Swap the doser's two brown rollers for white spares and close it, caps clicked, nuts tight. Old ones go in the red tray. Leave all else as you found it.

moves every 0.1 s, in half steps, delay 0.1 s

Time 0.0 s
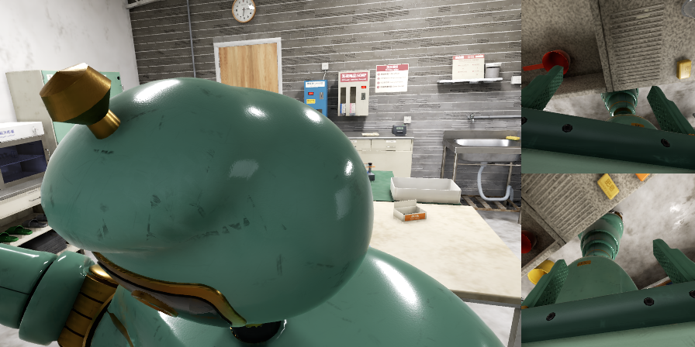C515 R433561271501600500421500561110e388526324 L481577191499600501421499561110e552538191

hold
B500500499
B500500496
B500500491
R500500502 B500500487
L500498502 B500500483
B500500479
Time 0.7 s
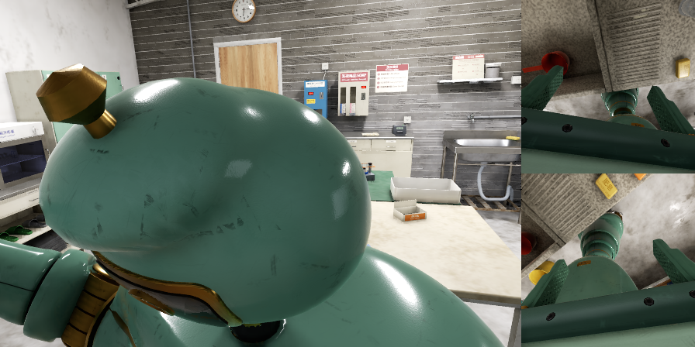C515 R432561273501600500422500563110e388526327 L478577192499600501422499563110e549538190

B500500474
B500500470
B500500466
B500500462
B500500458
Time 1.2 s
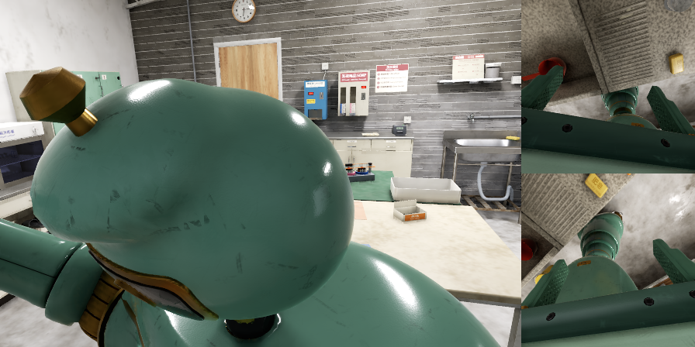C515 R429561281501600500429500571110e390527339 L466577196499600501429499571110e536538187

B500500454
B500500450
B500500447
B500500444
B500500440
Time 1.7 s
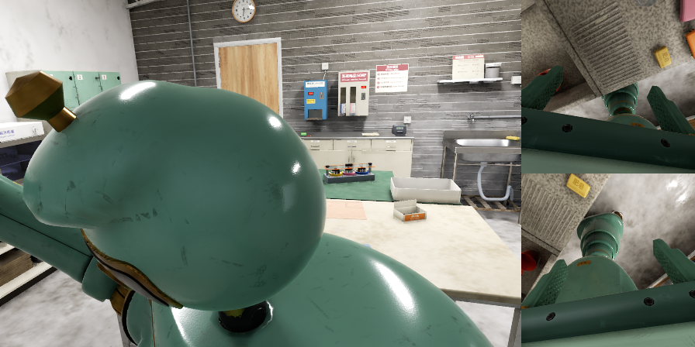C515 R425561296501600500443500582110e397527360 L446577206499600501443499582110e514538184

B500500437
B500500434
B500500431
B500500429
B500500426
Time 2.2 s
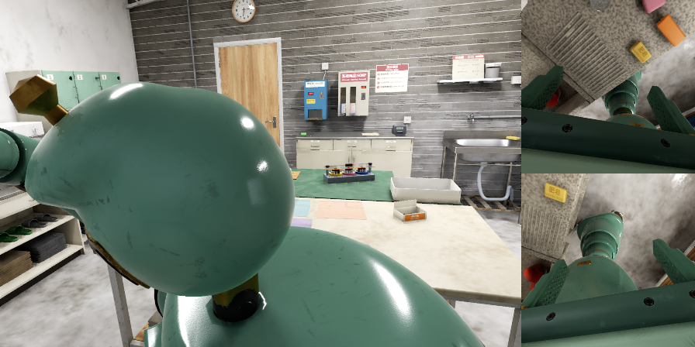C515 R423561317501600500464500593110e412527386 L422577224500600501464499593110e483538187

B500500424
B500500422
B500500420
B500500418
B500500417
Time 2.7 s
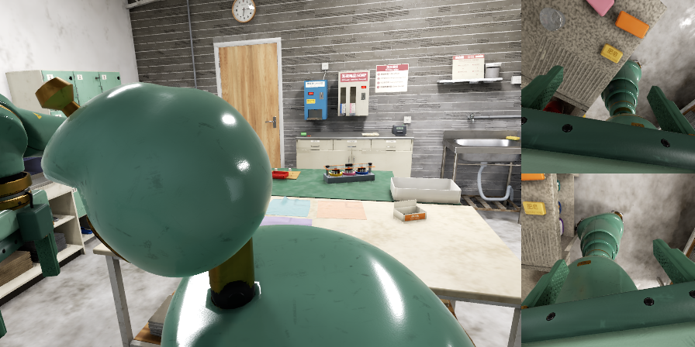C515 R428561342501600500492500600110e437527411 L401577253500600501493499600110e448538200

B500500415
B500500414
B500500414
B500500413
B500500412
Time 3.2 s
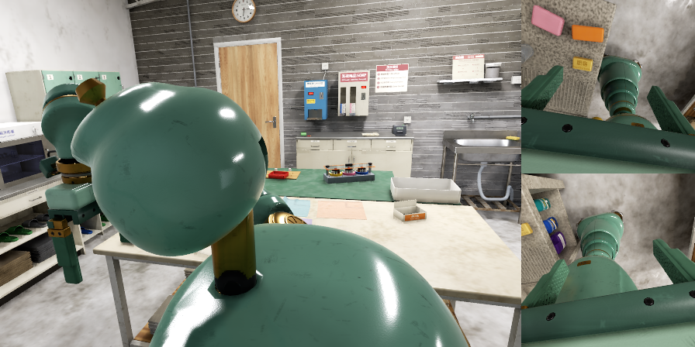C515 R440561364501600500521500598110e472527429 L388577286500600501522499598110e416538226

B500500412
B500500413
B500500413
B500500413
B500500413
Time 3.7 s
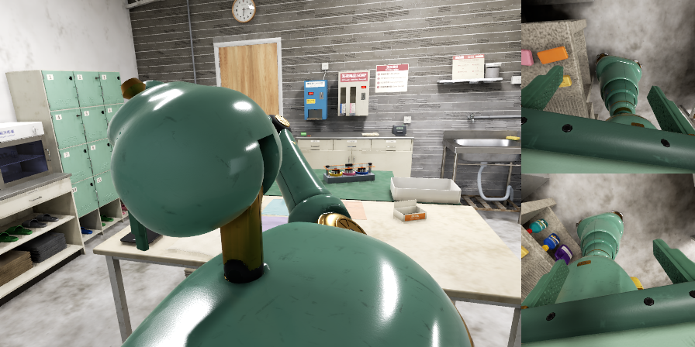C515 R461561384500600499552500585110e512527435 L387577327501600501552499585110e393538261

B500500414
B500500416
B500500417
R500498498 L500500498 B500500419
B500500420
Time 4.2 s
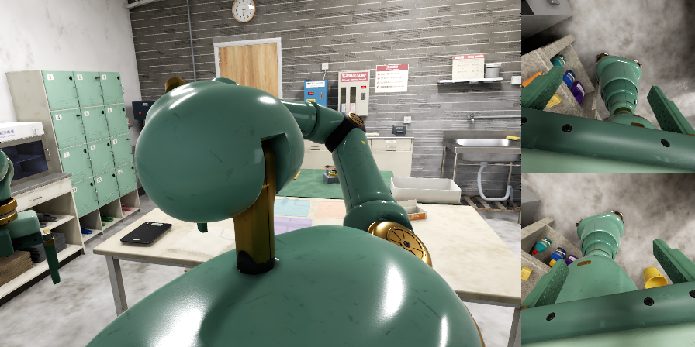C515 R489561396500600499579500562110e551527427 L400577369501600501579499562110e383538301

B500500422
B500500424
B500500427
B500500429
B500500432
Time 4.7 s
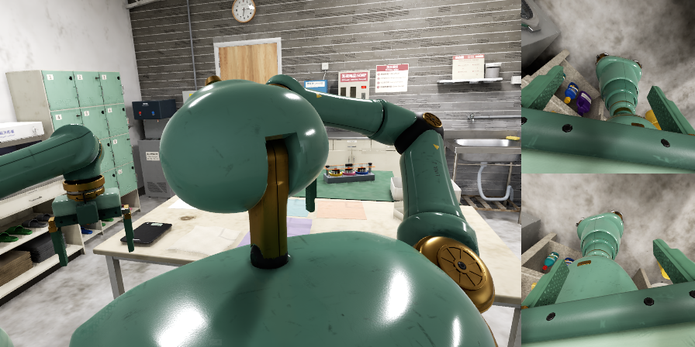C515 R514561398500600499593500537110e583526411 L421577399501600500593499536110e385538338

B500500435
B500500438
B500500441
B500500444
B500500447
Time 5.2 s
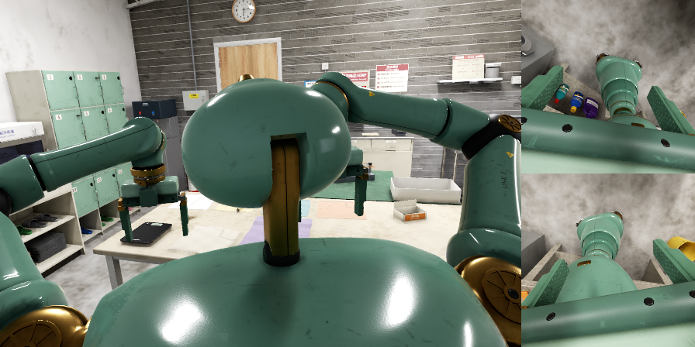C515 R535561395500600499599500513110e604526390 L445577418501600500599499513110e395538367

B500500451
B500500455
B500500458
B500500462
B500500467
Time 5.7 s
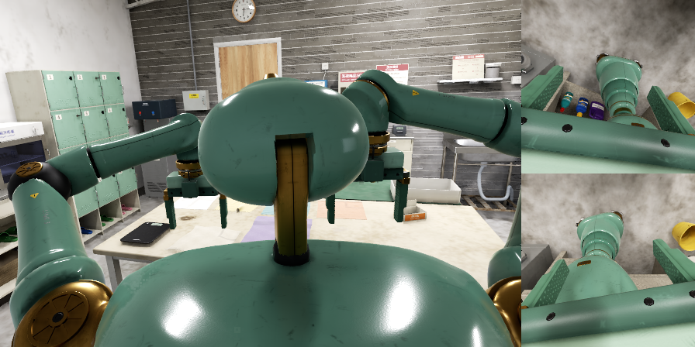C515 R550561389500600499600500495110e617526372 L465577428501600500600499495110e407538387

B500500471
B500500475
B500500479
B500500483
B500500488
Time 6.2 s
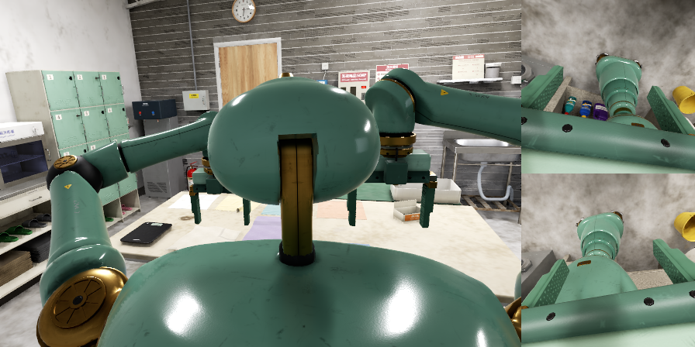C515 R557561384500600500599500484110e623526360 L477577432501600500599499484110e415538398

B500500492
hold
hold
hold
R502498506514504497500 L492498501508488503500
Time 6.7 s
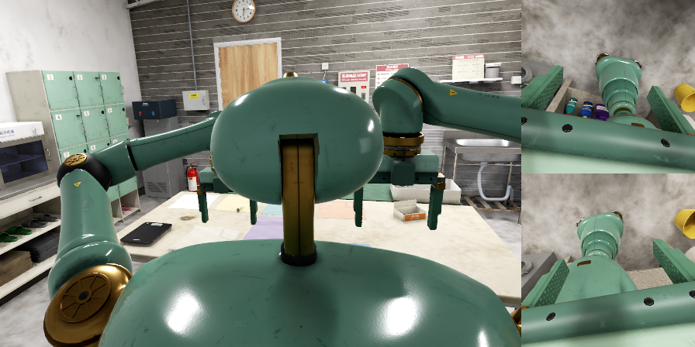C515 R559561383500600500598500482110e624526357 L480577432501600500598499481110e417538400

R503498514527506492500 L484498505516474505500
R505496516533508491500 L479498506518470505500
R503496514533508491500 L477500506518470505500
R505496516533508491500 L477498508517470507500
R505498514533508491500 L477498508517470507500
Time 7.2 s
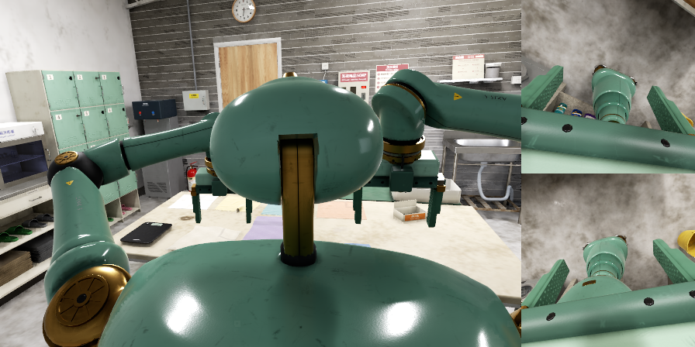C515 R560561386505598518597499477110e624524355 L477577434497599510600503500110e415535397

R505496514533508491500 L477498506517470507500
R503494512533508491500 L478498504518470505500
R503494512533508491500 L480496504518472505500
R503494512533508491500 L479496506517472507500
R505494510533508491500 L481498507517470507500
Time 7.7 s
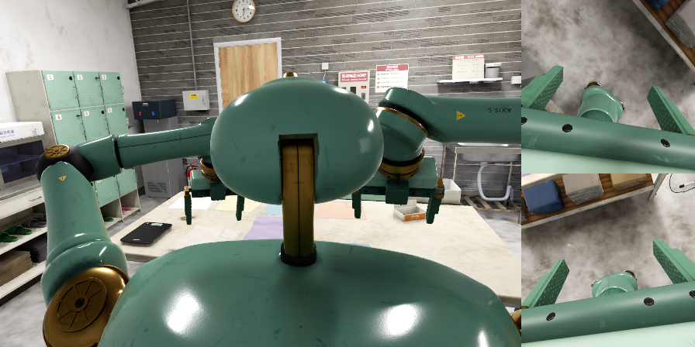C515 R561560390516587546595499469110e623520352 L471577436486596523595507529110e413532394

R505494508531508490500 L482498505517470507500
R502496504519506493500 L482496503517470507500
L484496503518470505500
R500498500 L486496503518472505500
L486496503517472507500e516482497
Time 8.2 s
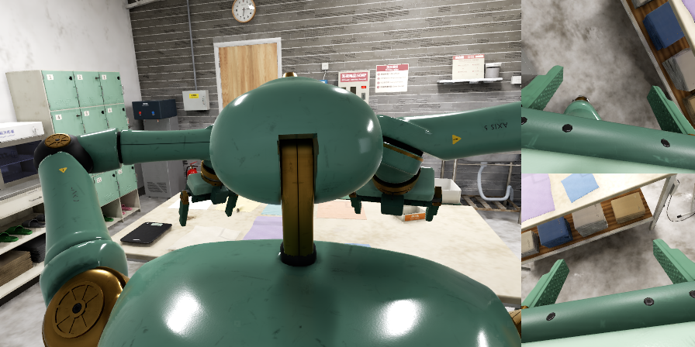C515 R562559393526572564593500463110e620516351 L465576437470590533581506558110e415526392

L488496501517470507500e520482500
L488496501518472505500
L492498499512484505500
L498500500504494502500
hold
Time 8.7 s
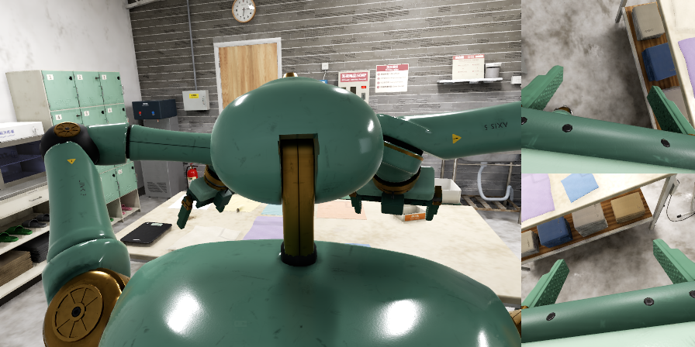C515 R562559393526572564593500463110e620516351 L462576438457582537565500576110e419521391

hold
L500498498
B501502500
B503506500
B504510499
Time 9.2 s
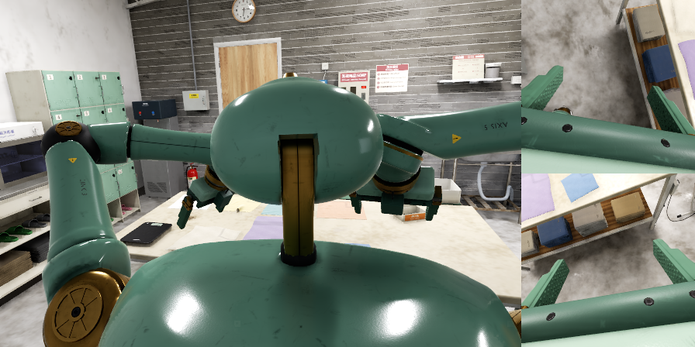C515 R562559393526572564593500463110e620517351 L462575438457582537564500577110e419521392

B506514499
B508518500
B510522500
B512526500
B514530500
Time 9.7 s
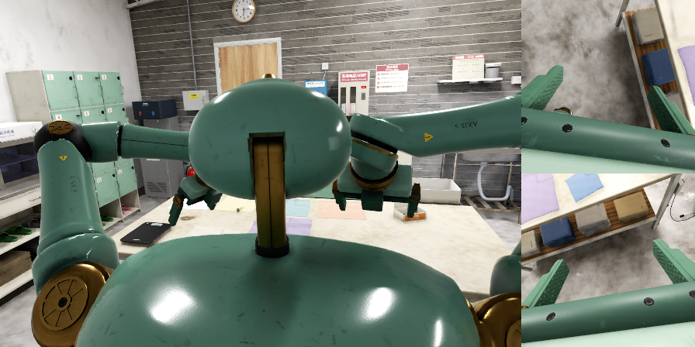C515 R555559398526572564593500463110e612517356 L455575443457582537565500576110e412521397

B515533499
R498500500 B516537499
B518541500
B520544500
B522547499
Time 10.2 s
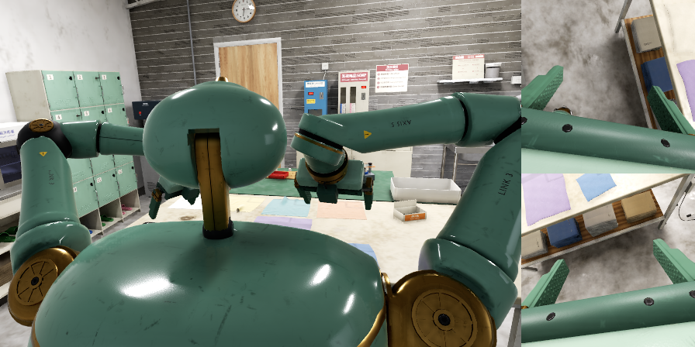C515 R538559409526572564593500462110e595517368 L438575455457582537565500576110e395521409

B523550499
B524553499
B525555499
B526558500
B527560500
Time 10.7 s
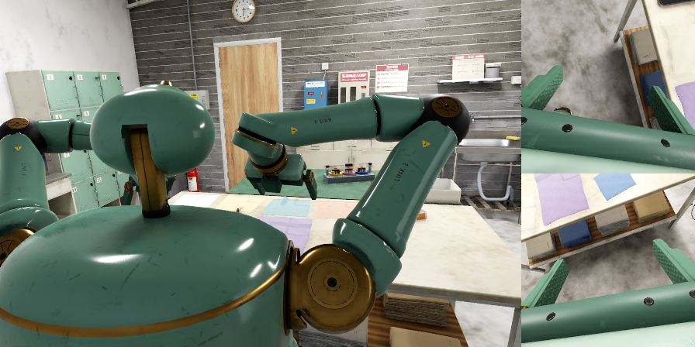C515 R513559427526572564593500462110e571517385 L414575473457582537565500576110e371521427

B528562499
B529564499
B529565499
L498500500 B530566499
B530567499
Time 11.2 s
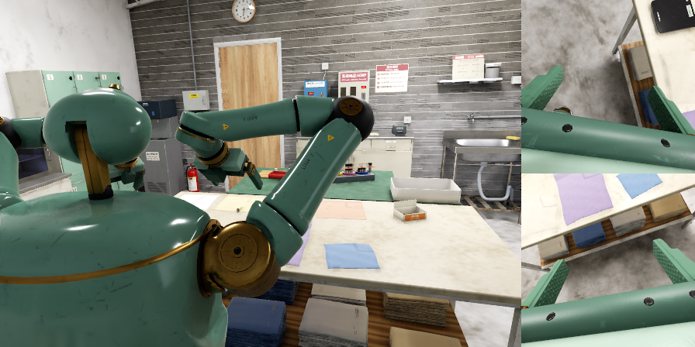C515 R483559449526573564592500462110e540517407 L383576495457582537565500576110e340521449

B531568499
B531569499
B531569499
B531569500
B531569500
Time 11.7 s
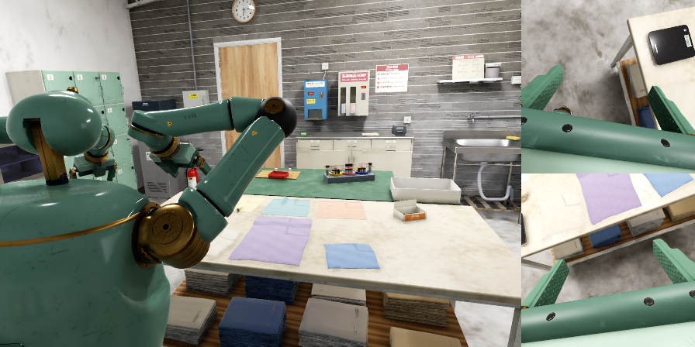C515 R450559472527573563592500462110e507517430 L351576518457582537565500576110e308521472

B531568499
B531567499
B530567499
B529566499
B529564499
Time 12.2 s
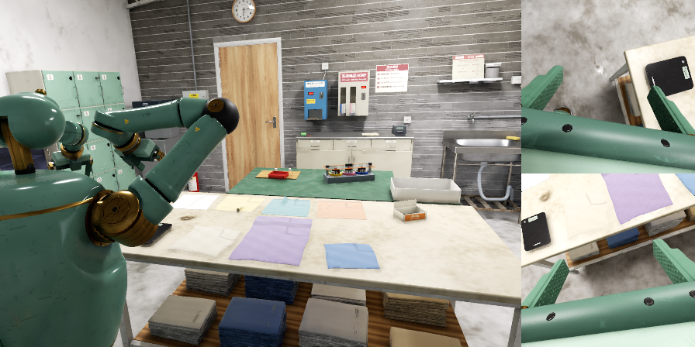C515 R417559496527573563592500461110e474517453 L318576542457582537566500576110e275521496

B528562499
B527560499
B526558499
B525555500
B524553500
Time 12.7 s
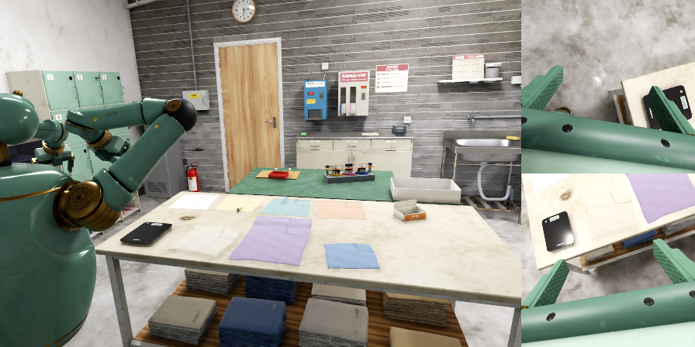C515 R388559517527573563592500461110e445517474 L289576564457582537566500575110e245521518

B523550499
B521547499
B520544500
B518541500
B517537499
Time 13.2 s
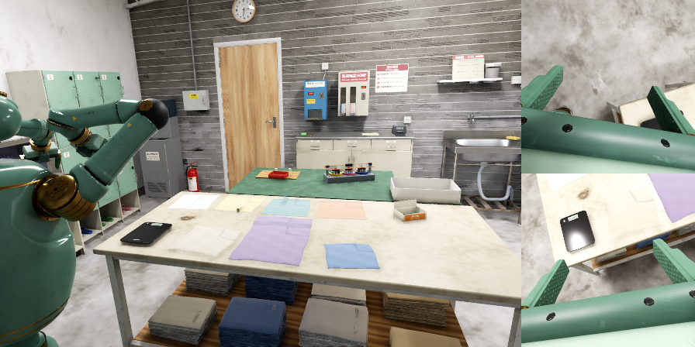C515 R364559534527573563592500461110e421517491 L265576581457582537566500575110e222521535

B515534499
B513530500
B512526500
B510522500
B508518500
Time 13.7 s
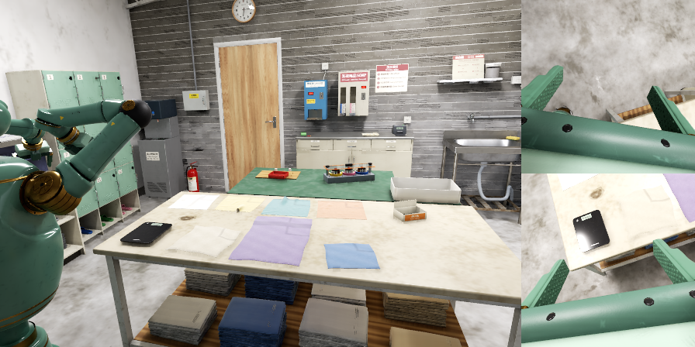C515 R348559545527573563592500461110e406517503 L250576593458582538566500575110e206521547

B507514500
B505510499
B503506500
B501503500
B501504497
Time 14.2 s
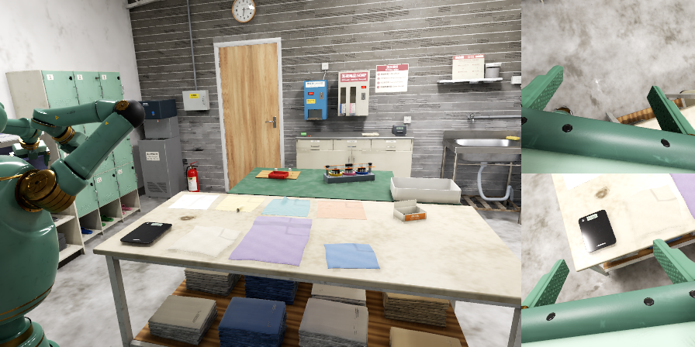C515 R343559550527573563592500461110e400517507 L244576597458582538566500575110e200521552

B502508493
B503512489
B505517485
B507523481
B509527477
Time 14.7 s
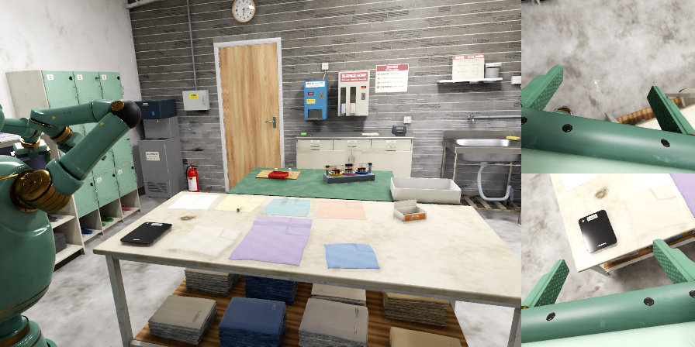C515 R340559550529572562591500458110e396517506 L243576601459582539568500573110e198521557

B510532473
B511536469
B513540465
B515545462
B516549458
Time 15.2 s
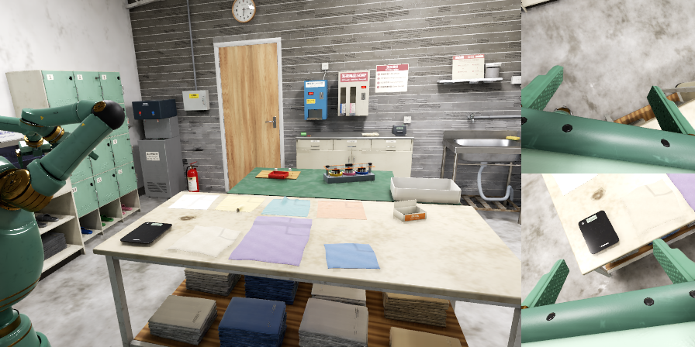C515 R332559554536572559586500448110e383517504 L241575615463582543576500565110e192521576

B517551455
B518554453
B519558451
B520561448
B522563446
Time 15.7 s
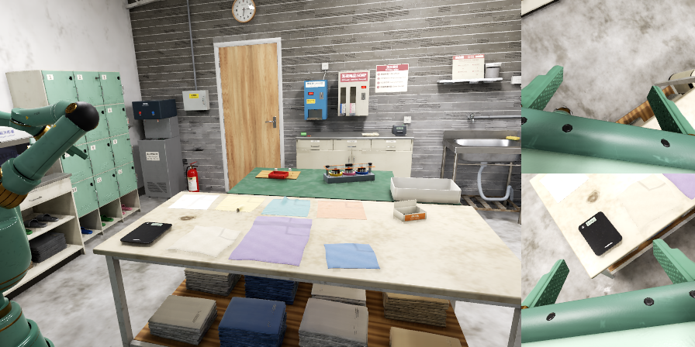C515 R321559562545572552576500434110e362517504 L241575637471582549586500551110e186521607

B523565444
B523566443
B523567442
B523569441
B524569440
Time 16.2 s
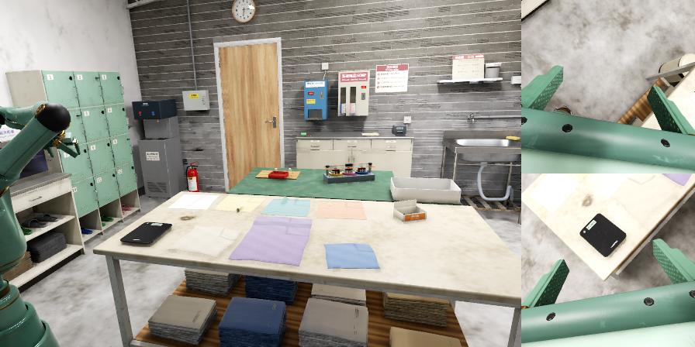C515 R309559574555572541560500420110e337517509 L247576664482582554595500532110e186521647

B524569440
B524570440
B524569440
B524568441
B523567443
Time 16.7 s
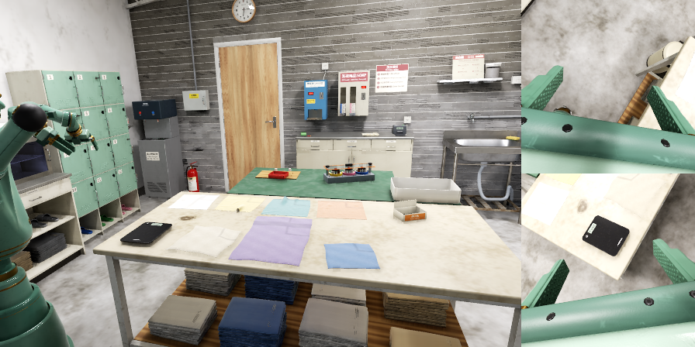C515 R298559589563572528540500409110e311517519 L258576691495582556600500510110e196521688

B522566444
B522564445
B521562447
B520559449
B519556451
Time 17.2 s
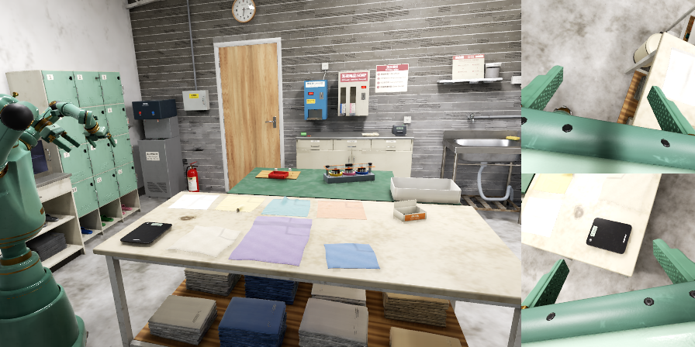C515 R292559606568572514520500402110e290517534 L275576714507582556599500489110e213521723

B518553454
B517550457
B515547460
B514543464
B513539467
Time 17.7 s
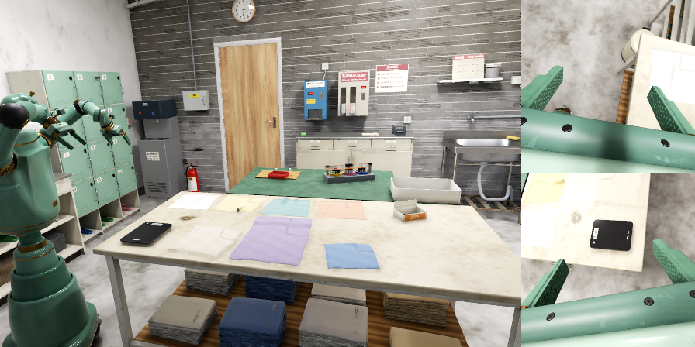C515 R290559618569572503505500400110e276517549 L290576728515582555596500473110e232521749

B511534470
B509530474
B508525479
B506520483
B504516487
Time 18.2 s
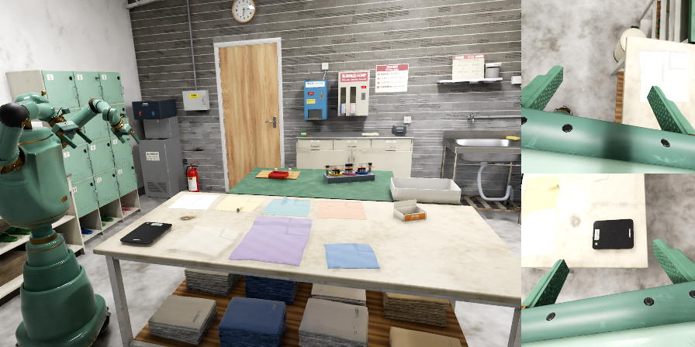C515 R290559628569573495493500400110e268517560 L303576737522582552592500462110e246521763

B503511491
B502506495
hold
hold
hold
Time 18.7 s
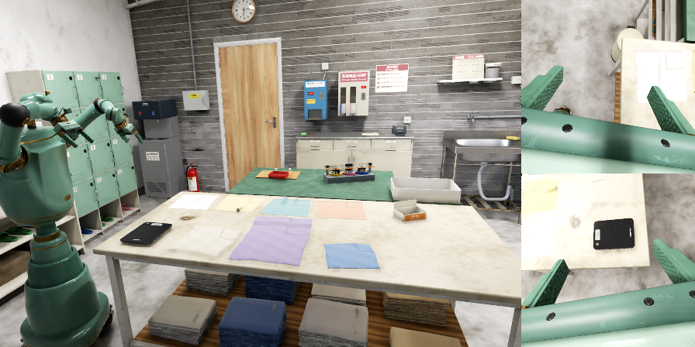C515 R290559630568573493490500401110e266517563 L306576739523582552591500459110e250521767

hold
hold
hold
hold
B500501500
B501504500
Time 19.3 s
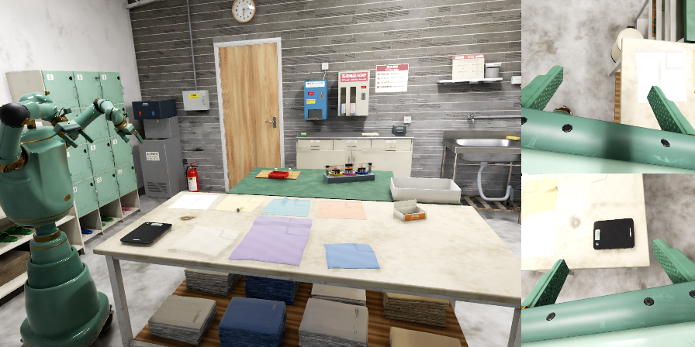C515 R290559630568573493490500401110e266517563 L306576739523582552591500459110e250521767

B503507500
B505511500
B507515499
B508519499
B510523499
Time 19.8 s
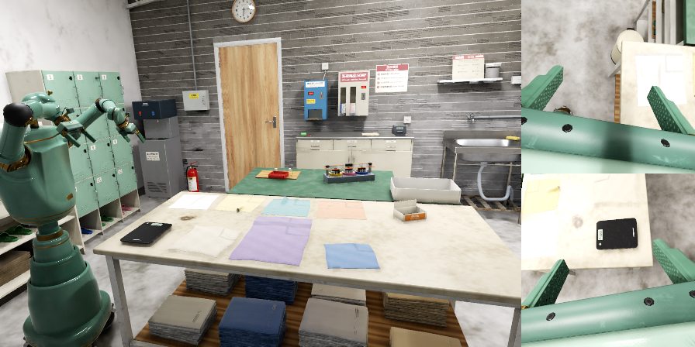C515 R292559635568573493490500401110e268517568 L308576743523582552591500459110e251521772

B511526499
B513530499
B515534500
B516537499
B517540499
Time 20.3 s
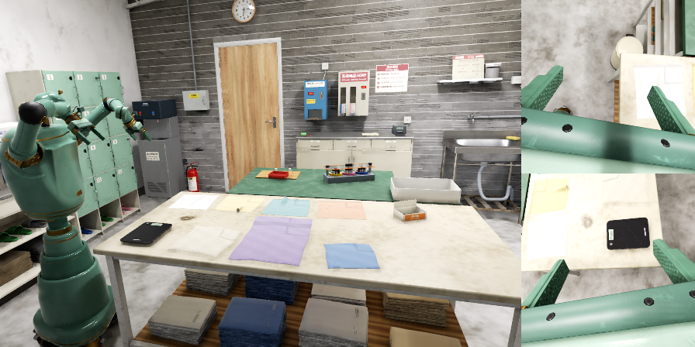C515 R297559650568572493489500401110e273517583 L313575758524582552591500459110e257521787

B518544499
B520547499
B521549499
B522552498
B524555498
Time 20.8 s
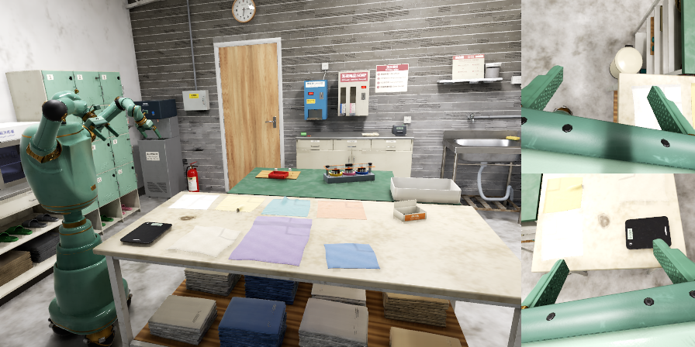C515 R305559675568572492489500401110e280517608 L321576783524582552591500458110e265521812

B525557499
B525559499
B526561498
B527563498
B528565498
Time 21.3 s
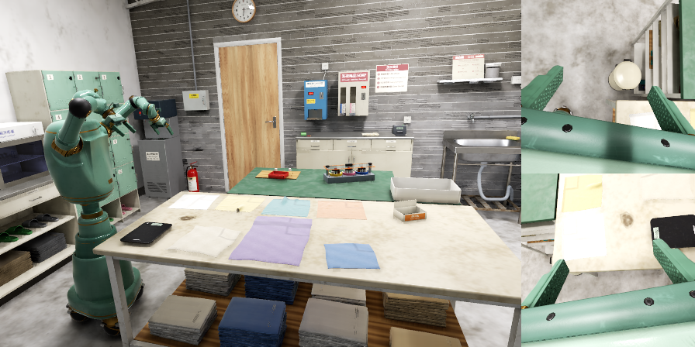C515 R315559707568573492488500401110e290517640 L333576815524582551591500458110e277521844

B528566498
B529567498
B529568498
B529569498
B530569498
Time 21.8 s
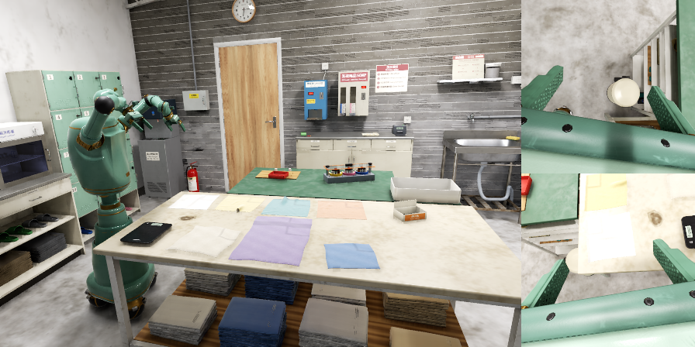C515 R328559743568573491488500401110e302517677 L346576851524582551590500457110e290521881

B530570498
B530570499
B530570499
B530569498
B529569498
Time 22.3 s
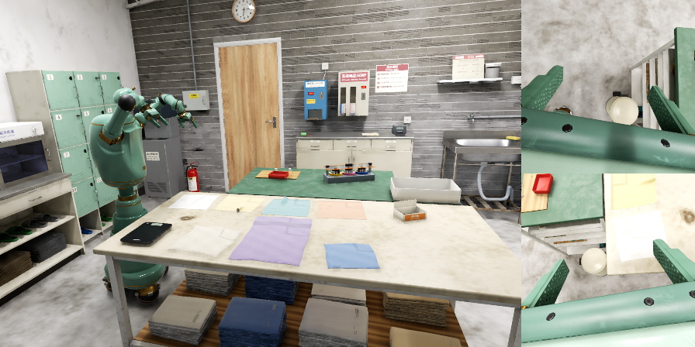C515 R341559782568573491487500401110e315517715 L360576890525582551590500457110e304521919

B529568498
B529567498
B528566498
B528564498
B527562498
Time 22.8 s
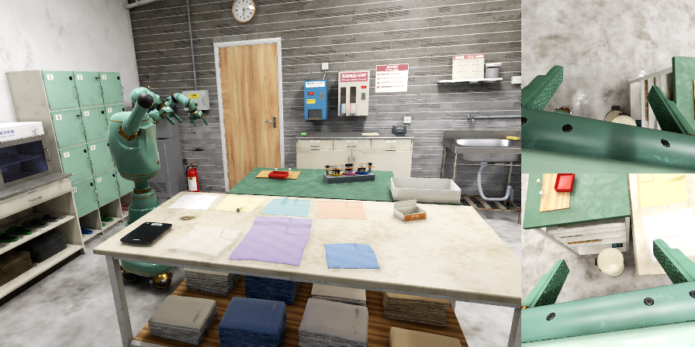C515 R354559819568573490486500401110e328517752 L374576927525582551590500456110e318521956

B526561499
B525559499
B524557498
B523554498
B522552499
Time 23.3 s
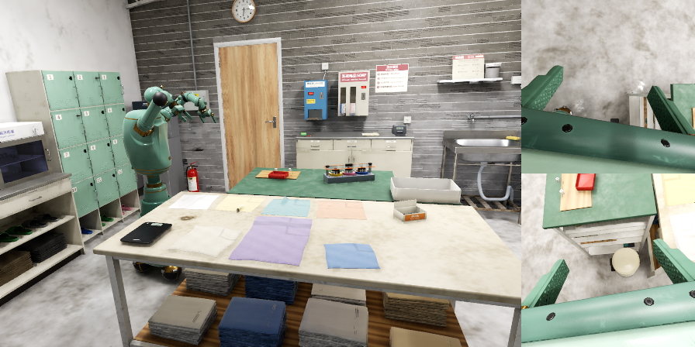C515 R366559852568573490486500401110e339517785 L386576959525582551590500455110e331521990

B521549499
B520546499
B518543499
B517540499
B516536499
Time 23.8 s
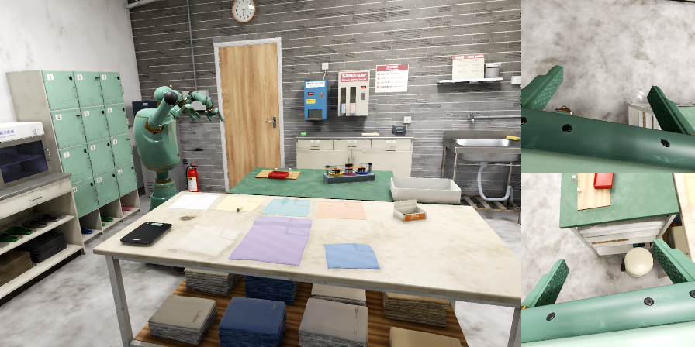C515 R375559876568573490485500401110e349517812 L396576983526582551589500455110e341521999

B514533499
B513530499
B511526499
B509522499
B508518499
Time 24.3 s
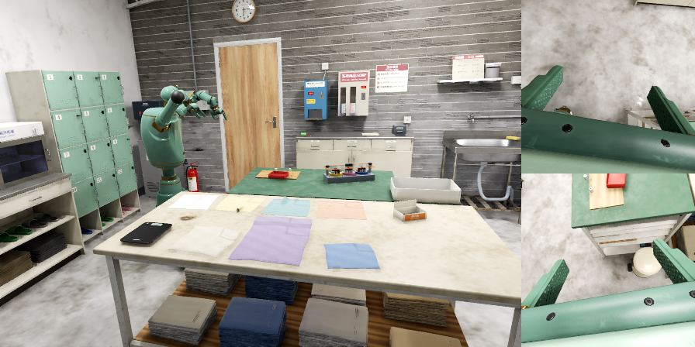C515 R382559895568573489485500401110e355517829 L404576999526582550589500455110e349521999

B507514500
B505511500
B503507500
hold
hold
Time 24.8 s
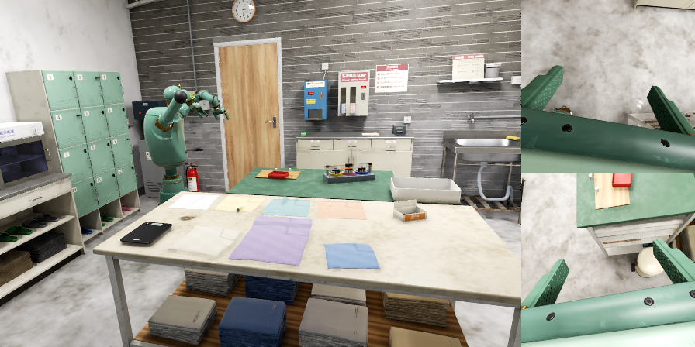C515 R385559903568573489485500401110e358517836 L407576999526582550589500455110e352521999

hold
hold
hold
hold
hold
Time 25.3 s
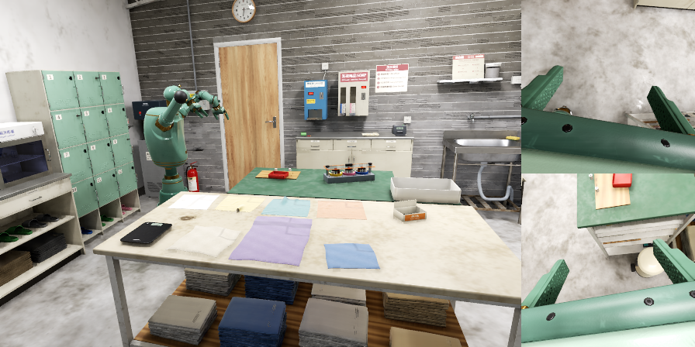C515 R385559902568573489485500401110e358517837 L407576999526582550589500455110e352521999

hold
B501501499
B502503498
B503505496
B504507494
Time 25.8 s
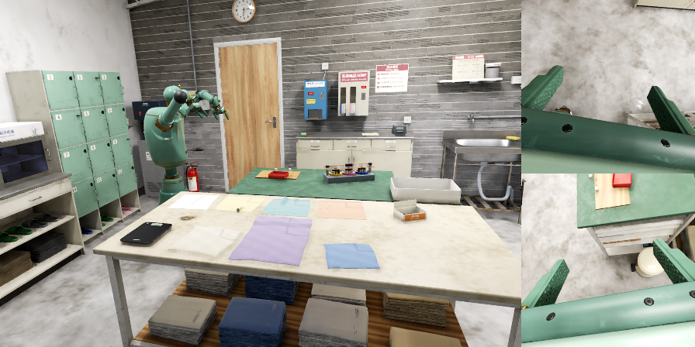C515 R385559902568573489484500401110e358517837 L407576999526582550589500454110e352521999

B505510492
B506512490
B508514488
B510517486
B511519484
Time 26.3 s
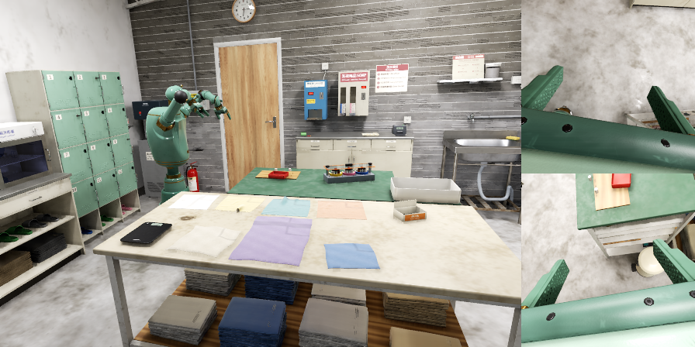C515 R387559905568572487481500402110e358517841 L412576999528582550587500451110e359521999

B512520482
B513522481
B514525479
B515527477
B517529476
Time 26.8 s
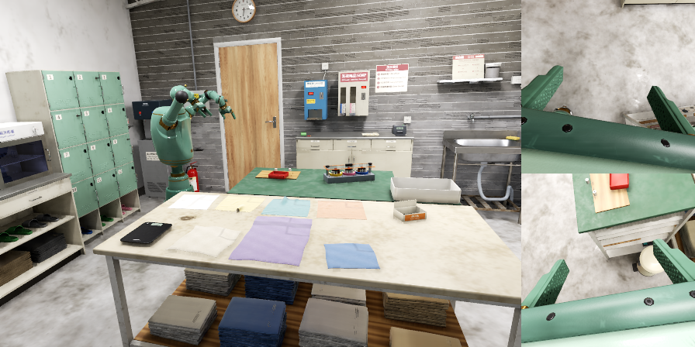C515 R391559910567572482474500403110e357517848 L424575999531582548584500446110e372521999

B518531474
B519533472
B520534471
B521536469
B522538468
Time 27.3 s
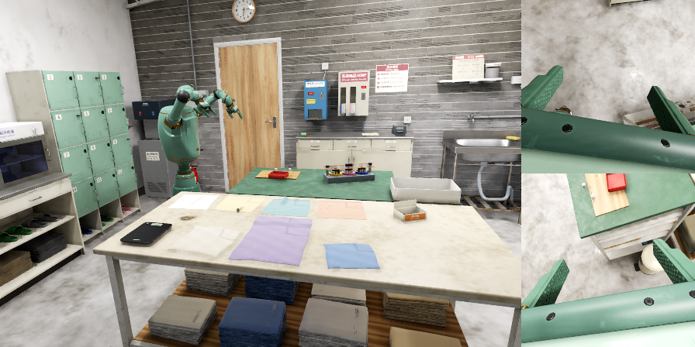C515 R398559918564572476465500406110e358517860 L441576999536582544578500437110e393521999

B523539467
B525541465
B526543464
B526544462
B527545461
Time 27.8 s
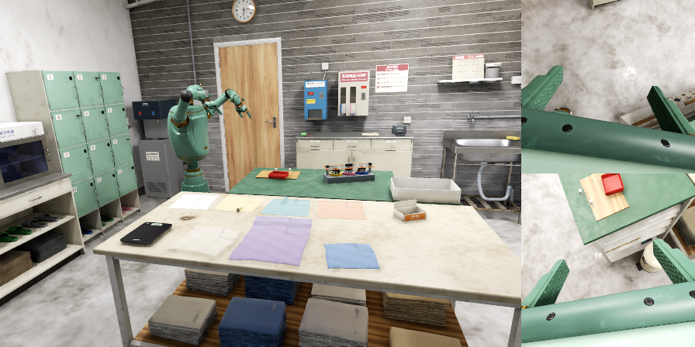C515 R408559927561572468453500412110e360517874 L463576999541582539569500428110e422521999

B528546460
B528547459
B529549458
B530550458
B531551457
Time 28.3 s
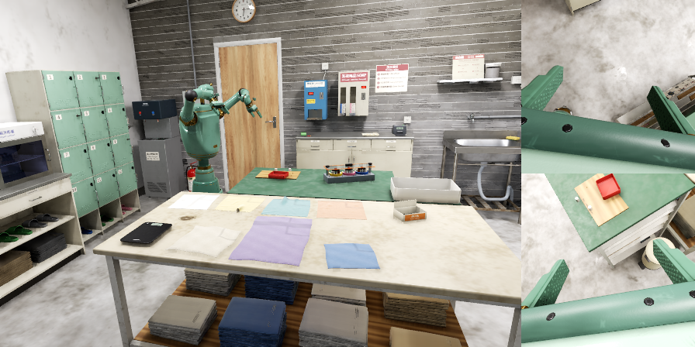C515 R419559935556573460442500419110e365517890 L487576999546582533559500419110e456521999

B532552456
B532553455
B532553454
B533554453
B533555453
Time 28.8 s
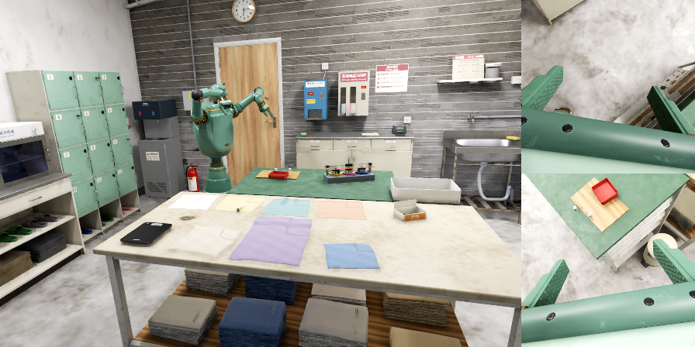C515 R436559943547572450428500431110e374517907 L518576999551582524543500410110e494521999

B533555453
B534555453
B534556452
B534556452
B534556452
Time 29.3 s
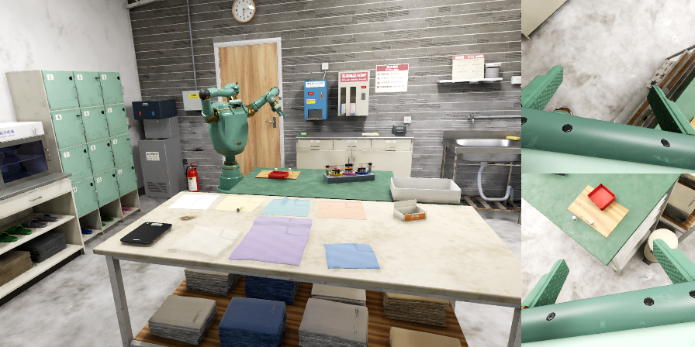C515 R453559947538572442416500445110e386517923 L547576999555582515526500403110e534521999

B535556452
B535556451
B534556451
B534556452
B534556453
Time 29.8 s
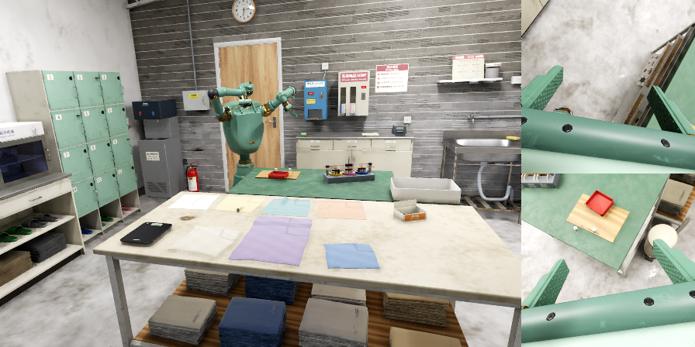C515 R470559948528573437409500460110e401517937 L572576988556582505510500400110e572521999

B533555453
B533554453
B533554453
B533554454
B532553455
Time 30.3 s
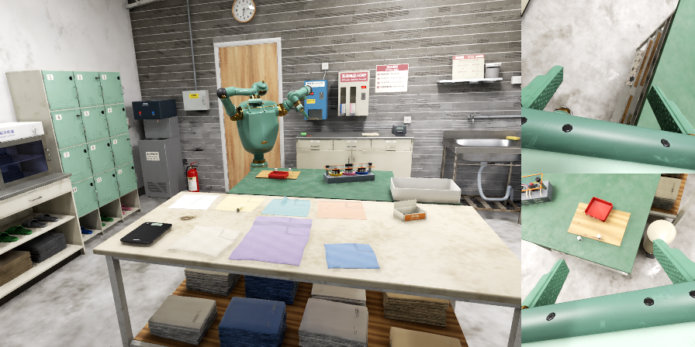C515 R489559947515572433402500478110e418517948 L597576966556582494490500401110e606521999

B531552456
B531551456
B530550457
B530549458
B529548459
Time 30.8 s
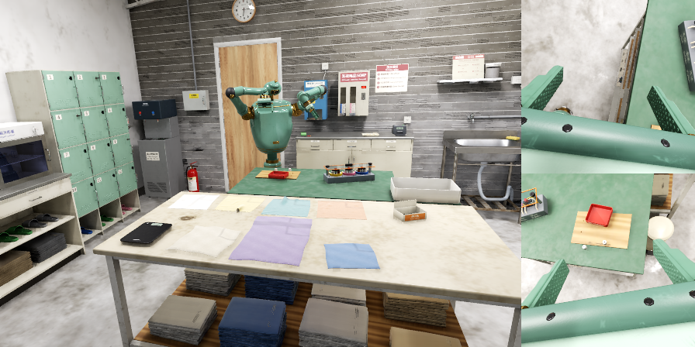C515 R506559942503572431400500495110e436517955 L615576943555582485474500404110e635521999

B528547460
B527545461
B526544462
B526543464
B525541465
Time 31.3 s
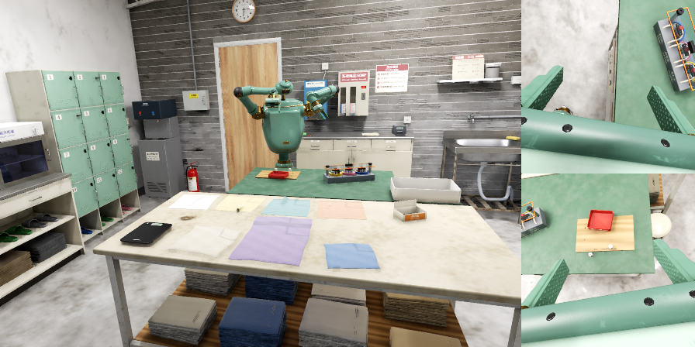C515 R519559935493573431401500510110e452517959 L628576920552582477459500409110e656521976

B523540466
B522538467
B522536469
B521535471
B519533472
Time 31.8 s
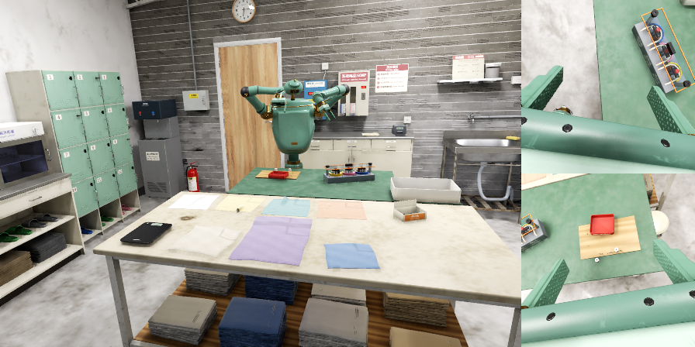C515 R530559928484572433403500523110e466517960 L636576899548582470448500415110e671521951

B518531473
B517529475
B516527477
B515526479
B513524481
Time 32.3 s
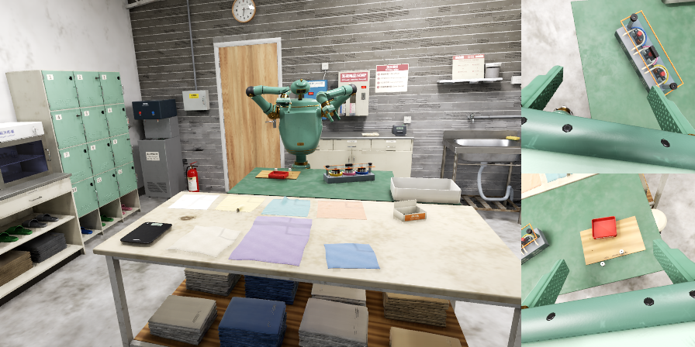C515 R538559922478573435405500532110e477517960 L640576882545582466440500420110e680521931

B512521482
B511519484
B509517486
B508514487
B507512489
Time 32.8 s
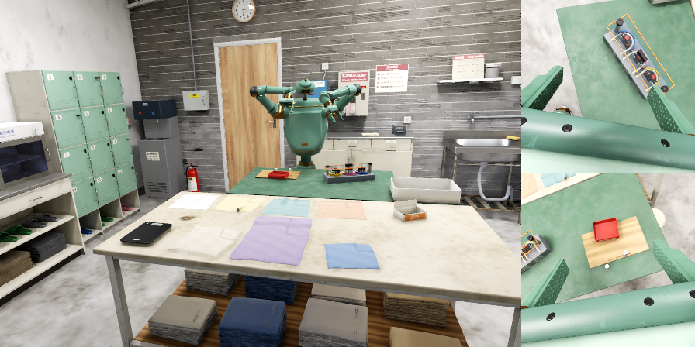C515 R542559917474573436408500538110e485517959 L642576871543582463435500424110e685521917

B506511492
B505508493
B503505495
B502504497
hold
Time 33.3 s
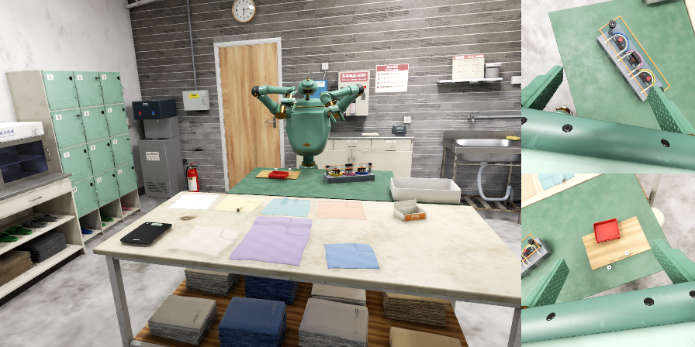C515 R545559915472573437409500541110e488517959 L643576866542582462433500426110e687521911

hold
hold
hold
R492502493512496495500 L478502520510510507500
R485504485527492490500 L457504541519522514500
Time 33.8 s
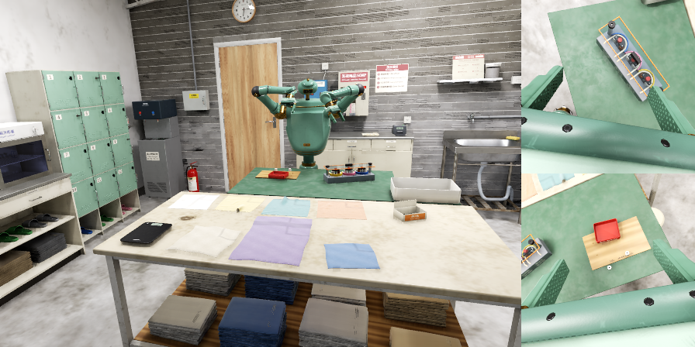C515 R545559915472573437409500541110e489517959 L643576865542582462432500426110e687521910

R477504480531492488500 L444504552523526516500
R476502478531492488500 L444504554525526516500
R479502480531492490500 L450504550525526518500
R481502483531492490500 L456504545525526518500
R483502485531492490500 L463502537525526518500
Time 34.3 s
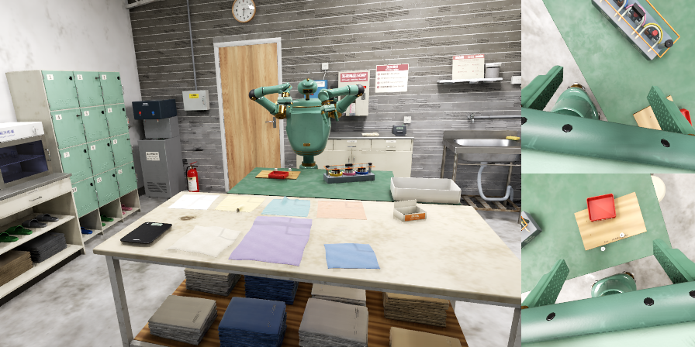C515 R539560910483589458406498534110e483523959 L629577878522593472417502444110e687522909

R483502487531492488500 L470502530523526516500e511528487
R487500489531492488500 L483500517513516509500
R489500491533494491500
R490500495531494490500 L500500502502500502500
R494500498529492490500
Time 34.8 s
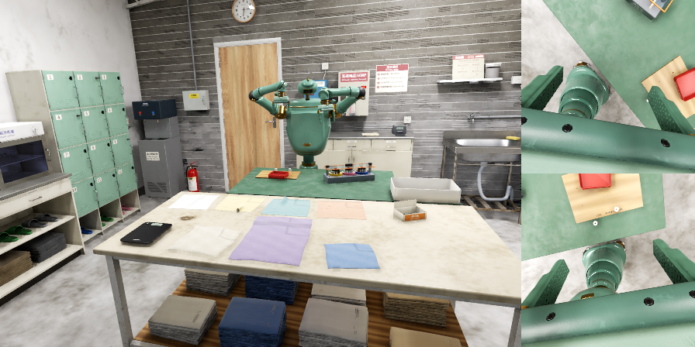C515 R535560906495599486404499526110e483525956 L623577884508598483409500459110e689527907

R496500498519494493500
hold
hold
hold
hold
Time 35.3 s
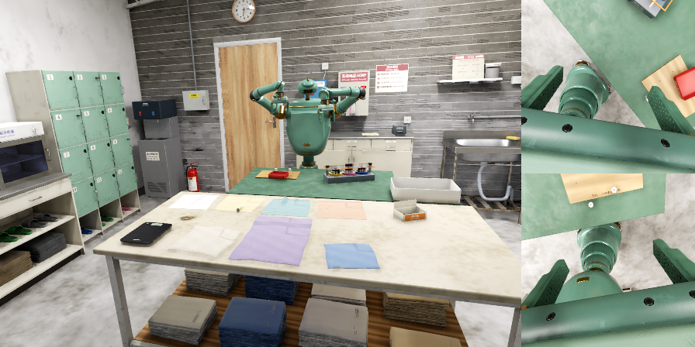C515 R534561905501600500403501522110e485525954 L623577884507598484409500459110e689527907

hold
B501505500
B503513500
B505522500
B507531500
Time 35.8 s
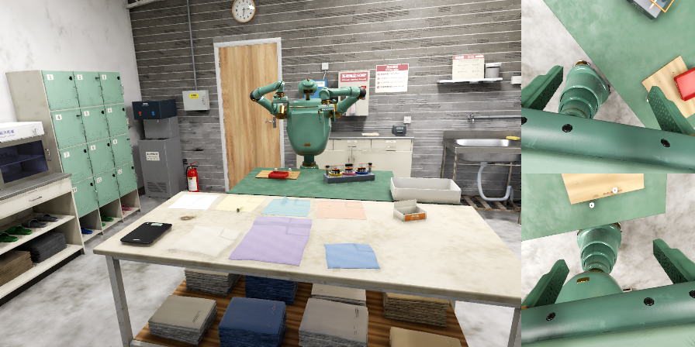C515 R536561905501600500403501522110e487525953 L624577883507598483409500459110e692527906

B509539500
B511546500
B513552499
B514557499
B514562500
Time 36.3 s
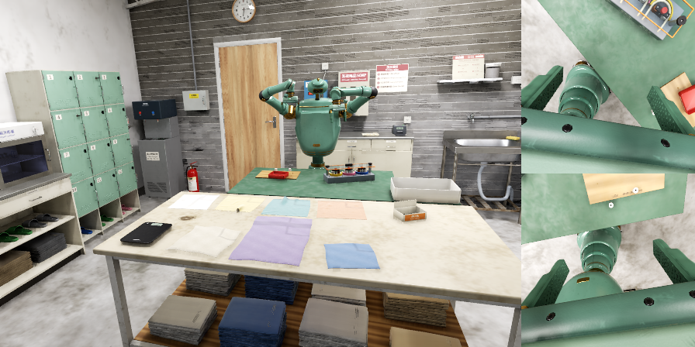C515 R557561894501600500403501522110e507525943 L645577873507598483409500459110e712527896

B515564500
B515565500
B515564500
B515562500
B514559500
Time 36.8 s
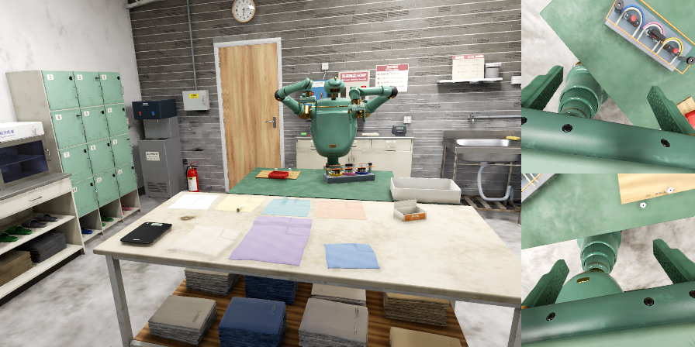C515 R589560879500600500403500523110e539525928 L677577857507598484409500459110e743527880

B512555499
B511549500
B510542500
B508534500
B506526500
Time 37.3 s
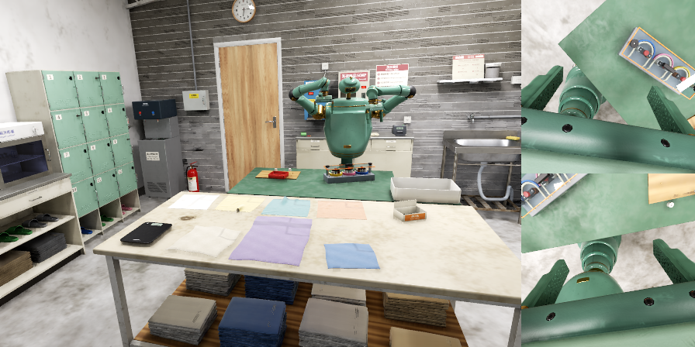C515 R615560866500600500403500523110e565525915 L703577844507598484409499459110e769527867

B504517500
hold
hold
hold
hold
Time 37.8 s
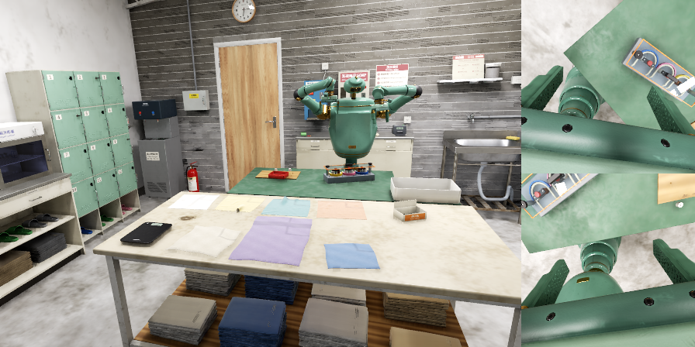C515 R622560862500600500403500523110e572525911 L710577841507598484409500459110e776527864

hold
hold
R498506500e500506500 L500506502e500498504
R498520500e498516498 L498520500e497502508
R500536500e496532496 L500534498e497512508
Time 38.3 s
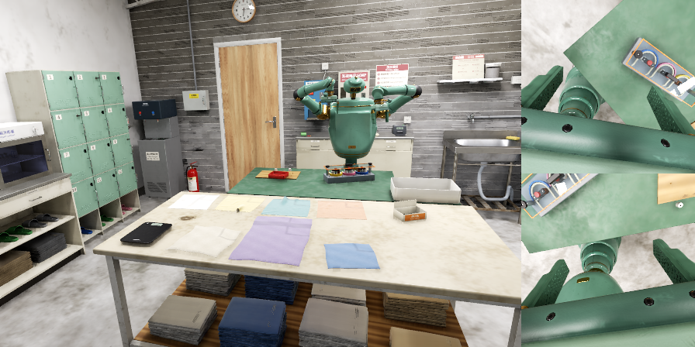C515 R622561862500600500403500523110e572525911 L710578841507598484409500459110e776527864

R500546498e494542494 L500546498502500500500e498522504
R500554498e493548491 L500556500e498528500
R500548500e493544491 L500550500e498528500
R500542502e494540494 L500540502e500528500
R500538502e494540494 L500536502e500530498
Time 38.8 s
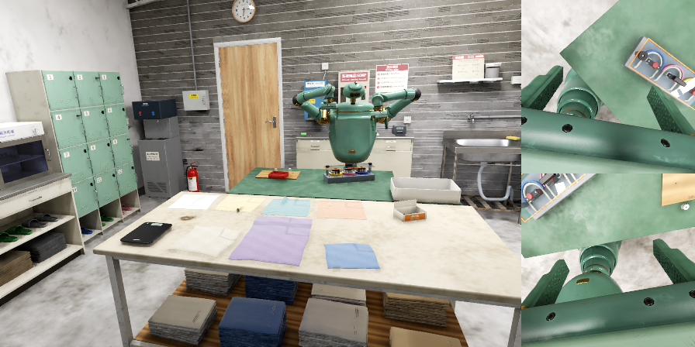C515 R621574862500600500403500523110e570536910 L709591840507599484409500459110e776533865

R500538500502500500500e495542492 L500538500e498530498
R500540500e495542492 L502540500e500530498
R502538502e495540492 L502538502e500530498
R502536502e492540493 L500536502e498528498
R502534502e492540493 L500534502e498526500
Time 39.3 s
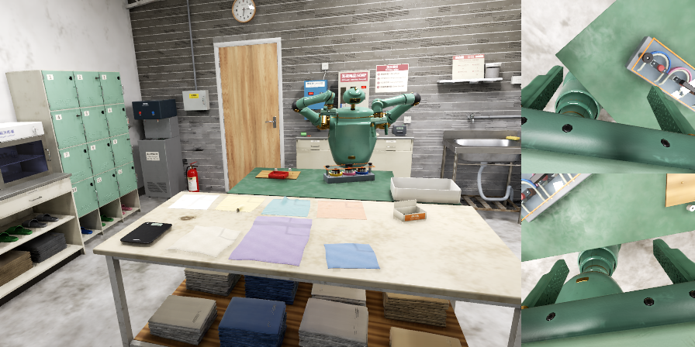C515 R621585862500600501403500523110e568548908 L710601840507598484409500459110e776541864

R500530504e492540493 L502530502e500524504
R500520504498500500500e496532496 L502520504e499518508
R502506504 L502506504498500500500e499504510
hold
hold
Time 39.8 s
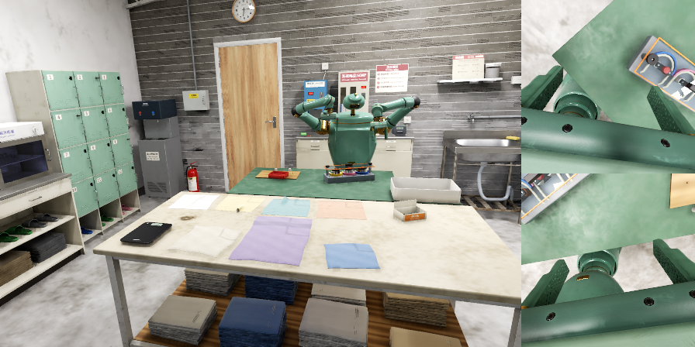C515 R621591862500600500403500523110e567556906 L710608841507598484409500459110e776546866

hold
hold
R500500500500546500500 L498500500505542492500e506528476
R500500502500592500500 L500500502507584487500
R500500500500608498500 L500502500507598483500
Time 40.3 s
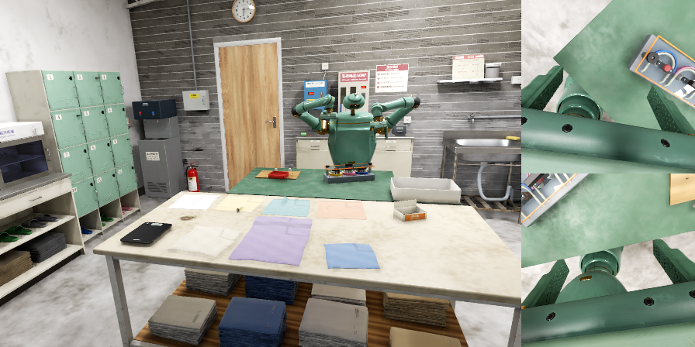C515 R621591863500600500406500535110e567556906 L709607841507598484405502470110e776548864

R502500500500610498500 L500500500507600483500
R500500502500610500500 L500498502507600483500
R500500502500610500500 L500500500507600483500
R502500502500610498500 L500502500507600483500
R500500500498610500500 L500500500507600483500
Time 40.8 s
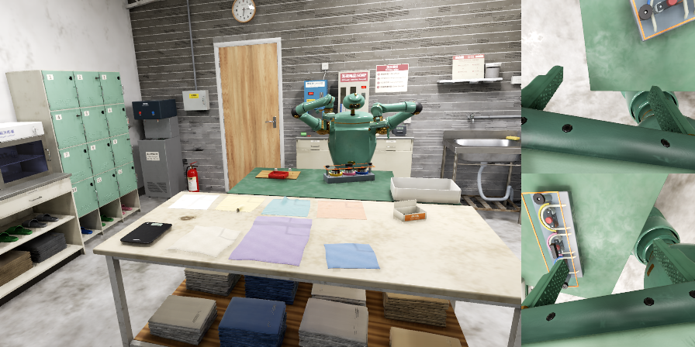C515 R621591863500600500482500598110e567558905 L710608841507598483421516560110e777557857

R500500500500610500500 L500500502507598483500
R500500502500610500500 L500500502507598483500
R500500500500610500500 L500500500507600483500
R500500502500610500500 L500500500507600483500e492536479
R502500502498610500500 L500500502507598483500
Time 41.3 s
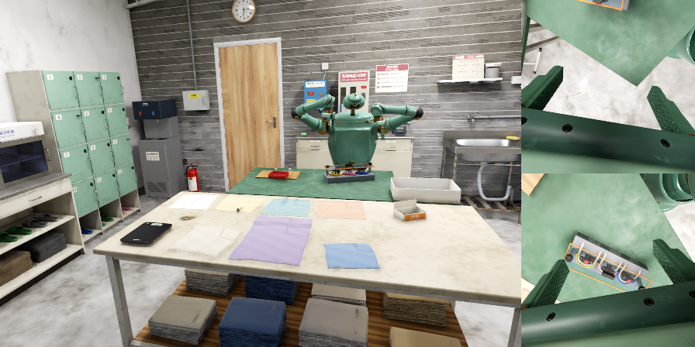C515 R621591862500600500576500565110e566560903 L710608841507598483505517598110e777565852

R500500502498610500500 L500500502507598483500e493518489
R500498500500608498500 L500500502507600483500e498504498
R500498500500610498500 L500498500507600483500e500496502
R502500502500610500500 L500498500507600483500e500500500
R502500502500610500500 L500500502507600483500e500504498
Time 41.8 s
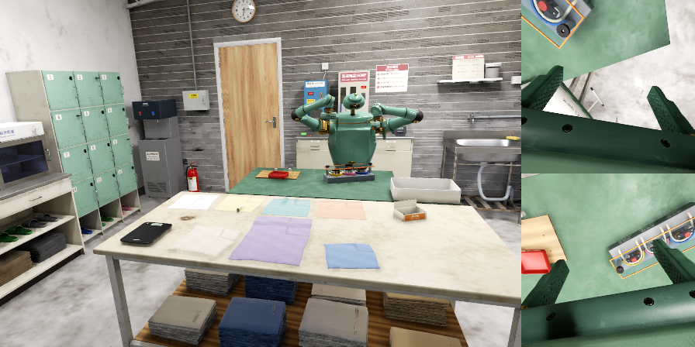C515 R621591862500600499595499468110e566564900 L710608841507598483585503553110e776570850

R500500502500610500500e500506494 L500500502507600483500e500506498
R500500500500608500500 L500498500507600483500e502500500
R500500502500608500500e500498502 L500500502507598483500e502498500
R500502498500604500460 L498502500507594485460e502500500
R496518480500578500460 L485518487507572492460
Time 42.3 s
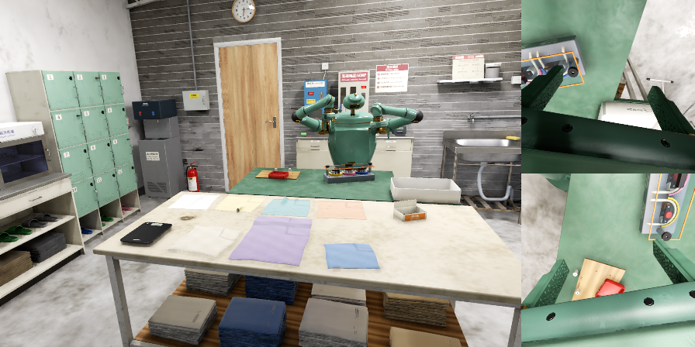C515 R621591862500600500521500402110e566566899 L710608841507598484592487463110e776570850

R491540455500550500460 L470536474508546499460
R487556437500536500472 L457550463508534503468
R485560433500534500500 L451556458508532503500
R485562433500534500500 L451556458506532502500
R485562431498532500500 L451556460506532502500
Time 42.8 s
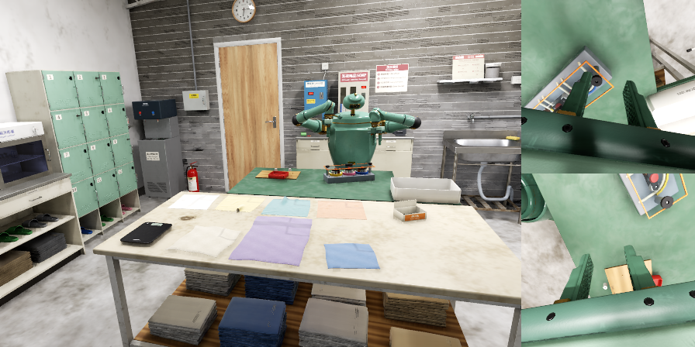C515 R619602850500600501469500405042e567573893 L701618833502599488564490423042e769582843

R483562431498532500500 L455556462508532503500
R483562431498534500500 L460554467508532501500
R485564429498534500500 L472552476506532500500
R485562431498532502500 L483548487506532500500
R487560435498532502500 L492540495506532498500
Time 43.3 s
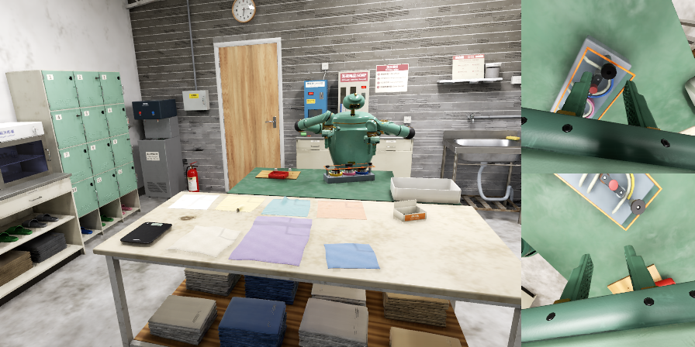C515 R615619831500600501441501419042e572584885 L690633823500600496537496407042e758599838

R489558441498534500500 L496532500506528498500
R489556455498534500500 L498518502504518500500
R492552469498534502500
R497544484498532502500
R498536494498530500500
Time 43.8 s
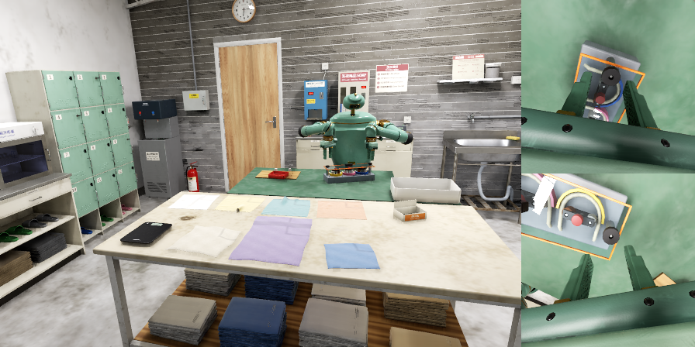C515 R612634818500600501420501440042e578594879 L689640823500600501518501402042e756607839

R500520498498520500500 L500498500
hold
hold
hold
hold
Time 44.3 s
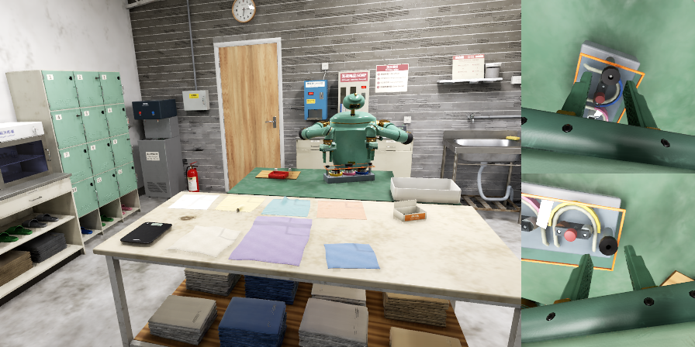C515 R612640816500600500411500455042e578598878 L689640823500600500518501402042e756607839

hold
hold
R502498502
L500498502
R500498502
R500498502
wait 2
R500512500500506500500 L498504498500512500500
R500524500500514500500 L496508494500524500500
R498528500500518500500 L496512494500530500500
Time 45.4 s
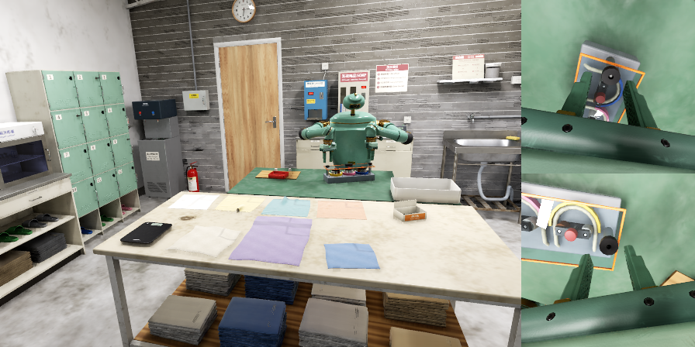C515 R612641816500600500410500456042e578598879 L689640822500600500514501401042e756607839

R498524500500516500500 L500512496498530500500
R500524500 L502512500500530500500
R502524500 L500510500500530500500
L500512500500530500500
R500504502 L500512502500528500500
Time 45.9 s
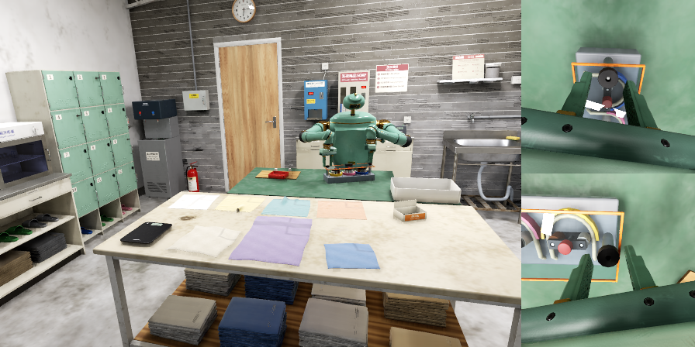C515 R612648816500600501406500466042e578603879 L689644821500600501486501401042e754613839

L500516502500516500500
L500520502
L500516502
R500498500500502500500
hold
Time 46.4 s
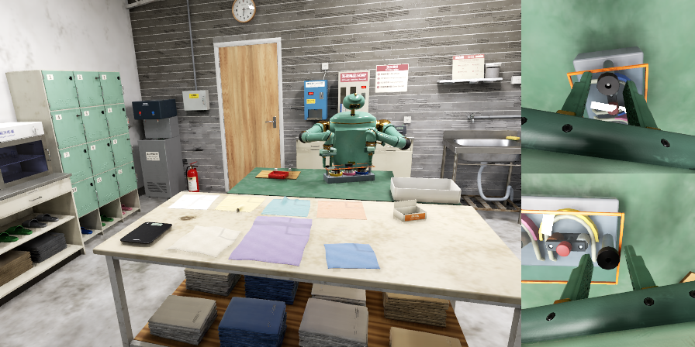C515 R612649816500600501406500466042e578604879 L689648821500600501473501404042e754618840

R500498502500500500460 L502498500500500500460
R502500502500500500460 L502498500500500500460
R502500502500500500473 L500498500498500500470
hold
hold
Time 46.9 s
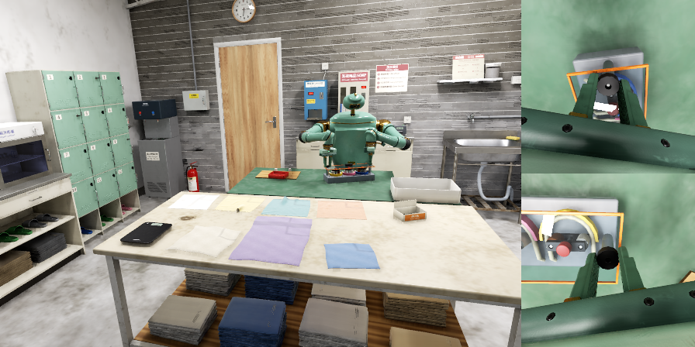C515 R612649816500600501406500467026e578604879 L689648821500600500474500404026e754618840

hold
R500500502500454500500 L500498500500454500500
R500498502500406500500 L500498500500408500500
R500498500500388500500 L500498502500390500500e512470495
R500498500502388500500 L500500502500388500500
R500498502502388500500 L500500502500388500500
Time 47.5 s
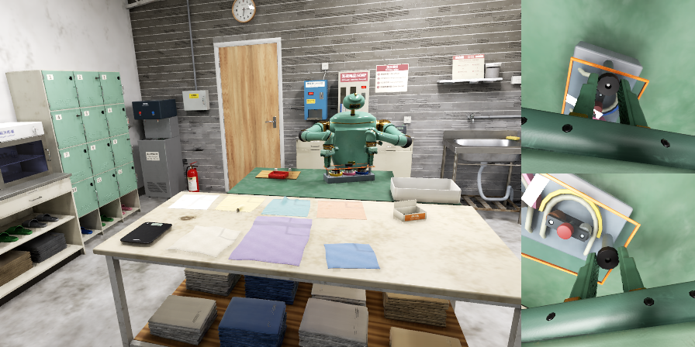C515 R612649816500600500429500430026e578601879 L688648821500600500517500401026e755613840

R500498502502388500500 L500500502500390500500
R500498502502390500500 L500500502500390500500
R500498502502390500500 L502500502500388500500
R500498502502388500500 L500500504500388500500
R500498502502388502500 L500500504500390500500
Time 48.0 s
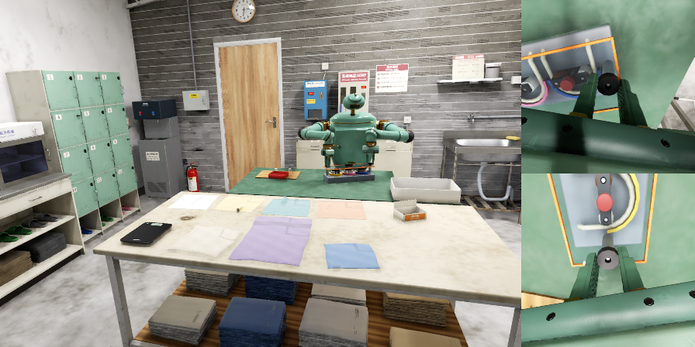C515 R612649815500600499535499406026e577595879 L689648821500600500597500476026e758603838

R500498502502390502500 L500500504500390500500
R500498502502390502500 L500500504500390500500e502474500
R500498502502388502500 L500500504500390500500
R500498502502388502500 L500500504500390500500
R500498502502388502500 L500500504500388500500
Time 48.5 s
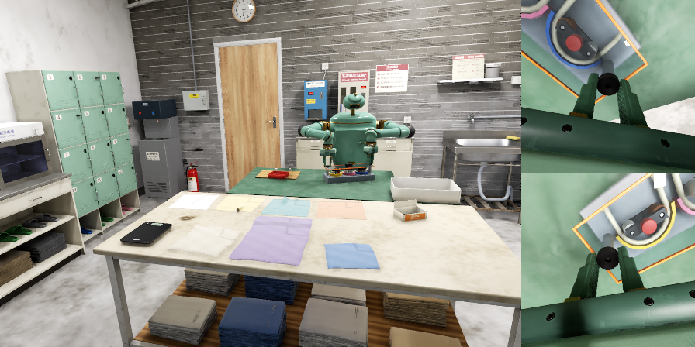C515 R612649815501600499599499484026e577591880 L689648821500600500570500571026e759594838

R500498502502388502500 L500500502500388500500
R498498502502390502500 L500502502500390500500
R498498502502390502500 L500502502500390500500
R498498502502388502500 L500502502500390500500
R498498502500388502500 L500502502498390500500
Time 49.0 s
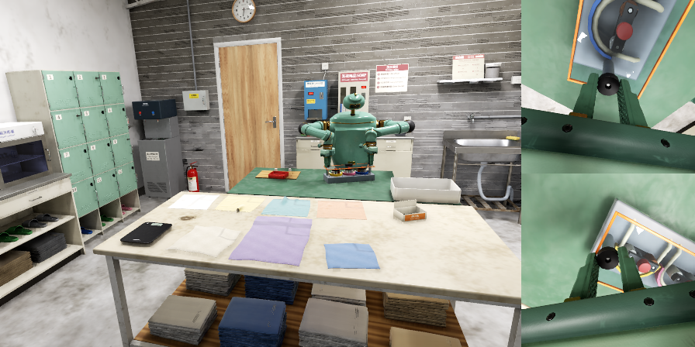C515 R612649815501600500571499570026e578587880 L689648821500600500483500599026e758585839

R498498502500390502500 L500502502498388500500
R498498502500390502500 L502502500498388500500
R498498502502388502500 L502502500500390500500
R498498502502396502511 L502502500500398498511
R498498502500436502500 L502502500500434498500
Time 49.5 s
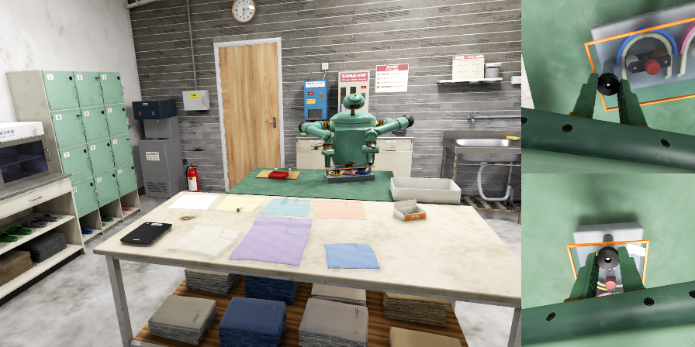C515 R612649816501600500465501594026e578584880 L688648821500600500403500525026e756576841

R498498500500478502500
hold
R502498502502508500500 L500498502500508500500
R500498502500546500500e498510500 L500498502500548500500
R500500502498588500500 L500498500500588500500
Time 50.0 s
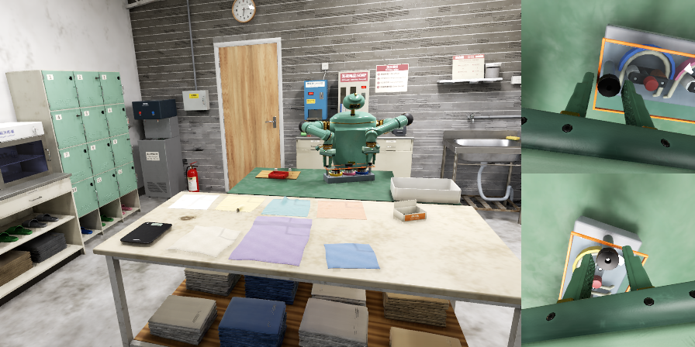C515 R612649816500600500441500581037e579583879 L688648821500600501400500498037e755574841

R500500500498608500500 L500500500500608500500
R500500500500612500500 L500500500500612500500
R500498500498612500500 L500500502500612500500
R500498502498610500500 L500498502500610500500
R500500502498610500500 L500498502500610500500
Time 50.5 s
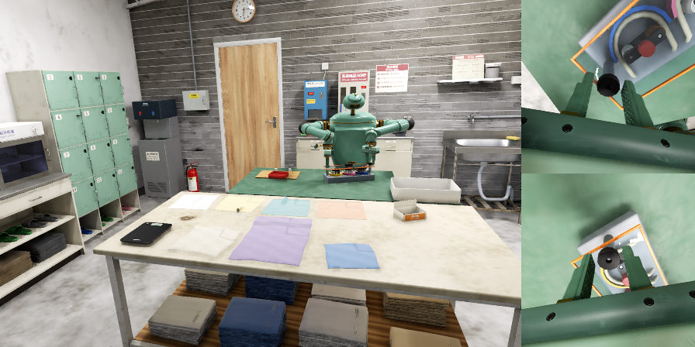C515 R612649815500600500532500595037e578586880 L689648821500600500441500580037e757582839

R500500500498612500500 L500500500500610500500
R502500502500612500500 L500500500500610500500
R502500502500610500500 L500498502500612500500
R500498502498610500500 L500498502500612500500
R500498502498612500500 L500500500500610500500
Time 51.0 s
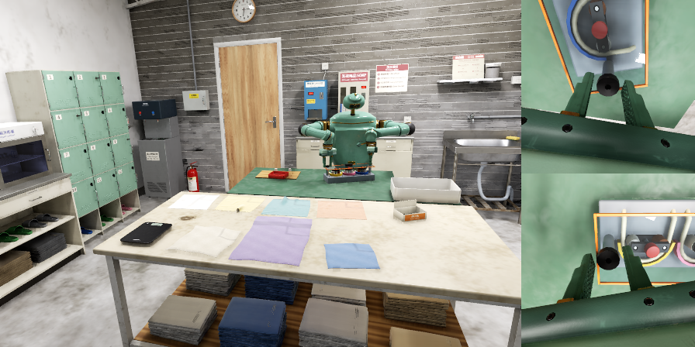C515 R612649816500600500598500521037e578590879 L689648821500600500540500592037e759591839

R500500500498612500500 L500500500500610500500
R502500500500610500500 L500500502500610500500
R502498502500610500500 L500500502500610500500
R500500502498610500500 L500498502500612500500
R500500502498612500500e500524498 L500498500498612500500
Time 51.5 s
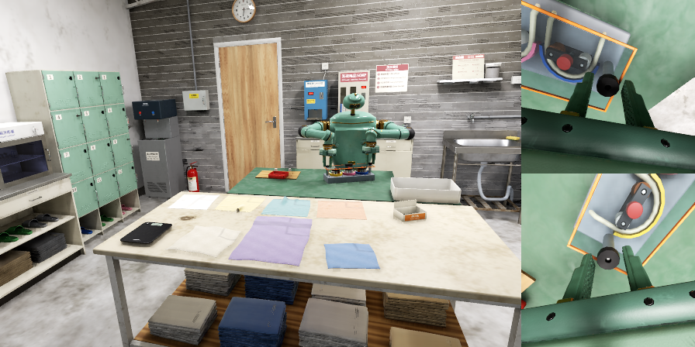C515 R612649816500600500567500426037e577593879 L689648821500600500599500512037e758600839

R500500502500612500500 L498500500498610500500
R502498500500610500500 L500500502500610500500e490540501
R502498500500610500500 L500500502500610500500
R500500502500612500500 L500500502500610500500
R500500502498612500500 L500498500500612500500
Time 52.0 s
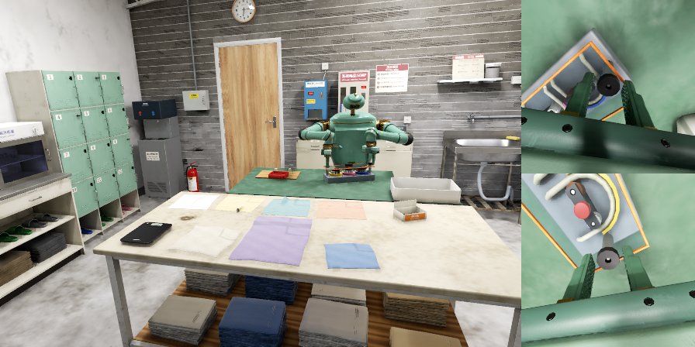C515 R612649816500600500480500402037e577599879 L689648821499600500568501427037e757610839

R500500502498610502500 L500498502500612500500
R500500502500602500500 L500498502500602500500e485534507
R502498502500564500500 L500500500498564500500
R500498502500524500500
R500498500 L500500502500502498500
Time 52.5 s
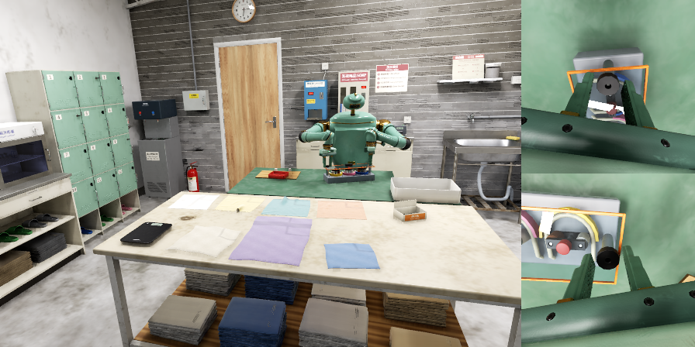C515 R612649816500600500406500465037e578603879 L688648821499600500474500403037e754618841

R500500500500498500463 L502498502500500498463
hold
hold
hold
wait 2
R500498502500454500500 L500500500500452500500
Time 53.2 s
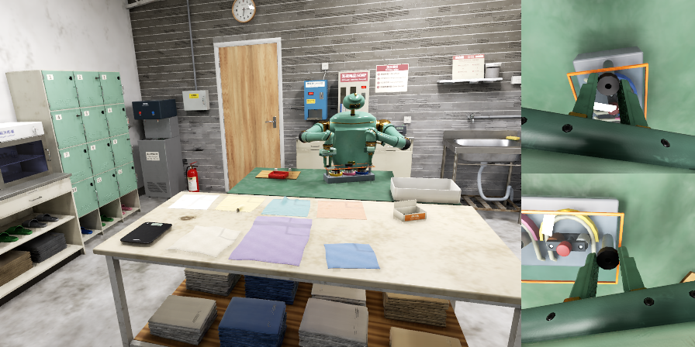C515 R612649816500600501406500466027e578603879 L689648821500600500473500404027e754618840

R500498502500408500500 L500500500500406500500
R500498500500390500500 L500500500500390500500
R500498500502388500500 L502500502500388500500
R500498502502390500500 L502500502500388500500e510470497
R500498502502390500500 L500500502500390500500
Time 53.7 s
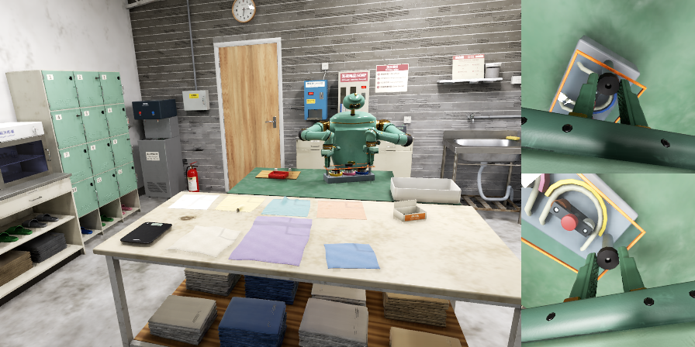C515 R612649816500600500446500416027e577599879 L688648821500600500537500407027e756610839

R500498502502388502500 L500500502500390500500
R500498502502388502500 L500500502500390500500
R500498502502390500500 L500500502500390500500
R500498502502390500500 L500500504500388500500
R500498502502388500500 L500500504500388500500
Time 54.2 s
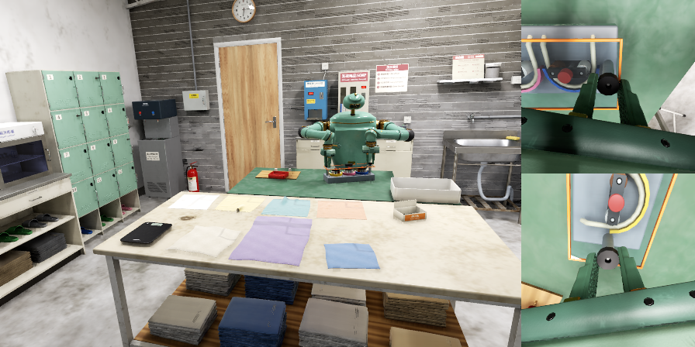C515 R612649815500600499545500411027e577594879 L689648821500600500599500485027e758601838

R500498502502388502500 L500500504500390500500
R500498502502390502500 L500502504500390500500
R500498502502390502500 L500502504500390500500
R500498502502388502500 L500502502500390500500
R500498502502388502500 L500502502500390500500
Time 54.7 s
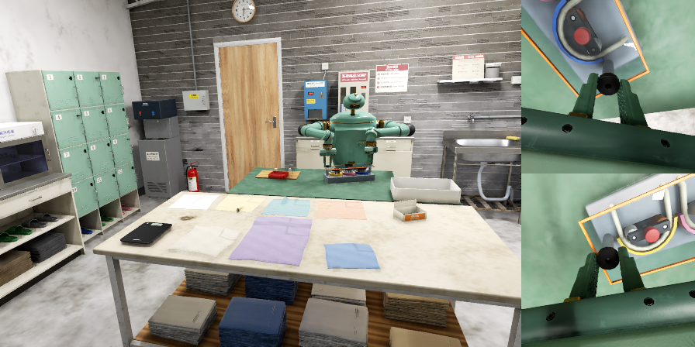C515 R612649815501600499600499504027e577590880 L689648821500600500554500584027e759591839

R498498502502388502500e504492496 L500502502500388500500
R498498502502388502500 L500502502500388500500
R498498502500390502500 L500502502498390500500
R498498502500390502500 L500502502498390498500
R498498502502388502500 L500502502500390498500
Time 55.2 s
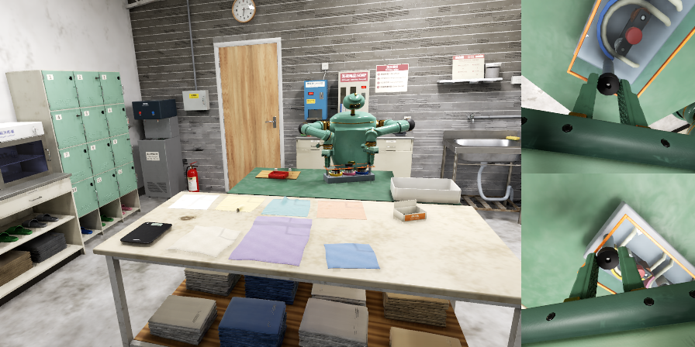C515 R612649816501600500546500589027e578587880 L689648821500600500454500589027e758582839

R498498502502388502500 L502502500500390500500
R498496502502390502500 L502502500498388500500
R498496502502398502510 L502502500498396498510
R498496502502436502500 L502502500500436498500
R498498500500476500500 L502502500500478500500
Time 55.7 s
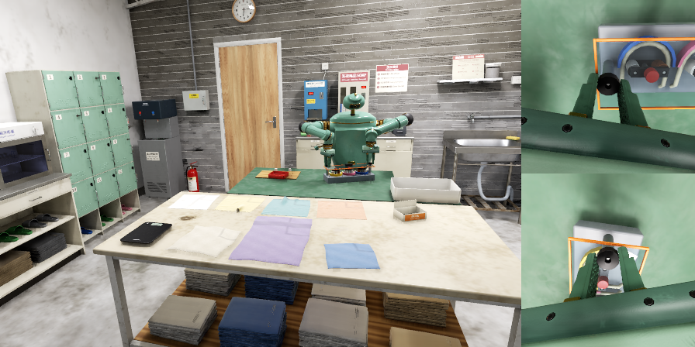C515 R612649816501600500449501586035e578584880 L688648821500600500400500507035e755573841

R500498500500496500500
R500498502500508500500 L500498502500508500500
R500498502500548500500 L498498502500546500500
R500500502500588500500 L498498502500588500500
R502500500500608500500 L500498500500608500500
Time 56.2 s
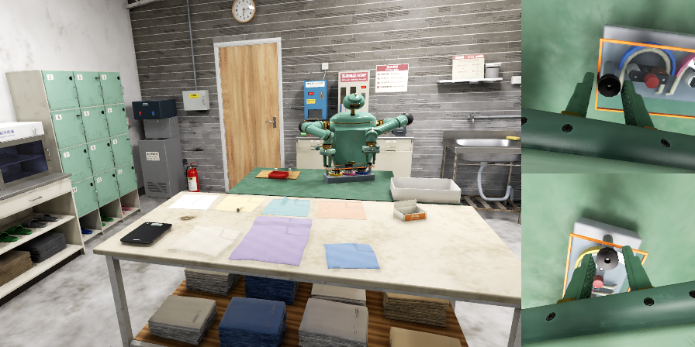C515 R612648816501600500445500584037e578584880 L689648821500600501400500503037e755574841

R502500500498612500500 L502500500500612500500
R500500502498612500500 L500500502500612500500
R500500502498610500500 L500500502500610500500
R500498500500610500500 L500498500500610500500
R500498500500612500500 L500498500500612500500
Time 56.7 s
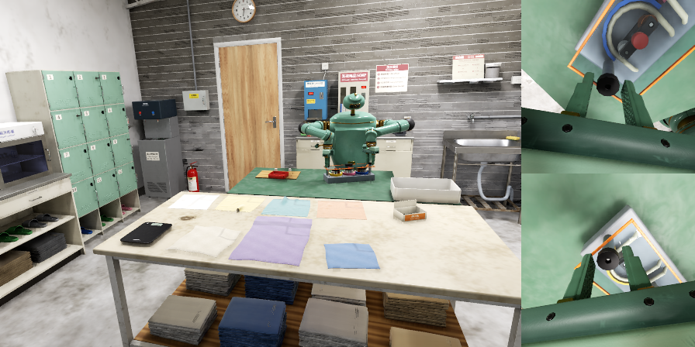C515 R612648816500600499550500586037e578586880 L689648821500600500458500591037e758583839

R500500502498612500500e496518500 L500500502500612500500
R500500502498610500500 L500500502500610500500
R500500502498610500500 L498500502500610500500
R502498500500612500500 L500500500500610500500
R502500500500612500500 L500500500500610500500
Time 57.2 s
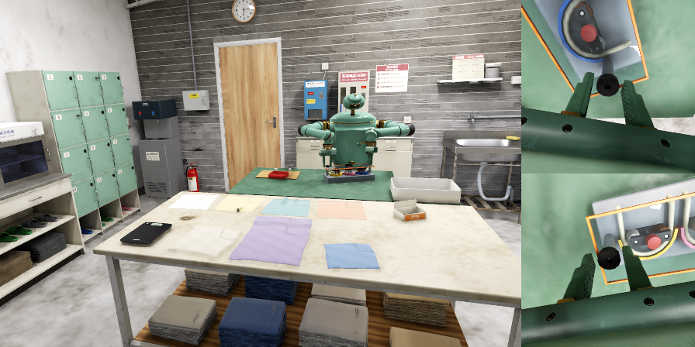C515 R612648816500600499600500500037e577590880 L688648821500600500558500582037e759593839

R502500502498610500500 L500498502500610500500
R500498502498610502500 L500498502500612500500
R500498502500612500500 L500500502498612500500
R500500500500612500500 L500500500498610500500e494540502
R500500502500610500500 L500498500500610500500
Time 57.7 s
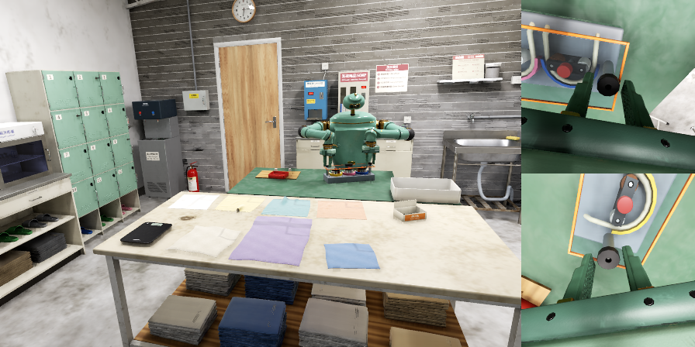C515 R612648816500600500550500413037e577594879 L689648821500600500600500491037e758601838

R500500502498610500500 L500500502500610500500
R500498502498610500500 L500500502500610500500
R502500502500610500500 L500498502500612500500
R502500500500612500500e504524498 L500498500500612500500e486536505
R502500500498612500500 L500500500500610500500
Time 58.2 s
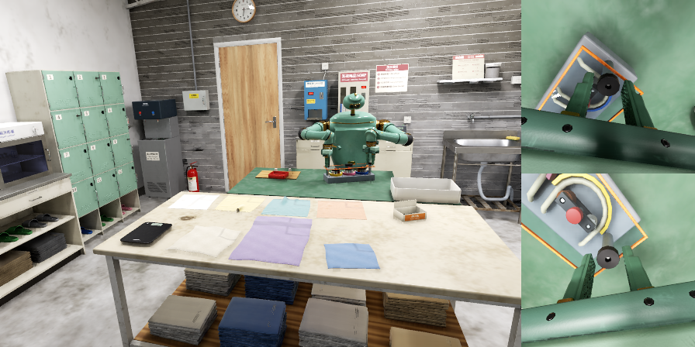C515 R612648816500600500451500413037e577598879 L689648821499600500542501409037e756611839

R500498502498604500500 L500500502500602500500
R500498502500564500500 L500498502498564500500
R500500502500522500500
hold
R500498502500500500463 L500500500500500498463
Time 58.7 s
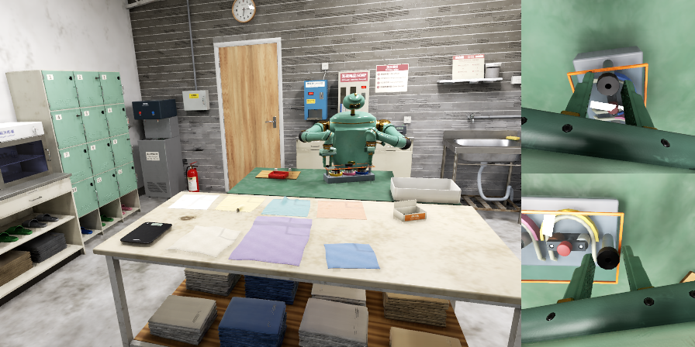C515 R612648816500600500406500467037e578603879 L689648821499600500473500404037e754617840

hold
hold
hold
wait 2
R500498500500452500500 L500498500500454500500
R500498500502406500500 L500498500500406502500e510476495
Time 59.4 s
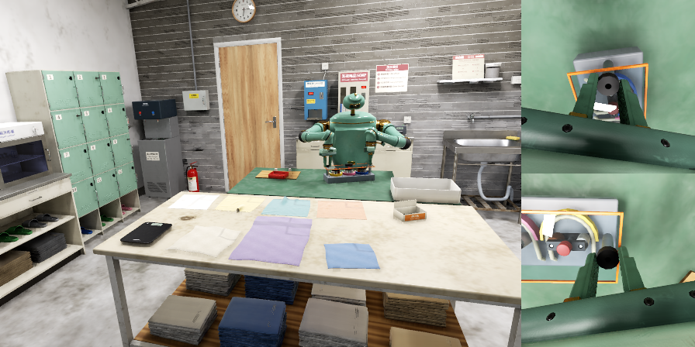C515 R612648816500600500406500467027e578602879 L689648821500600500473501404026e754617840

R500498500502390500500 L500500502500390502500
R502498500502390500500 L500500502500390500500
R502498500502390500500 L500500502500390500500
R502498500502388500500 L500500502500388500500
R502498502502388500500 L500500502500388500500
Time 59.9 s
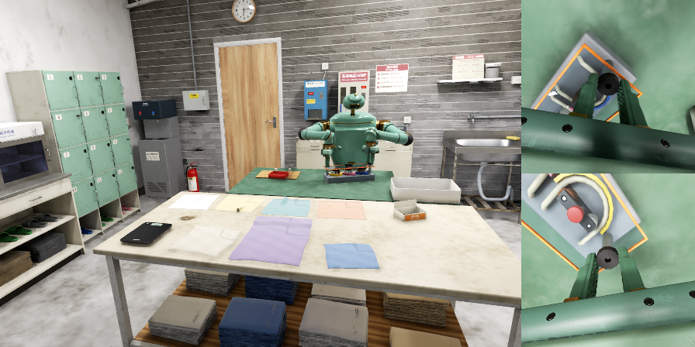C515 R611648816500600500474500404027e577597879 L689648821499600500564500423026e757608839

R502498502502388500500 L500500504500390500500e504472498
R502498502502388500500 L500500504500390500500
R502498502502390500500 L500500504500390500500
R500498502502390502500 L500500504500388500500
R500498502502388502500 L500500504500388500500
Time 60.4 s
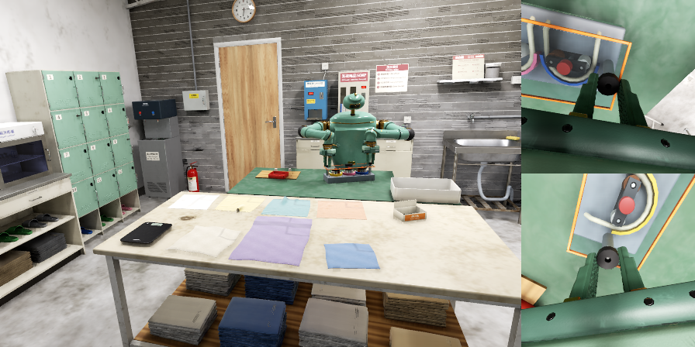C515 R612648815500600499570499429027e577593880 L689648821500600499599500517026e758599838

R500498502502388502500 L500500504500390502500
R500498502502388502500 L500500504500390502500
R500498502502388502500 L500502504500390500500
R500498502502390502500 L500502502500390500500
R498498502502390502500 L500502502500388500500
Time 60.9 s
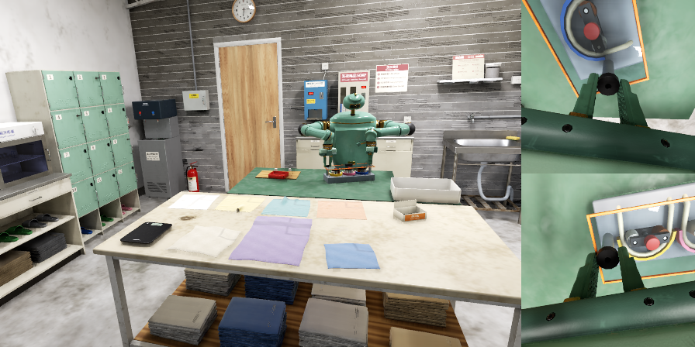C515 R612648815501600499597499526027e577589880 L689648821500600500535500594026e758590839

R498498502502388502500 L500502502500388500500
R498498502500388502500 L500502502500390500500
R498498502500390502500 L500502502500390500500
R498498502502390502500 L500502502498388500500
R498498502502388502500e502496500 L502502502498388500500
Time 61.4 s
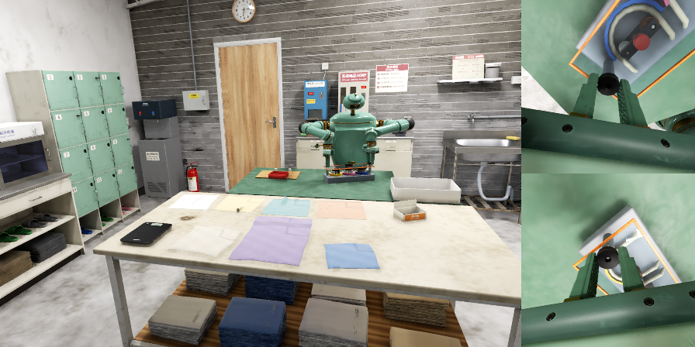C515 R612648816501600500527500596027e578585880 L689647821500600500437500577026e757581840

R498498502502388502500 L502502500500390500500
R496498502502398500510 L502502500500398498511
R496498502502436500500 L502502500500436498500
L502500500500476500500
R500498500500496502500 L500498502
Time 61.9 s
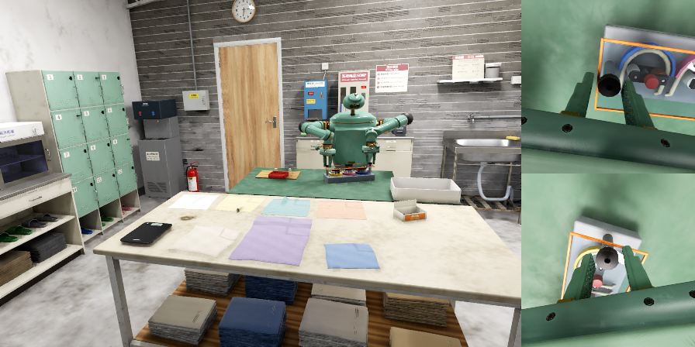C515 R612648816501600500441501581037e578584880 L689648821501600500400501498037e754573841

R502498500500508502500 L500498502500508500500
R502498500500546500500 L500500502500548500500
R500500500498588500500 L500500502500590500500
R500500502498608500500 L500500500500608500500
R500500502498612500500 L500498500500610500500
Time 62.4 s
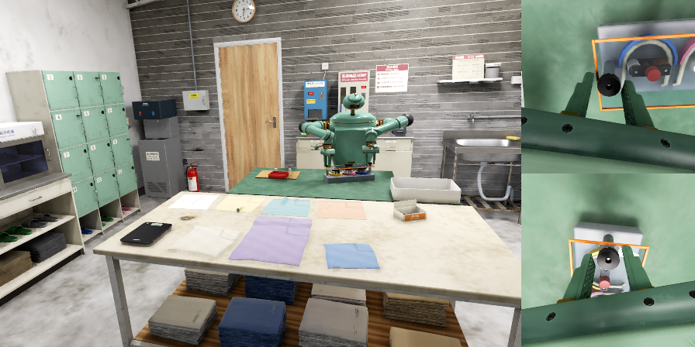C515 R612648815500600500469500595037e578584879 L689648821500600500405500530037e756576841

R500498502498612500500 L500498502500610500500
R500498502500612500500 L500500502500612500500
R500498500500610500500 L500500500500612500500
R502500500498610500500 L500498500500610500500
R500500502498612500500 L500498502500610500500
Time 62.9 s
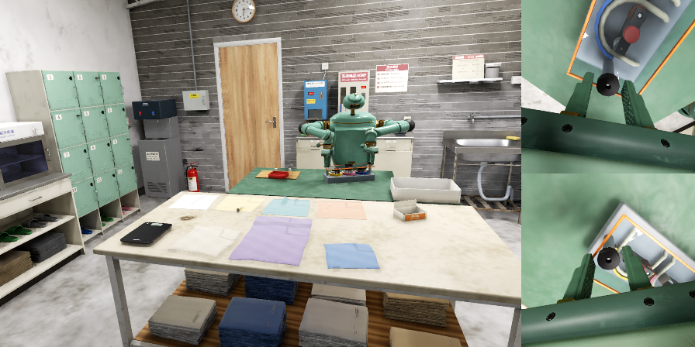C515 R612648816500600500559500581037e578587879 L689648821500600500468500595037e758585839

R500500502498612500500 L500500502500612500500
R500500500498610500500 L500500500500612500500
R500500502498610500500 L500500500500610500500
R500498502498612500500 L500500502500610500500
R502498502500612500500 L500500502500610500500
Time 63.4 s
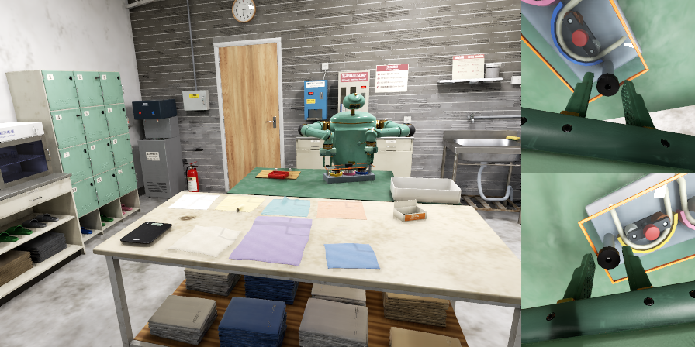C515 R612648815500600499598500479037e577590880 L689648821499600500573500568037e759594839

R502500500500610500500 L500498502498610500500
R502500500498610500500 L500498500498610500500
R500500502498612500500 L498500500500612500500
R500498502500612500500e500522498 L498500502500612500500e492540501
R500500502500610500500 L500498502500610500500
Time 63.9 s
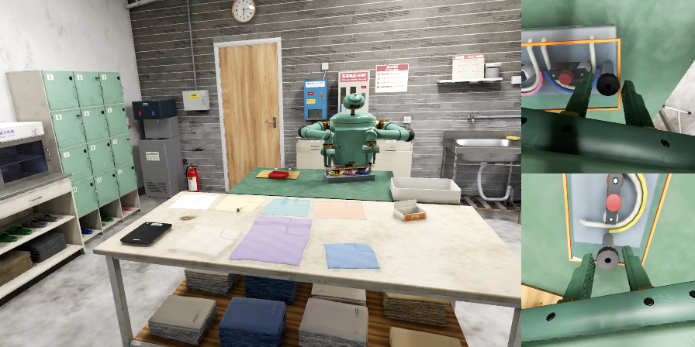C515 R612648815500600500541500409037e577594879 L689648821499600500598501481037e758603839

R502500500500610500500 L500498502500610500500
R500498502498612500500 L500498500498610500500
R500498502498612500500 L500500502498610500500
R500500502500610500500 L500500502500610498500e485538507
R502500500500602500500 L500500502500604498500
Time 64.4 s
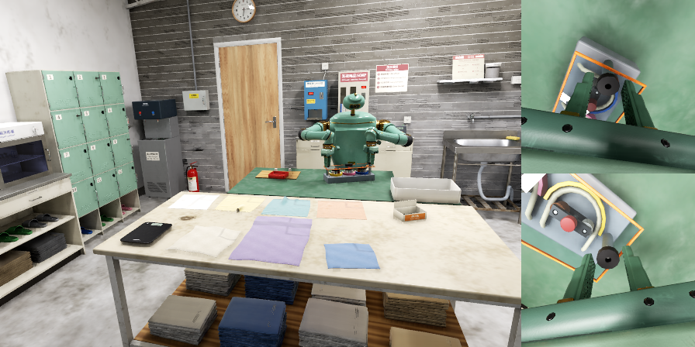C515 R612648816500600500433500426037e577600879 L689648821499600500523500403037e756612839

R502500500500564500500 L500500500500564500500
R500498502500524500500 L500500500500522500500
R500498502
R500500502500500500463 L500498502500500500463
hold
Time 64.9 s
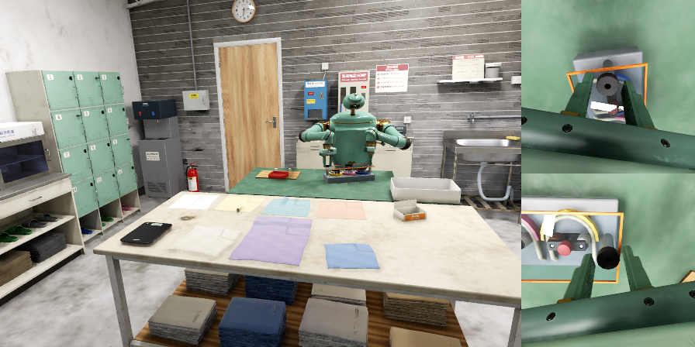C515 R612648816500600501406500467037e578602879 L688648821500600500473500404037e754617840

hold
hold
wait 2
R500498502500452500500 L502500500500454500500
R500498500500406500500 L502500500500406500500
R500498500500390500500 L502500502500390500500
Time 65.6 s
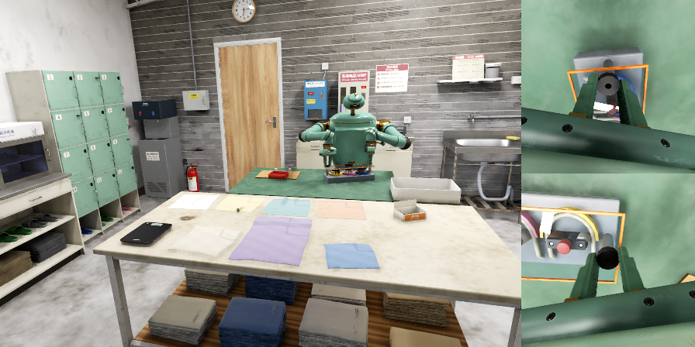C515 R612648816500600500411500454026e578601879 L688648821500600500486500401026e754616840

R500498500500390500500 L502500502500390500500e510468495
R500498502502390502500 L502500502500388500500
R500498502502390502500 L502500502500388500500
R500498502502390500500 L502500504500390500500
R500498502502390500500 L502500504502390498500
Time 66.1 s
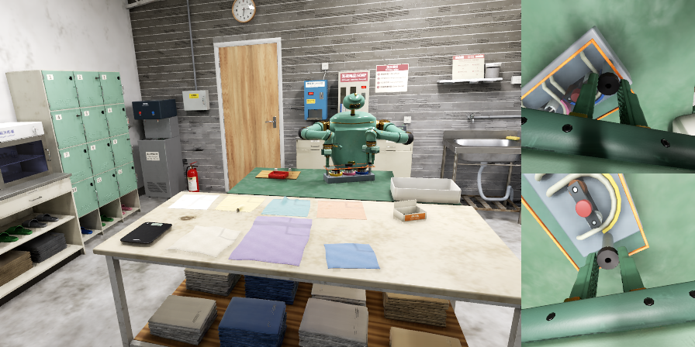C515 R612648816500600500494500400026e577596879 L688648821499600500578500438026e757607839

R500498502502390500500 L500500504502388500500
R500498502502390500500 L500500504500388500500
R500498502502390502500 L500500504500390500500
R500498502502388502500 L500500504502390500500
R500498502502388502500 L500502504502390500500e500474500
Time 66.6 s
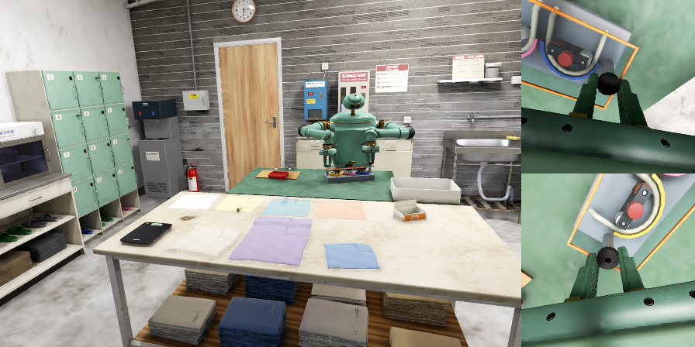C515 R612648815500600499583500444026e577591880 L689647821500600499594501535026e759597838

R500498502502390502500 L500502504500388500500
R500498502502390502500 L500502504500388500500
R500498502502390502500 L500502504500390500500
R500498502502390502500 L500502504500390500500
R498498502502390502500 L500502502500390500500
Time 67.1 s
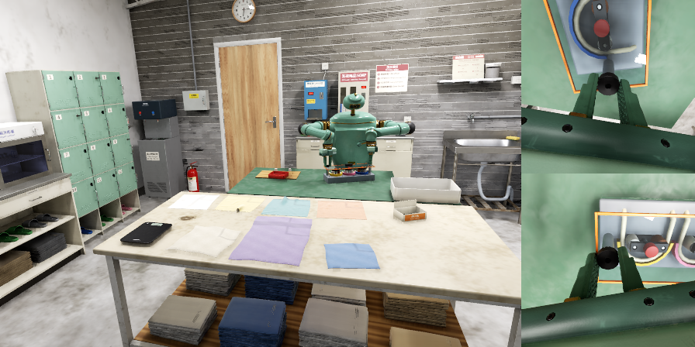C515 R612648815501600499590500543026e577588880 L689647821500600499517501599026e758588839

R498498502502390502500 L500502502500390500500
R498498502502390502500 L500502502500390500500
R498498502502388502500 L500502502500390500500
R498498502502388502500 L500502502500390500500
R498498502502390500500 L502502500500390500500
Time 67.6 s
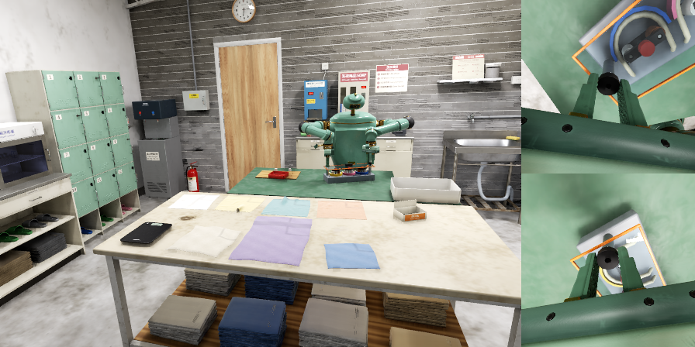C515 R612648816501600500509500600026e578585880 L689647821500600500424500564026e757579840

R498498500502390500500 L502502500498390500500
R498498500500390500500 L502502500498390498500
R498498500500398502500 L502502500500396498500
R498494500500436502500 L502500500500436500500
R498492500 L504496500500478500500
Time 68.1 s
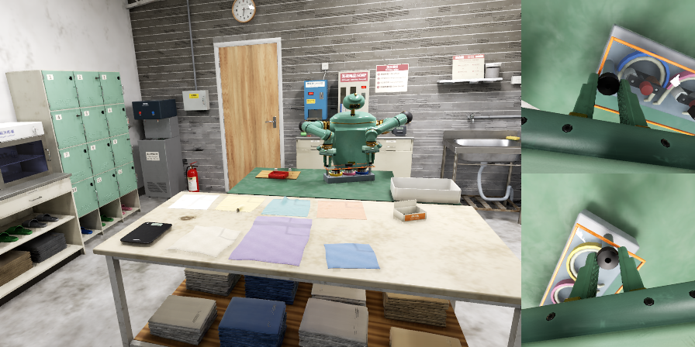C515 R612648816501600500420501560026e579582880 L688647821500600500405500469026e753570842

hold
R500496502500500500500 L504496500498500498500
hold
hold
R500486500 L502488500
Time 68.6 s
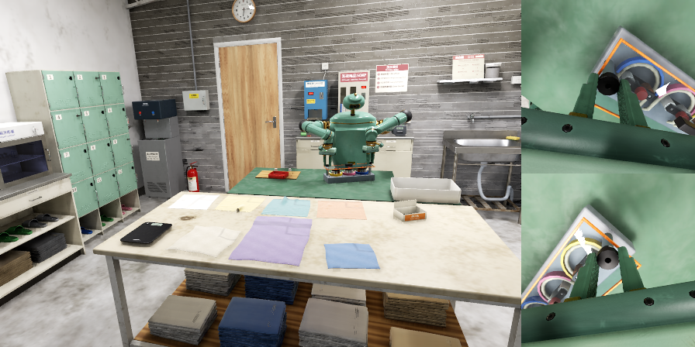C515 R612647816501600500414501551026e579581880 L688647821500600500409500459026e753568843

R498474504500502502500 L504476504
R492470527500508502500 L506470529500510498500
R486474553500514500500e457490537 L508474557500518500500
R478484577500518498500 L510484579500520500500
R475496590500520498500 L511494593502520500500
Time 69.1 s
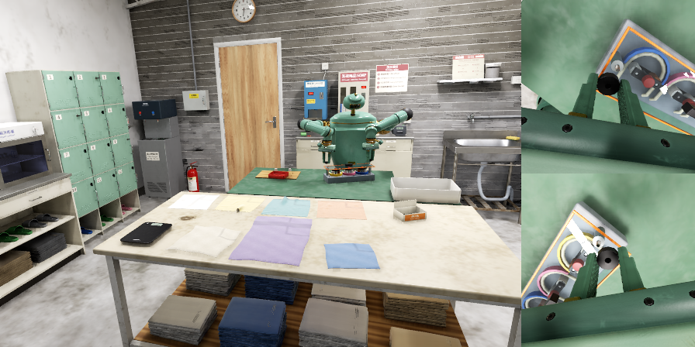C515 R610642821500600500417500556026e575578884 L689642827500600500406500465027e756564845

R475508594502520500500 L513506597502520500500
R475518592502518500500 L513518593502520500500
R478542581502518500500 L512540581502520500500
R481564565502518500500 L509562567502522500500
R487580541502518500500 L505580544502522500500
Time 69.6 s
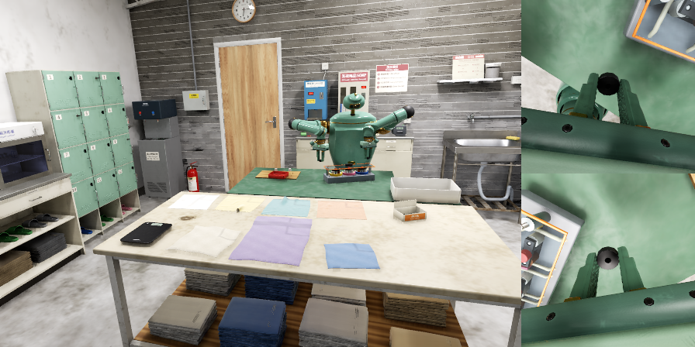C515 R603646844500600499428500569026e559581901 L692646851500600500402500482026e758562846

R494584524500518498500 L502584524500520500500
R499580512500520498500 L501578510500520500500
R500568504500520500500 L502566504500520502500
R500554500498518502500 L502554502500518502500
R500544500498516500500 L500542502500518500500
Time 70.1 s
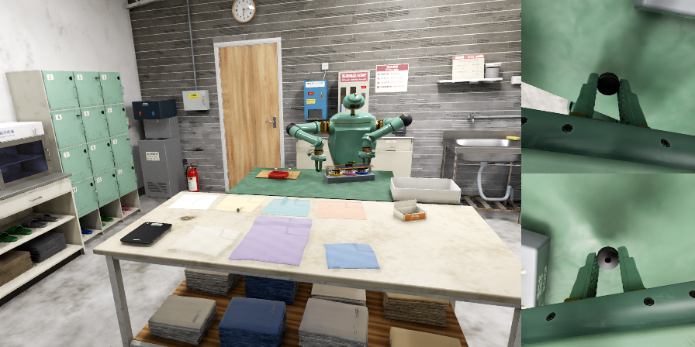C515 R601667851500600501442500581026e556592903 L693667857501600500400501502026e753576840

R500530502 L500530502500512500500
R500518502500504500500 L500518502
R500508500 L500508500
hold
hold
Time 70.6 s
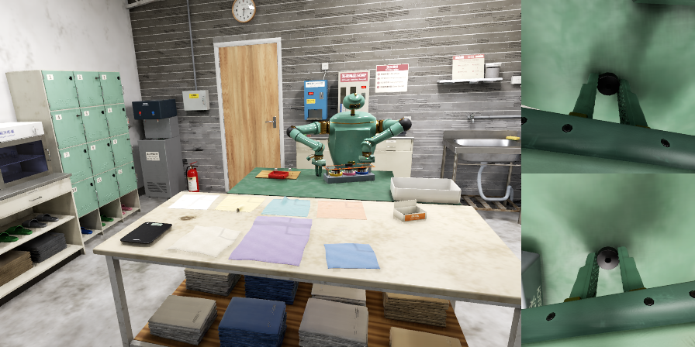C515 R601675851500600500449500586026e556596902 L693674857500600500401500510026e751582838

R502498500500498500516 L500500500500500500516
hold
R500498502500500500500
hold
R500496502 L500496502
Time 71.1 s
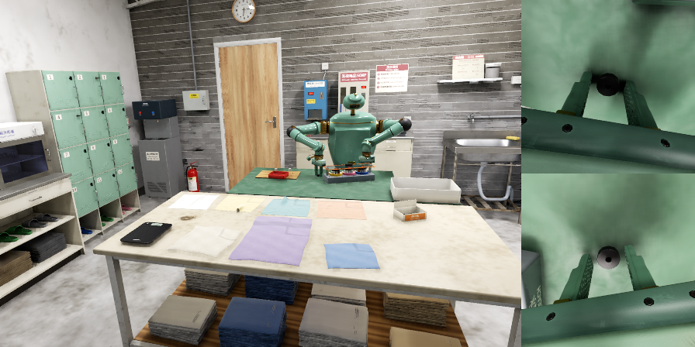C515 R601675850500600500448500585042e556596902 L693674857500600500401500510042e751582838

R500482500 L500482500
R500464500500500500492 L502464500500502500500
R500448502 L502448500500514500500
R502436500 L500438500500528500500
R502436500 L498426500500536500500
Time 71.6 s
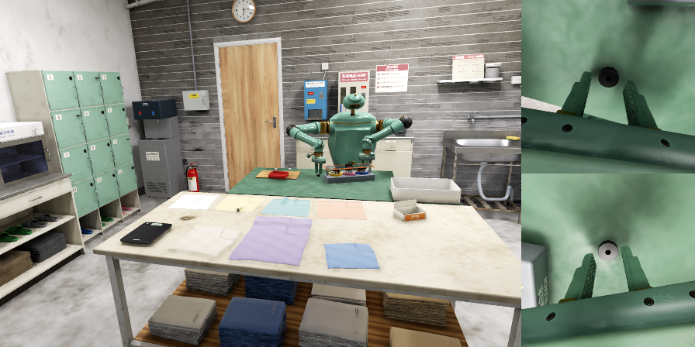C515 R601669850500600500448500586034e556593903 L693669857500600500401500512042e753577840

R500440500e500484504 L496418496500538500500e519460517
R500450502e500474506 L487418487500536498500e511464515
R500462502500508500500 L474424476500536498500
R500478500500546500500 L459438463500536498500
R500494500500586500500 L447454454500536500500
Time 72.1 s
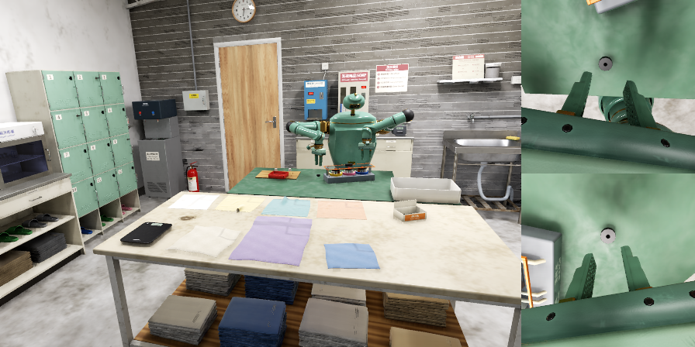C515 R601653851500600500450500587034e555586905 L690646854500600500412500547042e757567844

R500502500500604500500 L440474447500536500500
R500500500498598500500 L436488443500536500500
R500498502498562500500 L434496441500536500500
L434500441498536500500
L434500441498536502500
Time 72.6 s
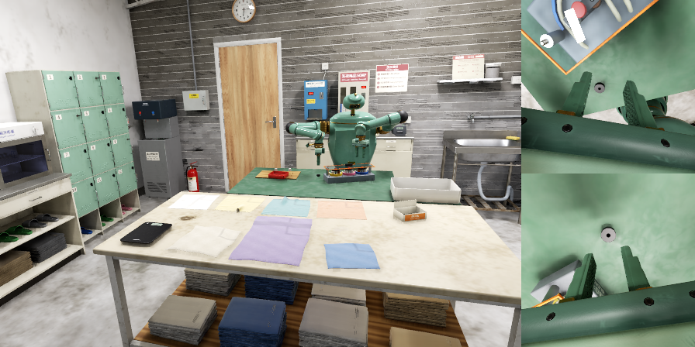C515 R601652850500600500525500597034e555588906 L674639840501600501433500574042e744570841

R502500500500500500500 L436502441498536502500
L440502445498536502500
L444502450498538500500
L449500456498536500500
L457500465498536502500
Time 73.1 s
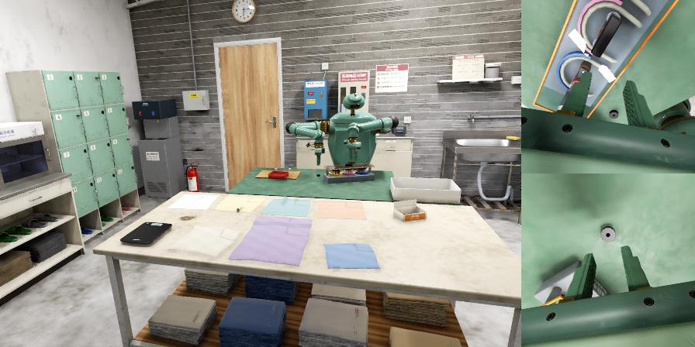C515 R601652850500600500526500596034e555589905 L658639825501600501462500593042e727578840

L468504471498536502500
L480508478498534500500
L489506489498520500500
hold
hold
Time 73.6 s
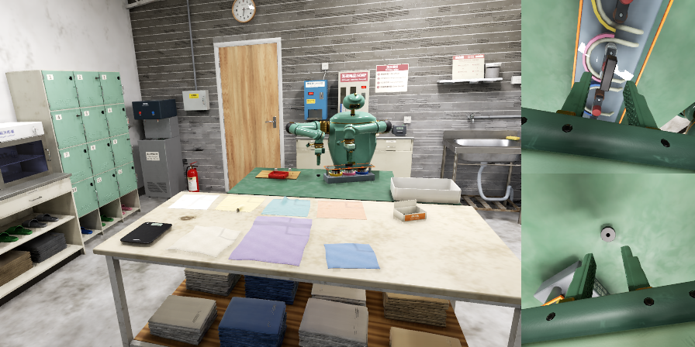C515 R601653850500600500526500597034e555589905 L650641818501600501491500600042e718584841

hold
hold
L502512500
L502526500
L502534500
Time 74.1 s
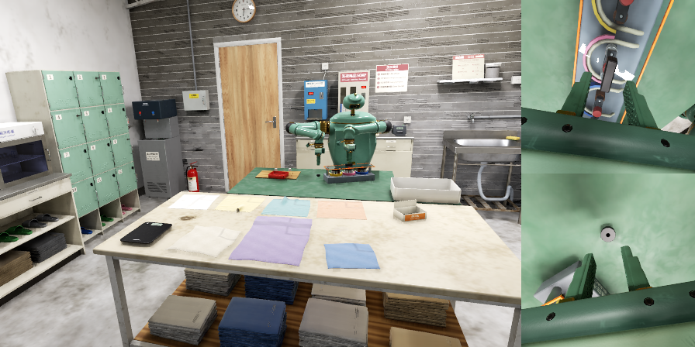C515 R601652850500600500526500597034e555589905 L650642818500600500491500600042e718585841

L500532502
L500518502
hold
hold
L500500500500500500460
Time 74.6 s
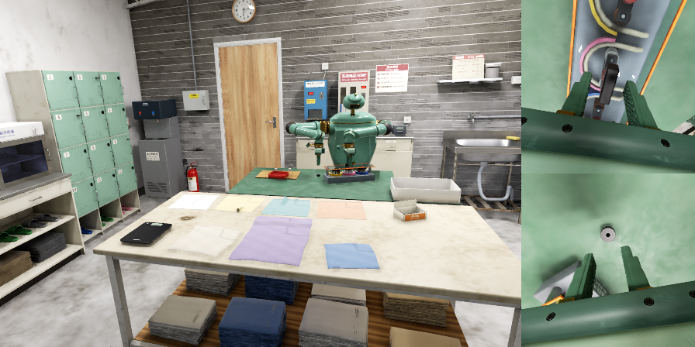C515 R601652850500600500526500597034e555589905 L650648818501600500491500600042e718589840

L500500500500500500460
L502498502500500500460
L502498502
hold
hold
L500474500
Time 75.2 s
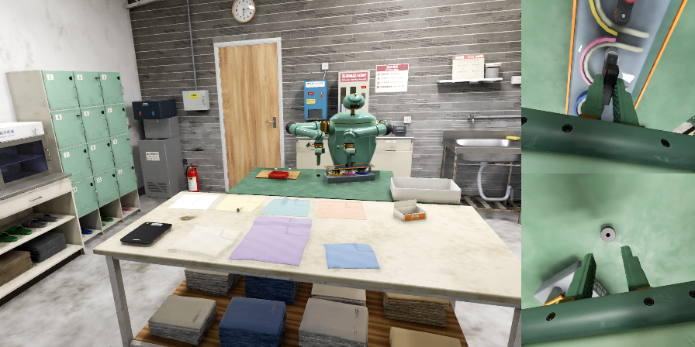C515 R601652850500600500526500597034e555589905 L650648818501600500491500600013e718589840

L502450500
L510436497
L523436488
L548452472
L573476458
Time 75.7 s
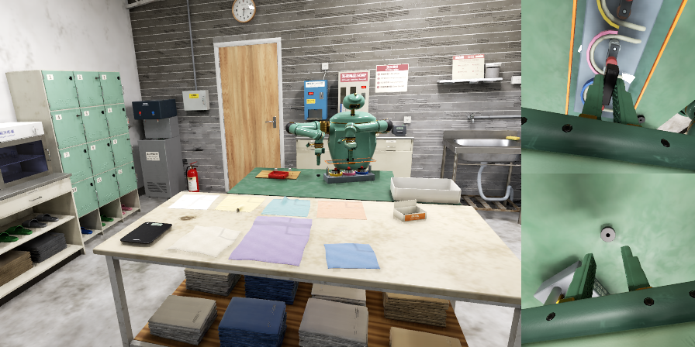C515 R601652850500600500526500597034e555589905 L652636816500600500491500600013e720582841

L586492450
L588496451
L588498451
R502494500 L588498451
R516476495500496500500 L588498451
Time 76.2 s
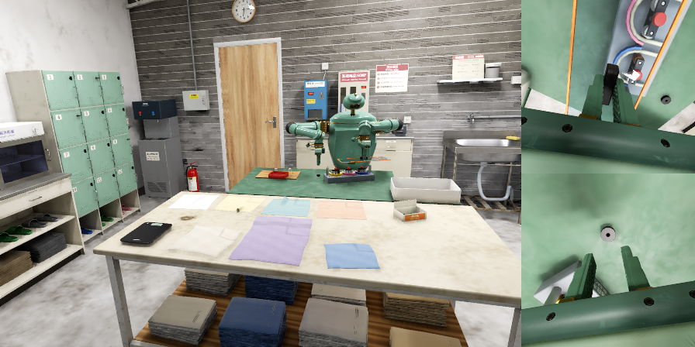C515 R601653850500600500526500597034e555589906 L672633805500600500491500600013e738582838

R535458487500492500500 L586498450
R562466477500490500500 L586498450
R581486466500490500500 L588498451
R591498463500490500500 L586498450
R593500463500490500500 L580498454
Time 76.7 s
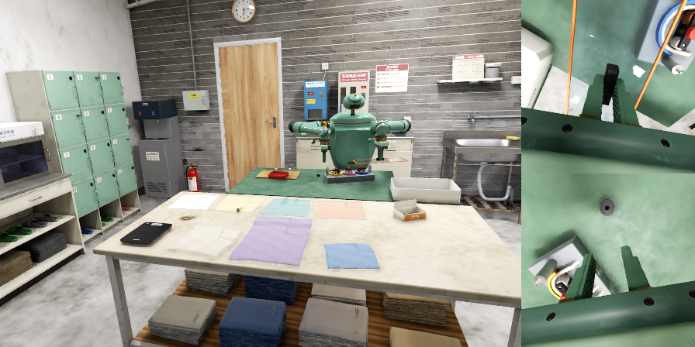C515 R614646845500600500519500598034e562585896 L698633790500600500491500600013e752585838

R591498465498490500500 L569496461
R591498465498488500500 L559496468
R591500463498490500500 L546498475
R591500463500490500500 L536498481
R591498463500490498500 L519498489
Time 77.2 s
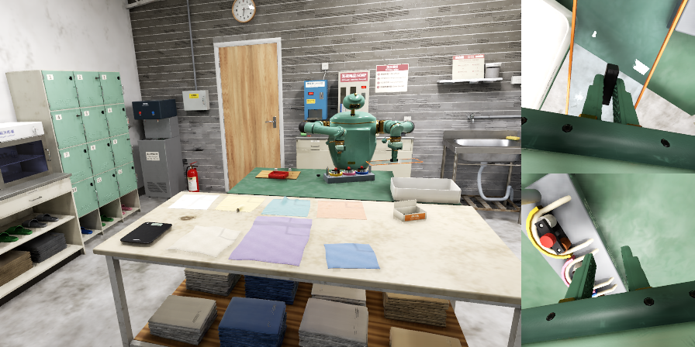C515 R639646835500600500510500600034e581585878 L716633780500600500491500600013e757587839

R591498463498490498500
R587498465498490500500 L500498502
R583498468498490500500
R572498472498490500500
R560500475498490500500
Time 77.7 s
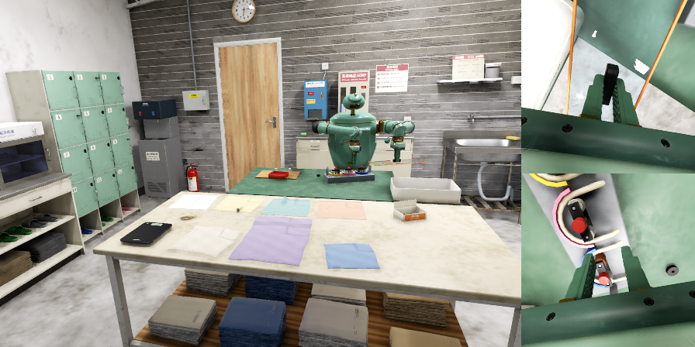C515 R663646826500600501500499600034e604585867 L719633778500600500491500600013e758587839

R546504481498490498500
R533506487498490498500
R517504493
R504500498498498500500
L500496502
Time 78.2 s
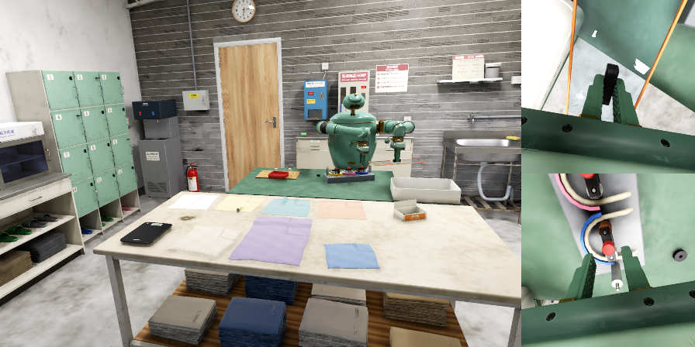C515 R674647821501600501492499600034e617586865 L719633778500600500491500600013e758587839

R498498500
hold
hold
R500516502
R502530504
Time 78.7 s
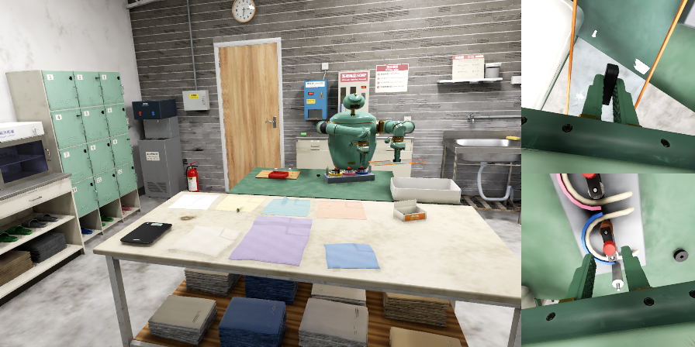C515 R674648821501600500492500600034e617586865 L719633778500600500491500600013e758587839

R502532504
R502526502
R500514502
hold
hold
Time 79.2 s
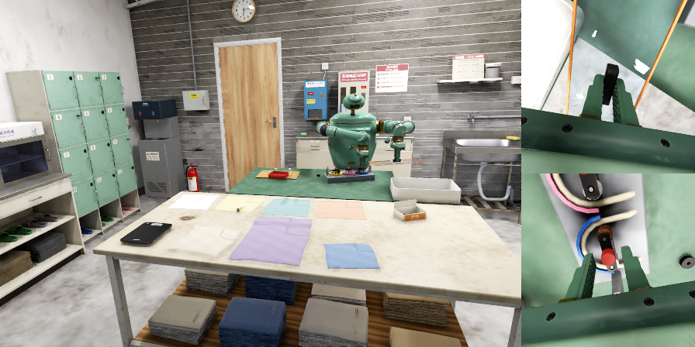C515 R674654821501600500492500600034e617590865 L719633778500600500491500600013e758587839

R500498502500500500466
hold
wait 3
R500496500
R500492500
R500488500
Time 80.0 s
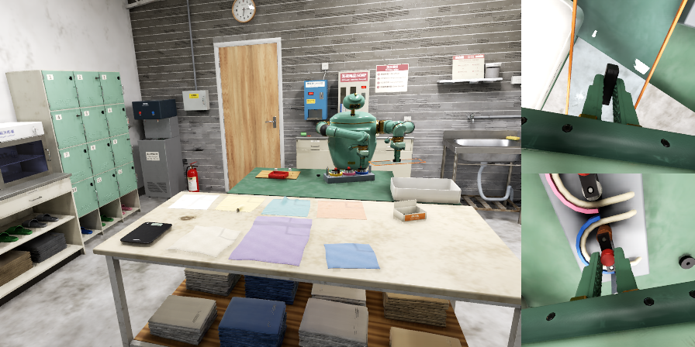C515 R674654821501600500492500600017e616590865 L719633778500600500491500600013e758587839

R500486502
hold
hold
hold
R502488502
R502478506
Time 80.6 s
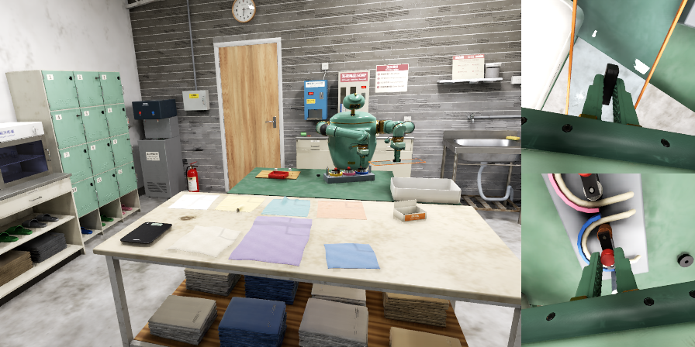C515 R674653821501600500492500600017e616589865 L719633778500600500491500600013e758587839

R501480536
R501490570
R501500594
R502514602
R501542590
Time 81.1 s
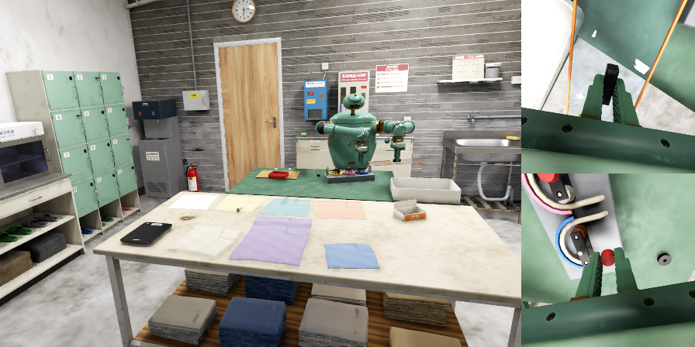C515 R674649834501600499492501600017e609586866 L719633778500600500491500600013e758587839

R500568572
R500580546
R500578524e498556500
R501566510
R500550504
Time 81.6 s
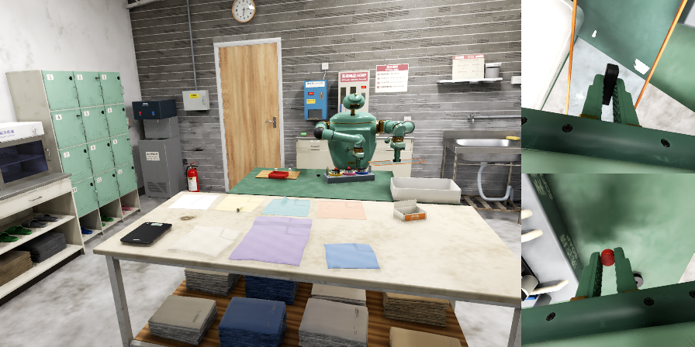C515 R674666850500600500492500600017e605597866 L719633778500600500491500600013e758587839

R500534500
R500520500
R500508502
hold
R500500502
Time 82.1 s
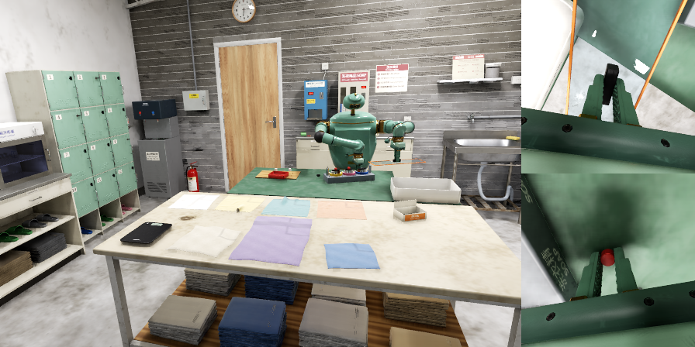C515 R675675850500600500492500600017e606602866 L719633778500600500491500600013e757587839

hold
R500500502500498500517
hold
R500500502500500500500
hold
R500496500
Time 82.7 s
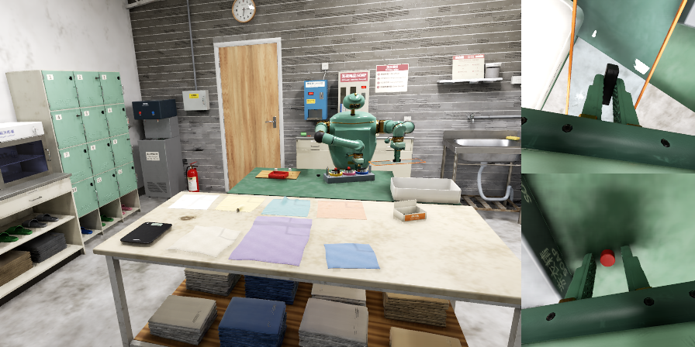C515 R675675850500600500492500600034e606602866 L719633778500600500491500600013e757587839

R500480500
R500462500
R500440500500500500497
R500422494500500500497
R500410476
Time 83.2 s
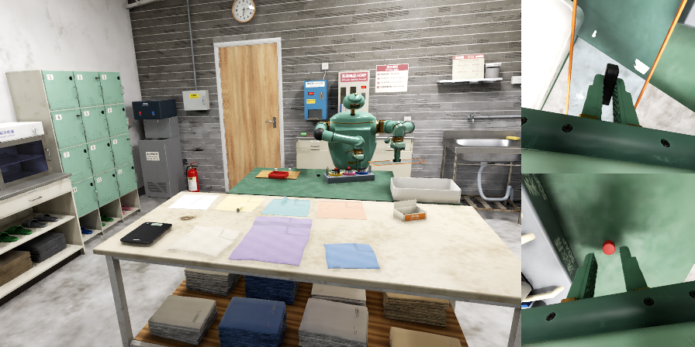C515 R674665850501600500492500600031e605598866 L719633778500600500491500600013e757587839

R499412456
R499436432
R501464416
R499486416
R498496426
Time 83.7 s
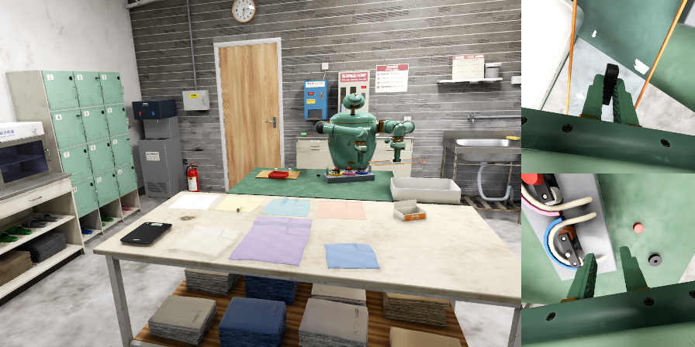C515 R674649833501600501492499600031e609586866 L719633778500600500491500600013e757587839

R498504442
R499508458
R500506478
hold
hold
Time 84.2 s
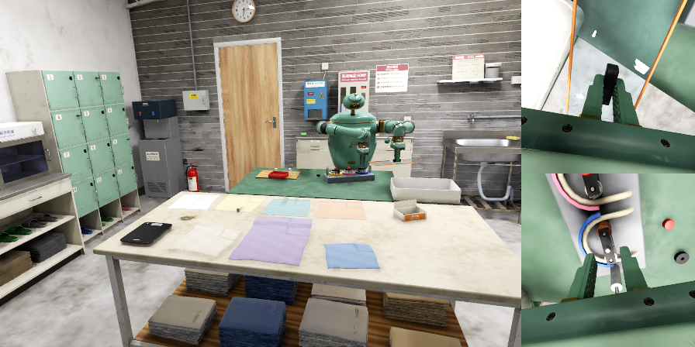C515 R674650821501600501491499600031e617587865 L719633778500600500491500600013e757587839

hold
hold
R500518500
R500536500
R500534502
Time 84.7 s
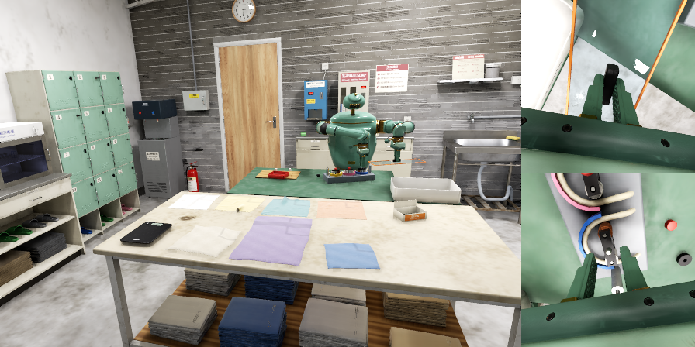C515 R674652821501600500492500600031e617588865 L719633778500600500491500600013e757587839

R498520502
hold
R500502502
hold
R500498502500500500469
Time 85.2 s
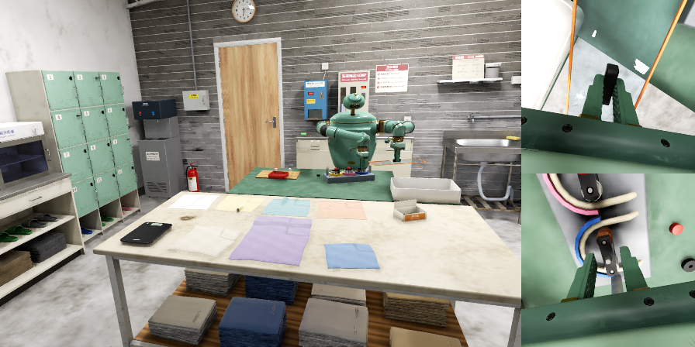C515 R674657821501600500492500600031e617591865 L719633778500600500491500600013e757587839

hold
hold
hold
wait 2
R500474500
R500452506e492478503
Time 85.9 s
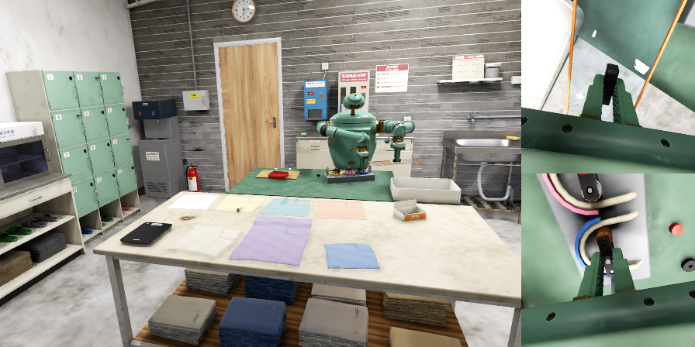C515 R674656821501600500492500600013e617591865 L719633778500600500491500600013e757587839

R488458527
R476480552
R466494572
R462504581
R462520581
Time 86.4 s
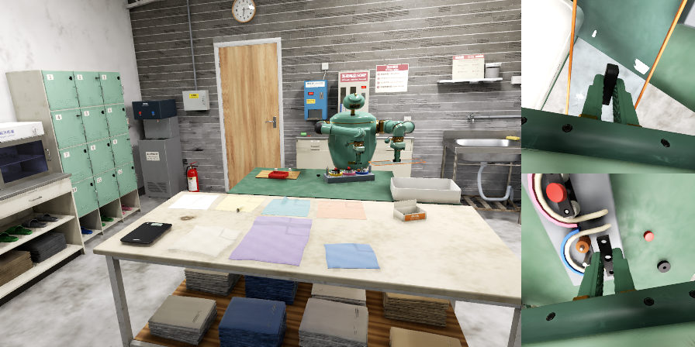C515 R670649831501600499492501600013e606586867 L719633778500600500491500600013e757587839

R464536577
R473556560
R481570541
R490572521
R495564512
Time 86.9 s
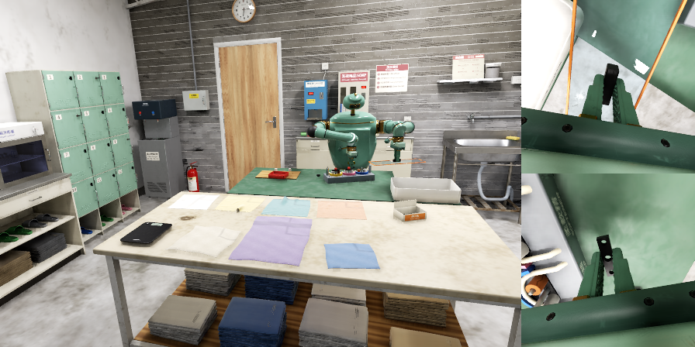C515 R661661848501600500492500600013e593592870 L719633778500600500491500600013e758587839

R498552506
R500540504
R500528502
R500518500
R500508502
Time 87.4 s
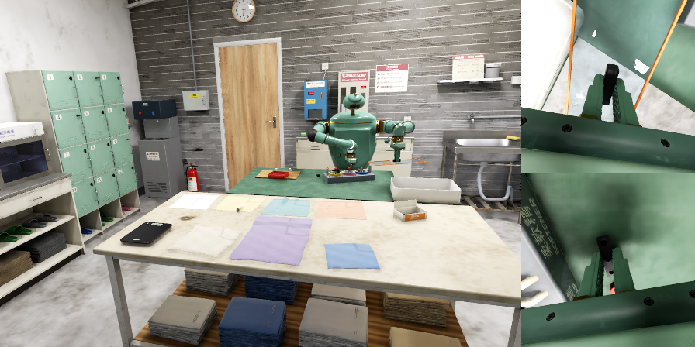C515 R661675849500600500492500600013e594600870 L719633778500600500491500600013e758587839

hold
hold
hold
R500500500500500500519
hold
hold
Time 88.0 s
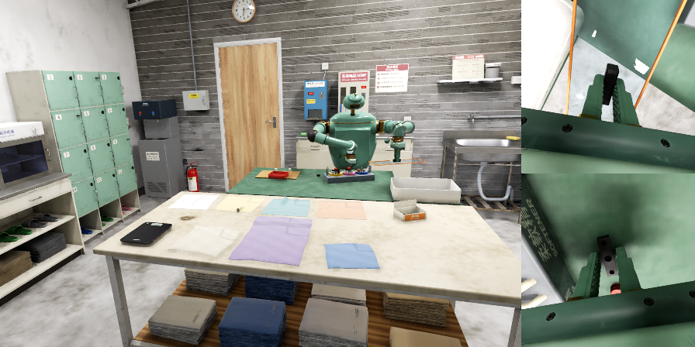C515 R661675849501600500492500600032e594601870 L719633778500600500491500600013e757587839

hold
R502488502
R502472502
R500450500
R500430496
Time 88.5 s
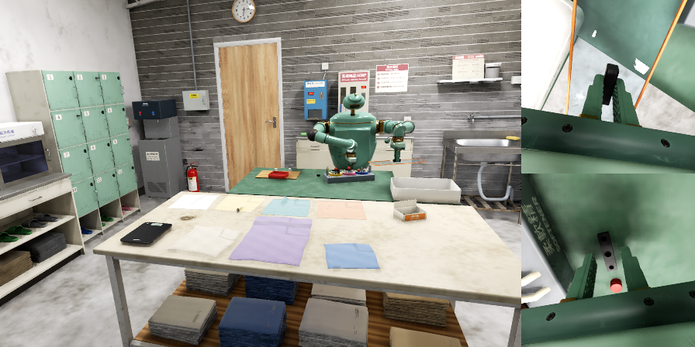C515 R661671849501600500492500600032e594599870 L719633778500600500491500600013e757587839

R505418482
R511414465e518454495
R519428441e533464491
R524456422e551480484
R525480416
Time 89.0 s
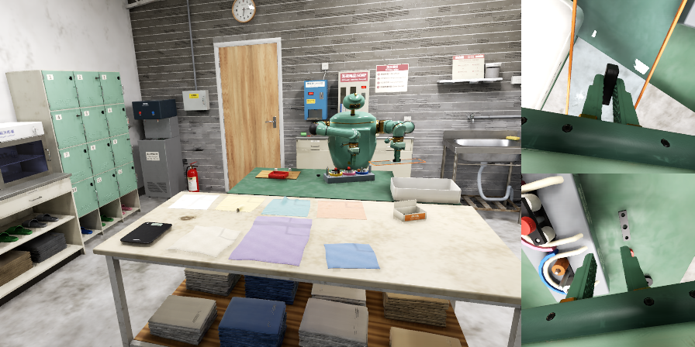C515 R664652839501600500492500600032e597588869 L719633778500600500491500600013e758587839

R522492421
R517500437
R514510455
R508512473
R503506488
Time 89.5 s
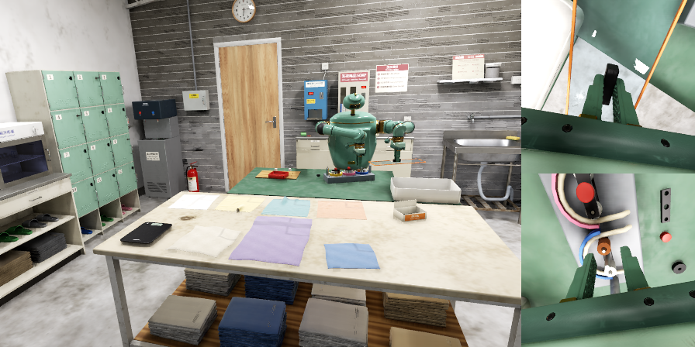C515 R669651822501600501492499600032e611588866 L719633778500600500491500600013e757587839

hold
hold
hold
hold
R500518502
R500536502
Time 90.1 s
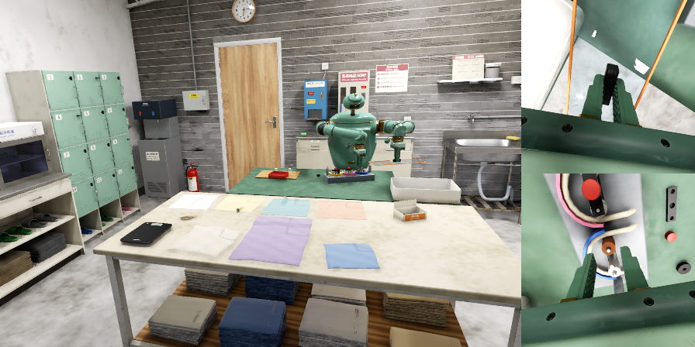C515 R669652821501600500492500600032e612588865 L719633778500600500491500600013e757587839

R500536502
R500526502
R500512502
hold
hold
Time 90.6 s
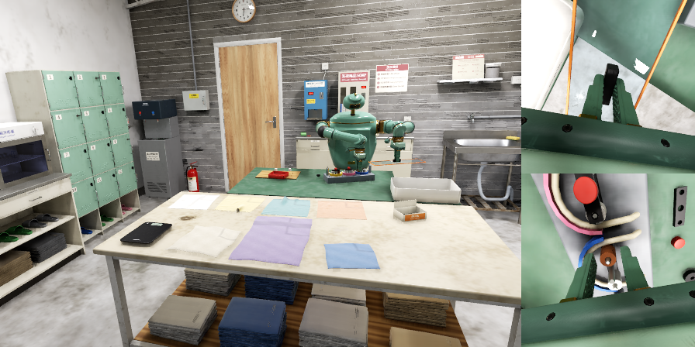C515 R669659821501600500492500600032e612593865 L719633778500600500491500600013e757587839

R502500502500500500468
hold
hold
R500498500
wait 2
R500478502
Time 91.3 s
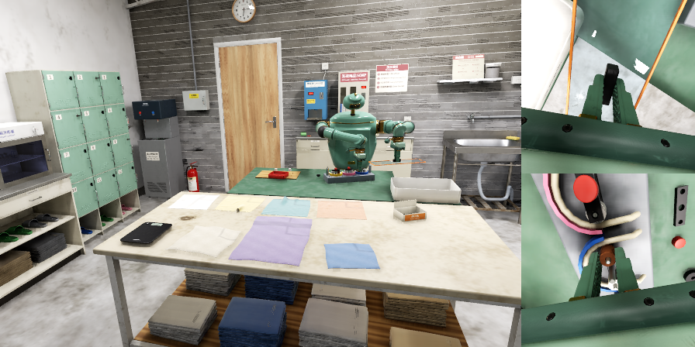C515 R669659821501600500492500600019e613593865 L719633778500600500491500600013e757587839

R500458502
R500450502
R494454502
R469462508500502500500
R439472515500504500500
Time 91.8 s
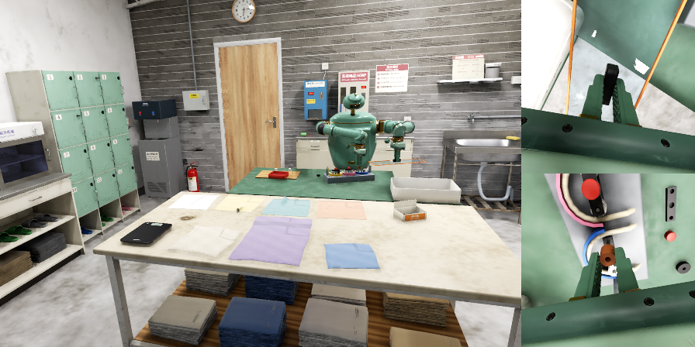C515 R669651821501600500492500600019e612587866 L719633778500600500491500600013e757587839

R414484519500504500500
R400494522502504500500
R394498524502504500500
R392500524
R392500524502504502500
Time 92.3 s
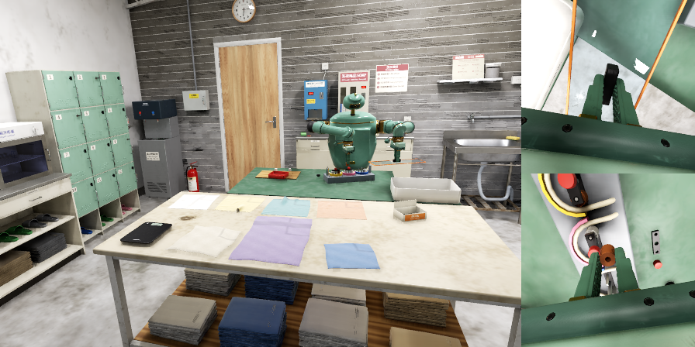C515 R646646825501600499495501600019e591583872 L719633778500600500491500600013e757587839

R394500524
R394498524502504500500
R392500524500504500500
R394500524500504500500
R394500524502504502500
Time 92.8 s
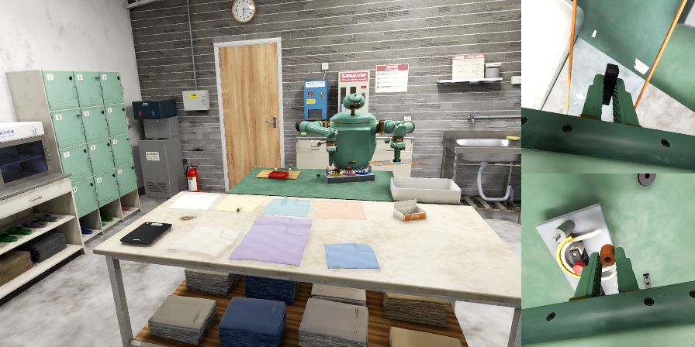C515 R617646831501600499498501600019e570583887 L719633778500600500491500600013e758587839

R394498524502504502500
R394498524
R394498524500504500500
R394498524
R396500524500504502500
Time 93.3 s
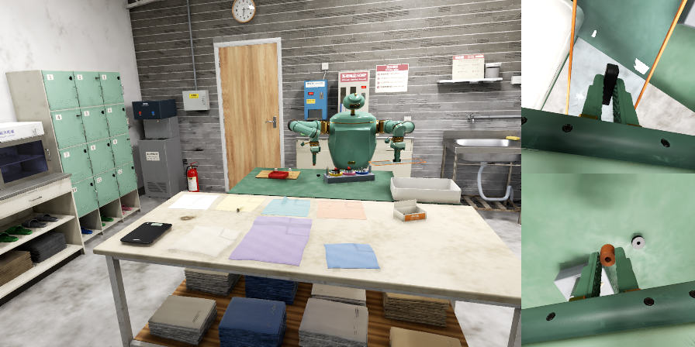C515 R588646837501600500502500600019e557583902 L719633778500600500491500600013e758587839

R396500522502504502500
R396498522502504500500
R394498524500504500500
R394500524500504502500
R396498524
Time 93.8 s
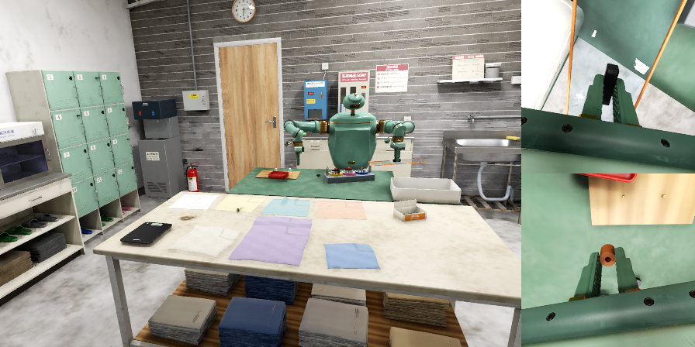C515 R560647843501600500505500600019e551585915 L719633778500600500491500600013e758587839

R396498524500504502500
R396500522
R400508522500504502500
R408518519500504502500
R431536515
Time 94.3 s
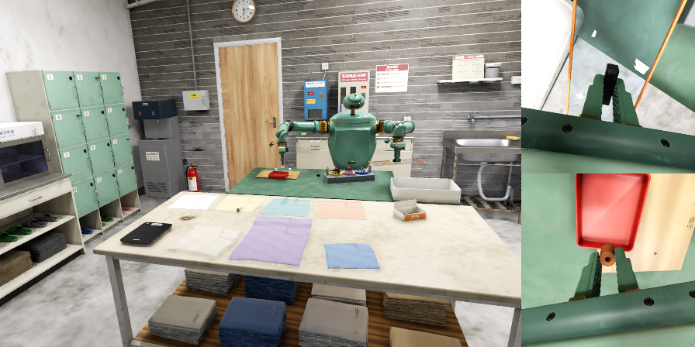C515 R531647849501600500508500600019e550587919 L719633778500600500491500600013e758587839

R455550509500502502500
R476552504500504502500
R490542501500504500500
R498522502
hold
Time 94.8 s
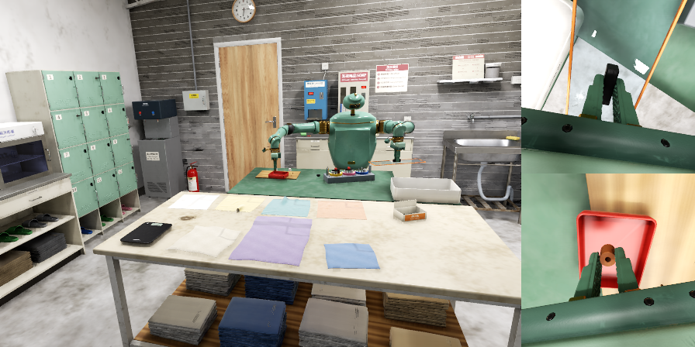C515 R520658851501600500511500599019e550592915 L719633778500600500491500600013e758587839

hold
hold
R502500500
hold
hold
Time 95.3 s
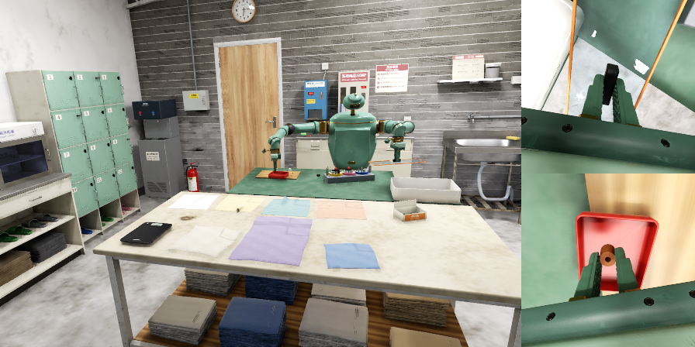C515 R520660851501600500512500599019e550593915 L719633778500600500491500600013e757587839

hold
R489502509
R481508517
R483524515
R491536507
R498538502
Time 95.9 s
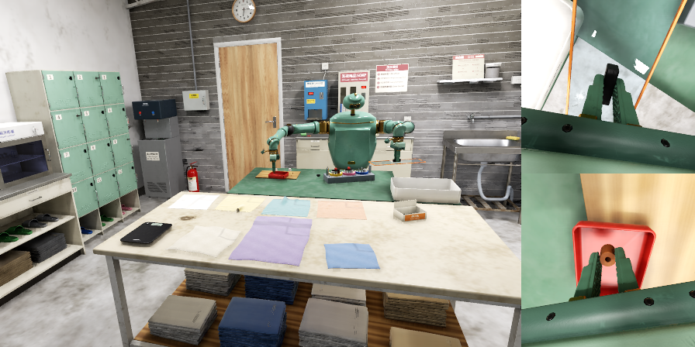C515 R517663853501600500512500599019e550594916 L719633778500600500491500600013e757587839

R500530500
R500522500
R500516502
R500514502
hold
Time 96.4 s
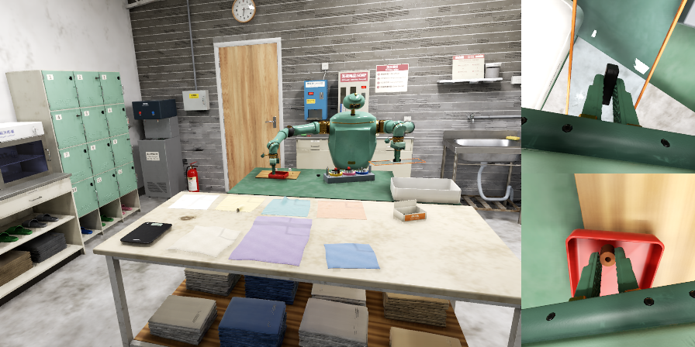C515 R517669853500600499512501599019e550597915 L719633779500600500491500600013e757587839

hold
hold
R500508502
R500502502500500500514
hold
hold
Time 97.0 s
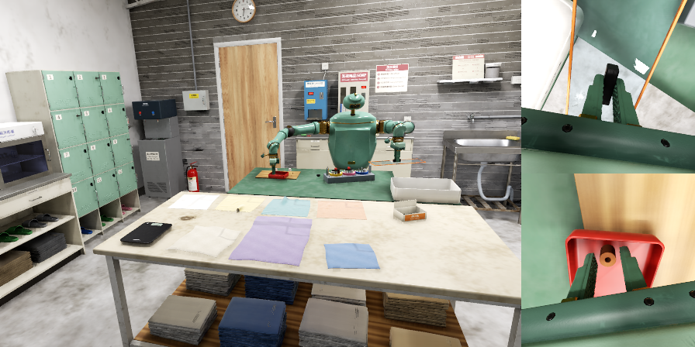C515 R517670853500600500512500599030e550597915 L719633778500600500491500600013e757587839

R502496502
R502492502
R500470500
R504450504
R522458528
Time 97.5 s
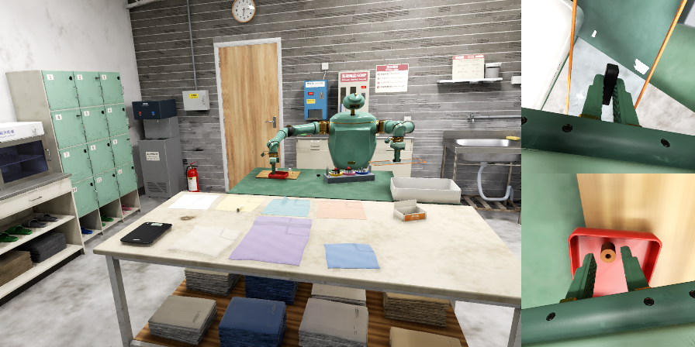C515 R517666853500600499512501599033e550596916 L719633778500600500491500600013e758587839

R542480553
R557496571
R566500579
R570502584
R572502584
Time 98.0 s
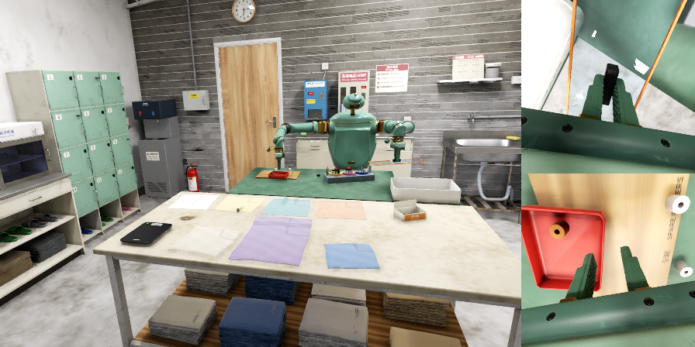C515 R530662869499600499512501599033e545594937 L719633778500600500491500600013e757587839

R570502582
R566504579
R559504571
R550504560
R537508543e513514539
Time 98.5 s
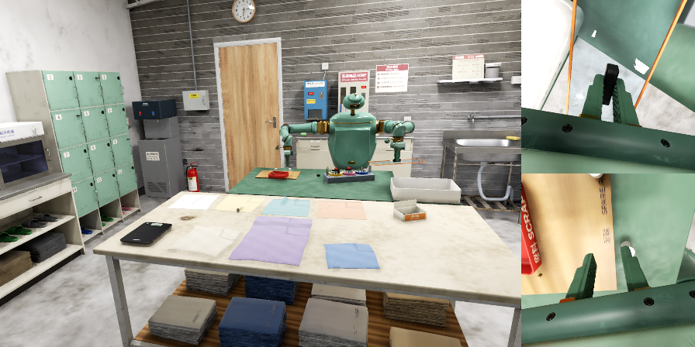C515 R547662889499600499512501599033e547599960 L719633778500600500491500600013e757587839

R524514530e508512523
R513510515e505510510
Re502506504
hold
R500500502
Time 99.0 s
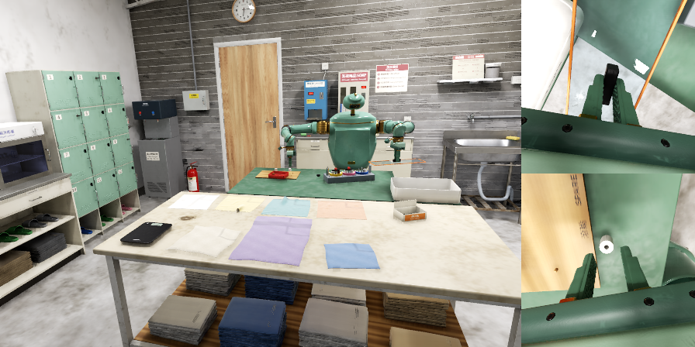C515 R551664894500600500512500599033e549602967 L719633778500600500491500600013e758587839

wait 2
R498518500
R496534498
R496534498
R498524500
R500512502
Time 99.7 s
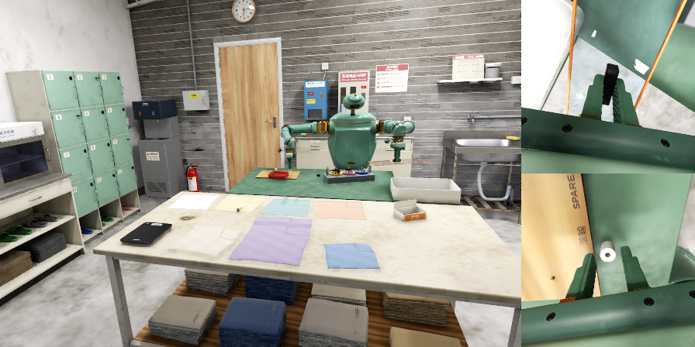C515 R550670894500600500512500599033e549602965 L719633778500600500491500600013e758587839

hold
hold
R500498500500500500467
hold
hold
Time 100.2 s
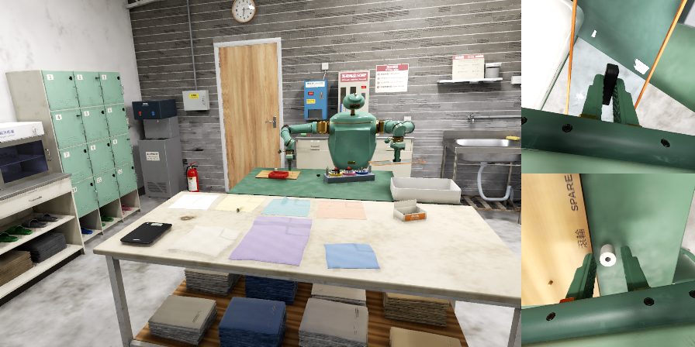C515 R550672894500600500512500599031e549601965 L719633778500600500491500600013e758587839

hold
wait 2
R502480500
R502458500
R506436498500498500500
R512422495
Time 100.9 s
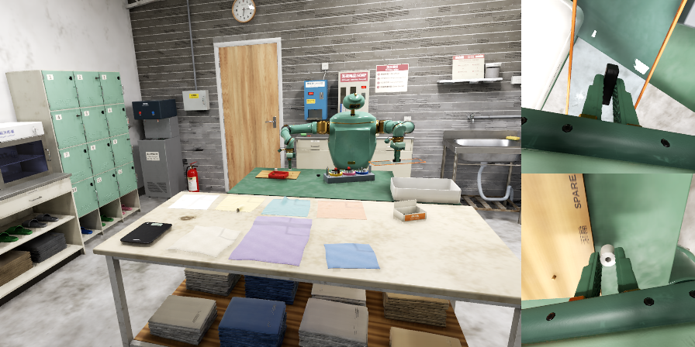C515 R550667894500600500512500599019e549601966 L719633778500600500491500600013e757587839

R531418482500496498500
R551422468
R572444455502496500500
R586468447502496500500
R593486443500496500500
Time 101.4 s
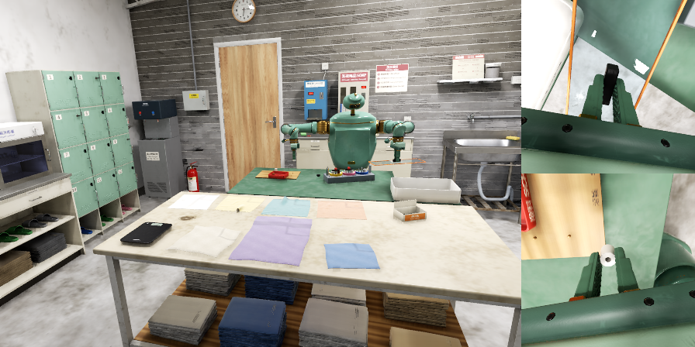C515 R559649888500600499509501600019e547597958 L719633778500600500491500600013e757587839

R595494443498496500500e493470409
R595498443498496498500e502466402
R595500441498496498500
R593500441498496498500
R595500441498496498500
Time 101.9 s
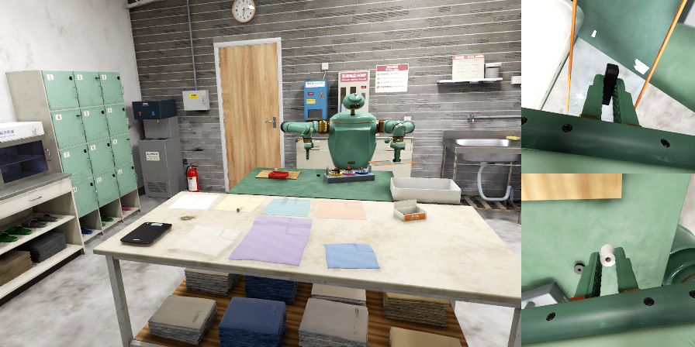C515 R586646872500600500505500600019e546589932 L719633778500600500491500600013e757587839

R595500443498496498500
R595500443498496500500
R595500441498496500500
R595498441498496498500
R595500443498496498500
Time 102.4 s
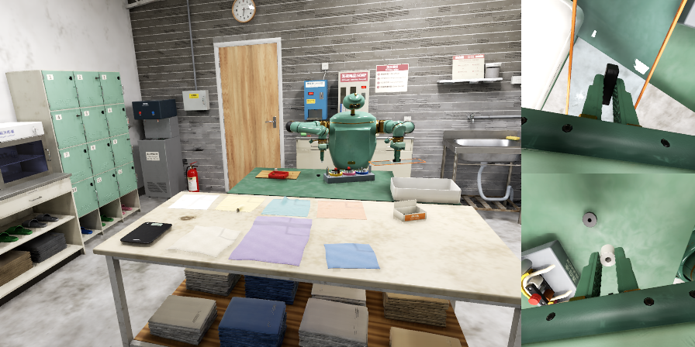C515 R611646856499600500502500600019e557586903 L719633778500600500491500600013e757587839

R595500441498496500500
R595500441498496500500
R595500441498496498500
R595498441498496498500
R595498443
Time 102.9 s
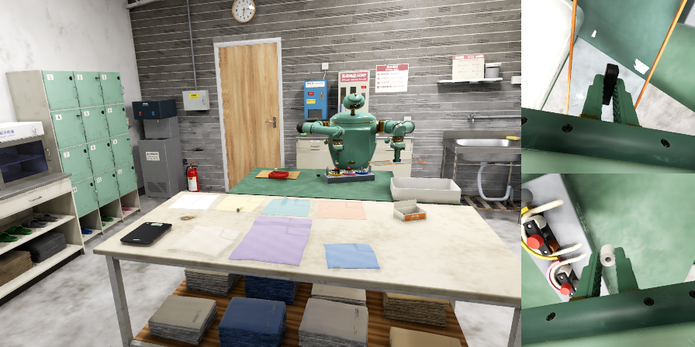C515 R637646841500600501498499600019e577585881 L719633778500600500491500600013e757587839

R593500443498496500500
R589500445
R578500452496496500500
R567500459496496500500
R551506468498496500500
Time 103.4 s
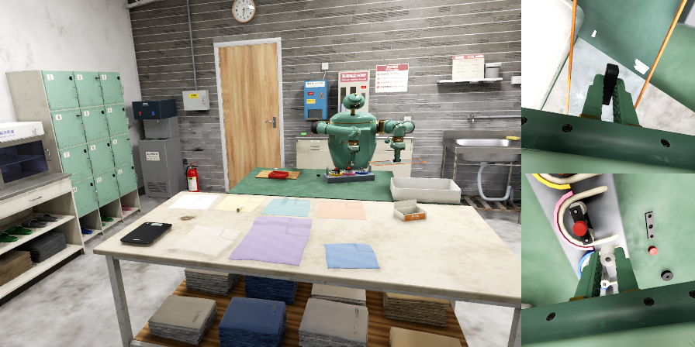C515 R661646826500600501494499600019e602586868 L719633778500600500491500600013e757587839

R534510477498496498500
R517506487
hold
hold
hold
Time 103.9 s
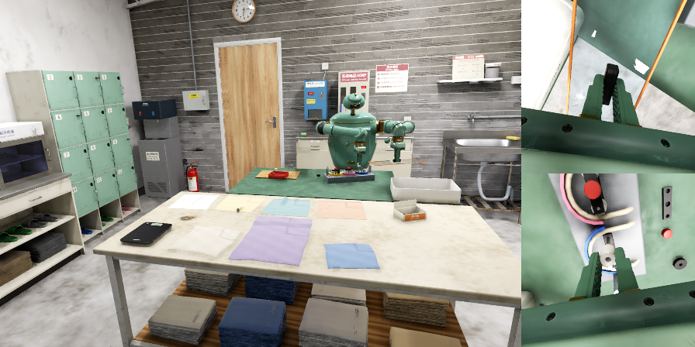C515 R669648821501600500492500600019e612587866 L719633778500600500491500600013e757587839

hold
R500508500
R500518500
R500522502
R500520502
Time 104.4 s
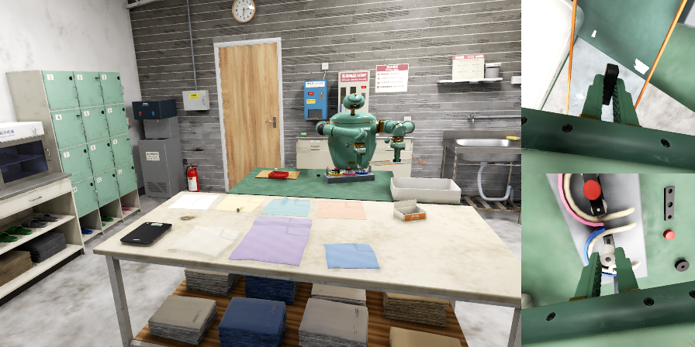C515 R669650821501600500492500600019e612588865 L719633778500600500491500600013e757587839

R500512502
hold
hold
hold
R500508502
R500520502
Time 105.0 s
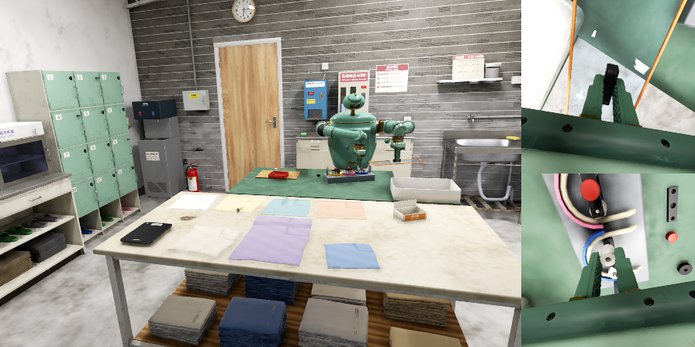C515 R669653821501600500492500600019e612590865 L719633778500600500491500600013e757587839

R500524500
R500522500
R500518502
R500514502
R500508500
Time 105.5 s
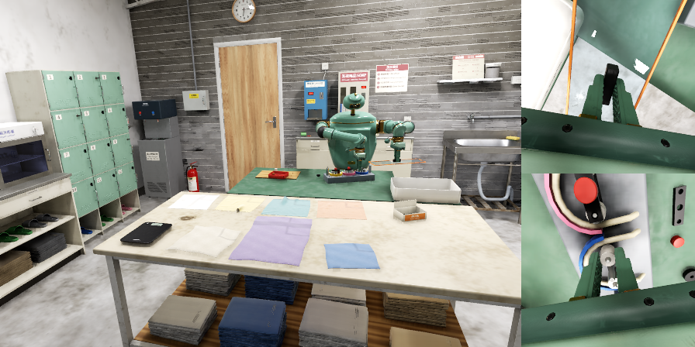C515 R669659821501600500492500600019e612594865 L719633778500600500491500600013e757587839

hold
hold
hold
R500502500500500502515
hold
hold
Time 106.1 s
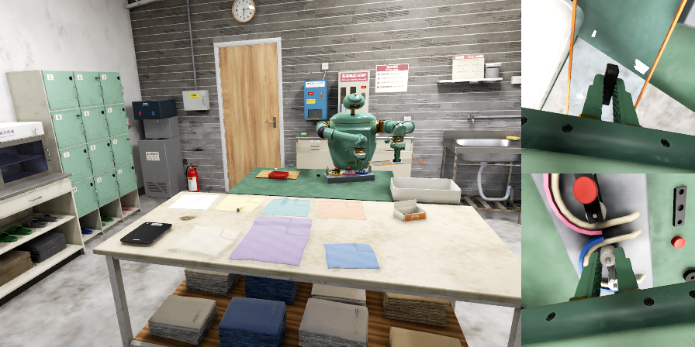C515 R669659821500600500492500600019e612594865 L719633778500600500491500600013e757587839

hold
hold
hold
R500484502
R502460502
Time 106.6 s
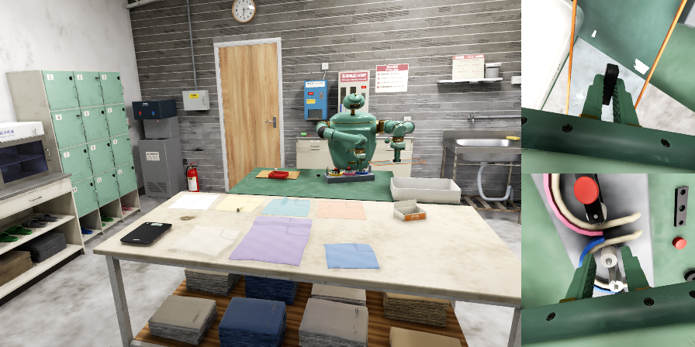C515 R669659821500600500492500600034e612594865 L719633778500600500491500600013e757587839

R497450518
R488460547
R478478573
R473494592
R473518594
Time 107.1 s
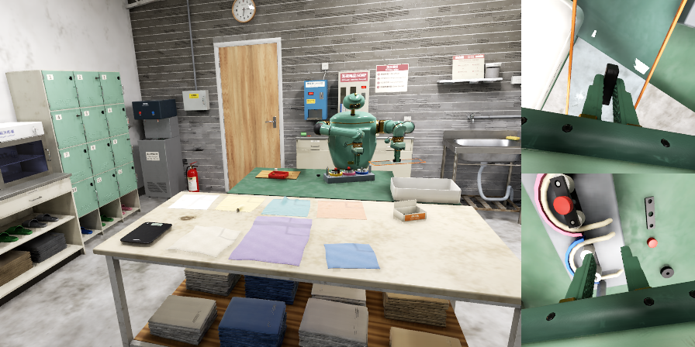C515 R666650832500600499492501600034e605588867 L719633778500600500491500600013e757587839

R475544584
R483564563
R489570539502498498500
R494564520
R497552510500500500500e496540502
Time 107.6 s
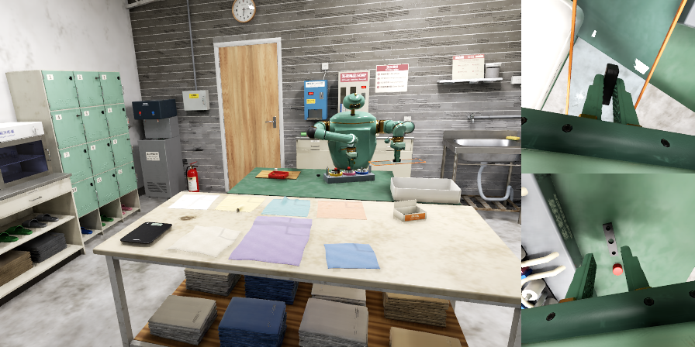C515 R661664848501600500491500600034e593594870 L719633778500600500491500600013e757587839

R500534504
R500514502
hold
hold
R500510502
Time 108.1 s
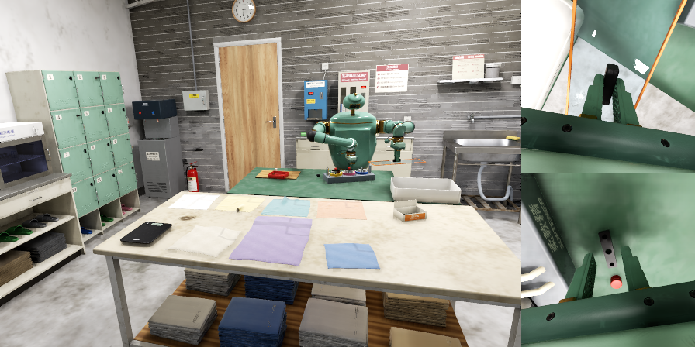C515 R661670849500600500492500600034e593600870 L719633778500600500491500600013e758587839

R500522502
R500522502
R500516500
R500508500
R500502502
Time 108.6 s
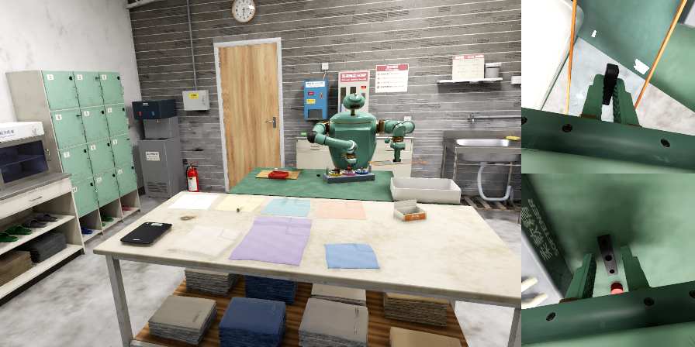C515 R661675849500600500492500600034e593603870 L719633778500600500491500600013e757587839

hold
R500500502500500500467
hold
hold
hold
hold
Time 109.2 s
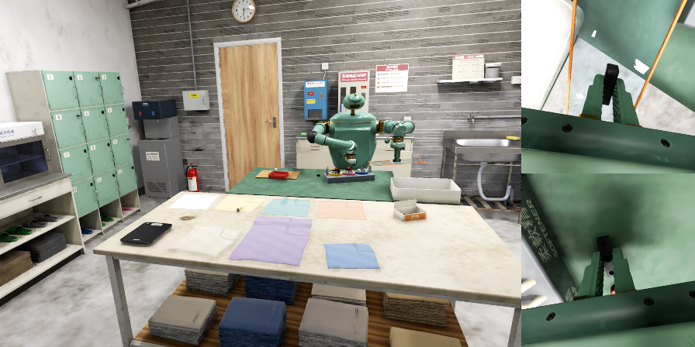C515 R660675849500600500492500600013e593603871 L719633778500600500491500600013e757587839

hold
R500478502
R500458502
R502442500
R502432496
R507422487
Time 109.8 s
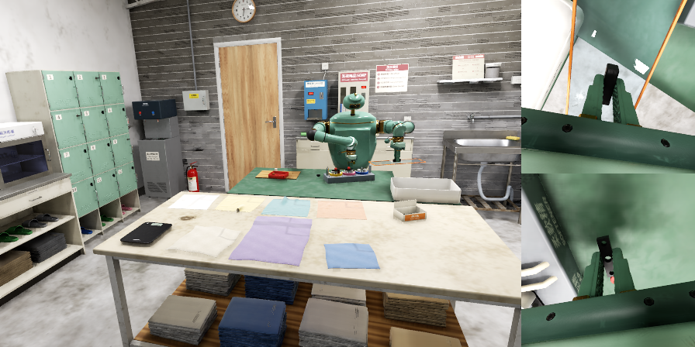C515 R661666849501600499492501600013e593598870 L719633778500600500491500600013e757587839

R514418475
R523430456
R531448438
R533472430
R535488431
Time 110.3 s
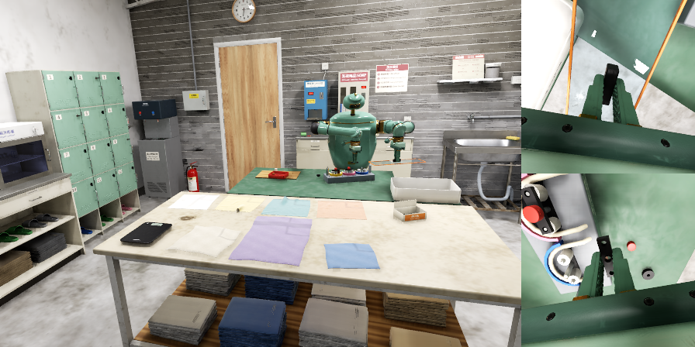C515 R666648837500600501492499600013e599587868 L719633778500600500491500600013e757587839

R531496436
R526500446
R519504459
R514508471
R507506485
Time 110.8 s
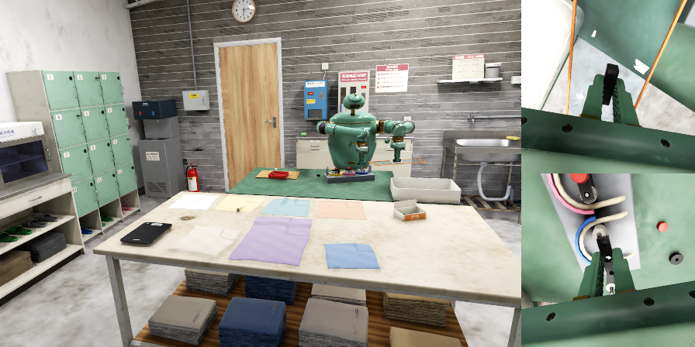C515 R673648823500600501492499600013e614587865 L719633778500600500491500600013e757587839

hold
hold
hold
hold
R500508502
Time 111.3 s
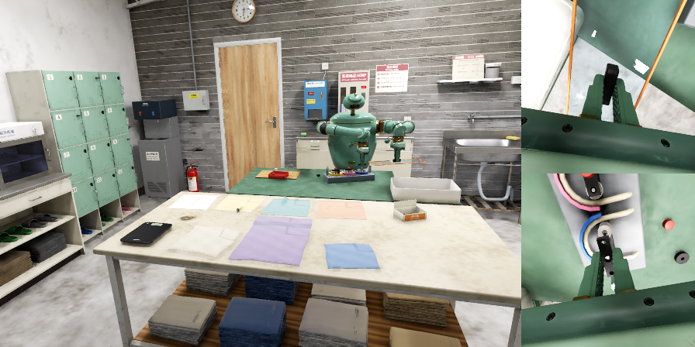C515 R674649821501600500492500600013e616587865 L719633778500600500491500600013e757587839

R500516502
R500522502
R500522500
R500512500
hold
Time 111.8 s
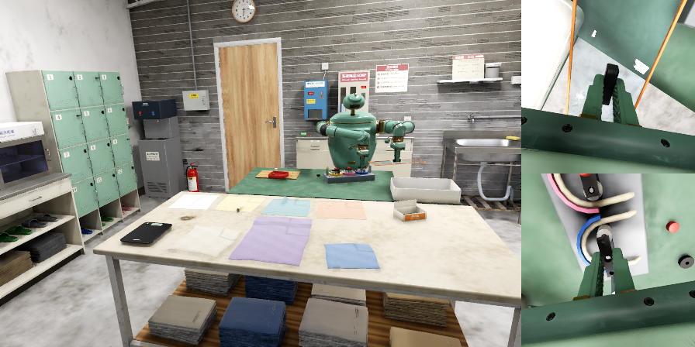C515 R674654821500600500492500600013e616590865 L719633778500600500491500600013e757587839

hold
R500506502
R500512502
R500514502
R500510502
hold
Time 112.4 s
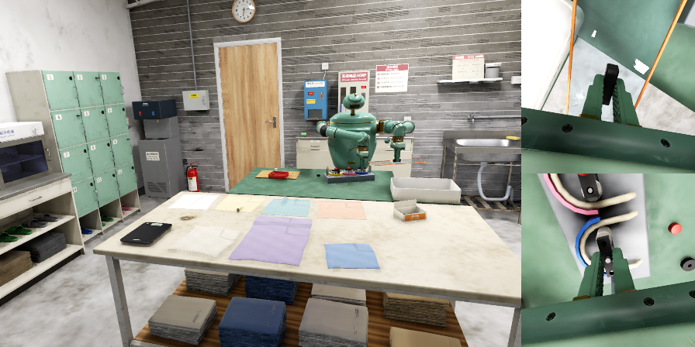C515 R674656821500600500492500600013e616592865 L719633778500600500491500600013e757587839

R500500500
hold
hold
R500500502500500500519
hold
hold
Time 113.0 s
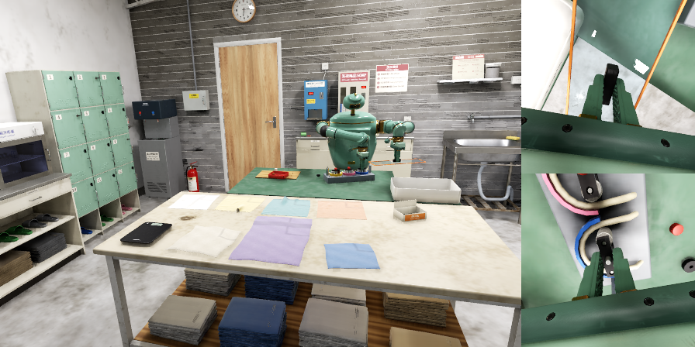C515 R674657821501600500492500600014e616592864 L719633778500600500491500600013e757587839

hold
R502494502
R502478502
R502460506
R500464532
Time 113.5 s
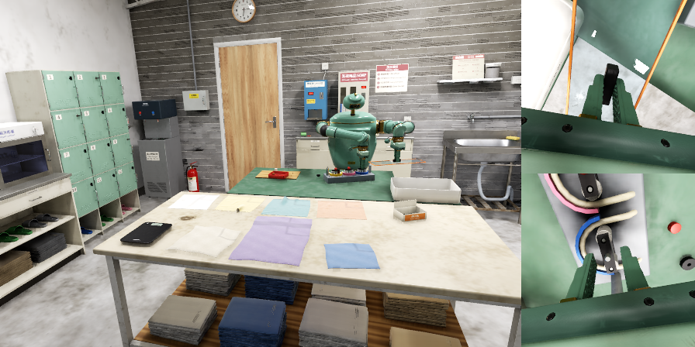C515 R674654821501600500492500600032e617591865 L719633778500600500491500600013e757587839

R501482564e463492505
R501496588e455502507
R501506596
R501528588
R502552574
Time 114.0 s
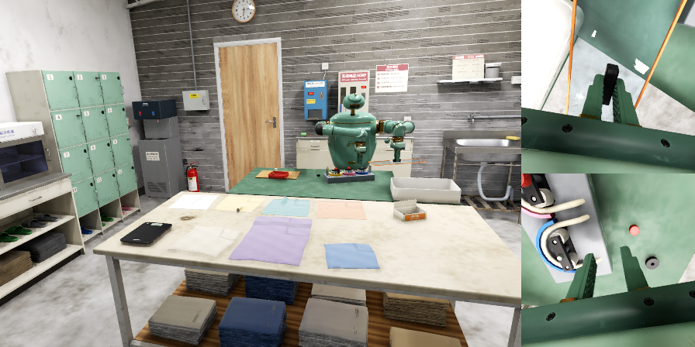C515 R674652840500600499492501600032e607588866 L719633778500600500491500600013e757587839

R502564550
R500562528
R501552514
R499542508
R500522504
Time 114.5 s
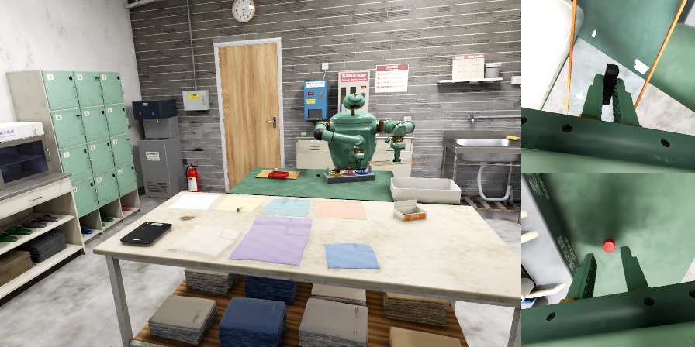C515 R675667850500600500492500600032e605598866 L719633778500600500491500600013e758587839

R500506502
hold
hold
R500510502
R500522502
R500528502
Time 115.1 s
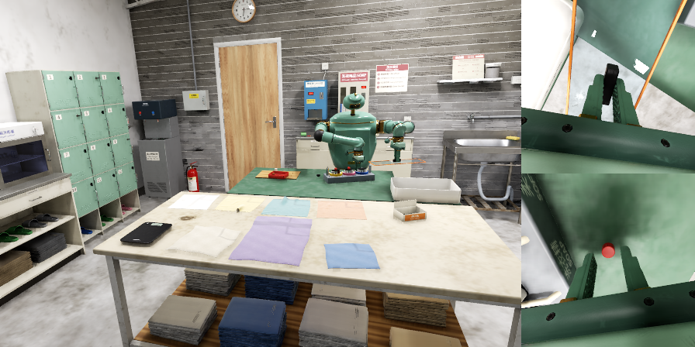C515 R675671850500600500492500600032e605600866 L719633778500600500491500600013e757587839

R500524502
R500514502
hold
hold
R500498500500500500468
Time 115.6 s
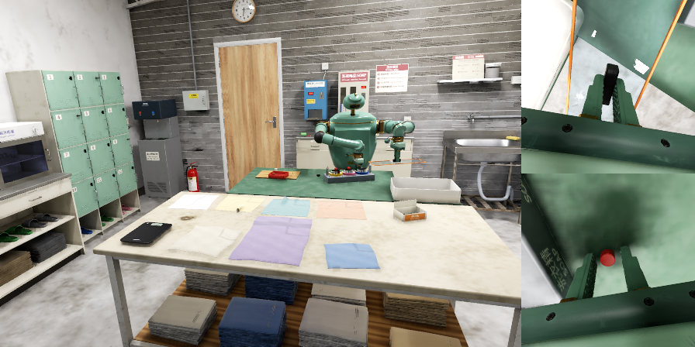C515 R675675850500600500492500600032e606603866 L719633778500600500491500600013e757587839

hold
hold
hold
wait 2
R500480502
R500458502
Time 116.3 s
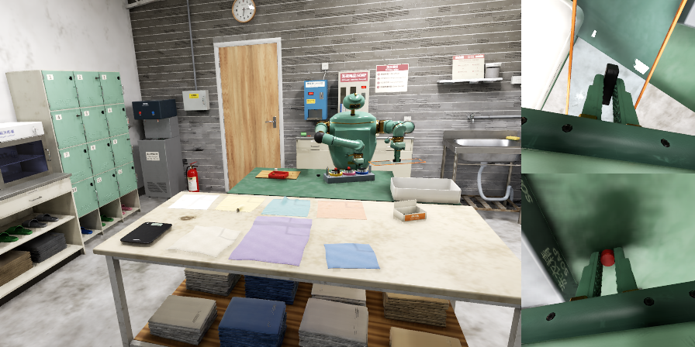C515 R675675850500600500492500600017e606603866 L719633778500600500491500600013e757587839

R500436500
R500420494
R500410476e498450502
R499410458
R499434434
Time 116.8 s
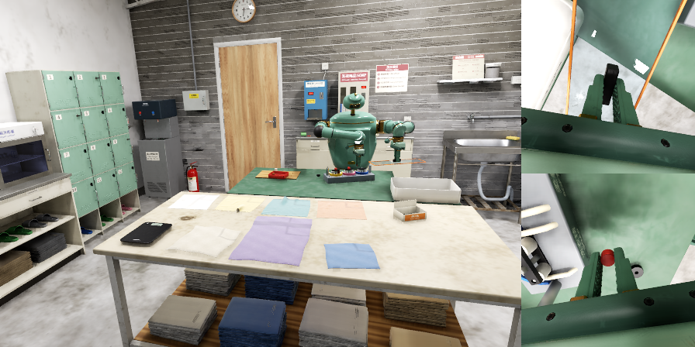C515 R674655846501600500492500600017e605592866 L719633778500600500491500600013e757587839

R499462416
R499484414
R498496424
R499504440
R497508458
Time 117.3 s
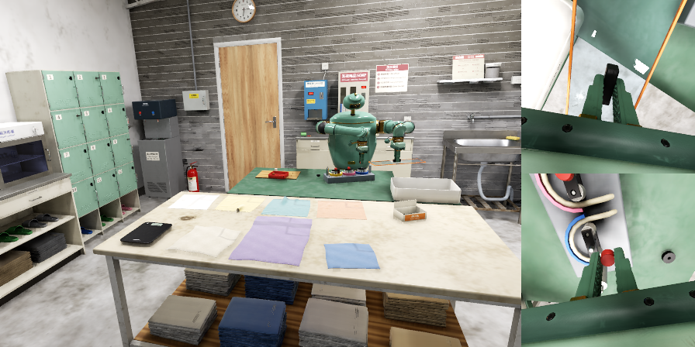C515 R674648826500600501492499600017e613586865 L719633778500600500491500600013e757587839

R498506478
hold
R500500500
hold
hold
R502508502
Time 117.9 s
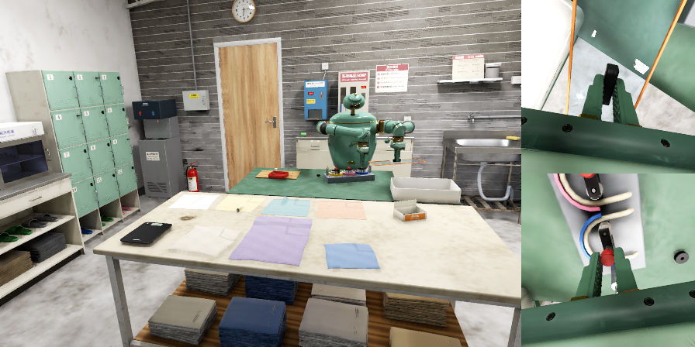C515 R674649821500600500492500600017e616587865 L719633778500600500491500600013e757587839

R502516502
R500522502
R500520502
R500512502
hold
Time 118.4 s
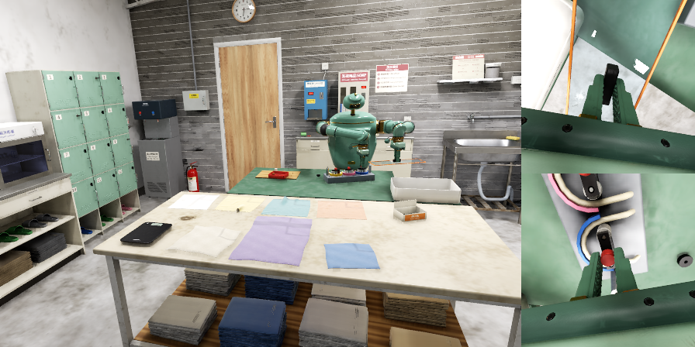C515 R674653821500600500492500600017e617590865 L719633778500600500491500600013e757587839

hold
hold
R500504500
R500508500
R500510502
R500514502
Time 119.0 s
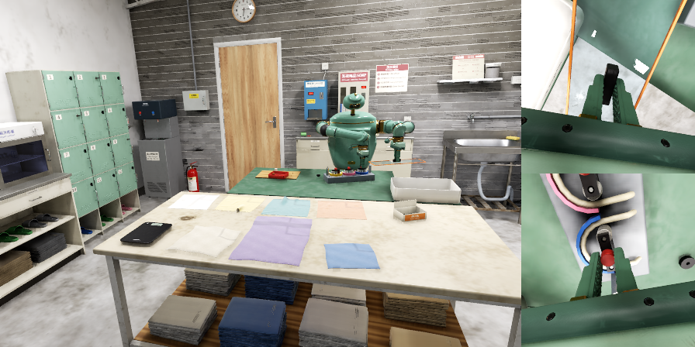C515 R674654821500600500492500600017e617590865 L719633778500600500491500600013e757587839

R500514502
hold
R500504502
R500496502
R502494502
hold
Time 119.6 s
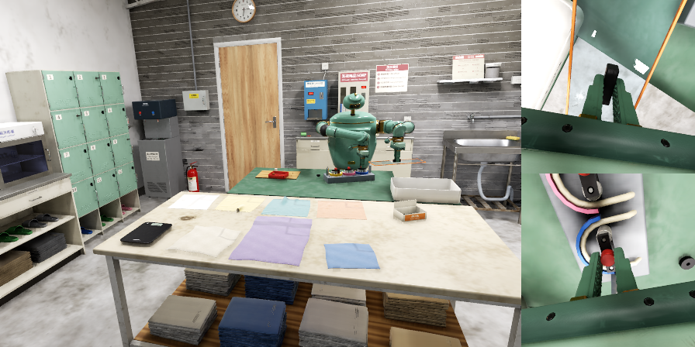C515 R674654821500600500492500600017e616590865 L719633778500600500491500600013e757587839

hold
hold
R502494502500500500517
hold
hold
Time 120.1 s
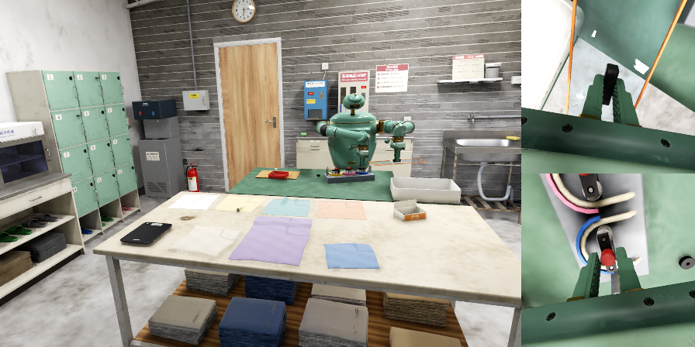C515 R674654821500600500492500600034e617590865 L719633778500600500491500600013e757587839

hold
R498496500
R498482500
R496468502
R472468500
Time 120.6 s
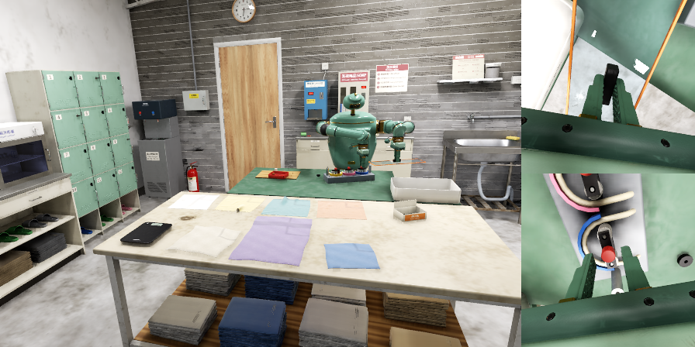C515 R674651821500600500492500600034e617589865 L719633778500600500491500600013e757587839

R444478498
R420490496
R408496495
R404498495e428504519
R406498495
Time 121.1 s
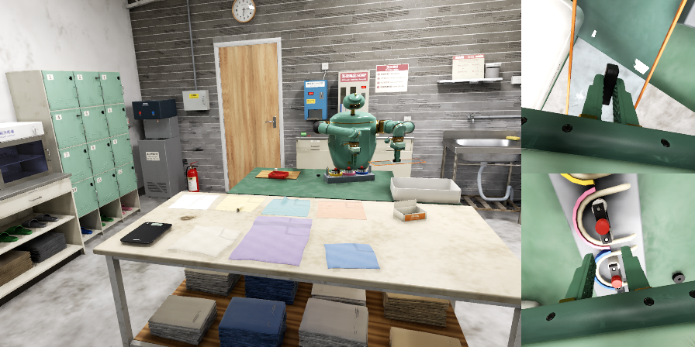C515 R656647820500600500492500600034e604585867 L719633778500600500491500600013e757587839

R410500493
R414498493
R424498496
R436500497
R452502498
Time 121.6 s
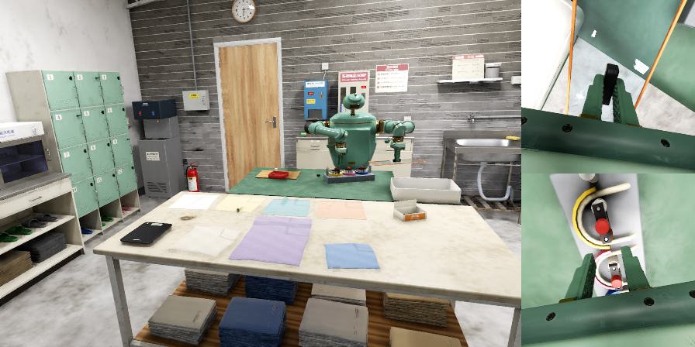C515 R633647818501600500492500600034e588585873 L719633778500600500491500600013e758587839

R466504499
R482504501
hold
hold
R500498500
hold
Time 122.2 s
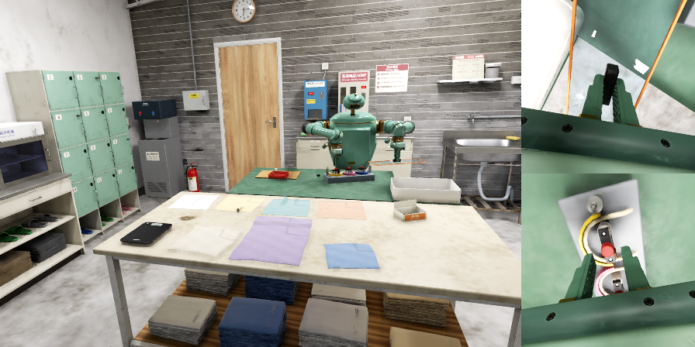C515 R627649817500600500492500600034e584586876 L719633778500600500491500600013e758587839

hold
hold
R502510502
R502522500
R502528500
R500524502
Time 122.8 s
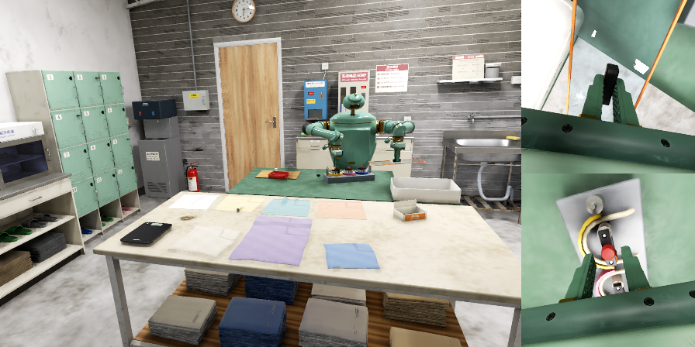C515 R627652817500600500492500600034e584587875 L719633778500600500491500600013e758587839

R500514502
hold
hold
R500498502500500500466
hold
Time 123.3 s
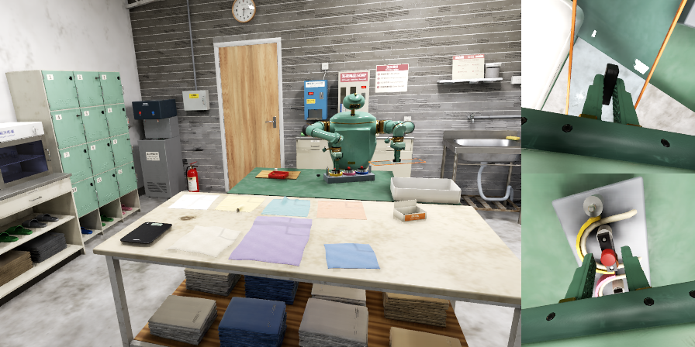C515 R627654817500600500492500600031e584589875 L719633778500600500491500600013e758587839

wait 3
R500494502
R500492500
R500488500
R500486500
R500492502
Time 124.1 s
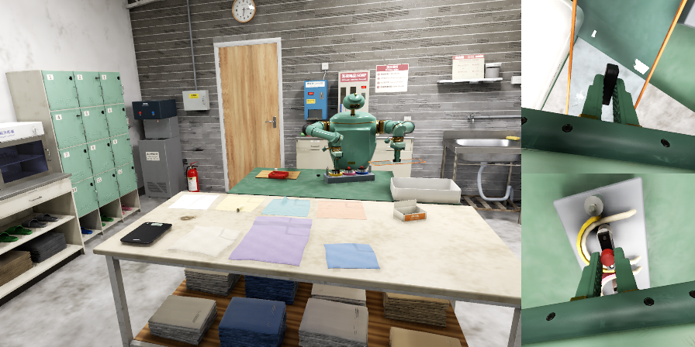C515 R627653817500600500492500600017e584589875 L719633778500600500491500600013e758587839

hold
hold
hold
R500488502
R502480506
R512480529
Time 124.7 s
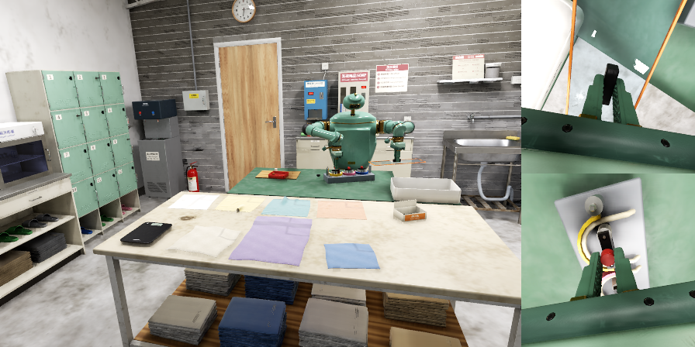C515 R627652817500600500492500600017e584588875 L719633778500600500491500600013e758587839

R520486556
R526494576
R531502587
R531516587
R530534581
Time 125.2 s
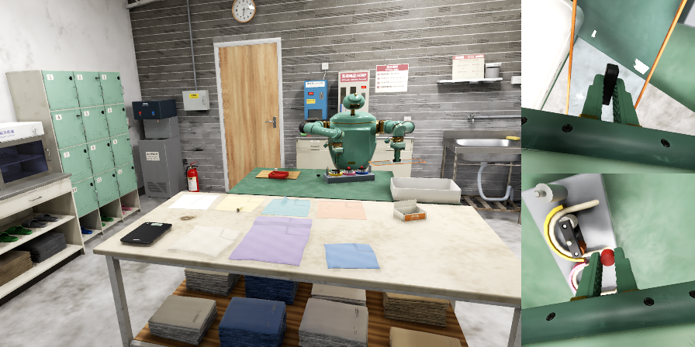C515 R632649832500600499492501600017e578585880 L719633778500600500491500600013e757587839

R521558562
R515572543
R508572525
R503564512
R502554506
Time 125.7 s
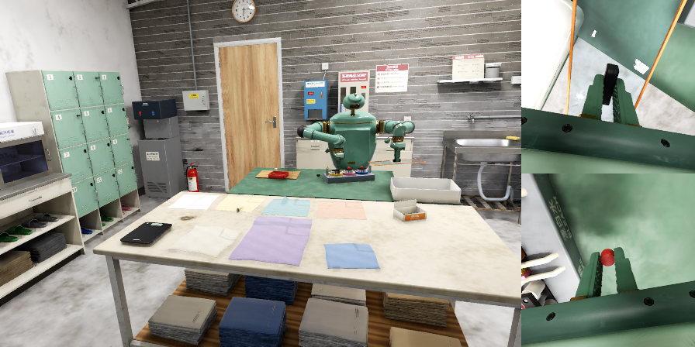C515 R637663846500600500492500600017e575594881 L719633778500600500491500600013e758587839

R502542502
R500530500
R500518502
R500508502
hold
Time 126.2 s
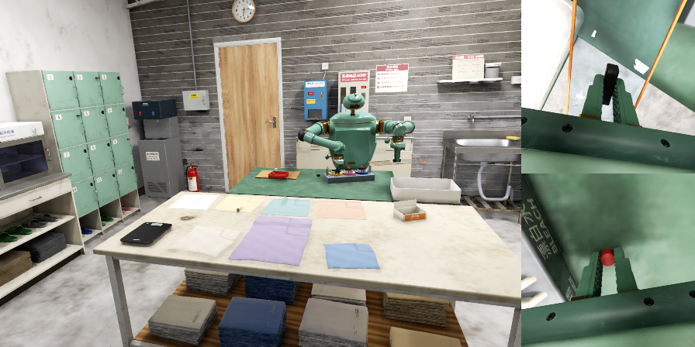C515 R638675847500600500492500600017e576600880 L719633778500600500491500600013e758587839

hold
hold
R500502502500500500517
hold
hold
hold
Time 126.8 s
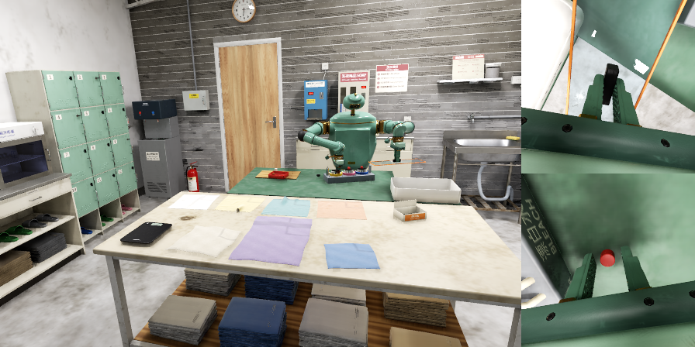C515 R637676847500600500492500600034e576601880 L719633778500600500491500600013e758587839

R500488502
R500472502
R500454500
R500438498500500500497
R497426492
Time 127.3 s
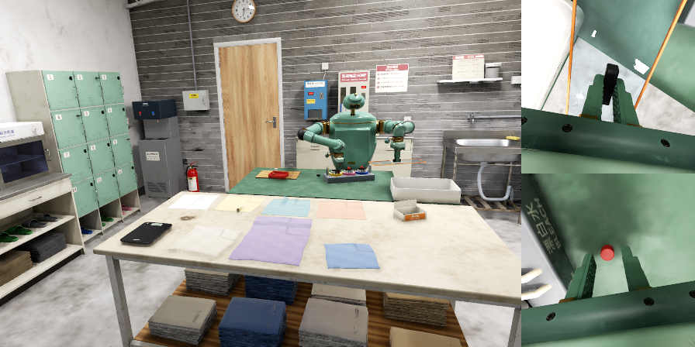C515 R637670847500600500492500600034e576597880 L719633778500600500491500600013e758587839

R494418479
R487424461
R478440442
R473460430
R472482424
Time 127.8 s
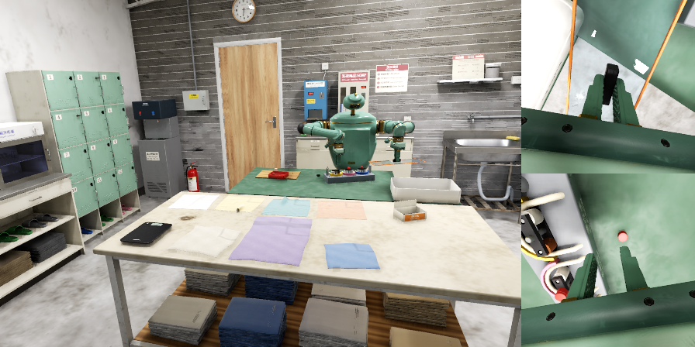C515 R634651838500600500492500600031e576586881 L719633778500600500491500600013e758587839

R475494428
R479498438
R482502450
R485506463
R490508477
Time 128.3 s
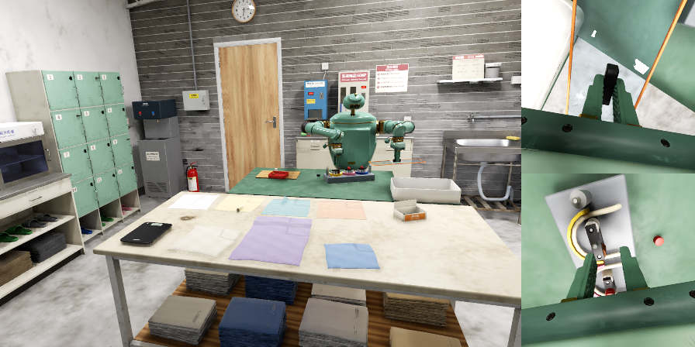C515 R628649820501600501492499600031e583585876 L719633778500600500491500600013e758587839

R495504490
hold
hold
hold
hold
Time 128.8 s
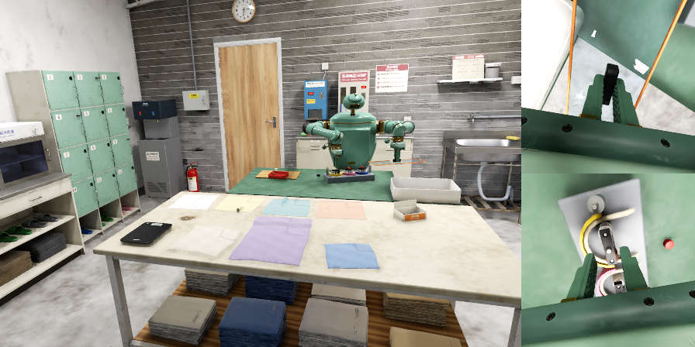C515 R627650817500600500492500600031e585586875 L719633778500600500491500600013e758587839

R500518504
R500536504
R500534502
R500520500
hold
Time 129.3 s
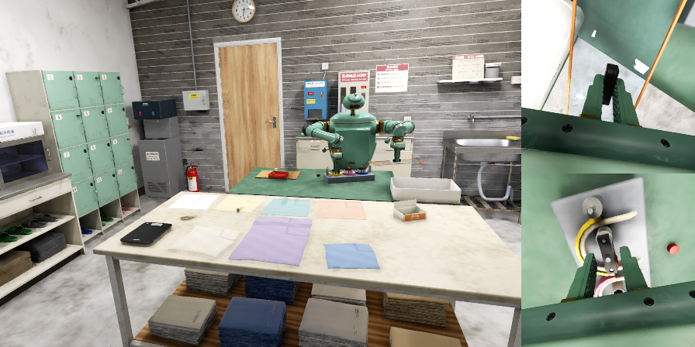C515 R627656817500600500492500600031e585589875 L719633778500600500491500600013e758587839

hold
R500498502500500500469
hold
hold
hold
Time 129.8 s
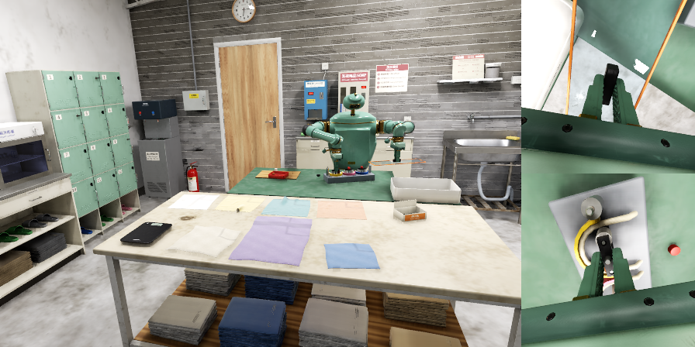C515 R627657817500600500492500600013e585590875 L719633778500600500491500600013e758587839

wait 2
R502474502
R502452506
R498458530e477480518
R494478556e458494529
R490494577e447498538
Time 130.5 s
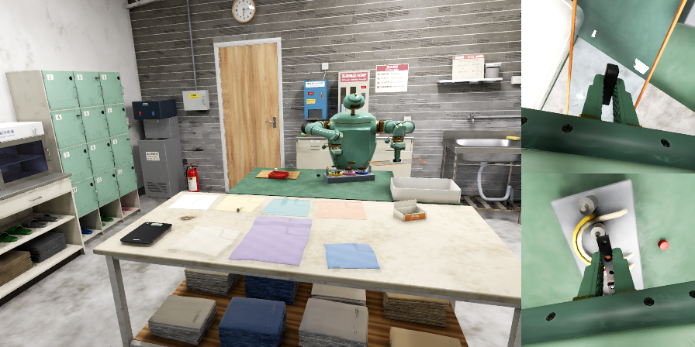C515 R627649821500600500492500600013e582586876 L719633778500600500491500600013e757587839

R489504587
R491522586
R492542578
R494560558
R497570538
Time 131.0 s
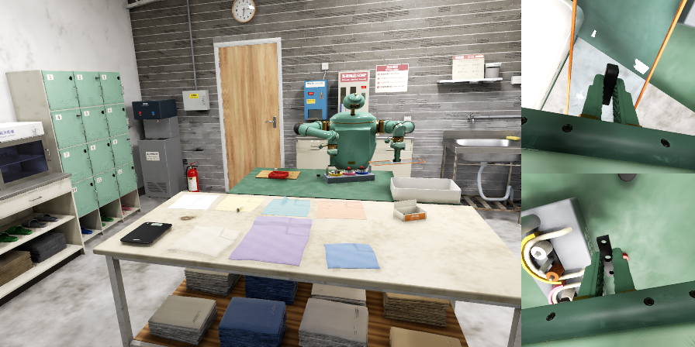C515 R624655842500600500492500600013e569588887 L719633778500600500491500600013e757587839

R498570522
R499562510
R500550504
R500540502
R500528500498500500500
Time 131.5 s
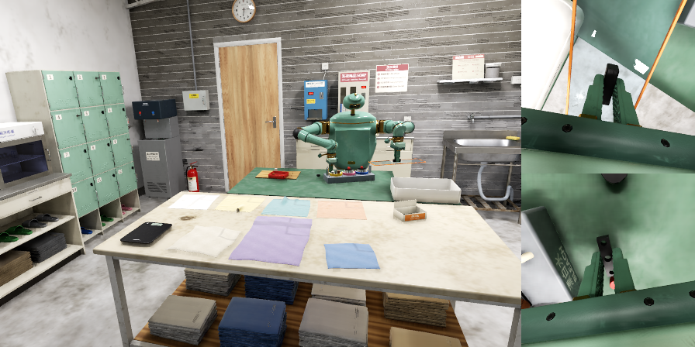C515 R624672846500600501492499600013e568598888 L719633778500600500491500600013e757587839

R502518502
R500508502
hold
hold
R500502502500500500519
hold
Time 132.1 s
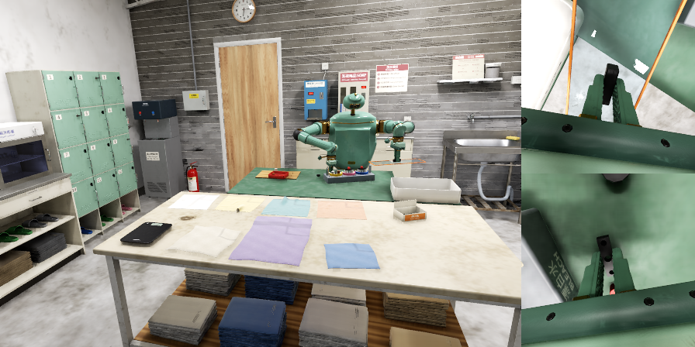C515 R624675846500600500492500600013e568600888 L719633778500600500491500600013e757587839

hold
hold
R500490500
R500472500
R500450500
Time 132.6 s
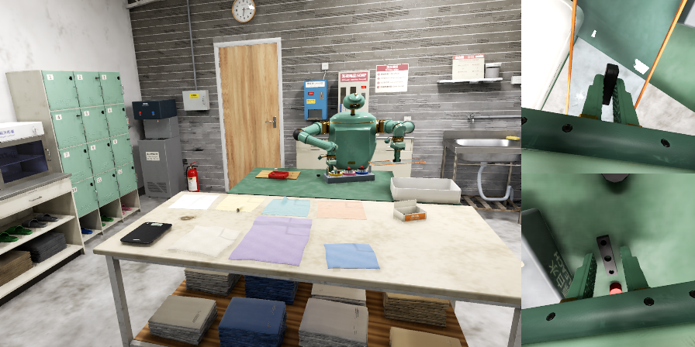C515 R624675846500600500492500600032e568600888 L719633778500600500491500600013e757587839

R502428496
R507416485
R513410465
R519424441
R524452420
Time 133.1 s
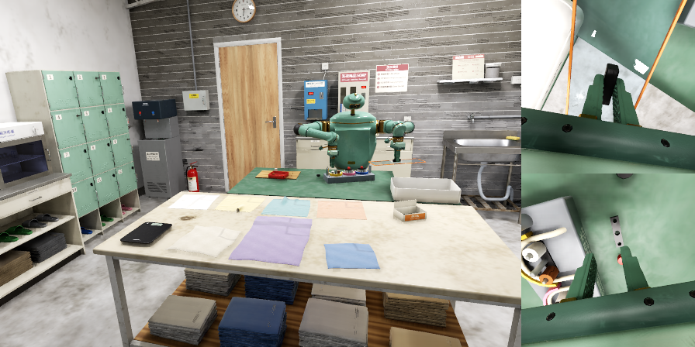C515 R625656842500600500492500600032e569589887 L719633778500600500491500600013e757587839

R527478414
R524494420
R519504437
R512512455
R506512472
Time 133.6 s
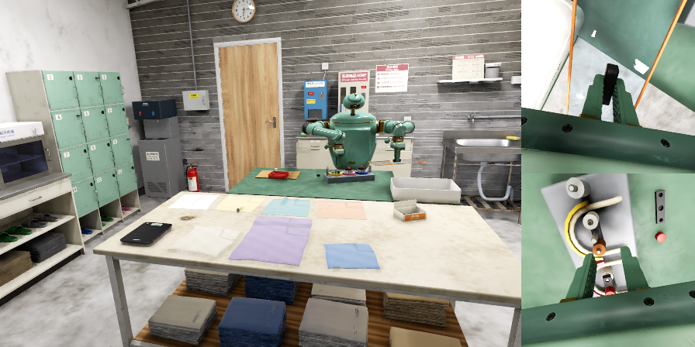C515 R632650820500600501492499600032e584586875 L719633778500600500491500600013e757587839

hold
hold
R500500502
hold
hold
hold
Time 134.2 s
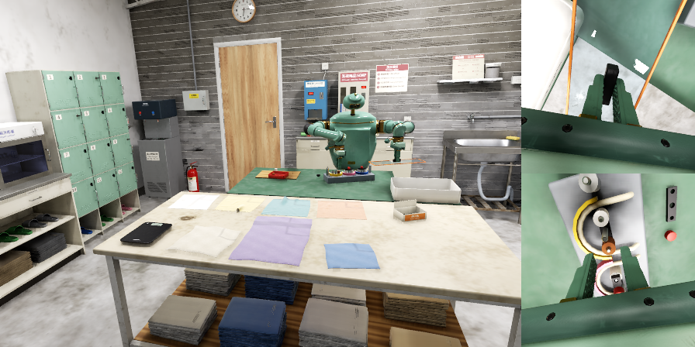C515 R632652817500600500492500600032e587588874 L719633778500600500491500600013e757587839

R500518504
R502536504
R500538502
R500526500
R500512502
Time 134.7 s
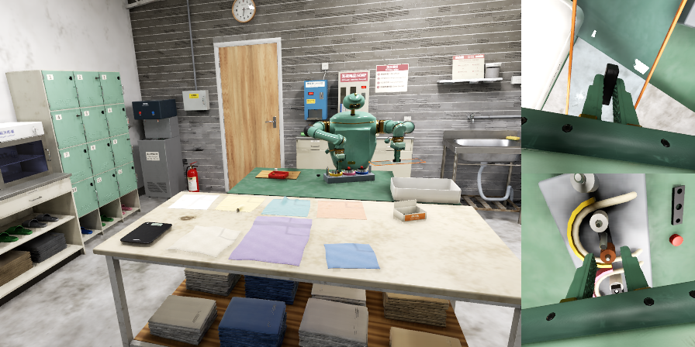C515 R632658817500600500492500600032e587591873 L719633778500600500491500600013e757587839

hold
hold
R500498502500500500468
hold
hold
hold
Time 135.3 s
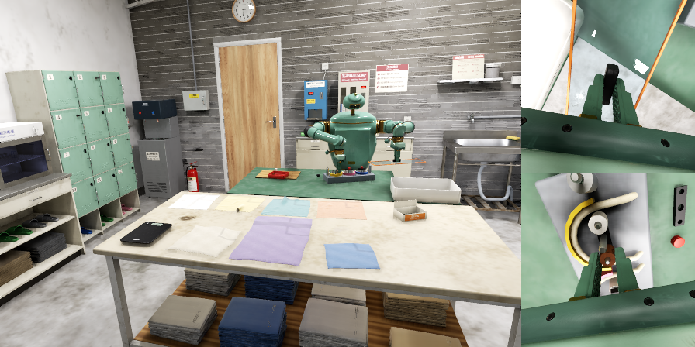C515 R632659818500600500492500600019e587592873 L719633778500600500491500600013e757587839

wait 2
R500480500
R500460500
R502450502
R498448504
R485442507500502500500
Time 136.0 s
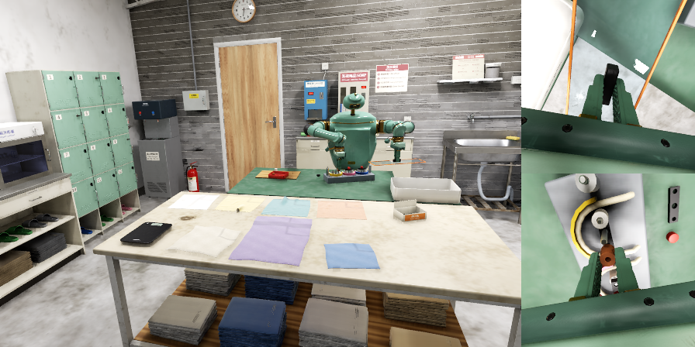C515 R632653817500600500492500600019e587588874 L719633778500600500491500600013e757587839

R469440512500504500500
R440458521500504500500
R413480529502504500500
R401494534502504500500
R401500534502506500500
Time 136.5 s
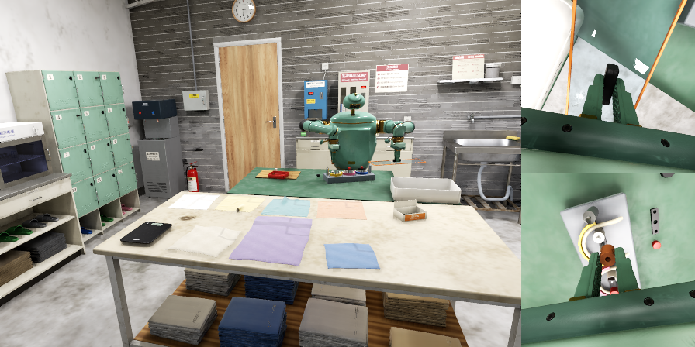C515 R620641821500600499495501600019e578581881 L719633778500600500491500600013e757587839

R401500534
R401498534500504500500
R401498534500504500500
R401498534502504500500
R401500534502506502500
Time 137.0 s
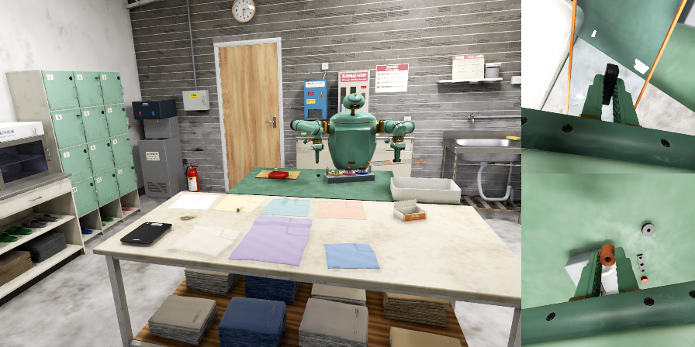C515 R593641830501600499499501600019e562581896 L719633778500600500491500600013e757587839

R401500534500506502500
R401498534500504500500
R401498534500504500500
R401498534500504502500
R401500534502504502500
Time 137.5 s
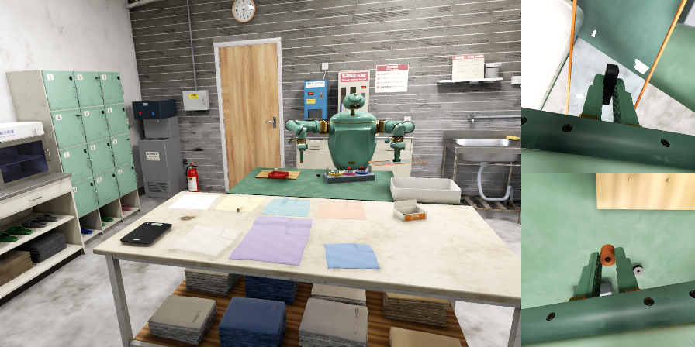C515 R566641839501600500503500600019e553583911 L719633778500600500491500600013e757587839

R401502534502504500500
R403510533500506500500
R413526529
R426544526500504502500
R448558518500504502500
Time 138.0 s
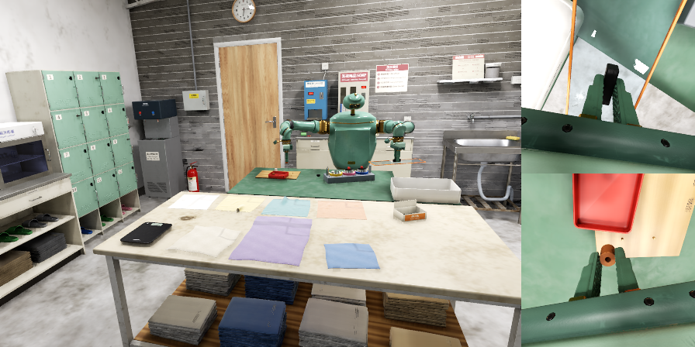C515 R540644847501600500507500600019e550585919 L719633778500600500491500600013e757587839

R471562510500504502500
R488552505500504502500
R496540504500504502500
R500522502
R500506500498502500500
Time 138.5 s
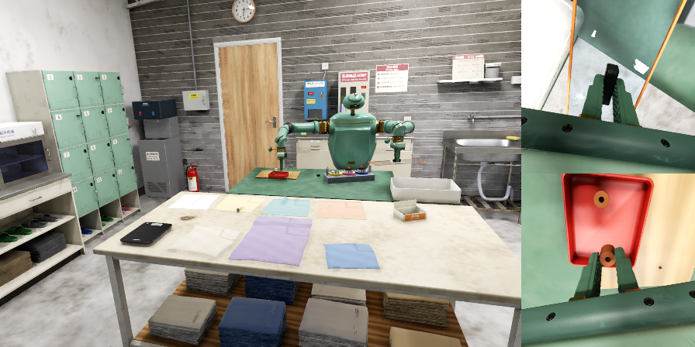C515 R532659850500600500511500599019e549591919 L719633778500600500491500600013e757587839

hold
hold
hold
R500518502
R498536504
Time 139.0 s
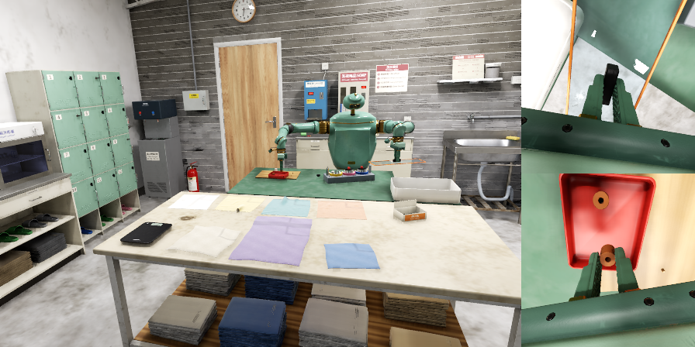C515 R532660850500600499512500599019e549592919 L719633778500600500491500600013e757587839

R498538504
R498530502
R500522502
R500516502
R500508502
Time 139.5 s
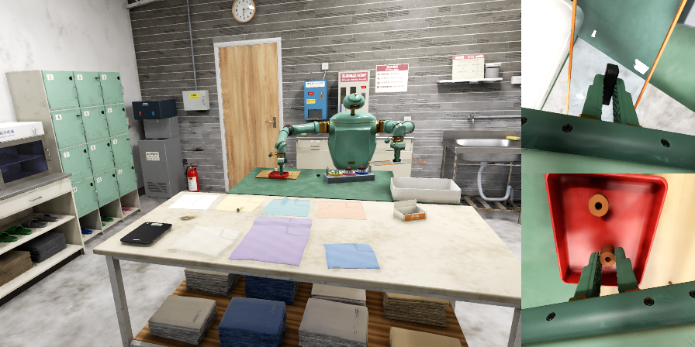C515 R531669850500600500512500599019e549595918 L719633778500600500491500600013e757587839

R500502502
hold
hold
R500502502502500500514
hold
hold
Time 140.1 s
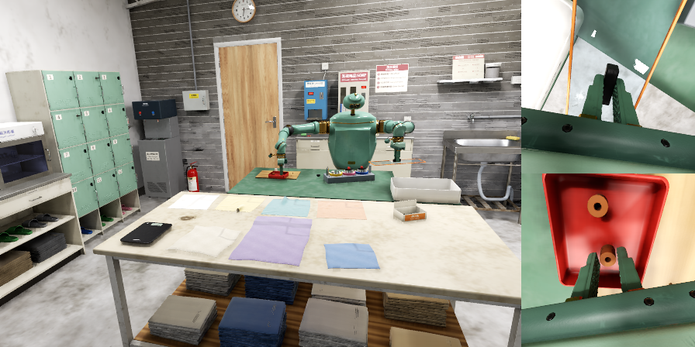C515 R531669850500600500512500599033e549596918 L719633778500600500491500600013e757587839

hold
R502482500
R502458500
R496452520500502500500
R490468553500506500500
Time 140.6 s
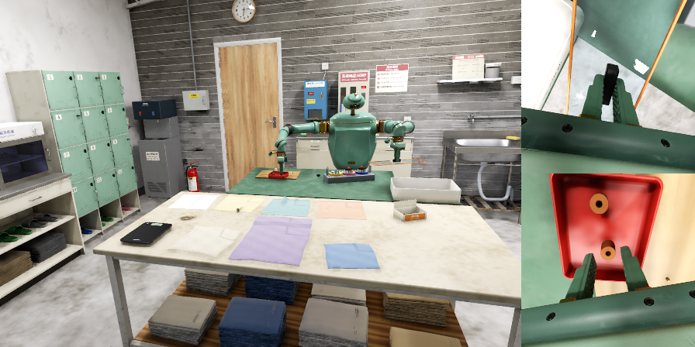C515 R531666850500600500512500599033e549594919 L719633778500600500491500600013e757587839

R484488581500510498500
R480498599500512498500
R480500605500512500500
R482502603500510500500
R483502595500510500500
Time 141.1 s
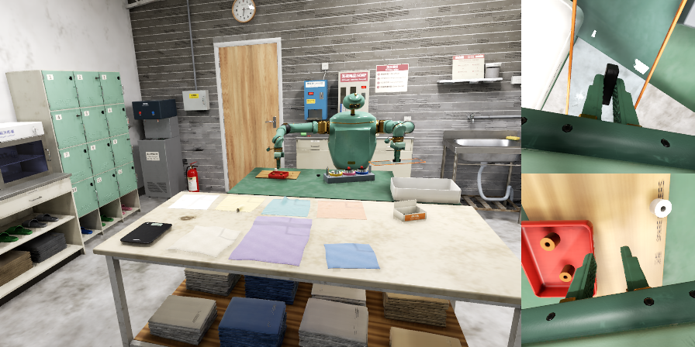C515 R526662874500600499521501598033e545595941 L719633778500600500491500600013e757587839

R483502585502512498500
R487506565502512498500
R492514546500512500500
R496514526500508500500
R499506512
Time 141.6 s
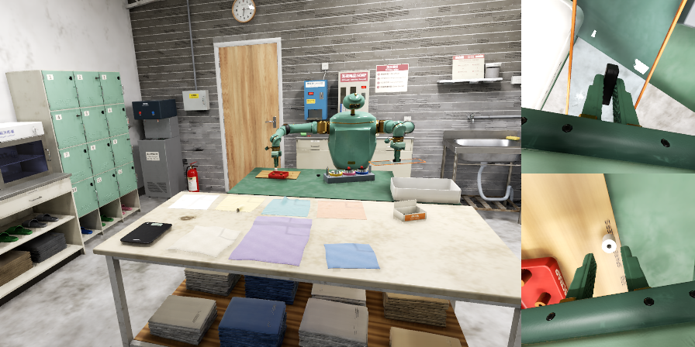C515 R523664892500600499531501595033e547599959 L719633778500600500491500600013e757587839

hold
hold
R496510500
R494522500
R496524500
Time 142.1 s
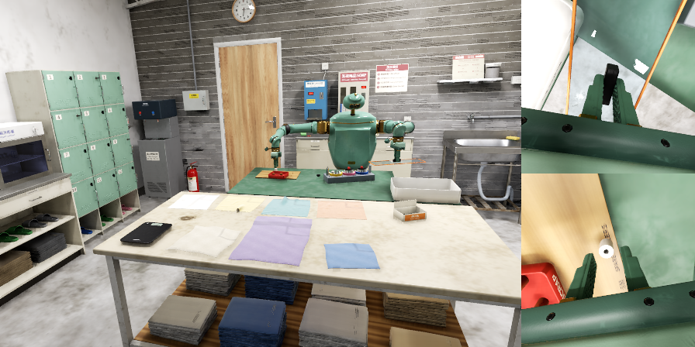C515 R522666892501600500532500595033e547599959 L719633778500600500491500600013e757587839

R500520500
R500512500
hold
hold
R500498502500500502467
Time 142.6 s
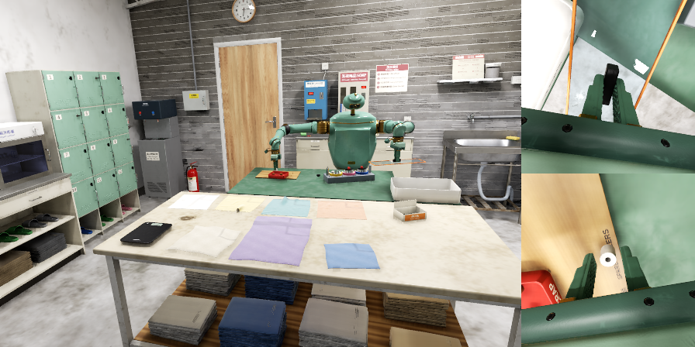C515 R522670892501600500532500595033e547599958 L719633778500600500491500600013e757587839

hold
hold
hold
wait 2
R502480500
R502458500
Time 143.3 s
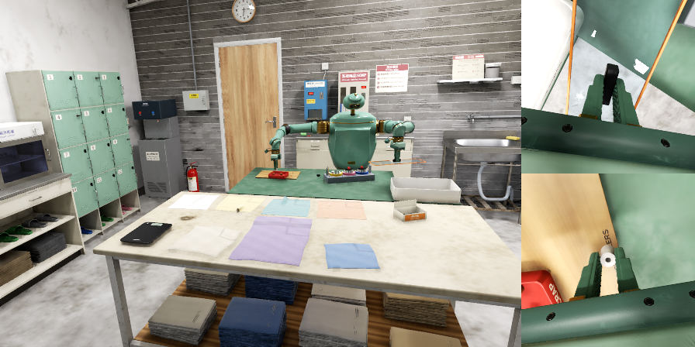C515 R522670892500600500532500595019e547599958 L719633778500600500491500600013e757587839

R506438498500498498500
R513426493500494498500
R530422480500492500500
R551428466502492500500
R570448453502492500500
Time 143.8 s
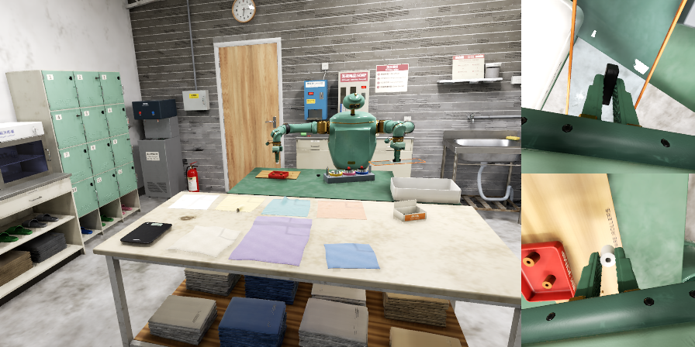C515 R526651889500600499528501596019e547598959 L719633778500600500491500600013e757587839

R580472446500492500500
R585488442500492498500
R587496441500492498500
R587498441498492500500e497480442 Le500498500
R589498441498492500500
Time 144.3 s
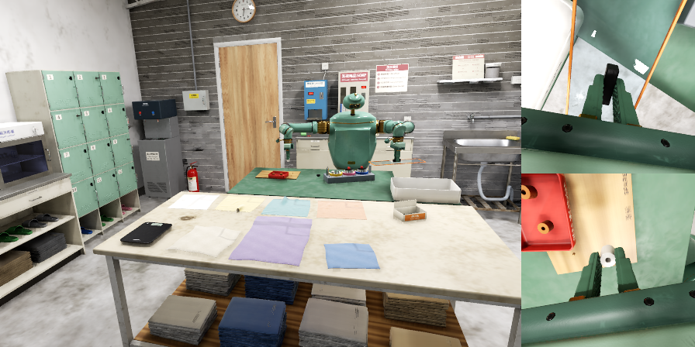C515 R546646876500600500521500598019e545595948 L719633778500600500491500600013e757587839

R587496443498492500500
R587500443500492498500
R587500441498492498500
R589500441498492500500
R589498441498492500500
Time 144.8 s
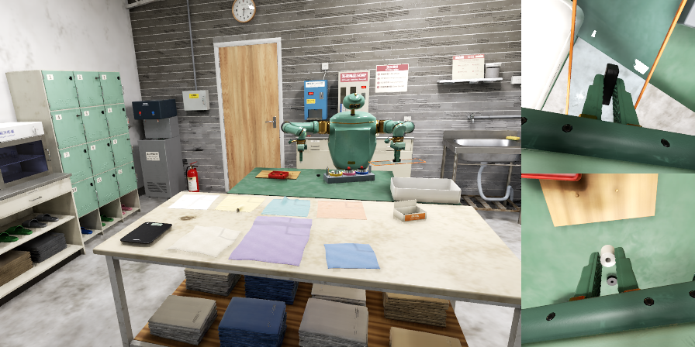C515 R572646858500600500513500599019e547590928 L719633778500600500491500600013e757587839

R587498441500492498500e529484416
R587498441498492498500
R587498441498494500500
R587498441498494500500
R587498441498492500500
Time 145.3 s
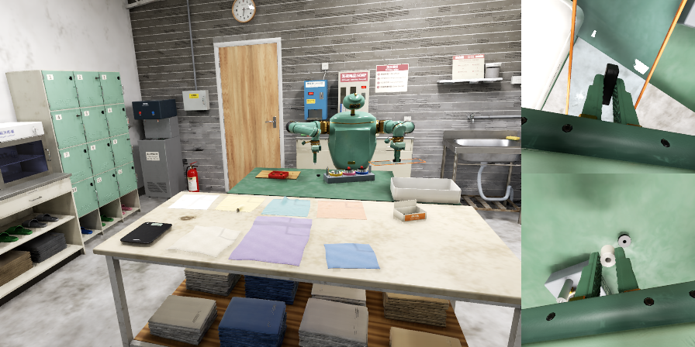C515 R596646842500600501507499600019e555587905 L719633778500600500491500600013e757587839

R587498441498492500500
R587500443498492500500
R585500442498492500500
R581498444498492498500
R572498451498492498500
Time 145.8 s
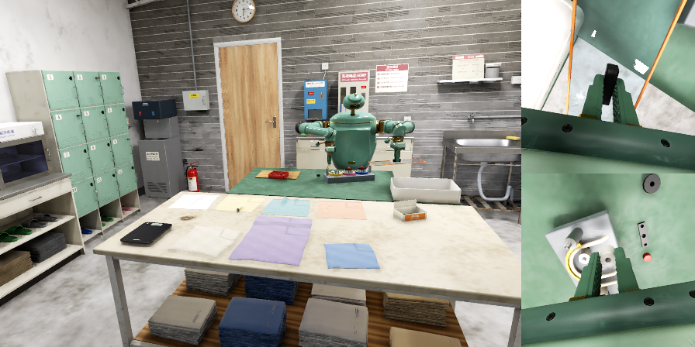C515 R619646826500600501499499600019e572586884 L719633778500600500491500600013e757587839

R559500460498492500500
R544506469498492500500
R530510478498492500500
R515508489
hold
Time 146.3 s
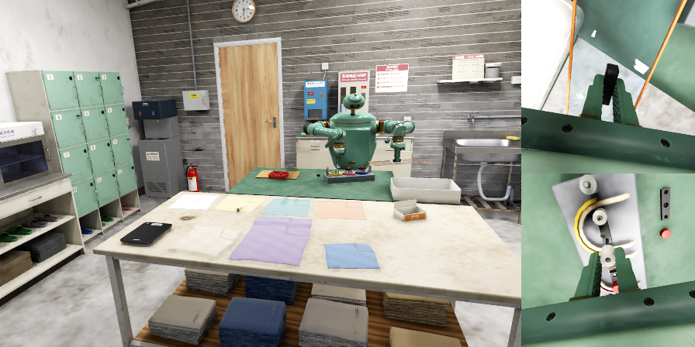C515 R632648818500600500492500600019e586587874 L719633778500600500491500600013e757587839

hold
hold
hold
R498506502
R498516502
R500522502
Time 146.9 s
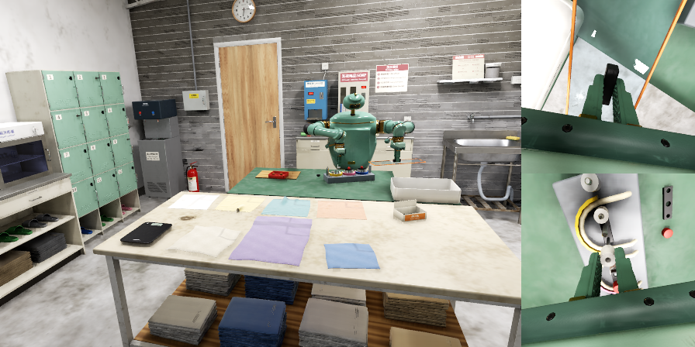C515 R632648817501600500492500600019e586588874 L719633778500600500491500600013e757587839

R500520502
R500512500
hold
R500498502
hold
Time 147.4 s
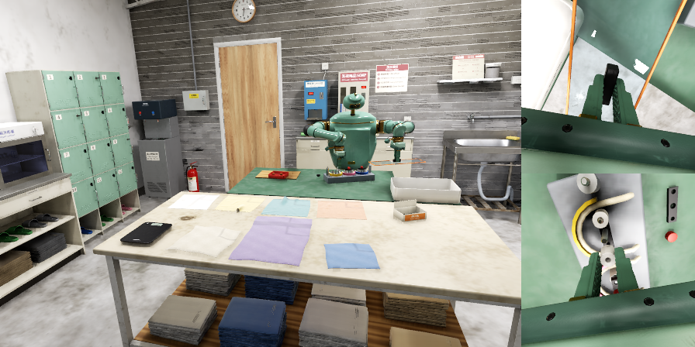C515 R632653817501600500492500600019e586590874 L719633778500600500491500600013e757587839

R500500502
R500510502
R500520502
R500524502
R502522500
R500518502
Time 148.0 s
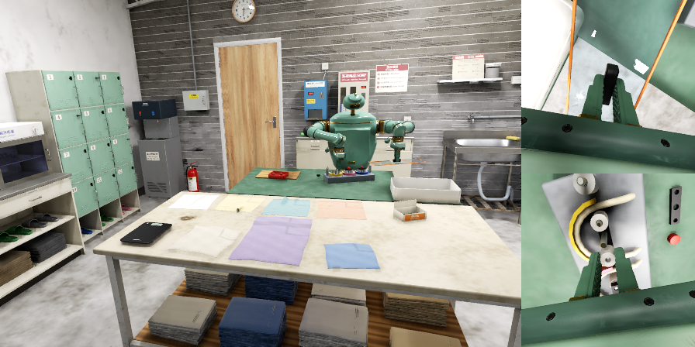C515 R632656817501600500492500600019e586592874 L719633778500600500491500600013e757587839

R500514502
hold
hold
hold
R500502500500500500514
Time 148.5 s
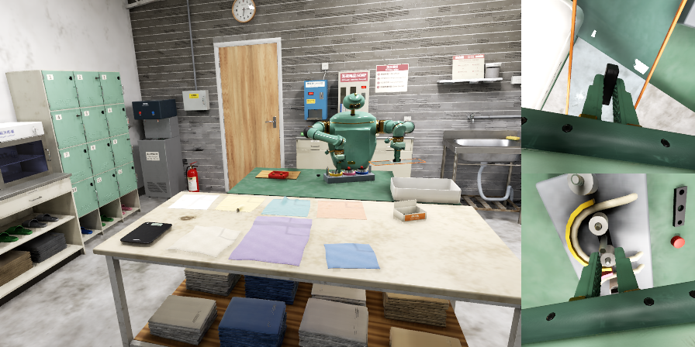C515 R632659818501600500492500600019e586594873 L719633778500600500491500600013e757587839

hold
hold
hold
R502484502
R500460502
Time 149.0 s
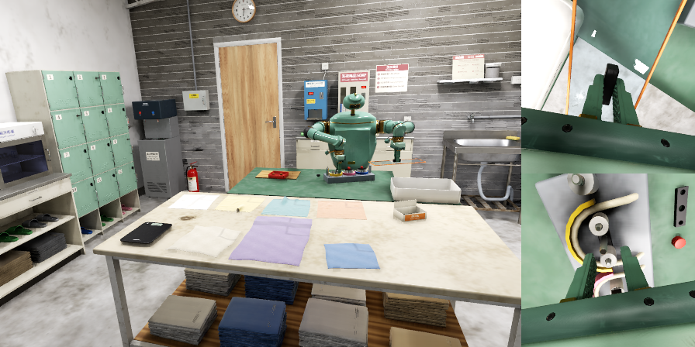C515 R632660817501600500492500600033e587594873 L719633778500600500491500600013e757587839

R495450518
R488456545
R480474573
R473492592
R472518596
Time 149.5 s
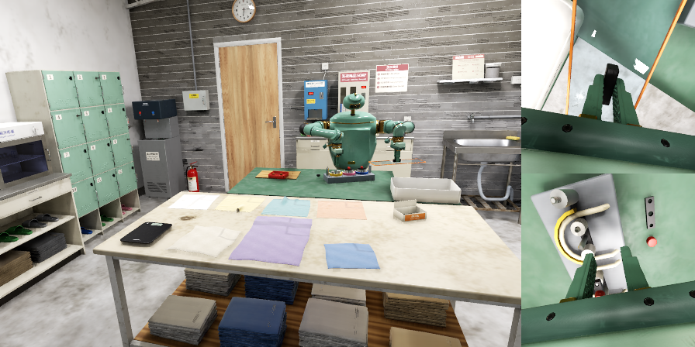C515 R629650828500600499492501600033e579588878 L719633778500600500491500600013e757587839

R475546584
R483566563
R491572537
R494564520
R497552510
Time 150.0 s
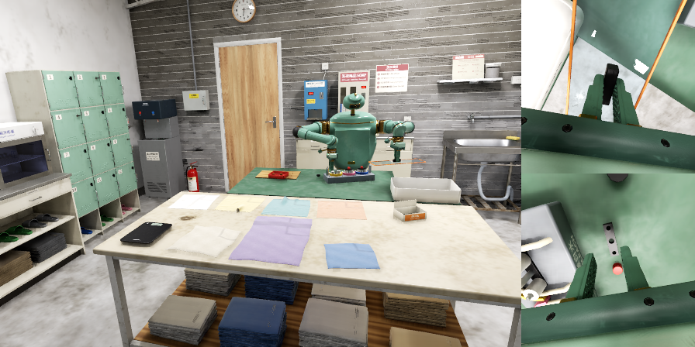C515 R624662844500600499492501600033e567595888 L719633778500600500491500600013e758587839

R500534504
R502516502
hold
R500498502
hold
hold
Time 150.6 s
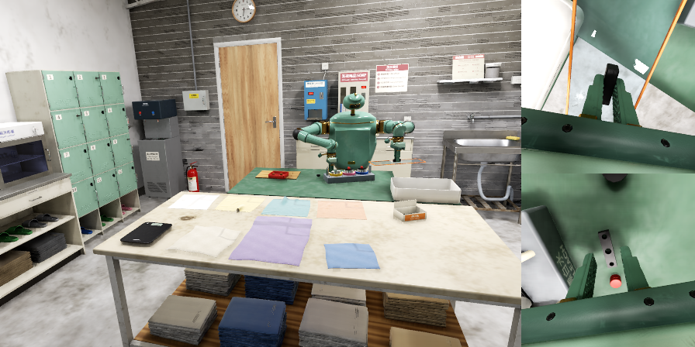C515 R624670846500600500492500600033e567599888 L719633778500600500491500600013e757587839

hold
R500510502
R500522502
R500522502
R500516502
R500508502
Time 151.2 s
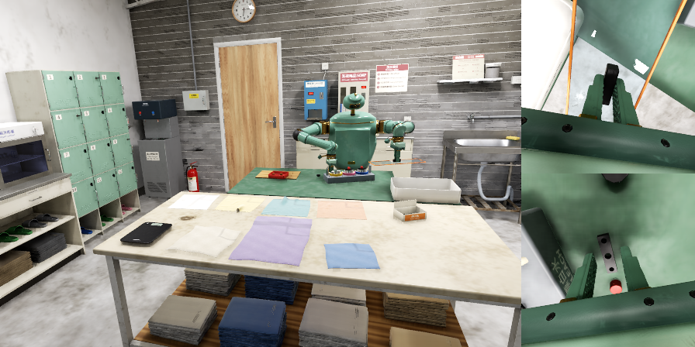C515 R624674846500600500492500600033e567601888 L719633778500600500491500600013e757587839

R500502502500498500500
hold
R500498500500500500467
hold
hold
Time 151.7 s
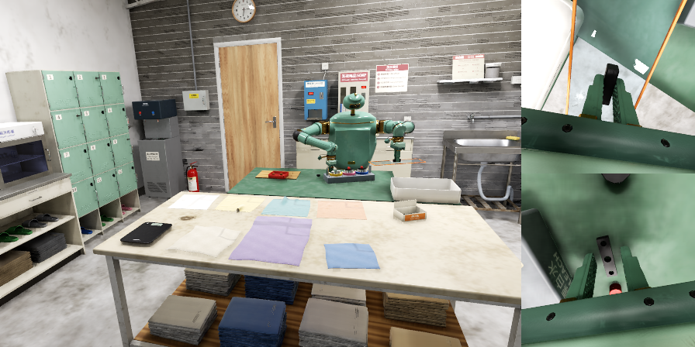C515 R624675846500600500492500600033e567602888 L719633778500600500491500600013e757587839

hold
hold
hold
R502480502
R502456502
R500434500
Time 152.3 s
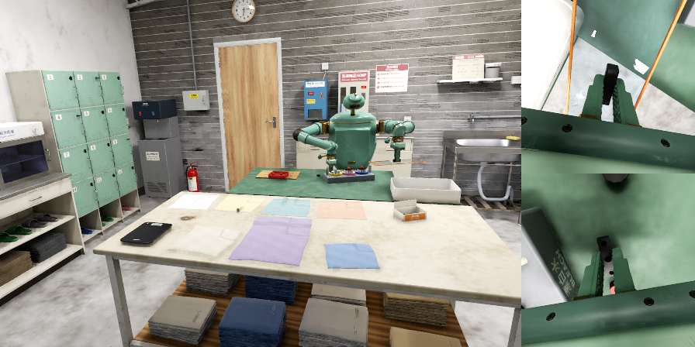C515 R624672846500600500492500600013e567601888 L719633778500600500491500600013e757587839

R500422494
R504412478
R505410458
R507432432
R509462414
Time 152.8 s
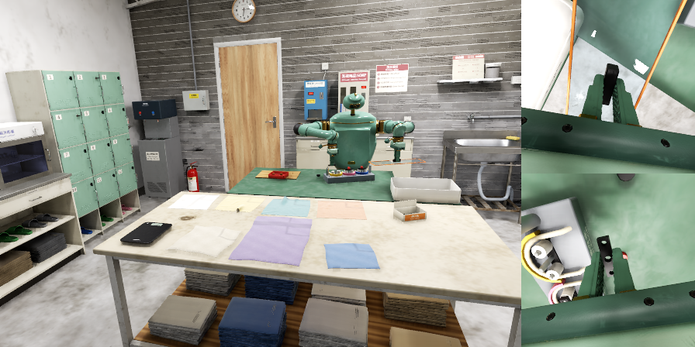C515 R624651839501600500492500600013e569589887 L719633778500600500491500600013e757587839

R509484414
R508496424
R506504442
R505508458
R502506478
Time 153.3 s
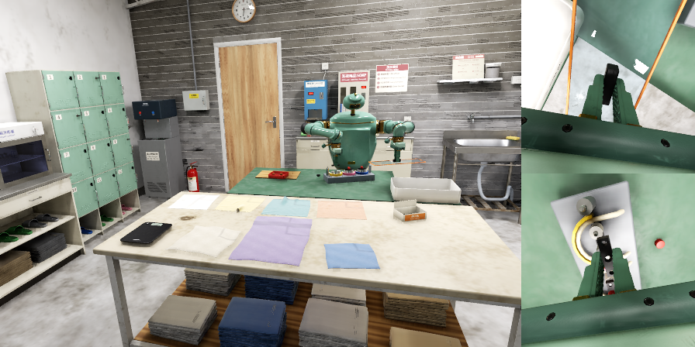C515 R627648820501600501492499600013e582586877 L719633778500600500491500600013e757587839

hold
R498500500
hold
hold
hold
R500508502
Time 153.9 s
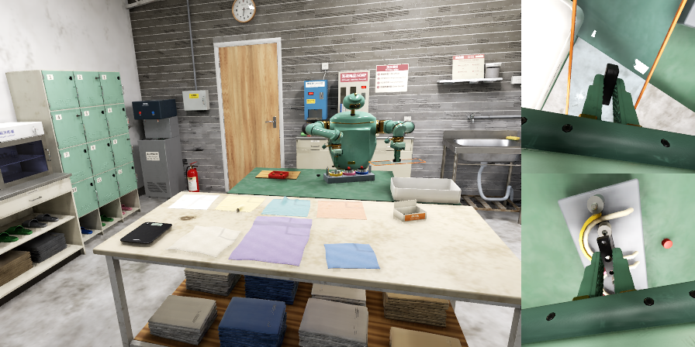C515 R627649817501600500492500600013e584587875 L719633778500600500491500600013e757587839

R500516502
R500522500
R500520500
R500512502
hold
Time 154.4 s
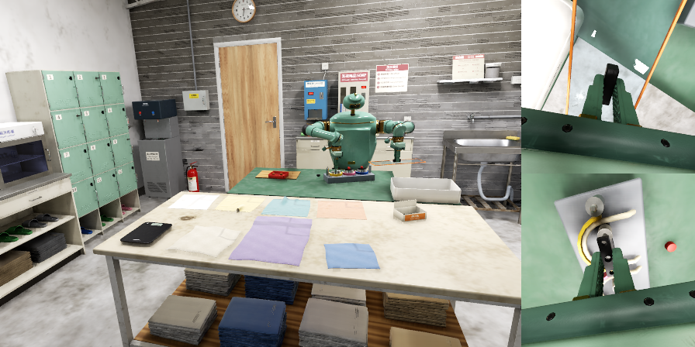C515 R627653817500600500492500600013e584589875 L719633778500600500491500600013e757587839

hold
hold
R500504502
R500512502
R500514502e498516500
R500512502
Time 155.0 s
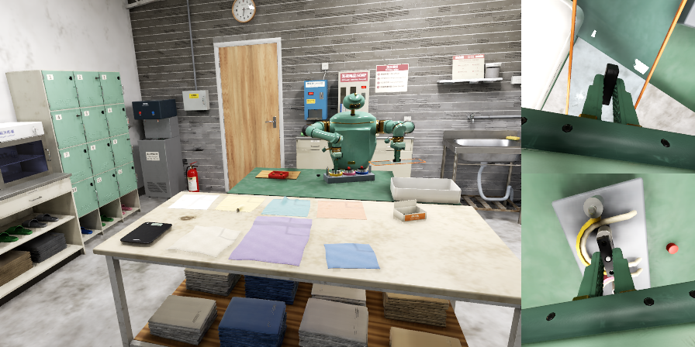C515 R627655817500600500492500600013e584591875 L719633778500600500491500600013e757587839

hold
hold
hold
R502500500500500500519
hold
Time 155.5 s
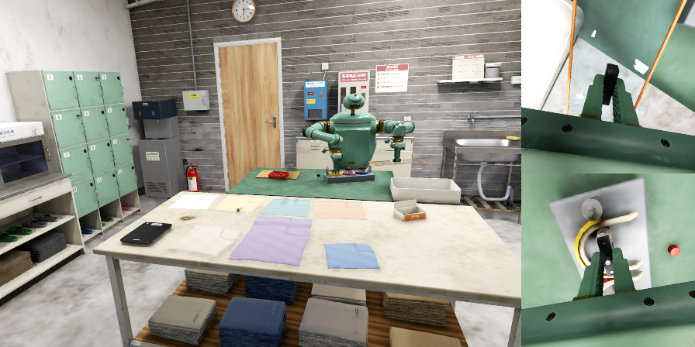C515 R627657817501600500492500600013e584592875 L719633778500600500491500600013e758587839

R500500502
hold
R500486502
R500466500
R507460519
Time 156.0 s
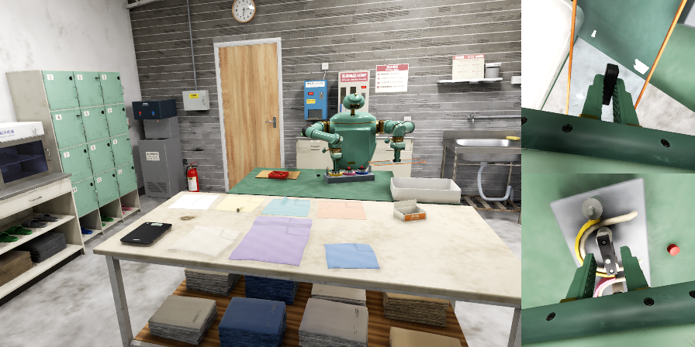C515 R627655817500600500492500600032e584592875 L719633778500600500491500600013e758587839

R518470550
R528486576
R533498593
R535516595
R532540585
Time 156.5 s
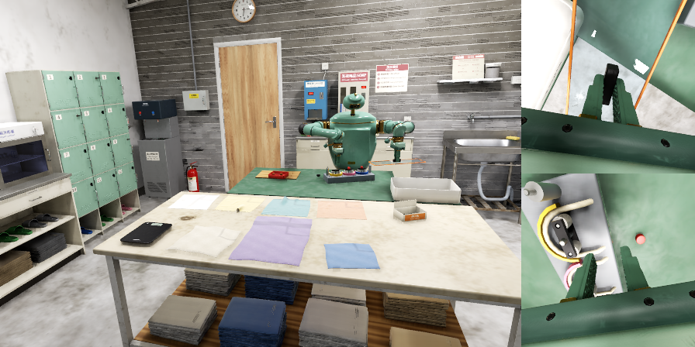C515 R633650834500600499492501600032e578588879 L719633778500600500491500600013e757587839

R525558566
R515566541
R508564523
R505552510
R502534504
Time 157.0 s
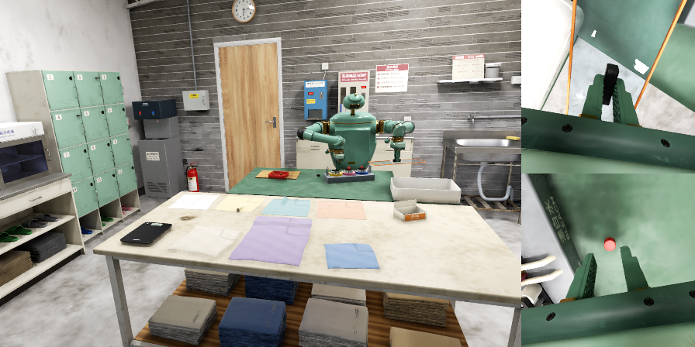C515 R637666846500600500492500600032e575597881 L719633778500600500491500600013e758587839

R500514502
R500502502
hold
hold
R500510502
R498522502
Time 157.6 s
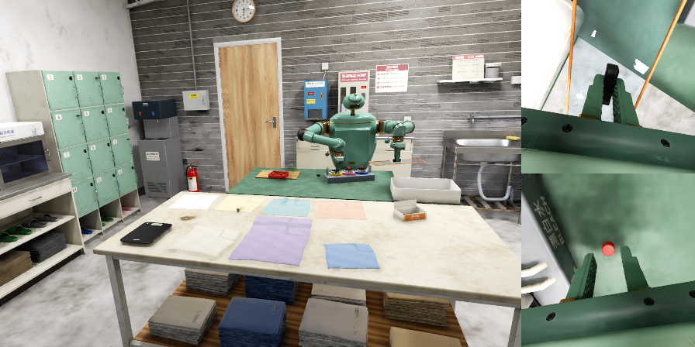C515 R638669847500600500492500600032e575599881 L719633778500600500491500600013e758587839

R498526502
R500524502
R500514502
hold
hold
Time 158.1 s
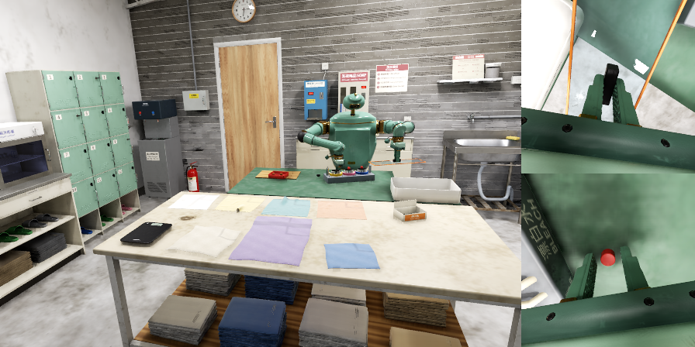C515 R637675847500600500492500600032e576603881 L719633778500600500491500600013e758587839

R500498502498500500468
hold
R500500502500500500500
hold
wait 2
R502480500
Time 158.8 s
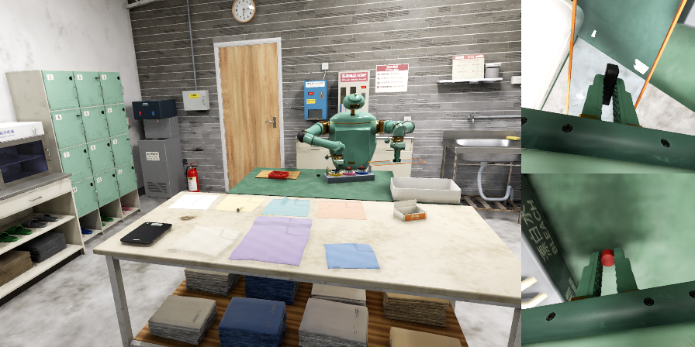C515 R637675847500600500492500600017e575603881 L719633778500600500491500600013e758587839

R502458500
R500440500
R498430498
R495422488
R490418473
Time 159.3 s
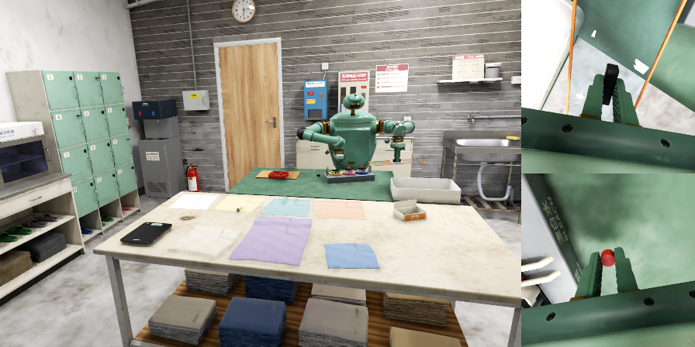C515 R637663846500600500492500600018e575596881 L719633778500600500491500600013e758587839

R484430451
R477448434
R472472426
R472488426
R475498434
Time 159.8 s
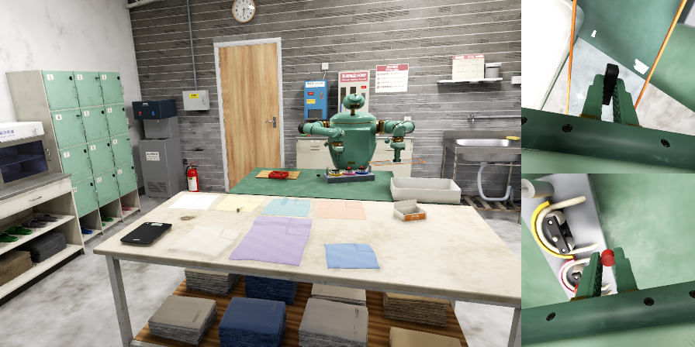C515 R632648832501600501492499600017e578586880 L719633778500600500491500600013e758587839

R478500442
R483504455
R488508469
R493506485
hold
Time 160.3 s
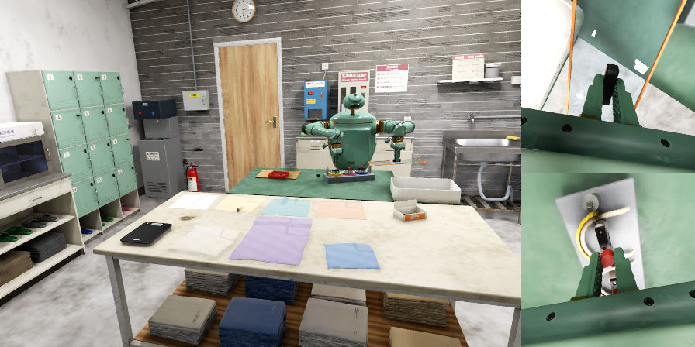C515 R627648818501600500492500600017e584587876 L719633778500600500491500600013e758587839

hold
hold
hold
R500508500
R502516500
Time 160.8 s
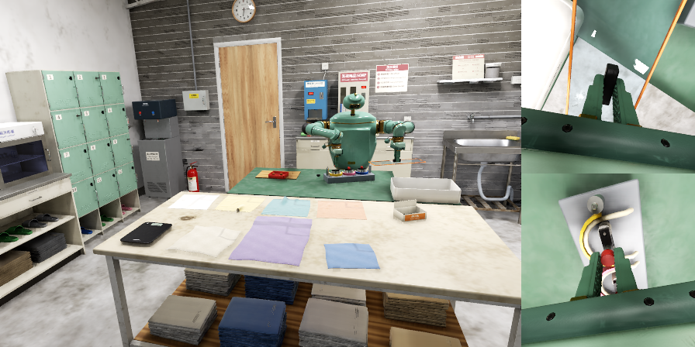C515 R627649817500600500492500600017e584587875 L719633778500600500491500600013e758587839

R502522500
R500520502
R500512502
R500504502
hold
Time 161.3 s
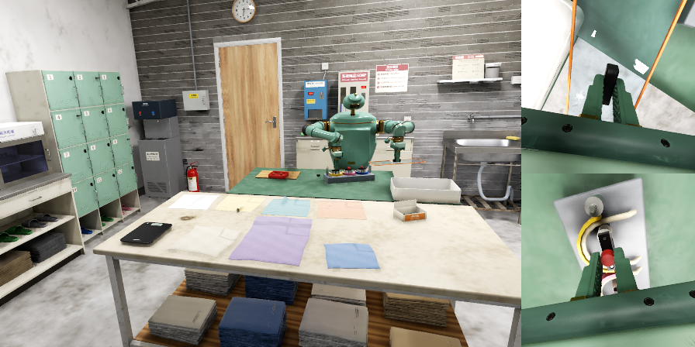C515 R627654817500600500492500600017e584590875 L719633778500600500491500600013e758587839

hold
R500502502
R500508502e500514498
R500512500
R500514502
hold
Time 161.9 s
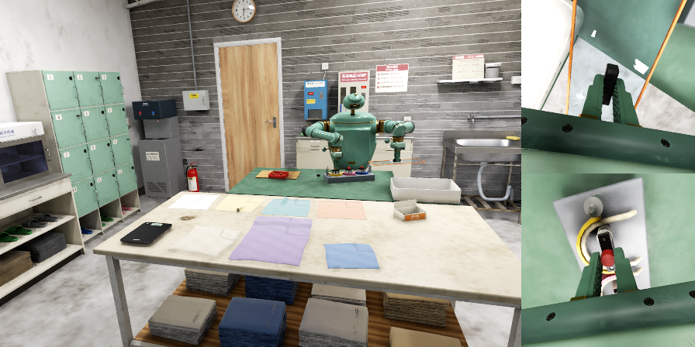C515 R627654817500600500492500600017e584591875 L719633778500600500491500600013e757587839

hold
R500504500
R502496500
R502494500
hold
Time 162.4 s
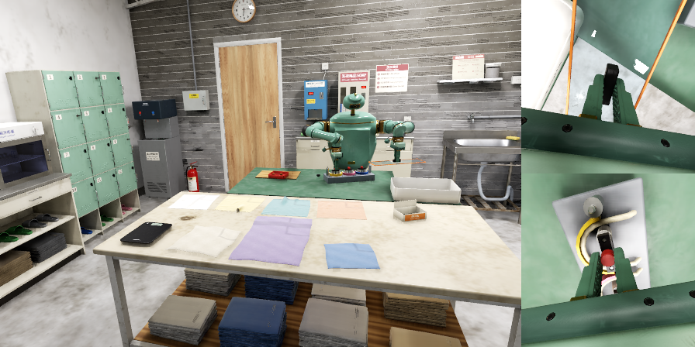C515 R627654817500600500492500600017e584591875 L719633778500600500491500600013e757587839

hold
hold
R502494500500500500517
hold
hold
R500498502
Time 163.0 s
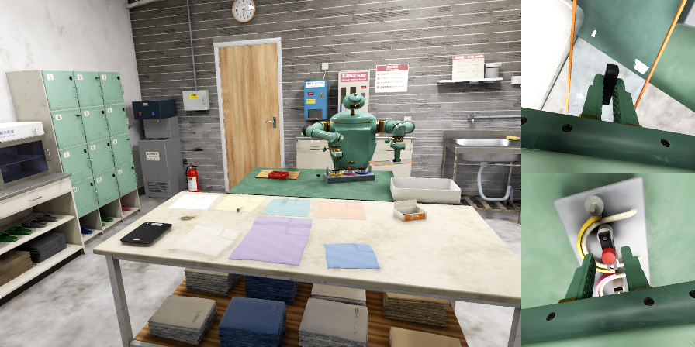C515 R627654817500600500492500600034e584591875 L719633778500600500491500600013e758587839

R498496502
R500482502
R498468506500500500508
R480472525500496500500
R458484545500490500500 L494498504
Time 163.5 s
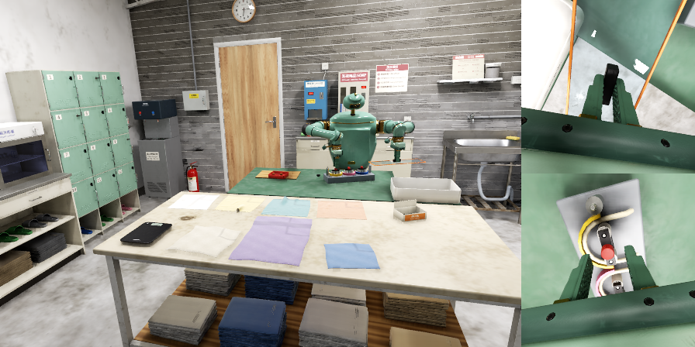C515 R627650817500600500492500600042e584589875 L719633778500600500491500600013e757587839

R443496562500488500500 L466498519
R436500571500488500500 L439500537
R434502575502488500500 L420502550e482488499
R434504575502488500500 L409504555e472486498
R436504571502488500500 L405504557
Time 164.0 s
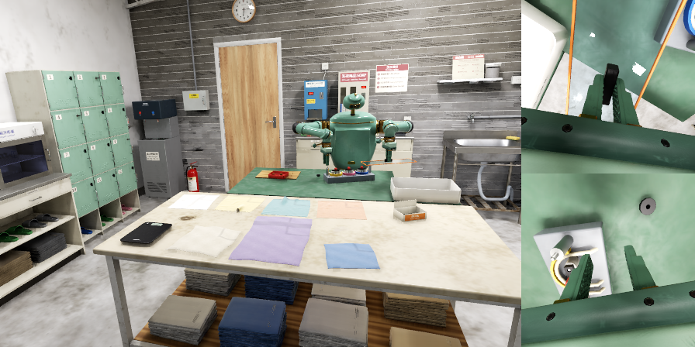C515 R610649835500600499481501598042e567587889 L705634786500600500491501600013e755586838

R439506567502488500500 L407504557
R450516556502488500500 L407504557
R463528543502488500500 L407504557
R478534526502488500500 L407504557
R491534513502488500500 L407504555
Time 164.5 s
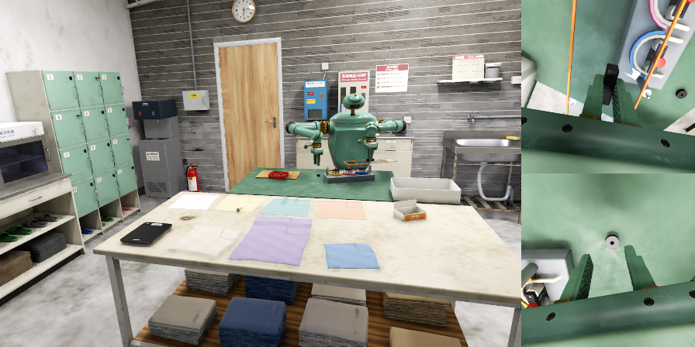C515 R597653849501600500470500595042e554588906 L679636801501600500491500600013e743584837

R498520506 L409504555
L412502553
L422502546
L435504539
L454514529
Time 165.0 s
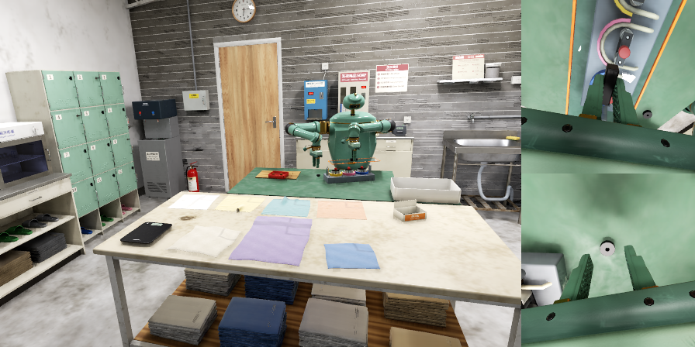C515 R596657850500600500466500594042e554590907 L656638815501600500491500600013e724583839

L473520518
L489514509
hold
hold
hold
R500500500 L500498500
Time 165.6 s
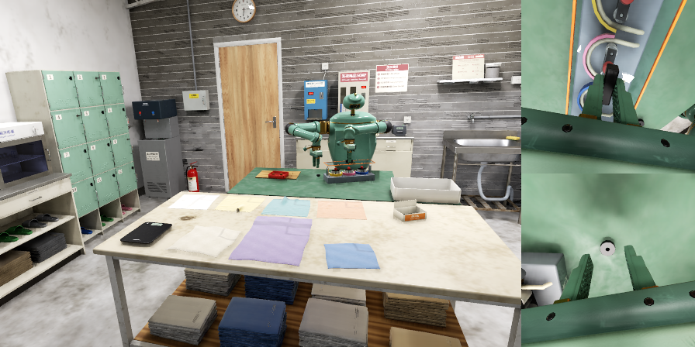C515 R596657850500600500466500594042e554590907 L650641818500600500491500600013e718585841

hold
hold
hold
L500506502
L498516502
L498520502
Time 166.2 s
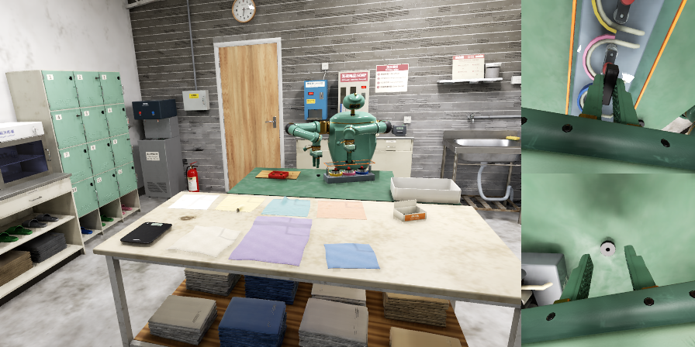C515 R596657850500600500466500594042e554590907 L650642818501600500491500600013e718586841

L500520502
L502512502
hold
L500498500
hold
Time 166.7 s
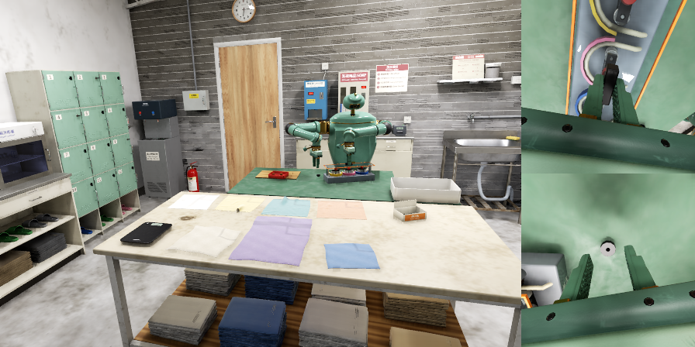C515 R596657850500600500466500594042e554590907 L650646818501600500491500600013e718588840

hold
L500502502
L500508502
L500510500
L500508500
L500504502
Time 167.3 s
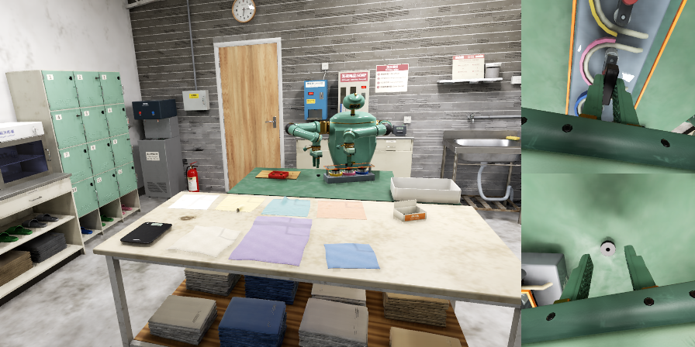C515 R596657850500600500466500594042e554590907 L650648818501600500491500600013e718589840

hold
hold
R514512503 L500502500500500502529
R526528504 L500498500
R524538502 L500482500
R518538501 L506464504500498500500
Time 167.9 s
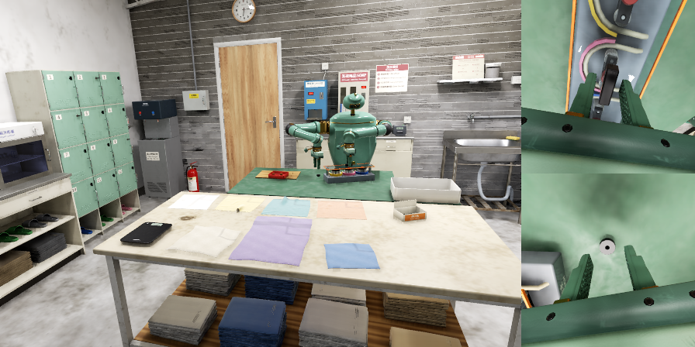C515 R599660850500600501466500594042e554592906 L650648818500600500491500600043e718590840

R508534503 L524466524500484500500
R504528502 L547476544500468500500
R502516500 L568488559500462500500e577456492
R502504500 L579496568500462500500
L583498573502460498500
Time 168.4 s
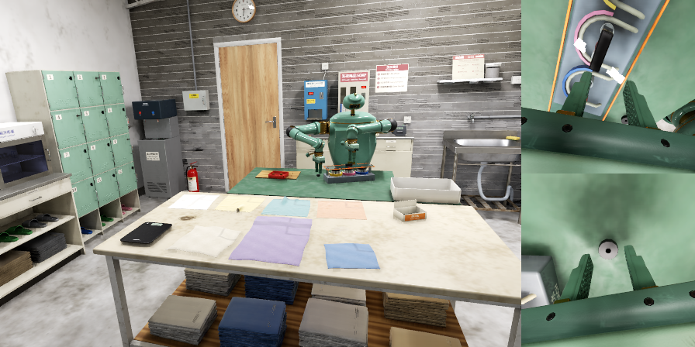C515 R601669850501600501466500594042e556596904 L658642826500600499472501596042e729581839

L580500574502460498500
R500498502 L580500574502460498500
L581504572502460500500
L579518570502462500500
L573536566502462498500
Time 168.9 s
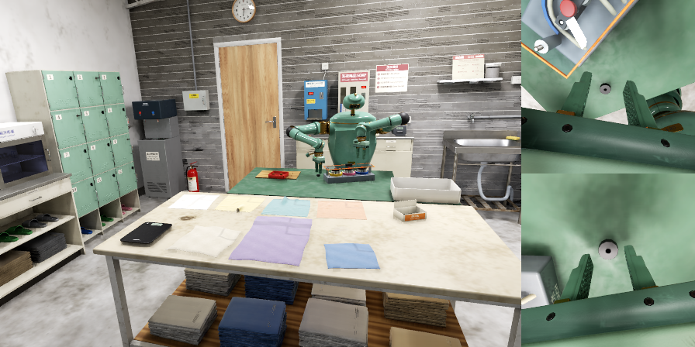C515 R601669850501600500466500594042e555596904 L680642845499600499439501579042e750572841

L556558552502460498500
L539574537502460498500
L522578522502462500500
L509570511502462500500
L504556504500462500500
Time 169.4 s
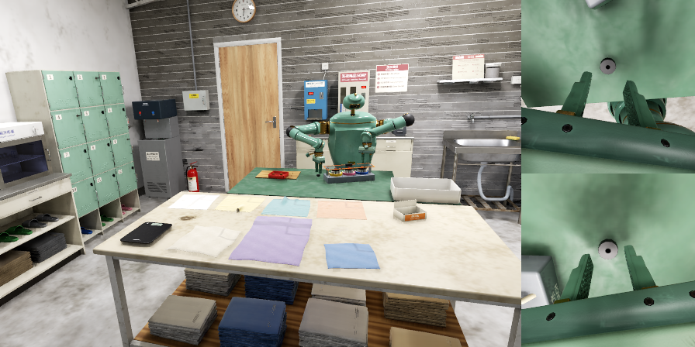C515 R601669850501600500466500594042e555596904 L692656857501600500417501555042e757576841

L500542502500464500500
L500522502500478500500
hold
L500500502
hold
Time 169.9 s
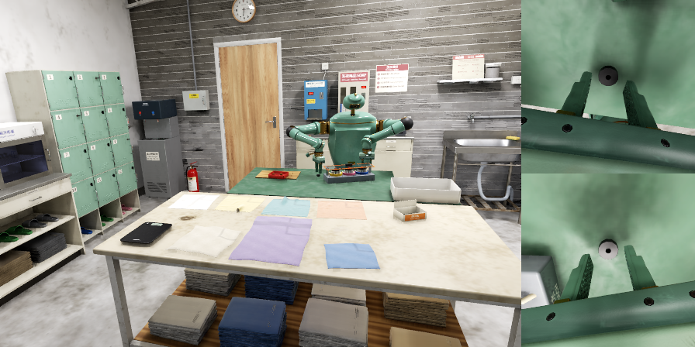C515 R601669850500600500466500594042e555596904 L693668857501600500405501530042e755581839

hold
hold
R500512502 L502510502
R500524502 L502522502
R502528502 L500528502
R502524500 L500526502
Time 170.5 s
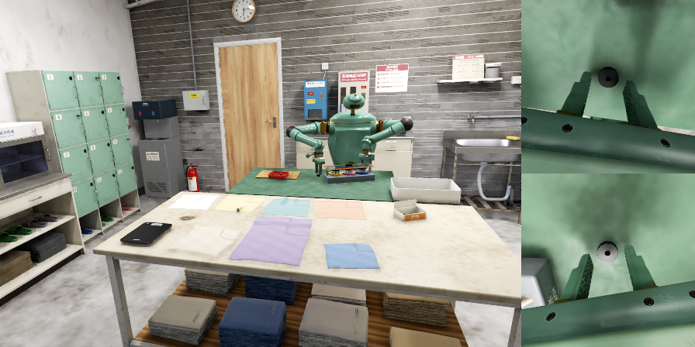C515 R601671851501600501466500594042e556597903 L693670857501600500405500530042e754583839

R500514500 L500514502
L500504500
R500500502
R500500502498500500460 L502498500500500500460
R500500502498500500460 L502498500500500500460
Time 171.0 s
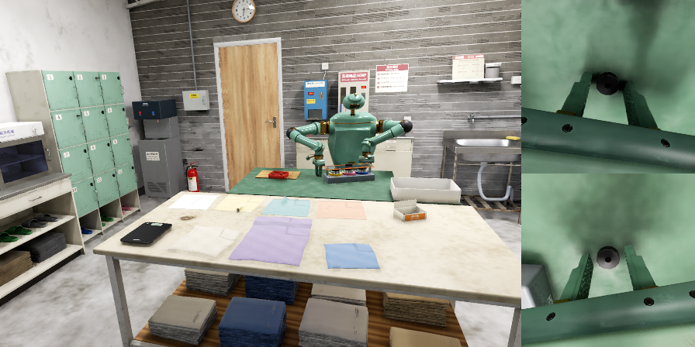C515 R601675851501600501466500594042e556599903 L693674857501600500405501530042e753586838

R500498502500500500460 L500500502500500500473
L500500502
hold
hold
R502480500 L500480500
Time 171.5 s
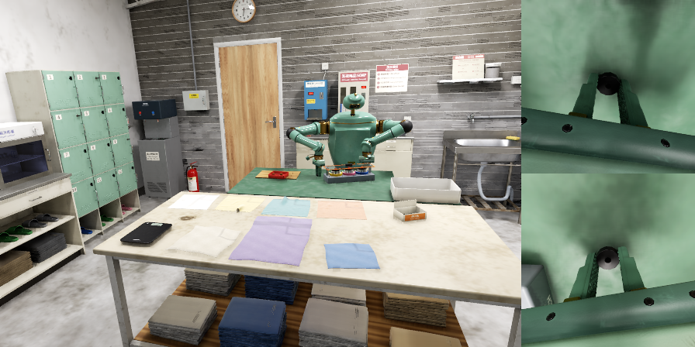C515 R601675851501600500466500594027e556599903 L693674858501600500405501530027e753586838

R502458500500498500500 L500458500500498500500
R500440500500492500500 L500442500500486500500
R500430500500486500500 L502432500500472500500
R502418496500484500500 L500420494500466500500
R505412486502484500500 L499414486500466500500
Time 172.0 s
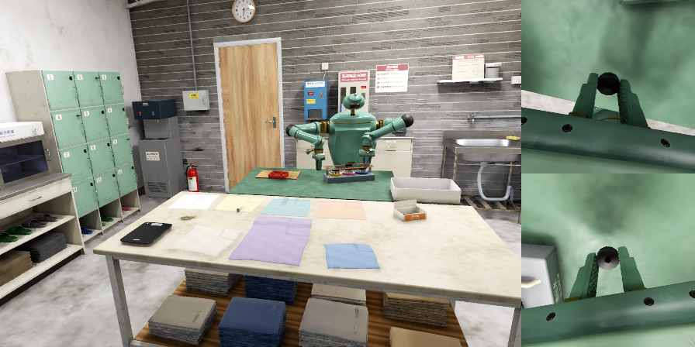C515 R601661850501600500459501591027e555593905 L693660857500600500401500517027e756576840

R510416469502484500500 L496418470500466498500
R516426451500482500500 L494428449500468498500e515462519
R519448431500482500500 L491450429500468498500
R524468418500484502500 L490470417500466500500
R525486416500484502500 L489486413498466500500
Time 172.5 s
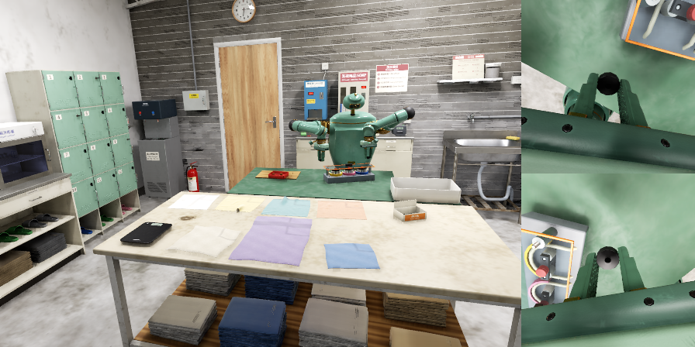C515 R605642838501600501445500583027e561583898 L691642844500600501401501485027e759564846

R524496420498482500500 L490496417498466500500
R521500431498482500500 L489500429498468500500
R517502441498482500500 L491500441498468500500
R514506455498484500500 L495506456498466500500
R508512471498484502500 L496508468498468500500
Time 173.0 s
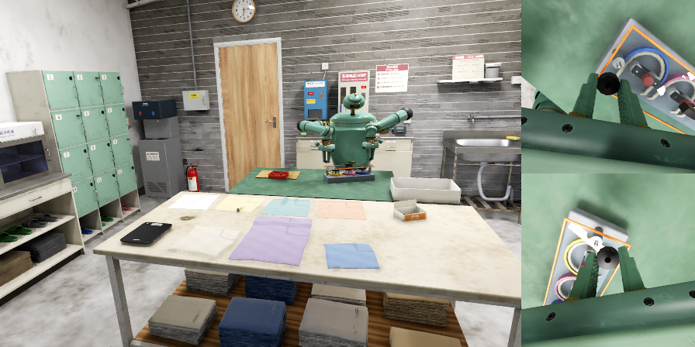C515 R611641819501600501432500573027e575581883 L689641825500600501411501455027e755564845

R503510486498490502500 L497506484498482500500
R500504496 L498502496498494500500
hold
hold
hold
R500502502500486500500 L500502502500486500500
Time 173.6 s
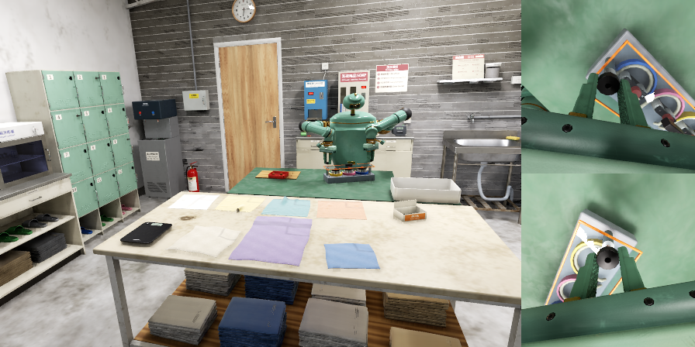C515 R612643816500600500428500569027e579582880 L689642821500600500417500445027e753565844

R500504502500474500500 L500504502500472500500
R500506502500470500500 L500504502500468500500
R502506502500470500500 L498504500500468500500
R502504502500470500500 L498504500500468500500
R502504502500472500500 L498506500498470500500
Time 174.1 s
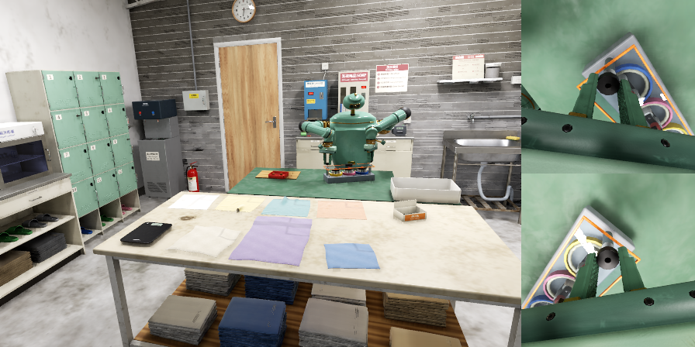C515 R612645816500600500415500553027e579583880 L688643821500600501431501428027e751563845

R502512502500482500500 L500512502498482500500
R500518502 L502516502500494500500
R500512500 L502512502
hold
hold
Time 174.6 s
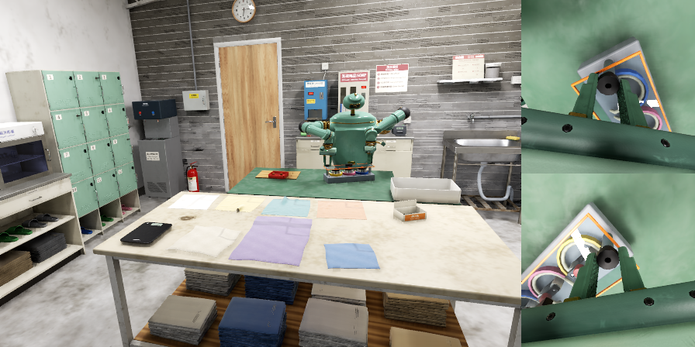C515 R612648816500600500409500540027e578584880 L688646821500600500442500418027e750563844

hold
R500504502 L502504502
R500508502500508500500 L502508502500508500500
R500506502500546500500 L500506502500546500500
R500504500500588500500 L500506502502588500500
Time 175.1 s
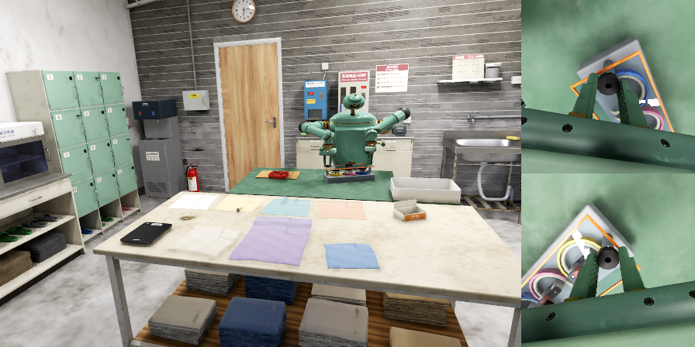C515 R612648816500600500411500546027e578584880 L688647821500600500437500422027e750564844

R500504500500608500500 L500506502502608500500
R500504500498612500500 L500506500502610500500
R500504502498612500500 L500506500502612500500
R500504502498612500500 L498504500502612500500
R500504502498612500500 L498504500500612500500
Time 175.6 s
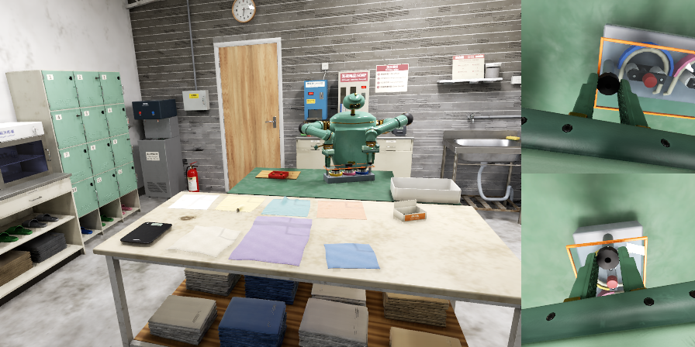C515 R612648816500600500491500600027e578587879 L688647821500600500401500510027e755573841

R500504502498612500500 L498504500500612500500
R500502502498612500500 L496504500500612500500
R502502504498612500500 L496504500500612500500
R502502504498612500500 L496504502500612500500
R502502504498612500500e496524502 L494504502500612500500
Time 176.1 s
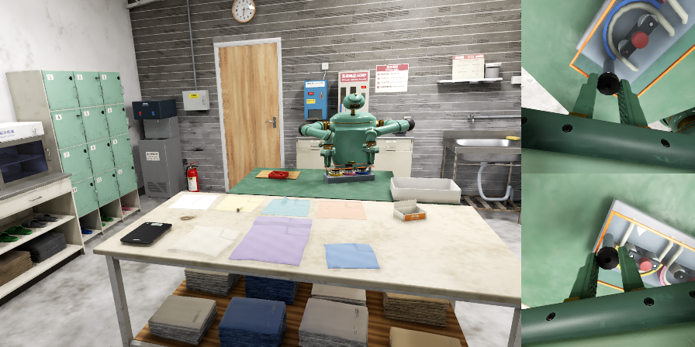C515 R612648815500600500581500559027e578589879 L689647821501600500458501591027e757583839

R502502504498612500500 L494504502502612502500
R502502504498612500500 L494504502502612502500
R502502504500612498500 L494502504500612502500
R504502504500612498500 L494502504500612502500
R504502504500612500500 L494502504502612502500
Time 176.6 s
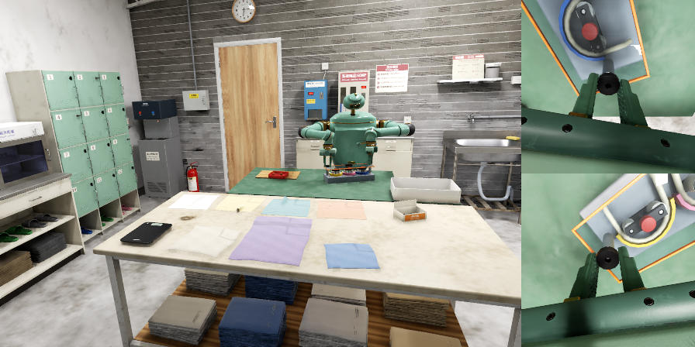C515 R612648815499600499595500469027e577594879 L689647821501600499548500588027e758592838

R504502504498612498500 L494502504502612500500
R504502504498612498500 L494502504502612500500
R504502504498612498500 L494502506502612502500
R506502504498612498500 L494502506502612502500
R506502504498612498500 L494502506502612500500
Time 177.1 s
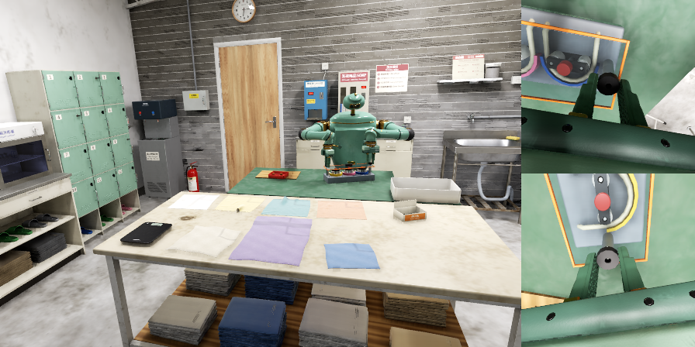C515 R611649816499600500511500401027e577598879 L689648821500600500600500493027e758600838

R506502504498612498500 L494500504502612500500
R506502502498612498500 L494500504500612502500
R506502502498612498500 L496500504500612502500e490544505
R506502502498604498510 L496500504502604502510
R504502502498566500500 L496500504502566502500
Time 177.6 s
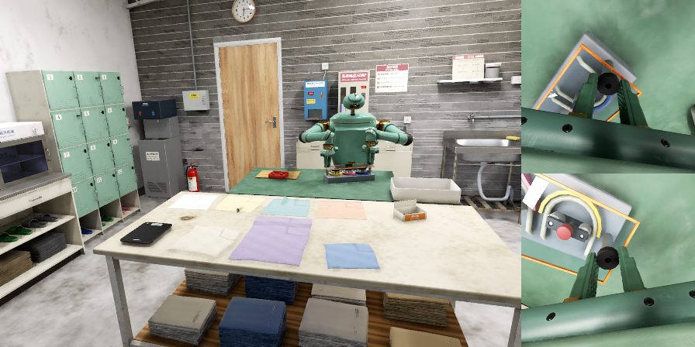C515 R611649816500600501420500440027e578603879 L688648821501600500545500411027e756609839

L498500502500524502500
hold
R502498500500492498500 L500498500500494500500
R500498502500454500500 L500500502500454500500
R500500502500412500500 L500500502500412500500
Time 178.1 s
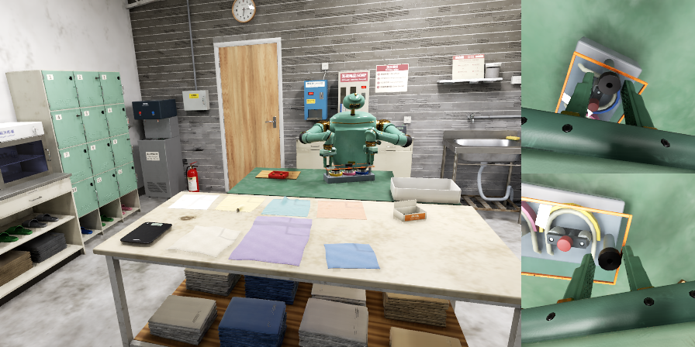C515 R612649816500600500411500454037e579605879 L688648821500600500529500404037e755612839

R500498500502392500500 L502498502500392500500
R500498500502390500500 L500498500500390500500e506470496
R500498500500390500500 L500500500500390500500
R498500502500390500500 L500500502500388500500
R500498502500388500500 L502498502498388500500
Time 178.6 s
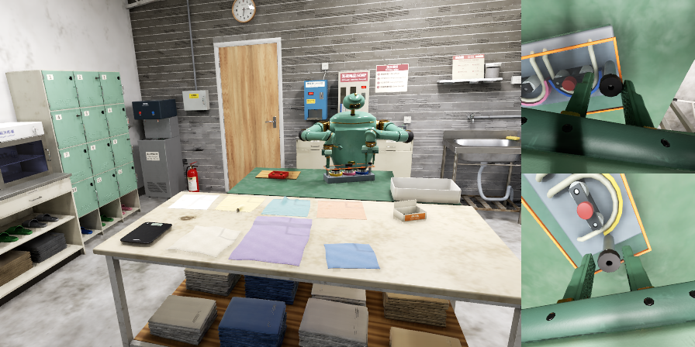C515 R612649816500600500495500400037e578600879 L688648821500600500597500477037e757604838

R500498502502388500500 L502498502498390500500
R500498500502390500500 L500498500500390500500
R500498500500390500500 L500498500500390502500
R500498502500388500500 L500498502500390502500
R500498502500388500500 L502498502500390500500
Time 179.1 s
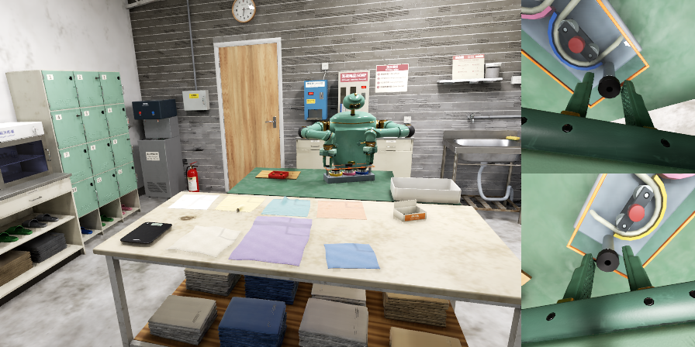C515 R612649816500600500584500446037e577595879 L688648821500600499568501573037e758594838

R500498502502390500500 L502498502500388500500
R500498500502390500500 L500500500500388500500
R502498500500390500500 L500500502500390500500
R500498500500390500500 L500498502500390500500
R500500502502388500500 L502498502500390500500
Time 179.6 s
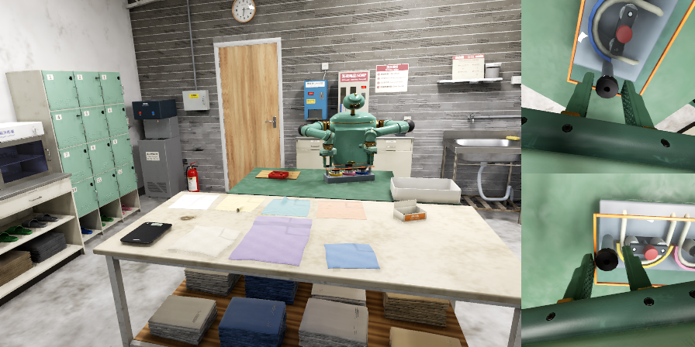C515 R612649816500600500593500535037e577590879 L688648821500600500481500598037e757585839

R500498502502388500500 L502498500500390500500
R500498500502390500500 L502500500500388500500
R500498502500390500500 L500498502500388500500
R500498502500388500500 L500498502500390500500
R500500502502388500500 L502498502498390500500
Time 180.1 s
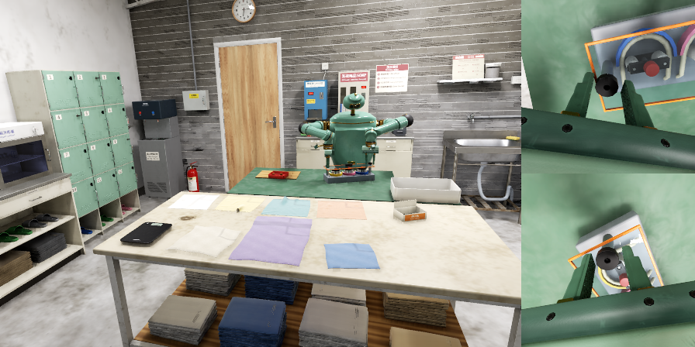C515 R612649816500600500516500599037e578586880 L688648821500600500406500533037e755576840

R500498500502390500500 L502500502498390500500
R500498500502390500500 L500500502500390500500
R500498502502388500500 L500498502500388500500
R502498502502396500500 L502498500498396500500
R502498502500436500500 L502498500498436500500
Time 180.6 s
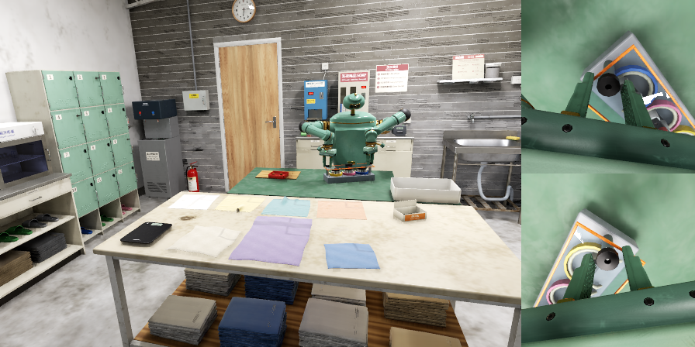C515 R612649816500600500417500555037e579584879 L688648821500600500431500428037e751566843

R500500500500476500500 L500498502500478500500
R500500500
R500500500500502500463 L500498500500500500463
R500498502
hold
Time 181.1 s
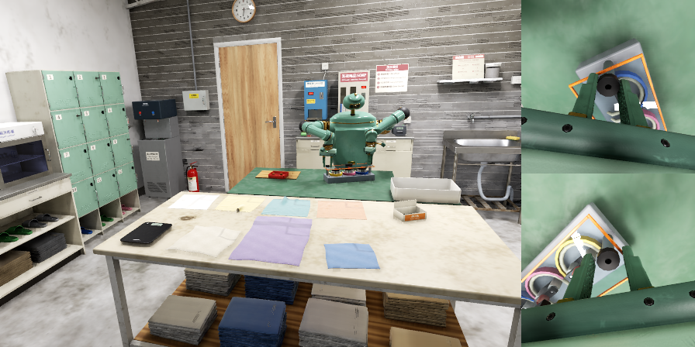C515 R612649816500600500408500539027e579583879 L688648821500600500446500416027e749563844

hold
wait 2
R502498502500546500500 L502498502500548500500
R502498502498592500500e496512500 L500498502500594500500
R502498502498610500500 L500498502502610500500
R502498502498610500500 L500498502502610500500
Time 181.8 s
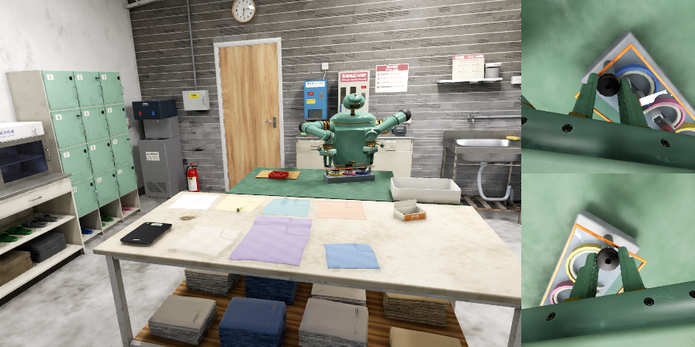C515 R612649816500600500433500574027e579584879 L688648821501600500415500448027e751567843

R502498502498610500500 L498498500502610500500
R502498502498612500500 L498498500502610500500
R502498502498612498500 L498498500500612500500
R502498502496610500500 L496498500500612502500
R502498502496610500500 L496498502500610502500
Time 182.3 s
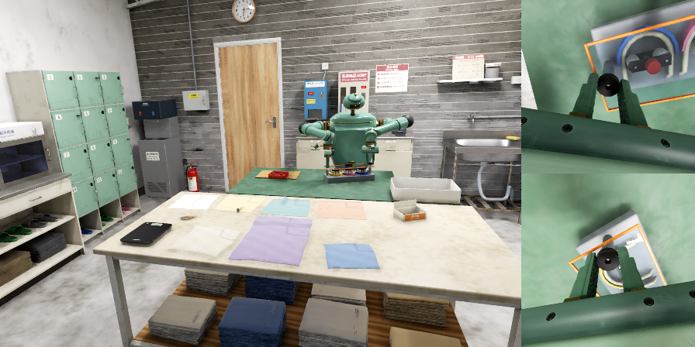C515 R612649816500600501531499595027e578587879 L688648821501600500412501547027e756577840

R502498502498612500500 L496498502500610502500
R502498502498612500500 L496498502502612502500
R502498504498610500500 L494496502502612502500
R502498504498610500500e496520502 L494496502502610502500
R502498504498610500500 L494496502502610502500
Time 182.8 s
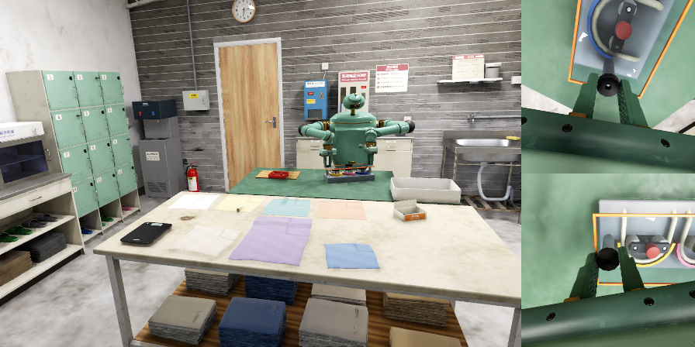C515 R612649815500600500598500522027e577590879 L689648821501600500496500600027e758586839

R502498504498610500500 L494496504500612502500
R504498504498612500500 L494496504500612502500
R504498504498612500500 L494496504502612502500
R504498504498610498500 L494496504502610500500
R504498504500610498500 L494496506500610500500
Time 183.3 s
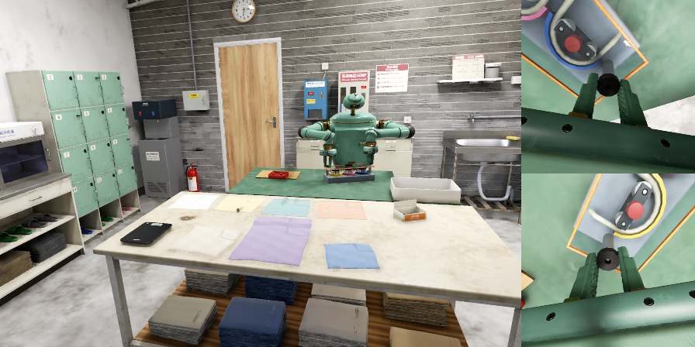C515 R612649815499600499568500426027e577594879 L689648821500600500585500553027e758595838

R504498504500612498500 L494496506500612502500
R504498504498612498500 L494496506502612500500
R504498502498610498500 L494494506502612500500
R504498502498610500500 L494494506500612500500
R504498502498610500500 L494494504500612502500e490540503
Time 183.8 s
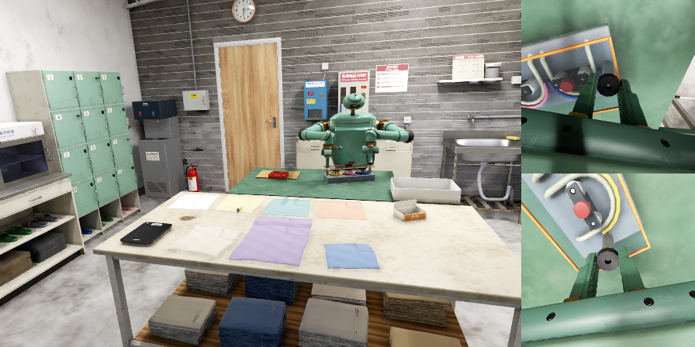C515 R612649816499600501471501404027e578599879 L689648821501600500589500454027e757604839

R504498502498610500500 L496494504502610502500
R504498502496604500510 L496494504502602502510
R504498502498566500500 L496494504500566502500
hold
hold
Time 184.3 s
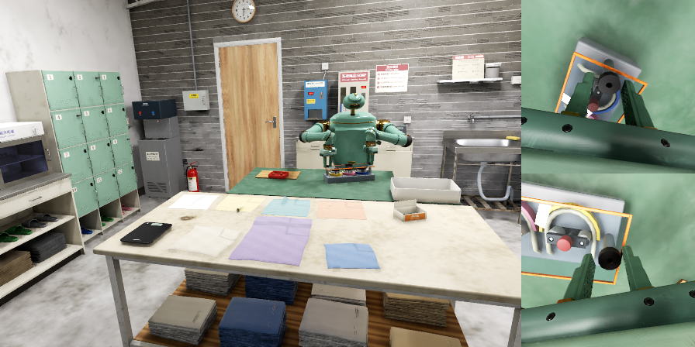C515 R612649816500600501410500455037e578603879 L688648821500600500528500404037e755612839

R500500500498492500500 L500500502500492500500
R500498502500454500500 L500498502500454500500
R500498502500412500500e496490502 L500498502500412500500
R500496502500392500500 L500500502500392500500
R500498502502388500500 L500500502500388502500e508472497
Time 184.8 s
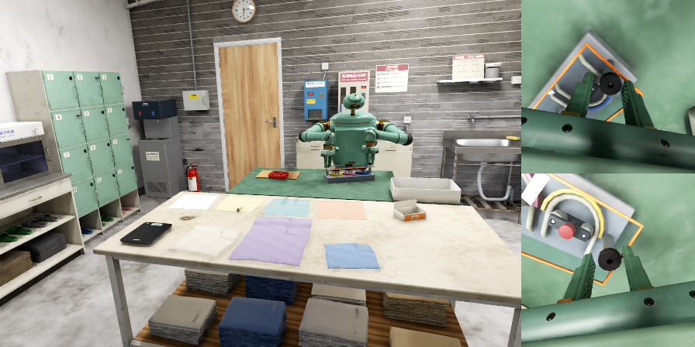C515 R612649816500600500438500421037e578602879 L688648821500600500566500425037e756609839

R500498500502388500500 L500498502500390502500
R500498500500390500500 L502498500500390500500
R500498502500390500500 L502498500500388500500
R500498502502388500500 L500498502500388500500
R500498500502388500500 L500498502500390500500
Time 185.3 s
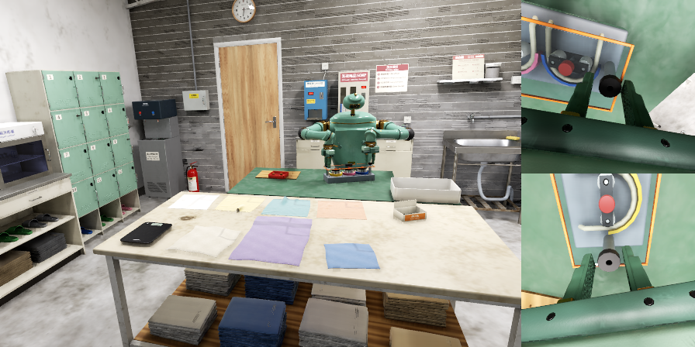C515 R612649816500600500527500404037e577597879 L688648821500600500600500510037e758600838

R500498500500390500500 L500498500500390500500
R500498502500390500500 L502498500500390500500
R500498502502388500500 L502498502500390500500
R500498500502388500500 L502498502500390500500
R500498500500390500500 L500498502500390500500
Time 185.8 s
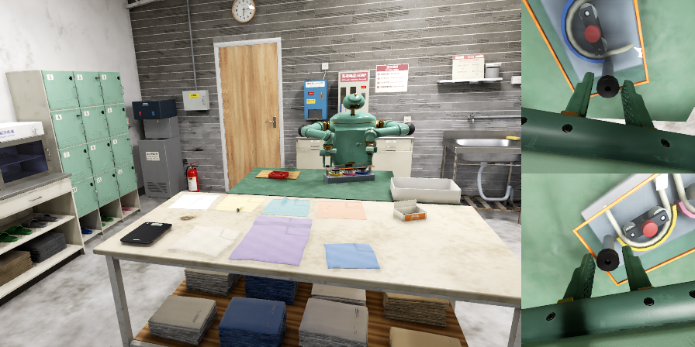C515 R612649816499600500597500476037e577592879 L688648821500600500542500591037e758591838

R500498502500390500500 L500498502498388500500
R500498502502390500500 L500498502498388500500
R502498500502388500500 L502498502500390500500
R502498500502388500500 L502498500500390500500
R500498502502390500500 L500498500500390500500
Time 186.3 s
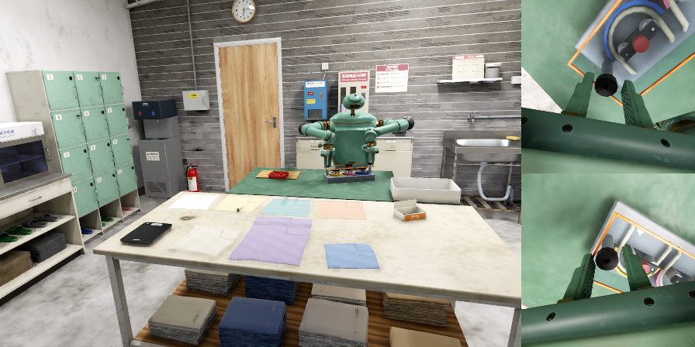C515 R612649816500600500570500571037e578588879 L688648821501600500443500582037e756581839

R500498502500390498500 L500498502500390500500
R500500502500388498500 L502500502498388500500
R500498500500388500500e502496498 L502500500498388500500
R500498502502390502500 L500498502500390500500
R500498502502390500500 L500498502500390500500
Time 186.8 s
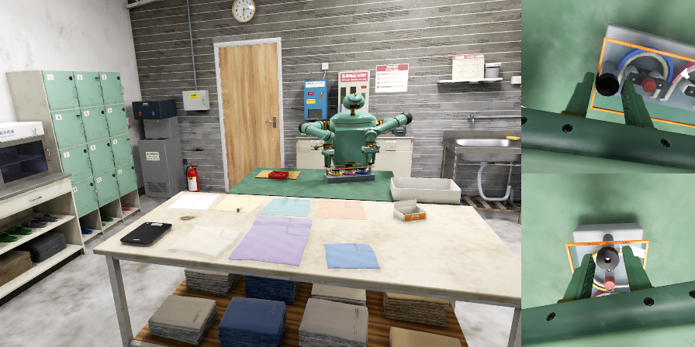C515 R612649816501600500463500593037e578585880 L688648821501600500402501481037e753572841

R500498500502388500500 L502498502498390500500
R500498500502396500500 L502498500498396500500
R502498502500436500500 L500498500500436500500
R500498502500478500500 L500498500500478500500
hold
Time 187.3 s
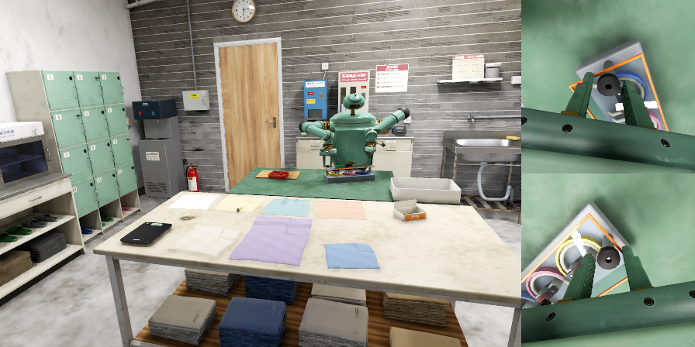C515 R612649816500600500407500538037e579583879 L688648821500600501446501416037e749563844

R500498500500500500464 L502500502500500500463
R502500502
hold
hold
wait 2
R502500502500546500500 L500498502500548500500
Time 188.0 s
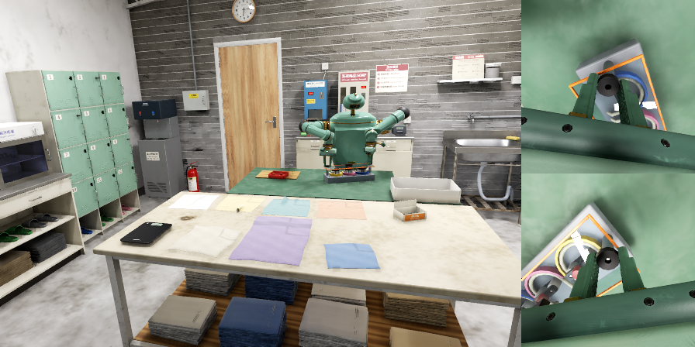C515 R612649816500600500407500538026e579583879 L688648821500600501446501416027e749563844

R502500502500594500500 L500498502500594500500
R502500502498612500500 L500498502500610502500
R502500502498612500500 L498498502502610502500
R502500502498612500500 L498498502502610500500
R502500502498612500500 L498498502502610500500
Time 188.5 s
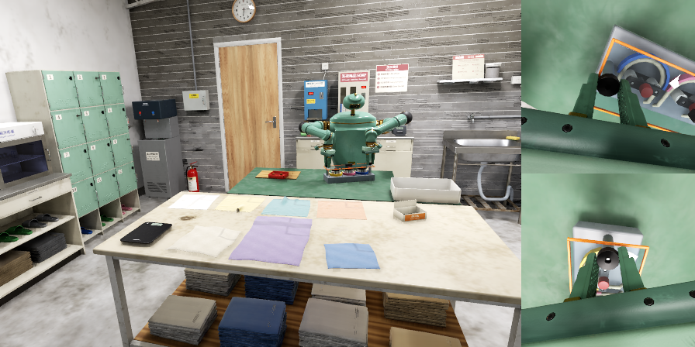C515 R612649816500600500467500595026e578585879 L688648821501600500401501486027e753571842

R502500502498612500500 L498498502502612500500
R502500502496612500500 L498498502500612502500
R502500502496614500500 L496498502500610502500
R502500502498614500500e494522504 L496498502502610502500
R502500502498612500500 L496498502502610502500
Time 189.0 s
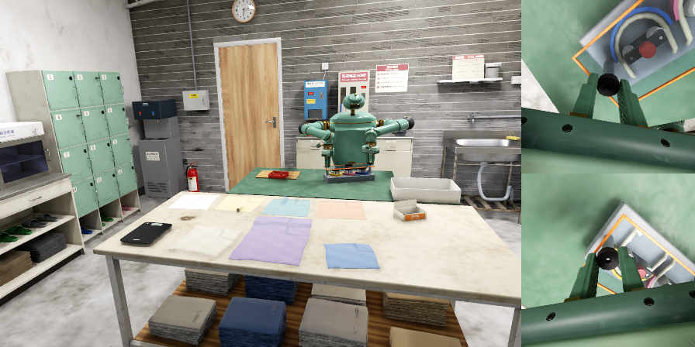C515 R612649816500600500566500576026e578587879 L689648821501600500438501578027e757581840

R502500502498612500500 L496496502502610502500
R502500502498614500500 L496496502502612502500
R502500502498614500500 L494496504500612502500
R502500502498612500500 L494496504500610502500
R502500502498612500500 L494496504502610502500
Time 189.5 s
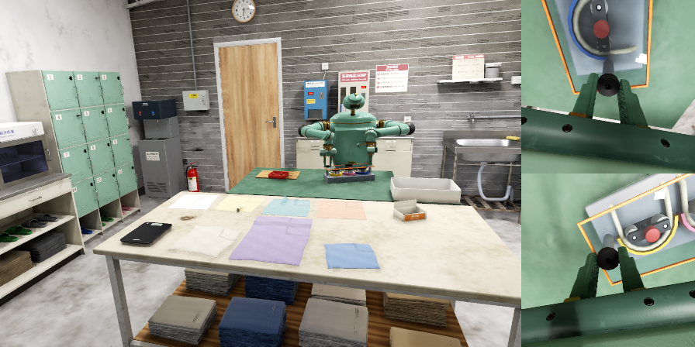C515 R612649816500600500600500491026e577592879 L689648821501600500527500596027e758590839

R502500502498612500500 L494496504502612500500
R502500502498612500500 L494496504502612500500
R504500502498612500500 L494496504502610502500
R504500502498614498500 L494496504502610502500
R504500502498614498500 L494496504500612502500
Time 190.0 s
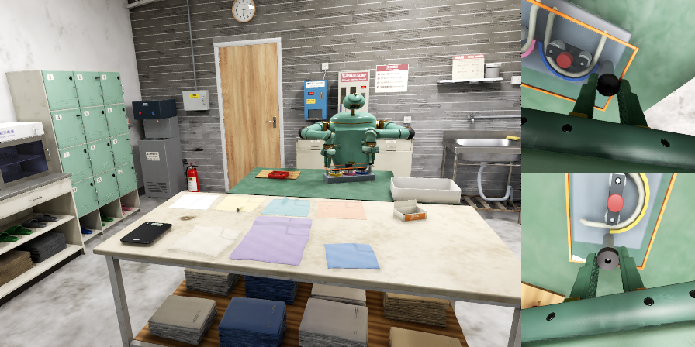C515 R612649816499600500533501406026e577595879 L689648821500600500599500516027e758599838

R504500502498612498500 L494496504500612502500
R504500502498612500500 L494494504500610502500e492540503
R504500502498612500500 L494494504500610502500
R504500502496612500500 L494494504500612502500
R504500502496606500511 L494494504500604502510
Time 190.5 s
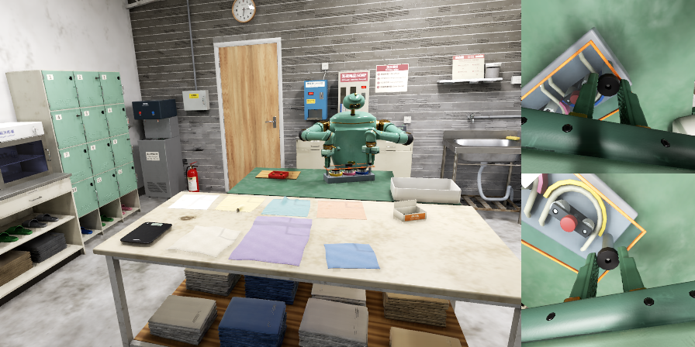C515 R612649816499600501444501417026e578600879 L689648821500600500571500430027e757608839

R504500502498568500500 L494494504500564502500
L498498502502524500500
R500498502
R500498502500492500500 L500500500500492500500
R500498502500454500500 L500498502498452500500
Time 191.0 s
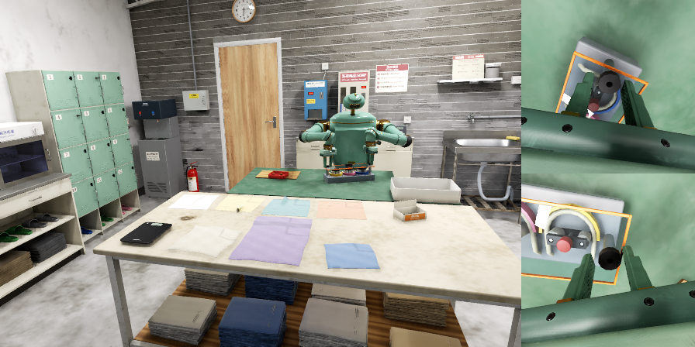C515 R612649816500600501411500455037e578603879 L688648821500600501529501404037e755612839

R500498500500412500500e498492500 L502498502500410500500
R500498500500392500500 L502500502500392502500
R500498502502390500500 L500500502500390500500
R498496500502390500500 L500498502500390500500e506472498
R498498500502388500500 L500498500500388500500
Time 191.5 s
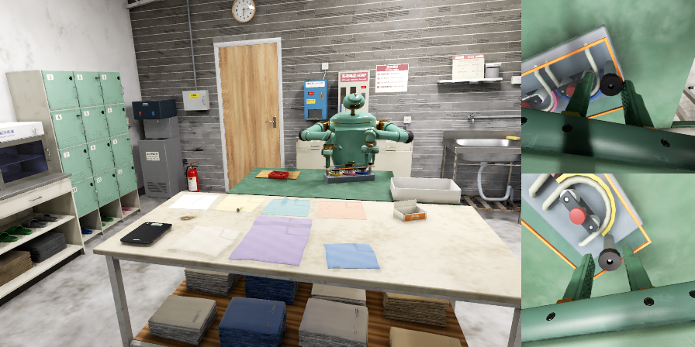C515 R612649816499600500466500406037e578600879 L688648821500600500587500450037e757605839

R500498502500388500500 L502498500500388500500
R502498502500390500500 L502498500500390500500
R500498500502390500500 L500498502498390500500
R500500500502388500500 L500498502498390500500
R500498500500388500500 L500498502500390500500
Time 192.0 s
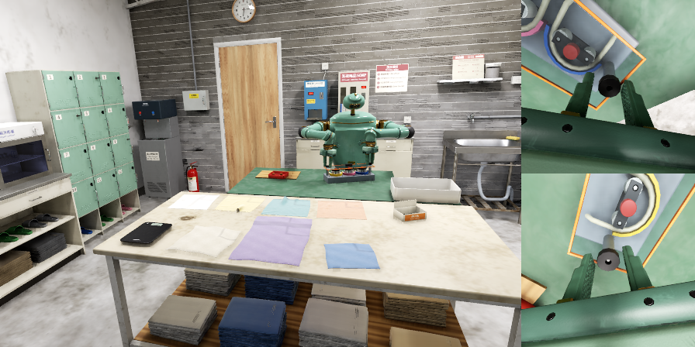C515 R612649816499600500572501430037e577594879 L688648821500600499581500559037e758596838

R500498502500390500500 L502498502500390500500
R500498502502390500500 L502500502500388500500
R502498502502390500500 L500500502500388500500
R502498500502388500500 L500498500500390500500
R500498500500388500500 L502498500500390500500
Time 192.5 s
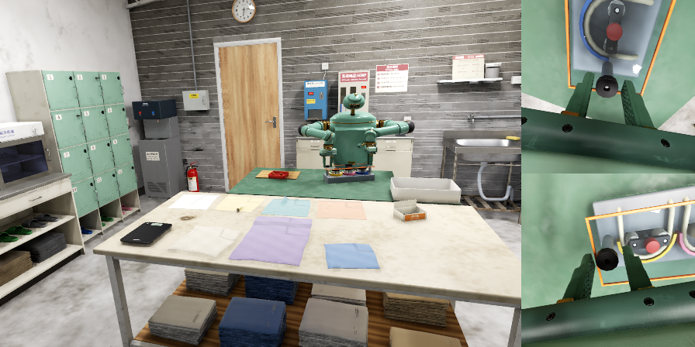C515 R612649816500600500596500527037e577590879 L688648821501600500490500599037e757587839

R500498502500390498500 L502498502498390500500
R500498502502390500500 L502498502498390500500
R498498502502388500500 L500498502500388500500
R500498500500388500500 L500500500500388502500
R500500502500390500500e500498498 L500500502500390500500
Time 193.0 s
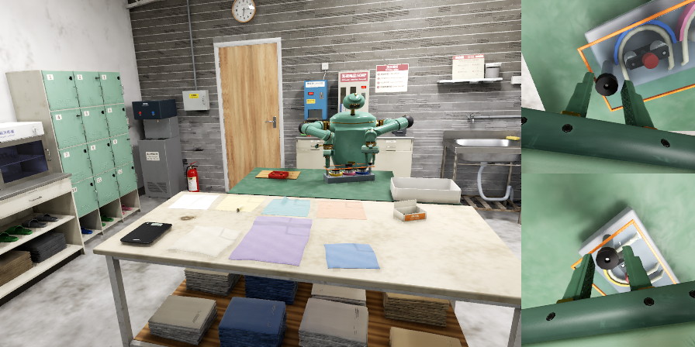C515 R612649816500600500525500597037e578586879 L688648821501600500409500541037e755578840

R500498502502390500500 L502498502500390500500
R500498502502390500500 L502498500498390500500
R502496500500388500500 L502498502498390500500
R502498500502388500500 L500498502500388500500
R500500502502396500500 L500498502500396500500
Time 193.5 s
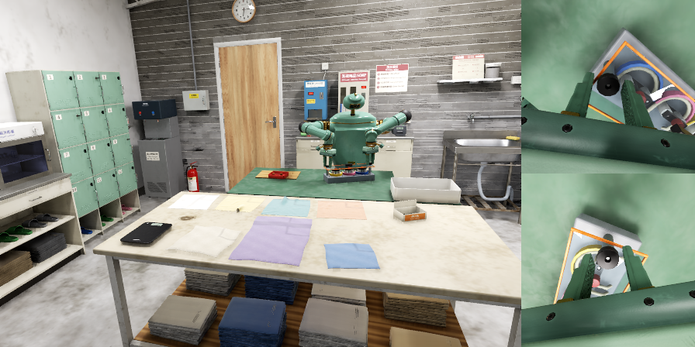C515 R612649816501600500429500570037e578584880 L688648821500600500418500442037e752568842

R500498500500436500500 L502498500498436500500
R500498502500478500500 L502498500498478500500
hold
R500500500500500500463 L500500502500500500463
hold
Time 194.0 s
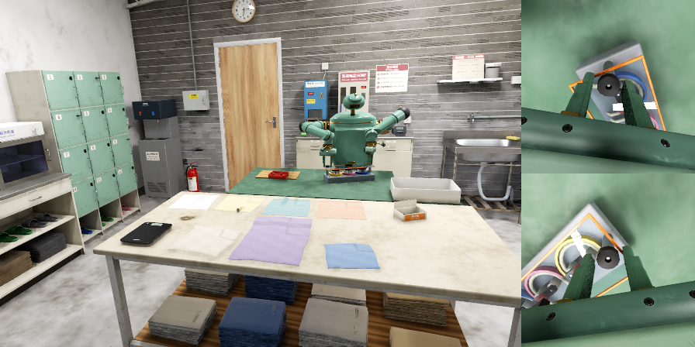C515 R612649816501600500407500538037e579583879 L688648821500600500447500415037e750563844

hold
hold
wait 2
R502498502500546502500 L500498502502548500500
R502498502498592502500 L500498502502594500500
R502498502498610500500 L500498502502610500500
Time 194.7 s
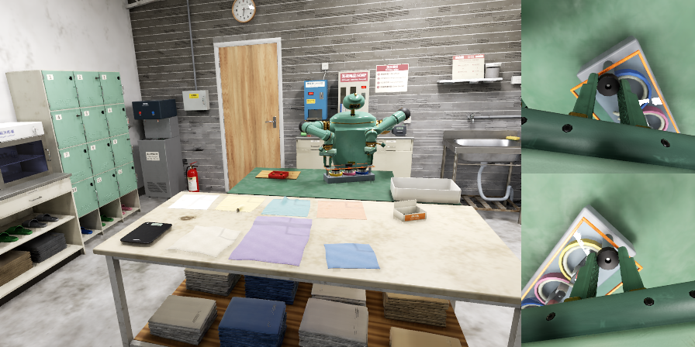C515 R612649816500600500419500558026e579583879 L688648821500600500429500430027e750565844

R502498502498612500500 L498498502502612500500
R502498502498612500500 L498498502502612500500
R502498502498612498500 L498498502502610500500
R502498502498610498500 L498498502500612500500
R502498502498610500500 L496498502500612500500
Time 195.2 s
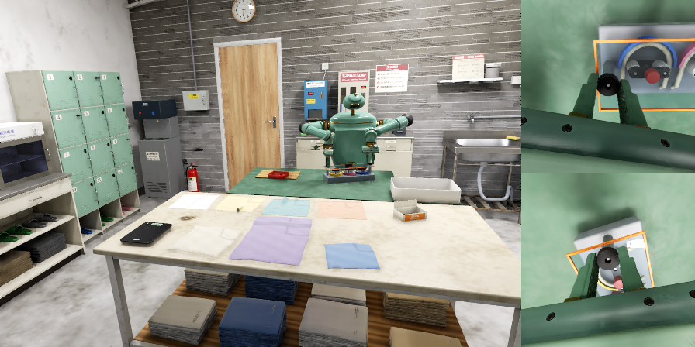C515 R612649816500600501509499600026e578586879 L688648821501600500403501526027e755575841

R502498502496612500500 L496498502500610500500
R502498502496612500500 L496496502502612502500
R502498502498610500500 L496496502502612502500
R502498502498612500500e496520502 L496496502500612502500
R502498504498612500500 L494496502500612502500
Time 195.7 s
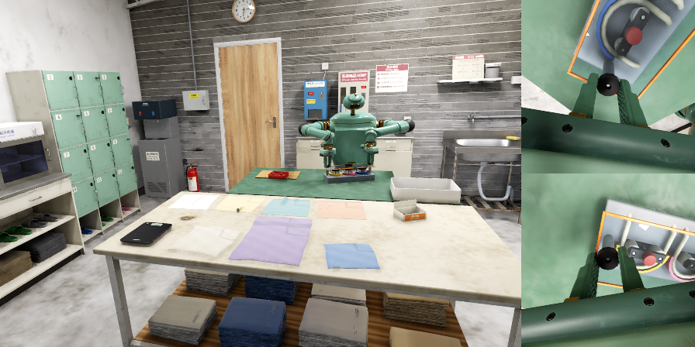C515 R612649816500600500586500551026e578588879 L689648821501600500464500593027e757585839

R502498504498610500500 L494496502502610502500
R502498504498610500500 L494496502502610502500
R502498504498612500500 L494496502500612502500
R502498504498612500500 L494496502500612502500
R504498504500612500500 L494496502500612502500
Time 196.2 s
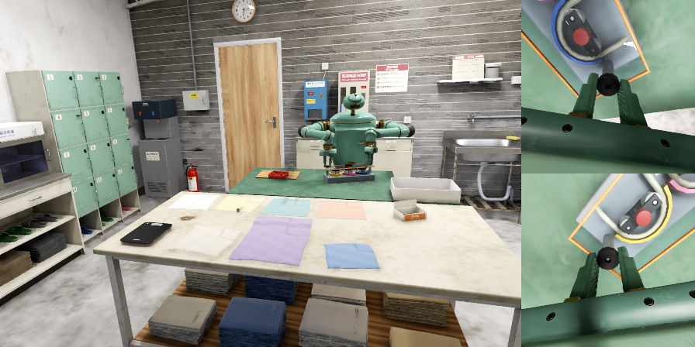C515 R612649815500600500582500443026e577593879 L689648821500600500570500571026e758594838

R504498504500614498500 L494496504500614500500
R502498502498614498500 L494496504500614500500
R500498502498614500500 L496496500500614502500
R498498502500614500500 L494496500500614502500
R500500502500614500500 L494496502500616500500
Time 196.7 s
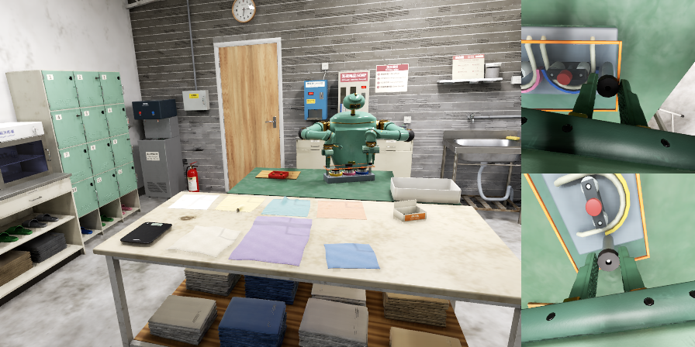C515 R612649816500600500503500400027e577597879 L689648821500600500599500487027e758602838

R500500504500608500500 L494496504500608500500
R500500504500566500500 L494496504502566502500
R500500504500526500500 L494498506502526502500
hold
hold
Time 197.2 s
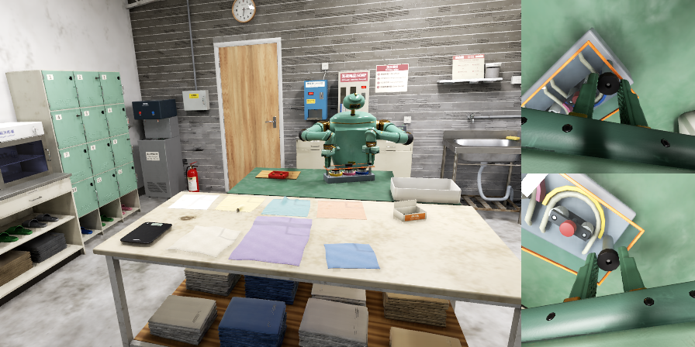C515 R612649815499600500437500422027e578600879 L689648821500600500566500425027e756608839

hold
R500500506500530500500 L496498506500532502500e494518502
R500500506500554500500 L496498506500556500500
R502500506500540498500 L496498506502542500500
R502500504500516498500
hold
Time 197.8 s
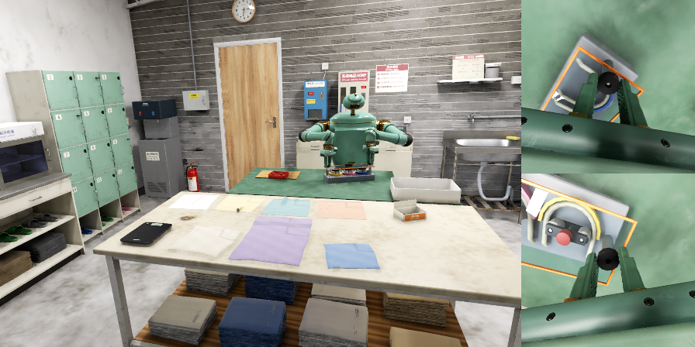C515 R612649815500600500420500441027e578602879 L688648821500600500545500411026e756611839

hold
hold
R502500504500500500516 L497498508500502502516
hold
hold
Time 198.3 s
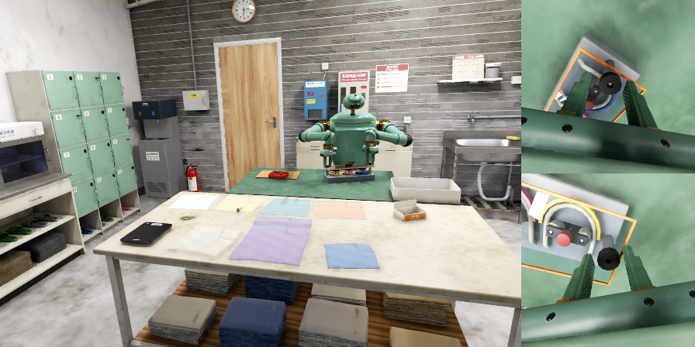C515 R612649816500600500418500442042e578602879 L688648821500600500543500410042e756611839

hold
hold
L500498500
R500478502500498500500 L500482500
R500444502500494500500 L500454502
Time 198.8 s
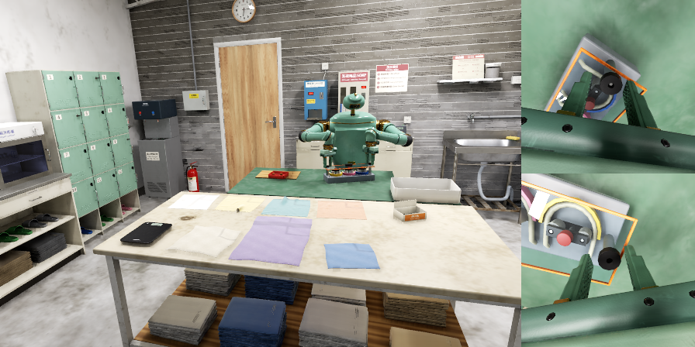C515 R612649816500600500418500442042e578602879 L688648821500600500543500410042e756611839

R501416510500492500500 L506430502
R500404524500494500500 L514416501
R501406542500494500500 L526414500
R499414560500492500500 L540418501500500498500
R498422572502492500500 L550426502
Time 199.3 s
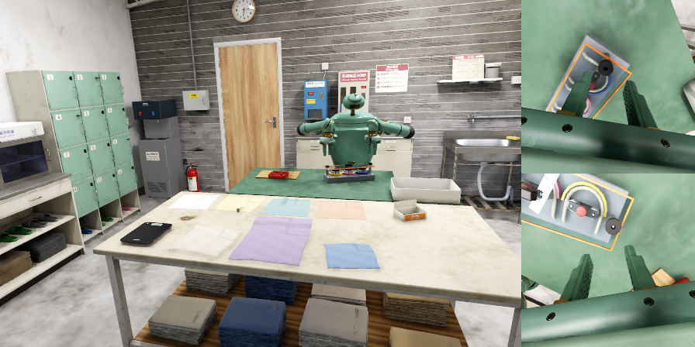C515 R612626822500600500422500437042e575589881 L692628821499600500543500410042e758597838

R498426576502494500500e467466536 L554434502e545438520
R498434572502494500500 L552442502e542442521
R499444564502492500500 L546450502e536446523
R500454554502492500500 L536460503
R499464542502494500500 L530468502
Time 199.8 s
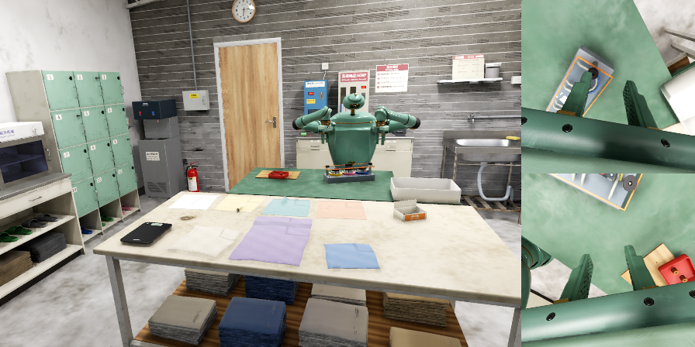C515 R611609841499600500427499432042e567580891 L705612822499600500543500410042e769581843

R500478526502496498500 L520478502
R499490512 Le506484506
hold
hold
R502498500 L500498500
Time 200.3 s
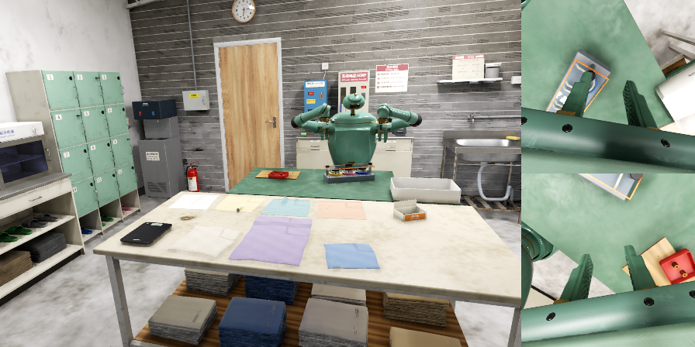C515 R611605845500600500429500430042e565577894 L708608822500600500543500410042e772576846

hold
hold
hold
hold
hold
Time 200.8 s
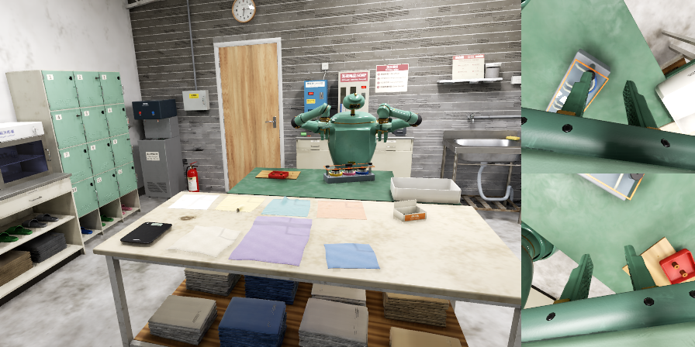C515 R611605845500600501429501430042e565577894 L708608822500600500543500410042e772576846

hold
hold
hold
hold
hold
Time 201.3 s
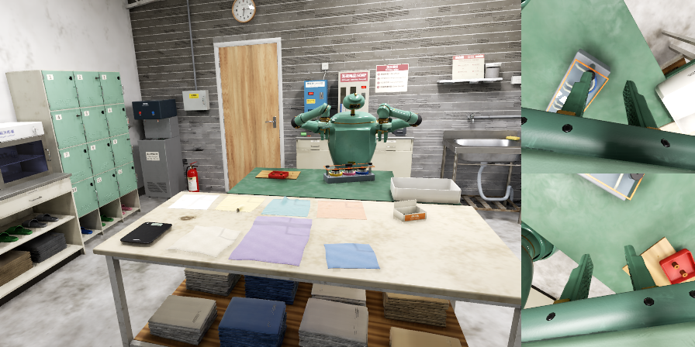C515 R611605845500600501429501430042e565577894 L708608822500600500543500410042e772576846

done
